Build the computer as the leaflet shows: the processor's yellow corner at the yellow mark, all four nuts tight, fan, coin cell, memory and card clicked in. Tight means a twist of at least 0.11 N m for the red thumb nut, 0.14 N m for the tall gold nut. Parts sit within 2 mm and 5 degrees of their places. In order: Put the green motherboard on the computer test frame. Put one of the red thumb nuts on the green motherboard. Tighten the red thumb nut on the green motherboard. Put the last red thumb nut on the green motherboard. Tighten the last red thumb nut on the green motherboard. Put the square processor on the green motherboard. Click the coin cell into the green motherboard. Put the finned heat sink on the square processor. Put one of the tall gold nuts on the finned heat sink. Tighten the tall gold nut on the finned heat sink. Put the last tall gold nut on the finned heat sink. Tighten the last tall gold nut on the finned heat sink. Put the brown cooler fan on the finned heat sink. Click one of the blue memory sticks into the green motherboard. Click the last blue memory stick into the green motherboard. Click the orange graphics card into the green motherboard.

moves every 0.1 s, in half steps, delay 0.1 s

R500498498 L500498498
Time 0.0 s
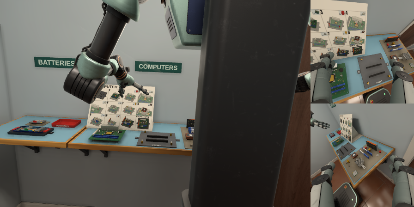C513 R628547503426549546562525575126t500425646i512574647m488574647e664502399 L472547516534568565593487465126t500575645i512426647m488426647e445522399

R499496492499506496500
R497494486496516489500
R494492479493528483500
R493492473493534483500
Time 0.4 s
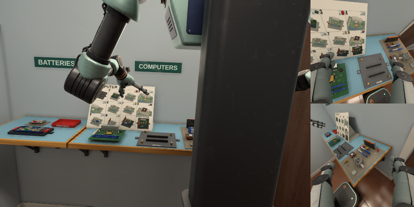C513 R628547502435555552571522567126t500425646i512574647m488574647e669495394 L472547516534568565593487465126t500575645i512426647m488426647e445522400

R491492473495534485500 L497498496
R492492479497530486500
R495494485498526488500
R496496489501520492500
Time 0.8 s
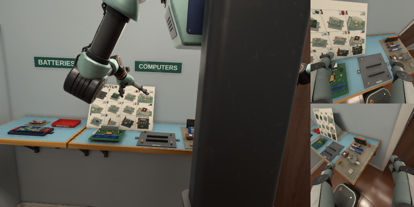C513 R627546497454563562586515549126t500425646i512574647m488574647e677479391 L472547516534568565593487465126t500575645i512426647m488426647e445522400

R496496489501516496500
R496496489501514496500
R496496487499514496500
R496496489501514496500
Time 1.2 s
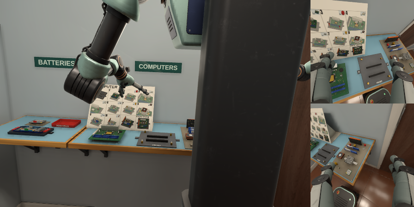C513 R627546496462564567591512541126t500425646i512574647m488574647e679475391 L472547516534568565593487465126t500575645i512426647m488426647e445522400

R496498487501514496500
R496498487503516495500
R496498487503520493500
R496496487505524493500
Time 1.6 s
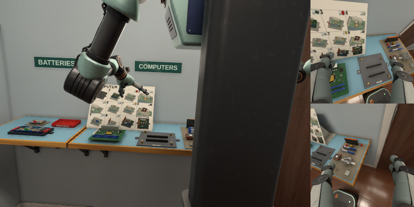C513 R626546494473564572595508529126t500425646i512574647m488574647e678475389 L472547516534568565593487465126t500575645i512426647m488426647e445522400

R495496483509528492500
R494498479511530492500
R494498479511528494500
R495498483509522494500
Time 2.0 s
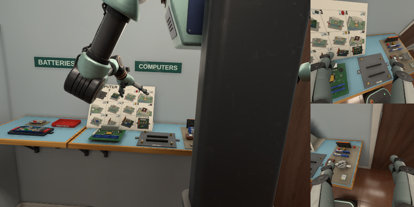C513 R625546490491560580600502509126t500425646i512574647m488574647e669491377 L472547516534568565593487465126t500575645i512426647m488426647e445522400

R498500488506516497500
hold
hold
hold
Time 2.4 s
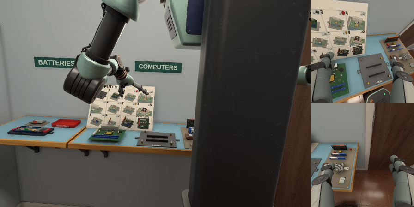C513 R625546489498558582600500502126t500425646i512574647m488574647e663498372 L471547516534568565593487465126t500575645i512426647m488426647e445522400

hold
hold
hold
R497496494 L499496494
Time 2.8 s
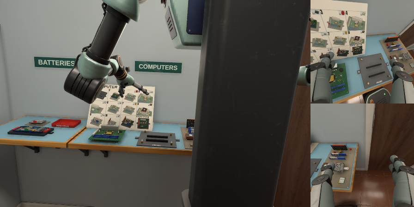C513 R625546489498558582600500502126t500425646i512574647m488574647e663498372 L472547516534568565593487465126t500575645i512426647m488426647e445522400

L499496494
hold
hold
hold
B505496504
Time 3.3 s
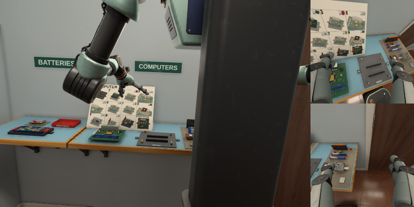C513 R625546489498558582600500502126t500425646i512574647m488574647e663497372 L471547515534568565593487465126t500575645i512426647m488426647e445522399

B514488511
B525479520
R507504507500500500500 B534471527
B542465532
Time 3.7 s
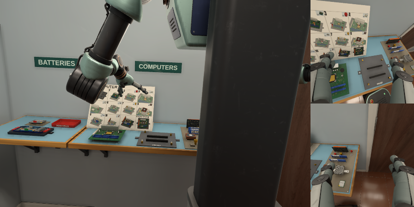C513 R625545497495557582600500506126t500425646i512574647m488574647e667497381 L470547518532567567594487468126t500575645i512426647m488426647e449522402

B548460537
B551459540
B549460539
B547461537
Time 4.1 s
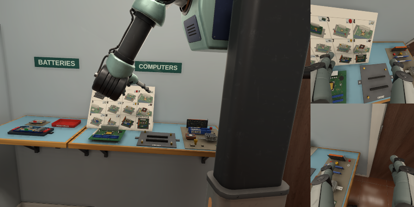C513 R629546532485558580598500518126t500425646i512574647m488574647e684497422 L473547534523568569597487480126t500575645i512426647m488426647e465522414

B544463536
B538469531
B529476523
B519484515
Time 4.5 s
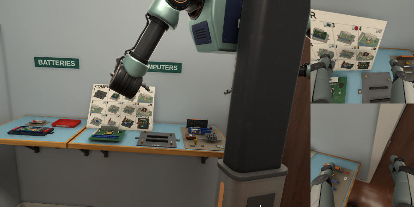C513 R627546554478558579596500527126t500425646i512574647m488574647e691497447 L472547542517568571598487488126t500575645i512426647m488426647e473522422

B509492508
hold
R496492489
hold
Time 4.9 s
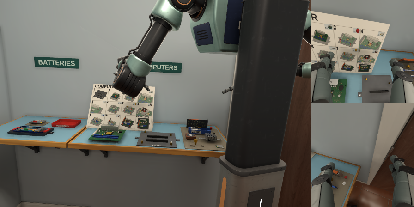C513 R626546559477558578596500529126t500425646i512574647m488574647e694497456 L471547544516568572599487490126t500575645i512426647m488426647e475521424

hold
hold
hold
hold
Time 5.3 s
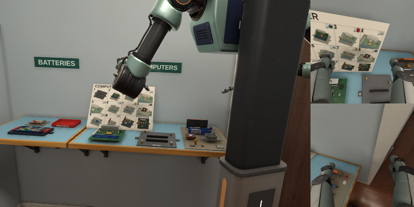C513 R626546559477558578596500529126t500425646i512574647m488574647e693497456 L471547544516568571599487490126t500575645i512426647m488426647e476522425

hold
hold
hold
L482520493500500502500t500497500i500501500m500501500
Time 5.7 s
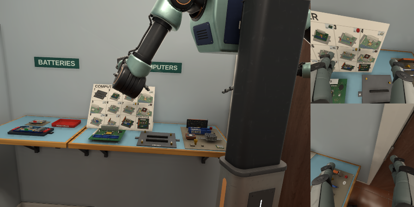C513 R626546559477557578596500529126t500425646i512574647m488574647e694497456 L471547544516568572599487490126t500575645i512426647m488426647e476522425

L466542490501498504500t500487504i500510503m500510503
L448562485501498504500t500497500i500503500m500503500
L439574479501498506500t500486504i500511503m500511503
L433578476501498506500t500471503i500523504m500523504
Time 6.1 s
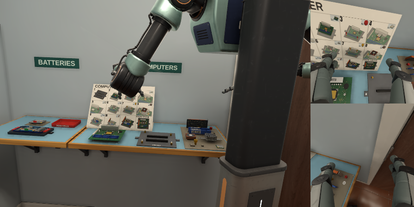C513 R626546559477558578596500529126t500425646i512574647m488574647e694497456 L462559541513568572599490491118t500567647i512432648m488432648e473520422

L433580478501498508500t500497501i500503501m500503501
L433580480501498508500t500512496i500492497m500492497
L433580480501498508500
L433578480501496506500
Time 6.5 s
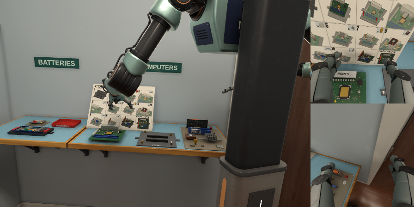C513 R626546559477558578596500529126t500425646i512574647m488574647e694497456 L447576537509568573600495492116t500567647i512434648m488434648e472519423

L438574481501496506500
L446564481499498506500
L458550483499498506500
L478528490
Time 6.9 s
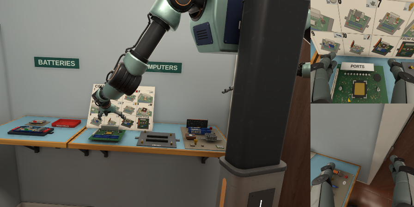C513 R626546559477558578596500529126t500425646i512574647m488574647e694497456 L435590533506568573600499494124t500571646i512430647m488430647e472519429

hold
hold
hold
L500498498
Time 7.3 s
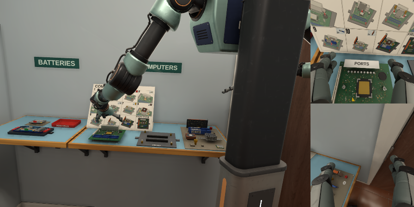C513 R626546559477557578596500529126t500425646i512574647m488574647e694497456 L435591533505568573600499494124t500571645i512430647m488430647e472520429

L500502498
L500518502
L503534504
L503540504500500502500
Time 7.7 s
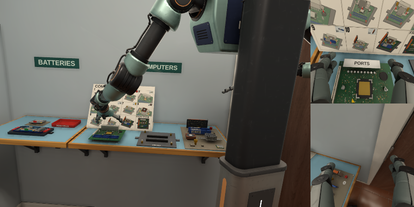C513 R626546559477558578596500529126t500425646i512574647m488574647e694497456 L434594533505568573600499494124t500571645i512430647m488430647e472520431

L502538502
L502530498
L501522496
hold
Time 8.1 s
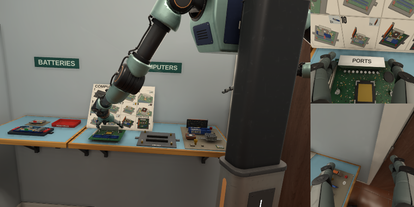C513 R626546559477558578596500529126t500425646i512574647m488574647e694497456 L435602534504568573600501494124t500571645i512430647m488429646e474521438

L501506496
hold
Lm500502501
hold
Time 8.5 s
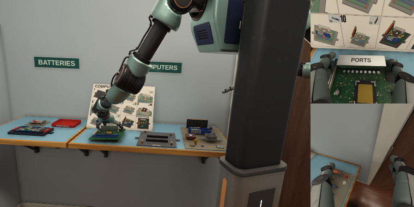C513 R626546559477557578596500529126t500425646i512574647m488574647e693497456 L435602534503568573600501494125t500571645i512430647m488429646e475521438

Lt500494500i500505500m500506501
Lt500495500
Li500505500
Lt500497500i500504500m500506501
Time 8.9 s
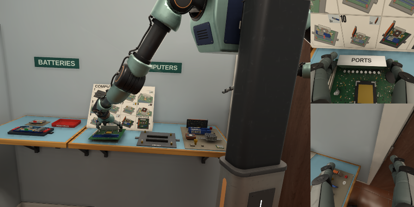C513 R626546559477557578596500529126t500425646i512574647m488574647e693497456 L435602534503568573600502494116t500566646i512435647m488431646e475521438

Li500504500m500507501
Lt500498500i500504500
Lt500498500i500504500m500507501
Lt500498500i500504500m500507501
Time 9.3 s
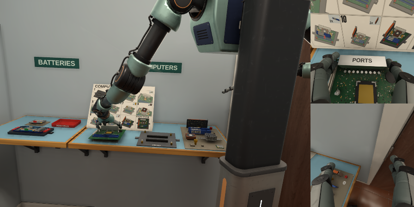C513 R626546559477557578596500529126t500425646i512574647m488574647e693497456 L434602534503568573600502494110t500564646i512440647m488433646e475521438

Lt500498500i500505500m500508501
Lt500498500i500505500
L503502495499500496500t500498500i500499500m500508501
Lt500497500i500499500m500508501
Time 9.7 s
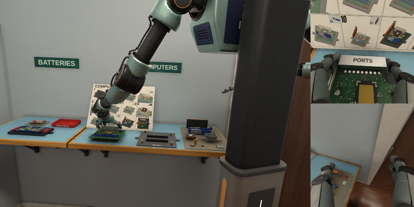C513 R626546559477557578596500529126t500425646i512574647m488574647e693497456 L434602534503568573600502494106t500562646i512442647m488435645e475521438

L503504495t500495501i500505501m500508502
Lt500479502i500519501m500520503
Lt500464499i500530499m500533502
Lt500458496i500533498m500538501
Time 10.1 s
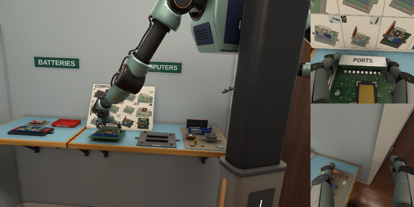C513 R626546559477557578596500529126t500425646i512574647m488574647e693497456 L434602534503568573600502494102t500559646i512444647m488436645e475521438

L503500495t500458496i500533498m500539501
L501494494t500458495i500537497m500533500
L501484494m500529500
L501474496
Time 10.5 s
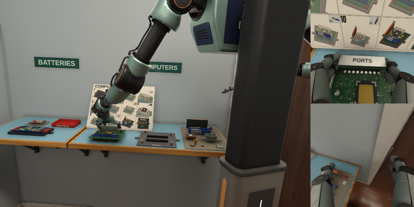C513 R626546559477558578596500529126t500425646i512574647m488574647e694497456 L435601534504568573600501494097t500558646i512443647m488443647e474521437

L500468500
L500466500
L502472498
L500482498
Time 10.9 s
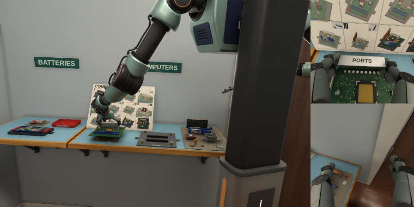C513 R626546559477558578596500529126t500425646i512574647m488574647e694497456 L435596534504568573600500494097t500557646i512443646m488443647e474520434

hold
hold
hold
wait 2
L504498499
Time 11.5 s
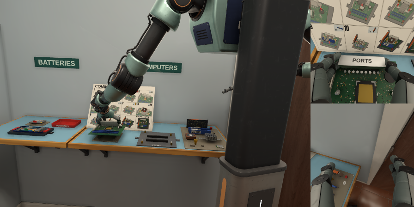C513 R626546559477558578596500529126t500425646i512574647m488574647e694497456 L434595534504568573600500494097t500557646i512443646m488443647e473520432

hold
hold
L500496498
hold
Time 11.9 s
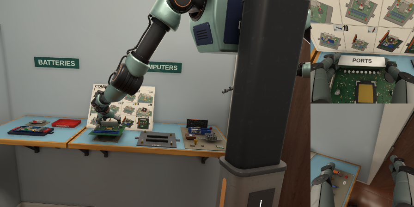C513 R626546559477558578596500529126t500425646i512574647m488574647e694497456 L435595534504568573600500494097t500557646i512443646m488443647e473520433

Rt500504500i500496500m500496500 L504494497
Rt500512500i500488500m500488500 L526490495i500539497m500528499
L554484494498500500500
Rt500510499i500489499m500489499 L584478493
Rt500507499i500490499m500490499 L599474494
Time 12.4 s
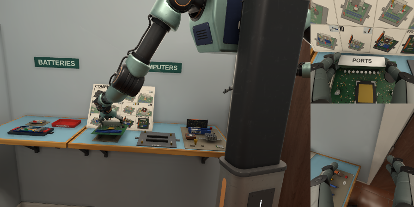C513 R626546559477558578596500529109t500436646i512562647m488562647e694497456 L442594534504569573600500494097t500557646i512443646m488443647e477523426

Rt500506500i500489500m500489500 L610478492498500500500
Rt500506500i500488500m500488500 L613482494
Rt500506500i500487500m500487500 L609488494498502500500
Rt500507500i500488500m500488500 L611492494498502500500
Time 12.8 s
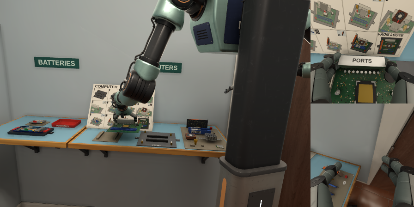C513 R626546559477557578596500529092t500442646i512552647m488552647e694497456 L462590533504569572600501494097t500557646i512443646m488443647e487526420

Rt500508500i500488500m500488500 L612496492
Rt500509500i500488500m500488500 L614500491498500500500
Rt500509500i500488500m500488500 L610506492
Rt500509500i500488500m500488500 L604512493
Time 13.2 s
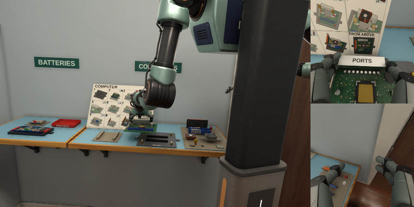C513 R626546559477558578596500528066t500452646i512536647m488536647e693497456 L488590532503570571600501494097t500557646i512443646m488443647e511530416

Rt500509500i500488500m500488500 L584518493
Rt500512500i500495500m500495500 L562524493
Rt500512500i500495500m500495500 L533528494
Rt500512500i500497500m500497500 L509526496
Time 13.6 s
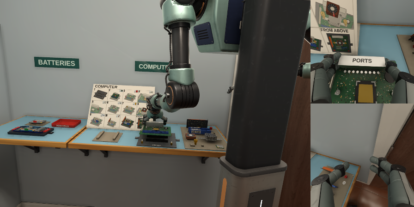C513 R627546559477558578596500528043t500464646i512525647m488525647e693497456 L504595532503570571600502494097t500557646i512443646m488443647e524530417

Ri500499500m500499500 L498514498498500500500
Rt500511497i500490497m500490497
Rt500503500i500499500m500499500
Rt500510497i500493498m500493498
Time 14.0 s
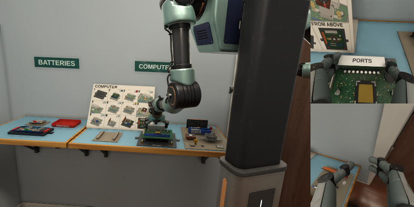C513 R626546559477558578596500529030t500474645i512522646m488522646e693497456 L505598532503571571600502494097t500557646i512443646m488443647e524530418

Rt500500501i500503501m500503501
Rt500509498i500494499m500494499 L499498496504500499500
Rt500497502i500504502m500504502 L499500496508500499500
Ri500503501m500503501 L499506494
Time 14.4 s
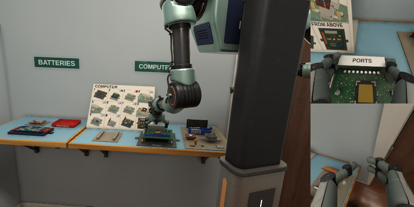C513 R626546559477558578596500529018t500482644i512517645m488517645e693497456 L505598532503569572600502494097t500557646i512443646m488443647e523530417

L499508496
L500508498
L500508498
R500498498 L500508498
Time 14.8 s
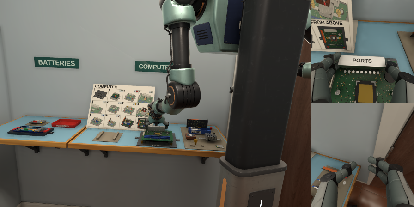C513 R626546559477558578596500529026t500478646i512521647m488521647e693497456 L505600531504568573600501494097t500557646i512443646m488443647e523530418

L500506498
L500504498
L499500496500500500500i500540497m500527499
hold
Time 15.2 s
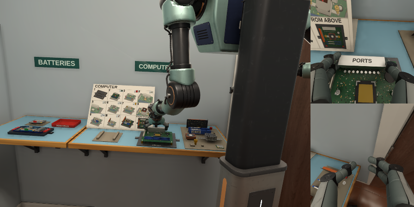C513 R626546559477557578596500529026t500478646i512521647m488521647e693497456 L505601532503568573600502494097t500557646i512443646m488443647e523530418

hold
L500502498t500469498i500531499m500520500
Lt500489501i500510501m500507501
L500500498t500501500i500499500m500499500
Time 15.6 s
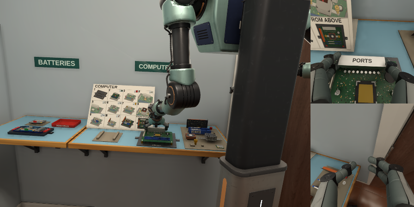C513 R627546559477557578596500529026t500478646i512521647m488521647e693497456 L505601531503568574600502494098t500558646i512443646m488443647e523530418

Lt500502500i500498500m500498500
Lt500503500i500497500m500496500
Lt500504500i500497500m500495500
Lt500511499i500490500m500487499
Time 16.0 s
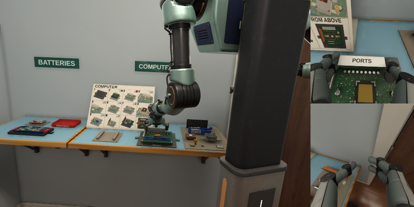C513 R627546559477557578596500529026t500478646i512521647m488521647e693497456 L505601531503568573600502494103t500561646i512439646m488442647e523530418

Lt500508500m500484499
Li500495500m500483498
Lt500501500m500484497
Lm500484495
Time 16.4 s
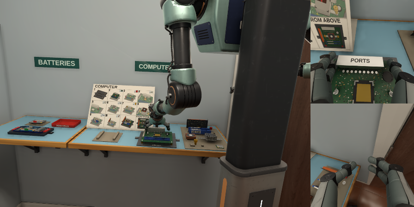C513 R627546559476557578596500529026t500478646i512521647m488521647e693497456 L506601531503568573600502494119t500569646i512431646m488436649e523530418

Lm500483494
Lm500483493
Lm500482492
Lm500481492
L496492499
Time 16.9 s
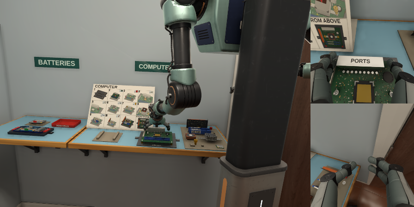C513 R627546559477557578596500529026t500478646i512521647m488521647e693497456 L505601531503568573600502494125t500569646i512432646m488422644e523530418

L500480500m500507502
L502470498502500500500m500513504
L502464498m500514504
L500462498
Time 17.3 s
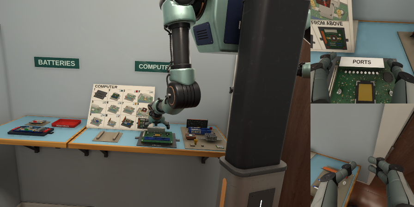C513 R626546559477557578596500529026t500478646i512521647m488521647e693497456 L505597531503568574600502494123t500569646i512432646m488426645e524530416

L498462498m500504501
L498476498
hold
hold
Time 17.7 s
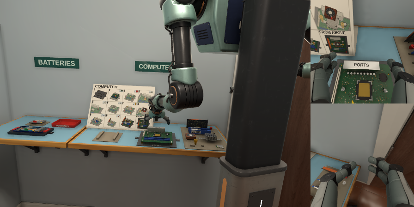C513 R626546559477557578596500529026t500478646i512521647m488521647e693497456 L505591531503568574600502494120t500569646i512432646m488431646e524530415

hold
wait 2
L496500499
hold
hold
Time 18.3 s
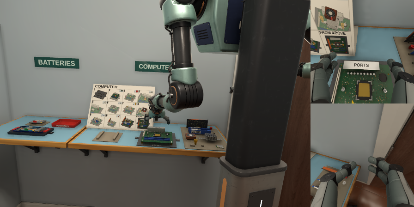C513 R626546559477557578596500529026t500478646i512521647m488521647e693497456 L505591531503568574600502494120t500569646i512432646m488432646e524530415

hold
R492512499495498493500 L493486473500496500500
R482526499487494486500 L486474446502490500500
R471542499480488479500 L477464421504486499500
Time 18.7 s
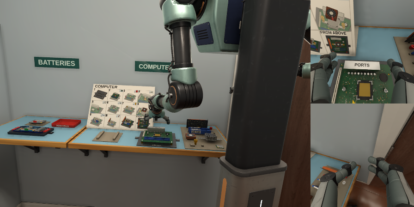C513 R626548559478560577596498529026t500478646i512521647m488521647e688504454 L504590528502568573600502496120t500569646i512432646m488432646e525528410

R463554499475484474500 L473458409506484501500
R453566500468480471500 L470456402506482501500
R447574502464476470500 L470456404506482501500
R442584505460470469500 L470456402506482501500
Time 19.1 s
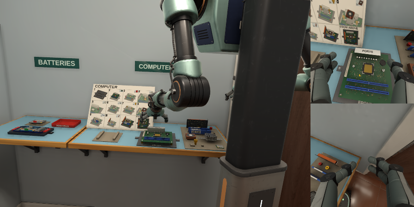C513 R618560559482577561590488542026t500478646i512521647m488521647e661524454 L498581510493565576600502508120t500569646i512432646m488432646e523520389

R440592505457466467500 L472456405508482501500
R438596505454462470500 L472456405508482501500
R440594505452462472500 L473458409508482501500
R444586504455466478500 L478462423508486499500
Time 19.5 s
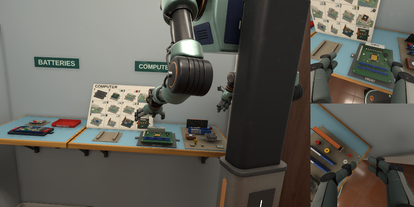C513 R607578559489593535576485563026t500478646i512521647m488521647e638531464 L493573492484562577598502519120t500569646i512432646m488432646e519509374

R450578503460468481500 L485470438508488499500
R462562503469474487500 L490478455506490499500
R474546503476480492500 L492484467
R490526500487490496500 L497490482502496502500
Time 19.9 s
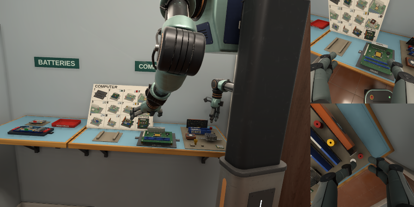C513 R596594560498600506558496582026t500478646i512521647m488521647e621529480 L489567479478558578596500527120t500569646i512432646m488432646e511496363

hold
R501500496
L502498498
R502498498500500500500
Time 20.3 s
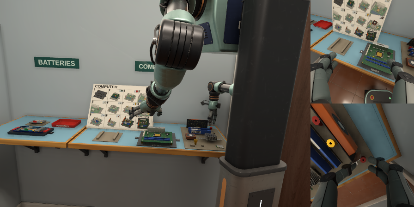C513 R595598560500600500554500584026t500478646i512521647m488521647e619528484 L489566477477557579596500528120t500569646i512432646m488432646e510494361

R502502500
R504514499
R508526499
R508532499
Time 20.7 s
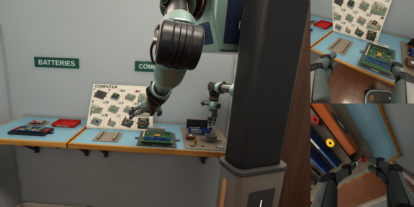C513 R595600559500600500554500584026t500478646i512521647m488521647e619528485 L489566476477557579596500528120t500569646i512432646m488432646e510494361

R506534499
R502526500
R500516500
R500508500
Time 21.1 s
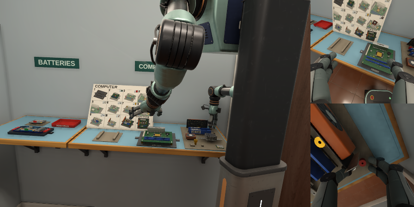C513 R596606559500600500554500584026t500478646i512521647m488521647e619528486 L489566476476557579596500528120t500569646i512432646m488432646e510494361

hold
hold
R502498498
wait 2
R502498500
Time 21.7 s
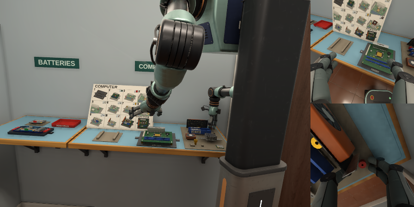C513 R596607559500600500554500584026t500478646i512521647m488521647e619528486 L489566476476557579596500528120t500569646i512432646m488432646e510494361

R502500502
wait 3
Rt500505500i500495500m500495500
hold
Rt500506500
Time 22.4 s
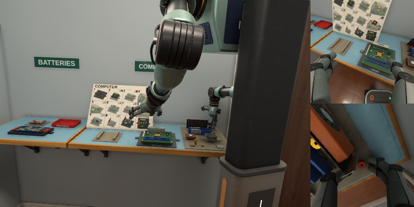C513 R596607560500600500554500584026t500478646i512521647m488521647e619528487 L489566476476557579596500528120t500569646i512432646m488432646e510494361

Rt500506500i500495500m500495500
Rt500505500i500495500m500495500
Rt500505500i500495500m500495500
Ri500498500m500495500
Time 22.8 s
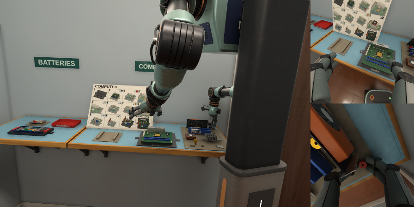C513 R596607560500600500554500584012t500485646i512515647m488514647e619528486 L489566476476557579596500528120t500569646i512432646m488432646e510494361

Rt500500499i500500499m500495500
Rt500500499i500500499m500495500
Rm500495500
Rm500499500
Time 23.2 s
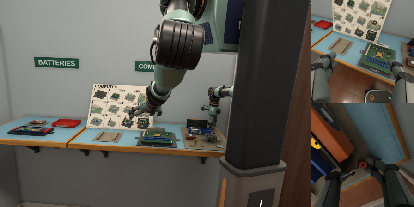C513 R596607560500600500554500584010t500485645i512515647m488509647e619528486 L489566476476557579596500528120t500569646i512432646m488432646e510494361

Rt500504499i500497499m500498499
Rt500508497i500495498m500496497
Rt500505498i500496499m500497498
R500494498
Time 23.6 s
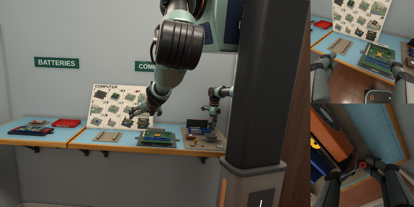C513 R596607560500600500554500584008t500486645i512515646m488508646e619528486 L489566476476557579596500528120t500569646i512432646m488432646e510494361

R500486498i500496499m500499500
R502474500
R502462500t500504499
R501446496
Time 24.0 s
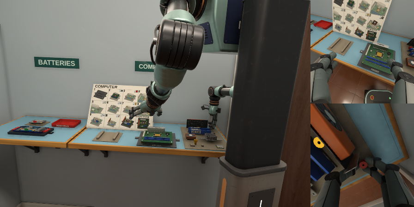C513 R596605560500600500554500584007t500487645i512515646m488507646e619528486 L489566477476557579596500528120t500569646i512432646m488432646e510494361

R502428489i500495499
R508426468i500495498
R519440438t500505498i500494498m500498499
R526464410m500497499
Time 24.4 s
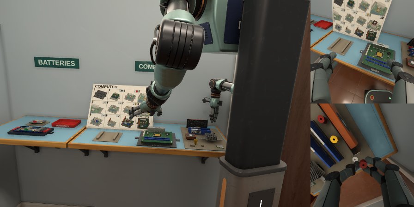C513 R597590555500600500554500584007t500487645i512515646m488507646e621530477 L489566477477557579596500528120t500569646i512432646m488432646e510494361

R530476399i500494498
R527484404
R522488419
R516492444
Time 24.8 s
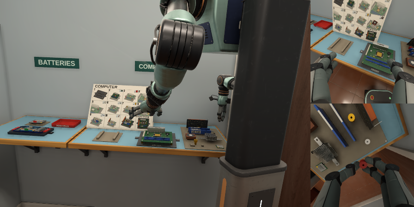C513 R603585536499600501554500584006t500487645i512514646m488507646e626531458 L489566476476557579596500528120t500569646i512432646m488432646e510494361

hold
R503500495
hold
hold
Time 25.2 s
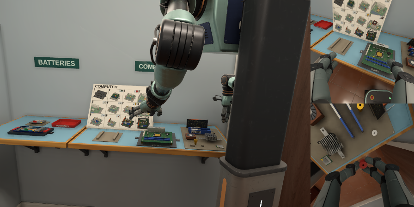C513 R605584531500600500554500584006t500487645i512514646m488507646e627531454 L489566476476557579596500528120t500569646i512432646m488432646e510494361

hold
R500498500
B501503499
B502510497
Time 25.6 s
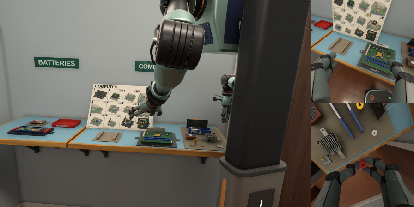C513 R605584531500600500554500584006t500487645i512514646m488507646e626531455 L489566476476557579596500528120t500569646i512432646m488432646e510494361

B504518495
B506526494
Ri500493498m500499500 B508532492
B509539490
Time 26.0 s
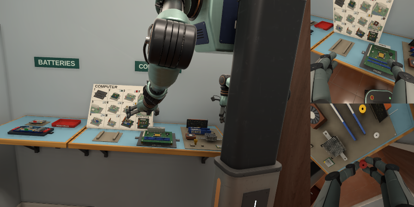C513 R599584530499600500555500583006t500487645i512514646m488507646e617531453 L482565477477557579596501527120t500569646i512432646m488432646e498494362

B511545488
B512551486
B513555485
B514559484
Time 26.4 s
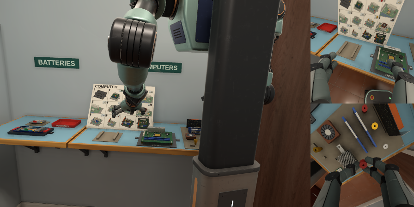C513 R582584528499600500558500581006t500487645i512514647m488507646e597531451 L464566480480557580597501523120t500569646i512432646m488432646e475494364

B516564483
B517566483
B518571481
B518572481
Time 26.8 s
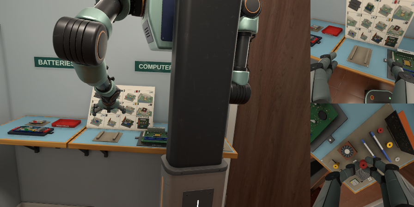C513 R562584527499600500562500579006t500487645i512514647m488507646e577531449 L442566483484557580598501519120t500569646i512432646m488432646e452494367

B517572481
B518573480
B518573480
B518570481
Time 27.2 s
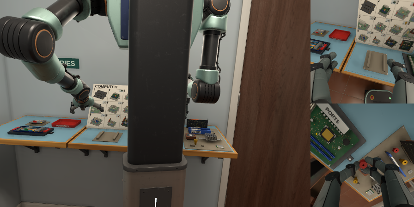C513 R533584526500600500567500575006t500487645i512514647m488507646e539531448 L410566491489557581599500513120t500569646i512432646m488432646e408494375

B517570482
B516568482
B515564483
B514558484
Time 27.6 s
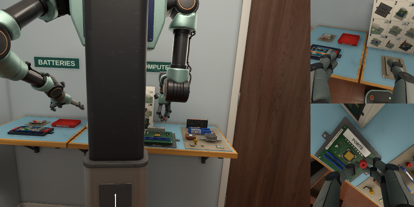C513 R508584527500600500570500571006t500487645i512514647m488507646e511531448 L383566499494557582600500508120t500569646i512432646m488432646e376494383

B513553486
B512548487
L508496499500500500500 B511543489
Ri500492497 B509537490
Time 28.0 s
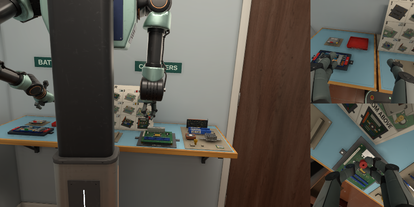C513 R490584529500600500573500568006t500487645i512514647m488507646e490531450 L364566505497557582600500503120t500569646i512432646m488432646e353494389

B507531492
B505523494
B504516496
B502509497
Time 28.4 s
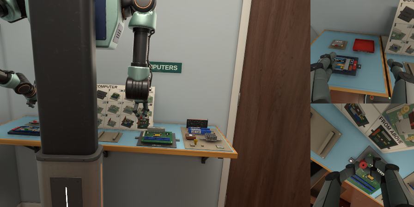C513 R479584531500600500575500566006t500487645i512514646m488507646e480531451 L353566509499557582600500501120t500569646i512432646m488432646e342494393

hold
hold
L504498499
hold
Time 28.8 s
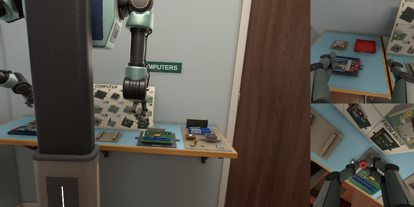C513 R479584530500600500575500566006t500487645i512514646m488507646e479531451 L353566510499557582600500501120t500569646i512432646m488432646e341494394

hold
hold
hold
hold
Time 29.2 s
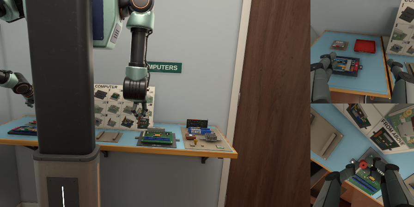C513 R479584530500600500575500566006t500487645i512514646m488507646e479531451 L352566510499557582600500501120t500569646i512432646m488432646e341494394

hold
R504502489500472500500
R505504481500440500500
R505506473500414500500
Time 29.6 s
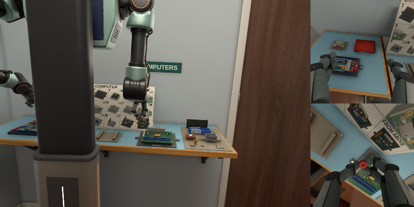C513 R479585530500600500570500571006t500487645i512514646m488507646e479531450 L353566510499557582600500501120t500569646i512432646m488432646e341494394

R506508466500396500500
R505510462500388500500
R506510464500388500500
R508510464500386500500
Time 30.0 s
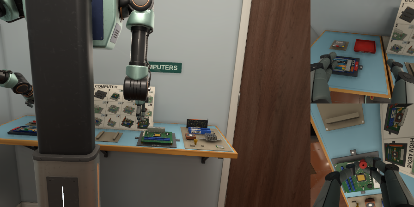C513 R480587522500600500498500600006t500487645i512514646m488507646e481530442 L352566510499557582600500501120t500569646i512432646m488432646e341494394

R508508464500386500500
R508510464500386500500
R508510464500388500500
R508510464498386500500
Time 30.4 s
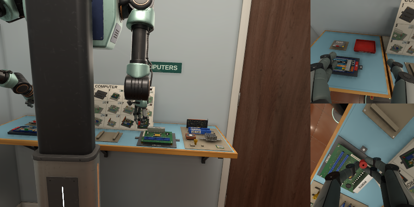C513 R482588516500600500433500575006t500487645i512514646m488507646e482528437 L352566510499557582600500501120t500569646i512432646m488432646e341494394

R506510464500384500500
R506510464500388500500
R508512464500386500500
R508512464500386500500
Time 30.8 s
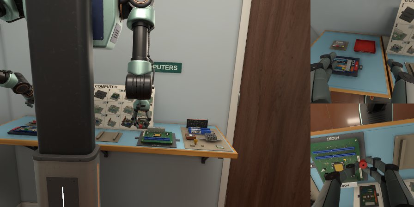C513 R483591507500600500400500492006t500487645i512514646m488507646e485525428 L352566510499557582600500501120t500569646i512432646m488432646e341494394

R506512466500386500500
R506512464500384500500
R506512466500390500500
R507516470500404500500
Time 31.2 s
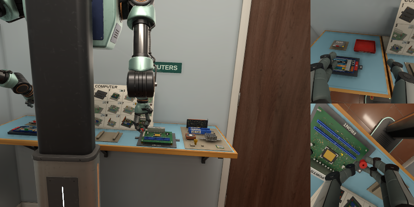C513 R484593501500600500431500428006t500487645i512514646m488507646e487523423 L352566510499557582600500501120t500569646i512432646m488432646e341494394

R506522477500422500500
R503526485500454500500
R501526496
R500516500
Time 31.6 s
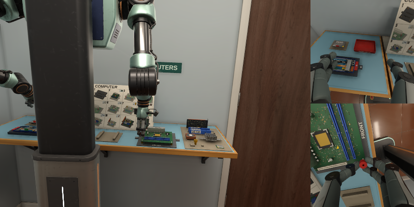C513 R486598496500600500480500402006t500487645i512514646m488507646e488521419 L353566510499557582600500501120t500569646i512432646m488432646e341494394

R500506502
R500500500500500500500
hold
Rt500506498
R498500502t500509497i500490496m500497499
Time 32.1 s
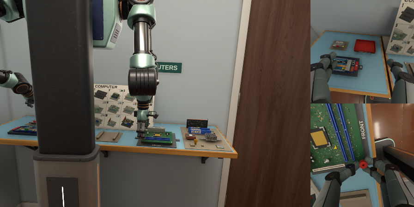C513 R485600496500600500480500402006t500487645i512514646m488507646e488521419 L352566510499557582600500501120t500569646i512432646m488432646e341494394

R497502505m500496499
R499506504t500509496i500489495
R500510502t500509496i500488495
R500512500
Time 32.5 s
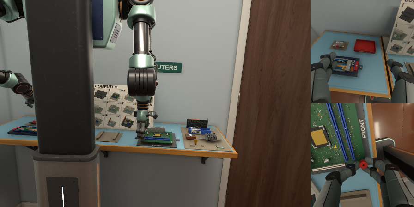C513 R485601496500600500480500402005t500488645i512514646m488506646e487521420 L352566510499557582600500501120t500569646i512432646m488432646e341494394

R500510500500508500500t500508497i500490496m500497499
R502506500500548500500t500506498i500491497m500499500
R504502499500590500500
R504500499500610500500t500508497i500491497m500498499
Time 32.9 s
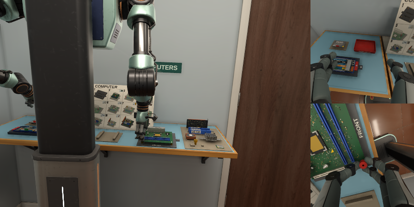C513 R485602496500600500450500414005t500487645i512513646m488506647e487521420 L352566510499557582600500501120t500569646i512432646m488432646e341494394

R504500499500618500500t500509496i500490496m500497498
R504502497500620500500t500510496m500496498
R502502498500620500500m500497499
R502500498500620500500
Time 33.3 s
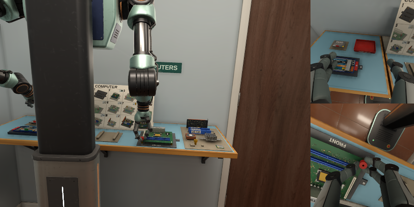C513 R486603496500600500402500481004t500488645i512513646m488506646e488521420 L353566510499557582600500501120t500569646i512432646m488432646e341494394

R502500498498618500500
R499500496498620500500
R499500496500620500500
R499500496500618500500
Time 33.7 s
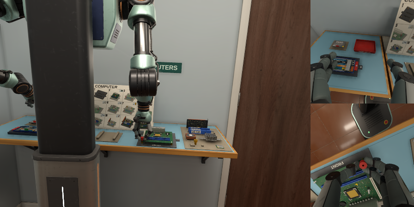C513 R486603496500600499420500561004t500488645i512513646m488506646e488521420 L353566510499557582600500501120t500569646i512432646m488432646e341494394

R498500498500618500500
R498500498500618500500
R496500499502618500500
R496500501500620500500
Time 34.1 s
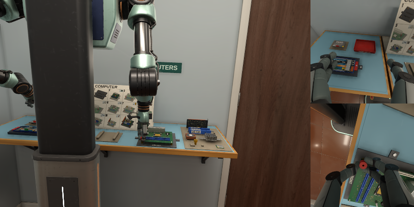C513 R486603495500600500492500600004t500488645i512513646m488506646e488521419 L353566510499557582600500501120t500569646i512432646m488432646e341494394

R496500501500620500500
R496500501500618500500
R496500503502618500500
R498500502500618500500
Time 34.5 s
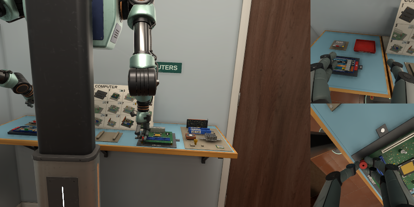C513 R485603495500600500571500571004t500488645i512513646m488506646e487521419 L353566510499557582600500501120t500569646i512432646m488432646e341494394

R499500504500616500500
R499500504500618500500
R499500504500618500500
R501500504500618500500
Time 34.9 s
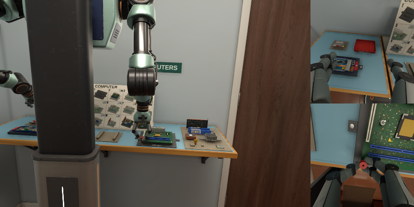C513 R485603495500600500600500494004t500488645i512513646m488506646e487521419 L352566510499557582600500501120t500569646i512432646m488432646e341494394

R501500504500618500500
R501500504500618500500
R503500504500620500500
R503500504500618500500
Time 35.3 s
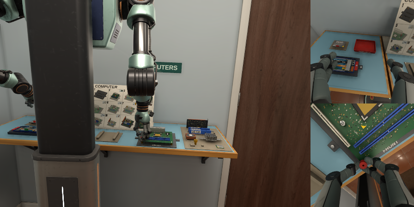C513 R485603496500600500570500428004t500488645i512513646m488506646e487521420 L352566510499557582600500501120t500569646i512432646m488432646e341494394

R502498502500586498500
R502492502500538498500
R502492500500510500500
hold
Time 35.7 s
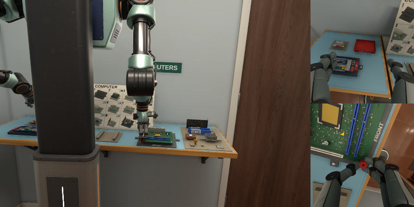C513 R485602496501600500527500404005t500488645i512513646m488506647e486521420 L352566510499557582600500501120t500569646i512432646m488432646e341494394

hold
R502494500500502500500t500509496i500491497
R502494500500496500500t500504498i500496498m500499499
R502492500500456500500t500499500i500501500m500501500
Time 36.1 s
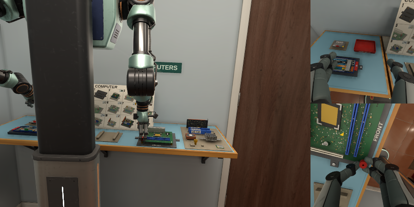C513 R485602496500600500527500404005t500487646i512513646m488506647e487521420 L352566510499557582600500501120t500569646i512432646m488432646e341494394

R502488500500410500500t500498500i500502500m500502500
R504488499500386500500t500497500i500503500m500504500
R504492499500382500500t500496500i500503500m500504500
R502496500500380500500t500496500i500504500m500509500
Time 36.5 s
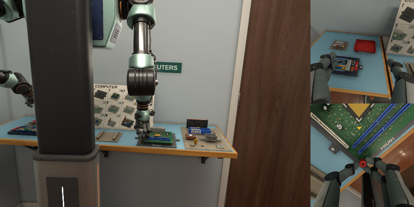C513 R485601495500600500583500445012t500484646i512516646m488510647e487521419 L352566510499557582600500501120t500569646i512432646m488432646e341494394

R500498500500378500500i500501500m500510500
R500500500500380500500t500499500m500509500
R500500500500382500500m500503500
R502500498500382500500
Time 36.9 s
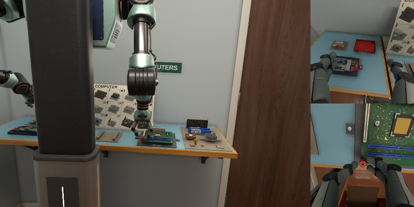C513 R485601495500600500598500517020t500481646i512518646m488519647e487521419 L353566510499557582600500501120t500569646i512432646m488432646e341494394

R502498498500382500500m500498500
R502500500500382500500
R502500502500380500500
R502500502498382500500
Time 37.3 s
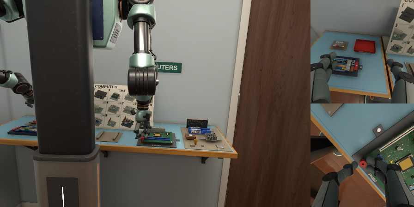C513 R485601495500600500552500586019t500481646i512517646m488517647e487521419 L352566510499557582600500501120t500569646i512432646m488432646e341494394

R502498502498380500500
R502498502500380500500
R500500502500380502500
R500500500500380500500
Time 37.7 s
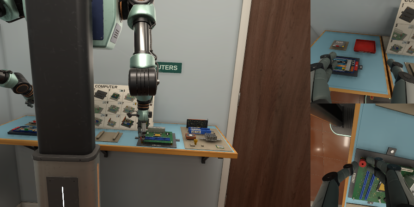C513 R486600495500600500469500595019t500481646i512517646m488517647e488521419 L352566510499557582600500501120t500569646i512432646m488432646e341494394

R500500502500380500500
R500498502500382500500
R500500502500382500500
R500500502500382500500
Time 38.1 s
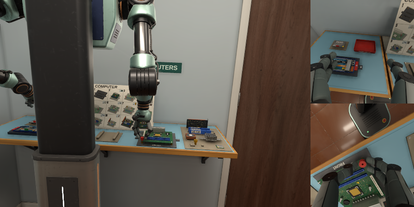C513 R486600496500600500404500529019t500481646i512517646m488517647e488521419 L352566510499557582600500501120t500569646i512432646m488432646e341494394

R500500502500382500500
R500498502500382500500
R500498502500378500500
R498500502500380500500
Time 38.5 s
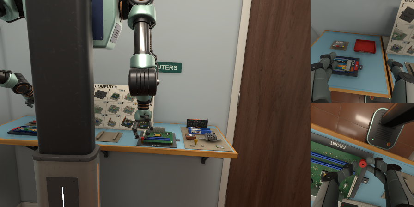C513 R486600496500600500415500447019t500481646i512517646m488517647e488521419 L352566510499557582600500501120t500569646i512432646m488432646e341494394

R498504502500380500500
R498508500500382500500
R500506500500414500500
R500502500500462500500
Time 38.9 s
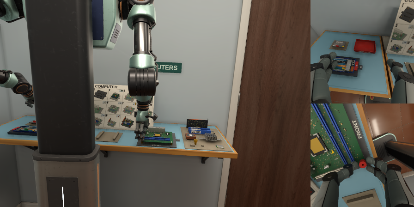C513 R485601496500600500471500404018t500482646i512517646m488517647e488521420 L352566510499557582600500501120t500569646i512432646m488432646e341494394

R500502500
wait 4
R500500502
hold
hold
hold
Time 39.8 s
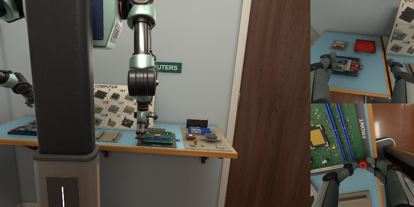C513 R485602496500600500480500402018t500482646i512517646m488517647e487521420 L352566510499557582600500501120t500569646i512432646m488432646e341494394

R500500502500502500500t500506500i500496500m500495500
R500498502500504500500
R500498500500506500500i500496500m500495500
R502500500500506500500t500506500i500495500m500494500
R502500500500510500500t500501500i500501500m500495500
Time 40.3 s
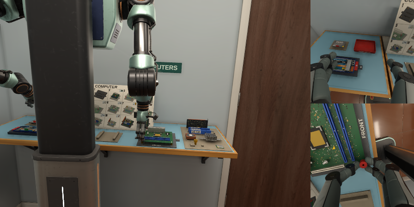C513 R485602496500600500477500403010t500486646i512514647m488513647e487521420 L352566510499557582600500501120t500569646i512432646m488432646e341494394

R500500500500520500500t500502500i500499500m500499500
R500500500500556500500t500508496i500495498m500495497
R502500500500592500500t500514493i500490496m500491495
R502500500500612500500i500490496
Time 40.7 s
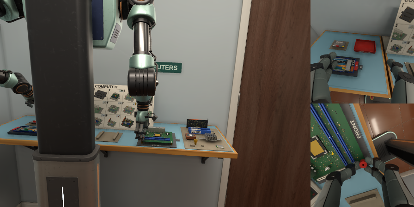C513 R485602496500600500450500413007t500487646i512514647m488511647e487521420 L352566510499557582600500501120t500569646i512432646m488432646e341494394

R502500500500614500500t500514494i500490496m500491497
R500498498500616500500t500515494i500489496m500491497
R500498498500618500500t500516493i500488496
R500498498500616500500t500517492i500486495m500491496
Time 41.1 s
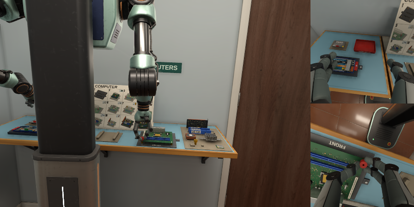C513 R486602496500600500403500477005t500488646i512513646m488508646e488521420 L353566510499557582600500501120t500569646i512432646m488432646e341494394

R498498498500620500500t500518491
R498498498500618500500
R496498499500616502500
R496498501500618502500
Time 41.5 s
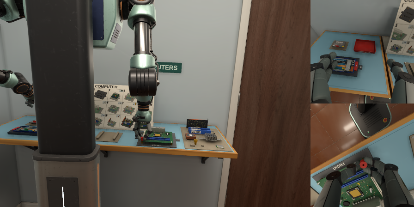C513 R486602495501600500418501557004t500489645i512513646m488508646e488521420 L353566510499557582600500501120t500569646i512432646m488432646e341494394

R496498501500622500500
R494498503500622500500
R494498503502622500500
R495498505502624500500
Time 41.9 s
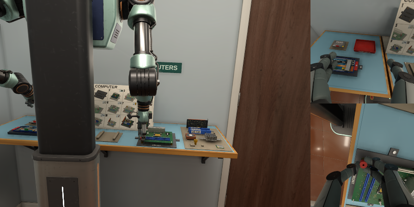C513 R486602495500600499501501600004t500489645i512513646m488508646e488521419 L353566510499557582600500501120t500569646i512432646m488432646e341494394

R497498505500624500500
R497498507500622500500
R497498507502622500500
R499498506502622500500
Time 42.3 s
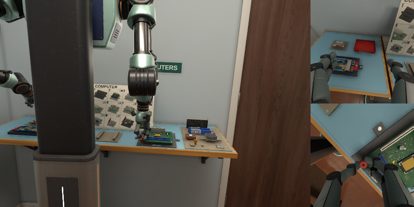C513 R485602495500600499570501571004t500489645i512513646m488508646e488521419 L352566510499557582600500501120t500569646i512432646m488432646e341494394

R499498506502622500500
R501498508500624500500
R501498508500622500500
R503498506500624500500
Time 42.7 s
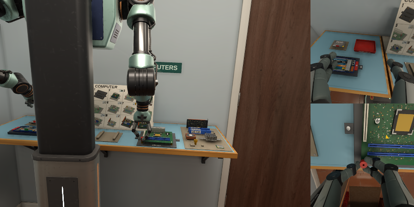C513 R485602495500600500598500480004t500489645i512513647m488508646e487521420 L352566510499557582600500501120t500569646i512432646m488432646e341494394

R503498506502622500500
R503498506500620498500
R505498503500618498500
R505498503500596500500i500486494m500492497
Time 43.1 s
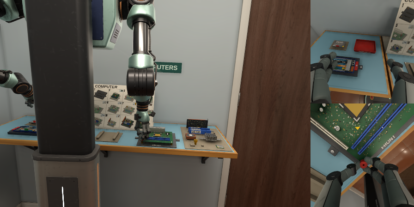C513 R485602496500600500557500418004t500489645i512513647m488508646e487521420 L352566510499557582600500501120t500569646i512432646m488432646e341494394

R504498501500550500500
hold
hold
R502498500500502500500t500514493i500488495m500493497
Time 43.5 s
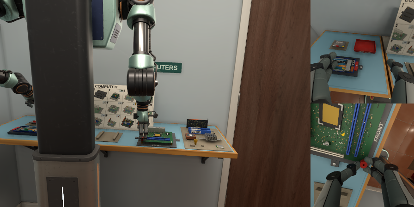C513 R485602496500600500527500404004t500489645i512513647m488508646e487521420 L352566510499557582600500501120t500569646i512432646m488432646e341494394

R502498500500498500500t500505498i500495498m500498499
R502496500500456500500t500499500i500501500m500501500
R502492500500410500500t500498500i500502500m500502500
R502492500502386500500t500497500i500503500m500503500
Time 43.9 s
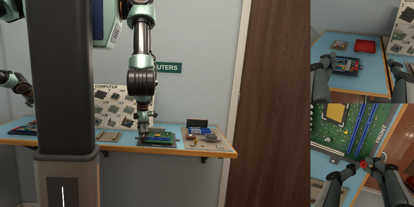C513 R485602496500600500545500411007t500487646i512514647m488509646e487521420 L352566510499557582600500501120t500569646i512432646m488432646e341494394

R502492500502380500500t500497500i500504500m500504500
R502496500500380500500t500496500m500506500
R502498500500382500500t500496499i500501500m500507500
R500500500500380500500t500498500m500505500
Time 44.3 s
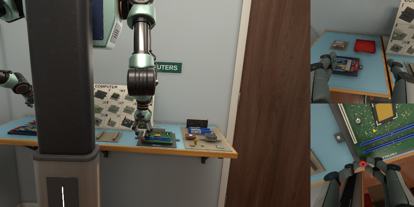C513 R485601496500600501599500485017t500482646i512518647m488516646e487521419 L353566510499557582600500501120t500569646i512432646m488432646e341494394

R500500500500380500500t500499500m500502500
R502500500500380500500
R502500500500382500500
R502500500500382500500
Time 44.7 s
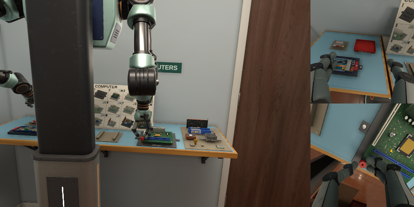C513 R485601496500600501576500565019t500481646i512517647m488518646e488521419 L352566510499557582600500501120t500569646i512432646m488432646e341494394

R502500500500382500500
R502500500500380500500
R502500500500380500500
R502498502500380500500
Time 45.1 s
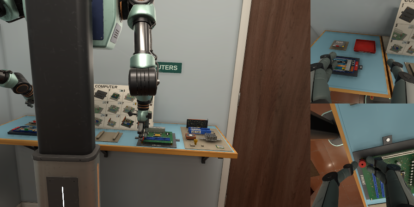C513 R485601495500600500501500600019t500481646i512517647m488518646e488521419 L352566510499557582600500501120t500569646i512432646m488432646e341494394

R500498502500380500500
R500500502500380500500
R500500502500382498500
R500500502500382498500
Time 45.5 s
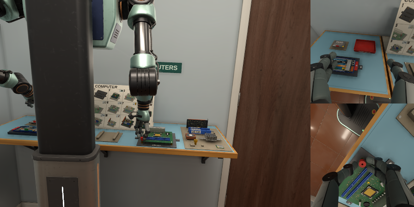C513 R486601496500600500425500566019t500481646i512517647m488518646e488521419 L353566510499557582600500501120t500569646i512432646m488432646e341494394

R500498502500382500500
R500500502498380500500
R500500502500382500500
R500500502500382500500
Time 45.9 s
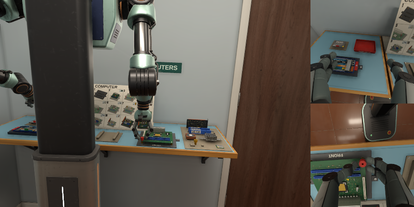C513 R485601496500600500401500488019t500481646i512517647m488518646e488521420 L352566510499557582600500501120t500569646i512432646m488432646e341494394

R500498502500378500500
R498498502500380500500
R498504500500382500500
R498508500500384500500
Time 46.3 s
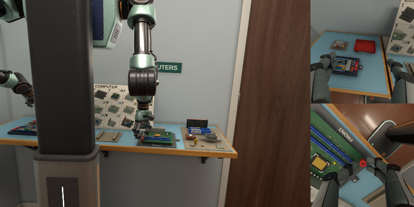C513 R485601496500600500445500417019t500481646i512517647m488518646e487521420 L352566510499557582600500501120t500569646i512432646m488432646e341494394

R500508500500416500500
R500504500500462500500
hold
hold
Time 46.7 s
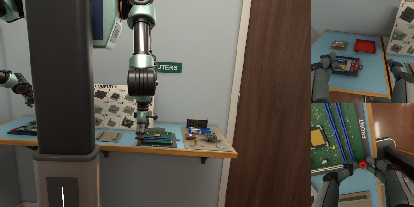C513 R485602496500600500480500402018t500482646i512517647m488518646e487521420 L352566510499557582600500501120t500569646i512432646m488432646e341494394

R500498502500502500500t500502500i500498500m500499500
R500498502500504500500t500506500i500494500m500496500
R500498502500506500500
R500500500500508500500t500506500i500494500m500496500
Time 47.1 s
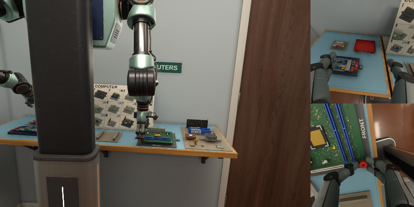C513 R485602496500600500477500403012t500486646i512514647m488515646e487521420 L352566510499557582600500501120t500569646i512432646m488432646e341494394

R500500500500510500500i500499499m500495500
R502500500500520500500t500500499
R502500500500556500500t500500499i500500499m500495500
R502500500500592500500t500504498i500497499m500499499
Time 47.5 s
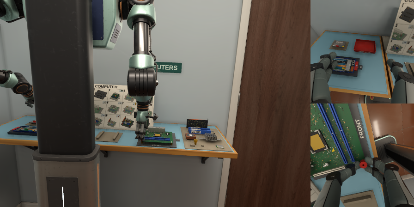C513 R485602496500600500466500406009t500486646i512514647m488512647e487521420 L352566510499557582600500501120t500569646i512432646m488432646e341494394

R502500500500612500500t500511496i500493498m500495498
R502500500500614500500t500515494i500490496m500492496
R500500500500616500500
R500498500500618500500t500514494i500490496m500491496
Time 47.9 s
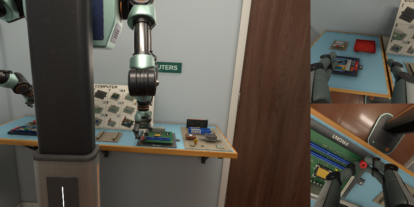C513 R486602496501600500405500468006t500488645i512512646m488511646e488521420 L353566510499557582600500501120t500569646i512432646m488432646e341494394

R500498498500616500500t500516493i500488496m500490496
R498498498500616500500t500518492i500487495m500489496
R498498500500618500500
R498498500500616500500
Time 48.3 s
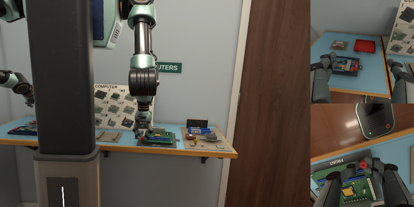C513 R486602496500600499408501539005t500488645i512512646m488510646e488521420 L353566510499557582600500501120t500569646i512432646m488432646e341494394

R496498501502618500500
R496498501502622500500
R496498503500622502500
R496498503500620502500
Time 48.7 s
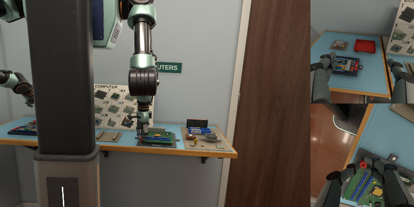C513 R486602495500600499480501598005t500488645i512512646m488510646e488521420 L353566510499557582600500501120t500569646i512432646m488432646e341494394

R497498505500622500500
R497498505502620500500
R497498507502622500500
R499498506500622500500
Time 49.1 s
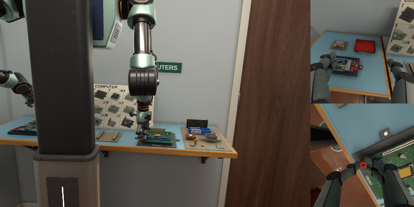C513 R485602495500600500563500578005t500488645i512512646m488510646e488521419 L352566510499557582600500501120t500569646i512432646m488432646e341494394

R499498506500620500500
R499498506500622500500
R501498506500622500500
R501498506500622498500
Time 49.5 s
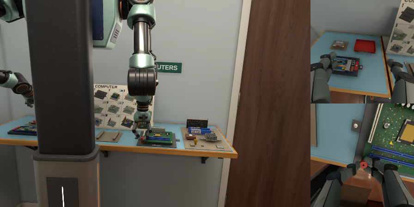C513 R485602495499600500600501503005t500489645i512512646m488510646e487521419 L352566510499557582600500501120t500569646i512432646m488432646e341494394

R503498506500624498500
R503500506500624498500
R503500504502620500500
R505498503502620500500
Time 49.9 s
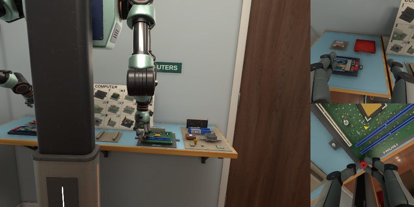C513 R485602496500600500574500433005t500489645i512512646m488510646e487521420 L352566510499557582600500501120t500569646i512432646m488432646e341494394

R504498501500596500500
R502500502498552500500
hold
R502498500t500515493i500488495m500491496
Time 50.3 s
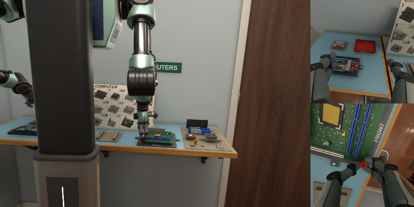C513 R485602496500600500527500404005t500489645i512512646m488510646e487521420 L352566510499557582600500501120t500569646i512432646m488432646e341494394

Rt500512495i500490497m500493497
R502498500500500500500t500507497i500495498m500496498
R502500500500504500500t500501500i500499500m500499500
R502498500500484500500t500499500i500501500m500501500
R502494500500438500500t500498500i500502500m500502500
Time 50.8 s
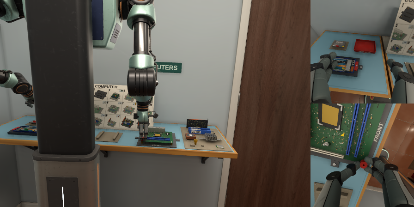C513 R485602496500600500530500405008t500487646i512514647m488511647e487521420 L352566510499557582600500501120t500569646i512432646m488432646e341494394

R500494500500398500500t500497499i500504499m500503499
R500494500500384500500t500495499i500505499m500505499
R500496498500382500500t500495499i500502500m500505500
R500496498500382500500t500497500m500505501
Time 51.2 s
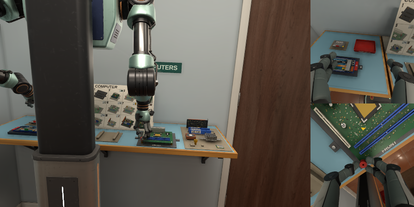C513 R485601496500600500588500453017t500482645i512517646m488516646e487521420 L353566510499557582600500501120t500569646i512432646m488432646e341494394

R500498498500382500500m500502501
R500500500500382500500
R502500500500382502500m500499500
R502500500500380502500
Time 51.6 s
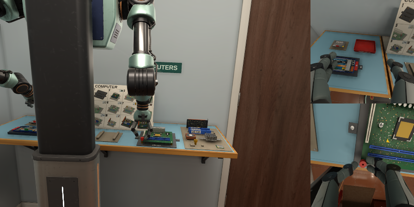C513 R485601496500600500593500536019t500481646i512517647m488518647e487521419 L352566510499557582600500501120t500569646i512432646m488432646e341494394

R502500500500382500500
R502500500500380500500
R502500500500380500500
R502498502500380500500
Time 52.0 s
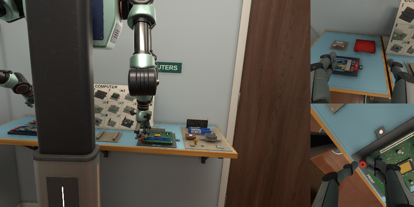C513 R485601495500600500544500590018t500481646i512517647m488517647e488521419 L353566510499557582600500501120t500569646i512432646m488432646e341494394

R500498502500382500500
R500500502500380500500
R502500502500380500500
R502500502500378500500
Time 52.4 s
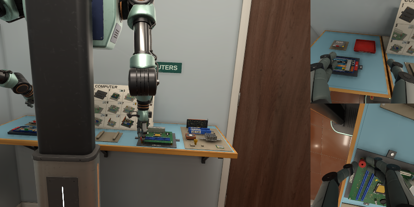C513 R486601496500600500451500587018t500481646i512517647m488517647e488521419 L352566510499557582600500501120t500569646i512432646m488432646e341494394

R500498502500382500500
R500500502500382500500
R500500502500380500500
R500500502500382500500
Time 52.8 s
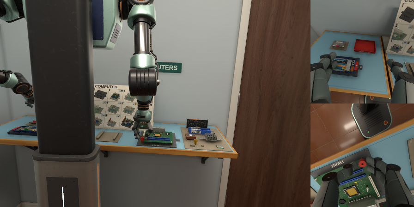C513 R486601496500600500405500531018t500481646i512517647m488517647e488521420 L352566510499557582600500501120t500569646i512432646m488432646e341494394

R500498502500384500500
R498498502500380500500
R498500502500378500500
R498502502500380500500
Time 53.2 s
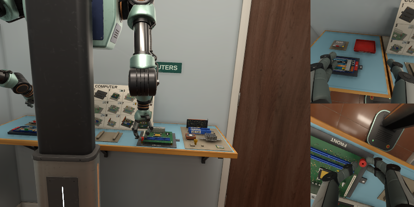C513 R485601496500600500420500440018t500481646i512517647m488517647e488521420 L352566510499557582600500501120t500569646i512432646m488432646e341494394

R500506500500380500500
R500508500500390500500
R500504500500432500500
hold
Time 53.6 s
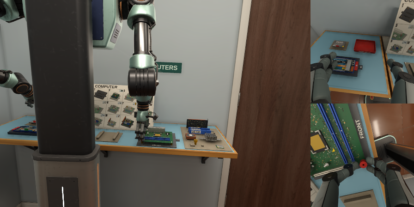C513 R485602496500600500479500402017t500482645i512517647m488517647e487521420 L352566510499557582600500501120t500569646i512432646m488432646e341494394

hold
R500500502
Rt500505500i500495500m500495500
R500500500500502500500
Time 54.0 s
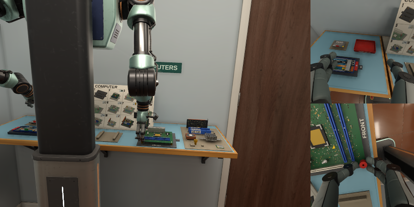C513 R485602496500600500480500402017t500482646i512516647m488517647e487521420 L352566510499557582600500501120t500569646i512432646m488432646e341494394

R500500500500504500500t500505500i500495500m500495500
R500500500500506500500t500505500i500499500m500495500
R500500502500508500500t500500499m500495500
R500500502500510500500m500495500
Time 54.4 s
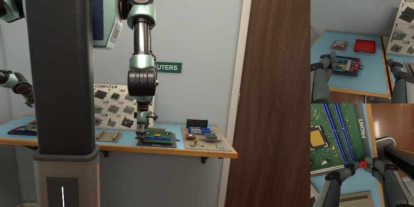C513 R485602496500600500477500403009t500486646i512514647m488512647e487521420 L352566510499557582600500501120t500569646i512432646m488432646e341494394

R502500500500524500500t500503499i500497499m500499499
R502498500500560500500t500510497i500492497m500495497
R502498500500594498500t500514495i500489496m500491496
R502500500500612500500m500490496
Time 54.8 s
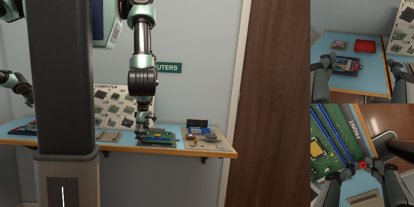C513 R485602496501600500441500420006t500487645i512512647m488510646e487521420 L352566510499557582600500501120t500569646i512432646m488432646e341494394

R502500500500616500500
R502498500500618500500t500513494i500490496
R500498498500616500500t500514494i500489496m500490496
R500498498500616500500
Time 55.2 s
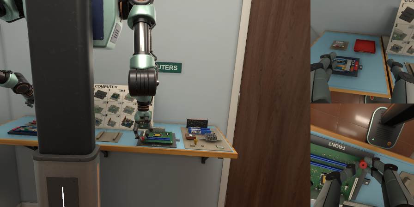C513 R486602496500600500400500491005t500488645i512512647m488509646e488521420 L353566510499557582600500501120t500569646i512432646m488432646e341494394

R500498498500616500500t500516493i500488495m500490495
R498498500500616500500t500517492i500487495m500489495
R498498500500616500500
R496498501500620500500
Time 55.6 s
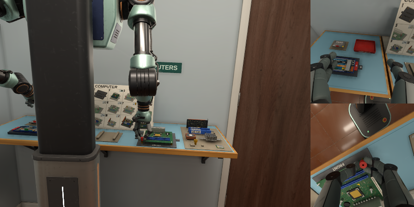C513 R486602496500600499419501559005t500488645i512511647m488509646e488521420 L353566510499557582600500501120t500569646i512432646m488432646e341494394

R496498501500622500500
R496498501502622500500
R496498503502624500500
R496498503500622500500
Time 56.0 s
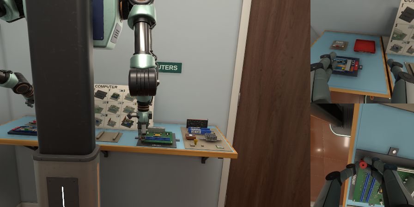C513 R486602495500600500504500600005t500488645i512511647m488509646e488521419 L353566510499557582600500501120t500569646i512432646m488432646e341494394

R497498505500622500500
R497498505502622500500
R497498505502624500500
R499498506502624500500
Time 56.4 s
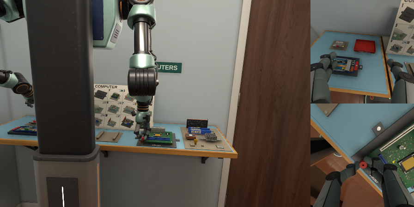C513 R485602495500600500572500569005t500488645i512511647m488509646e487521419 L353566510499557582600500501120t500569646i512432646m488432646e341494394

R499498506500620500500
R499498506500622500500
R501498506500624500500
R501498506500624500500
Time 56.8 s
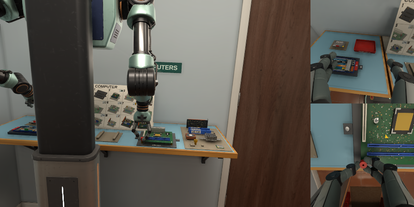C513 R485602495500600500598500479005t500488645i512511647m488509646e487521420 L352566510499557582600500501120t500569646i512432646m488432646e341494394

R501498506500624500500
R503498506500622500500
R503498504500618498500
R503500504500592498500
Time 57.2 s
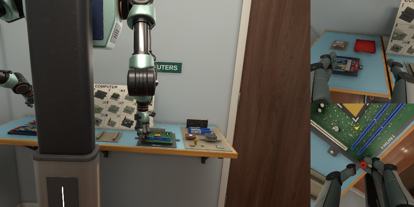C513 R485602496500600500546500411005t500488645i512512647m488509646e487521420 L352566510499557582600500501120t500569646i512432646m488432646e341494394

R502500502500546500500
hold
hold
hold
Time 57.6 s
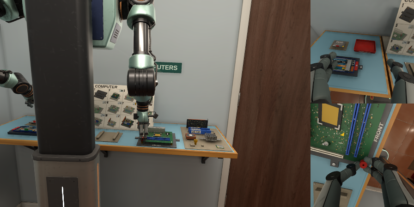C513 R485602496500600500527500404005t500488645i512512647m488509646e487521420 L352566510499557582600500501120t500569646i512432646m488432646e341494394

R502498502500502500500t500509496i500493497m500495498
R502498502500498500500t500501500i500499500m500499500
R502496500500458500500t500498500i500501500m500501500
R500492500500412500500t500497500i500502500m500502500
R500492500500386500500t500497499i500503499m500504499
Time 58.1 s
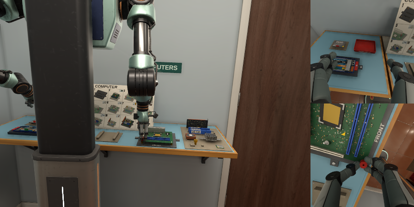C513 R485602496500600500546500411009t500486646i512514647m488511647e487521420 L352566510499557582600500501120t500569646i512432646m488432646e341494394

R500494500500382500500t500496499i500504499m500506499
R500498500500380500500m500506500
R500500498500380500500t500498500m500505500
R502500498500380500500m500502500
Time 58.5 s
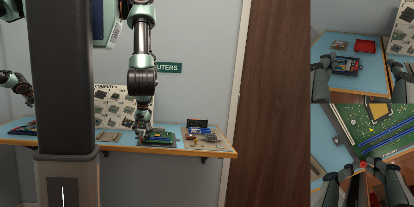C513 R485601496500600500593500464016t500482645i512517646m488516646e487521420 L352566510499557582600500501120t500569646i512432646m488432646e341494394

R502498500500382500500
R502500500500380500500m500499500
R502500500500380500500
R502500500498382500500
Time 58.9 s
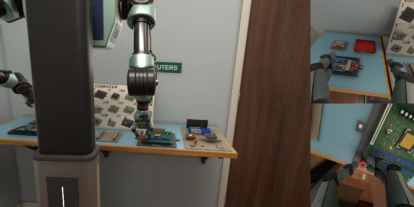C513 R485601496500600500583500556018t500482645i512518646m488518646e487521419 L352566510499557582600500501120t500569646i512432646m488432646e341494394

R502498500498380500500
R502500500500380500500
R502500500500382502500i500499500
R500500502500382500500
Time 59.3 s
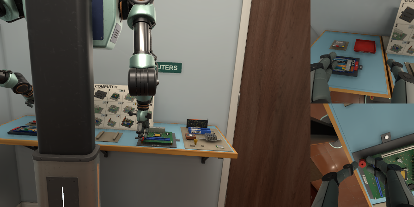C513 R485601495500600500512500599018t500482645i512518646m488517646e488521419 L352566510499557582600500501120t500569646i512432646m488432646e341494394

R500498502500380500500
R500500502500382500500
R502500502500380500500
R500500502500380500500
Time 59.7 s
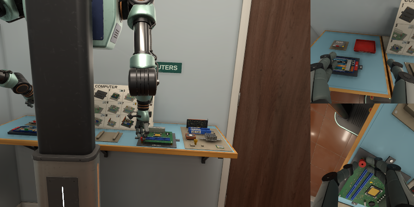C513 R485601496500600500441500581018t500482645i512517646m488517646e488521419 L352566510499557582600500501120t500569646i512432646m488432646e341494394

R500498502500380500500
R500498502500380500500
R500500502500382500500
R500500502500378500500
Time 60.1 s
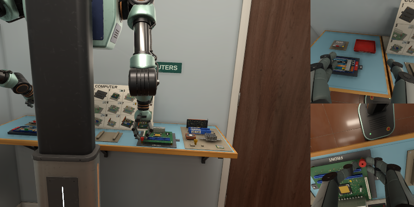C513 R486601496500600500400500510018t500482645i512517646m488517646e488521420 L352566510499557582600500501120t500569646i512432646m488432646e341494394

R498500502500378500500
R498500502500382500500
R498502502500380500500
R500506500500380498500
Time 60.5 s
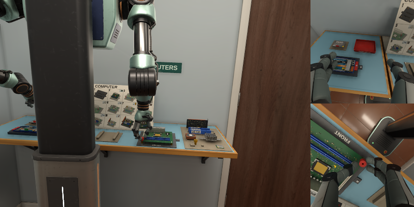C513 R485601496500600500428500431018t500482645i512517646m488517646e488521420 L352566510499557582600500501120t500569646i512432646m488432646e341494394

R500506500500416500500
R500504500500460500500
R500504500t500499501
hold
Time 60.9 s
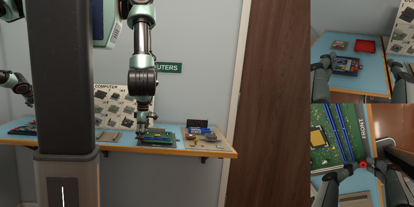C513 R485602496500600500480500402017t500482645i512517646m488517646e487521420 L352566510499557582600500501120t500569646i512432646m488432646e341494394

R500500500500500500500t500501500i500499500m500499500
Rt500505500i500495500m500496500
hold
Rt500504500i500495500m500496500
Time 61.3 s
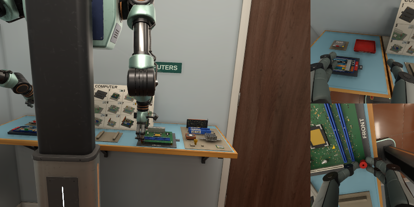C513 R485602496501600500480500402012t500485645i512514647m488515646e487521420 L352566510499557582600500501120t500569646i512432646m488432646e341494394

Ri500499500m500496500
Rt500499500m500496501
Rm500496501
Rm500495500
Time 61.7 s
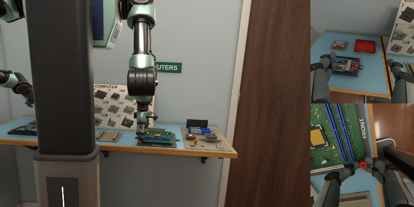C513 R485602496500600500480500402011t500484646i512514647m488511647e487521420 L352566510499557582600500501120t500569646i512432646m488432646e341494394

Rt500508497i500494498m500495497
Rt500518492i500486494m500488493
R500498502500502500500t500518492m500488494
R502498502500534500500t500519491i500485494m500487494
R502498502500578500500i500484493
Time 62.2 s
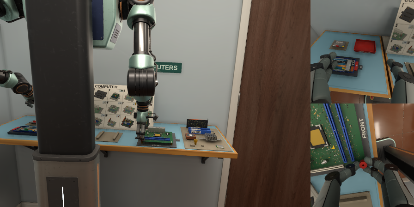C513 R485602496501600500471500404005t500488645i512512646m488509646e487521420 L353566510499557582600500501120t500569646i512432646m488432646e341494394

R502498500500606500500t500519491m500486494
R502498500500616500500
R500498500500618500500
R500498500500618500500t500521489i500483492m500485492
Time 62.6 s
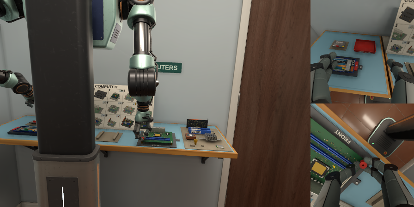C513 R486602496500600500411500454005t500488645i512511646m488508646e487521420 L353566510499557582600500501120t500569646i512432646m488432646e341494394

R500498500500618500500t500519491i500485494m500486494
R500498500500618500500t500521489i500484493m500485493
R498498500500618500500t500523487i500481491m500483492
R498498500500620500500t500526485i500479490m500481490
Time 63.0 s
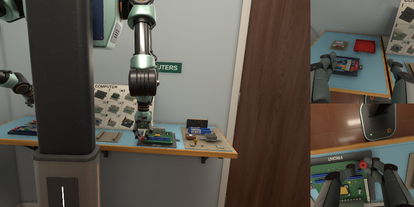C513 R486603496500600499407500537004t500488645i512511646m488508646e488521420 L353566510499557582600500501120t500569646i512432646m488432646e341494394

R498498500500618500500
R498498500500620500500
R498498500502618500500
R496498501502618500500
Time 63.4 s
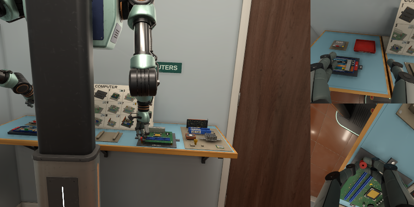C513 R486603495500600499456501590004t500488645i512511646m488508646e488521420 L353566510499557582600500501120t500569646i512432646m488432646e341494394

R496498503500616500500
R496498503500618500500
R496498503500618500500
R497498505500620500500
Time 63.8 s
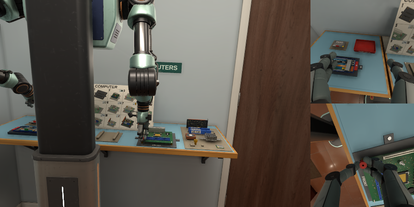C513 R485603495500600500537500593004t500488645i512510646m488508646e488521420 L353566510499557582600500501120t500569646i512432646m488432646e341494394

R499498504500620500500
R499498504500616500500
R499498504500586500500
R499498504500538500500
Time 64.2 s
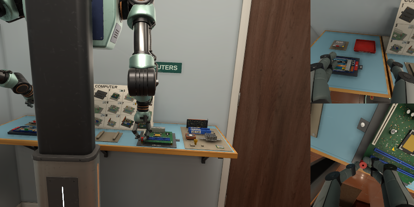C513 R485603495500600500595500531004t500488645i512510646m488508646e487521420 L352566510499557582600500501120t500569646i512432646m488432646e341494394

hold
R501498504500502500500
hold
hold
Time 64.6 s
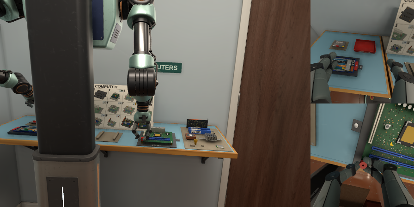C513 R485603495500600500596500527004t500488644i512510646m488509646e487521420 L353566510499557582600500501120t500569646i512432646m488432646e341494394

R501498504500524500500
R501498504500544500500
R501498504500536500500
hold
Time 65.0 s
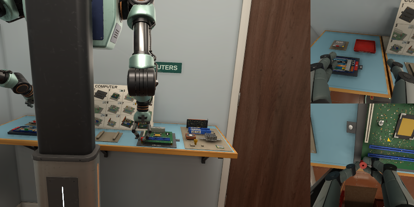C513 R485603495500600500600500508004t500488644i512510646m488509646e487521420 L352566510499557582600500501120t500569646i512432646m488432646e341494394

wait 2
Rt500514494i500490496m500490496
Rt500501500i500499500m500499500
Rt500498500i500501500m500501500
Rt500497500i500503500m500502500
Rt500497499i500504499m500502499
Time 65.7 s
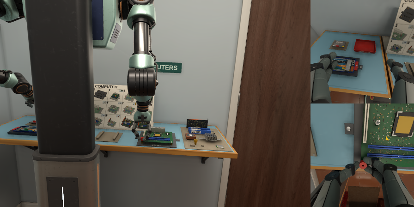C513 R485602496500600500600500505009t500485645i512511646m488512647e487521420 L352566510499557582600500501120t500569646i512432646m488432646e341494394

Rt500492500i500510500m500509500
Rt500492500i500510500m500511499
Rt500495501i500507501m500510500
Ri500505501m500504500
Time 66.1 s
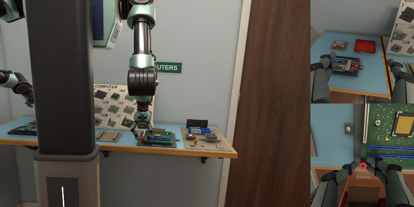C513 R485602496500600500600500505024t500478645i512519646m488519646e487521420 L352566510499557582600500501120t500569646i512432646m488432646e341494394

Ri500504501
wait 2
R500492500
R500482500
R505472505500494500500i500499500
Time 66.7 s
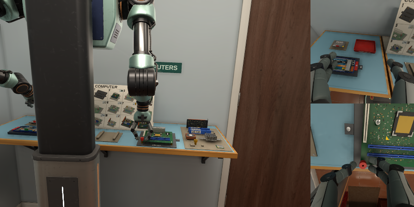C513 R485602496500600500600500505027t500478646i512523647m488522646e487521420 L352566510499557582600500501120t500569646i512432646m488432646e341494394

R516462511500482500500
R538460528500460500500i500498500
R563466545500434500500
R582476560500412500500
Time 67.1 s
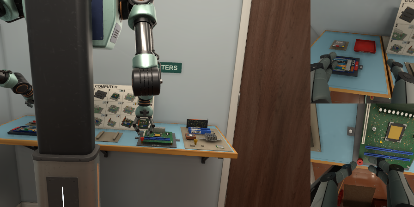C513 R490594499500600500597500525027t500478646i512522647m488522646e500521423 L352566510499557582600500501120t500569646i512432646m488432646e341494394

R589488565500404500500
R594494568500400500500
R594496568500398500500
R590498567500400500500
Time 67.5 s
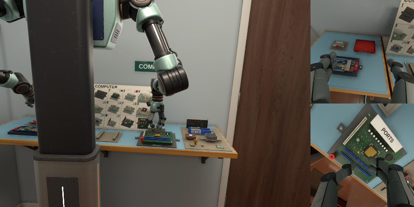C513 R509592513500600500558500582026t500478646i512522647m488522646e522518438 L353566510499557582600500501120t500569646i512432646m488432646e341494394

R589498565500400500500
R587498563500402500500
R586500561500404500500
R584500560500408500500
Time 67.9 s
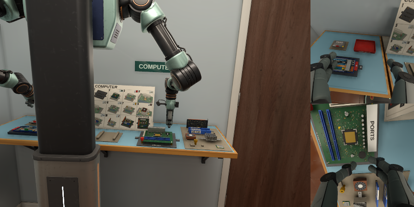C513 R527592527499600499491500600026t500478646i512522647m488522646e531515452 L353566510499557582600500501120t500569646i512432646m488432646e341494394

R582498560502408500500
R580498559502410500500
R575502555502414498500
R573510552500416498500
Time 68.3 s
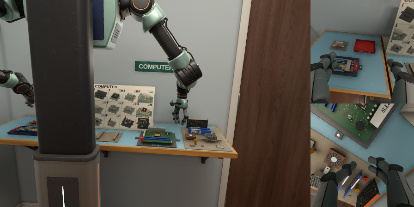C513 R544592540499600500433500574026t500478646i512521647m488522646e533514466 L353566510499557582600500501120t500569646i512432646m488432646e341494394

R566520549500424498500
R556524541502436498500
R540524529502450498500
R526518518500468498500
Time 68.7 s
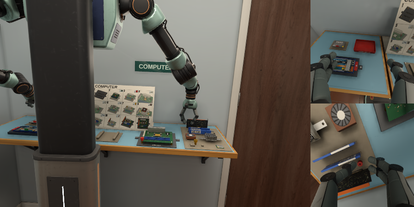C513 R556595549500600500407500536026t500478646i512521647m488522646e530513478 L353566510499557582600500501120t500569646i512432646m488432646e341494394

R512508508500484500500
hold
hold
hold
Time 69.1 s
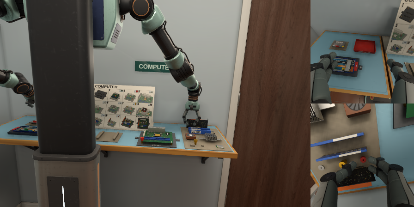C513 R560598552499600500402500522026t500478646i512521647m488522646e529512484 L353566510499557582600500501120t500569646i512432646m488432646e341494394

hold
hold
R497496496
hold
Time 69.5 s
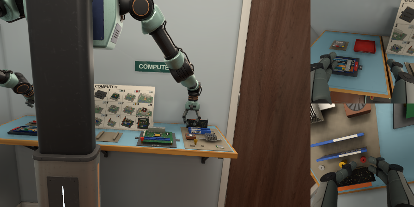C513 R560598552500600500402500522026t500478646i512521647m488522646e529512484 L353566510499557582600500501120t500569646i512432646m488432646e341494394

hold
hold
R498512500
R499526504
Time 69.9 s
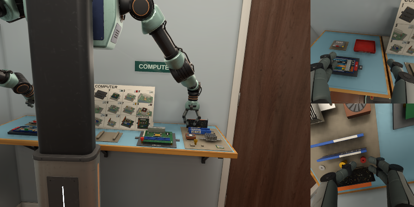C513 R560599551500600500402500522026t500478646i512521647m488522646e529512484 L353566510499557582600500501120t500569646i512432646m488432646e341494394

R499530504
R498530500
R498524498
R500516498
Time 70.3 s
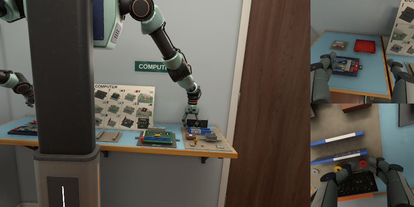C513 R560605552499600499402500522026t500478646i512521647m488522646e526512489 L353566510499557582600500501120t500569646i512432646m488432646e341494394

R500508498
hold
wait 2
Rt500506500i500495500m500496501
hold
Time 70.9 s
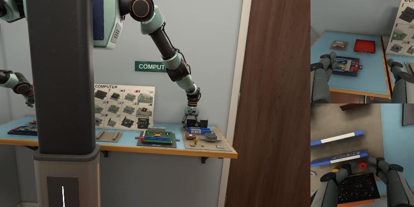C513 R560607552500600500402500522026t500478646i512521647m488522646e525512490 L353566510499557582600500501120t500569646i512432646m488432646e341494394

Ri500495500m500496500
Rt500506500i500495500m500494500
Rt500505500i500495500m500494500
Rt500505500i500495500
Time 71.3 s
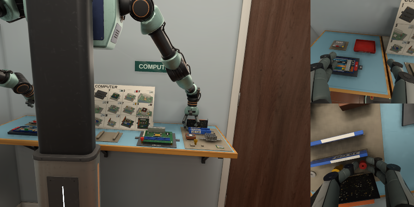C513 R560607552500600500402500522013t500485646i512516647m488516647e525512490 L353566510499557582600500501120t500569646i512432646m488432646e341494394

Rt500506500i500495500m500494500
Rt500501499i500499499m500498499
Rt500504498i500497498m500496498
Rt500507496i500494497m500494497
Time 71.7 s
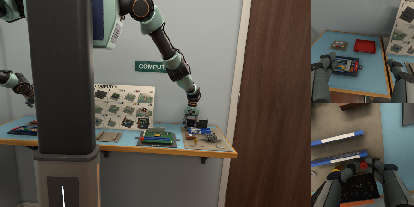C513 R560606552500600500402500522009t500487646i512513647m488513647e525512490 L353566510499557582600500501120t500569646i512432646m488432646e341494394

R500494500i500495498m500495498
R500488500
R500480500
R500476498
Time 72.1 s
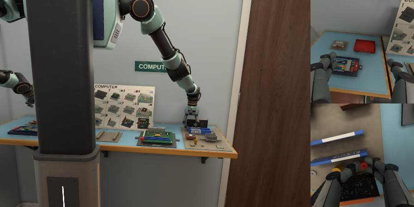C513 R560605552500600500402500522007t500488645i512513646m488513647e526512489 L353566510499557582600500501120t500569646i512432646m488432646e341494394

R500470498
R500468498
R498476498
R498488498
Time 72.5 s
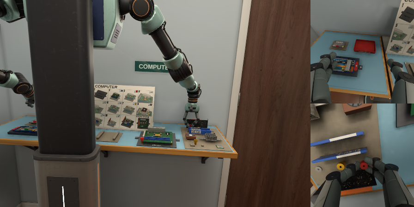C513 R560600552500600500402500522007t500488645i512513646m488513647e528512485 L353566510499557582600500501120t500569646i512432646m488432646e341494394

hold
hold
hold
R499476496500498500500
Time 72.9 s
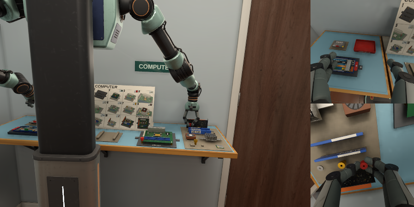C513 R560599552500600500402500522007t500488645i512513646m488513647e528512485 L353566510499557582600500501120t500569646i512432646m488432646e341494394

R494456489500492500500
R479462465500470500500
R460480438500448500500
R448490418500432500500
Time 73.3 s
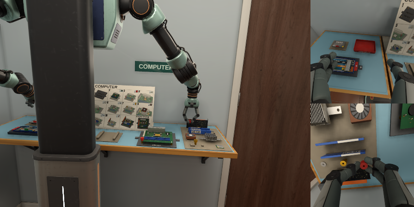C513 R557593548500600499400500508007t500488645i512513646m488513647e532512478 L353566510499557582600500501120t500569646i512432646m488432646e341494394

R443492411500424500500
R440494407500418502500
R441496409500418502500
R443496409500420502500
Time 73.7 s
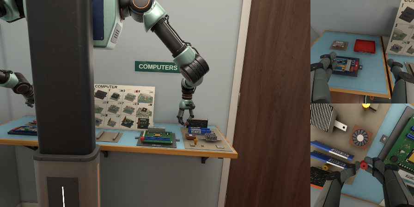C513 R544592526501600500415501447007t500488645i512513646m488513647e540507452 L353566510499557582600500501120t500569646i512432646m488432646e341494394

R443496409500420502500
R443496409498420500500
R440496407498418500500
R441498409500418500500
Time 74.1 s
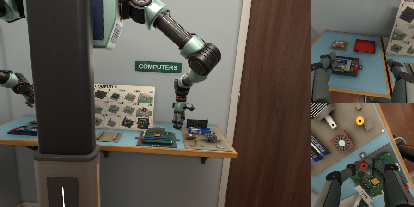C513 R533591507501600500459500409007t500488645i512513646m488513647e545497437 L353566510499557582600500501120t500569646i512432646m488432646e341494394

R446504418500426502500
R463522442500448502500
R480538469498472500500
R492538489498488500500
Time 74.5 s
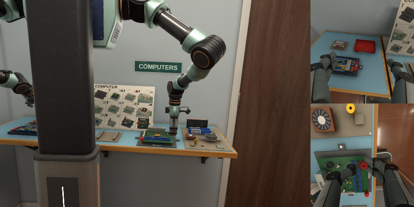C513 R525595494500600500497500400007t500488645i512513646m488513647e542496428 L353566510499557582600500501120t500569646i512432646m488432646e341494394

R496530499500496500500
R500516500
R500506500
R500500500
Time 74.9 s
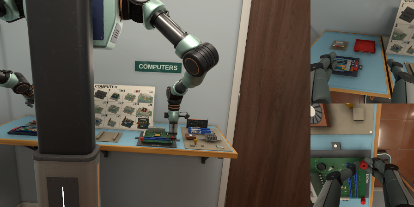C513 R524600494500600501499501400007t500488645i512513646m488513647e537500427 L353566510499557582600500501120t500569646i512432646m488432646e341494394

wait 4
R498500502
hold
hold
hold
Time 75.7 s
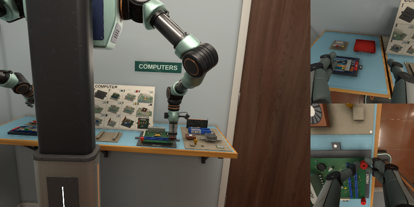C513 R524600494500600500498500400007t500488645i512513646m488513647e537501427 L353566510499557582600500501120t500569646i512432646m488432646e341494394

R500500502t500509496i500493497m500493497
R500502502t500510496i500492497m500492497
R500506502
R498508502
R498510500
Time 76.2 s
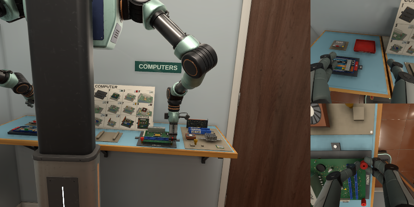C513 R525601494500600501498501400006t500489645i512512646m488512646e536502427 L353566510499557582600500501120t500569646i512432646m488432646e341494394

R500510500500508500500
R502506500500548500500
R502500500500590500500
R504500499500614500500
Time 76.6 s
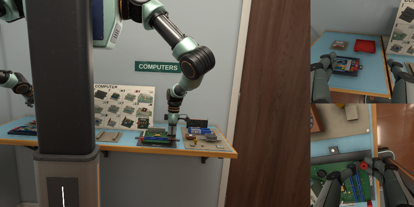C513 R525602494500600501467500406006t500489645i512512646m488512646e535503427 L353566510499557582600500501120t500569646i512432646m488432646e341494394

R504500499500618500500t500508497i500494498m500493498
R502500498500618500500t500509496i500493498m500492497
R502500498500620500500i500492498
R500500498498618500500
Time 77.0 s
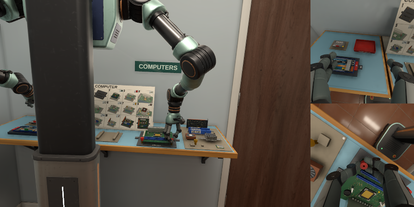C513 R525602493500600500407500463006t500489645i512512646m488512646e535502426 L353566510499557582600500501120t500569646i512432646m488432646e341494394

R500500498498618500500i500492497
R500500498500618500500
R498500498500616500500
R498500498500618500500
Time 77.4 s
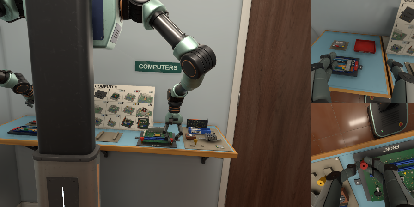C513 R525602493500600500410500544006t500489645i512512646m488512646e535502426 L353566510499557582600500501120t500569646i512432646m488432646e341494394

R496500499500620500500
R496500501500618500500
R496500501500620500500
R496500501500620500500
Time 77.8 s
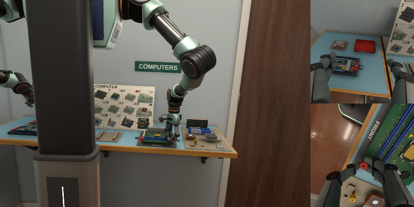C513 R524602492500600500475500597006t500488645i512512646m488512646e535502426 L353566510499557582600500501120t500569646i512432646m488432646e341494394

R496500503500618500500
R496500503500620500500
R496500503500620500500
R497500505500620500500
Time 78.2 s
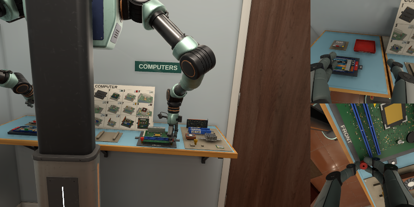C513 R524602492500600500556500583006t500488645i512512646m488512646e535503426 L353566510499557582600500501120t500569646i512432646m488432646e341494394

R499500504500618500500
R499500504500618500500
R499500504500618500500
R501500506500616500500
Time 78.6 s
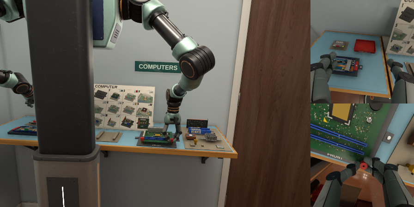C513 R523602493500600500597500523006t500488645i512511646m488512646e534503426 L353566510499557582600500501120t500569646i512432646m488432646e341494394

R501500506500618500500
R501500506500618500500
R503500504500618500500
R503500504500620500500
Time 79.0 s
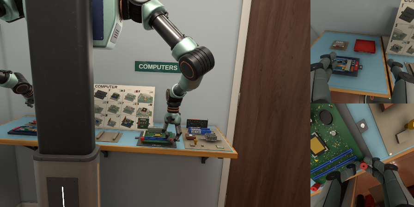C513 R524602494500600501582500443006t500488645i512511646m488512646e534503426 L353566510499557582600500501120t500569646i512432646m488432646e341494394

R503496504500586500500
R500492502500538500500
R500492502
hold
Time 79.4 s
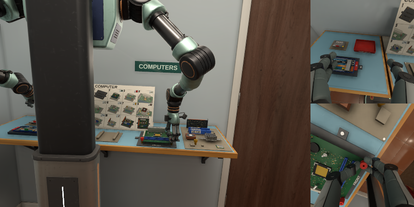C513 R524602494500600501544501410006t500488645i512512646m488512646e535503426 L353566510499557582600500501120t500569646i512432646m488432646e341494394

hold
R500494502500502500500i500494498m500493497
R500494502500498500500t500504498i500497499m500497499
R500492500500454500500t500499500i500501500m500501500
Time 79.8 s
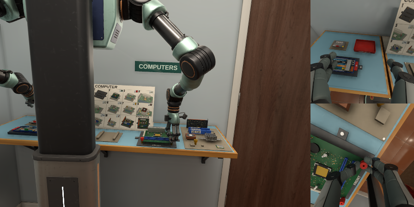C513 R524602494500600500544501410007t500488645i512512646m488513647e535503426 L353566510499557582600500501120t500569646i512432646m488432646e341494394

R499490496500406500500t500498500i500502500m500502500
R499490496500380498500t500497500i500503500m500503500
R499494496500378498500t500497500i500504500m500504500
R500496498500382500500i500503500
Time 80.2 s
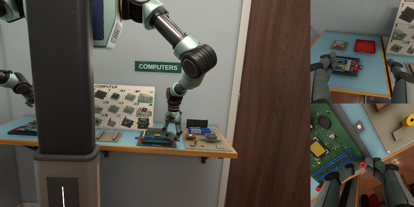C513 R524601494500600501589500455013t500484646i512514647m488515647e536502426 L353566510499557582600500501120t500569646i512432646m488432646e341494394

R500498498500382500500m500501500
R500500498500380500500
R500500498498378500500
R500500500498382500500
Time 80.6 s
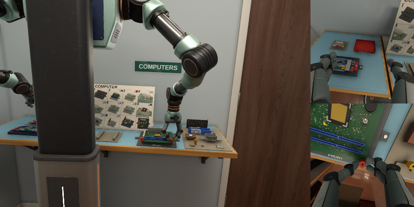C513 R524601493500600500588500547016t500483646i512517647m488517647e536501426 L353566510499557582600500501120t500569646i512432646m488432646e341494394

R500498500500382500500t500499500
R500498500500384500500
R502498500500380500500
R502500502500382500500
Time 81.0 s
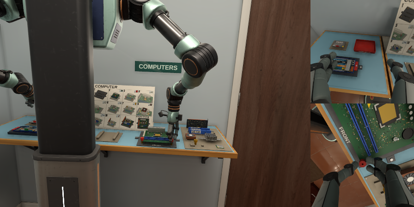C513 R524600493500600500523500597017t500482646i512517647m488517647e537501426 L353566510499557582600500501120t500569646i512432646m488432646e341494394

R500500502500380500500
R500498502500380500500
R500498500500380500500
R500498502500380500500
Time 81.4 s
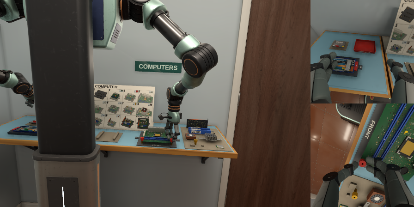C513 R525600493500600500441500581017t500482646i512517647m488517647e537501426 L353566510499557582600500501120t500569646i512432646m488432646e341494394

R500500502500382500500
R498500502500380500500
R498500502500378500500
R498498502500380500500
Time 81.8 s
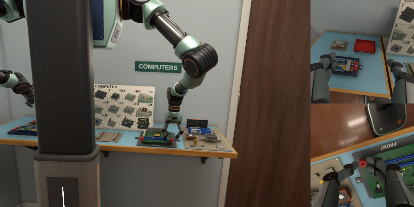C513 R525601493500600500400500509017t500482646i512517647m488517647e537501427 L353566510499557582600500501120t500569646i512432646m488432646e341494394

R498498502500380500500
R498498502500380500500
R498498502500380500500
R498500500500380500500
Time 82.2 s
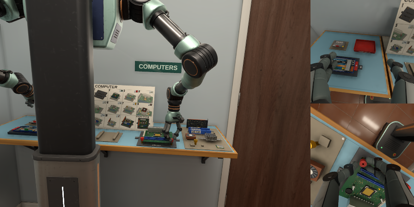C513 R525600494500600500420500439017t500482646i512517647m488517647e537501427 L353566510499557582600500501120t500569646i512432646m488432646e341494394

R498504500500382500500
R498508500500386500500
R498506500500416500500
hold
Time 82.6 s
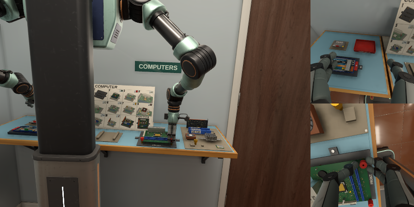C513 R524602494500600500494500400017t500482646i512517647m488517647e535503427 L353566510499557582600500501120t500569646i512432646m488432646e341494394

R498500500502492500500
hold
R500498500500500500500
R500498500
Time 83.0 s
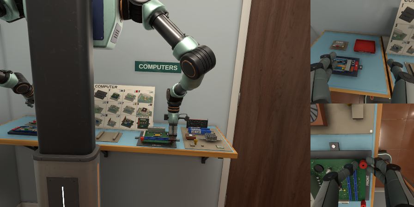C513 R524602494500600501498501400017t500482646i512517647m488517647e535503426 L353566510499557582600500501120t500569646i512432646m488432646e341494394

Rt500502500i500498500m500498500
R498498500500502500500t500506500i500495500m500495500
R498498500500504500500m500495500
R500500500500504500500t500506500i500495500m500494500
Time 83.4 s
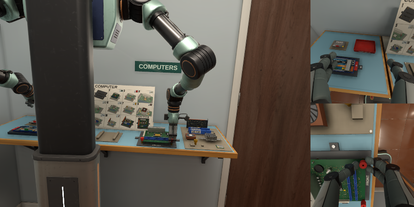C513 R524602494500600500497500400010t500486646i512514647m488513647e535502426 L353566510499557582600500501120t500569646i512432646m488432646e341494394

R500500500500506500500t500500499i500498500m500494500
R500500500500510500500t500503498i500498499m500498499
R500500500500514500500t500510496i500493497m500494497
R500500502500544500500t500515494i500490496m500492496
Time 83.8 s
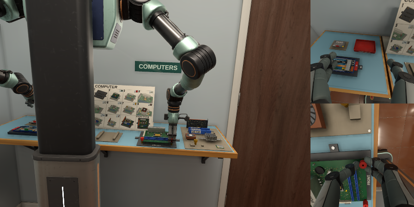C513 R524602494500600500490500400008t500486645i512512646m488511647e535502426 L353566510499557582600500501120t500569646i512432646m488432646e341494394

R500498502500582500500
R500498500500610500500m500491497
R500498500500618500500m500491496
R500498498500620500500
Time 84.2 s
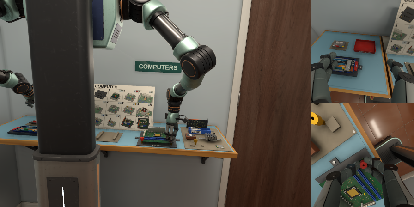C513 R525602494500600500429500430006t500488645i512512646m488511647e535502426 L353566510499557582600500501120t500569646i512432646m488432646e341494394

R500498498500620500500i500490496
R500498500500620500500t500513494m500490496
R498498500498620500500t500514494i500489496
R498498500500620500500t500515493i500489495m500489495
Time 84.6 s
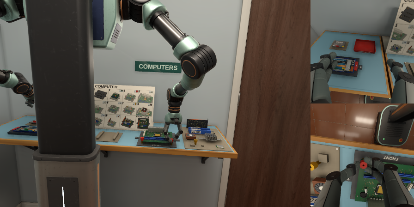C513 R525602493500600500400500498005t500488645i512512646m488511646e536502426 L353566510499557582600500501120t500569646i512432646m488432646e341494394

R498498500500618500500i500488495
R498498500500618500500t500517492m500488495
R498498502500618500500
R498498502500616500500
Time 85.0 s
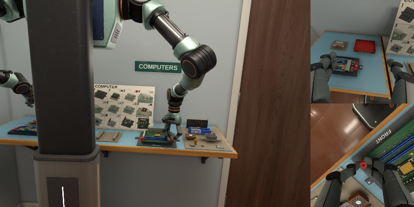C513 R525602493500600499432500574005t500488645i512511646m488510646e536502426 L353566510499557582600500501120t500569646i512432646m488432646e341494394

R498498502500616500500
R498498502500616500500
R498498502500616500500
R499498504500616498500
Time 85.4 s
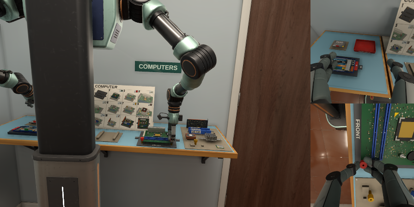C513 R524602492499600500519501598005t500488645i512511646m488510646e536502426 L353566510499557582600500501120t500569646i512432646m488432646e341494394

R499498504500618498500
R499498504500618500500
R501498504502620500500
R501498504500622498500
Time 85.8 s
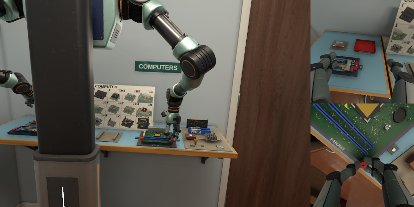C513 R524602493499600500580501560005t500488645i512511646m488510646e535502426 L353566510499557582600500501120t500569646i512432646m488432646e341494394

R501498504500622498500
R501498504500620500500
R503498504500622500500
R503498504500624500500
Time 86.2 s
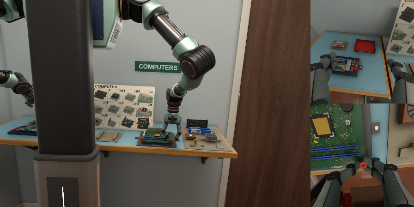C513 R524602493499600500594501467005t500488645i512511646m488510646e535503426 L353566510499557582600500501120t500569646i512432646m488432646e341494394

R502498502500620498500
R502498502500612498500
R502498502500574500500
R502498500500532500500
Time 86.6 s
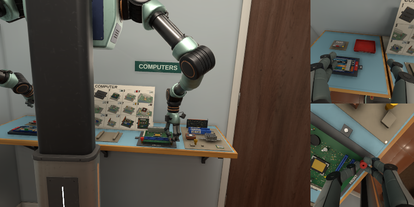C513 R524602494500600500547500412005t500488645i512511646m488510646e535503426 L353566510499557582600500501120t500569646i512432646m488432646e341494394

hold
hold
R500498500500502500500t500513494i500490496m500491496
R500498500500496500500t500505498i500496499m500496499
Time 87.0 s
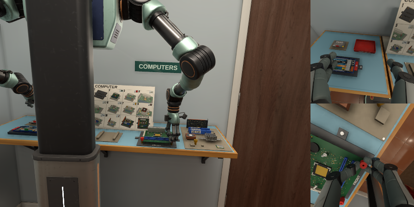C513 R524602494500600500544500410005t500488645i512511646m488510646e535503426 L353566510499557582600500501120t500569646i512432646m488432646e341494394

R500494498500454500500t500499500i500501500m500501500
R500492498500406500500t500498500i500502500m500502500
R500492498500384500500t500497500i500503500m500503500
R500494500500382500500t500497500i500504500m500504500
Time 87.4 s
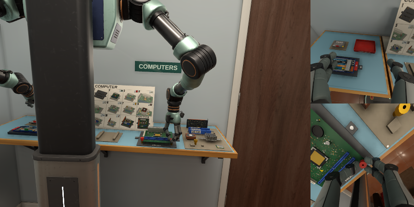C513 R524601493500600500578500437010t500485646i512513647m488512647e535502426 L353566510499557582600500501120t500569646i512432646m488432646e341494394

R500496500500382500500t500498499m500504499
R500498498500380500500i500502500m500503500
R500498498500380500500
R500498498500382500500t500499500i500501500
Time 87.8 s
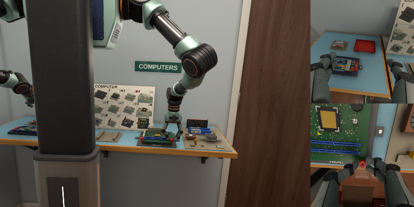C513 R524601493500600500596500527016t500482645i512516647m488516646e536501426 L353566510499557582600500501120t500569646i512432646m488432646e341494394

R500498500500382500500m500501500
R500500500500382500500
R500500500500380500500
R500500500500380500500
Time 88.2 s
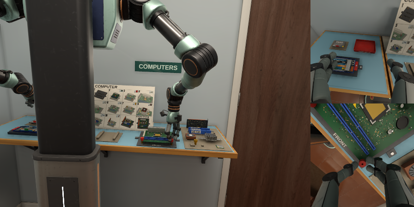C513 R524601493500600500543500590017t500482645i512517647m488517646e536501426 L353566510499557582600500501120t500569646i512432646m488432646e341494394

R500498502500380500500
R500498502500382500500
R500498502500380500500
R500500502500382500500
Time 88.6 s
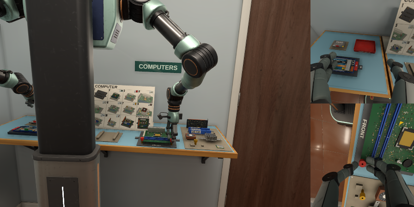C513 R524601493500600500470500596018t500482645i512517647m488517646e537501426 L353566510499557582600500501120t500569646i512432646m488432646e341494394

R500500502500380500500
R500498502500384500500
R500498502500382500500
R498498502500380500500
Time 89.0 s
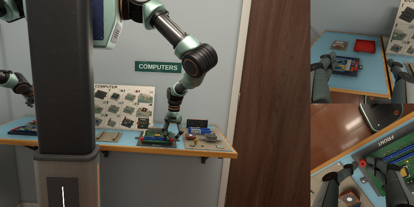C513 R525601493500600500408500540018t500482645i512517647m488517646e537501427 L353566510499557582600500501120t500569646i512432646m488432646e341494394

R498500502500382500500
R498500502500382500500
R498500500500380500500
R498498500500382500500
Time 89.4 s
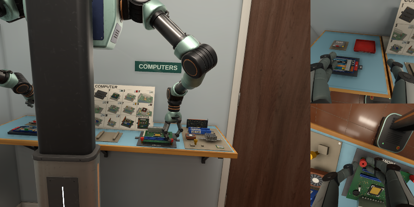C513 R525601494500600500410500457018t500482645i512517647m488517646e536501427 L353566510499557582600500501120t500569646i512432646m488432646e341494394

R498498500500382500500
R498502500500382500500
R498508500500386500500
R498506500500420500500
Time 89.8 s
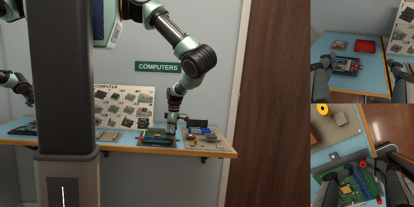C513 R524601494500600500472500404018t500482645i512517647m488517646e536502427 L353566510499557582600500501120t500569646i512432646m488432646e341494394

R498502500500462500500
hold
hold
R500500500500502500500t500501500i500498500m500499500
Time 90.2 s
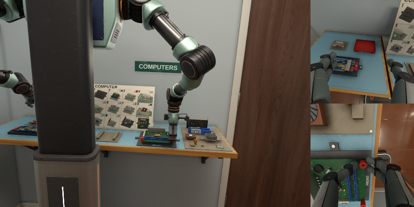C513 R524602494500600500498500400018t500482645i512517647m488517646e535503427 L353566510499557582600500501120t500569646i512432646m488432646e341494394

R500500500500504500500t500504500i500495500m500495500
R498498500500506500500
R498498500500508500500t500504500i500495500m500495500
R500498500500510500500t500504500i500495500m500495500
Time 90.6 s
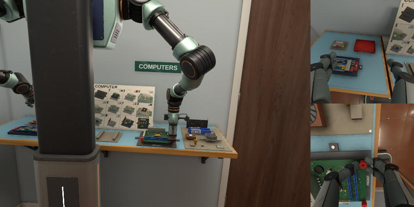C513 R524602494500600500495500400010t500485645i512513647m488513647e535503426 L353566510499557582600500501120t500569646i512432646m488432646e341494394

R500500500500520500500t500499500i500499500m500495500
R500500500500556500500t500501499i500498499m500499499
R500500502500594500500t500507497i500494498m500495498
R500498502500614498500t500515494i500490496m500491496
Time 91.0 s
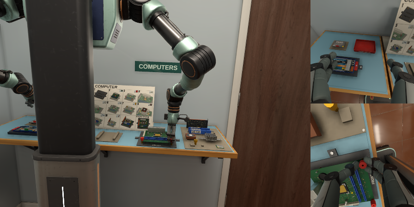C513 R524602493500600500467500406009t500485645i512511647m488511647e535503426 L353566510499557582600500501120t500569646i512432646m488432646e341494394

R500498502500620498500t500518492i500488494m500487494
R500498500500620500500
R500498500500618500500i500487495
R500498500500616500500
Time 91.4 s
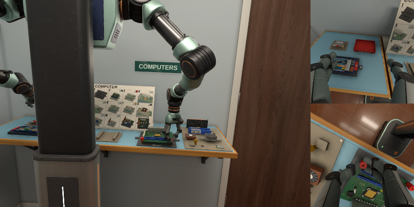C513 R525602493500600500404500471005t500488645i512510646m488510646e535503427 L353566510499557582600500501120t500569646i512432646m488432646e341494394

R500498500500622500500
R498498500500620500500
R498498500500618500500
R498498500500616500500
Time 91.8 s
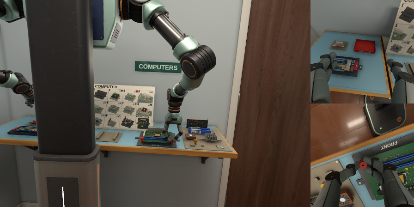C513 R525602493500600500416500555005t500488645i512510647m488510646e535502426 L353566510499557582600500501120t500569646i512432646m488432646e341494394

R498498500500616500500
R498498502500616498500
R498498502500618498500
R498498502500618500500
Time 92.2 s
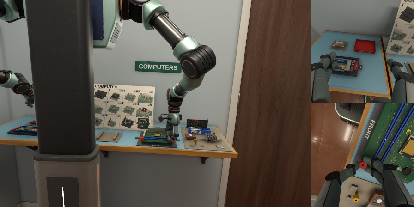C513 R524602493500600499483500599005t500488645i512510647m488510646e535503426 L353566510499557582600500501120t500569646i512432646m488432646e341494394

R498498502500618500500
R498498502500618500500
R498498502500618500500
R498498502500616500500
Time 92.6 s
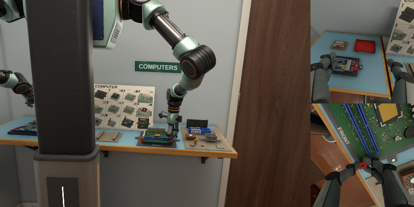C513 R524602493499600500562500578005t500488645i512510647m488510646e535502426 L353566510499557582600500501120t500569646i512432646m488432646e341494394

R500498502500620498500
R500498502500624498500
R501498504500624500500
R501498504500622500500
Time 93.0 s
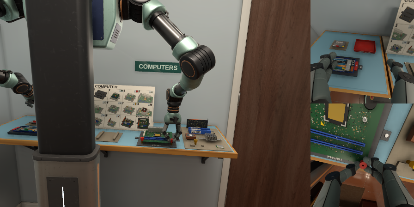C513 R524602493500600500600500503005t500487645i512510647m488510646e535503426 L353566510499557582600500501120t500569646i512432646m488432646e341494394

R500498502500622500500
R500498502500622500500
R500498502500620500500
R500498502500602500500
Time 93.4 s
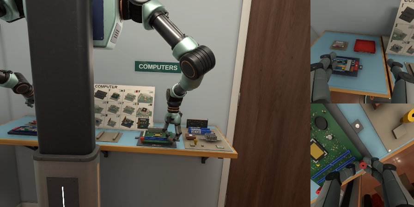C513 R524602493500600500568501426005t500488645i512510647m488510646e535503426 L353566510499557582600500501120t500569646i512432646m488432646e341494394

R500498502500562500500
R500498500500522500500
hold
hold
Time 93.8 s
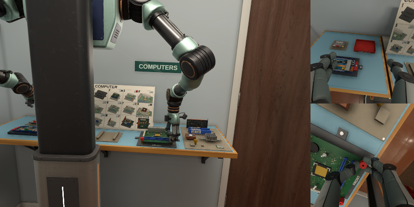C513 R524602494500600501544501410005t500488645i512510647m488510646e535503426 L353566510499557582600500501120t500569646i512432646m488432646e341494394

R500498500500502500500t500511496i500492497m500492497
R500498500500498500500t500502499i500498499m500498499
R500494500500454500500t500499500i500501500m500501500
R500492500500406500500t500498500i500502500m500502500
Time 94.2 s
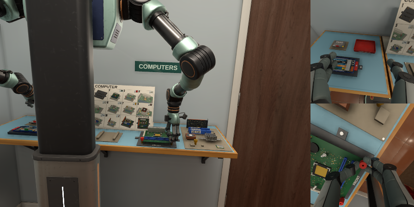C513 R524602493500600501547501412007t500486645i512511647m488511646e535503426 L353566510499557582600500501120t500569646i512432646m488432646e341494394

R498492498500382500500t500497500i500503500m500504500
R498494498500380500500i500503500m500504500
R498496498500380500500t500498499i500503499
R500498498500380500500i500504500m500502500
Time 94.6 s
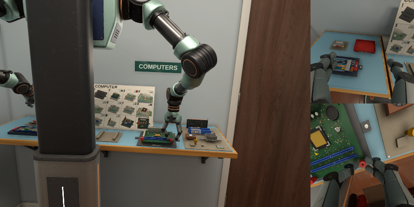C513 R524601493500600500599500485014t500483645i512514647m488515646e536501426 L353566510499557582600500501120t500569646i512432646m488432646e341494394

R500498498500380500500t500499500i500503500
R500498500500378500500m500501500
R500500500500380500500m500501500
R502500500500382500500m500501500
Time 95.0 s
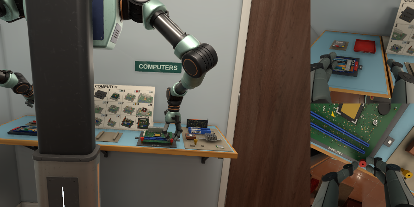C513 R524601493499600500577500564017t500482645i512517647m488516646e536501426 L353566510499557582600500501120t500569646i512432646m488432646e341494394

R502500500500380500500
R500498500500382500500
R500498500500382500500
R500498502500380500500
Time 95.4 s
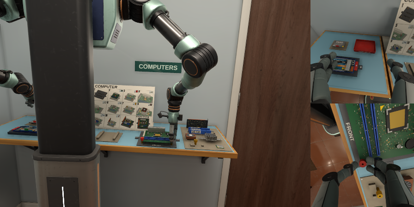C513 R524601493499600500512500599017t500482645i512517647m488517646e537501426 L353566510499557582600500501120t500569646i512432646m488432646e341494394

R502500502500382500500
R500500502500380500500
R500498502500382500500
R498498502500380500500
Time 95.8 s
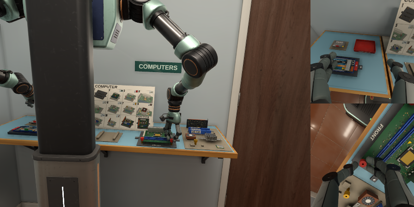C513 R525601493500600500425500567017t500482645i512517647m488517646e537501427 L353566510499557582600500501120t500569646i512432646m488432646e341494394

R498498502500382500500
R498500502500380500500
R500498502502382500500
R498498502500382500500
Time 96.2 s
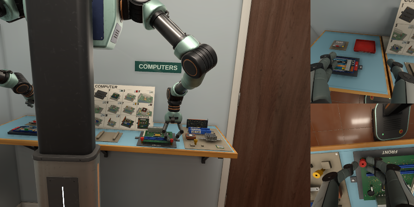C513 R525601493500600500400500499017t500482645i512517647m488517646e536501427 L353566510499557582600500501120t500569646i512432646m488432646e341494394

R498498502500380500500
R498500502500380500500
R498500500500382500500
R496504501500382500500
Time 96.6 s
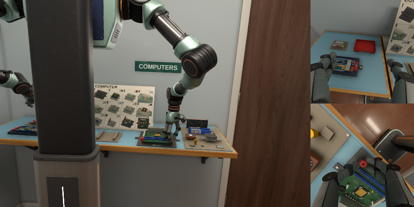C513 R525601494500600500444500417017t500482645i512517647m488517646e536502427 L353566510499557582600500501120t500569646i512432646m488432646e341494394

R496506501500388500500
R498506500500420500500
R500502500500462500500
hold
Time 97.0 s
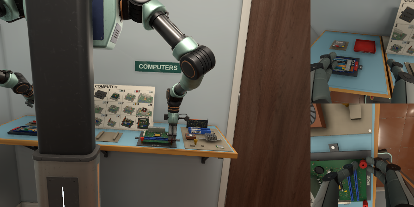C513 R524602494500600500497500400017t500482645i512517647m488517646e535503426 L353566510499557582600500501120t500569646i512432646m488432646e341494394

hold
R500498500500504500500t500501500i500498500m500499500
R498498500500506500500t500505500i500495500m500496500
R498500500500506500500
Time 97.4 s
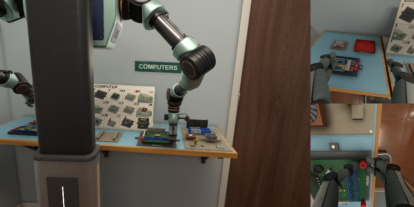C513 R524602494500600500497500400015t500483645i512516647m488516646e535503426 L353566510499557582600500501120t500569646i512432646m488432646e341494394

R498500500500506500500t500505500i500494500m500495500
R500500500500510500500t500502500i500494500m500495500
R500498500500520500500t500499500i500499500m500495500
R500498500500556500500i500500499m500498500
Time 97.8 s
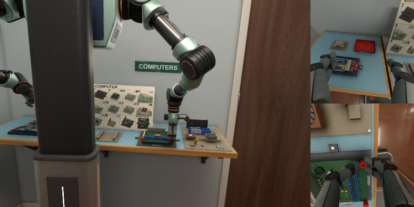C513 R524602494500600500491500400009t500486646i512512648m488512647e535503426 L353566510499557582600500501120t500569646i512432646m488432646e341494394

R500500500500592500500t500508497i500494497m500496498
R500500502500614500500t500514494i500490496m500493496
R502500502500622500500t500514494m500492496
R500498500500622500500t500513494i500490496m500491496
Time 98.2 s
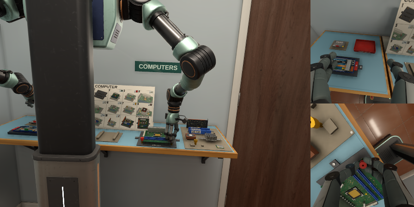C513 R525602494500600500424500435006t500487645i512511646m488511646e535503426 L353566510499557582600500501120t500569646i512432646m488432646e341494394

R500498500500618498500t500515493i500488495m500489495
R500498500500620500500t500513495i500489496m500490496
R500498500500622500500t500511496i500491497m500492497
R498498500500620500500
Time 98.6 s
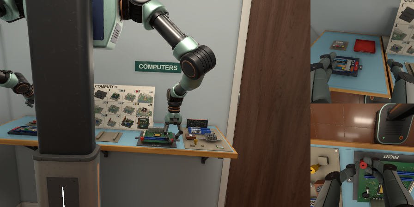C513 R525602493500600500400500504006t500488645i512511646m488511646e535503426 L353566510499557582600500501120t500569646i512432646m488432646e341494394

R498498500500616500500t500511495
R498498500500618500500i500490496
R498498500500618500500t500512495i500491497
R498498500500616500500
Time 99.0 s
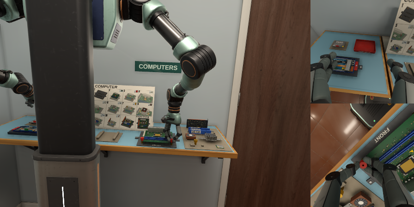C513 R525602493500600500445500583006t500487645i512510647m488511646e535502426 L353566510499557582600500501120t500569646i512432646m488432646e341494394

R498498500500618500500t500513494i500490496m500491496
R498498502500618500500t500512495i500491496m500492497
R498498502500616500500i500490496m500491496
R498498502500618500500t500515493i500488495m500489495
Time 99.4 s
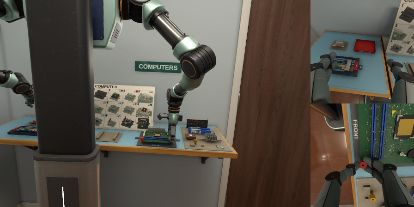C513 R524602493500600500525500597006t500487645i512510647m488511646e535502426 L353566510499557582600500501120t500569646i512432646m488432646e341494394

R498498502500616500500t500517492m500488495
R498498502500618500500i500488495
R498498502500622500500t500515493i500489496m500490496
R500498502500620500500t500517492i500488495m500489495
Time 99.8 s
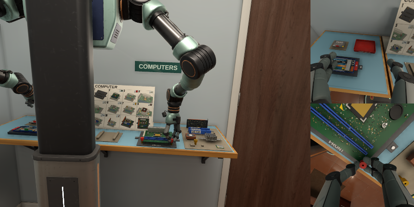C513 R524602493499600500589500545005t500487645i512510647m488510646e535502426 L353566510499557582600500501120t500569646i512432646m488432646e341494394

R500498502500620500500
R500498502498622500500t500515493i500489496m500490496
R500498502498624500500t500517492i500488495m500489495
R500500502500624498500
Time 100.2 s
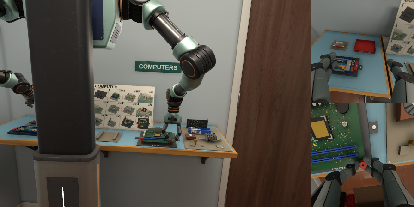C513 R524602493499600500592501462005t500487645i512510647m488510646e535503426 L353566510499557582600500501120t500569646i512432646m488432646e341494394

R500498502500622498500
R500498502500602500500
R500498502500560500500
R500498500500524500500t500514494i500490496m500491496
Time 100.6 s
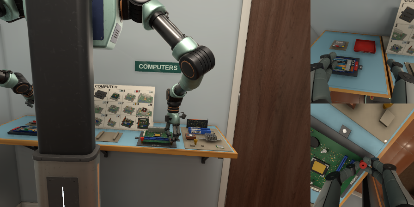C513 R524602494500600500546500411005t500487645i512510647m488510646e534503426 L353566510499557582600500501120t500569646i512432646m488432646e341494394

Rt500512495i500492497m500492497
hold
Rt500508497i500495498m500495498
R500498500500502500500t500502499i500498499m500499499
R500498500500490500500t500499500i500501500m500501500
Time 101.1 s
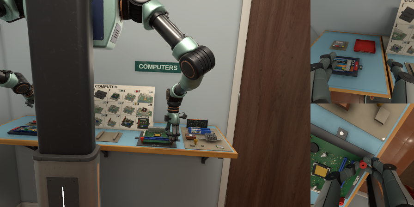C513 R524602494500600500544500410007t500487646i512511647m488511646e535503426 L353566510499557582600500501120t500569646i512432646m488432646e341494394

R500496500500446500500t500498500i500502500m500502500
R498492498500402500500t500497500i500503500m500503500
R498492498500380500500t500496500i500504500m500504500
R500494498500380500500
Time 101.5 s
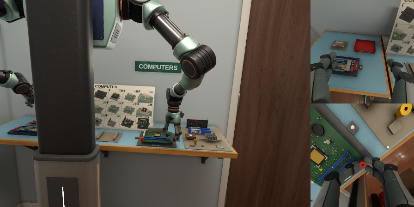C513 R524601493500600500580500439012t500484646i512513647m488514646e535502426 L353566510499557582600500501120t500569646i512432646m488432646e341494394

R500498500500380500500i500504500
R498498500500380500500
R498500498500380500500i500502499m500501500
R500498498500380500500
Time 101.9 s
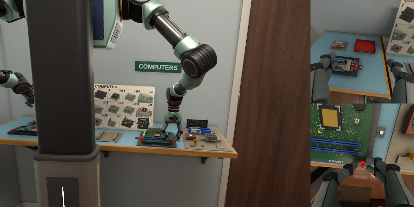C513 R524601493500600500595500531018t500481646i512517647m488516646e536501426 L353566510499557582600500501120t500569646i512432646m488432646e341494394

R502498500500382500500m500501500
R500498500500380500500
R500500500500380500500
R500500500500382500500
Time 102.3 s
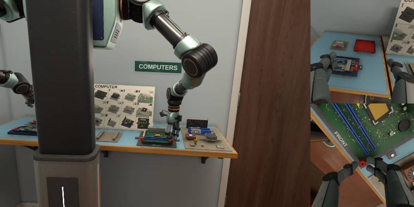C513 R524601493500600500548500588019t500481646i512518646m488517646e536501426 L353566510499557582600500501120t500569646i512432646m488432646e341494394

R502500502500382500500
R502498502500380498500
R500498502500382498500
R498498500500380500500
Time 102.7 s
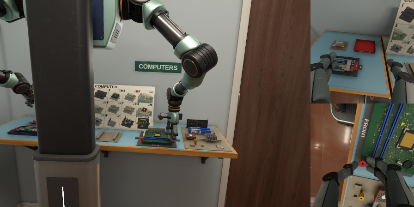C513 R525601493500600500456500590019t500481646i512518646m488517646e536501426 L353566510499557582600500501120t500569646i512432646m488432646e341494394

R500500502500380500500
R500500502500382500500
R498500502500382500500
R498498502500380500500
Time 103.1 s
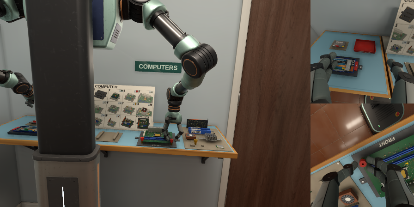C513 R525601493500600500403500526019t500481646i512518646m488517646e536501426 L353566510499557582600500501120t500569646i512432646m488432646e341494394

R498498502500380500500
R498498502500380500500
R498500502500380498500
R498500500500380498500
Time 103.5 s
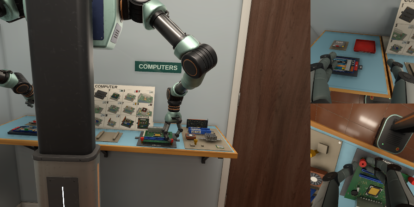C513 R525601493500600500412500453019t500481646i512518646m488517646e536501427 L353566510499557582600500501120t500569646i512432646m488432646e341494394

R498500500500382500500
R498502500500382500500
R498506500500390500500
R498506500500428500500
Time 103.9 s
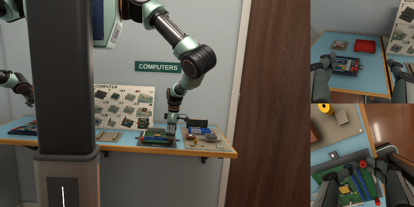C513 R524602493500600500485500401019t500481646i512518646m488517646e535503426 L353566510499557582600500501120t500569646i512432646m488432646e341494394

R498502500500470500500
hold
hold
Rt500504499i500497500m500497500
Rt500506499i500496500m500495500
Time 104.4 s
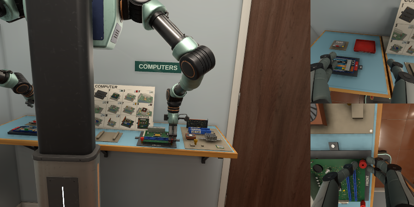C513 R524602493500600500499500400019t500481646i512518646m488517646e535503426 L353566510499557582600500501120t500569646i512432646m488432646e341494394

Rt500506500i500496500
Rt500504500i500496500m500495500
Rt500499500i500496500m500495500
Ri500496500m500495500
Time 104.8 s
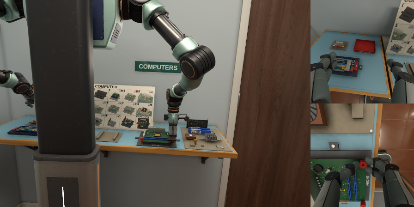C513 R524602494500600500498500400010t500486646i512514647m488512647e535503426 L353566510499557582600500501120t500569646i512432646m488432646e341494394

Rt500502500i500499500m500499500
Rt500513495i500494497m500494497
R500500502t500524489i500486493m500487493
Rt500530482i500479489m500480489
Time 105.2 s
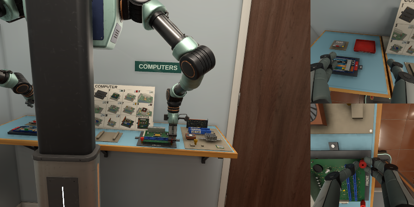C513 R524602494500600500498500400006t500487645i512512646m488509646e535503426 L353566510499557582600500501120t500569646i512432646m488432646e341494394

R500498500500506500500t500528484
R500498498500542500500m500480490
R502498498500586500500
R502498498500612500500
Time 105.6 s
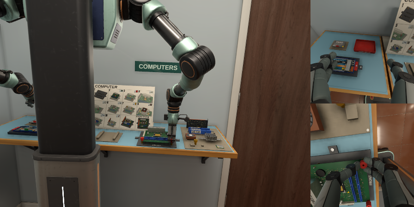C513 R524602494500600500469500405004t500489645i512511645m488509646e535503426 L353566510499557582600500501120t500569646i512432646m488432646e341494394

R500498498500618500500
R500498498500618500500
R500498498500618500500
R500498498500618500500
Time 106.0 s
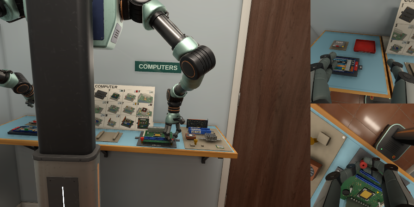C513 R525602494500600500408500460004t500489645i512511645m488509646e535503426 L353566510499557582600500501120t500569646i512432646m488432646e341494394

R498498498500618500500
R498498498500616500500
R498498498500620500500
R498498498500620500500
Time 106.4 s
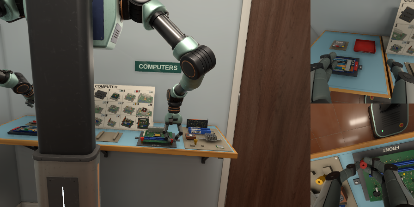C513 R525602493500600500405500532004t500489645i512511645m488509646e535503426 L353566510499557582600500501120t500569646i512432646m488432646e341494394

R496498501500620500500
R496498501500620500500
R496498501500618500500
R496498503500618500500
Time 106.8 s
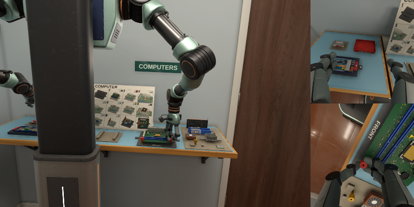C513 R525602493500600500472500596004t500489645i512511645m488509646e535503426 L353566510499557582600500501120t500569646i512432646m488432646e341494394

R496498503500618500500
R498498502500616500500
R498498502500620500500
R499498504500620500500
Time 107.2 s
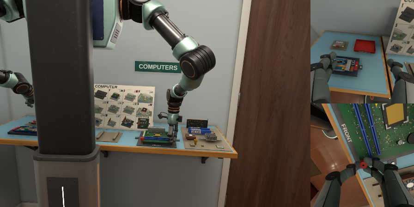C513 R524602492500600500543501590004t500488645i512511645m488509646e535503426 L353566510499557582600500501120t500569646i512432646m488432646e341494394

R499498504500616500500
R501498504500574500500
R500498502500532500500
hold
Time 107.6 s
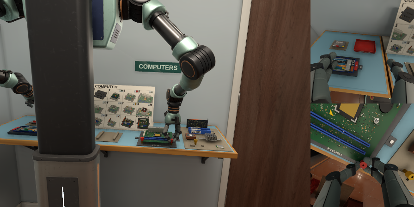C513 R524602493499600500590501544004t500488645i512511645m488509646e535503426 L353566510499557582600500501120t500569646i512432646m488432646e341494394

hold
R500498502500532498500
R501498504500566498500
R501498504500584500500
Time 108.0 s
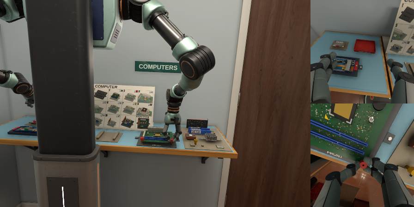C513 R524602493500600500597500523004t500488645i512511645m488509646e534503426 L353566510499557582600500501120t500569646i512432646m488432646e341494394

R500498502500584500500
R500498502500584500500
R502498502500578500500
R502498502500550500500
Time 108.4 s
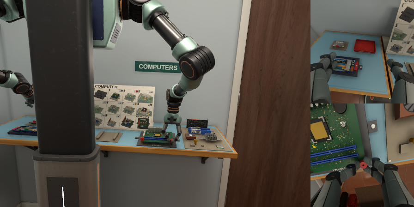C513 R524602493499600500594501466004t500488645i512511645m488509646e534503426 L353566510499557582600500501120t500569646i512432646m488432646e341494394

R502498502500520498500
hold
hold
R502498502500534500500
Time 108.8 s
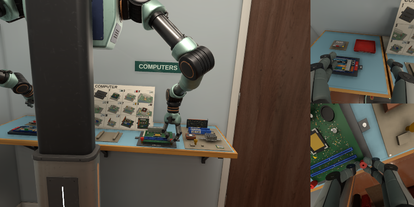C513 R524602493500600500590500457004t500488645i512511645m488509646e534503426 L353566510499557582600500501120t500569646i512432646m488432646e341494394

R502498502500566500500
R502498502500582500500
R502498502500578500500
R502498500500550500500
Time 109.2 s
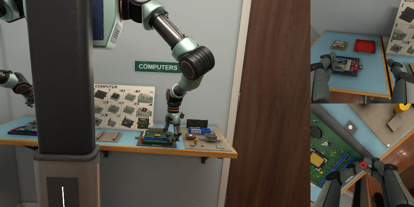C513 R524602494500600500558500419004t500489645i512510645m488509646e534503426 L353566510499557582600500501120t500569646i512432646m488432646e341494394

R502498500500522500500
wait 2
Rt500520490i500485494m500487494
Rt500507497i500495498m500495498
Rt500499500i500501500m500501500
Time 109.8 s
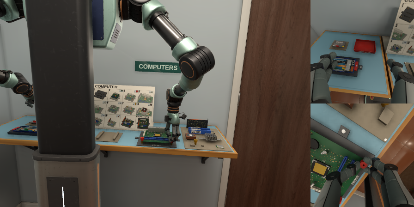C513 R524602494499600500550501413003t500489645i512511646m488507645e534503426 L353566510499557582600500501120t500569646i512432646m488432646e341494394

Rt500498500i500502500m500502500
R502498500t500497500i500503500m500503500
Rt500497500i500504500m500504500
Rt500491500i500510500m500512500
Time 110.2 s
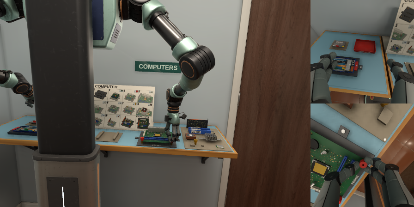C513 R524602493499600500550501413009t500485645i512514646m488510646e535503426 L353566510499557582600500501120t500569646i512432646m488432646e341494394

Rt500490500i500511500m500515500
Rt500489501i500507501m500512501
Rt500489501i500502501m500505501
Rt500489502m500500501
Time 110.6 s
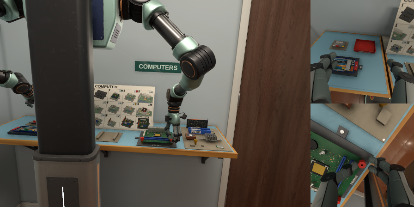C513 R524602493500600500550500413025t500481644i512523646m488523646e535503426 L353566510499557582600500501120t500569646i512432646m488432646e341494394

Rt500489502i500498500
R497498507t500489503
R497488507m500499500
R497478507t500489503
R498472502t500499501
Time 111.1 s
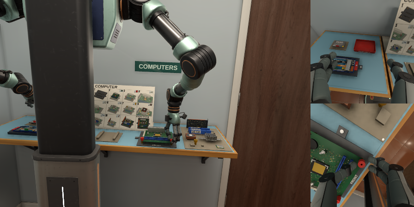C513 R524601493500600500550501413033t500472646i512522647m488522647e537501426 L353566510499557582600500501120t500569646i512432646m488432646e341494394

R500470500t500506500
R500480498t500507499
Rt500505499
Rt500503499
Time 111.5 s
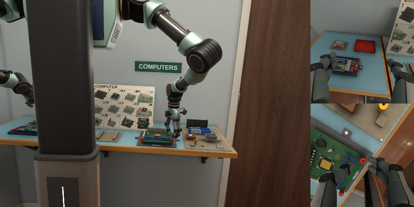C513 R524596494500600500550500413030t500474646i512522647m488522647e541497427 L353566510499557582600500501120t500569646i512432646m488432646e341494394

hold
hold
Rt500493503i500507502m500507502
Rt500476505i500524504m500524504
Rt500463504i500538503m500541503
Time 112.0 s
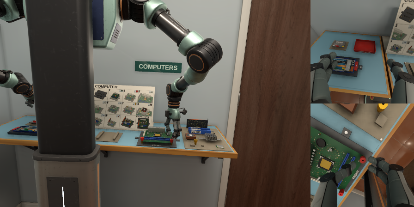C513 R524596493499600500550500413033t500474647i512524648m488525648e541497427 L353566510499557582600500501120t500569646i512432646m488432646e341494394

Rt500458498i500545498m500544498
Ri500533496m500533496
Rt500481496
Rt500491498m500507498
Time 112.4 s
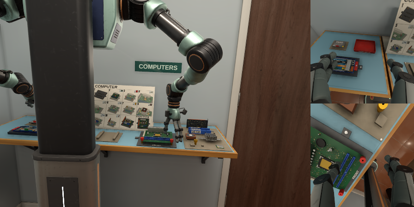C513 R524596493499600500550500413121t500431647i512570648m488570648e541497427 L353566510499557582600500501120t500569646i512432646m488432646e341494394

hold
R502498502t500503499i500497499m500496499
R510496500500494498500t500512499i500489499m500488499
R522496500500490498500t500511499i500489499
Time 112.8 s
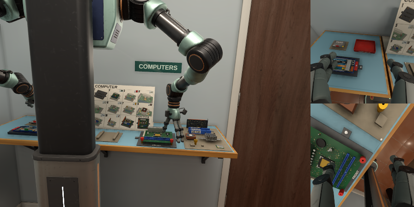C513 R524596493499600500550500413126t500426646i512573647m488573647e541497427 L353566510499557582600500501120t500569646i512432646m488432646e341494394

R533496500500486500500t500510499i500489499m500490499
R541496501500484500500t500507500i500488500m500489500
R549496499500480500500t500506500i500487500m500488500
R551496499500478500500t500506500i500487500m500487500
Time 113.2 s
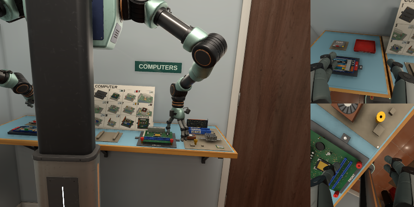C513 R530595493500600500558500419102t500439645i512558646m488559646e546491431 L353566510499557582600500501120t500569646i512432646m488432646e341494394

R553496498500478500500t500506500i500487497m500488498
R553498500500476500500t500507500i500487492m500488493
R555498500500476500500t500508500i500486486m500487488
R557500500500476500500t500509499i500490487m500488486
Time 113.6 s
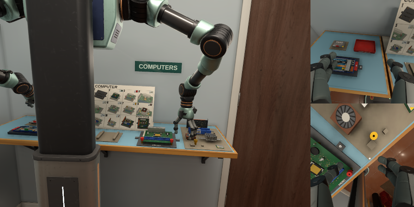C513 R543595493500600500572500431075t500447646i512539642m488541643e554481438 L353566510499557582600500501120t500569646i512432646m488432646e341494394

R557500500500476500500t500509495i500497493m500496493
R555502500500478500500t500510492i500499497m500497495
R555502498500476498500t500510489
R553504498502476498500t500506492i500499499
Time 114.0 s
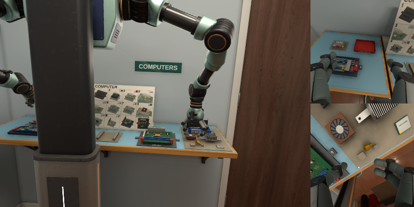C513 R554595493499600500582500442058t500458642i512533632m488533633e556477441 L353566510499557582600500501120t500569646i512432646m488432646e341494394

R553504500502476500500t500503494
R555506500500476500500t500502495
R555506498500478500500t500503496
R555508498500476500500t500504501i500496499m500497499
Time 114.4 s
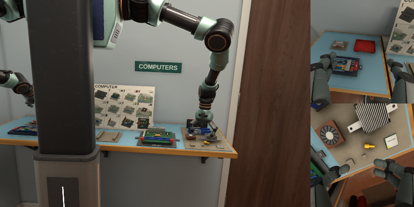C513 R567597494500600501591501459049t500465631i512532631m488531631e556479442 L353566510499557582600500501120t500569646i512432646m488432646e341494394

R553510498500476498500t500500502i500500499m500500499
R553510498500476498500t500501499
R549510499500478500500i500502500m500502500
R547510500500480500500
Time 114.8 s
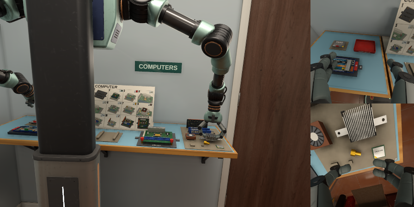C513 R578599493500600500597500475046t500467631i512531630m488531630e554485443 L353566510499557582600500501120t500569646i512432646m488432646e341494394

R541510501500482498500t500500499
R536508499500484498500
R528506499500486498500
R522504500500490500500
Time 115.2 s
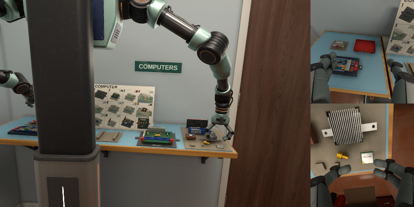C513 R587601493500600500599500487047t500468630i512531630m488532630e551490446 L353566510499557582600500501120t500569646i512432646m488432646e341494394

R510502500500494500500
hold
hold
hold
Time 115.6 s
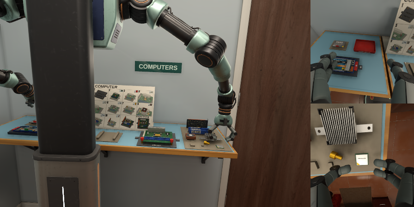C513 R589602493499600500600501491047t500468630i512531630m488532630e551492447 L353566510499557582600500501120t500569646i512432646m488432646e341494394

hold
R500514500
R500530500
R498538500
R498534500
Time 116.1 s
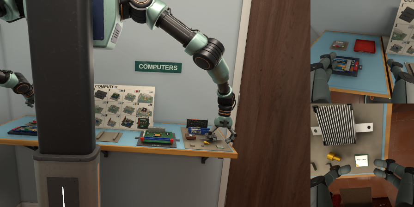C513 R589606493499600500600501491047t500468630i512531630m488532630e547498449 L353566510499557582600500501120t500569646i512432646m488432646e341494394

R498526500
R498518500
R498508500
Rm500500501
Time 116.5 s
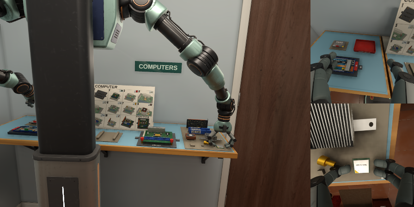C513 R589611493500600500600500491046t500468629i512531630m488531630e545502452 L353566510499557582600500501120t500569646i512432646m488432646e341494394

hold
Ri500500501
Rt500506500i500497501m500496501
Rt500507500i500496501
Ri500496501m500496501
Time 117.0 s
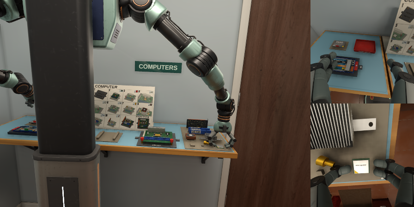C513 R589611493500600500600500491041t500471629i512530630m488529630e545502452 L353566510499557582600500501120t500569646i512432646m488432646e341494394

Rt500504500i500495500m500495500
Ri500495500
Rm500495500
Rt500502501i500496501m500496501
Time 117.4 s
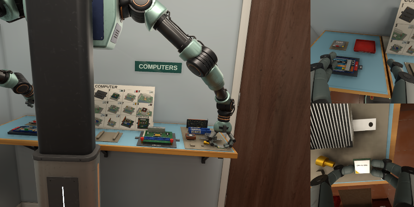C513 R589611493500600500600500491033t500475629i512525630m488525630e545502452 L353566510499557582600500501120t500569646i512432646m488432646e341494394

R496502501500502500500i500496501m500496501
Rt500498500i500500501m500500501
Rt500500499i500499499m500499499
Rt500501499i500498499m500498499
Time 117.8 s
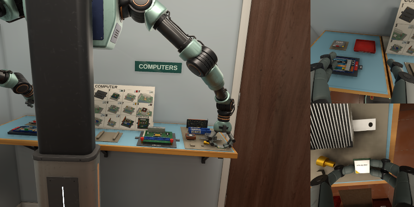C513 R589611493500600500600500490031t500475630i512523631m488523631e545502452 L353566510499557582600500501120t500569646i512432646m488432646e341494394

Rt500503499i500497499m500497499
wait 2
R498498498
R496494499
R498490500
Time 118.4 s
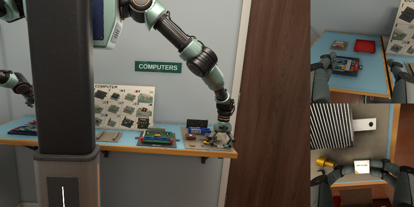C513 R589611493500600500600500490031t500475629i512523630m488523630e545502452 L353566510499557582600500501120t500569646i512432646m488432646e341494394

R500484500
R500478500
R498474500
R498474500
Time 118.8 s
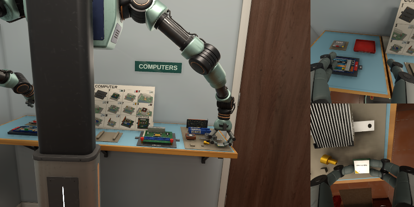C513 R589608493500600500600500490031t500475629i512523630m488523630e547498449 L353566510499557582600500501120t500569646i512432646m488432646e341494394

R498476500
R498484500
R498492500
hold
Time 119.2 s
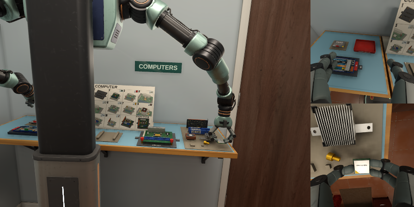C513 R589604493500600500599500490031t500475629i512523630m488523630e549495448 L353566510499557582600500501120t500569646i512432646m488432646e341494394

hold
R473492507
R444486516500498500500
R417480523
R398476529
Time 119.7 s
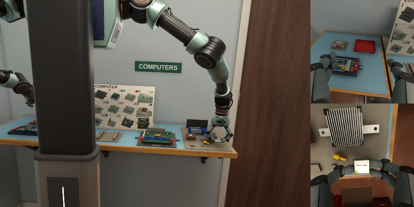C513 R582603496500600500600500491031t500475629i512523630m488523630e551491444 L353566510499557582600500501120t500569646i512432646m488432646e341494394

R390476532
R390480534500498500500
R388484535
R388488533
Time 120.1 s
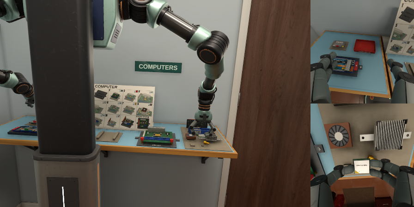C513 R559599502501600500600499492031t500475629i512523630m488523630e550491441 L353566510499557582600500501120t500569646i512432646m488432646e341494394

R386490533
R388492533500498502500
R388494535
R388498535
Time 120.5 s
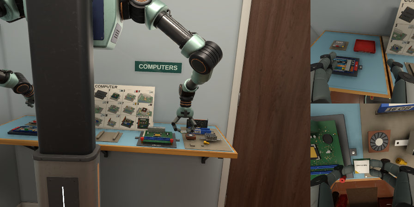C513 R536597508500600500600500493031t500475629i512523630m488523630e539504438 L353566510499557582600500501120t500569646i512432646m488432646e341494394

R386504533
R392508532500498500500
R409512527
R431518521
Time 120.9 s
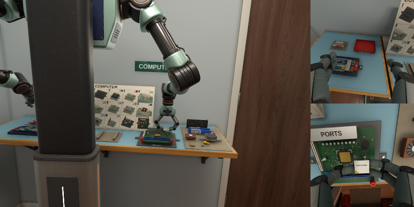C513 R516598514500600501600500493031t500475629i512523630m488523630e523518438 L353566510499557582600500501120t500569646i512432646m488432646e341494394

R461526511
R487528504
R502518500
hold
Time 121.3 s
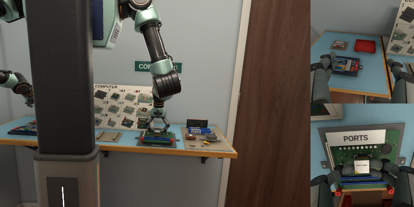C513 R506603517500600500600500494031t500475629i512523630m488523630e509525440 L352566510499557582600500501120t500569646i512432646m488432646e341494394

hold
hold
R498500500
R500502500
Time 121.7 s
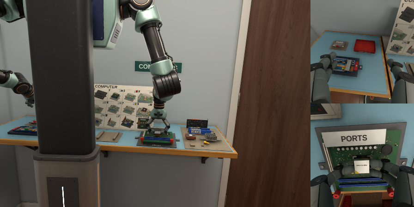C513 R506604517500600501600500494031t500475629i512523630m488523630e510524440 L353566510499557582600500501120t500569646i512432646m488432646e341494394

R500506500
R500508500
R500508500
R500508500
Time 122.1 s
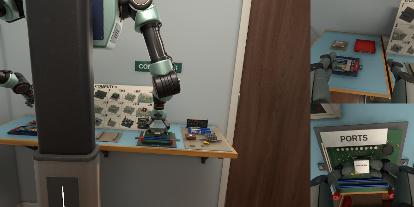C513 R506605517500600501600500494031t500475629i512523630m488523630e509525441 L353566510499557582600500501120t500569646i512432646m488432646e341494394

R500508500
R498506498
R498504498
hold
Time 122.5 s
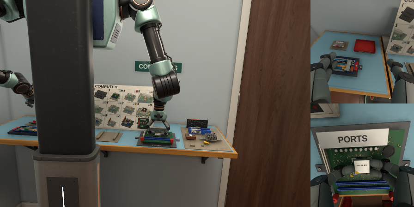C513 R506606517500600501600500494031t500475629i512523630m488523630e509525441 L353566510499557582600500501120t500569646i512432646m488432646e341494394

hold
Rt500502499i500498500m500498500
R498502498t500499500i500499500m500499500
R498500498t500498500i500502500m500502500
Rt500497500i500503500m500503500
R498492498t500496500i500504500m500504500
R498482498
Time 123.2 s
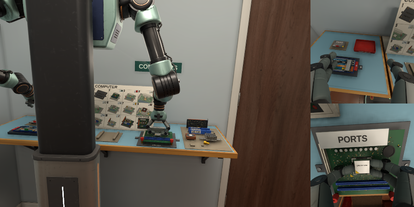C513 R506606517500600501600500494033t500474629i512525630m488525630e509525441 L353566510499557582600500501120t500569646i512432646m488432646e341494394

R498472498t500496500
R500466498
R500462500t500500501
R500464500
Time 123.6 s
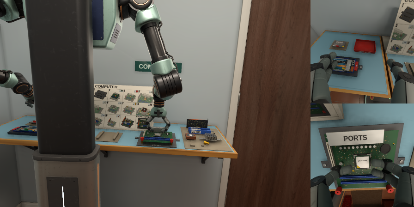C513 R506600517500600501600500494039t500471629i512527630m488527630e511524440 L352566510499557582600500501120t500569646i512432646m488432646e341494394

R500476500t500501500
hold
hold
hold
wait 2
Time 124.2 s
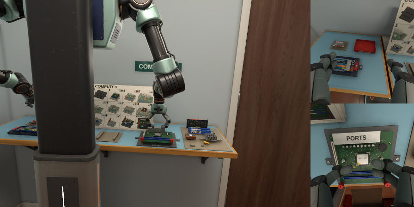C513 R506596517500600501600500494038t500472629i512527630m488527630e513523439 L353566510499557582600500501120t500569646i512432646m488432646e341494394

R502500500
hold
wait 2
B500496501
B500486505
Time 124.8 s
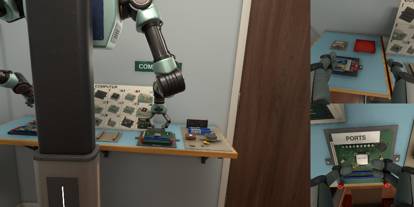C513 R506596517500600501600500494038t500472629i512527630m488527630e514523439 L353566510499557582600500501120t500569646i512432646m488432646e341494394

B499472510
B499457514
B499446517
B500440520
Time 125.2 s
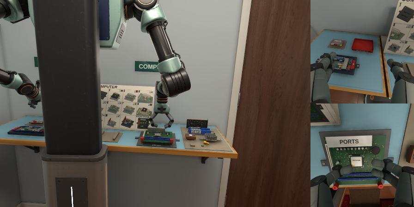C513 R513596519501600501600499496038t500472629i512527630m488527630e524523441 L359566508498557582600499503120t500569646i512432646m488432646e352494391

B500437522
B500441520
B499448518
B499459514
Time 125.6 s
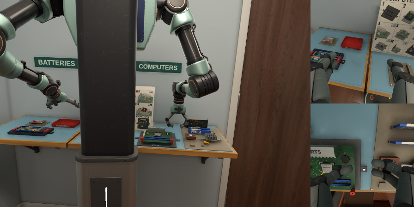C513 R539597525499600501600501503038t500472629i512527630m488527630e554523449 L386565504492557582600500510120t500569646i512432646m488432646e387494387

B499472510
B500486505
hold
hold
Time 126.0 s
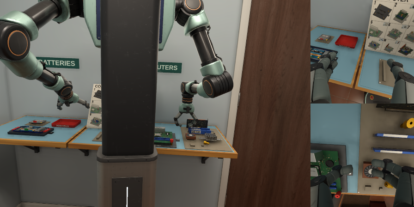C513 R547597528499600501600501505038t500472629i512527630m488527630e561523451 L395565503489557581599501513120t500569646i512432646m488432646e395494387

hold
hold
hold
hold
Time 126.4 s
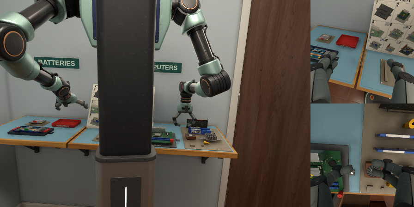C513 R545596528500600501600500505038t500472629i512527630m488527630e561523451 L393566503490557581599500512120t500569646i512432646m488432646e395494386

hold
hold
hold
hold
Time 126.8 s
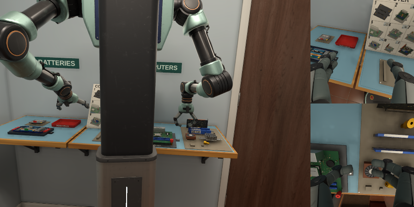C513 R546596528500600501600500505038t500472629i512527630m488527630e562523451 L394566503490557581599500512120t500569646i512432646m488432646e395494386

R522498510500502500500t500503500i500499500m500499500
R551496521t500502500i500498500
R573496533500504500500t500503500i500497500m500497500
R584498539500506500500t500501500i500499500m500499500
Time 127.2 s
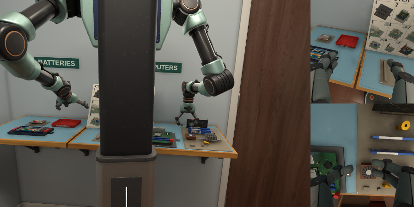C513 R552596531500600500600500504035t500473629i512526630m488526630e569520456 L394566503490557581599500512120t500569646i512432646m488432646e395494386

R591500542500506500500t500502499i500498499m500498499
R591504540500504500500t500499500i500499500m500500501
R588508539500504500500t500501500i500498500m500498500
R589510541500506500500t500502501m500498501
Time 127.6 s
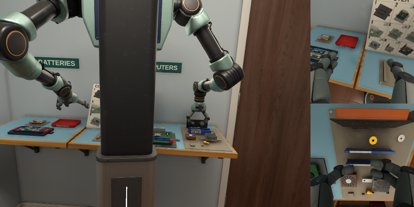C513 R571597540500600500600500500033t500474629i512524630m488525630e579514465 L394566503490557581599500512120t500569646i512432646m488432646e395494386

R591514540500506500500t500501500i500499500m500499500
R586518539500506498500t500501500m500499500
R573518533502504498500t500501499i500499500m500499499
R553514525t500499500i500500501m500499500
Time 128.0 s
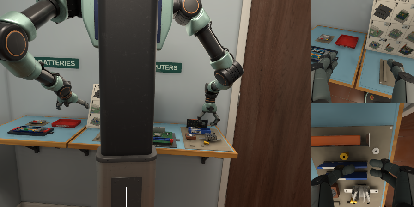C513 R588600547499600500600501496030t500476629i512523630m488523631e580512474 L394566503490557581599500512120t500569646i512432646m488432646e395494386

R531508513502502500500t500501500i500499500m500498500
Rm500500501
R500498498500500498500
hold
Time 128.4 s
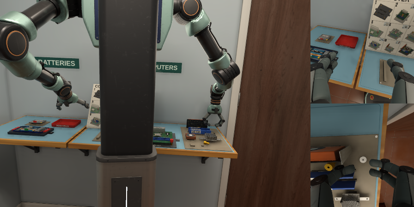C513 R595602551499600500600501495028t500476629i512522630m488522630e580512479 L394566503490557581599500512120t500569646i512432646m488432646e395494386

hold
hold
hold
R498498498
hold
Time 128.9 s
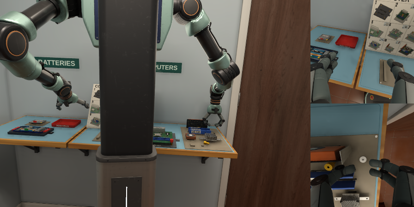C513 R595602551500600500600500495028t500477629i512522630m488523631e580512479 L394566503490557581599500512120t500569646i512432646m488432646e395494386

hold
hold
R500514500
R502530500
R500538500
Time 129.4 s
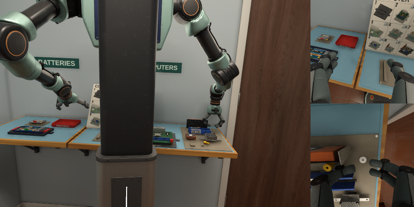C513 R595605551500600500600500495028t500477629i512522630m488523631e578514481 L394566503490557581599500512120t500569646i512432646m488432646e395494386

R500534500
R498528498
R498518498
R500508498
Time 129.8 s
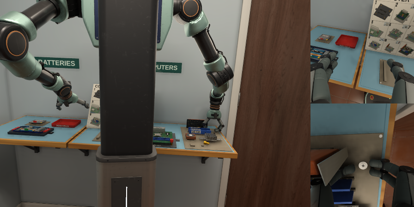C513 R595611551500600500600500495028t500477629i512522630m488522631e574515484 L394566503490557581599500512120t500569646i512432646m488432646e395494386

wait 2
Rt500499500
Rt500503500i500496500m500496500
Rt500504500m500495500
Ri500496500
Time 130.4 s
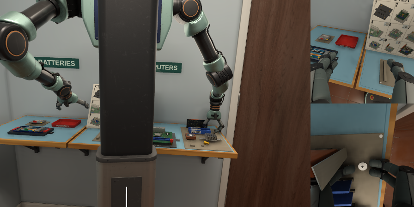C513 R595611551500600500600500495026t500478629i512521630m488521630e574515484 L394566503490557581599500512120t500569646i512432646m488432646e395494386

Rt500504500i500496500m500496500
Ri500496501m500496501
Ri500496501m500496501
Rt500503501i500496501m500496501
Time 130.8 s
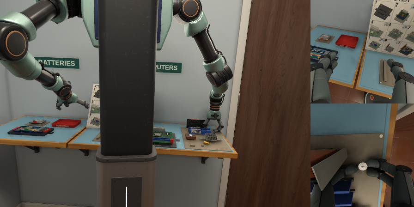C513 R595611551500600500600500495016t500482629i512516630m488515630e574515484 L394566503490557581599500512120t500569646i512432646m488432646e395494386

Rt500503500i500495500m500495500
Rt500504500i500495500m500495500
Rt500499500i500499500m500495500
Rt500500499m500499500
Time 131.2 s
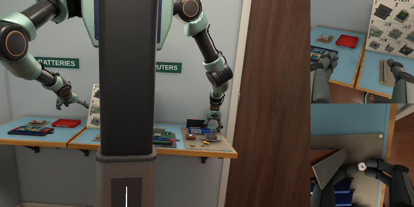C513 R595611551500600500600500495011t500483630i512513631m488511631e574515484 L394566503490557581599500512120t500569646i512432646m488432646e395494386

Rt500502498i500498498m500498498
Rt500504498
Ri500497499m500498499
hold
hold
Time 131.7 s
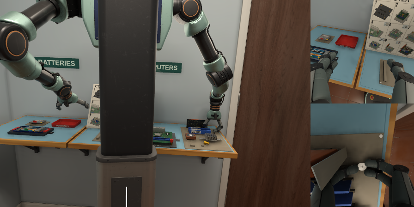C513 R595611551500600500600500495011t500484629i512513630m488511630e574515484 L394566503490557581599500512120t500569646i512432646m488432646e395494386

R498498498
R498494498
R500488500
R500484500
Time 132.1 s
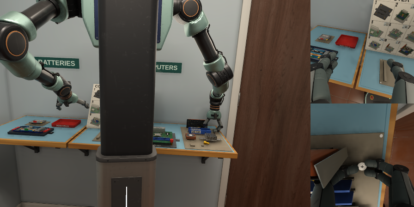C513 R595611551500600500600500495011t500484629i512513631m488511631e575515483 L394566503490557581599500512120t500569646i512432646m488432646e395494386

R500478500
R500474498
R500474498
R498476498
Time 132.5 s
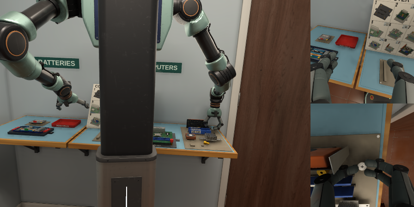C513 R595606551500600500600500495011t500484629i512513631m488511631e577514481 L394566503490557581599500512120t500569646i512432646m488432646e395494386

R498484500
hold
hold
R491476496
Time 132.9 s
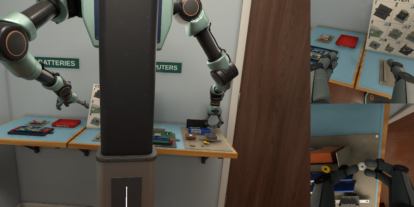C513 R595604551500600500600500495011t500484629i512513631m488511631e578513480 L394566503490557581599500512120t500569646i512432646m488432646e395494386

R476454492500498500500
R443460480500492500500
R410480466500488500500
R391492459500486500500
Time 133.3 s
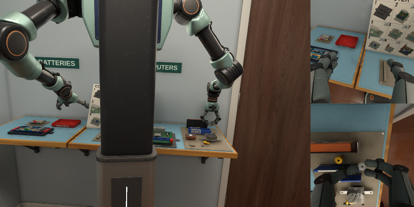C513 R584598547500600500600500500011t500484629i512513631m488511631e581512472 L394566503490557581599500512120t500569646i512432646m488432646e395494386

R389494461500486500500
R389494461500486502500
R389496461498486502500
R387496460498486500500
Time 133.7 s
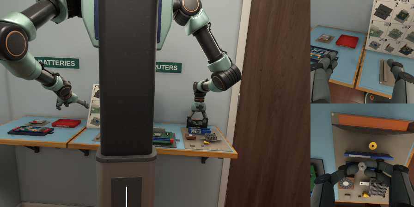C513 R564597539500600501600500509011t500484629i512513631m488511631e575517464 L394566503490557581599500512120t500569646i512432646m488432646e395494386

R389494461500486500500
R387494462500486500500
R389496461500486500500
R389498461498486500500
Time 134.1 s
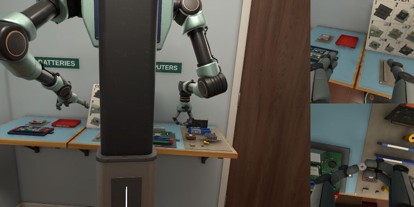C513 R541596531500600500598500519011t500484629i512513631m488511631e558525455 L394566503490557581599500512120t500569646i512432646m488432646e395494386

R398500464498486502500
R422518474500490502500
R452538482500492500500t500503500i500496498m500497498
R480542493
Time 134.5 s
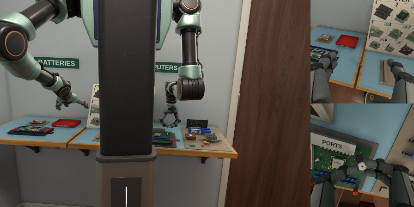C513 R521599524500600500596500528011t500484629i512513631m488511631e532528446 L393566503490557581599500512120t500569646i512432646m488432646e395494386

R496534499
R502518502
hold
hold
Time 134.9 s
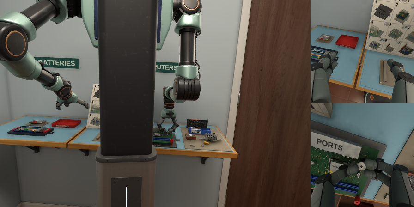C513 R521604523500600500596500529010t500484630i512512631m488511630e530529447 L394566503490557581599500512120t500569646i512432646m488432646e395494386

hold
R500500500
hold
R504502501
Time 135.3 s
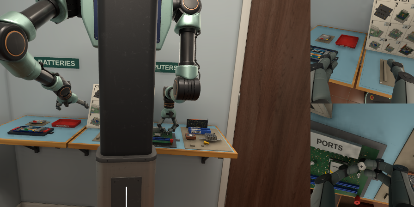C513 R521604523500600500596500529010t500484630i512512631m488511630e531529447 L394566503490557581599500512120t500569646i512432646m488432646e395494386

R504504501
R504506501
R500508500
R500508500t500504497m500499500
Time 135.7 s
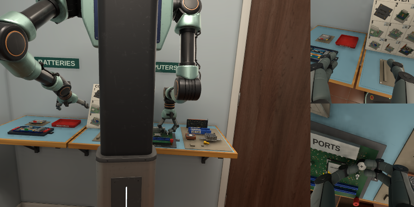C513 R522605524500600500596500529010t500484630i512512631m488511630e531529447 L394566503490557581599500512120t500569646i512432646m488432646e395494386

R500508500
R500508500
R500508498
hold
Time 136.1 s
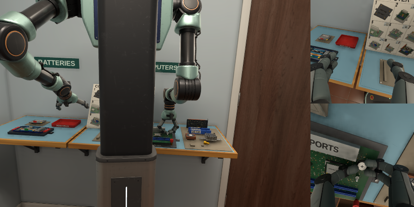C513 R521606524500600500596500529011t500484629i512513631m488511630e531529447 L394566503490557581599500512120t500569646i512432646m488432646e395494386

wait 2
R502504500t500501500i500498499m500499500
R502502500t500501500i500500501m500500501
Rt500498500i500502500m500502500
R500500498t500497500i500503500m500503500
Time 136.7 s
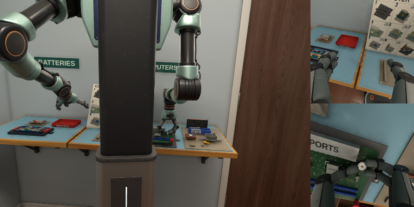C513 R521606524500600500596500529011t500484629i512513631m488511631e531529447 L394566503490557581599500512120t500569646i512432646m488432646e395494386

R500496498t500496500i500504500m500504500
R502488500t500498500m500503500
R509486504m500504500
R517490505
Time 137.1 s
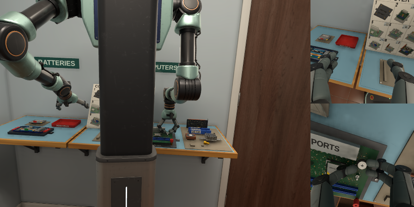C513 R522605524500600500596500529018t500481629i512517631m488515631e532529447 L394566503490557581599500512120t500569646i512432646m488432646e395494386

R521496506i500501500
R521504506
R513510506
R507514503t500501501
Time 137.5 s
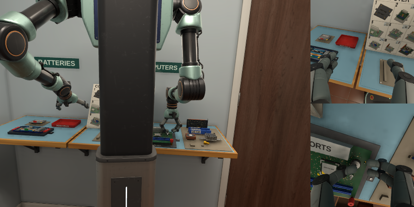C513 R526605525500600500596500529019t500481629i512518631m488517631e536529449 L394566503490557581599500512120t500569646i512432646m488432646e395494386

R500518498
R500522498
R502526498
R506530499t500498504
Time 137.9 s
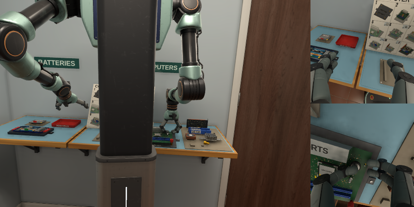C513 R525607525499600501596501529016t500484625i512518631m488517631e536529449 L393566503490557581599500512120t500569646i512432646m488432646e395494386

R508534501
R508538501t500496508
Rt500495510
R508534501t500495511m500501502
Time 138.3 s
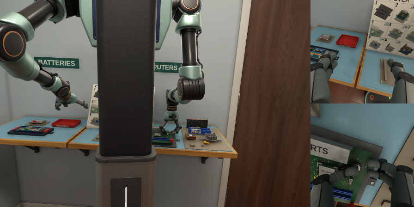C513 R525608525499600501596501529015t500484623i512517629m488517629e536529450 L393566502490557582599500512120t500569646i512432646m488432646e395494386

R510522500t500494512i500500502
R510508500t500493513
R510498500t500492513i500500502
R508490499t500491511i500499500
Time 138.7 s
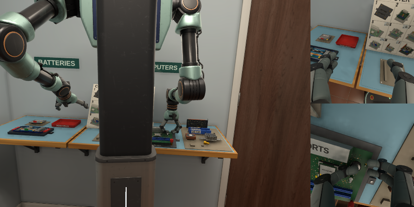C513 R525607525499600500596501529017t500483628i512518631m488518631e536529449 L393566503490557581599500512120t500569646i512432646m488432646e395494386

R504472499i500500499
R500454498i500500499
R498438498t500500499
R500438498t500504494
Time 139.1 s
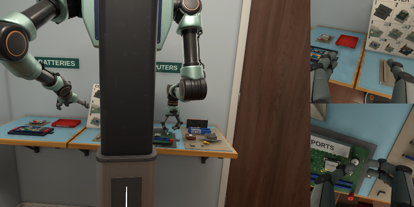C513 R526598525500600500596500529024t500476637i512517631m488518631e537529447 L394566503490557581599500512120t500569646i512432646m488432646e395494386

R500458500t500505493
R502484500
Rt500502497
hold
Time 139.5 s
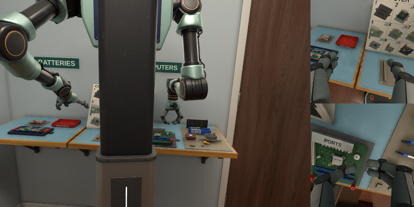C513 R526592525500600500596500529019t500481630i512517631m488518631e538528447 L394566503490557581599500512120t500569646i512432646m488432646e395494386

R500500500
hold
B498502499
B493510495
B486522489
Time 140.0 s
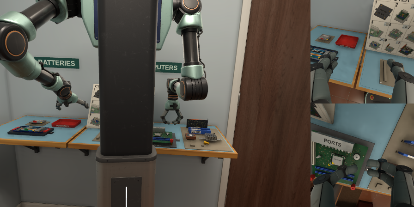C513 R526592525500600500596500528019t500482629i512517631m488518631e536528445 L394566503490557581599500512120t500569646i512432646m488432646e394494386

B478533483
B472543478
B468549475
B466553473
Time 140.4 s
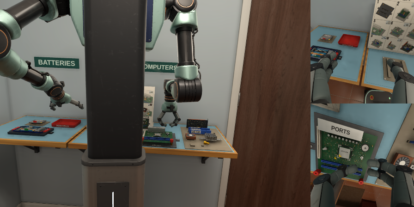C513 R519593513500600500597501524019t500482629i512517631m488518631e526528434 L386566498493558582600500508120t500569646i512432646m488432646e381494380

B464555472
B466552474
B469548475
B474540479
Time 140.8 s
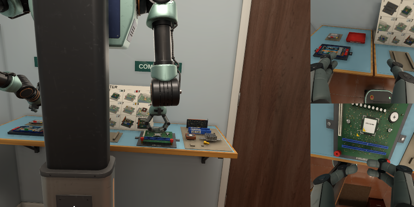C513 R500592489500600500599500516019t500482629i512517631m488518631e500528408 L367566485501557582600500499120t500569646i512432646m488432646e350494369

B480531484
B486520489
B494509495
hold
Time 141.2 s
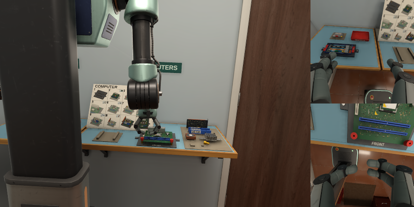C513 R491592478500600500599500511019t500482629i512517631m488518631e490528400 L357566480505557582600500495120t500569646i512432646m488432646e339494366

hold
hold
hold
hold
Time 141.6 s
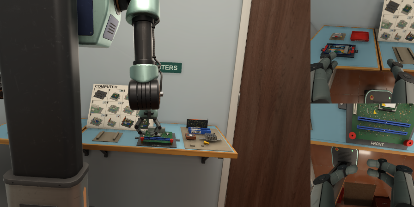C513 R493593480500600500599500511019t500482629i512517631m488518631e490528400 L359566482504557582600500495120t500569646i512432646m488432646e339494366

hold
hold
hold
hold
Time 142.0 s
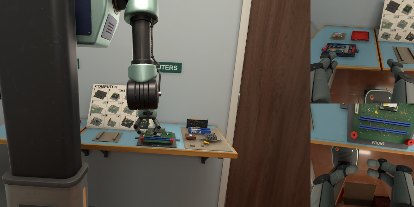C513 R492592479500600500599500511019t500482629i512517631m488518631e490528400 L358566481504557582600500495120t500569646i512432646m488432646e339494366

Rt500498502i500502502m500501501
Rt500488511i500512510m500512510
Rt500468518i500532517m500532517
Rt500453515i500548514m500548514
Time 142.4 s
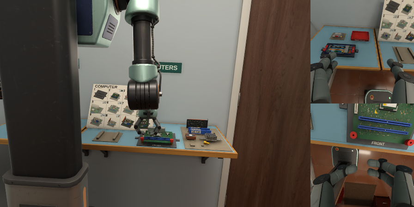C513 R492592479500600500599500511023t500479632i512520633m488520633e490528400 L358566481504557582600500495120t500569646i512432646m488432646e339494366

Rt500456506i500545506m500544506
Rt500470499
Ri500513498m500513498
hold
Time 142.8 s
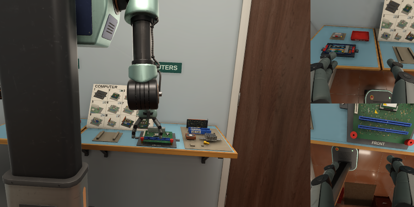C513 R492592479500600500599500511126t500427646i512571647m488571647e490528400 L358566481504557582600500495120t500569646i512432646m488432646e339494366

hold
R526494507508502499500t500508500i500491500m500492500
R556490516514504499500t500512500i500487500m500488500
R582486524520504498500t500511500i500488500m500488500
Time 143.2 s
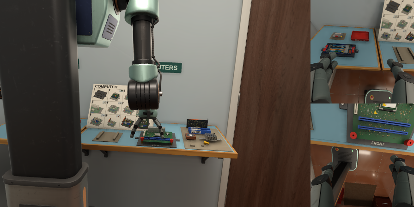C513 R493592480500600502599499511126t500426646i512572647m488572647e492528400 L358566481504557582600500495120t500569646i512432646m488432646e339494366

R594484527524506500500t500509499i500489499m500489499
R601484530528506499500t500507500i500488500m500489500
R603486530528506499500t500506500i500488500m500489500
R603490532528506499500t500506500i500488500m500488500
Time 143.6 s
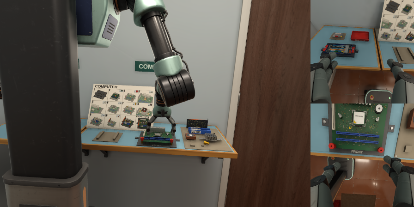C513 R512589486501598518600497507099t500440646i512556646m488557647e517520397 L358566481504557582600500495120t500569646i512432646m488432646e339494366

R601496530528506499500t500507500i500495500m500495500
R603498532530506499500t500508500i500495500m500495500
R603500532530506499500t500508500m500497500
R606502533530506499500t500498500i500498500m500498500
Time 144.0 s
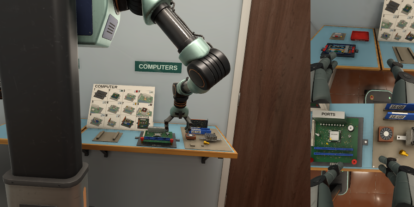C513 R533588493503593537600496502082t500447646i512546646m488547647e539506398 L358566481504557582600500495120t500569646i512432646m488432646e339494366

R601504532529506501500t500501500i500495500m500495500
R597508531529506501500t500503499i500499500m500499500
R595510529528506499500t500506499m500499500
R580510526522504500500t500502500i500499500m500499500
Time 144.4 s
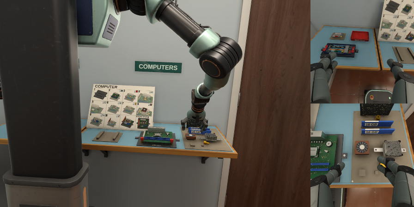C513 R558589501504582557600498496074t500451646i512543647m488544647e546499402 L358566481504557582600500495120t500569646i512432646m488432646e339494366

R567510520518504499500t500504500i500497500m500496500
R554510517516504499500t500502500i500501500m500501500
R545510514514502499500t500502500m500501500
R541508515512502500500
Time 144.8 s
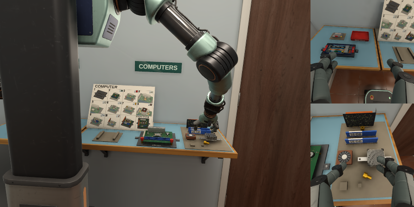C513 R572591506506574567600499493070t500455645i512542647m488542647e544503407 L358566481504557582600500495120t500569646i512432646m488432646e339494366

R539508513512502500500
R537506512512502500500
R530504511510502500500
R516502507
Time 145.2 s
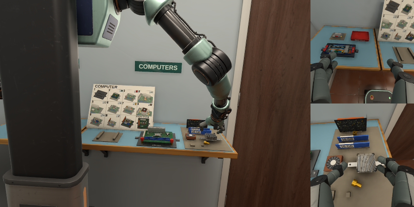C513 R579593509506569572600500492071t500455645i512544646m488543647e542506411 L358566481504557582600500495120t500569646i512432646m488432646e339494366

hold
hold
hold
hold
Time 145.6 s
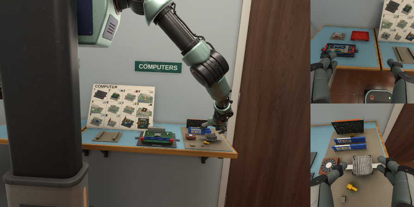C513 R581593510506567574600500491071t500455645i512544646m488543647e542507413 L358566481504557582600500495120t500569646i512432646m488432646e339494366

R500516500
R500536502
R496544503
R498538502
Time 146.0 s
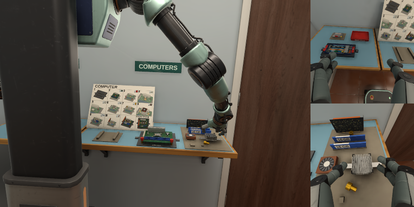C513 R581598510506567574600500491071t500455645i512544646m488543647e538511418 L358566481504557582600500495120t500569646i512432646m488432646e339494366

R498532500
R498520500
R498508498
hold
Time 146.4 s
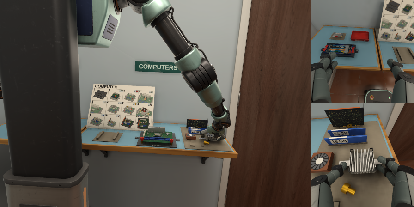C513 R581604510506567574600500491071t500455645i512544646m488543647e536513423 L358566481504557582600500495120t500569646i512432646m488432646e339494366

hold
R500498500
hold
hold
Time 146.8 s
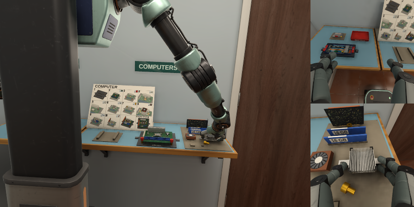C513 R581604510506567574600500491071t500455645i512544646m488543647e536514423 L358566481504557582600500495120t500569646i512432646m488432646e339494366

Rt500504500i500496500m500496500
Rt500505500i500495500m500495500
Rt500505500i500495500
Rt500505500i500495500m500495500
Rt500505500i500495500m500495500
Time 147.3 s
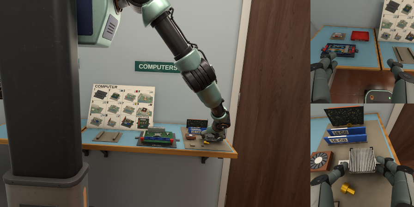C513 R581604510506567574600500491062t500460645i512539647m488539647e536514423 L358566481504557582600500495120t500569646i512432646m488432646e339494366

Rt500505500i500495500m500495500
Rt500505500i500495500m500495500
Rt500500499i500495500m500499500
Rt500505499i500497499m500496499
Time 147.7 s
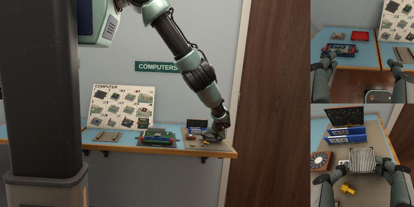C513 R581604510506567574600500491055t500463646i512535647m488536647e536513423 L358566481504557582600500495120t500569646i512432646m488432646e339494366

Rt500514497i500491498m500490498
Rt500523495i500485497m500484497
Rt500523494i500484497m500483497
Rt500523494i500482496m500482496
R498492500
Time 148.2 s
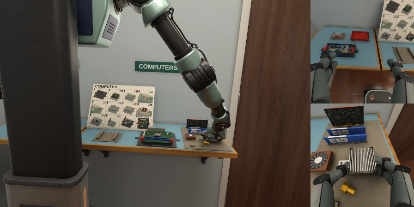C513 R581605510506567574600500491052t500465645i512534646m488535646e536514423 L358566481504557582600500495120t500569646i512432646m488432646e339494366

R498484500
R500476500
R500472498
R498468498
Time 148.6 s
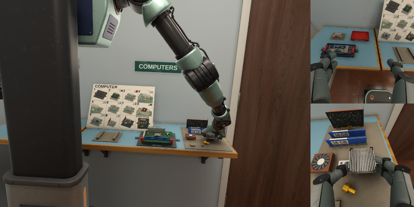C513 R581601510506567574600500491052t500465645i512534646m488534646e538512419 L358566481504557582600500495120t500569646i512432646m488432646e339494366

R498470498
R498480500
hold
hold
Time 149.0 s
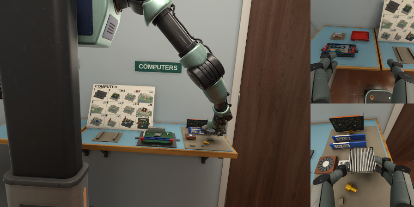C513 R581597510506567574600500491052t500465645i512534646m488534646e540510416 L358566481504557582600500495120t500569646i512432646m488432646e339494366

hold
R474492501
R449486501
R431480502
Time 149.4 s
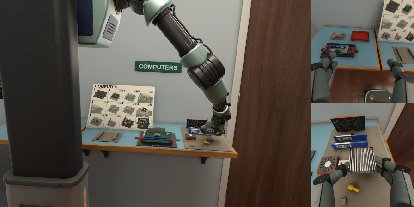C513 R577596510506567574600500491052t500465645i512534646m488534646e540509412 L359566481504557582600500495120t500569646i512432646m488432646e339494366

R429480503
R433482502
R438484503500498502500
R442486505
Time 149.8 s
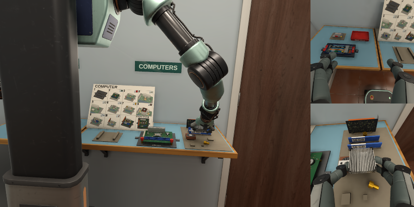C513 R565593510506567574600500491052t500465645i512534646m488534646e539509407 L358566481504557582600500495120t500569646i512432646m488432646e339494366

R440488505
R433490502
R423490502
R409490502
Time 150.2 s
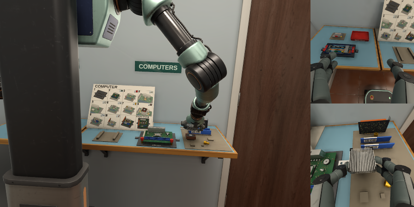C513 R550591511505567574600501492052t500465645i512534646m488534646e535510401 L358566481504557582600500495120t500569646i512432646m488432646e339494366

R398488507
R389492506
R383496507
R385502507
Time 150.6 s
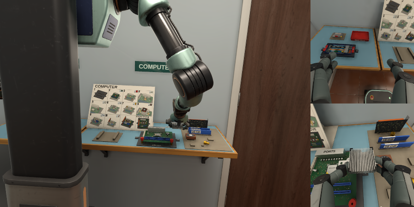C513 R527590512506567574600501492052t500465645i512534646m488534646e521518396 L358566481504557582600500495120t500569646i512432646m488432646e339494366

R389506506500498500500
R403514506
R429518503
R462526501
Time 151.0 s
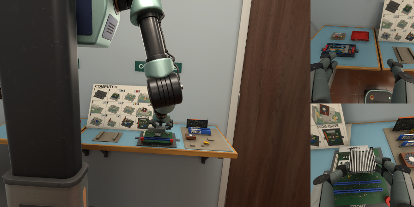C513 R507593513506567574600500492052t500465645i512534646m488534646e502525396 L358566481504557582600500495120t500569646i512432646m488432646e339494366

R488526500
R502518500
hold
hold
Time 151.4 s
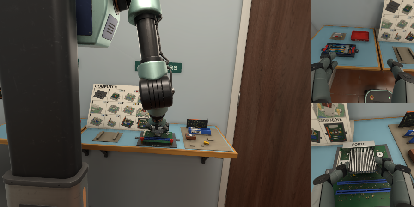C513 R506597513505567574600501493052t500465645i512534646m488534646e499526397 L358566481504557582600500495120t500569646i512432646m488432646e339494366

hold
R500498500500500498500
R500502500
R500506500502502498500
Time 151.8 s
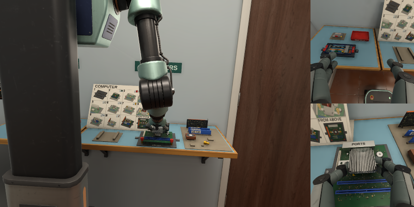C513 R506597513506567574600500493052t500465645i512534646m488534646e499526397 L358566481504557582600500495120t500569646i512432646m488432646e339494366

R502510500
R500512500500500500500
R500512498
R500510498
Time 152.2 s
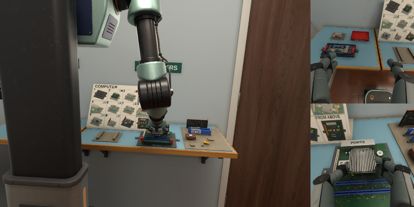C513 R506599513506567574600499492052t500465645i512534646m488534646e498527398 L358566481504557582600500495120t500569646i512432646m488432646e339494366

R500510500
hold
R500500500
hold
hold
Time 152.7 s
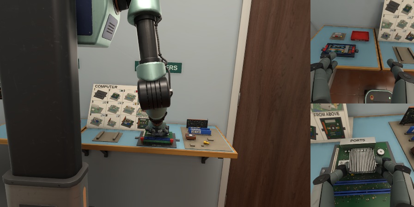C513 R506601513506567574600499492052t500465645i512534646m488534646e498527398 L358566481504557582600500495120t500569646i512432646m488432646e339494366

hold
hold
hold
R502500500
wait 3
Rt500512498i500491499m500491499
Rt500501500i500499500m500499500
Rt500498500i500501500m500502500
Rt500497500i500503500m500503500
Rt500497500i500504500m500504500
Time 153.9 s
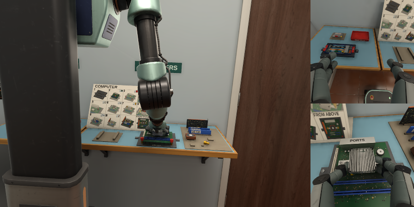C513 R506601513506567574600499492056t500463645i512536646m488537647e498527398 L358566481504557582600500495120t500569646i512432646m488432646e339494366

Rt500494500i500506500m500506500
Rt500493500m500504500
Rt500493500m500503500
hold
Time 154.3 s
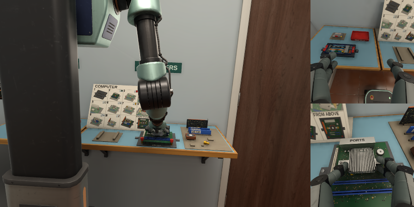C513 R506601513506567574600499492066t500458645i512541646m488541647e498527398 L358566481504557582600500495120t500569646i512432646m488432646e339494366

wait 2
Rt500499501
R500494502t500500501
R500488502
R500478500t500502500
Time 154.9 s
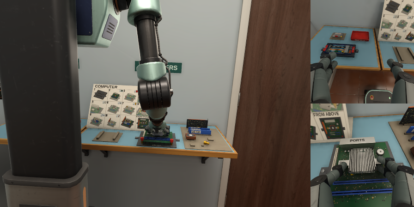C513 R506601513506567574600499492070t500454646i512542646m488542647e498527398 L358566481504557582600500495120t500569646i512432646m488432646e339494366

R500472500
R500468500
R500466500t500501500
R500474500
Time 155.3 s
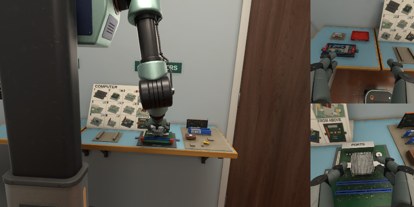C513 R506595513506567574600499492068t500456646i512542646m488542647e499526396 L358566481504557582600500495120t500569646i512432646m488432646e339494366

R500488500
hold
hold
R530490495489486486500t500508500i500492500m500492500
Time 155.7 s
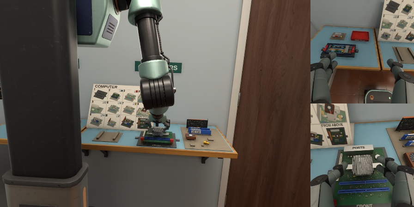C513 R506592513506567574600499492068t500456646i512542646m488542647e500525395 L358566481504557582600500495120t500569646i512432646m488432646e339494366

R559478489475470472500t500512500i500488500m500488500
R587470484465456464500t500512500i500488500m500488500
R601470484460446461500t500512500i500488500m500488500
R609478482456438461500t500503499i500498500m500498500
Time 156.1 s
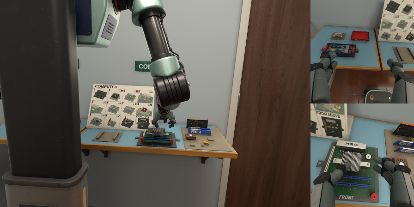C513 R519588510505578562596480518047t500467646i512531647m488531647e521519399 L358566481504557582600500495120t500569646i512432646m488432646e339494366

R612484481455430464500t500510498i500493499m500493499
R612494479453428468500t500505500i500495500m500495500
R612500481454424472500t500509498i500494499m500493499
R604516481458426479500t500501501i500498501m500498501
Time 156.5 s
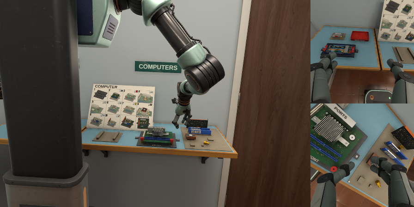C513 R540586506503592539572471563033t500475645i512526646m488525646e538510407 L358566481504557582600500495120t500569646i512432646m488432646e339494366

R600528482461430485500t500505499i500496499m500496499
R587540484466438490500t500498501i500500501m500501500
R577544486471444495500
R559538489477454498500
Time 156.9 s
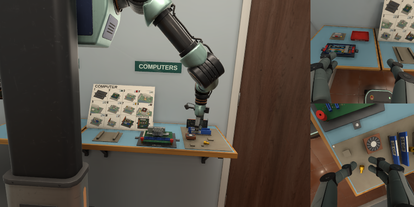C513 R563593502500599510525490596026t500478645i512522646m488522646e539510426 L358566481504557582600500495120t500569646i512432646m488432646e339494366

R543528490484464499500
R521514494491480498500
hold
R500498498500500498500
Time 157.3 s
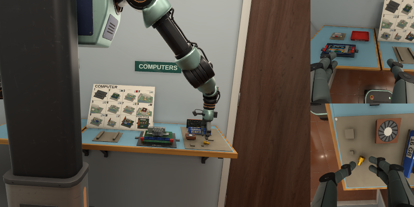C513 R571598501499600500504500600029t500476645i512523647m488523646e537511434 L358566481504557582600500495120t500569646i512432646m488432646e339494366

hold
hold
hold
hold
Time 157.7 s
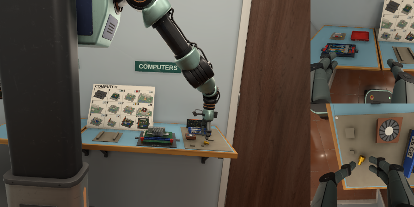C513 R571598500500600500504500600029t500476645i512523647m488523646e537511434 L358566481504557582600500495120t500569646i512432646m488432646e339494366

R498498498
hold
R498496498
hold
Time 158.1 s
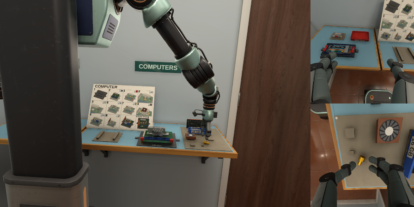C513 R571598500500600500504500600029t500476645i512523647m488523646e537511434 L358566481504557582600500495120t500569646i512432646m488432646e339494366

hold
hold
R498512498500502500500
R500528498500504500500
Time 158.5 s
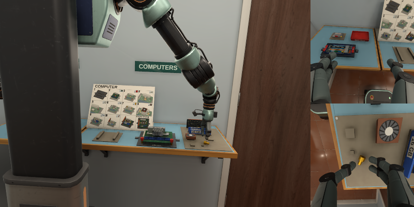C513 R571599500500600500505500600029t500476645i512523647m488523646e537511434 L358566481504557582600500495120t500569646i512432646m488432646e339494366

R498534498
R498530498500502500500
R498522498
R498518498
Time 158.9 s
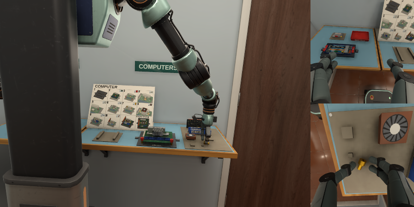C513 R571605500500600500507500600029t500476645i512523647m488523646e534513438 L358566481504557582600500495120t500569646i512432646m488432646e339494366

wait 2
R500498498
hold
Rt500504500i500495499m500497500
Ri500494499m500496500
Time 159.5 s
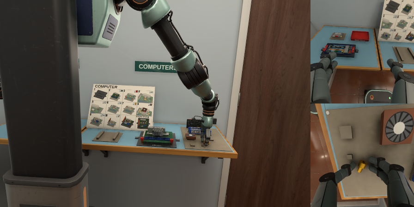C513 R571607500500600500507500600029t500476645i512523647m488523646e534513439 L358566481504557582600500495120t500569646i512432646m488432646e339494366

Rt500505500
Rt500505500i500495500m500496500
Rt500504500i500496500m500496500
Rt500505500i500496500
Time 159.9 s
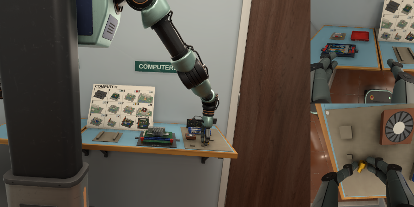C513 R571607500500600500507500600018t500482645i512517646m488519646e534513439 L358566481504557582600500495120t500569646i512432646m488432646e339494366

Rt500505500i500496500m500496500
Ri500496500m500496500
Rt500499500i500496500m500501500
Rt500499500i500496500
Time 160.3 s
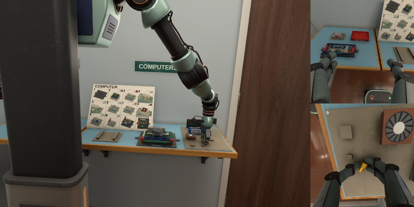C513 R571607500500600500507500600011t500486646i512513646m488516647e534513439 L358566481504557582600500495120t500569646i512432646m488432646e339494366

Ri500496500
Ri500495500
Ri500495500
Ri500495500
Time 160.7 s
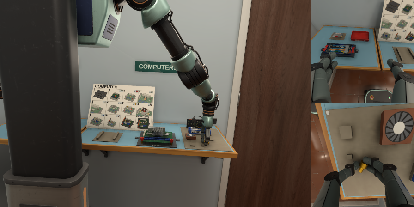C513 R571607500500600500507500600011t500485646i512508647m488518646e534513439 L358566481504557582600500495120t500569646i512432646m488432646e339494366

Rt500503499i500499499m500498500
Rt500507498i500497498m500495499
Rt500505498i500499499m500497499
Rm500497499
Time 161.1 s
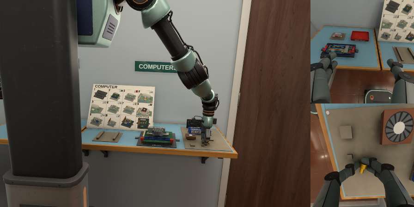C513 R571607500500600500507500600008t500486645i512506646m488517646e534513439 L358566481504557582600500495120t500569646i512432646m488432646e339494366

Rt500503499m500496499
Rt500504499m500495499
Ri500498499m500494498
Rt500505498
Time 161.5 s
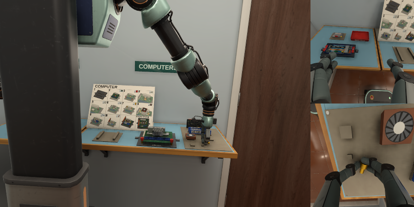C513 R571607500500600500507500600007t500487645i512505646m488517647e534513439 L358566481504557582600500495120t500569646i512432646m488432646e339494366

R498490500i500497499m500493498
R500480500500498500500t500505498
R500470498500490500500
R500468500500476500500t500506498
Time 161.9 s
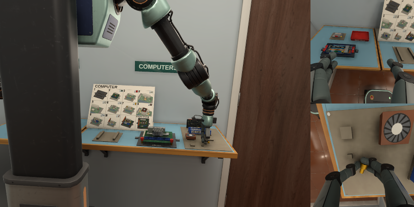C513 R571605500500600500506500600005t500488645i512504645m488517647e534513438 L358566481504557582600500495120t500569646i512432646m488432646e339494366

R500478502500442500500
R501490506500408500500m500492498
R501498508500390500500m500492497
R501500508500382500500t500507497i500497499m500491497
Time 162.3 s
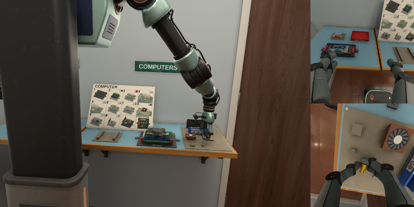C513 R571601501500600500468500595005t500488645i512504645m488517647e536512437 L358566481504557582600500495120t500569646i512432646m488432646e339494366

R501500508500382500500
R501500508500382500500
R501502506500390500500i500498499m500491497
R501504504500402500500
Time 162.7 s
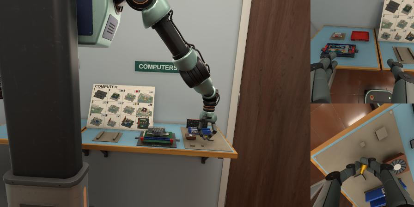C513 R572601503500600500405500530004t500488645i512503645m488517647e535512440 L358566481504557582600500495120t500569646i512432646m488432646e339494366

R501510504500436500500
R500514502500468500500
R498510500
hold
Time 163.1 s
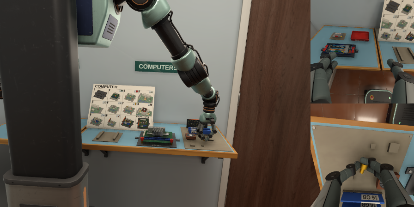C513 R572604504499600499400499492004t500488645i512503645m488517647e534512443 L358566481504557582600500495120t500569646i512432646m488432646e339494366

hold
R499498496
hold
hold
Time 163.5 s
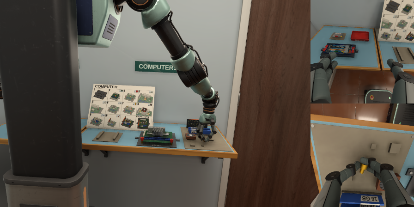C513 R572604504500600499400500491004t500488645i512503645m488517647e534512443 L358566481504557582600500495120t500569646i512432646m488432646e339494366

hold
Ri500499500m500490497
hold
hold
R500500498
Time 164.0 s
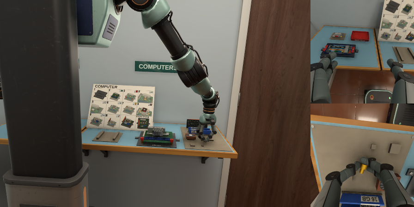C513 R572604504500600499400500491004t500488645i512503645m488517647e534512443 L358566481504557582600500495120t500569646i512432646m488432646e339494366

R500502498
R498506498
R498508500
R498506500
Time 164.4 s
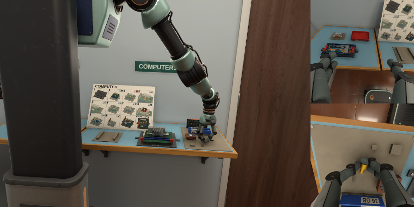C513 R572606503500600499400499491004t500488645i512503645m488517647e533512444 L358566481504557582600500495120t500569646i512432646m488432646e339494366

R498504500
hold
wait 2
Rt500504499i500499500m500495498
Rt500499500i500499500m500499500
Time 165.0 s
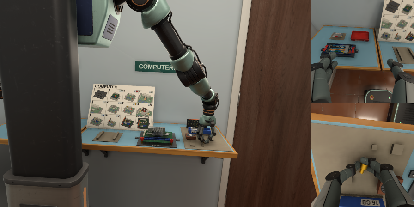C513 R572607504500600499400499491004t500488645i512503645m488517647e533512445 L358566481504557582600500495120t500569646i512432646m488432646e339494366

Rt500498500i500502500m500502500
R500498498t500497500i500503500m500503500
Rt500497500i500505500m500504500
Rt500493500i500513501m500507500
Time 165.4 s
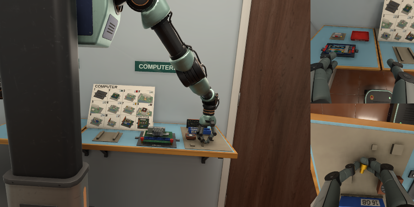C513 R572607503500600499400500491009t500485645i512505646m488519647e533512445 L358566481504557582600500495120t500569646i512432646m488432646e339494366

Rt500486500i500522501m500513500
Rm500509500
Rm500504499
Ri500506500
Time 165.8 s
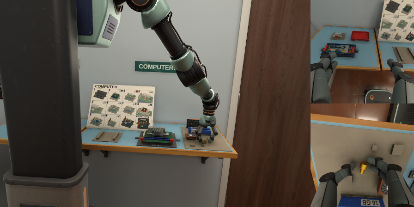C513 R572607503500600499400500491036t500473645i512524647m488530647e533512445 L358566481504557582600500495120t500569646i512432646m488432646e339494366

Rm500498500
hold
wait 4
R500490498
R500478498
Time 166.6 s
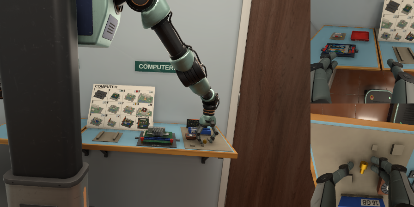C513 R572607503500600499400500491039t500471645i512528647m488528647e533512445 L358566481504557582600500495120t500569646i512432646m488432646e339494366

R498468498
R498460498
R498466498
R498480498
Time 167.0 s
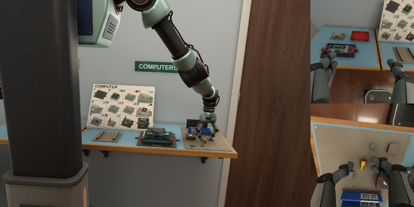C513 R572600503500600499400500491039t500471645i512528647m488528647e536511440 L358566481504557582600500495120t500569646i512432646m488432646e339494366

R498494500
hold
hold
hold
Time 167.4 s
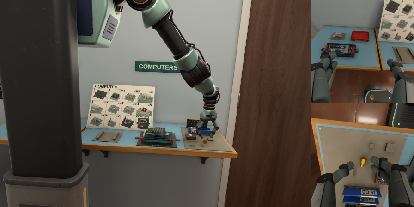C513 R572599503500600499400500491039t500471645i512528647m488528647e536511439 L358566481504557582600500495120t500569646i512432646m488432646e339494366

R500484498
R500472498
R500476498
hold
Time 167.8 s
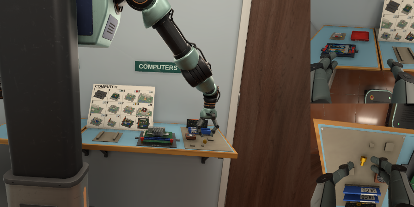C513 R572596503500600499400500491039t500471645i512528647m488528647e537510437 L358566481504557582600500495120t500569646i512432646m488432646e339494366

hold
R498498500
hold
hold
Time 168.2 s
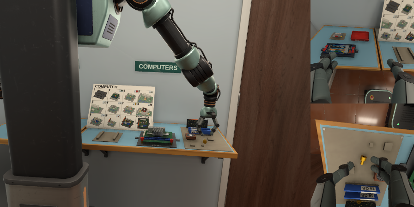C513 R572595503500600499400500491039t500471645i512528647m488528647e537510437 L358566481504557582600500495120t500569646i512432646m488432646e339494366

hold
R498496500
hold
R498498500
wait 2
B501500496
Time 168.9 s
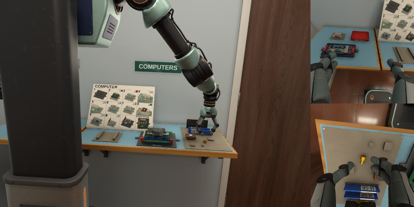C513 R572595504500600499400500491039t500471645i512528647m488528647e537510438 L358566481504557582600500495120t500569646i512432646m488432646e339494366

B505501484
B510501467
B515502451
B518502439
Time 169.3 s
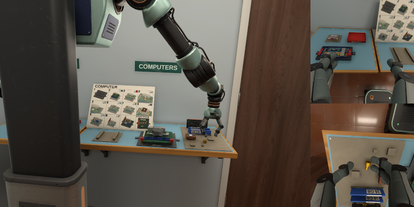C513 R578595496500600500400500498039t500471645i512528647m488528647e538510434 L363565487509557582599500488120t500569646i512432646m488432646e337494372

B520502432
B520502432
B519502436
B515502446
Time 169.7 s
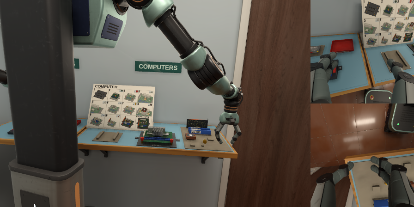C513 R593595472499600500402499519039t500471645i512528647m488528647e541510418 L381566508526557578595500468120t500569646i512432646m488432646e331494402

B511501461
B506501479
R497496496
hold
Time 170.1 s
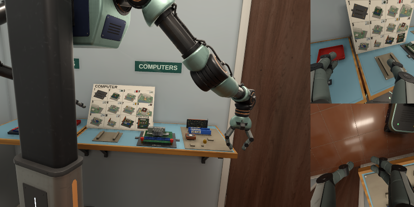C513 R597595462499600500403499526039t500471645i512528647m488528647e542510412 L389566515532557575592500461120t500569646i512432646m488432646e331494412

hold
hold
hold
R498498502502504500500t500501500i500499500m500499500
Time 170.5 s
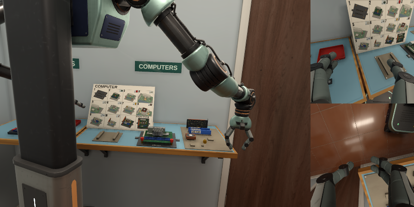C513 R597595462499600500403500526039t500471645i512528647m488528647e542510412 L388566514532557575592500461120t500569646i512432646m488432646e331494412

R492496512510524498500t500505500i500495500m500494500
R482494524520550498500
R474492533531574500500t500505500i500495500m500495500
R469490540539588503500t500501500i500499500m500498500
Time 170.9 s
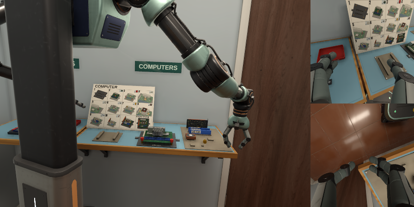C513 R595595466501600509412497548031t500475645i512524647m488523647e541510408 L388566514532557575592500461120t500569646i512432646m488432646e331494412

R466492547545598512500t500505499i500496499m500496499
R464494549550600519500t500501500i500499500m500498500
R465498551552600527500t500504499i500496499m500496499
R465502551553596535500t500500501i500500501m500501500
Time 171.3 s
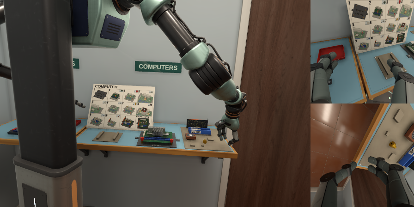C513 R587593477509591541472463588025t500478645i512521646m488520646e537511395 L388566514532557575592500461120t500569646i512432646m488432646e331494412

R465502551555592543500m500501500
R464504549556586549500
R468506549556576551500
R470508546554568553500
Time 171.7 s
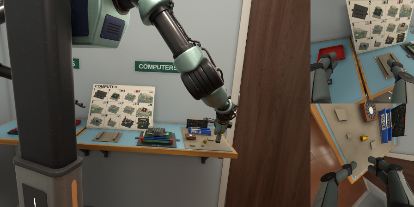C513 R580594489515573567542434563025t500478646i512521647m488521646e529516393 L388566514532557575592500461120t500569646i512432646m488432646e331494412

R475510539548556550500
R476510533541546545500
R481508528534536539500
R482506526531528535500
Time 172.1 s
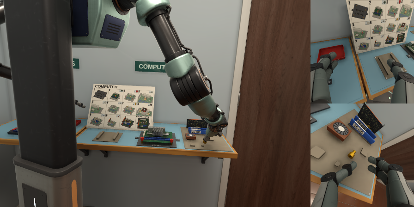C513 R575596496519557580579442522025t500478646i512521647m488521646e522521396 L388566514532557575592500461120t500569646i512432646m488432646e331494412

R484506525530524533500
R484506523529524535500
R486504523527520534500
R487504519523516528500
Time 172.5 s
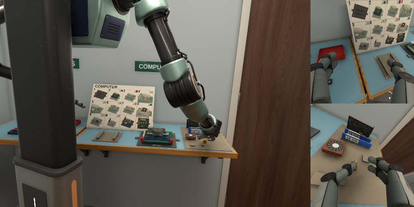C513 R572597501520545587592462498025t500478646i512521647m488521646e519524402 L388566514532557575592500461120t500569646i512432646m488432646e331494412

R492502512515510516500
hold
hold
hold
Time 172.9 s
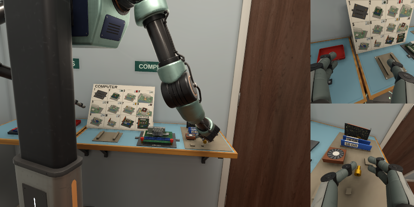C513 R571598503521540589595469492025t500478646i512521647m488521646e518525404 L388566514532557575592500461120t500569646i512432646m488432646e331494412

hold
hold
R500500498
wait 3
R500512502500500502500
R500526502
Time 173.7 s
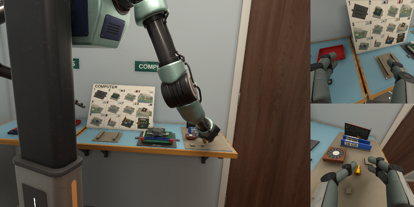C513 R572599502521540589595469492025t500478646i512521647m488521646e518525405 L388566514532557575592500461120t500569646i512432646m488432646e331494412

R498530502
R498530502
R498524500
R498516500
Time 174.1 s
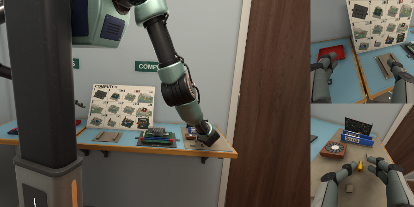C513 R571605503521540589595470492025t500478646i512521647m488521646e518525413 L388566514532557575592500461120t500569646i512432646m488432646e331494412

R498508498
hold
hold
Rm500495501
Rm500494500
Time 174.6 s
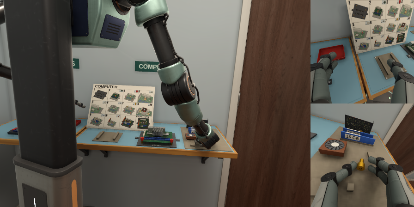C513 R571606503521540589595470492025t500478646i512521647m488521646e518525414 L388566514532557575592500461120t500569646i512432646m488432646e331494412

Rm500494500
Rm500492499
Rm500492499
Rm500492498
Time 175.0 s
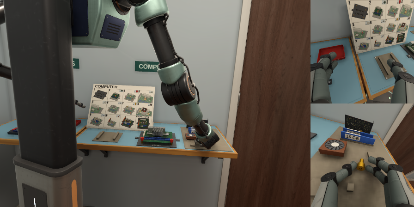C513 R571606503521540589595470492022t500478646i512521647m488514647e518525414 L388566514532557575592500461120t500569646i512432646m488432646e331494412

Rm500493498
R500500500m500491497
Rm500491497
Rm500491496
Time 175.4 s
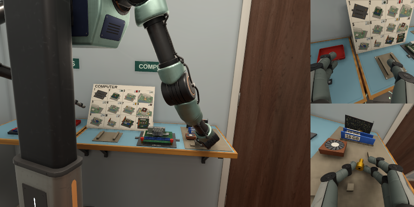C513 R571606503521540589595470492020t500477646i512521647m488507645e518525414 L388566514532557575592500461120t500569646i512432646m488432646e331494412

Rm500490495
Rm500490495
R498498500
R500492500
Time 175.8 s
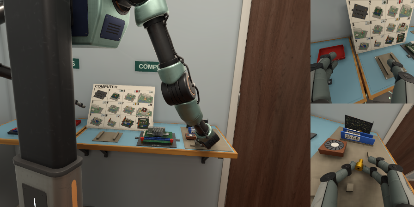C513 R571606503521540589595470492020t500476646i512521647m488505644e518525414 L388566514532557575592500461120t500569646i512432646m488432646e331494412

R500482500
R500472500497496494500m500500501
R498464498491492485500m500501501
R500464498481480465500m500501501
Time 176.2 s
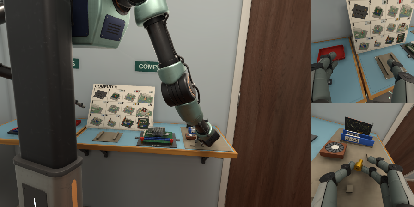C513 R571603503520541589594467494021t500475647i512521647m488505645e518525408 L388566514532557575592500461120t500569646i512432646m488432646e331494412

R500470500474468446500m500499500
R500478502471462440500m500496498
R500480502471462442500m500494497
R498482502471460442500
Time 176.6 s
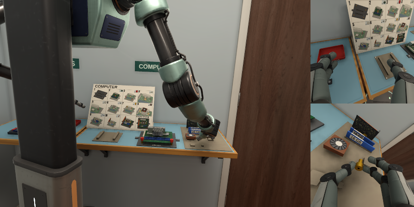C513 R571597503518550585575437522021t500476646i512521647m488507645e520523402 L388566514532557575592500461120t500569646i512432646m488432646e331494412

R500484502469456441500
R498486500466446435500
R498488500463438430500
R500492500462428426500
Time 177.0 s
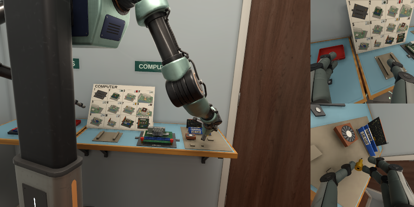C513 R571595503515559579535422552020t500476646i512521647m488506645e521522400 L388566514532557575592500461120t500569646i512432646m488432646e331494412

R502494502459420422500
R500496502460414426500
R501498504463410430500
R501502504465406433500
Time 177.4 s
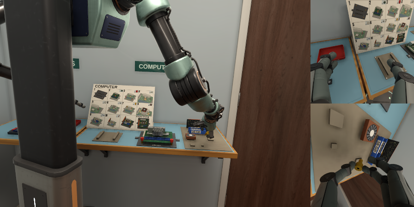C513 R571594503509575566450446568020t500476647i512521647m488506645e525521404 L388566514532557575592500461120t500569646i512432646m488432646e331494412

R500508502466406439500
R498512502469402443500
R498516502472404448500
R498518502475402454500
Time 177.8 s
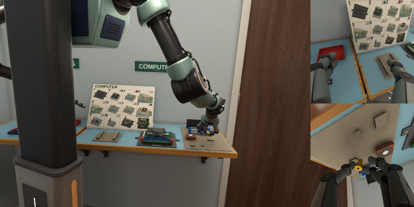C513 R571596503503585552403491522020t500476647i512521647m488506645e526521412 L388566514532557575592500461120t500569646i512432646m488432646e331494412

R500520502477410462500
R498520500485438474500
R496520501494470489500
R498512498
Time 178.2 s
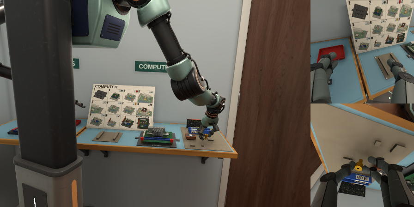C513 R571600504499591542405512471020t500476647i512521647m488506645e527521419 L388566514532557575592500461120t500569646i512432646m488432646e331494412

hold
R500498498
R500498498500500498500
hold
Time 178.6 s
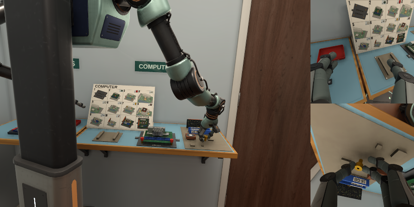C513 R571602504499591541407513467020t500476647i512521647m488506645e526521421 L388566514532557575592500461120t500569646i512432646m488432646e331494412

R498498500
hold
R498500500500500498500
R498504500499500494500
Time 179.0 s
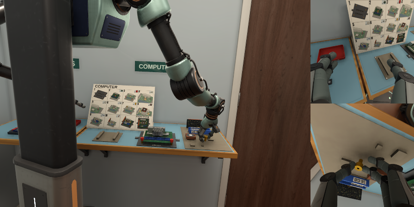C513 R571602504500591541407514467020t500476647i512521647m488506645e526521421 L388566514532557575592500461120t500569646i512432646m488432646e331494412

R498508500496500491500
R498508498496500489500
R498506498496500489500
R496506499498500490500
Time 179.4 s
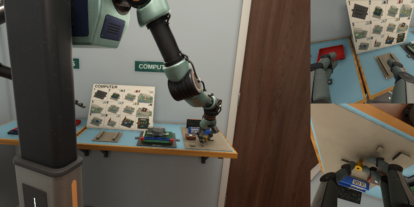C513 R571604504506592539408520466020t500476647i512521647m488506645e524522421 L388566514532557575592500461120t500569646i512432646m488432646e331494412

hold
hold
Rm500498499
Rm500497498
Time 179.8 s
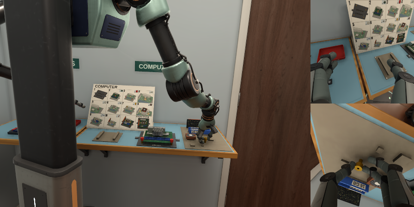C513 R571605504508592538409522466020t500476646i512521647m488506645e523523421 L388566514532557575592500461120t500569646i512432646m488432646e331494412

hold
Rt500501500m500498499
Rt500499500m500501500
Rt500498500i500502500m500502500
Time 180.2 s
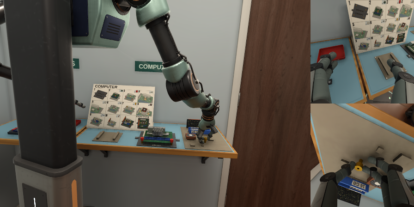C513 R571605504508592538409522466021t500475647i512521647m488506645e523523421 L388566514532557575592500461120t500569646i512432646m488432646e331494412

Rt500496500i500504500m500503500
Rt500495500i500506500m500504500
Rt500493499i500511500m500517501
Rt500498499i500512500m500518502
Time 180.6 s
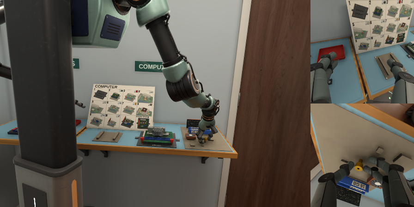C513 R571605504508592538409522466030t500470647i512524646m488512645e523523421 L388566514532557575592500461120t500569646i512432646m488432646e331494412

Ri500511500m500516502
Rt500502499i500510500
Rt500502500
Ri500507501m500502500
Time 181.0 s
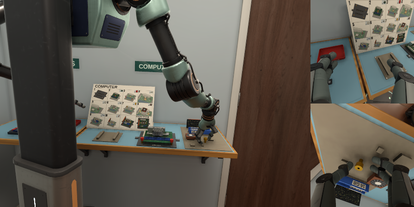C513 R571605504508592538409522466041t500470645i512531645m488527647e523523421 L388566514532557575592500461120t500569646i512432646m488432646e331494412

hold
Ri500505502
R498500498
R498490498i500504502
R498478498
R500466500i500498500
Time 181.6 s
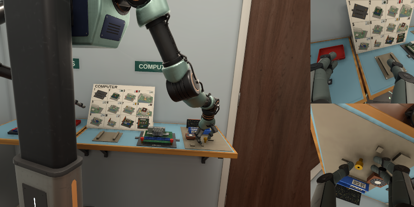C513 R571603504508592538409522466043t500471646i512535647m488528647e523523420 L388566514532557575592500461120t500569646i512432646m488432646e331494412

R500460500500500500500i500494500
R498472498i500493499
hold
R500498500
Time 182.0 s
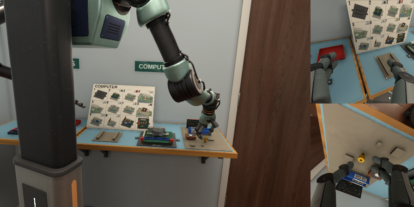C513 R571597504508592538409522466040t500471646i512529647m488528647e524523417 L388566514532557575592500461120t500569646i512432646m488432646e331494412

hold
R500498502498502500500t500504500i500497500m500496500
R503494504489506504500t500506500i500495500m500495500
R503492508476512511500i500495500m500495500
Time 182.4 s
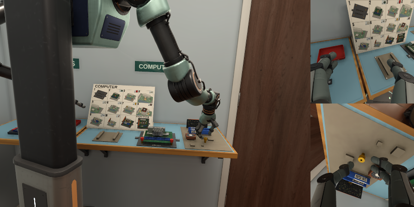C513 R571597504508593536408521467037t500473646i512528647m488527647e524522418 L388566514532557575592500461120t500569646i512432646m488432646e331494412

R506490513464518513500t500501500i500499500m500499500
R507490517458522514500t500505498i500497499m500496499
R507490515461520511500t500501500i500498500m500499500
R504490511469514510500
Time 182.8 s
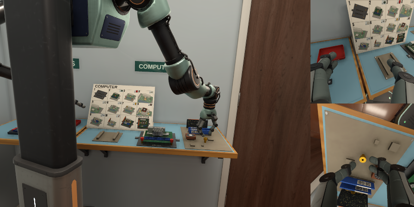C513 R573596506502600508403504478027t500478645i512523646m488522646e526517439 L388566514532557575592500461120t500569646i512432646m488432646e331494412

R501492504483508505500
Rt500499500
hold
hold
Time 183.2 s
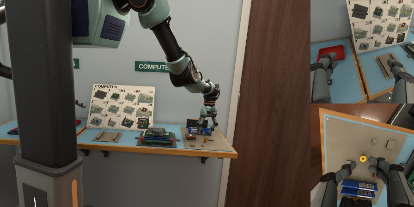C513 R573595507500600500402500481028t500477645i512522646m488522647e527514446 L388566514532557575592500461120t500569646i512432646m488432646e331494412

R500514498
R498528498500498500500
R498534498
R500528500
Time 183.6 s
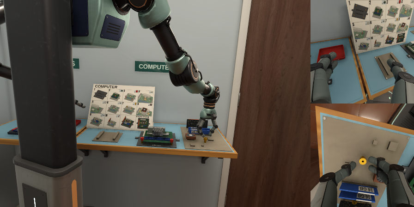C513 R573599506500600500402500480028t500477645i512522646m488522647e527513447 L388566514532557575592500461120t500569646i512432646m488432646e331494412

R500522498
R497516496
hold
R500502498
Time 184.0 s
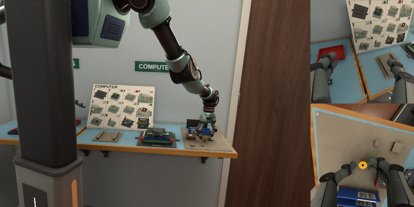C513 R573604506500600500402500480028t500477645i512522646m488522647e527511450 L388566514532557575592500461120t500569646i512432646m488432646e331494412

hold
hold
Rt500504500i500496500m500496500
Rt500505500i500495500m500495500
Rm500495500
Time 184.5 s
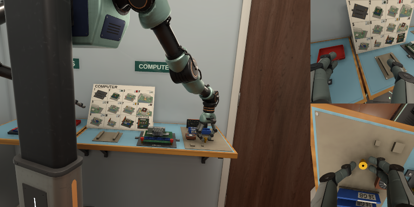C513 R573604507500600500402500480027t500477645i512522647m488522647e527511451 L388566514532557575592500461120t500569646i512432646m488432646e331494412

Rt500505500i500495500m500495500
Rt500505500i500495500m500495500
Ri500495500m500495500
Rt500505500i500495500m500495500
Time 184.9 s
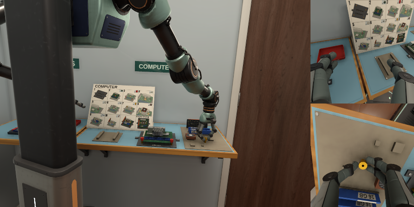C513 R573604506500600500402500480014t500484645i512515647m488515647e527511451 L388566514532557575592500461120t500569646i512432646m488432646e331494412

Rt500499500i500495500m500495500
Rt500502499i500499499m500499499
Rt500505497i500497498m500497498
R500496498t500509497i500497498m500497498
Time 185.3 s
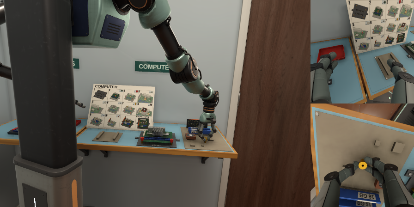C513 R573604507500600500402500480011t500484646i512513647m488512647e527511451 L388566514532557575592500461120t500569646i512432646m488432646e331494412

R500490498t500507498
R500484498
R498474498
R498464498i500496499m500496499
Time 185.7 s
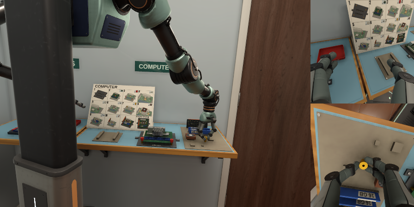C513 R573602506500600500402500480009t500486645i512513646m488513646e527513449 L388566514532557575592500461120t500569646i512432646m488432646e331494412

R500448498
R500438498
R498436498
R498442498
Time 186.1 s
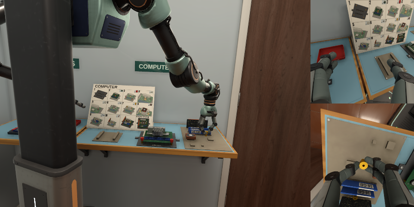C513 R573593507500600500402500480009t500487645i512514647m488513647e527515444 L388566514532557575592500461120t500569646i512432646m488432646e331494412

R498464498
hold
hold
R500498500
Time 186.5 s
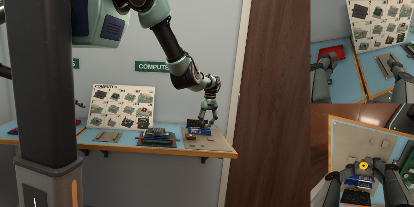C513 R573585506500600500402500480009t500487645i512514647m488513647e528515442 L388566514532557575592500461120t500569646i512432646m488432646e331494412

hold
hold
R493496485
R487496472
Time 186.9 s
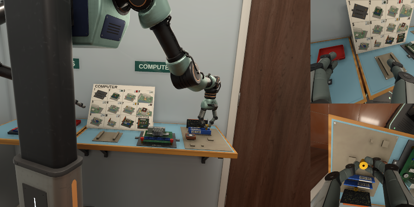C513 R573585507500600500402500480009t500487645i512514647m488513647e528515442 L388566514532557575592500461120t500569646i512432646m488432646e331494412

R483498462
R486498466
R490498477
hold
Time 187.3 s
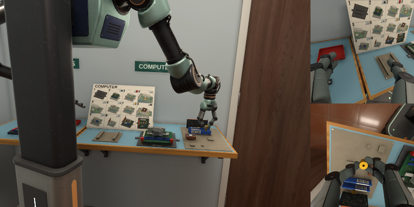C513 R570585500500600500402500480009t500487645i512514647m488513647e527518434 L388566514532557575592500461120t500569646i512432646m488432646e331494412

hold
hold
hold
R500498498 B500500501
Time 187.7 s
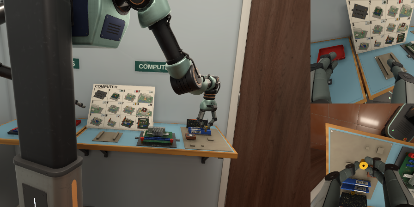C513 R570585500500600500402500480009t500487645i512514647m488513647e527519433 L388566514532557575592500461120t500569646i512432646m488432646e331494412

B504501509
B511502525
B519504543
B525505556
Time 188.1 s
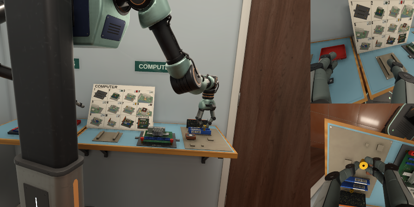C513 R568585505500600501403500477009t500487645i512514647m488513647e527519438 L386565514530557577593500464120t500569646i512432646m488432646e332494411

B530507566
B530507568
B529507565
B525505558
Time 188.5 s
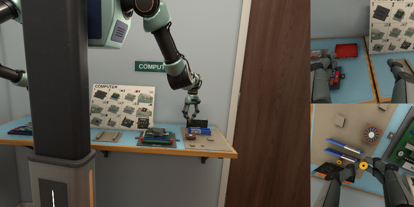C513 R550585547500600500409500458009t500487645i512514647m488513647e523519475 L370566519514558581599500483120t500569646i512432646m488432646e338494405

B519504545
B512503529
hold
hold
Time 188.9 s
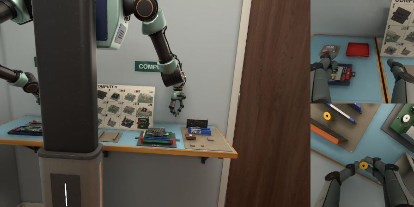C513 R537585567500600500415500448009t500487645i512514647m488513647e519519489 L361566519505558582600500494120t500569646i512432646m488432646e341493403

hold
hold
hold
hold
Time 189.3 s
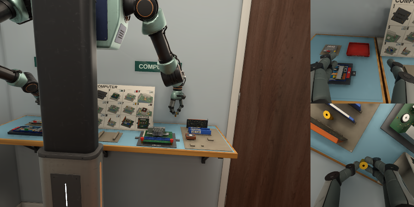C513 R537585566500600500415500448009t500487645i512514647m488513647e519519489 L361565518504557582600500494120t500569646i512432646m488432646e341494403

hold
hold
hold
hold
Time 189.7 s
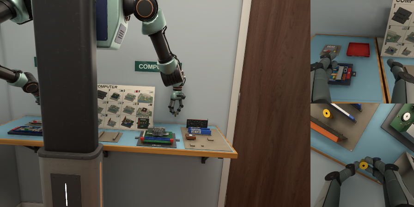C513 R537585566500600500415500448009t500487645i512514647m488513647e519519489 L361566519505557582600500494120t500569646i512432646m488432646e341494403

R500504498e500506500 L500506498e500506500
R500520498e500522500 L500520498e500522500
R500534498i500495498e500538500 L500534498e500536500
R500540498e500544500 L500540498e498542500
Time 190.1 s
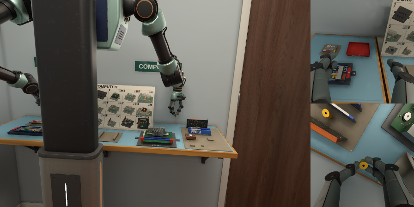C513 R537588566500600500415500448009t500487645i512514647m488513647e519523489 L361569518505557582600500494120t500569646i512432646m488432646e341498403

R500530500e500536500 L500532498e498534500
R500516498e500518500 L500516498
R500502498
hold
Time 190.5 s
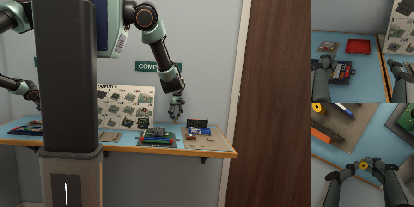C513 R537594566500600500415500448009t500487645i512513646m488513647e519528489 L361574518505557582600500494120t500569646i512432646m488432646e341502403

hold
hold
R493476493500498500500
R483456483500492500500
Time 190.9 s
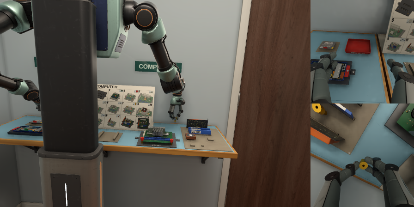C513 R536592566500600500415500447009t500486645i512513646m488513647e519527489 L361574518505557582600500494120t500569646i512432646m488432646e341502403

R461460456500482500500
R436480430500470500500
R421492415500464500500
R421494415500462500500
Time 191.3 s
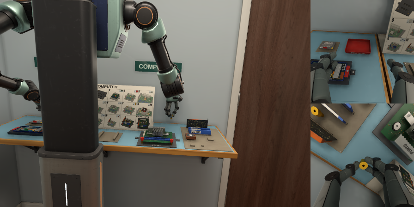C513 R527587556500600500424500435009t500486645i512513646m488513647e519531479 L361574518504557582600500494120t500569646i512432646m488432646e341502403

R419496413500462500500
R420498417498464502500
R419498415498462502500
R420496417498462500500
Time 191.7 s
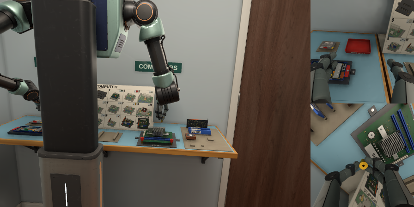C513 R509586536500600500447500415009t500486645i512513646m488513647e510537457 L361574518505557582600500494120t500569646i512432646m488432646e341502403

R422496417500464500500
R424502420500464500500
R444520441500474500500
R465536464498484500500
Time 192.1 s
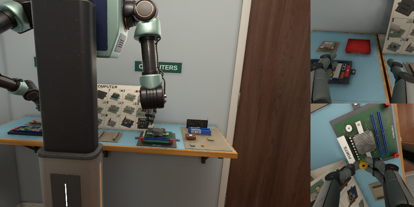C513 R494587520500600501469501405009t500486645i512513646m488513647e493538441 L361574518505557582600500494120t500569646i512432646m488432646e341502403

R485540484498492500500
R498532498
R502520502
hold
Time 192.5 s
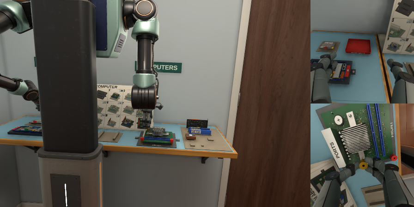C513 R492594518500600500472500404009t500486645i512513646m488513647e489538439 L361574518505557582600500494120t500569646i512432646m488432646e341502403

hold
hold
Rt500508496i500493497m500493497
R502502500t500509496i500492497m500492497
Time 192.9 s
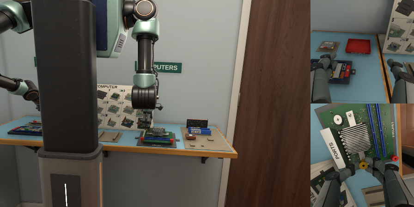C513 R492594518500600500472500404009t500487645i512513646m488513646e489538439 L361574518505557582600500494120t500569646i512432646m488432646e341502403

R502506500t500510496
R500510500i500492497m500492497
R500510500
R500508500500508500500
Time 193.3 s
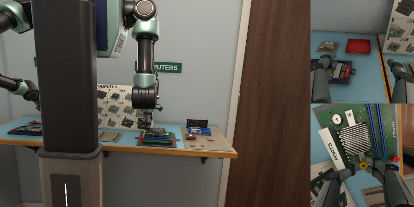C513 R492596518500600500472500404008t500487645i512513646m488512646e489538439 L361574518505557582600500494120t500569646i512432646m488432646e341502403

R502504500500548500500
R502502498500590500500
R502502498500614500500 L500500500
R502502498500618500500
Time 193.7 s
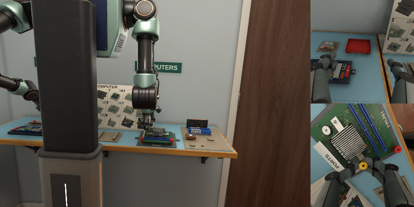C513 R493597518500600500427500432008t500487645i512512646m488512646e489538439 L361574518505557582600500494120t500569646i512432646m488432646e341502403

R502502498500618500500
R499502496500620500500
R499502496500618500500
R499502496500618500500
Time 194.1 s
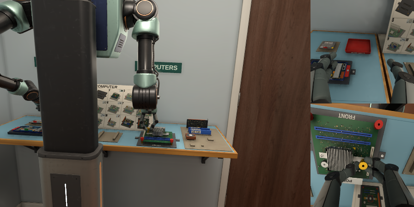C513 R493597518500600500400500509008t500487645i512512646m488512646e490537438 L361575518505557582600500494120t500569646i512432646m488432646e341502403

R499502496500620500500
R497500496500618500500
R498500498500618500500
R498502498500618502500
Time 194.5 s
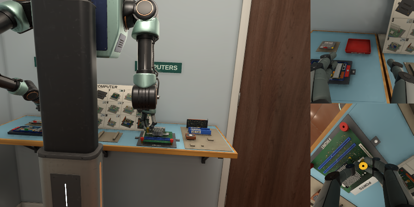C513 R493597517501600500441500581008t500487645i512512646m488512646e489537438 L361575518505557582600500494120t500569646i512432646m488432646e341502403

R498502498500620502500
R498500498500620500500
R496500499500618500500
R496502501500618500500
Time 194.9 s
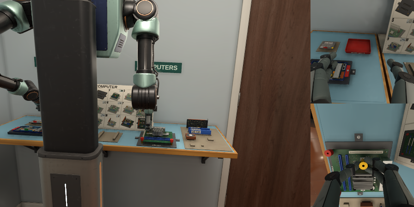C513 R492597517500600500511500599008t500487645i512512646m488512646e489537438 L361574518505557582600500494120t500569646i512432646m488432646e341502403

R498502500500620500500
R498500500500620500500
R498500502500618500500
R498502502500618502500
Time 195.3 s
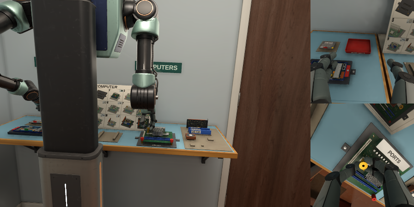C513 R492597517500600500588500548008t500487645i512512646m488512646e488537438 L361575518505557582600500494120t500569646i512432646m488432646e341502403

R498502502500618502500
R500500502500620500500
R500500502500620500500
R500502502500618500500
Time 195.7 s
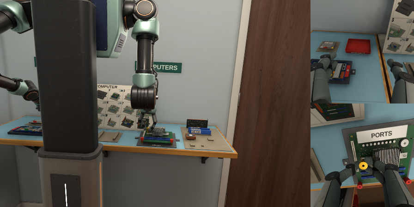C513 R492597518500600500594500466008t500487645i512512646m488512646e488538439 L361575518505557582600500494120t500569646i512432646m488432646e341502403

R500502502500618500500
R502500502500620500500
R502500502500616500500
R502498500500586500500
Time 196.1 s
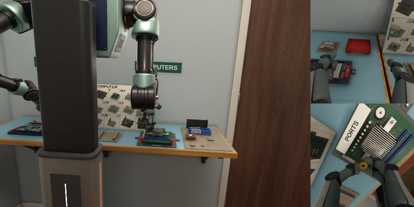C513 R492597518500600500545500411008t500487645i512512646m488512646e488538439 L361575518505557582600500494120t500569646i512432646m488432646e341502403

R500494500500538500500
R500492500
hold
hold
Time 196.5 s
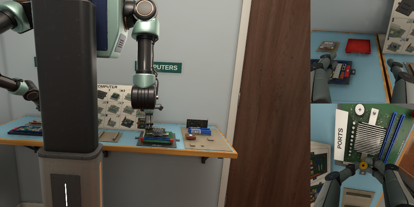C513 R492597518500600500520500402008t500487645i512513646m488512646e489538439 L361575518505557582600500494120t500569646i512432646m488432646e341502403

R500494500500502500500i500494498m500494498
R500494498500498500500t500504498i500497499m500497499
R500494498500458500500t500499500i500501500m500501500
R499494496500412500500t500498500i500502500m500502500
R499494496500386500500t500497500i500503500m500503500
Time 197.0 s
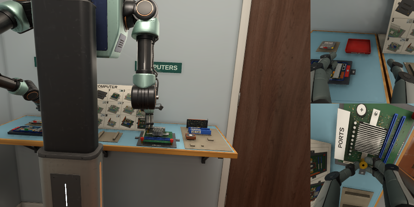C513 R492596518500600500539500408011t500485645i512514646m488513646e488538439 L361574518505557582600500494120t500569646i512432646m488432646e341502403

R499496496500382500500t500497500i500503500m500504500
R500498498500380500500
R500500498500382500500
R502500498500382500500t500499500
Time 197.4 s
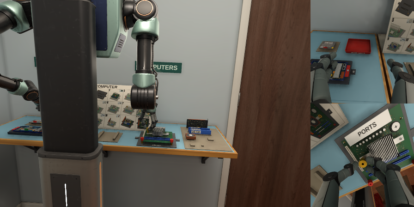C513 R492595518500600500591500458017t500482646i512517646m488516646e488537438 L361575518505557582600500494120t500569646i512432646m488432646e341502403

R502500498500380500500i500501500m500501500
R502500500500382500500t500499500
R502500500500380500500
R502498500500378500500
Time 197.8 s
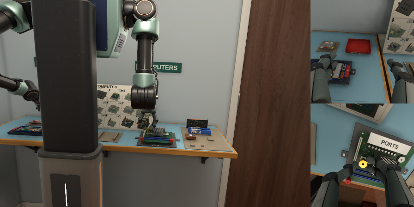C513 R492595517500600500592500539019t500481646i512518647m488518646e488537438 L361575518505557582600500494120t500569646i512432646m488432646e341502403

R502498500498378500500
R502500500498380500500
R502500500500380500500
R502500500500380500500
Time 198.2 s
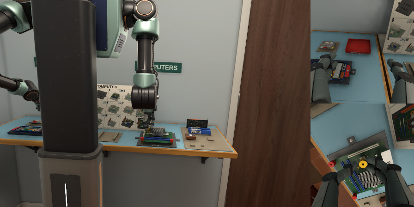C513 R492595517500600500520500598020t500481646i512518647m488518646e489537438 L361575518505557582600500494120t500569646i512432646m488432646e341502403

R502498500500380500500
R502498502500382500500
R500500502500380500500
R500500502500380500500
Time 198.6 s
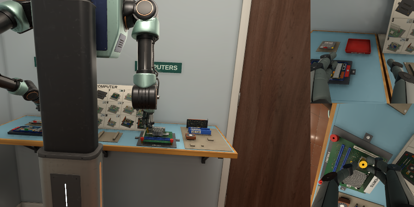C513 R493595517500600500439500579020t500481646i512518647m488518646e489537438 L361575518505557582600500494120t500569646i512432646m488432646e341502403

R500500502500380500500
R500498502500382500500
R500498502500380500500
R500498502500382500500
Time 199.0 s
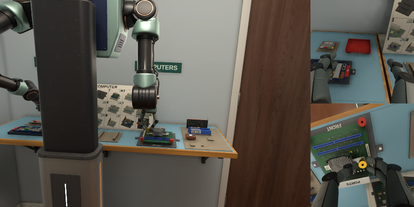C513 R493595518500600500400500506020t500481646i512518647m488518646e489537438 L361575518505557582600500494120t500569646i512432646m488432646e341502403

R500500502500380500500
R500500500500378500500
R500504500500380500500
R500508500500382500500
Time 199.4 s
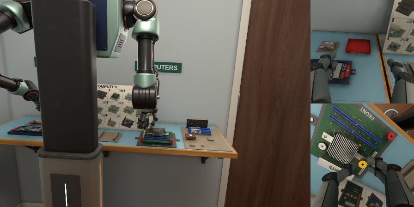C513 R492595518500600500430500428020t500481646i512518647m488518646e490538439 L361575518505557582600500494120t500569646i512432646m488432646e341502403

R498506500500414500500
R498502500500460500500
hold
hold
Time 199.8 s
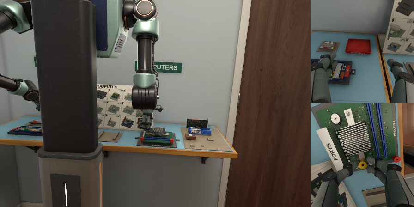C513 R492597518500600500472500404020t500481646i512518647m488518646e489538439 L361575518505557582600500494120t500569646i512432646m488432646e341502403

R502500498500504500500t500502500i500498500m500499500
Rt500505500i500495500m500495500
R500498500500506500500t500505500
R500498500500506500500t500503500i500495500m500495500
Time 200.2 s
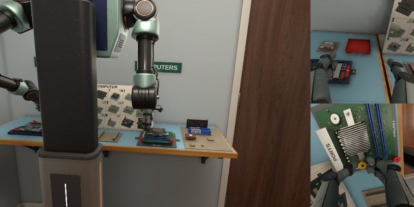C513 R492597518500600500471500404015t500483646i512516647m488516647e489538439 L361575518505557582600500494120t500569646i512432646m488432646e341502403

R500500500500510500500t500500499i500495500m500495500
R500500500500520500500i500499500m500495500
R502500500500556500500m500495500
R502498500500594500500t500508498i500495498m500497498
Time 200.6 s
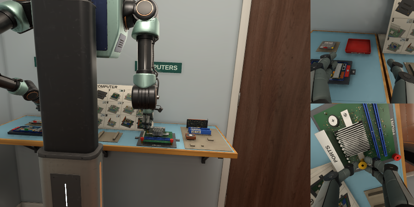C513 R492597518500600500459500409012t500483645i512513647m488511647e489538439 L361575518505557582600500494120t500569646i512432646m488432646e341502403

R502500500500612500500t500514495i500490496m500493496
R502500500500616500500m500492496
R502498498500616500500
R502498498500618500500
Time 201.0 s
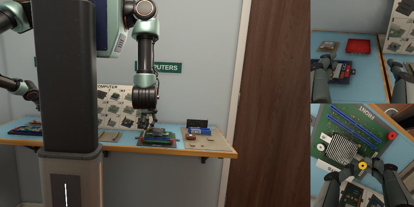C513 R493597518500600500410500456008t500485645i512512646m488511646e489537439 L361575518505557582600500494120t500569646i512432646m488432646e341502403

R500498498500616500500m500491496
R500498498500616500500i500491496
R500498498500618500500
R500498498500618500500t500512495
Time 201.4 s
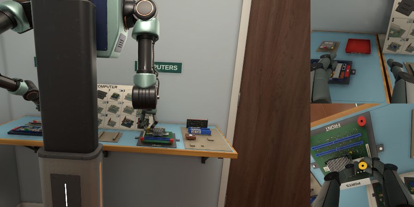C513 R493597518500600500411500546008t500486645i512511646m488511646e489537438 L361575518505557582600500494120t500569646i512432646m488432646e341502403

R500498498500622500500t500511496
R500498498500622500500t500512495
R500498498500622500500t500514495i500490496m500489496
R498498498500624500500t500515493i500488495m500488495
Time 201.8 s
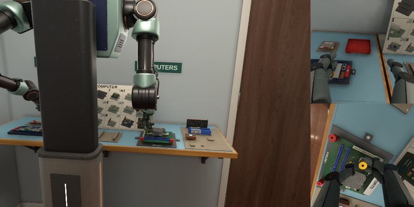C513 R493597517500600500478500598008t500486645i512511646m488511646e489537438 L361575518505557582600500494120t500569646i512432646m488432646e341502403

R498498498500624500500t500516493i500487495m500487494
R498498498500622500500t500514494i500489496m500488495
R498498500500622500500t500515493i500487495m500487494
R498498500500624500500
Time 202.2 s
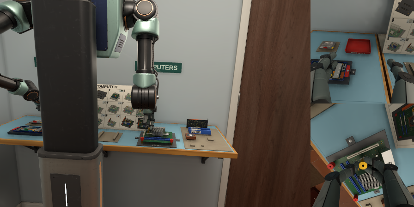C513 R492597517500600500561500579008t500486645i512512646m488511646e489537438 L361575518505557582600500494120t500569646i512432646m488432646e341502403

R500498500500624500500
R500498500500620500500
R500498500500622500500t500513494i500489495m500489495
R500498500500620500500t500510496i500491496m500491496
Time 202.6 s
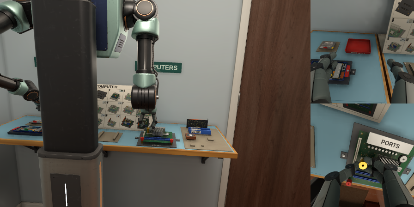C513 R492597518500600500600500503007t500486645i512511646m488511646e489537439 L361575518505557582600500494120t500569646i512432646m488432646e341502403

R500498500500616500500
R500498500500616500500
R500498500500616500500
R500498500500618500500
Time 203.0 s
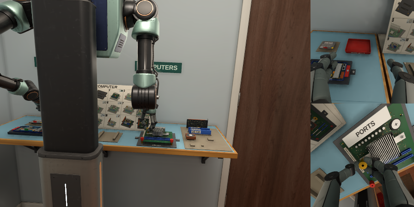C513 R492597518500600500570500428008t500486645i512511646m488511646e489538439 L361575518505557582600500494120t500569646i512432646m488432646e341502403

R500498500500602500500
R500498500500554500500t500513495i500490496m500490496
R500498500500518500500t500512495
Rt500511495i500491496m500491496
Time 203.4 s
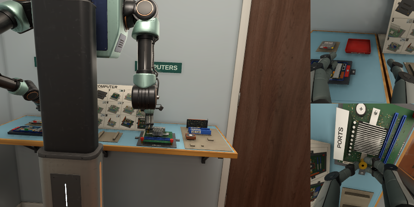C513 R492597518500600500521500402008t500486645i512511646m488511646e489538439 L361575518505557582600500494120t500569646i512432646m488432646e341502403

hold
R500498498500502500500t500507498i500495498m500495498
R500498498500504500500t500501500i500499500m500499500
R500498498500488500500t500499500i500501500m500501500
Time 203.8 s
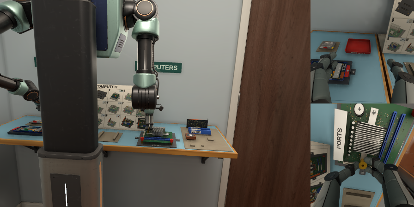C513 R492597518500600500518500402009t500485646i512512646m488511646e489537439 L361575518505557582600500494120t500569646i512432646m488432646e341502403

R500494498500442500500t500498500i500503500m500503500
R498492498500402500500t500497500i500504500m500504500
R498494500500384500500t500497500m500504500
R500496500500382500500t500497499
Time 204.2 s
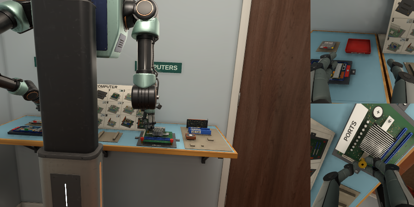C513 R492596518500600500569500428016t500482646i512516647m488515647e489537439 L361575518505557582600500494120t500569646i512432646m488432646e341502403

R500496500500380500500t500499500
R502498498500380500500
R502500498500380500500t500501500i500502500m500502500
R502500498500382500500
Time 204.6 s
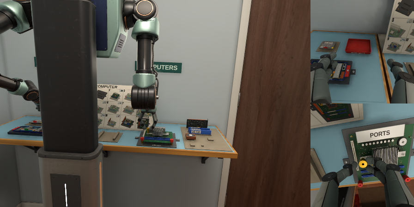C513 R492596517500600500600500494018t500480646i512516647m488516647e489537439 L361575518505557582600500494120t500569646i512432646m488432646e341502403

R500500500500380500500
R500498500500380500500
R502498500500382500500
R502500500500380500500
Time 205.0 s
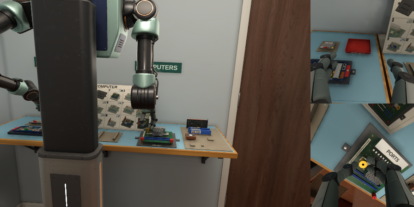C513 R492595517500600500562500579019t500481646i512518647m488518647e489537438 L361575518505557582600500494120t500569646i512432646m488432646e341502403

R502500500500380500500
R502500500500382500500
R502498500500382500500
R502498500500380500500
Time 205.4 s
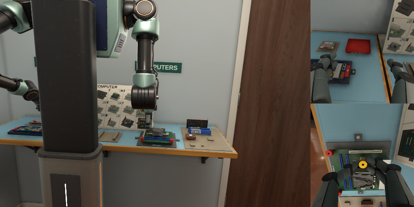C513 R492596517500600500481500598019t500481646i512518647m488518647e489537438 L361575518505557582600500494120t500569646i512432646m488432646e341502403

R502500502500380500500
R502500502498382500500
R500500502498382500500
R500498502500380500500
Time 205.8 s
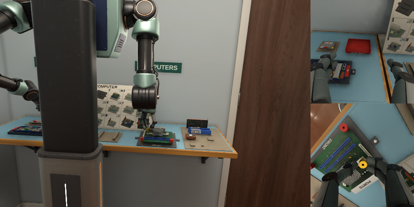C513 R493596518500600500414500550019t500481646i512518647m488518647e489537439 L361575518505557582600500494120t500569646i512432646m488432646e341502403

R500498502500380500500
R500498500500382500500
R500500500500384500500
R500500500500382500500
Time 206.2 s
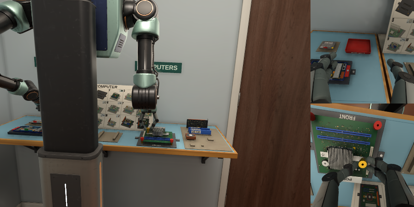C513 R493595518500600500405500468019t500481646i512518647m488518647e489537439 L361575518505557582600500494120t500569646i512432646m488432646e341502403

R500500502500382500500
R498504502500382500500
R498508500500390500500
R498506500500428500500
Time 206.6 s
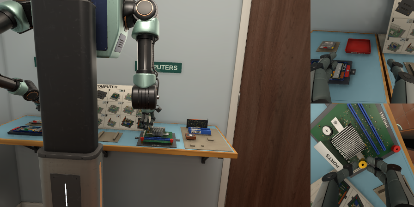C513 R492596518500600500460500408019t500481646i512518647m488518647e489538439 L361575518505557582600500494120t500569646i512432646m488432646e341502403

R500502500500472500500
hold
hold
R500500498500502500500t500504500i500495500m500496500
R500500498500504500500t500505500m500495500
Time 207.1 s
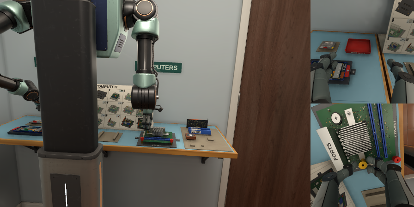C513 R492597518500600500472500404019t500481646i512518647m488518647e489538439 L361575518505557582600500494120t500569646i512432646m488432646e341502403

R500498500500506500500t500505500i500495500
R502498500500506500500t500500499i500494500m500495500
R502500500500510500500t500499500i500497500m500495500
R500500498500522500500i500499500m500495500
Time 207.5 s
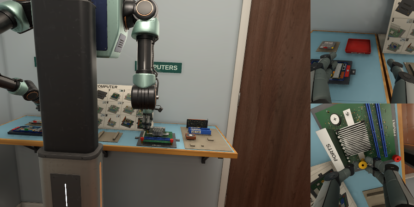C513 R492597518500600500468500405012t500483646i512513647m488513647e489538439 L361575518505557582600500494120t500569646i512432646m488432646e341502403

R500500500500556500500t500506499i500497499m500498499
R502498500500592500500t500512496i500492497m500494497
R502500502500612500500t500515494i500490495m500493496
R502500500500616500500t500513495m500492496
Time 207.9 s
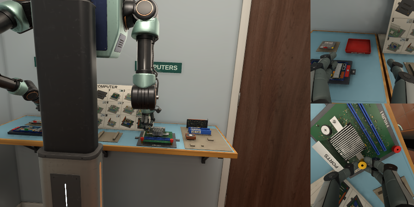C513 R492597518500600500428500431009t500485646i512512647m488511647e489538439 L361575518505557582600500494120t500569646i512432646m488432646e341502403

R502498498500616500500t500513495i500489496m500491496
R502498498500614500500
R502498498500616500500i500489496
R500498498500616500500t500514494i500488495m500490496
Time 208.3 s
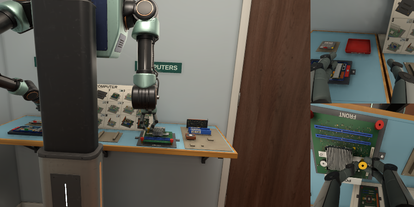C513 R493597518500600500400500507008t500486645i512511647m488511646e489538439 L361575518505557582600500494120t500569646i512432646m488432646e341502403

R500498498500618500500t500515494m500489496
R499498496500620500500t500516493i500487495
R499498496500620500500i500487494m500488495
R498498498500622500500t500517492i500486494m500487494
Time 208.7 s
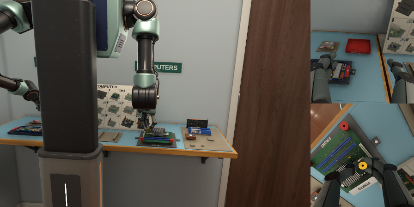C513 R493597517500600500439500579007t500486645i512511647m488511646e489537438 L361575518505557582600500494120t500569646i512432646m488432646e341502403

R498498498500624500500
R498498498502622500500
R498498498502624500500
R498498498500622500500
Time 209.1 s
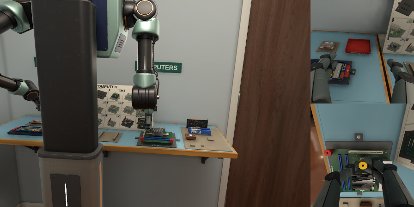C513 R492597517500600500511500599007t500486645i512511647m488511646e489537438 L361575518505557582600500494120t500569646i512432646m488432646e341502403

R498498500500624500500
R498498500500624500500
R498498500500622500500
R498498500500624500500
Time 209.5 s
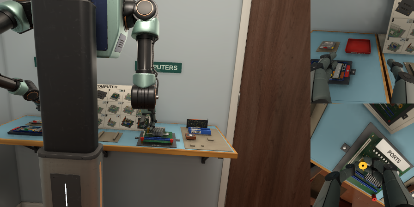C513 R492597517500600500583500555007t500486645i512511647m488511646e488537438 L361575518505557582600500494120t500569646i512432646m488432646e341502403

R500498500500622500500
R500498500500620500500
R500498500500618500500
R500498500500616500500
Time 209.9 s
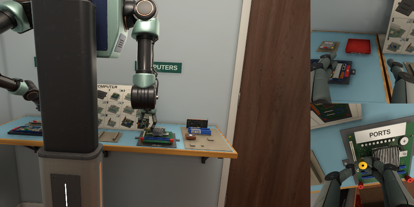C513 R492597518500600500592500461007t500486645i512511647m488510646e488537439 L361575518505557582600500494120t500569646i512432646m488432646e341502403

R500498500500614500500
R500498500500618500500
R500498500500598500500
R500498500500558500500
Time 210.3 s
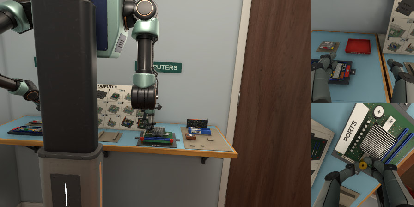C513 R492597518500600500535500406007t500486645i512511647m488510646e489538439 L361575518505557582600500494120t500569646i512432646m488432646e341502403

hold
hold
R500498498500504500500t500514494i500488495m500490496
R500498498500498500500t500506497i500495498m500496498
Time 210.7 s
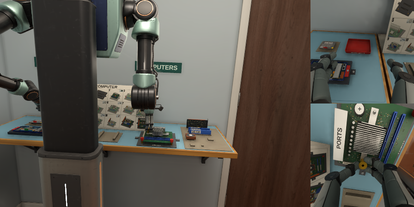C513 R492597518500600500520500402007t500486645i512511647m488510646e489538439 L361575518505557582600500494120t500569646i512432646m488432646e341502403

R500494498500458500500t500499500i500501500m500501500
R500492498500412500500t500498500i500502500m500502500
R500492498500386500500t500498500i500503500m500503500
R500494498500380500500t500497500i500503500m500504500
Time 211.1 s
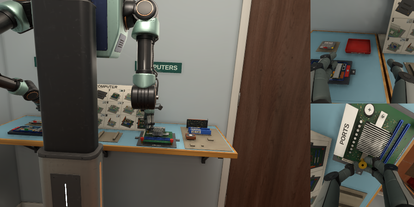C513 R492596518500600500556500417012t500483646i512514647m488512646e488538439 L361575518505557582600500494120t500569646i512432646m488432646e341502403

R500496500500378500500i500503500m500504500
R500498500500380502500
R500498500500382502500i500503499m500503500
R502498498500380500500
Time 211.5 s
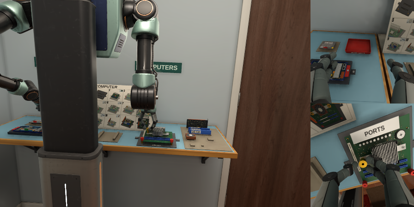C513 R492596518500600500599500488018t500481646i512517647m488516646e489537438 L361575518505557582600500494120t500569646i512432646m488432646e341502403

R502500498500380500500i500501500
R502500498500382500500m500501500
R502500500500380500500
R502498500500382500500
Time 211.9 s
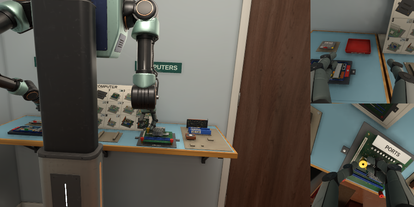C513 R492596517500600500574500567020t500481646i512518647m488518646e489537438 L361575518505557582600500494120t500569646i512432646m488432646e341502403

R502498500500380500500
R502500500500380500500
R502500502500382500500
R502500502500384500500
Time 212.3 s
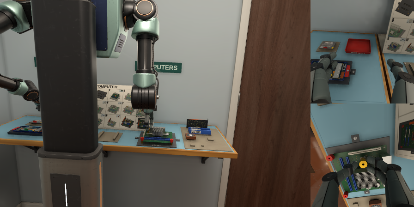C513 R492596517500600500498500600020t500481646i512518647m488518646e489537438 L361575518505557582600500494120t500569646i512432646m488432646e341502403

R502498502500380500500
R502500502500382500500
R500500502500380500500
R500500502500382500500
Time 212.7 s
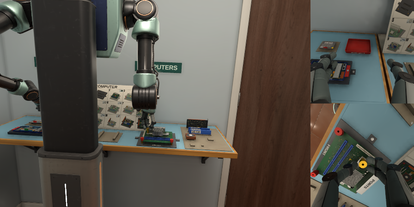C513 R493596517500600500431500572020t500481646i512518647m488518646e489537438 L361575518505557582600500494120t500569646i512432646m488432646e341502403

R500498500500380500500
R500498500500380500500
R500498502500380500500
R500500502500380500500
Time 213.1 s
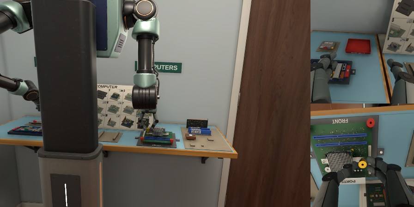C513 R493596518500600500401500485020t500481646i512518647m488518646e490537438 L361575518505557582600500494120t500569646i512432646m488432646e341502403

R500500500500380500500
R500504500500380500500
R498506500500382500500
R498506500500414500500
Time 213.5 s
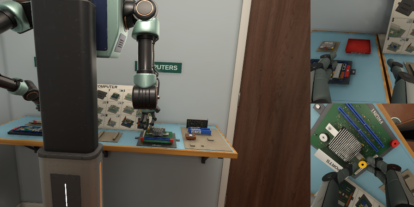C513 R492596518500600500446500416020t500481646i512518647m488518646e490538439 L361575518505557582600500494120t500569646i512432646m488432646e341502403

R500504500500460500500
hold
hold
Rt500502500i500498500m500499501
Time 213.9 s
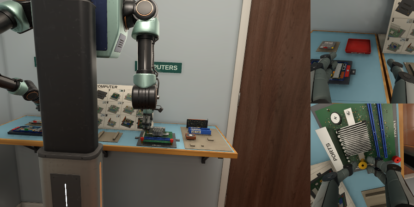C513 R492597518500600500472500404020t500481646i512518647m488518646e489538439 L361575518505557582600500494120t500569646i512432646m488432646e341502403

R500498500500504500500t500506500i500494500m500496501
R500498500500506500500m500495500
R500498500500506500500t500506500i500494500m500494500
R500500498500510500500t500500499i500494499m500494499
R500500498500522500500i500499499m500494500
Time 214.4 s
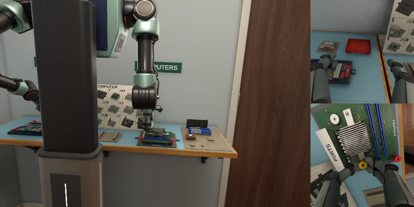C513 R492597518500600500469500405012t500485646i512514647m488514647e489538439 L361575518505557582600500494120t500569646i512432646m488432646e341502403

R502500498500556500500t500505498i500496498m500498499
R502500500500592500500t500514495i500493497m500495497
R502500500500610500500t500519493i500489496m500491495
R502498500500616500500t500516494i500490497m500491496
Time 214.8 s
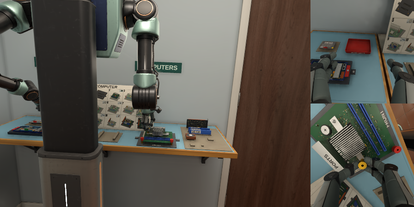C513 R492597518500600500436500423009t500485646i512512646m488511647e489538439 L361575518505557582600500494120t500569646i512432646m488432646e341502403

R500498498500616500500t500516493i500489496m500489496
R500498498500618500500
R500498498500618500500t500513494i500490496m500491496
R500498498500616500500t500514494i500489496m500490496
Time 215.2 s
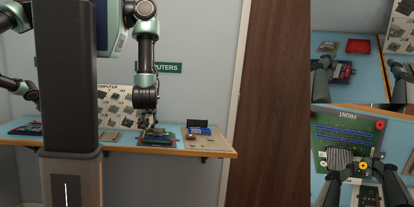C513 R493597518500600500400500496008t500487646i512512647m488511646e490537438 L361574518505557582600500494120t500569646i512432646m488432646e341502403

R500498498500618500500t500513494i500490496m500491496
R498498498500620500500
R498498498500624500500
R498498498500624500500t500514494m500490496
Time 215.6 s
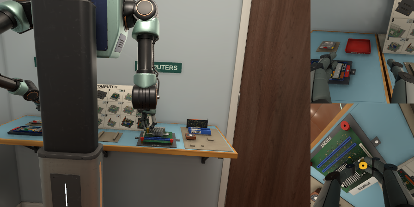C513 R493597517500600500439500579008t500486646i512512647m488511646e489537438 L361575518505557582600500494120t500569646i512432646m488432646e341502403

R498498498500622500500t500516493i500488495m500489495
R498498498500624500500t500517493i500487495m500488495
R498498500500620500500t500518492m500487494
R498498500500622500500i500486494
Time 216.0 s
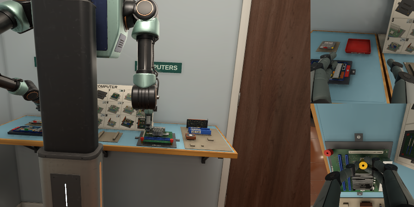C513 R492597517500600500522500597007t500487646i512512647m488511646e489537438 L361575518505557582600500494120t500569646i512432646m488432646e341502403

R498498500500622500500t500516493i500488495m500488495
R498498500500622500500t500517492i500486494m500487494
R500498500500622500500
R500500502500622500500
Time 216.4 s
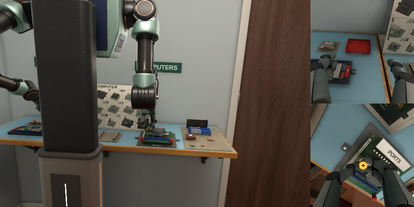C513 R492597517500600500589500546007t500487646i512512647m488511646e489537438 L361575518505557582600500494120t500569646i512432646m488432646e341502403

R500498502500622500500t500515493i500488495m500489495
R500498500500620500500t500513495i500491497m500491497
R500498500500618500500t500515493i500488495m500489495
R502498500500616500500t500513494i500490496m500490496
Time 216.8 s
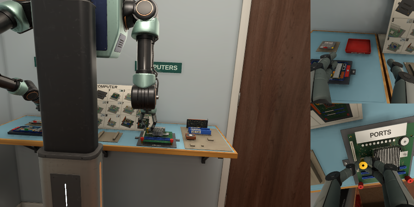C513 R492597518500600500596500472007t500487646i512512647m488511646e489537439 L361575518505557582600500494120t500569646i512432646m488432646e341502403

R502500500500618500500m500491496
R502500500500618500500
R502498500500598500500
R500498500500556500500
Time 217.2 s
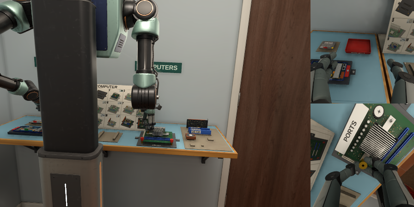C513 R492597518500600500535501406008t500486646i512512647m488511646e489537439 L361575518505557582600500494120t500569646i512432646m488432646e341502403

hold
R500498498
R500498498500500500500
hold
R500498498500502500500t500508497i500494498m500494498
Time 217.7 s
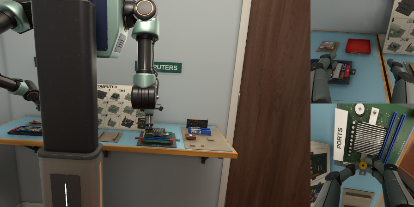C513 R492597518500600500520500402008t500486646i512512647m488511646e489538439 L361575518505557582600500494120t500569646i512432646m488432646e341502403

R500498498500504500500t500501500i500499500m500499500
R500498498500488500500t500499500i500501500m500501500
R500494498500442500500t500498500i500503500m500503500
R500492498500402500500t500497500i500504500m500504500
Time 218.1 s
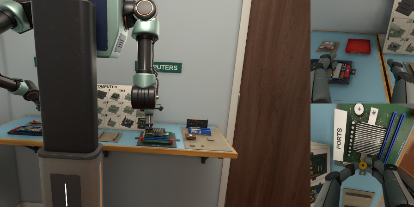C513 R492597518500600500526500404011t500484646i512513647m488512647e489537438 L361575518505557582600500494120t500569646i512432646m488432646e341502403

R500494498500384500500t500496499i500505500m500505500
R500496498500384500500m500504500
R500496500500382500500m500503500
R500498500500380500500t500500499
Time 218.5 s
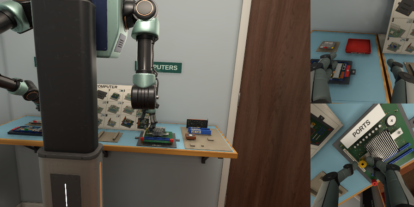C513 R492596517500600500589500453019t500480646i512518647m488517647e489537438 L361575518505557582600500494120t500569646i512432646m488432646e341502403

R500500500500380500500t500501500
R502500498500382500500
R502498498500382500500
R502498500500382500500
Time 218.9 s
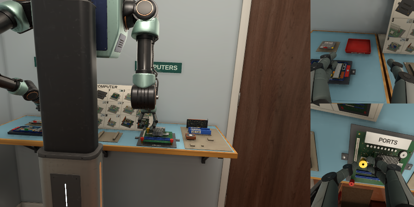C513 R492596517500600500596500526020t500481645i512518647m488518647e489537438 L361575518505557582600500494120t500569646i512432646m488432646e341502403

R502500500500380500500
R502500500500378500500
R502500500500382500500
R502498500500382500500
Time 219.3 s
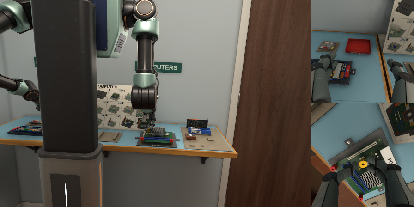C513 R492596517500600500534500594020t500481645i512518647m488518647e489537438 L361575518505557582600500494120t500569646i512432646m488432646e341502403

R502500502500380500500
R502500502500380500500
R502500502500382500500
R502498502500380500500
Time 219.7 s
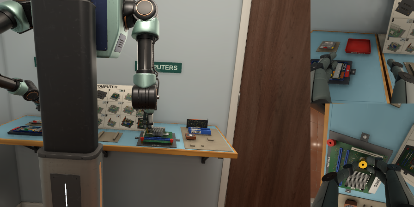C513 R493596517500600500451500587020t500481645i512518647m488518647e490537438 L361575518505557582600500494120t500569646i512432646m488432646e341502403

R502498502500382500500
R500498502500380500500
R500500500500378500500
R500500500500382500500
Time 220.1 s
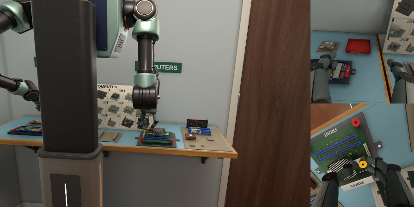C513 R493596518500600500402500521020t500481645i512518647m488518647e490537438 L361575518505557582600500494120t500569646i512432646m488432646e341502403

R500500500500380500500
R498498502500380500500
R498500502500382500500
R498504500500380500500
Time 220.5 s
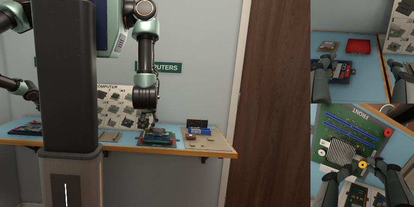C513 R492596518500600500420500440020t500481645i512518647m488518647e489538439 L361575518505557582600500494120t500569646i512432646m488432646e341502403

R500508500500390500500
R500506500500426500500
R500502500500472500500
hold
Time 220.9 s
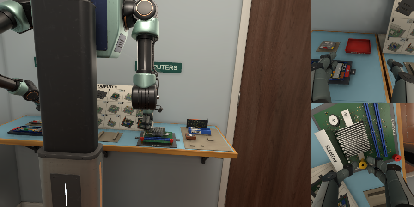C513 R492597518500600500470500405020t500481645i512518647m488518647e489538439 L361575518505557582600500494120t500569646i512432646m488432646e341502403

hold
Rt500504500i500494499m500496500
Rt500505500m500495500
Rt500505500i500494500m500495500
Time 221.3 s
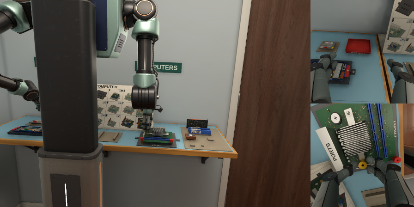C513 R492597518500600500472500404017t500483645i512517647m488517647e489538439 L361575518505557582600500494120t500569646i512432646m488432646e341502403

Rt500499500i500495500m500495500
Rt500499500i500500499m500495500
Ri500500499m500495500
Rt500502499i500498499m500499499
Rt500515494i500488496m500491496
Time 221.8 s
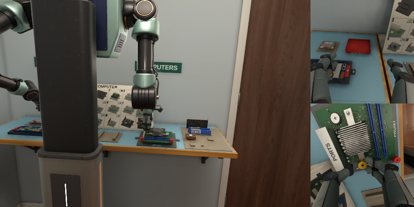C513 R492597518500600500472500404012t500483646i512514646m488511647e489538439 L361575518505557582600500494120t500569646i512432646m488432646e341502403

Rt500525487i500480492m500483491
Rt500526487i500479491m500481491
R500498500500508500500
R502498500500548500500m500483492
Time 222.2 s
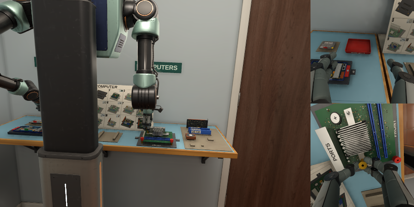C513 R492597518500600500470500405007t500486645i512511646m488509646e489538439 L361575518505557582600500494120t500569646i512432646m488432646e341502403

R502498500502592500500
R502498498502616500500
R502498498500620500500t500525487i500479490m500482491
R502498498500624500500t500523488i500481491m500484492
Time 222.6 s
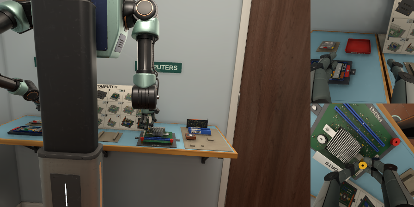C513 R492597518500600500420500441006t500486645i512511646m488509646e489537439 L361575518505557582600500494120t500569646i512432646m488432646e341502403

R502498498500622500500t500526485i500479489m500481490
R502498498500624500500t500525486i500480490m500482491
R502498498500622500500t500528484i500477488m500480489
R500498498500624500500t500525487i500480490m500482491
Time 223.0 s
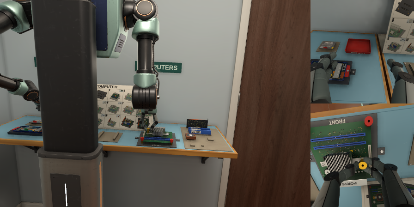C513 R493597518500600500403500523006t500486644i512511646m488509646e490537438 L361575518505557582600500494120t500569646i512432646m488432646e341502403

R499498496500622500500t500527484i500477488m500480489
R499498496500624500500t500530482i500475487m500477488
R500498498500622500500t500532480i500473485m500476487
R498498498500622500500
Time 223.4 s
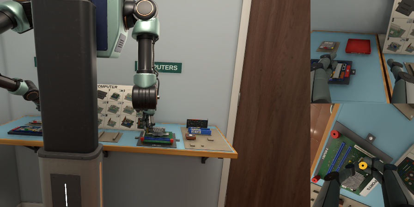C513 R493597517500600500466500594006t500486644i512511646m488509646e489537438 L361575518505557582600500494120t500569646i512432646m488432646e341502403

R498498498500622500500
R498498500500620500500
R498498500500622500500t500529483i500475487m500478489
R498498500500624500500t500524487i500479489m500482491
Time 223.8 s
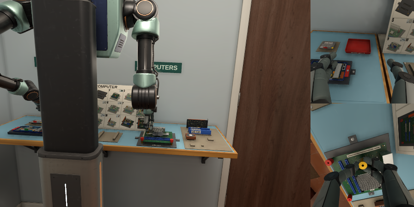C513 R492597517500600500551500586006t500486644i512511646m488509646e489537438 L361574518505557582600500494120t500569646i512432646m488432646e341502403

R498498500500612500500t500522489i500481491m500484493
R498498500500574500500m500484492
hold
R500498500t500524488i500479490m500481491
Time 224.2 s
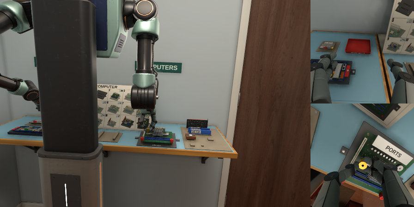C513 R492597517500600500588500548006t500486644i512511646m488510646e488537438 L361575518505557582600500494120t500569646i512432646m488432646e341502403

Rt500527485i500477488m500479489
R500498500500506500500t500531481i500473485m500475486
R500498500500536500500
R500498500500568500500
R500498500500584500500
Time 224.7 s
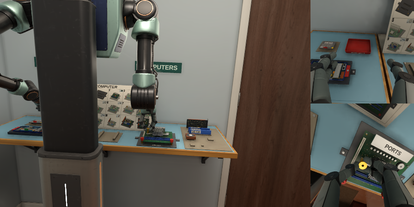C513 R492597517500600500594500533006t500487644i512510646m488509646e488537438 L361575518505557582600500494120t500569646i512432646m488432646e341502403

R500498500500588500500
R500498502500590502500
R500498502500582502500
R500498500500554500500
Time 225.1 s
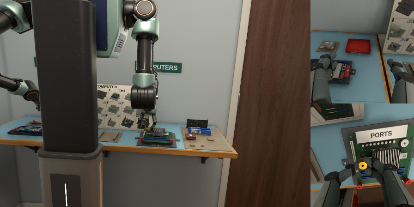C513 R492597518500600500596500471006t500486644i512509646m488510646e489537439 L361575518505557582600500494120t500569646i512432646m488432646e341502403

hold
hold
hold
Rt500517492i500487494m500486494
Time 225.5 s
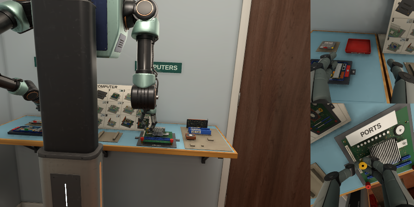C513 R492597518500600500590500457006t500486644i512509646m488510646e488538439 L361575518505557582600500494120t500569646i512432646m488432646e341502403

Rt500499500i500499500m500499500
Rt500498500i500501500m500501500
Rt500498500i500503500m500502500
Rt500497500i500504500m500503500
Rt500494500i500509500m500509500
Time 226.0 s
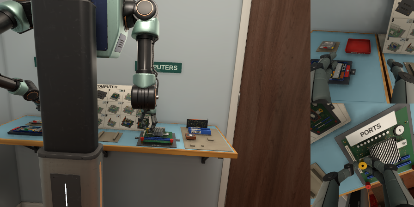C513 R492597518500600500590500456013t500483645i512512646m488513647e489537439 L361575518505557582600500494120t500569646i512432646m488432646e341502403

Rt500492500i500511500m500510500
Rt500496500i500511500m500507500
Ri500511501m500503500
R502500500i500510501
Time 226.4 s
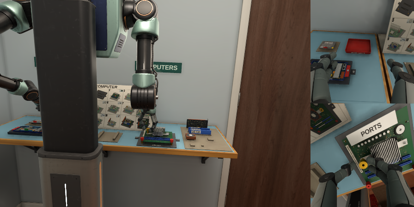C513 R492597518500600500590500456026t500477645i512519645m488522647e488537439 L360575518505557582600500494120t500569646i512432646m488432646e341502403

Ri500510502
hold
R504494499i500509503
R504484499i500510503
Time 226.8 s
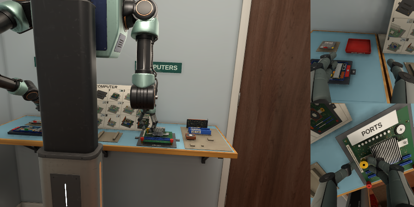C513 R491597518500600500590500456027t500477645i512521645m488522647e488538439 L360575518505557582600500494120t500569646i512432646m488432646e341502403

R511474502500494500500
R520464507500482500500
R539462515500456500500i500500501
R566470525500422500500i500494499
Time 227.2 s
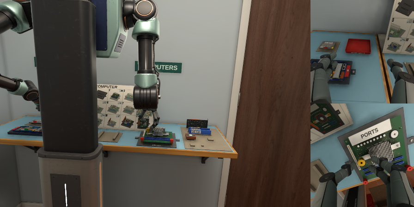C513 R494591519500600500594500465031t500477645i512529648m488522647e491538439 L361575518505557582600500494120t500569646i512432646m488432646e341502403

R585480533500400500500i500493499
R596490535500390500500i500494499
R596496537500388500500
R594500536500388500500
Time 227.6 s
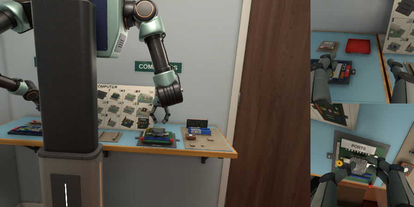C513 R514588527500600500590500544028t500477645i512523647m488522647e519533447 L361574518505557582600500494120t500569646i512432646m488432646e341502403

R587500533500392500500
R587500533500392500500
R583500532500398500500
R581500530500400500500
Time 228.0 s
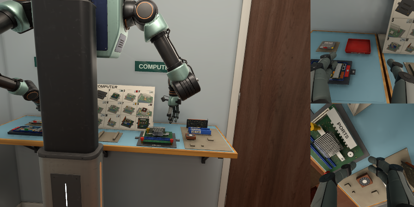C513 R532588534500600500535500594027t500477645i512522647m488522647e533526455 L361574518505557582600500494120t500569646i512432646m488432646e341502403

R581500530500402500500
R576500529502406500500
R572500529502408500500
R572500527500408500500
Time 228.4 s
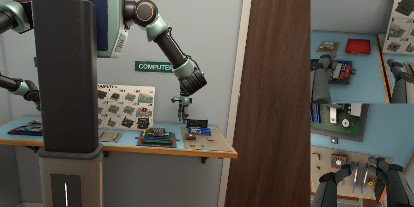C513 R549588540499600500468500595027t500477645i512522647m488522647e539521462 L361574518505557582600500494120t500569646i512432646m488432646e341502403

R574500527500408498500
R570504526502412498500
R568510526502416500500
R566520525500418500500
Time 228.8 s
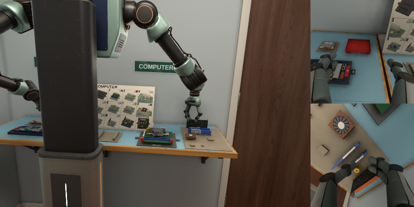C513 R564590546499600500418499557027t500477645i512522647m488522647e541519472 L361574518505557582600500494120t500569646i512432646m488432646e341502403

R557524522500426498500
R544524516502440498500
R528516511502460498500
R513506504500482498500
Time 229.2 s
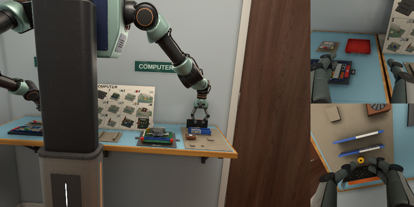C513 R574595551500600500401499517027t500477645i512522647m488522647e539517482 L361575519505557582600500494120t500569646i512432646m488432646e341502403

R502500500
hold
hold
R498510498
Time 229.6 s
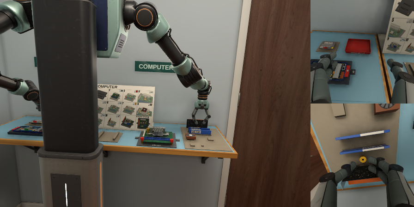C513 R574595551500600500401500515027t500477645i512522647m488522647e539517483 L361575518505557582600500494120t500569646i512432646m488432646e341502403

R498524498
R498532500
R498530500
R498524500
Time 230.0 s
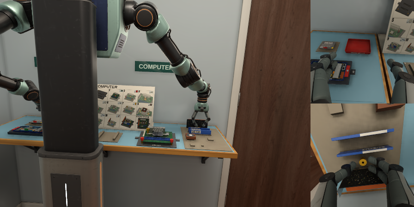C513 R574601551500600500401500515027t500477645i512522647m488522647e536518486 L361575518504557582600500494120t500569646i512432646m488432646e341502403

R500516498
R500506498
hold
hold
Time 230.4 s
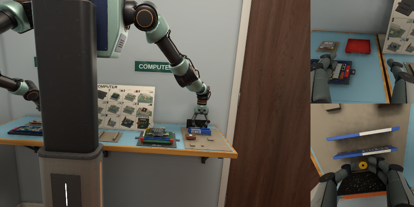C513 R574604551500600500401500515027t500477645i512522647m488522647e535518487 L361575518505557582600500494120t500569646i512432646m488432646e341502403

R498498498
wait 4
Rt500504501i500494500m500495500
hold
Ri500494500m500495500
Rt500505500i500494500m500495500
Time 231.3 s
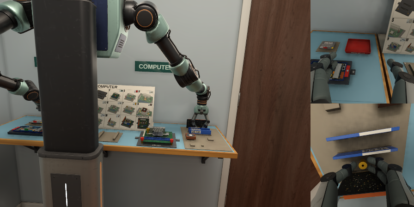C513 R574604551500600500401500515020t500480646i512518647m488518647e535518487 L361575518505557582600500494120t500569646i512432646m488432646e341502403

Rt500506500i500494500m500495500
Rt500506500i500494500m500495500
Rt500501500i500497500m500495500
Rt500503498i500497498m500498499
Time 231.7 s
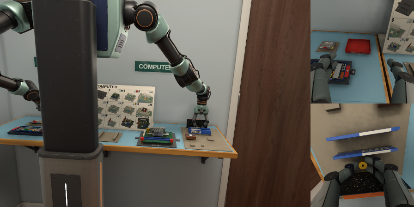C513 R574604551500600500401500515012t500484646i512513648m488514647e535518487 L361575518505557582600500494120t500569646i512432646m488432646e341502403

Rt500507497i500496498m500496498
Rt500509497i500495498m500496498
R498494498
R498488498i500495498
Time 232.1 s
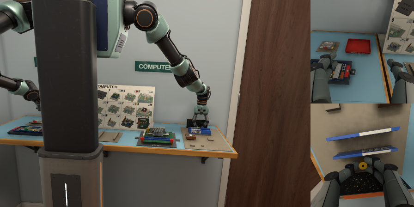C513 R574604551500600500401500515010t500485645i512512647m488513647e535518487 L361575518505557582600500494120t500569646i512432646m488432646e341502403

R498480498t500506498i500494498m500495498
R500474498
R500470498
R500470498
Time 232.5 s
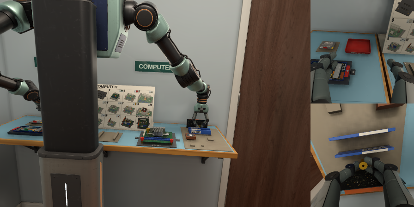C513 R574600551500600500401500515009t500486646i512512647m488513646e537518484 L361575518505557582600500494120t500569646i512432646m488432646e341502403

R498476500
R498488498
hold
hold
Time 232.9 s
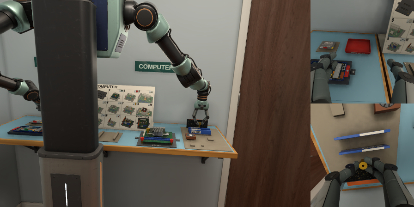C513 R574596551500600500401500515009t500486646i512512647m488513646e538517483 L361574518505557582600500494120t500569646i512432646m488432646e341502403

hold
R495474495500494500500
R484454489500486500500
R458458473500464500500
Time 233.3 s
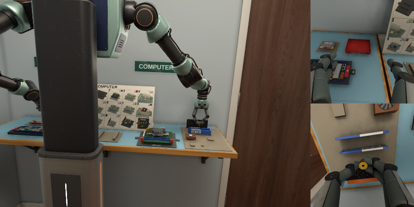C513 R574593550500600500401500513009t500486646i512512647m488513646e539517482 L361575519505557582600500494120t500569646i512432646m488432646e341502403

R429478456500442500500
R410488441500426502500
R403490438500420502500
R399490437500416502500
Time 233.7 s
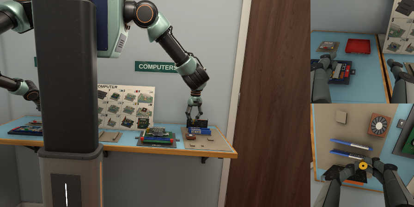C513 R556589539500600500407500463009t500486646i512512647m488513646e543518462 L361574518505557582600500494120t500569646i512432646m488432646e341502403

R402492441500418502500
R399492439500416500500
R399492439500416500500
R399492439498416502500
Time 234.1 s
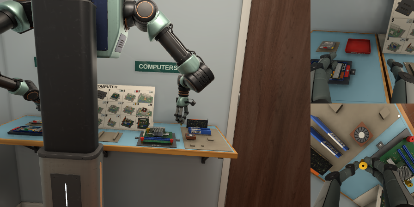C513 R536587526501600501444501417009t500486646i512512647m488513646e542518447 L361574518504557582600500494120t500569646i512432646m488432646e341502403

R406496442498422502500
R427514456500440500500
R452530472500460500500
R479536488498482500500
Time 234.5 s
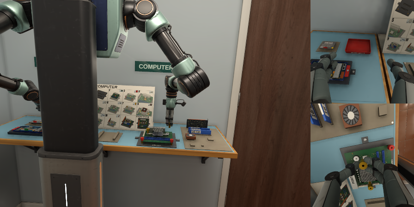C513 R521590516500600500486500401009t500486646i512512647m488513646e532523438 L361574518505557582600500494120t500569646i512432646m488432646e341502403

R495530497498494502500
R500518502
R500506502
hold
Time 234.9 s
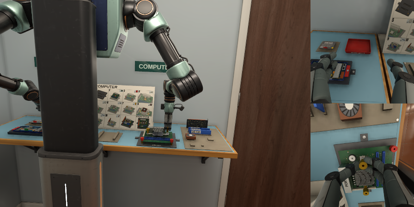C513 R520594516499600500488500401009t500486646i512512647m488513646e529525438 L361574518505557582600500494120t500569646i512432646m488432646e341502403

hold
R500500500t500507497m500495498
R500504502t500510496i500492497m500493498
R500508502t500510495m500492497
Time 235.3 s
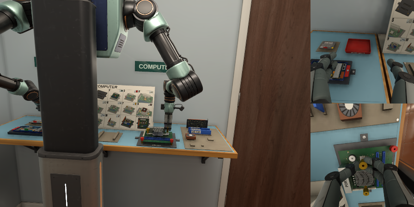C513 R520594516499600500488500401009t500486645i512512647m488513646e529525438 L361574518505557582600500494120t500569646i512432646m488432646e341502403

R498510500
R498510500i500491497
R500508500502508498500
R500504500502548498500
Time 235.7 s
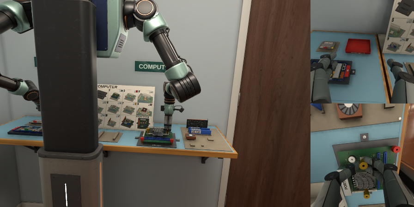C513 R520596516499600500488500401008t500486645i512511647m488512646e527526438 L361574518505557582600500494120t500569646i512432646m488432646e341502403

R500502498500590500500
R500502498500612500500
R500502498500618500500
R500502498500620500500
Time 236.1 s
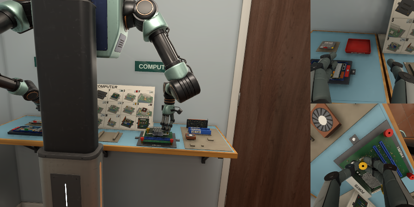C513 R521597516500600500425500434008t500486645i512511646m488512646e527526438 L361574518505557582600500494120t500569646i512432646m488432646e341502403

R500500498500622500500
R500500498500620500500
R500502498500618500500
R498502498500618500500
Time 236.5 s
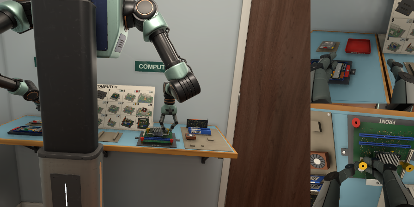C513 R521597516500600500401500514008t500486645i512511646m488512646e527526438 L361574518505557582600500494120t500569646i512432646m488432646e341502403

R498502498500618500500
R498500498500618500500
R498500498500618500500
R498502498500620500500
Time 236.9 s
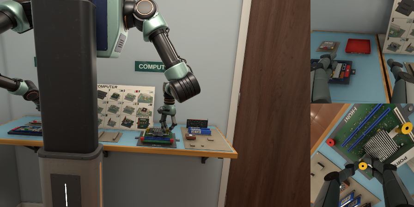C513 R520597516500600500436500577008t500486645i512510646m488512646e527526438 L361574518505557582600500494120t500569646i512432646m488432646e341502403

R496502501500618500500
R496500501500618500500
R498500500500622500500
R498502500500618500500
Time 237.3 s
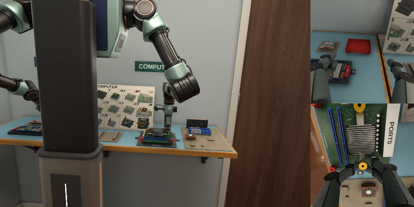C513 R520597516500600500527500596008t500486645i512510646m488512646e527527438 L361574518505557582600500494120t500569646i512432646m488432646e341502403

R498502500500618500500
R498500502500618500500
R498500502500620500500
R498500502500618500500
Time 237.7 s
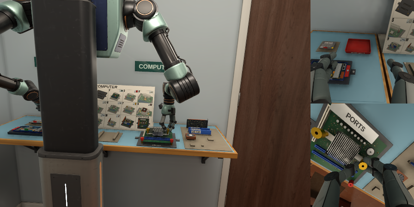C513 R520597516500600500590500544008t500486645i512510646m488512646e526527438 L361574518505557582600500494120t500569646i512432646m488432646e341502403

R498500502500620500500
R500502502500618500500
R500502502500618500500
R500500502500618500500
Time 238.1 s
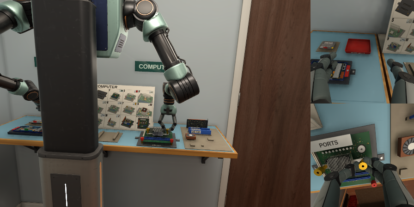C513 R520597516500600500592500461008t500486645i512510646m488512646e526527438 L361574518505557582600500494120t500569646i512432646m488432646e341502403

R500500502500618500500
R500500500500616500500
R500498500500584500500
R500494500500538500500
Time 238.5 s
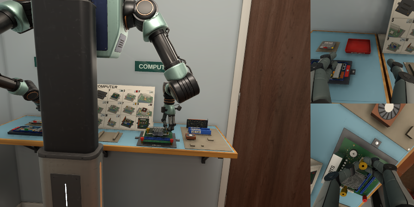C513 R520597516500600500539500408008t500486645i512510647m488512646e527527438 L361574518505557582600500494120t500569646i512432646m488432646e341502403

R500492500
hold
hold
R498494500500504500500t500509497i500493497m500494498
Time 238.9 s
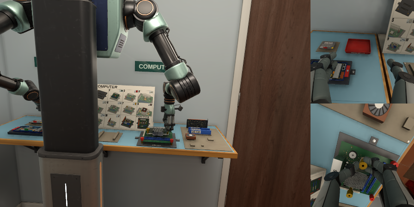C513 R520596516500600500536500407008t500486645i512511647m488512646e527526438 L361574518504557582600500494120t500569646i512432646m488432646e341502403

R498494500500498500500t500504499i500497499m500497499
R498496498500458500500t500499500i500501500m500501500
R498496498500412500500t500498500i500502500m500502500
R497496496500386500500t500497500i500503500m500503500
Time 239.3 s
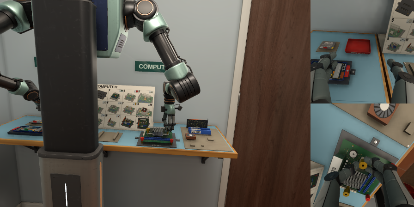C513 R520596516500600500560500420012t500484645i512513647m488514647e527526438 L361574518505557582600500494120t500569646i512432646m488432646e341502403

R497496496500378500500t500497500i500503500m500504500
R500496498500380500500t500498499i500502499
R500498500500380500500t500499499
R500500498500380500500i500503500
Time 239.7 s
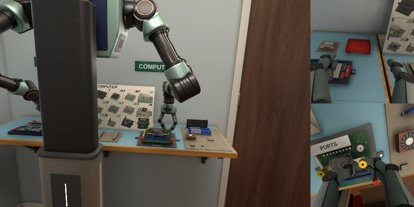C513 R520595516500600500600500495018t500481645i512515647m488517647e527526438 L361574518505557582600500494120t500569646i512432646m488432646e341502403

R500500498500384500500i500503500
R500498498500382500500t500500501
R502498500500380500500m500501500
R502500500500382500500
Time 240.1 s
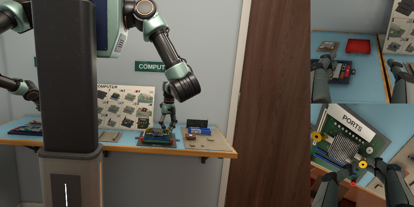C513 R520596516500600500577500564019t500481645i512518647m488517647e527526437 L361574518505557582600500494120t500569646i512432646m488432646e341502403

R502500500500382500500
R500500500500380500500t500499500
R500498500500380500500
R500498500500380500500
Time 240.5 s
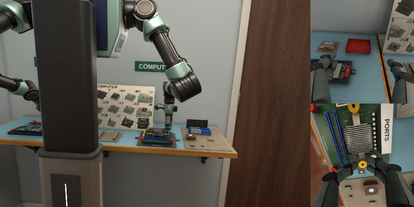C513 R520596516500600500503500600020t500481646i512518647m488518647e528526437 L361574518505557582600500494120t500569646i512432646m488432646e341502403

R502498500500380500500
R502500500500380500500
R500500502500382500500
R498500502500382500500
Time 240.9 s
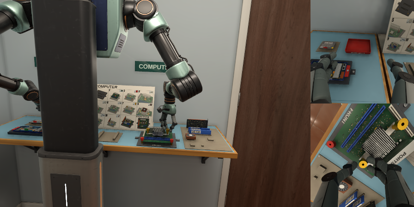C513 R521596516500600501420499560021t500480646i512518647m488518647e529525437 L361574518505557582600500494120t500569646i512432646m488432646e341502403

R498498502500382498500
R500498502500380498500
R498498502500378500500
R498498502500382500500
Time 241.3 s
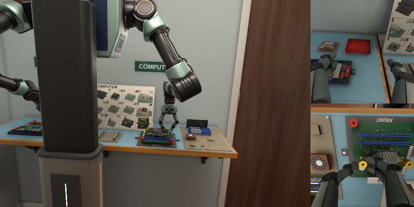C513 R521596516500600500402500478021t500480646i512518647m488518647e528526438 L361574518505557582600500494120t500569646i512432646m488432646e341502403

R498498500500384500500
R498500500500380500500
R498504500500382500500
R498506500500386500500
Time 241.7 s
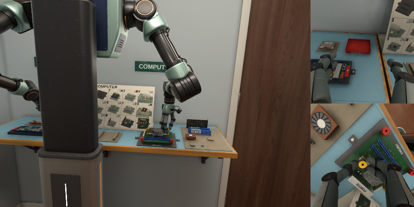C513 R520596516500600500451500413021t500480646i512518647m488518647e527526438 L361574518505557582600500494120t500569646i512432646m488432646e341502403

R498506500500414500500
R500504500500458500500
R500500500
hold
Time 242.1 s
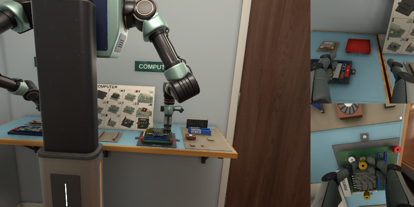C513 R520597516500600500489500401021t500480646i512518647m488518647e527527438 L361574518505557582600500494120t500569646i512432646m488432646e341502403

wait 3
R500500500
hold
hold
Rt500501500i500499500m500499500
R500498500500502500500t500505500i500495500m500495500
R500498500500504500500
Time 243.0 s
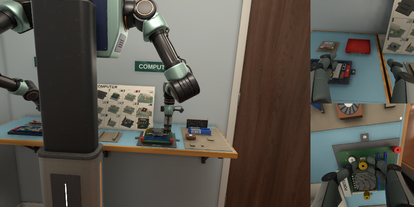C513 R520597516500600500488500401020t500481646i512518647m488518647e527527438 L361574518505557582600500494120t500569646i512432646m488432646e341502403

R500500500500506500500t500505500i500495500m500495500
R500500500500506500500t500505500i500495500m500495500
R500500500500510500500t500500499i500495500m500499500
R500498500500520500500t500504499i500497499m500497499
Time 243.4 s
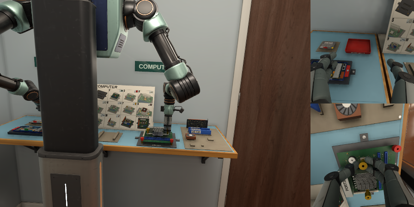C513 R520597516500600500484500401011t500485646i512513647m488514647e527527438 L361574518505557582600500494120t500569646i512432646m488432646e341502403

R500500500500556500500t500510495i500493496m500492496
R500500500500594500500t500513495i500492496m500490496
R500500500500612500500
R500498500500616500500t500512495i500492497
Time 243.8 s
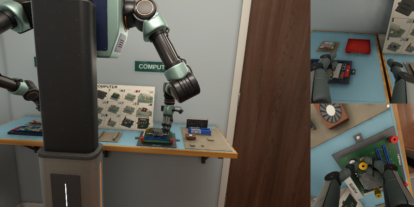C513 R521597516500600500440500420008t500487645i512512646m488512646e527526438 L361574518505557582600500494120t500569646i512432646m488432646e341502403

R500498500500616500500t500513495i500491497m500490497
R500498500500618500500i500490496m500490496
R500498500500618500500t500513494
R500498500500614500500t500515493i500488495m500488495
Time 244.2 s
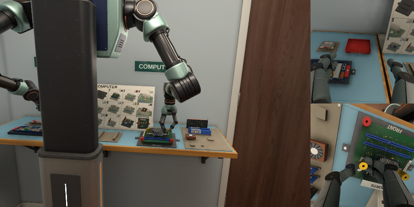C513 R521597516500600500400500491008t500487645i512512646m488512646e527526438 L361574518505557582600500494120t500569646i512432646m488432646e341502403

R500498500500614500500t500516493i500487495
R498498500500618500500
R498498500500616500500
R500498502500620500500i500488495m500488495
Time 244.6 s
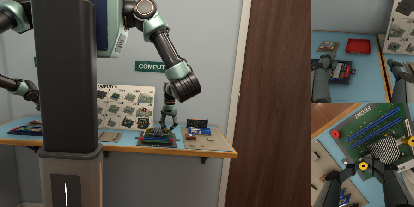C513 R521597516500600500426500567007t500487645i512511646m488512646e527526438 L361574518505557582600500494120t500569646i512432646m488432646e341502403

R500498502500616500500
R500498502500618498500
R500498502500620498500
R500498502500624500500
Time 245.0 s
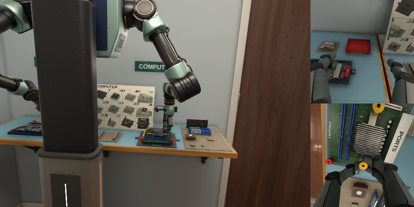C513 R520597515500600500490500599007t500487645i512511646m488512646e527526437 L361574518505557582600500494120t500569646i512432646m488432646e341502403

R500498502500622500500
R500498502500622500500
R500498502500620500500
R502498502500622498500
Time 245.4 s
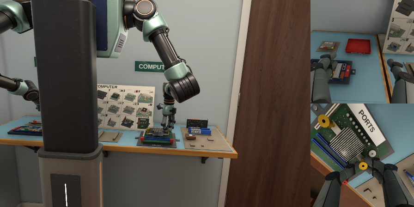C513 R520597516500600500578500562007t500487645i512511646m488512646e527526438 L361574518505557582600500494120t500569646i512432646m488432646e341502403

R502498502500622498500
R502498502500624500500
R502498502500622500500
R502498502500622500500
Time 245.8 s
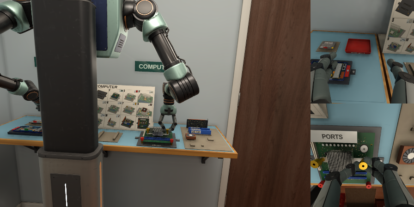C513 R520597516500600500598500481007t500487645i512511646m488512646e526527438 L361575518505557582600500494120t500569646i512432646m488432646e341502403

R502498502500624498500
R502498502500622498500
R502498500500602500500
R502498500500556500500
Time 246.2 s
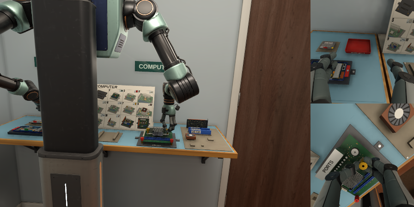C513 R520597516500600500549500413007t500487645i512511646m488512646e526527438 L361575518505557582600500494120t500569646i512432646m488432646e341502403

hold
R500498500500502500500
hold
hold
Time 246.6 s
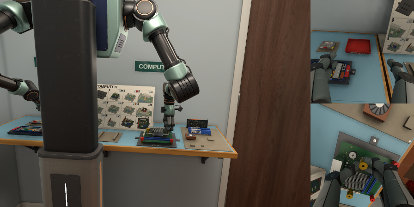C513 R520597516500600500535500406007t500487645i512511646m488512646e526527438 L361575518505557582600500494120t500569646i512432646m488432646e341502403

R500498498500502500500t500509496i500493497m500493497
R500498498500498500500t500501500i500499500m500499500
R500496498500458500500t500499500i500501500m500501500
R500492498500412500500t500498500i500503500m500503500
R498492498500386500500t500497500i500504500m500504500
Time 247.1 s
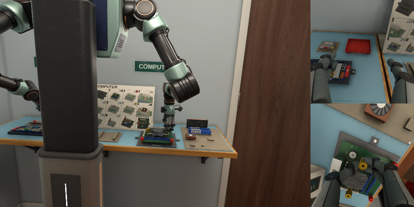C513 R520597516500600500553500415011t500485646i512513647m488513647e527526438 L361575518505557582600500494120t500569646i512432646m488432646e341502403

R498494498500382500500t500497499m500504499
R500496498500380500500i500503500m500503500
R500498498500380500500
R500498500500380500500i500502500
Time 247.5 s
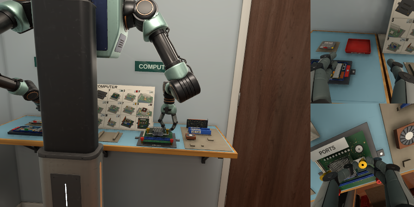C513 R520596516500600500596500472017t500482645i512516647m488517646e527526438 L361574518505557582600500494120t500569646i512432646m488432646e341502403

R500498500500380500500
R500498500500380500500
R500500498500380500500m500501500
R502500498500382500500
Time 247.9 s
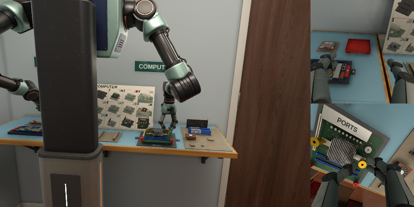C513 R520596516500600500577500563019t500481645i512518647m488517646e527526438 L361574518505557582600500494120t500569646i512432646m488432646e341502403

R502498500500382500500
R502498502500380500500
R500498502500382500500
R500500500500380500500
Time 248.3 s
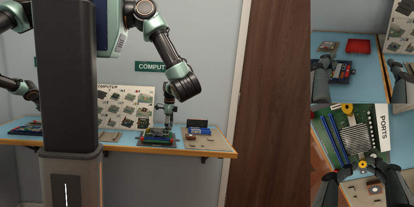C513 R521596516500600500504500600020t500481645i512518647m488518646e528526438 L361574518505557582600500494120t500569646i512432646m488432646e341502403

R500500500500380500500
R500500500500382500500
R500498502500380500500
R500498502500382500500
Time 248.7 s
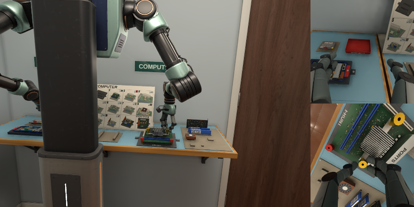C513 R521596516500600500434500575019t500481645i512518647m488518646e528526438 L361574518505557582600500494120t500569646i512432646m488432646e341502403

R500498502500378500500i500501500
R500498502500380500500
R498500500500382500500
R498500500500382500500
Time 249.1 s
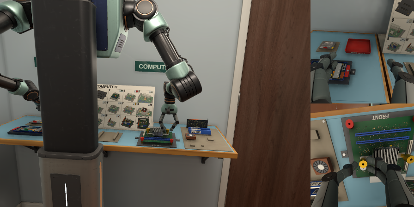C513 R521596516500600500400500500020t500481645i512518647m488518646e528526438 L361574518505557582600500494120t500569646i512432646m488432646e341502403

R498500500500384500500
R498498500500382500500
R498502500500382500500
R498506500500386500500
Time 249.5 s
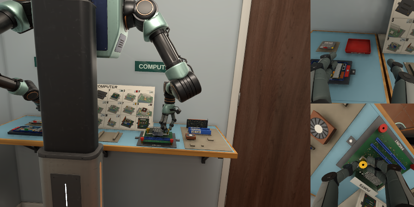C513 R521596516499600500434499425019t500481645i512518647m488518646e528526438 L361574518505557582600500494120t500569646i512432646m488432646e341502403

R498508500500414500500
R498504500502458500500
hold
hold
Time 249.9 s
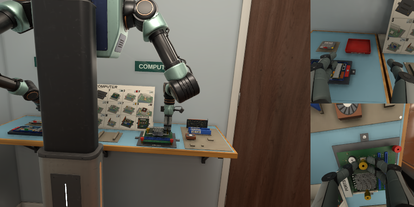C513 R520597517499600500488500401020t500481645i512518647m488518646e527527438 L361574518505557582600500494120t500569646i512432646m488432646e341502403

Ri500499500
R500498500500504500500t500504500i500495500m500496500
hold
R500498500500506500500t500504500i500495500m500496500
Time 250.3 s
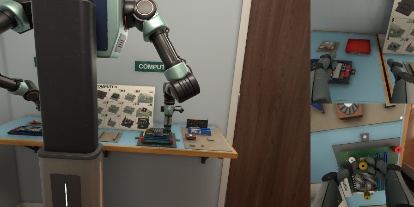C513 R520597517500600500487500401015t500484645i512515647m488516646e527526438 L361574518505557582600500494120t500569646i512432646m488432646e341502403

R500500500500506500500t500504500i500495500m500496500
R500500500500510500500t500499500i500499500m500495500
R500500500500520500500t500503499i500497499m500498499
R500498500500556500500t500509496i500492496m500494497
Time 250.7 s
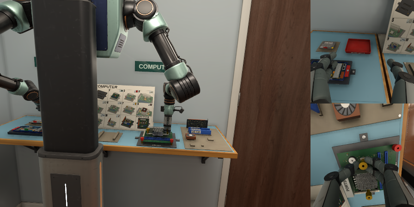C513 R520597516500600500478500402012t500484645i512513647m488513647e527526438 L361574518505557582600500494120t500569646i512432646m488432646e341502403

R500498500500594500500t500512495i500491496m500493497
R500498500498612500500m500493497
R500498500498616500500t500511495i500491497m500492497
R500498500500614500500t500512495m500491497
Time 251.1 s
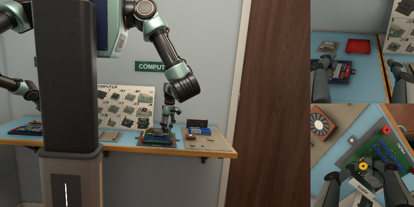C513 R521597516500600500425500434008t500487644i512512646m488513646e527526438 L361574518505557582600500494120t500569646i512432646m488432646e341502403

R500498500500616500500i500490496
R500498500500616500500t500513495
R500498500500616500500t500514494i500489495m500490496
R498498500500616498500i500488495
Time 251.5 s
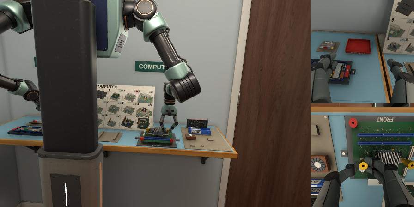C513 R521597516500600500401500510008t500487645i512512646m488512646e527526438 L361574518505557582600500494120t500569646i512432646m488432646e341502403

R498498500500618498500t500515493m500489495
R498498500500616500500
R498498502500618500500
R498498502500618500500m500490496
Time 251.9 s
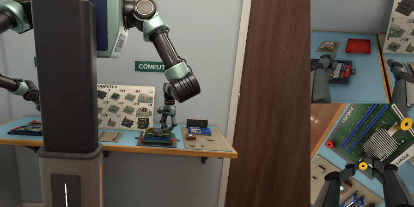C513 R521597515500600500441500581007t500487645i512512646m488512646e527526438 L361574518505557582600500494120t500569646i512432646m488432646e341502403

R498498502500622500500
R500498502502620500500
R500498502500622498500
R500498502500624498500
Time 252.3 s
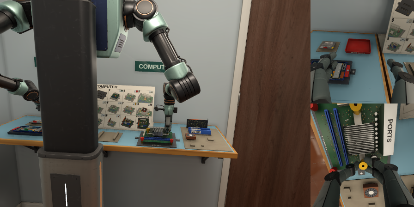C513 R520597515500600500523500597007t500487645i512511646m488512646e527526438 L361574518505557582600500494120t500569646i512432646m488432646e341502403

R500498502500624500500
R500498502500622500500
R500498502500622500500
R500498502500624498500
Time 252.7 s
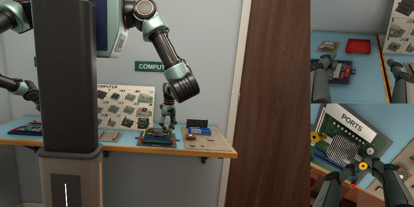C513 R520597516500600500589501545007t500487645i512511646m488512646e526527438 L361574518505557582600500494120t500569646i512432646m488432646e341502403

R502498502500624498500
R502498502500624500500
R502498502500624500500
R502498502500624500500
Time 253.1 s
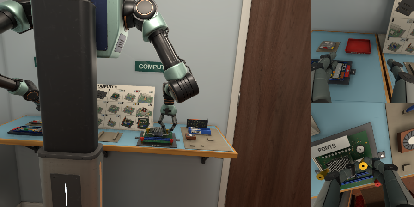C513 R520597516500600500586500449007t500487645i512511646m488512646e526527438 L361575518505557582600500494120t500569646i512432646m488432646e341502403

R502498502500620500500
R502498500500600500500
R500498500500556500500
R500498500500518500500
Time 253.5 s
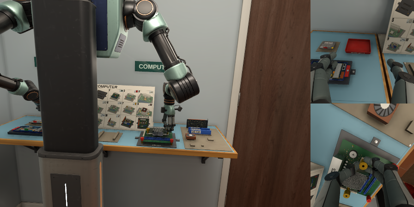C513 R520597517500600500536500407007t500487645i512511646m488512646e526527438 L361575518505557582600500494120t500569646i512432646m488432646e341502403

hold
hold
R500498498500502500500t500512495i500491497m500492497
R500498498500498500500t500505498i500496499m500497499
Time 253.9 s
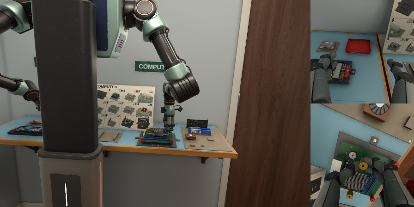C513 R520597516500600500535500406007t500487645i512511646m488512646e526527438 L361575518505557582600500494120t500569646i512432646m488432646e341502403

R500494498500458500500t500499500i500501500m500501500
R500492498500412500500t500498500i500502500m500502500
R498492498500386500500t500497500i500503500m500503500
R498494498500380500500m500503500
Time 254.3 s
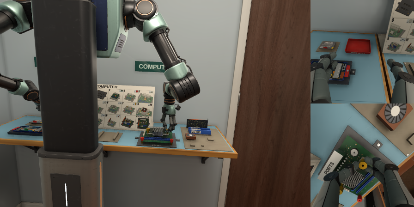C513 R520596516500600500576500435013t500483645i512514647m488514646e527526438 L361574518505557582600500494120t500569646i512432646m488432646e341502403

R500496498500380500500t500499499i500502499
R500498498500382500500i500502500
R500498498500382500500t500499500i500503500m500501500
R500498500500380500500i500502500
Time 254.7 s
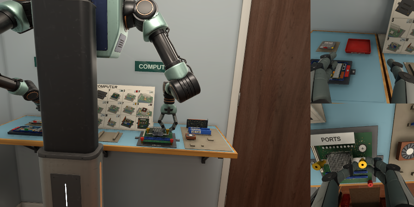C513 R520596516500600500600500505016t500482645i512516646m488516646e527526438 L361574518505557582600500494120t500569646i512432646m488432646e341502403

R500498500500382500500
R500500500500382500500m500501500
R502500498500382500500t500499500i500501500
R502500500500380500500
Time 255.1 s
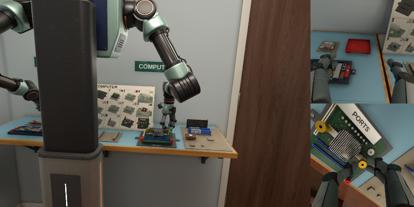C513 R520596516500600500554500584018t500482645i512517646m488517646e527526438 L361575518505557582600500494120t500569646i512432646m488432646e341502403

R502498500500382500500
R500498502500380500500m500501500
R500498500500380500500
R500500502500382500500
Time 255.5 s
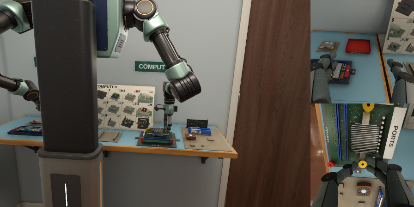C513 R521596516500600500481500598020t500481645i512518646m488518646e528526438 L361574518505557582600500494120t500569646i512432646m488432646e341502403

R500500502500382500500
R500498502500380500500
R500498500500380500500
R500498500500380500500i500501501
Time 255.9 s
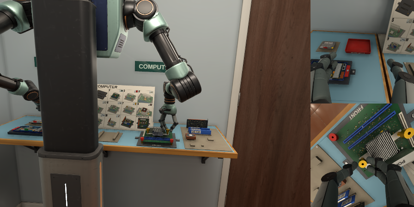C513 R521596516500600500414500552020t500481645i512518646m488518646e528526438 L361574518505557582600500494120t500569646i512432646m488432646e341502403

R498500500500380500500
R498500502500380500500
R498498502500380500500
R498498502500380500500
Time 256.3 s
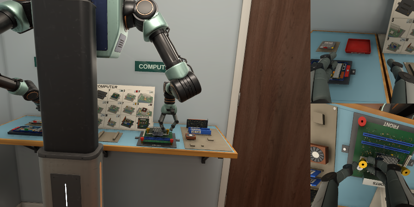C513 R521596516500600500409500459020t500481645i512519647m488517646e528526438 L361574518505557582600500494120t500569646i512432646m488432646e341502403

R498500500500380498500m500501501
R498504500500384498500
R498506500500386500500m500501501
R498506500500416500500
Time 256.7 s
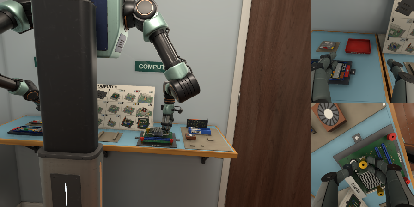C513 R520597517500600500470500405020t500481645i512519647m488518647e527527438 L361574518505557582600500494120t500569646i512432646m488432646e341502403

R500504498500458500500
R500500498
R500498500500498500500
hold
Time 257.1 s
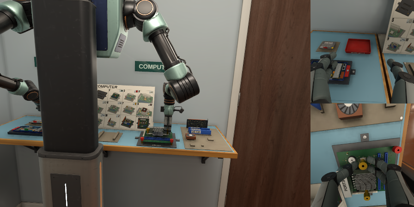C513 R520597517500600500488500401020t500481645i512519647m488519647e526527438 L361574518505557582600500494120t500569646i512432646m488432646e341502403

Ri500498500m500498500
R500500500500502500500t500504501i500494500m500494500
R500500500500504500500
R500498498500506500500i500494500m500494500
R500498500500506500500t500505500i500494500m500497500
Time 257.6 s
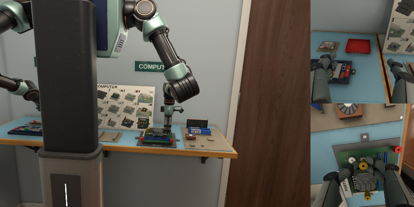C513 R520597517500600500487500401013t500484646i512514647m488515647e526527438 L361574518505557582600500494120t500569646i512432646m488432646e341502403

R500498500500508500500i500499499m500499499
R500500500500512500500t500508497i500494498m500494498
R500500500500540500500t500513494i500489495m500489495
R500498500500580500500t500517491i500485494m500485494
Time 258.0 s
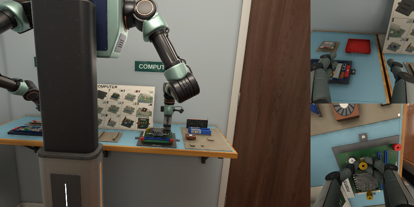C513 R520597516500600500473500404009t500486646i512512647m488513647e527527438 L361574518505557582600500494120t500569646i512432646m488432646e341502403

R500498500500608500500
R500498500500616500500t500517492i500486494
R500498500500618500500
R500498500500618500500
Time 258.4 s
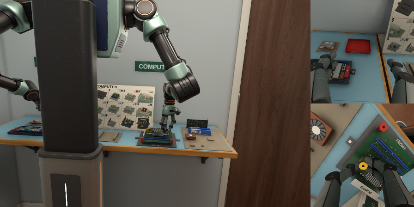C513 R521597516500600500412500452007t500487645i512512647m488512646e527527438 L361574518505557582600500494120t500569646i512432646m488432646e341502403

R500498500500618500500
R498498500500618500500
R498498500500616500500
R498498500500616500500
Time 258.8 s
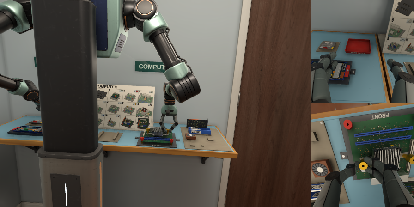C513 R521598516500600500403500523007t500487645i512512647m488511646e527526438 L361574518505557582600500494120t500569646i512432646m488432646e341502403

R498498500500618500500
R498498500500616500500
R498498500500616500500
R498498502500620498500
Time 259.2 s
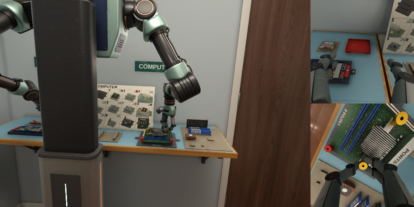C513 R520598515500600500462500593007t500487645i512511647m488511646e527526438 L361574518505557582600500494120t500569646i512432646m488432646e341502403

R498498502500620498500
R498498502500622500500
R500498502500624500500
R500498502500624500500
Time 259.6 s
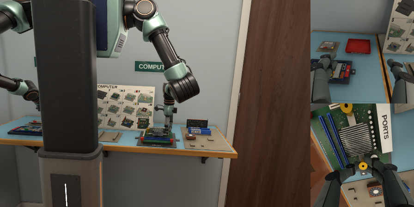C513 R520598515500600500545500589007t500487645i512511647m488511646e526527438 L361574518505557582600500494120t500569646i512432646m488432646e341502403

R500498502500624500500
R500498502500624500500
R500498502500622498500
R500498502500624498500
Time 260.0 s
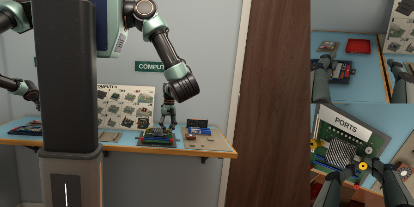C513 R520598516500600500594500533007t500487645i512511647m488511646e526527438 L361574518505557582600500494120t500569646i512432646m488432646e341502403

R500498502500624500500
R500498502500622500500
R502498502500624500500
R502498502500622500500
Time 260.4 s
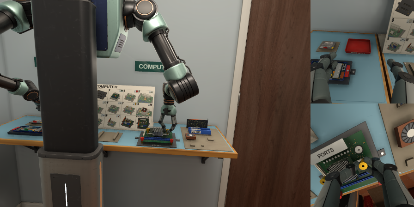C513 R520598516500600500579500438007t500487645i512511647m488511646e526527438 L361574518505557582600500494120t500569646i512432646m488432646e341502403

R502498500500612500500
R500498500500572500500
R500498500500530500500
hold
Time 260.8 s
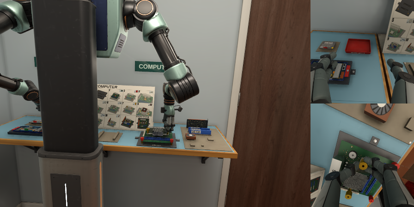C513 R520598516500600500535500406007t500487645i512511647m488511646e526527438 L361574518505557582600500494120t500569646i512432646m488432646e341502403

hold
R500498500500502500500t500513495i500490496m500490497
R500496500500498500500t500504498i500496499m500497499
R500494498500456500500t500499500i500501500m500501500
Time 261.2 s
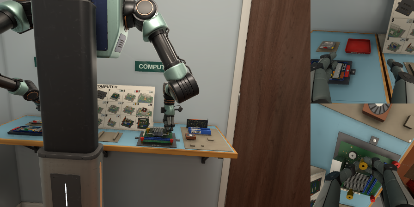C513 R520597516500600500535500406008t500486646i512512647m488512647e526527438 L361574518505557582600500494120t500569646i512432646m488432646e341502403

R498492498500410500500t500498500i500502500m500502500
R498492498500388500500t500497500i500503500m500503500
R500494498500382500500t500497499i500504499m500504499
R500496498500380500500t500496499i500505499m500505499
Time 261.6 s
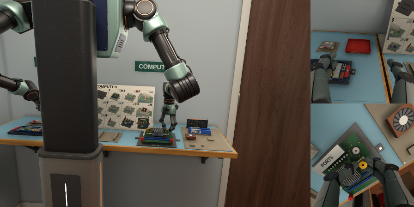C513 R520596516500600500589500454015t500482646i512515647m488515647e527527438 L361574518505557582600500494120t500569646i512432646m488432646e341502403

R500498498500384500500i500504500m500504500
R500498500500382500500t500499500i500502500
R500500500500382500500
R500500498500380500500t500500501
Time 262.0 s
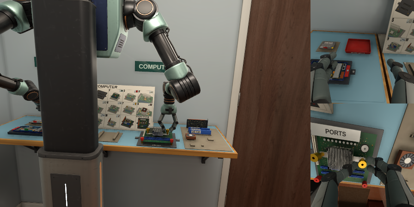C513 R520596516500600500597500526020t500481645i512518647m488518647e527526438 L361574518505557582600500494120t500569646i512432646m488432646e341502403

R500498498500382500500
R500498500500382500500
R500498500500382500500
R502500500500380500500
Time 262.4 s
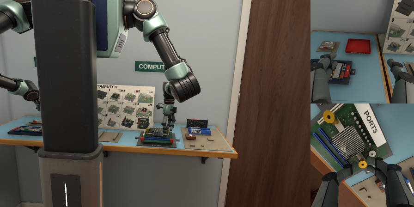C513 R520596516500600500545500589020t500481646i512518647m488518647e527526438 L361574518505557582600500494120t500569646i512432646m488432646e341502403

R502500500500378500500
R502500500500380500500
R500498502500380500500
R500498502500380500500
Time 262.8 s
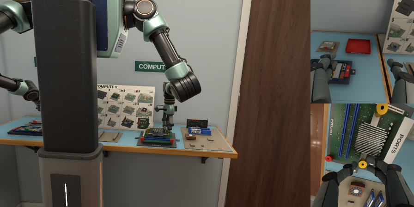C513 R521596516500600500462500592020t500481646i512518647m488518647e528526437 L361574518505557582600500494120t500569646i512432646m488432646e341502403

R500498502500380500500
R500498500500382500500
R498498500500380500500
R498500502500380500500
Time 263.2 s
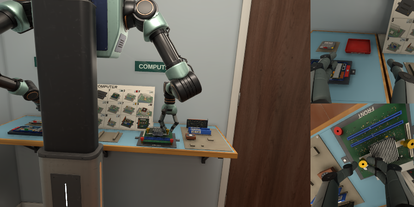C513 R521596516500600501402500522020t500481646i512518646m488518647e528526438 L361574518505557582600500494120t500569646i512432646m488432646e341502403

R498500502500380500500
R498498502500380498500
R498498500500380498500
R498500500500382500500
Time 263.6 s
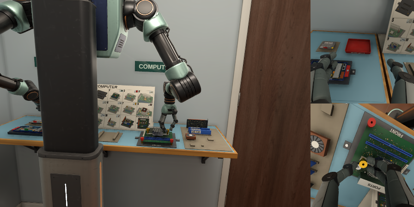C513 R521596516500600500420500440019t500481646i512518646m488517646e527526438 L361574518505557582600500494120t500569646i512432646m488432646e341502403

R498502500500384500500
R498506500500384500500
R498506500500414500500
R498504500500458500500
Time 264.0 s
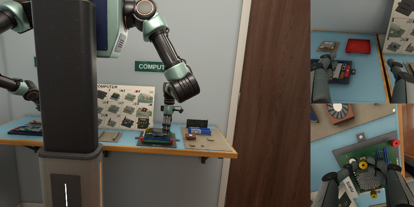C513 R520597517500600500483500401020t500481646i512518646m488518647e526527438 L361574518505557582600500494120t500569646i512432646m488432646e341502403

R500500500500488500500
hold
Rt500501500m500499500
Rt500506500i500495500m500495500
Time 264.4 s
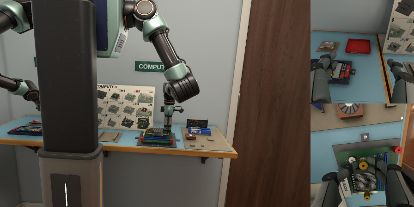C513 R520597517500600500488500401020t500481646i512518646m488518647e526527438 L361574518505557582600500494120t500569646i512432646m488432646e341502403

hold
Rt500506500m500495500
Rt500501500i500495500m500495500
Rt500508497i500495498m500494498
Rt500521489i500484493m500484493
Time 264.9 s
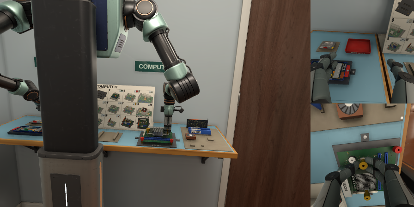C513 R520597517500600500488500401011t500485646i512514647m488514647e526527438 L361574518505557582600500494120t500569646i512432646m488432646e341502403

Rt500533480i500476487m500476487
Rt500534477i500474486m500475486
R500498498500530500500t500533479m500475487
R500498498500578500500
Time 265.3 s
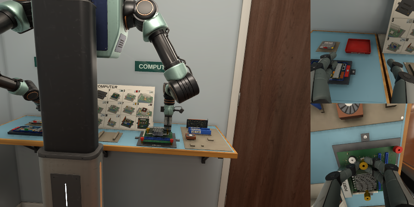C513 R520598517500600500488500401006t500488645i512512646m488511646e526527438 L361575518505557582600500494120t500569646i512432646m488432646e341502403

R500498498500610500500
R500498498500620500500
R500498498500620500500
R500498498500622500500
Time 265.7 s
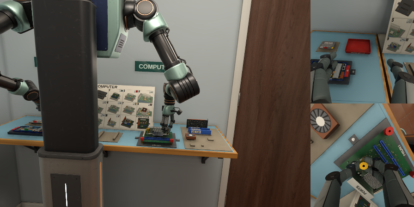C513 R521598517500600500421500438006t500489644i512512646m488511646e527527438 L361574518505557582600500494120t500569646i512432646m488432646e341502403

R498498498500622500500
R498498498500622500500
R498498498500624500500
R496498501500624500500
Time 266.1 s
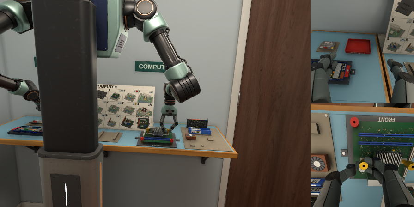C513 R521598516500600500400500509006t500488644i512512646m488511646e527526438 L361574518505557582600500494120t500569646i512432646m488432646e341502403

R496498501500620500500
R496496501500622500500
R496496503500622498500
R496498503500622498500
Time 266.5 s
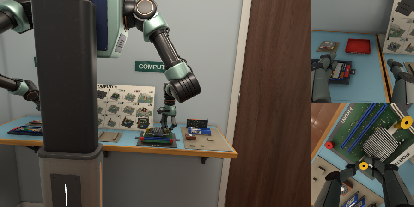C513 R521598515500600500444500583006t500488644i512512646m488511646e527526438 L361574518505557582600500494120t500569646i512432646m488432646e341502403

R498498502500620500500
R499496504502622500500
R499498504500622500500
R499498504500622500500
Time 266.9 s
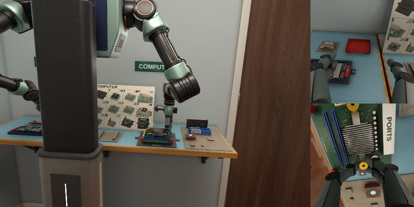C513 R520598515500600500537500593006t500488644i512512645m488511646e526527437 L361574518505557582600500494120t500569646i512432646m488432646e341502403

R501496504500592500500
R501496504500546498500
hold
hold
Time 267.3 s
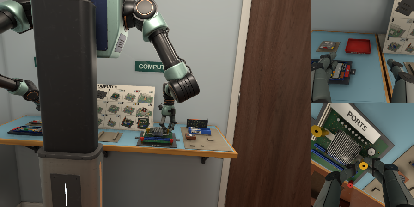C513 R520598515500600500578500562005t500488644i512511645m488511646e526527438 L361574518505557582600500494120t500569646i512432646m488432646e341502403

R502498502500544500500
R503498504500580500500
R502498502500564500500
R502498502
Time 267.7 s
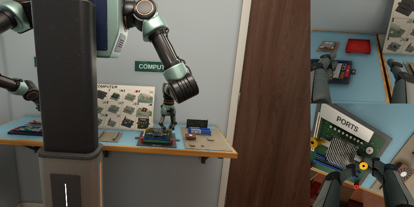C513 R520598516500600499595501532005t500488645i512511645m488512646e526527438 L361574518505557582600500494120t500569646i512432646m488432646e341502403

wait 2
Rt500517491i500487494m500486494
Rt500501500i500499500m500499500
Rt500499500i500501500m500501500
Rt500498500i500503500m500503500
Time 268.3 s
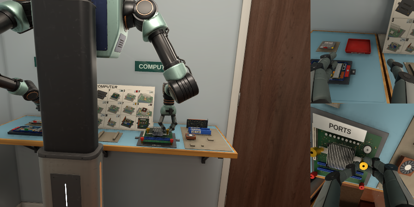C513 R520598516500600500596500528008t500486645i512511646m488513646e526527438 L361575518505557582600500494120t500569646i512432646m488432646e341502403

Rt500498499i500504500m500504500
Rt500494499i500508500m500507500
Rt500493500i500509500m500507500
Rt500492500i500506500m500505500
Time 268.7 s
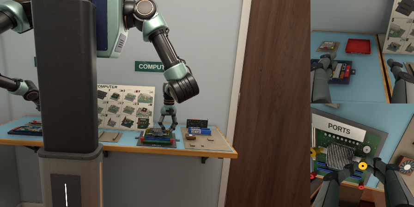C513 R520598516500600500596500528017t500483644i512517646m488518646e526527438 L361574518505557582600500494120t500569646i512432646m488432646e341502403

Rt500492501i500503501
Rt500491502
R496498499
Rt500491502
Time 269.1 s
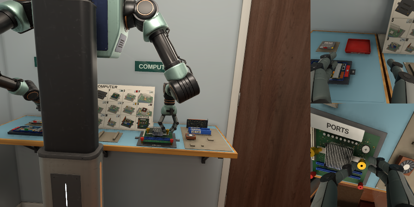C513 R521598516500600500596500527024t500480644i512521646m488521646e526527438 L361574518504557582600500494120t500569646i512432646m488432646e341502403

R494492499t500491502
R494482499
R494474499t500491502
R494468499t500492502
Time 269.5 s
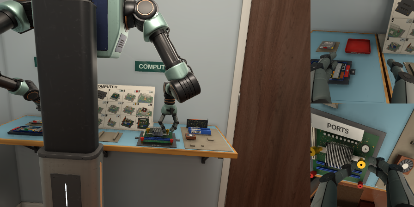C513 R521596516500600500596500527026t500477645i512521647m488521646e527526438 L361574518504557582600500494120t500569646i512432646m488432646e341502403

R496472501t500498501
Rt500505500
Rt500507499
hold
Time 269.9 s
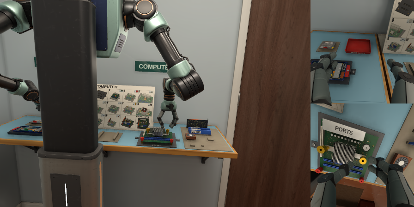C513 R520591516500600500596500528031t500473646i512521647m488521646e530524438 L361575518505557582600500494120t500569646i512432646m488432646e341502403

hold
R516490499500506500500t500492500i500509500m500509500
R535484500500510500500t500483500i500517500m500518500
R559486501500516500500t500481500i500520500m500520500
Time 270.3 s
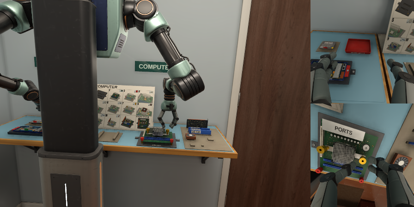C513 R521591516500600500597500526029t500476646i512522647m488522646e532523438 L361575518505557582600500494120t500569646i512432646m488432646e341502403

R574494503500522500500m500514500
R588498502500526500500
R588500502502526500500
R586504503502524498500i500501500
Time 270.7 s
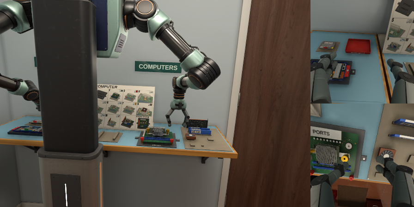C513 R538589517500600500600500510066t500458646i512541647m488541647e550507442 L361574518505557582600500494120t500569646i512432646m488432646e341502403

R580510502500522498500
R560524503500518500500
R539534501500512500500
R516524499
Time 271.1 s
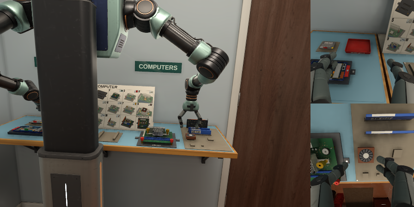C513 R552592517500600500600500496067t500457646i512542647m488541647e553504444 L361574518505557582600500494120t500569646i512432646m488432646e341502403

R504508499
hold
hold
hold
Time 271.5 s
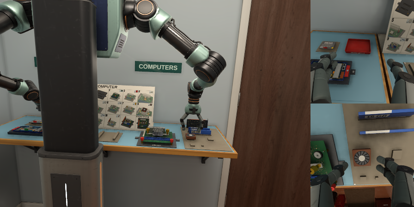C513 R554595517500600500600500494067t500457646i512542647m488541647e551506444 L361574518505557582600500494120t500569646i512432646m488432646e341502403

R498516500
R498532502
R496538503
R498534500
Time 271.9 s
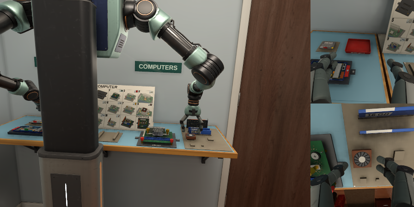C513 R554598518500600500600500494067t500457646i512542647m488541647e548510444 L361574518505557582600500494120t500569646i512432646m488432646e341502403

R498528500
R500518500
R498508500
hold
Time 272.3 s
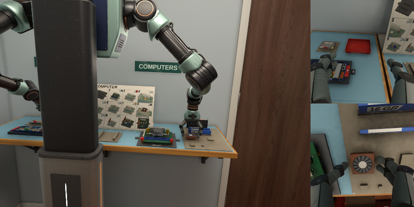C513 R554605518500600500600500494067t500457646i512542647m488541647e543516445 L361574518505557582600500494120t500569646i512432646m488432646e341502403

hold
hold
R500500498t500505500i500495500m500495500
hold
Rt500505500i500495500m500495500
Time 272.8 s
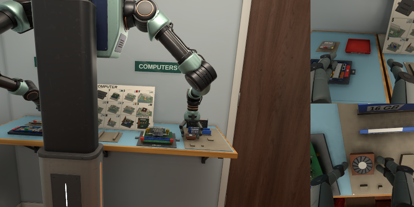C513 R554605518500600500600500494061t500460646i512539647m488539647e543516445 L361574518505557582600500494120t500569646i512432646m488432646e341502403

R498498500t500505500i500495500m500495500
Rt500505500i500495500m500495500
Rt500505500i500495500m500495500
Rt500505500i500495500m500495500
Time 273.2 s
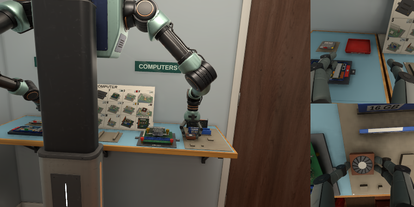C513 R554605518500600500600500494051t500465646i512534647m488534647e543516445 L361574518505557582600500494120t500569646i512432646m488432646e341502403

Rt500501500i500499500m500499500
Rt500513497i500491498m500491498
Rt500525492i500481495m500482495
Rt500534487i500474492m500474492
Rt500532488m500475493
R500494500t500532488i500474493m500474493
R500488500
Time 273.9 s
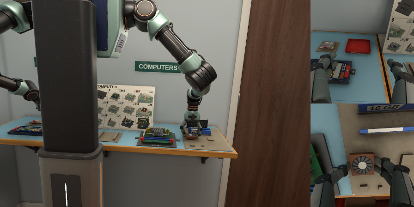C513 R554605518500600500600500494047t500468645i512533646m488532646e543516445 L361574518505557582600500494120t500569646i512432646m488432646e341502403

R500482500
R500474500
R498470500
R498470498
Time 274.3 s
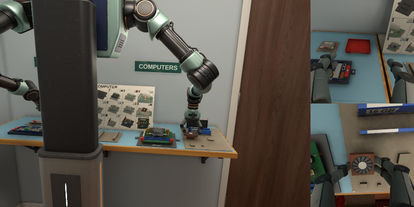C513 R554602518500600500600500494047t500468645i512533646m488532646e546513445 L361574518505557582600500494120t500569646i512432646m488432646e341502403

R498476498
hold
hold
hold
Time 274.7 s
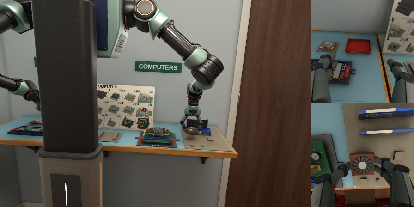C513 R554597518500600500600500494047t500468645i512533646m488532646e549509444 L361574518505557582600500494120t500569646i512432646m488432646e341502403

R478478500
R451458501
R421458500
R398470498
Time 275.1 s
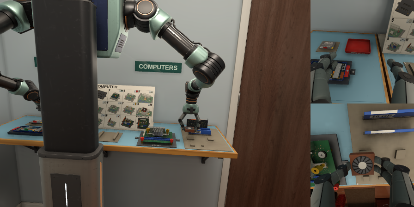C513 R548592518500600500600500494047t500468645i512533646m488532646e550508443 L361574518504557582600500494120t500569646i512432646m488432646e341502403

R384478499
R384482499
R386486501
R390488500
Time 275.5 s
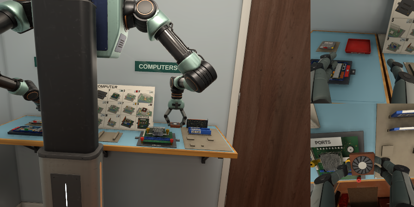C513 R524588517500600500600500494047t500468645i512533646m488532646e534522439 L361574518504557582600500494120t500569646i512432646m488432646e341502403

R405496501
R429508499
R461520499
R487526498
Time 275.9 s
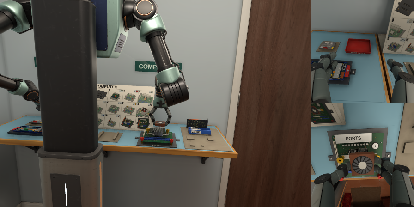C513 R508588517500600500600500494047t500468645i512533646m488532646e515532438 L361575518505557582600500494120t500569646i512432646m488432646e341502403

R502518500
hold
hold
hold
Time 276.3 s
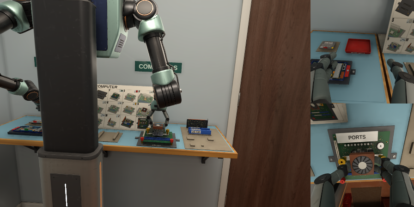C513 R506592517500600500600500494047t500468645i512533646m488532646e511533438 L361574518505557582600500494120t500569646i512432646m488432646e341502403

R498500500
R498502502
R498506502
R500508500
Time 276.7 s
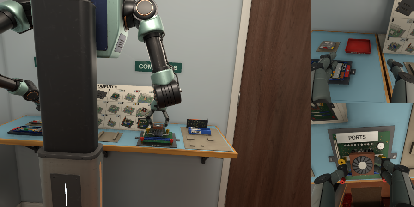C513 R506592517500600500600500494047t500468645i512533646m488532646e510534438 L361575518505557582600500494120t500569646i512432646m488432646e341502403

R500508500
R500508500
R500506500
R500506500
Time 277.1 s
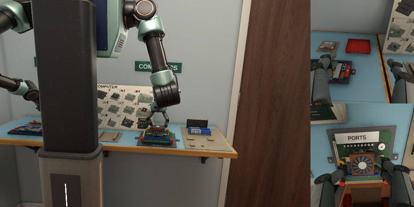C513 R506594517500600500600500494047t500468645i512533646m488532646e510534438 L361574518505557582600500494120t500569646i512432646m488432646e341502403

hold
hold
R500508498t500537485i500469490m500469490
R500516498t500544478i500463486m500463486
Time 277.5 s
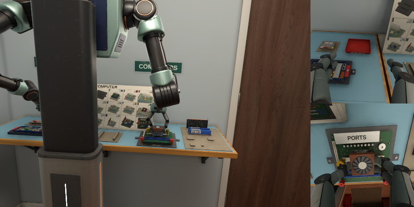C513 R506595517500600500600500494047t500468645i512533646m488532646e509534438 L361574518505557582600500494120t500569646i512432646m488432646e341502403

R500520500t500545477i500462485m500462485
R502526498i500461485m500461485
R502530498t500545477i500462486m500462486
R502532498
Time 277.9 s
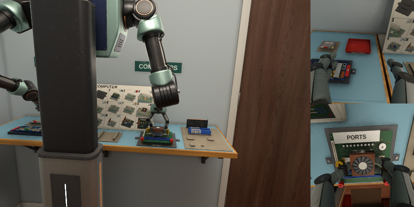C513 R506596516501600501600499494046t500469644i512533646m488533646e509534437 L360574518505557582600500494120t500569646i512432646m488432646e341502403

R502532498498500502500
hold
R504532497
R504530497
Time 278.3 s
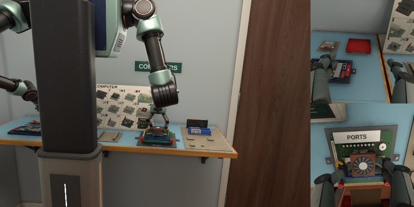C513 R506596516501600502600499494046t500470644i512534646m488533646e509534437 L360575518505557582600500494120t500569646i512432646m488432646e341503403

R502518500
R502506502
R500498502
R500490502
R498488502
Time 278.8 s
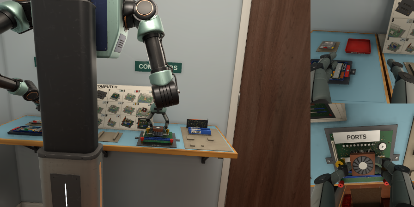C513 R506595516501600500600499494046t500469644i512533646m488533646e509534437 L361575518505557582600500494120t500569646i512432646m488432646e341503403

hold
hold
R498492502t500535485i500470491m500470491
R498496502t500513497i500489498m500489498
Rt500499500i500501500m500501500
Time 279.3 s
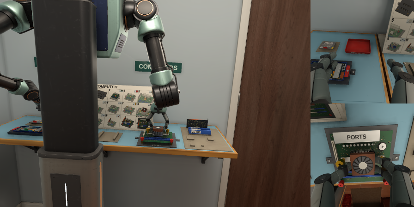C513 R506595516501600500600499494047t500469644i512533646m488533646e509534437 L361574518505557582600500494120t500569646i512432646m488432646e341502403

R498494502t500498500i500502500m500502500
R500488502t500497500i500503500m500503500
R500480502i500502500m500502500
R500470500t500498500
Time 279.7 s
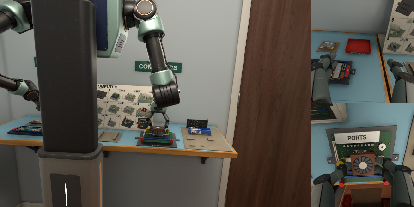C513 R506593517500600501600500494053t500466645i512536646m488536646e510534438 L361574518505557582600500494120t500569646i512432646m488432646e341502403

R500462498t500497500
R500458498
R500460498
R500474500t500498501
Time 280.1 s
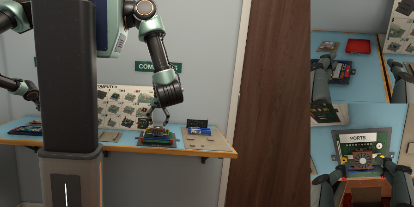C513 R506586517500600501600500494056t500463645i512537646m488537646e514533438 L361574518505557582600500494120t500569646i512432646m488432646e341502403

R500490500
hold
hold
B499500499
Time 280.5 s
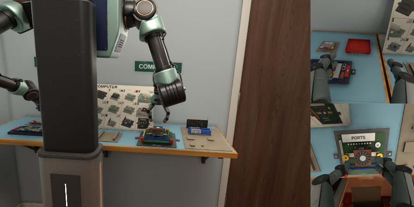C513 R506583517500600500600500494058t500462645i512537646m488537646e515532438 L361574518505557582600500494120t500569646i512432646m488432646e341502403

B490499489
B475498473
B460497457
B453497449
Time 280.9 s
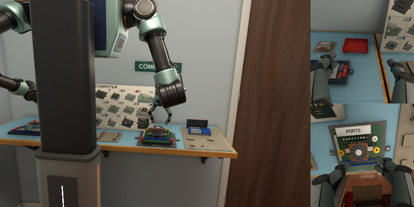C513 R509584508500600499599500489058t500461645i512537646m488537646e515532431 L365575517509558581599500489120t500569646i512432646m488432646e340502402

B456498453
B467498464
B486499484
hold
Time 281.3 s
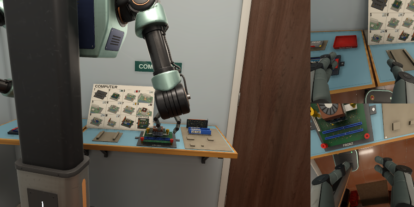C513 R516583476500600502597500477058t500461646i512537646m488537646e511532400 L373574502519556581597500477120t500569646i512432646m488432646e335503395

hold
hold
hold
hold
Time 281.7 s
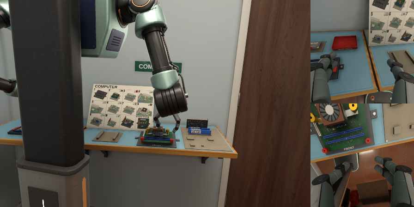C513 R516584482500600500597500477058t500461646i512537646m488537646e511532402 L373575508518558579597500477120t500569646i512432646m488432646e335502396

hold
hold
hold
hold
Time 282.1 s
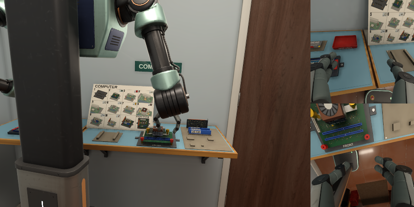C513 R516583479500600500597500477058t500461646i512537646m488537646e511532401 L373574506518557580597500477120t500569646i512432646m488432646e335502396

hold
Rt500496501i500504501m500504501
Rt500480501i500520501m500520501
Rt500457494i500541496m500540496
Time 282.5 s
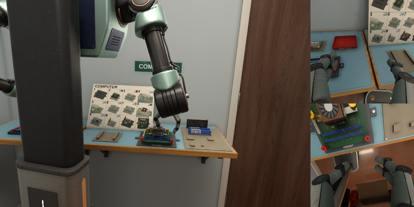C513 R516584480500600500597500477062t500460646i512539647m488539647e511532401 L373575506518557580597500477120t500569646i512432646m488432646e335502396

Rt500446483i500555485m500555485
Rt500454479i500548481m500548481
hold
Rt500489492i500513491
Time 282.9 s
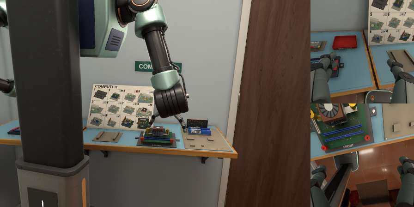C513 R516584480500600500597500477126t500406632i512598632m488598632e511532401 L373575506518557580597500477120t500569646i512432646m488432646e335502396

Rt500492493
Rt500494494
R502498502t500509507i500497502m500496503
R517498515508498499500t500511510i500487508m500487509
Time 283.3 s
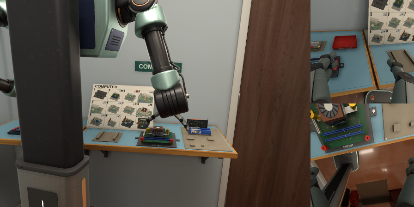C513 R516583480500600500597500477126t500400627i512602629m488601629e512532401 L373574506518557580597500477120t500569646i512432646m488432646e335502396

R537498534518496499500t500512510
R558500552526492497500t500513509i500489507m500489507
R571500564532490496500t500508505i500491506m500492505
R576502569534490496500t500506504m500492505
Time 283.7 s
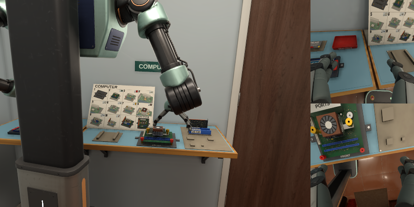C513 R525583489501599514598501482126t500413638i512589637m488589638e521529401 L373575506518557580597500477120t500569646i512432646m488432646e335502396

R576504569536492495500i500493504
R576508569535492494500t500508504i500493503m500492504
R574510570535490494500t500501501i500497502m500498501
R574512572535490494500t500508503i500493503m500492503
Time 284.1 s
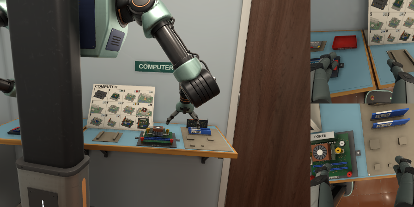C513 R541585504502593538599502488126t500420642i512581642m488581643e533522403 L373574506518557580597500477120t500569646i512432646m488432646e335502396

R576514569535492492500t500497498i500501500m500501499
R574518570535492492500t500497499
R572522570535492492500t500495498
R569524567535494490500
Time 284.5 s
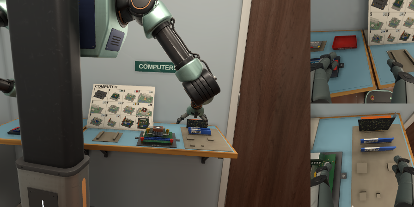C513 R558588522503578562600499496126t500418641i512581643m488580642e535523412 L373574506518557580597500477120t500569646i512432646m488432646e335502396

R566526563533494490500
R554524551525496491500m500501500
R539516538519498492500
R520508521511498496500
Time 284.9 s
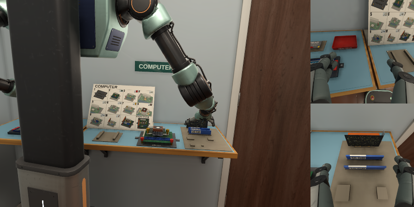C513 R571593533505565576600494498126t500417641i512581642m488581642e533526423 L373575506518557580597500477120t500569646i512432646m488432646e335502396

hold
hold
hold
hold
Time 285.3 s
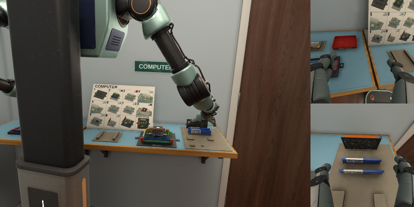C513 R571593534505563577600494499126t500417641i512581642m488582642e533526425 L373575506518557580597500477120t500569646i512432646m488432646e335502396

hold
hold
R496500499
hold
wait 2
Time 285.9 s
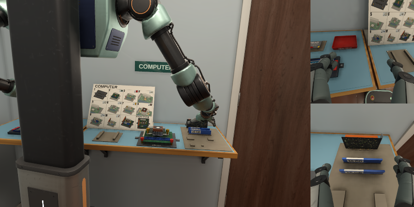C513 R571593534505563577600494499126t500417641i512581642m488582642e533527424 L373575506518557580597500477120t500569646i512432646m488432646e335502396

R500514500
R500530502
R500538502
R498534500
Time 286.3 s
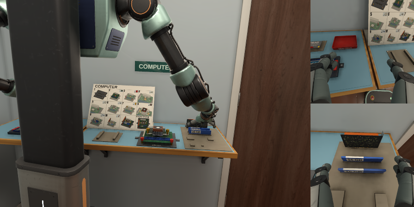C513 R571597535505563577600494499126t500417641i512581642m488582642e531528428 L373574506518557580597500477120t500569646i512432646m488432646e335502396

R500526498
R500518498
hold
R498500500
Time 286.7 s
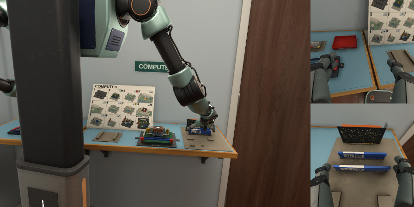C513 R571603534505563577600494499126t500417641i512581642m488582642e530528431 L373575506518557580597500477120t500569646i512432646m488432646e335502396

hold
hold
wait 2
R502498498
hold
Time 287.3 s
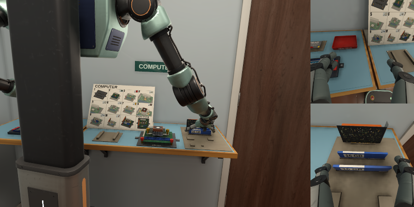C513 R571603535505563577600494499126t500417641i512581642m488582642e530528431 L373575506518557580597500477120t500569646i512432646m488432646e335502396

hold
hold
Rt500509505m500491504
Rm500490504
Rt500507504
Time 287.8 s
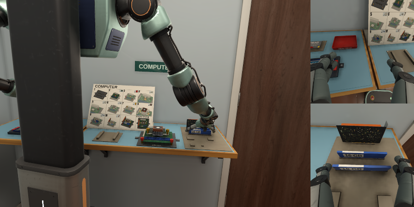C513 R571603534505564577600494499126t500421643i512581642m488578644e530528431 L373575506518557580597500477120t500569646i512432646m488432646e335502396

Rm500494502
Rt500499499m500495501
Rm500494502
hold
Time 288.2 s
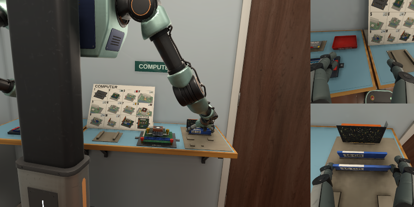C513 R571603534505563577600494499126t500423645i512581642m488572646e530528431 L373575506518557580597500477120t500569646i512432646m488432646e335502396

Rt500501501m500496501
Rt500502501m500497501
hold
hold
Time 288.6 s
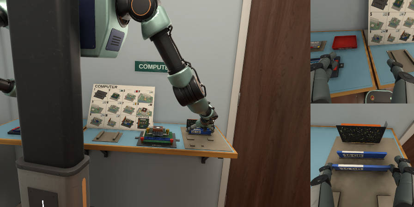C513 R571603534505563577600493499126t500423644i512581642m488571646e530528431 L373575506518557580597500477120t500569646i512432646m488432646e335502396

hold
R498492500
R498484500
R500476498
R498472498
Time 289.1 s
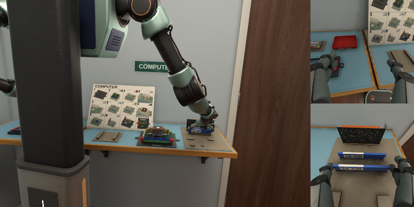C513 R571600535505564577600494499126t500423644i512581642m488571646e530528429 L373575506518557580597500477120t500569646i512432646m488432646e335502396

R498470498
R498470500
R500480500
hold
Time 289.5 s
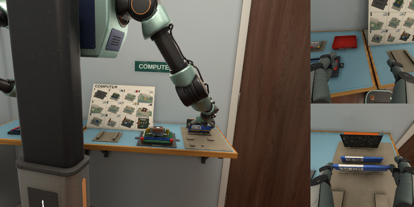C513 R571595535505564577600493499126t500423644i512581642m488571646e532527426 L373574506518557580597500477120t500569646i512432646m488432646e335502396

hold
R500472498
R498442498
R493416495
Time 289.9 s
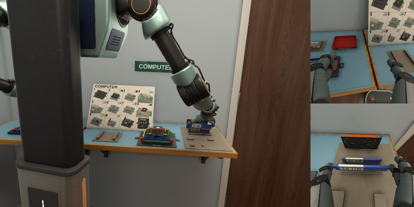C513 R571592534505564577600494499126t500423644i512581642m488571646e533527425 L373575506518557580597500477120t500569646i512432646m488432646e335502396

R480412491
R451430478
R425458467502500502500
R407482460
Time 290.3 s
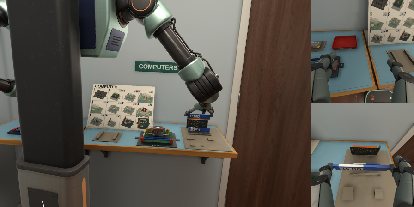C513 R565577531505564577600493499126t500423644i512581642m488571646e539521414 L374574506518557580597500477120t500569646i512432646m488432646e335502396

R399492458
R397498458502498500500
R401498459
R401498457502500502500
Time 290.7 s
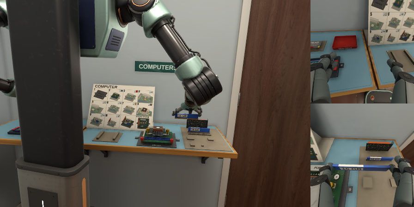C513 R542575521505562578600493499126t500423644i512581642m488571646e532521399 L373574506518557580597500477120t500569646i512432646m488432646e335502396

R400498455502500502500
R401500457
R401500457502498500500
R403504459
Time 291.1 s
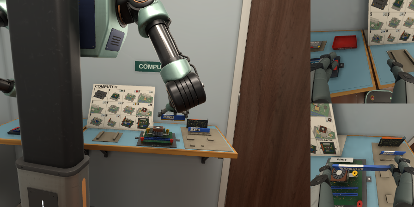C513 R524575513505561579600494499126t500423644i512581642m488571646e520524390 L373574506518557580597500478120t500569646i512432646m488432646e335502396

R407516460
R429544470
R456568482
R480576493
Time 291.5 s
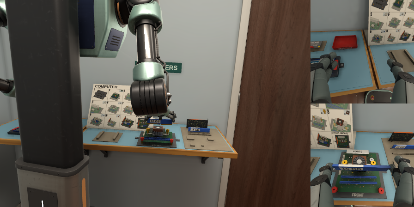C513 R506583505505561579600493499126t500423644i512581642m488571646e492527383 L373575506518557580597500478120t500569646i512432646m488432646e335502396

R496568499502500502500
R502550502
R502536500500500500500
R502516500
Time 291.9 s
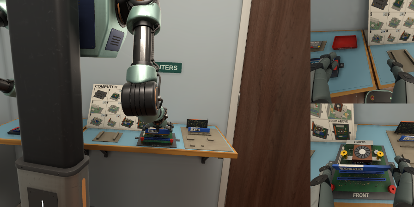C513 R506594505505560580600494499126t500423644i512581642m488571646e489529386 L373574506518557580597500477120t500569646i512432646m488432646e335502396

hold
hold
R500500500
hold
R500502502498500500500
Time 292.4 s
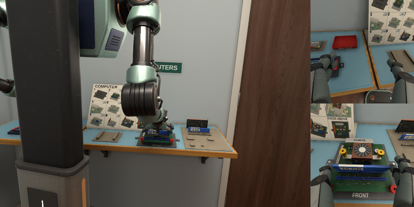C513 R506595505505560580600493499126t500423644i512581642m488571646e489530386 L373575506518557580597500477120t500569646i512432646m488432646e335502396

R500504502
R498506502
R500508500
R500508500
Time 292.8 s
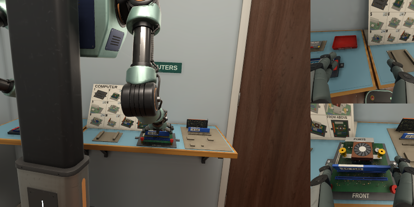C513 R506597505505561579600494499126t500423644i512581642m488571646e488530387 L373575506518557580597500477120t500569646i512432646m488432646e335502396

R500510500
R500510500
R502510500
hold
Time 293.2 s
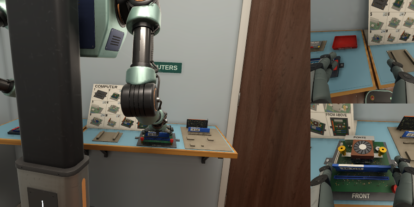C513 R506599505505561579600494499126t500423644i512581642m488572646e488530388 L373574506518557580597500477120t500569646i512432646m488432646e335502396

hold
hold
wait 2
R500502502
hold
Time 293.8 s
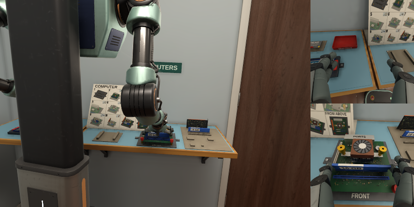C513 R506599505505561579600493499126t500423644i512581642m488571646e488531388 L373574506518557580597500477120t500569646i512432646m488432646e335502396

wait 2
Rt500501500m500498500
R500498502t500500499m500500501
Rt500498499i500502499m500502500
Rt500497498i500503497m500503500
R500498500t500495498i500505497m500504500
R500496500t500491495i500509494m500512494
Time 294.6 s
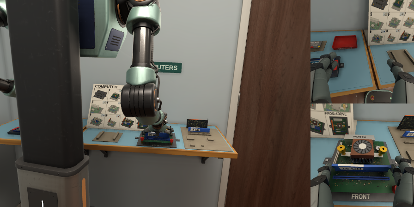C513 R506599505505561579600494499126t500421643i512583641m488574646e488531388 L373575506518557580597500477120t500569646i512432646m488432646e335502396

Ri500507495m500512493
R502496500i500502498m500509494
R502490500i500497502
R500482500
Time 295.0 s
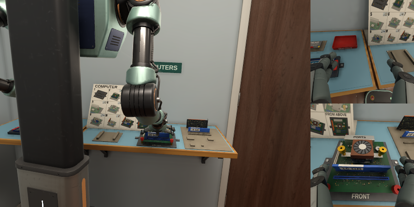C513 R506598505505561579600494499126t500413638i512588637m488586639e489530388 L373574506518557580597500477120t500569646i512432646m488432646e335502396

R500476500
R500474500
R500482500
hold
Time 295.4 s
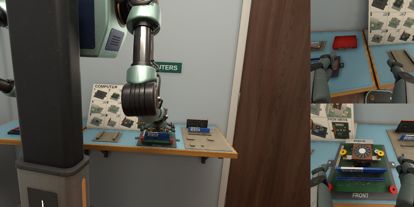C513 R506593505505561579600494499126t500412638i512586639m488586639e489529386 L373574506518557580597500477120t500569646i512432646m488432646e335502396

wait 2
Rt500511506i500492505m500491505
R500500502498500500500t500514507i500488507m500487507
Ri500488507m500488507
R500498500t500509503i500489504m500490504
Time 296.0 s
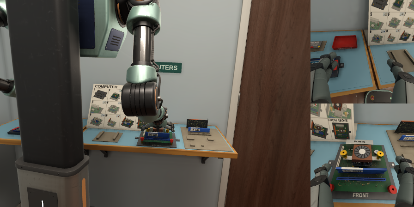C513 R506594505505561579600494499126t500420642i512581643m488581642e489529386 L373574506518557580597500477120t500569646i512432646m488432646e335502396

R500498500498500498500i500489502m500491502
R500498500t500503501i500487501m500487501
Rt500503500i500490500m500489500
R500498500498498500500t500505500i500496500m500496500
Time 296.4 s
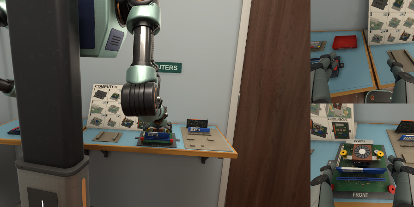C513 R506593505505562578600493499118t500429646i512564647m488565647e489530386 L373574506518557580597500477120t500569646i512432646m488432646e335502396

Rt500508501i500501500
R500498500t500504501i500497500m500497500
Rt500501500i500498500m500497500
R498498500498500498500t500503499
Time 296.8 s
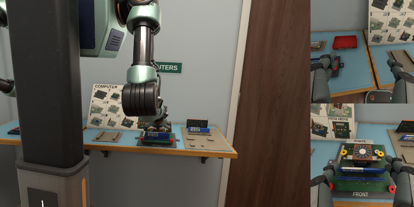C513 R506593505504563578600493500110t500435646i512562647m488562647e489530386 L373574506518557580597500477120t500569646i512432646m488432646e335502396

Rt500502499
Rt500507501i500495501m500495501
Rt500502500i500500499m500500499
R500498500498500500500t500505500i500497500m500496500
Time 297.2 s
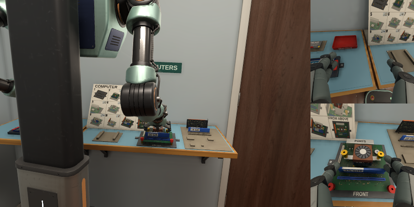C513 R505593505505564577600492500104t500438646i512559647m488559647e488530387 L373575506518557580597500477120t500569646i512432646m488432646e335502396

Rt500499499i500503499m500502499
R500500500i500502500m500502500
R500506500
R500514500
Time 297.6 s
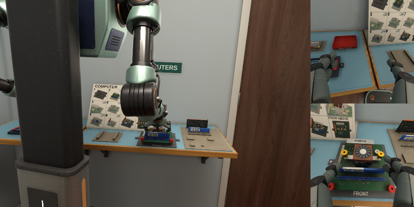C513 R505593505505564576600492500102t500440646i512559647m488559647e488530387 L373574506518557580597500477120t500569646i512432646m488432646e335502396

R500522498
R499526496
R499532492
R498540490
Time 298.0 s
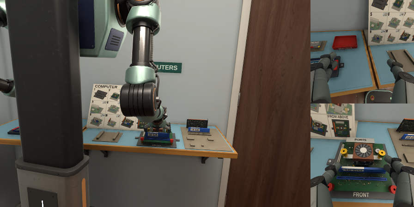C513 R505595505505563577600492500104t500439645i512560647m488560646e488530387 L373574506518557580597500477120t500569646i512432646m488432646e335502396

R500544488
R500548488
Rt500498501m500497501
R502546487t500497501m500496502
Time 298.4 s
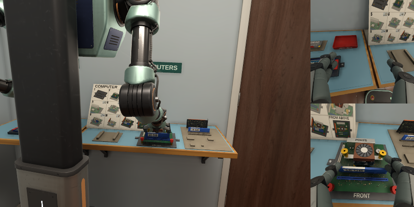C513 R505595505504561579600492500103t500441645i512560647m488563646e488530388 L372575505519557580597500477120t500569646i512432646m488432646e335502396

R504532491m500495502
R505516493t500496501m500494502
R504500497t500496500
R504486499
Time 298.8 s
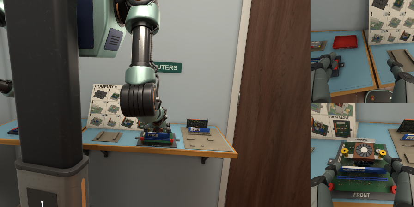C513 R505595505504563577600493501104t500439646i512560647m488561647e489530387 L373575506519557580597500477120t500569646i512432646m488432646e335503396

R502478500m500496501
R500476500t500499500m500499500
R498486500t500501500m500502500
Rt500502500m500503499
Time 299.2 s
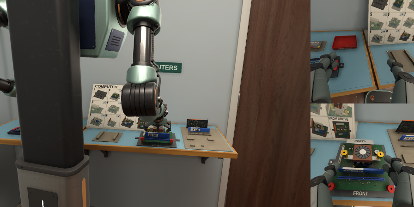C513 R505591505505564576600493500104t500437646i512560647m488557647e489529386 L373574506518557580597500477120t500569646i512432646m488432646e334502396

R500498502
hold
R504498501t500496500i500505500m500505500
R513482506t500487500i500513500m500513500
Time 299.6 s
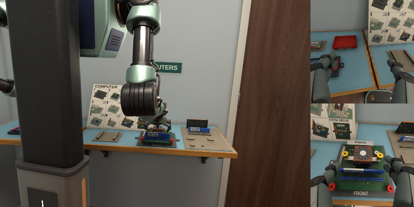C513 R505591505505564576600492500104t500439646i512560647m488560647e488529386 L373574506518557580597500477120t500569646i512432646m488432646e335502396

R527468515t500483497i500521496m500521496
R557474534t500484495
R584492548t500490496
R600500557t500494497
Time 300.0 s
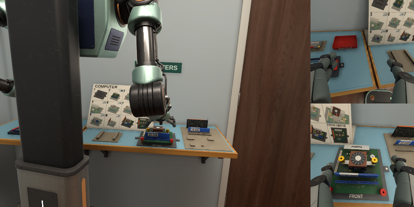C513 R511586508505564576600492500126t500423644i512578645m488578644e497530388 L373574506519557580597500477120t500569646i512432646m488432646e335502396

R602500559i500501499
R602500559
R600500555500502500500
R598498555
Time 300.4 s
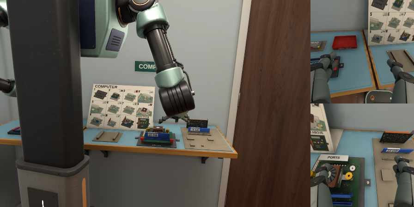C513 R532587521504564576600493501126t500417641i512581643m488581643e517530400 L373574506518557580597500477120t500569646i512432646m488432646e335502396

R598498557
R600500557
R600500555
R598500555500502500500
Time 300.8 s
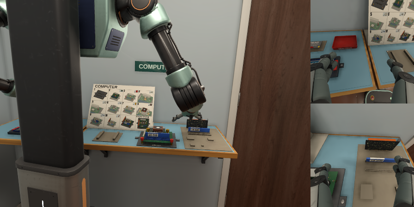C513 R555587534505564576600493500126t500417641i512581643m488581643e529528419 L373574506518557580597500477120t500569646i512432646m488432646e335502396

R589504551
R561524536
R532540519500500500500
R509532502
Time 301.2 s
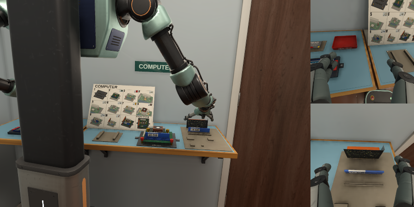C513 R571589544505564577600494499126t500417641i512581643m488581643e532527432 L373574506518557580597500477120t500569646i512432646m488432646e335502396

hold
hold
hold
hold
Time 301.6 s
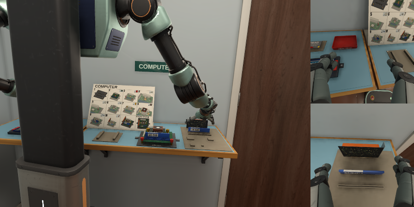C513 R572593544504564577600494500126t500417641i512581643m488581643e531527436 L373575506518557580597500477120t500569646i512432646m488432646e335502396

R500500500
R498508500
R498524498
R496534499500502500500
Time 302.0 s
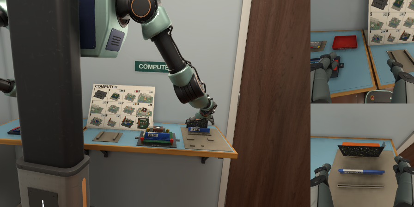C513 R572595544504564576600494500126t500417641i512581643m488581643e530527437 L373575506518557580597500477120t500569646i512432646m488432646e335502396

R498538498
R498532500
R500524500
R500514498
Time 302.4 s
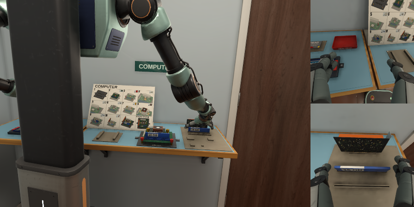C513 R572602544505564576600494499126t500417641i512581643m488581643e529527441 L373575506518557580597500477120t500569646i512432646m488432646e335502396

hold
hold
hold
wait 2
R498496498
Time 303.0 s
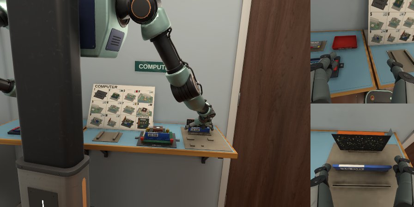C513 R572603544505564576600494499126t500417641i512581643m488581643e528527442 L373575506518557580597500477120t500569646i512432646m488432646e335502396

hold
hold
hold
Rt500509505m500494503
Rm500493503
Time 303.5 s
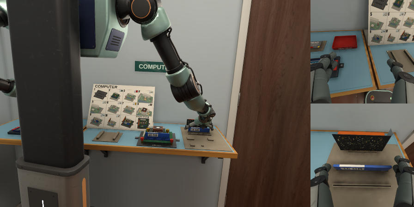C513 R571603544505564576600494499126t500417641i512581643m488581643e528527442 L373575506518557580597500477120t500569646i512432646m488432646e335502396

hold
Rm500496501
Rm500497501
Rt500499500m500497501
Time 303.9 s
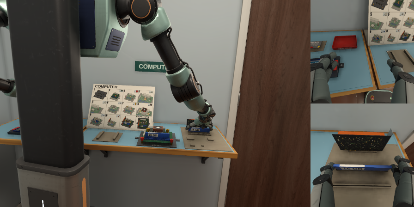C513 R571603544505564576600494499126t500425646i512581643m488575645e528527442 L373575506518557580597500477120t500569646i512432646m488432646e335502396

Rt500499499m500496501
Rt500499499
Rt500499499
Rt500501501
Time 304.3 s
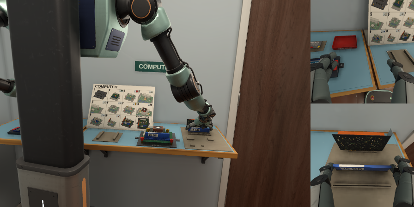C513 R572603544505564576600494499126t500424645i512581643m488573646e528527442 L373575506518557580597500477120t500569646i512432646m488432646e335502396

Rt500504502
Rt500502502
Rt500503502
R498492500
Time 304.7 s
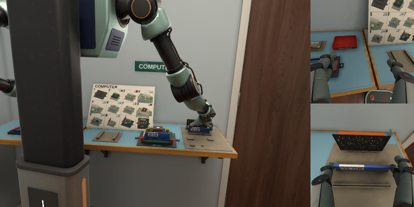C513 R572603544505564576600494499126t500424645i512581643m488573646e528527442 L373575506518557580597500477120t500569646i512432646m488432646e335502396

R500484500t500502501
R500476498t500499499
R499472496
R498472498
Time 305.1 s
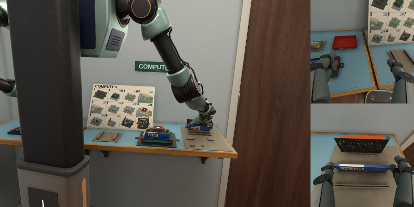C513 R571599544505564576600494499126t500423645i512581643m488573646e529528439 L373575506518557580597500477120t500569646i512432646m488432646e335502396

R500472500
R500482498
hold
hold
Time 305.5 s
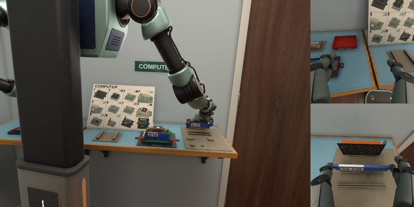C513 R572596544505564576600494499126t500423645i512581643m488573646e530527437 L373575506518557580597500477120t500569646i512432646m488432646e335502396

hold
R498468500
R495440497
R474434482
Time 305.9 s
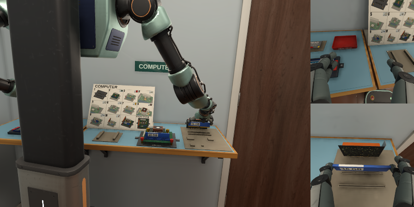C513 R571590544505564576600493499126t500423645i512581643m488573646e532527433 L373575506518557580597500477120t500569646i512432646m488432646e335502396

R449448465502500500500
R424468449
R408486442504498501500
R401496439
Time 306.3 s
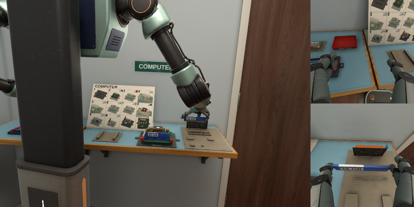C513 R558583535505563577600493499126t500423645i512581643m488573646e531527416 L373574506518557580597500477120t500569646i512432646m488432646e335502396

R401498437
R404498440504500499500
R404500440
R403500438
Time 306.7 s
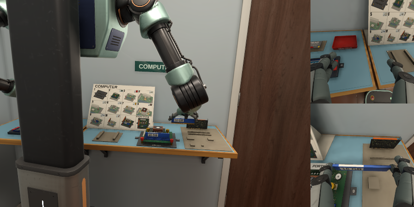C513 R540583523505562578600493499126t500423645i512581643m488573646e526527403 L373574506518557580597500477120t500569646i512432646m488432646e335502396

R406498440502498502500
R404498440504498501500
R403502438
R406508440502500500500
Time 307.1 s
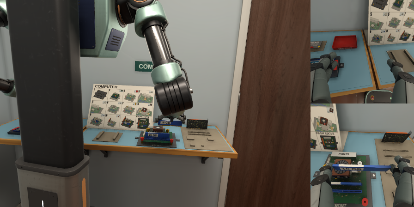C513 R518583508505560580600493499126t500423645i512581643m488573646e506527386 L373574506518557580597500478120t500569646i512432646m488432646e335502396

R415518445
R445538465
R475556484
R496554499
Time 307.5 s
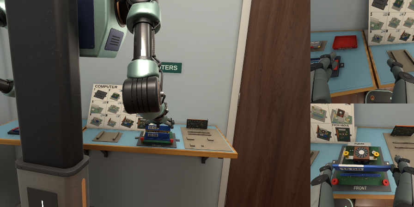C513 R505590500506560580600493499126t500423645i512581643m488573646e489526381 L373575506518557580597500478120t500569646i512432646m488432646e335502396

R502538502
R502518502
hold
hold
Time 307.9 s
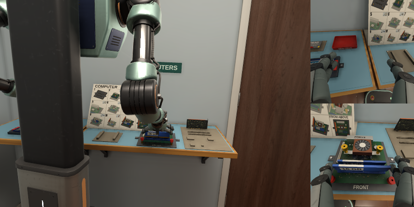C513 R505595500505560580600493499126t500423645i512581643m488573646e488527383 L373574506518557580597500477120t500569646i512432646m488432646e335502396

hold
R500502500504500499500
R502506500508500501500
R502508500
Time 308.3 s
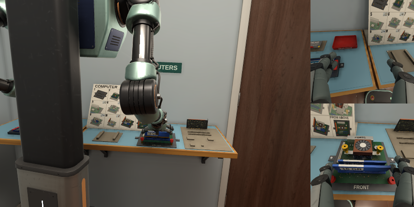C513 R505596500505558582600493499126t500423645i512581643m488573646e488527382 L373575506518557580597500477120t500569646i512432646m488432646e335502396

R502508500502500500500
R500508502
R500510500
R500510500
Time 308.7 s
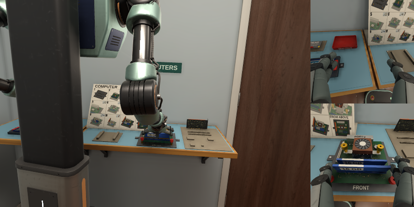C513 R505598500505557582600493499126t500423645i512581643m488573646e488528383 L373574506518557580597500477120t500569646i512432646m488432646e335502396

R500510500
R500506502
hold
Rm500497501
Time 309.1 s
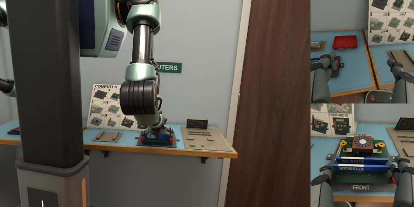C513 R505599500505557582600493499126t500423644i512581643m488572646e488528384 L373574506518557580597500477120t500569646i512432646m488432646e335502396

Rt500500499
hold
hold
R500502502t500499500
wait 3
Rt500494496i500502498m500513494
R500498502t500491494i500505497m500518491
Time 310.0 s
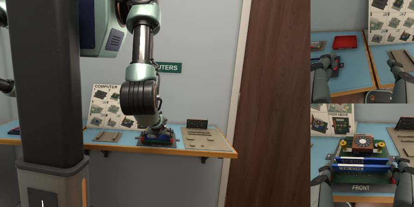C513 R505599500505557582600493499126t500422644i512581643m488572646e488528384 L373574506518557580597500477120t500569646i512432646m488432646e335502396

R500496502
Rm500507496
Rm500500499
Rm500498501
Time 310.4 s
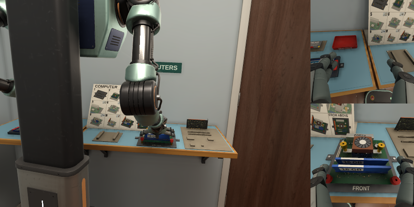C513 R505599500505557582600493499126t500413638i512586640m488588638e488528384 L373574506518557580597500477120t500569646i512432646m488432646e335502396

R502498500
R502496500
R500490500
R500482500
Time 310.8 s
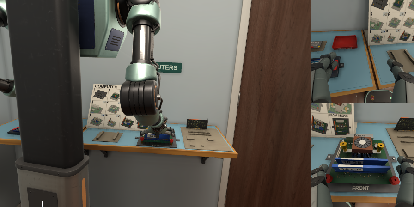C513 R506598500505557582600493499126t500413638i512586640m488586639e488528384 L373574506518557580597500477120t500569646i512432646m488432646e335502396

R500474500
R500474500
R500482500
hold
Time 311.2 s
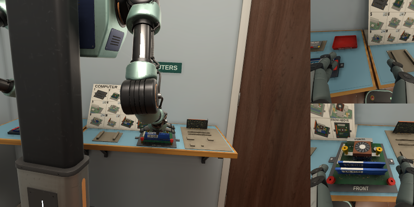C513 R505594500505557582600493499126t500413638i512586640m488586639e489527382 L373574506518557580597500477120t500569646i512432646m488432646e335502396

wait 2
Rt500508505i500489506m500492505
Rt500512508i500486507m500488508
R500498500498500500500i500486506m500488507
Rt500510504i500488503m500488504
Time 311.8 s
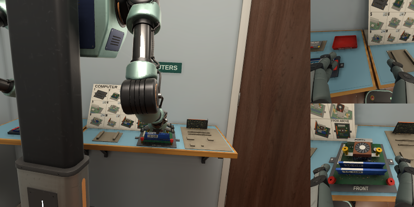C513 R505593500505557582600493499126t500420643i512577645m488579644e489527382 L373574506518557580597500477120t500569646i512432646m488432646e335502396

R500498500498500498500t500510502i500489501m500486502
R500500500498500498500t500508500i500489500m500488500
R500498502496500501500i500495500m500490500
R500498502496500501500t500505500i500496500m500496500
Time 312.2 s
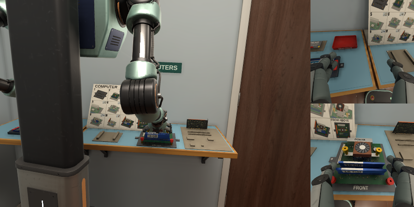C513 R505593500506559581600492499114t500432646i512563647m488563647e489527382 L373574506518557580597500477120t500569646i512432646m488432646e335502396

R500498500t500502500m500499500
R498498500496498501500t500505502i500493501m500495501
R498498500496498501500t500503500i500499500m500499500
R500498500496500499500t500503500m500501500
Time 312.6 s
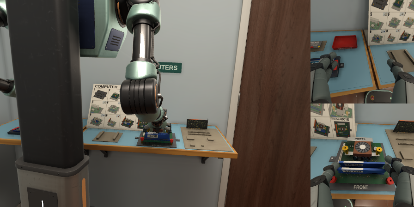C513 R505593500505560580600493499108t500435646i512560647m488561647e489527382 L373574506518557580597500477120t500569646i512432646m488432646e335502396

Rt500506500i500497500m500496500
R500498500498500500500t500502499i500501500m500501500
R500498500498500500500t500504500i500497500m500496500
R500498502496500501500t500499499i500503499m500502499
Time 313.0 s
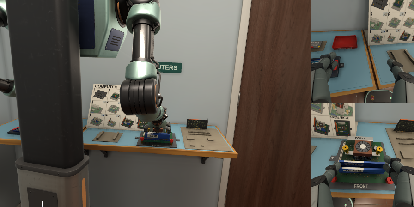C513 R505593500505562578600493500100t500440646i512558647m488558647e489527382 L373574506518557580597500477120t500569646i512432646m488432646e335502396

Ri500502500
R500500502498498500500
R500506500i500501500
R500514498m500501500
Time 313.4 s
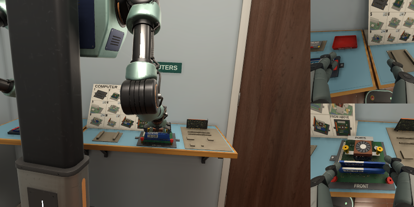C513 R505593500504564577600493501103t500439645i512560647m488559646e489527382 L373574506518557580597500477120t500569646i512432646m488432646e335502396

R499522496
R497526494
R497532492
R498538490m500499501
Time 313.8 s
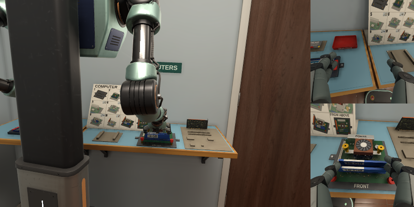C513 R505595500504562578600492501103t500440645i512560647m488561646e488527383 L373574506518557580597500477120t500569646i512432646m488432646e335502396

R498544490
R500546490t500498501
R500548488t500497501m500496502
R500544490490502500500t500496501m500495502
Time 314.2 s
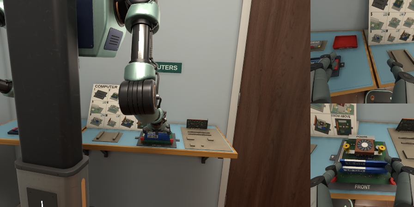C513 R504595500504560580600493501103t500441645i512560647m488563646e489528384 L372575505519557580597500477120t500569646i512432646m488432646e335503396

R502530491t500495500m500494502
R505514495m500493502
R506498497t500495500m500493502
R504484499t500495500m500494501
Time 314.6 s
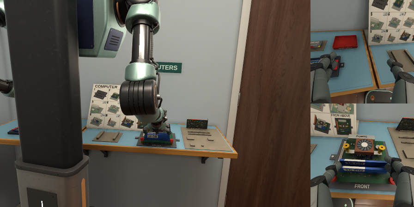C513 R505595500504563578600493501104t500439646i512560647m488561647e489527383 L373575506518557580597500477120t500569646i512432646m488432646e335503396

R502478500m500495501
R500476500t500500499m500499500
R500486500t500503500m500503499
R500494502
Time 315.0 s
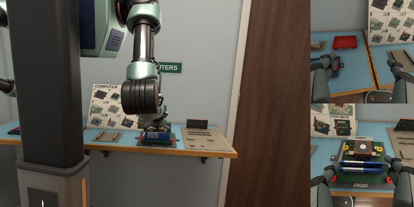C513 R505592500505564577600493500105t500436646i512560647m488556648e489527382 L373574506518557580597500477120t500569646i512432646m488432646e334502396

hold
hold
R500490500
R500480498
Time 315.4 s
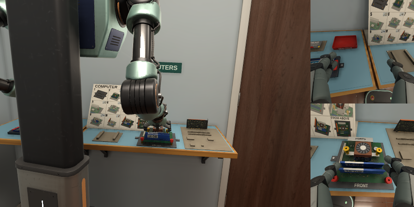C513 R505591500505564577600492500104t500438646i512560647m488560647e489526381 L373574506518557580597500477120t500569646i512432646m488432646e335502396

R499470492
R497468484
R492474469
R491484461
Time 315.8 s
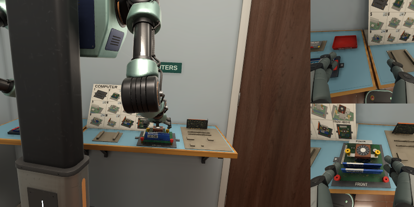C513 R505585497505564577600492500104t500438646i512560647m488560647e490523377 L373574506518557580597500477120t500569646i512432646m488432646e335502396

R493492471
hold
hold
hold
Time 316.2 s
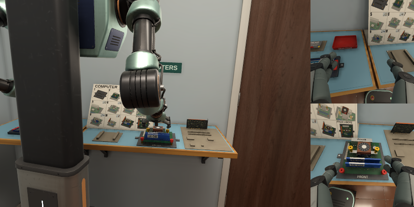C513 R503583492505564577600492500104t500438646i512560647m488560647e490520373 L373574506518557580597500477120t500569646i512432646m488432646e335502396

hold
hold
B505506500
B514516500
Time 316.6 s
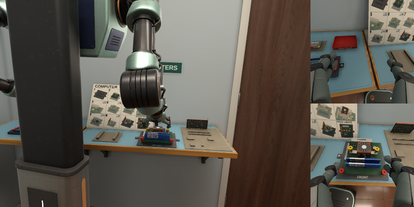C513 R503583493505564577600492500104t500438646i512560647m488560647e490520373 L373574506518557580597500477120t500569646i512432646m488432646e335502396

B524528500
B533537500
B538543500
B541546500
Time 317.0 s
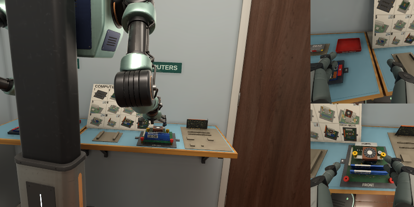C513 R496583502505564577600493500104t500438646i512560647m488560647e482521384 L366574516518557580597501478120t500569646i512432646m488432646e327503407

B540545500
B538542500
B532535500
B522525500
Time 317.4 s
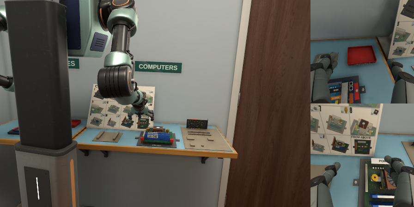C513 R481583524505564577600492500104t500438646i512560647m488560647e467520405 L350575538519557580597500477120t500569646i512432646m488432646e312502427

B513515500
hold
hold
hold
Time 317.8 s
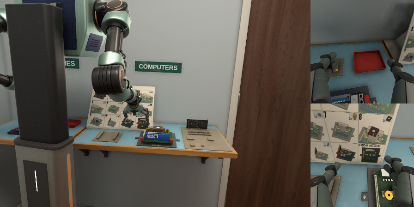C513 R474583533505564576600492500104t500438646i512560647m488560647e462520413 L344575547519558580597500477120t500569646i512432646m488432646e307502435

hold
hold
hold
hold
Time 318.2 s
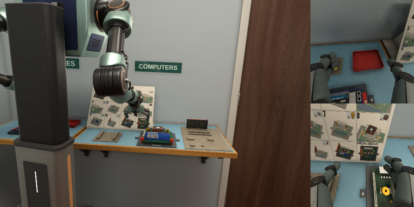C513 R476583531505564577600492500104t500438646i512560647m488560647e462520412 L346574545518557580597500478120t500569646i512432646m488432646e307502435

hold
hold
R521480504497508505500t500504500i500497500m500497500
R541460511492516510500t500512500i500488500m500488500
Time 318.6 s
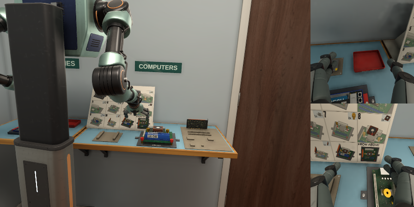C513 R476583532505564577600493500104t500438646i512560647m488560647e464520413 L345574545518557580597500477120t500569646i512432646m488432646e307502435

R557444520488522512500t500512500m500488500
R567436522484526513500t500509500i500488500m500488500
R569432522486530513500t500505500i500488500m500488500
R565436521488530512500t500504500i500488500m500488500
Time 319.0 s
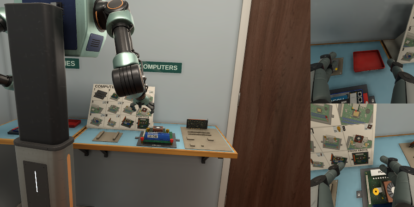C513 R486573535510570570599500486081t500450646i512549647m488548647e481519416 L345574545519557580597500477120t500569646i512432646m488432646e307502435

R558442518488528510500t500505500i500488500m500488500
R558444518490528510500t500507500i500488500m500488500
R565450521490530510500t500509500i500488500m500488500
R578458524488536510500t500509500i500489500m500489500
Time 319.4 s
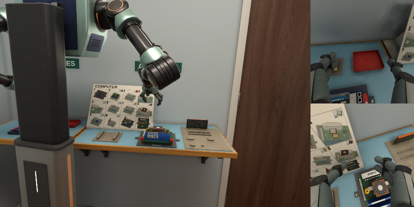C513 R499561538517577561594506467063t500455646i512535647m488535647e508511426 L345574545518557580597500477120t500569646i512432646m488432646e307502435

R591472528486544511500t500511500i500495500m500495500
R599484531487550508500t500512500i500496500m500496500
R601492532489550506500t500512500i500498500
R601496532489552504500t500503499i500495499m500495499
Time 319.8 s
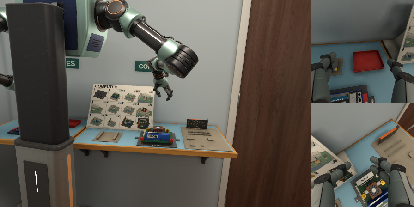C513 R520555545529585545576507436040t500469646i512526647m488526647e522506444 L346574545518557580597500477120t500569646i512432646m488432646e307502435

R599502531490552502500t500503500i500499500m500499500
R599510531494552499500t500505499i500497499m500497499
R597526529495550497500t500511498i500494499m500494499
R590544526497548494500t500502500i500499500m500499500
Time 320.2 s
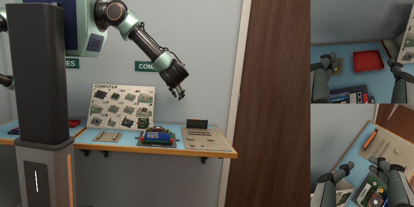C513 R542556551541587526548504412031t500475645i512523646m488523646e515518460 L345574545518557580597500477120t500569646i512432646m488432646e307502435

R584562523497544492500i500502501m500502501
R575570523499538492500i500504501
R569574522498534490500
R564570519500532488500
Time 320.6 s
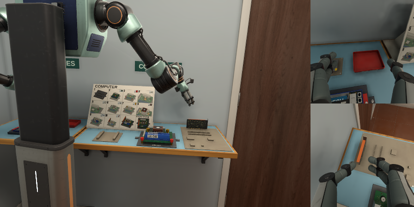C513 R559569557549587511520501402030t500476645i512523647m488523647e506524477 L345575545518557580597500477120t500569646i512432646m488432646e307502435

R560564517502530487500m500501500
R554554515502526489500
R543544510501520492500
R530532507501514492500
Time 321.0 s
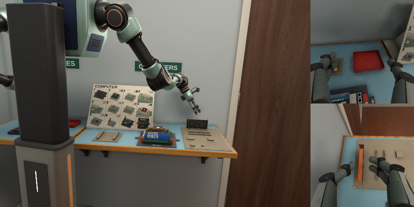C513 R571581560555583500498501400031t500475645i512524647m488524647e503523491 L345575545518557580597500477120t500569646i512432646m488432646e307502435

R515518503
hold
hold
hold
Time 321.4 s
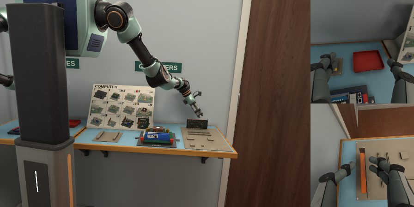C513 R574585561558582497494501400031t500475645i512524647m488524647e502522495 L345575546518557580597500477120t500569646i512432646m488432646e307502435

hold
hold
R497496496
hold
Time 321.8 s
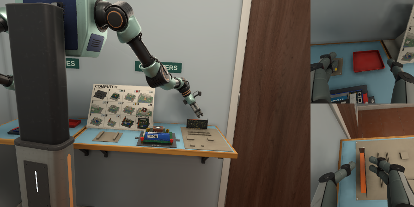C513 R574585561558582497494501400031t500475645i512524647m488524647e502522494 L345575545518557580597500477120t500569646i512432646m488432646e307502435

hold
R500498498500502500500
hold
R498500500
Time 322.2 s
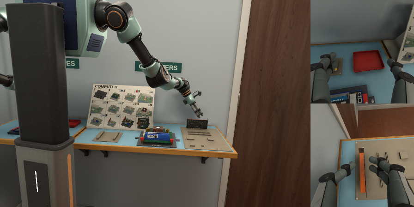C513 R574584561558582497493501400031t500475645i512524647m488524647e502522494 L345575545518557580597500477120t500569646i512432646m488432646e307502435

R498518500
R498536500
R498542498
R498538500
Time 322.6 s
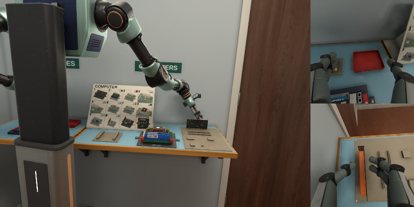C513 R574591561558582497493501400031t500475645i512524647m488524647e501521497 L345575545518557580597500477120t500569646i512432646m488432646e307502435

R498530498
R498520498
R500508498
hold
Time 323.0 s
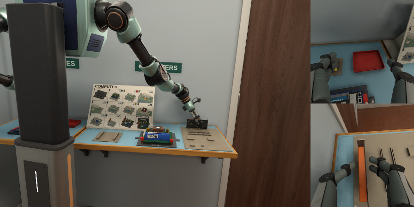C513 R574596561558582497493501400031t500475645i512524647m488524647e500520500 L345575546518557580597500477120t500569646i512432646m488432646e307502435

hold
R498498498
Rt500504500i500496500m500495500
Rt500505500i500495500
Rt500505500i500495500m500494500
Rt500505500i500495500m500494500
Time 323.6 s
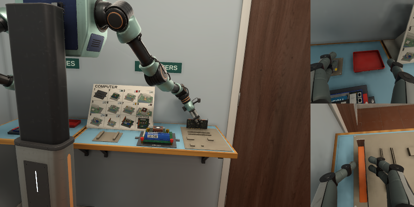C513 R574596561558582497493501400024t500479645i512520647m488520647e500520500 L345575545518557580597500477120t500569646i512432646m488432646e307502435

Rt500505500i500495500m500494500
Rt500505500i500495500m500494500
Rt500505500i500495500m500494500
Rt500501500i500495500m500499500
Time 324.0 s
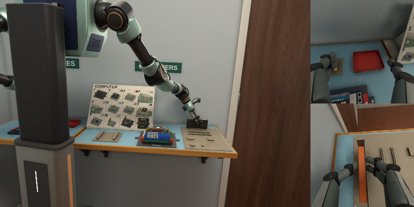C513 R574596561558582497493501400014t500484646i512515647m488515647e500520500 L345575545518557580597500477120t500569646i512432646m488432646e307502435

Rt500509497i500493498m500492497
Rt500526486i500481491m500479490
Rt500539472i500470482m500468481
Rt500542469i500467480m500465479
Ri500466480m500465479
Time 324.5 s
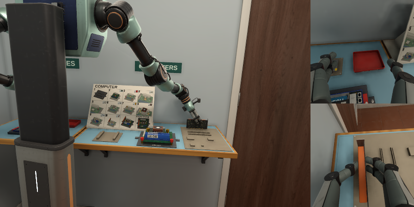C513 R574596561558582497493501400010t500486645i512513646m488513646e500520500 L346575545518557580597500477120t500569646i512432646m488432646e307502435

R500490500
R500482500
R500474500
R498470498
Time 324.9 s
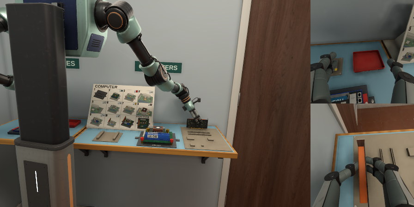C513 R574595561558582497493501400009t500487644i512513646m488513646e500520499 L346575545518557580597500477120t500569646i512432646m488432646e307502435

R499468496
R500470498
R500480498
hold
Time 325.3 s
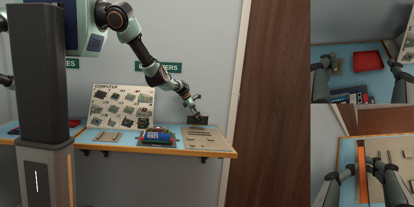C513 R574589561558582497493501400009t500487644i512513646m488513646e501521496 L346575545518557580597500477120t500569646i512432646m488432646e307502435

hold
hold
R498466498
R496434499
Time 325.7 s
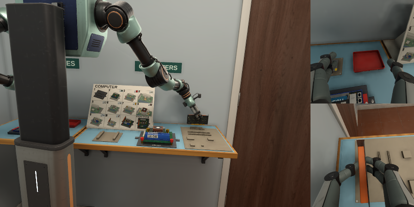C513 R574587561558582497493501400009t500487644i512513646m488513646e502522495 L346575546518557580597500477120t500569646i512432646m488432646e307502435

R491412494500496502500
R479412486499490504500
R455430478498480509500
R431460468496468511500
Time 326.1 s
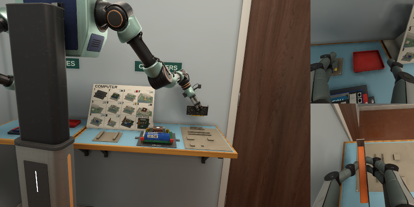C513 R570570559555583501501500400009t500487644i512513646m488513646e506523486 L346575545518557580597500477120t500569646i512432646m488432646e307502435

R411482457494456513500
R400492453496450513500
R395498450498448513500
R393498448498446511500
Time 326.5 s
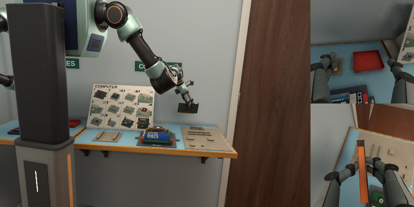C513 R550568550546588515534499406009t500487644i512513646m488513646e509523463 L345575545518557580597500477120t500569646i512432646m488432646e307502435

R393500450499444508500
R394500452501444506500
R391500451503446506500
R391500451505446503500
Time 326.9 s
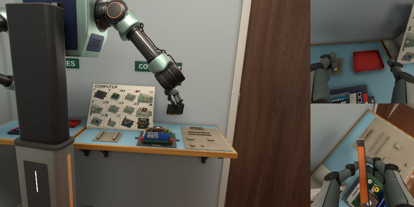C513 R531568541535589529564500423009t500487644i512513646m488513646e513517447 L345574545518557580597500477120t500569646i512432646m488432646e307502435

R391500451508444499500
R391500451509444496500
R392500453511446496500
R394500454513448494500
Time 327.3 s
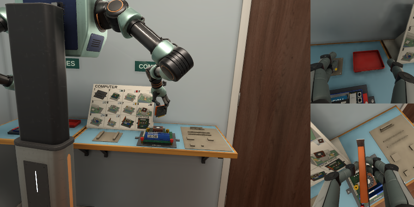C513 R506568530520586547591502458009t500487644i512513646m488513646e517503428 L345574545518557580597500477120t500569646i512432646m488432646e307502435

R398506456513450492500
R409516460512456490500t500539471i500465479
R431538470511468492500
R456558482507480495500
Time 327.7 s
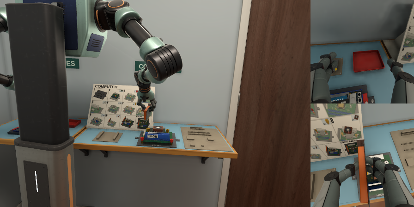C513 R488572522509580559599499487009t500487644i512513646m488513646e498506412 L345574545518557580597500477120t500569646i512432646m488432646e307502435

R478572492504490497500
R494572499
R500558502
R502536502
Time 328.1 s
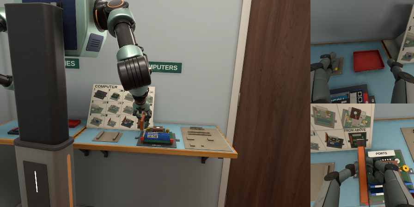C513 R485586521507579561600497491009t500487644i512513646m488513646e480514410 L345574545518557580597500478120t500569646i512432646m488432646e307502435

R502518500
hold
hold
hold
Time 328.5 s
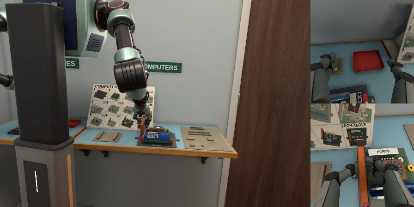C513 R485588521507579561600498491009t500487644i512513646m488513646e479515410 L345574545518557580597500477120t500569646i512432646m488432646e307502435

hold
hold
R501500504
hold
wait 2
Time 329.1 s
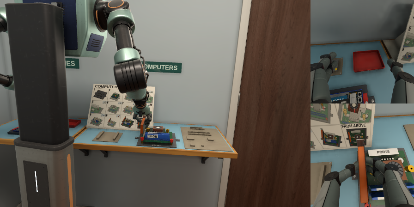C513 R485588521507579561600498491009t500487644i512513646m488513646e478516411 L345574545518557580597500477120t500569646i512432646m488432646e307502435

R500500500498500500500
R500504500496500499500
R500506502
R500508500
R500510500
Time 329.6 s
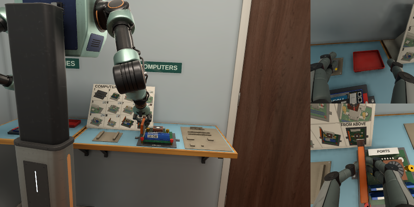C513 R485589521508580560600497491009t500487644i512513646m488513646e477517412 L345574545518557580597500477120t500569646i512432646m488432646e307502435

R500510500
R500508500
R500506502
R500504502
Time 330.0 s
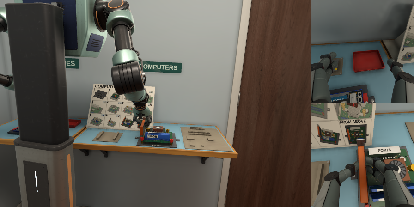C513 R485592521508580560600497491009t500487644i512513646m488513646e476518412 L345574545518557580597500477120t500569646i512432646m488432646e307502435

hold
hold
R500500500
R500502500
R502510498
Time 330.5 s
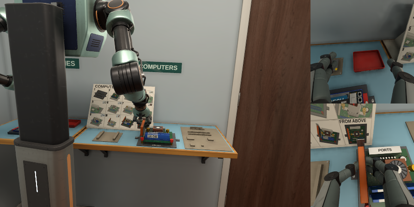C513 R485592521508580560600497491009t500487644i512513646m488513646e476518412 L345574545518557580597500477120t500569646i512432646m488432646e307502435

R503520495t500539472i500465478
R504528491
R506538489t500540471i500466480
R510544486
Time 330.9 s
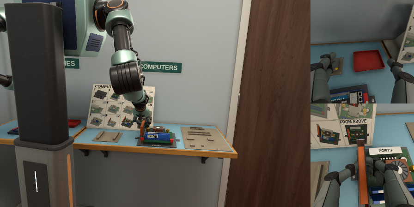C513 R485592521508578562600496491009t500487644i512513646m488513646e475518412 L345575545519557580597500477120t500569646i512432646m488432646e307502435

R511548484
hold
hold
hold
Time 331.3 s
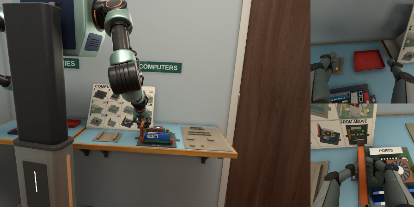C513 R485593521508577563600496492009t500487644i512513646m488513645e475518412 L344575545519557580597500477120t500569646i512432646m488432646e307503435

R512544486
R508528488
R507512493
R506498497
R502488498
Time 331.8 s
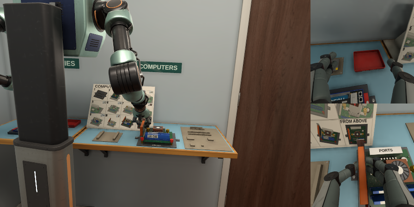C513 R485593521508579561600496492009t500487644i512513646m488513646e476518412 L345575545519557580597500478120t500569646i512432646m488432646e307503435

R500488498
hold
hold
hold
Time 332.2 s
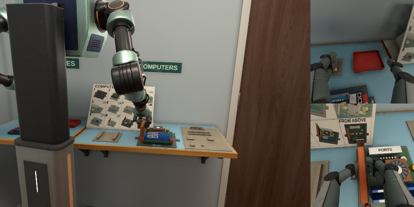C513 R485592521508580559600497491009t500487644i512513646m488513646e476518412 L345574546518557580597500477120t500569646i512432646m488432646e307502435

R500494500t500532480i500473486m500472486
R500498500t500512495i500490497m500490497
Rt500499500i500501500m500501500
R500496498t500498500i500502500m500502500
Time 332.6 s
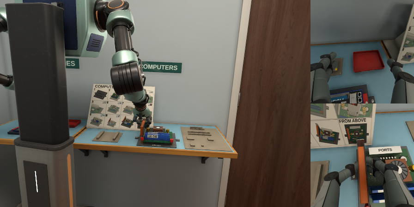C513 R485592521508580560600497491012t500485645i512514647m488514647e476518412 L345574545518557580597500477120t500569646i512432646m488432646e307502435

R500488500t500497499i500503499m500503499
R500478500t500497499i500503499m500504499
R500464500t500497500i500503500
R500450500i500504500m500503500
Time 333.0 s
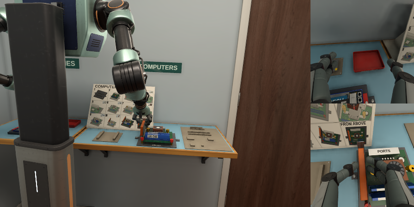C513 R485588521508580560600497491019t500482644i512518646m488518646e479516411 L345574545518557580597500477120t500569646i512432646m488432646e307502435

R500430500t500498501
R500418502
R500422502t500498501
R500440502
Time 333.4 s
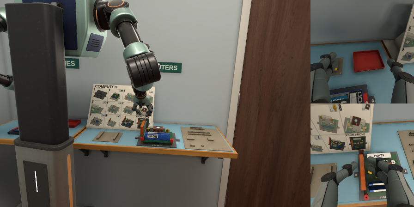C513 R485574521508580560600497491022t500480645i512520646m488519646e489510410 L345574545518557580597500477120t500569646i512432646m488432646e307502435

R500470500
R500488502
hold
hold
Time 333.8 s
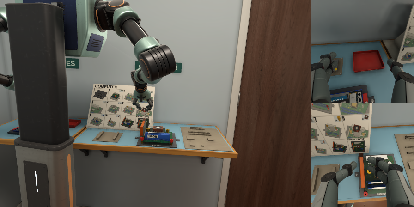C513 R485568521508580560600497491024t500479645i512520646m488519646e499504411 L345574545518557580597500477120t500569646i512432646m488432646e307502435

hold
hold
hold
hold
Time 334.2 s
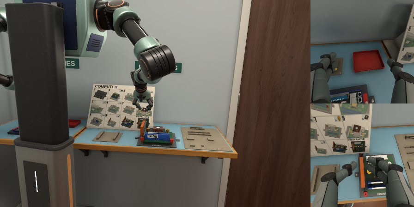C513 R485568521508580560600497491024t500479645i512520646m488519646e499504411 L345574545518557580597500477120t500569646i512432646m488432646e307502435

hold
hold
hold
hold
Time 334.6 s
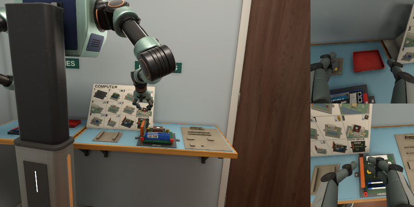C513 R485568521508580560600497491024t500479645i512520646m488519646e499504411 L345574545518557580597500477120t500569646i512432646m488432646e307502435

done
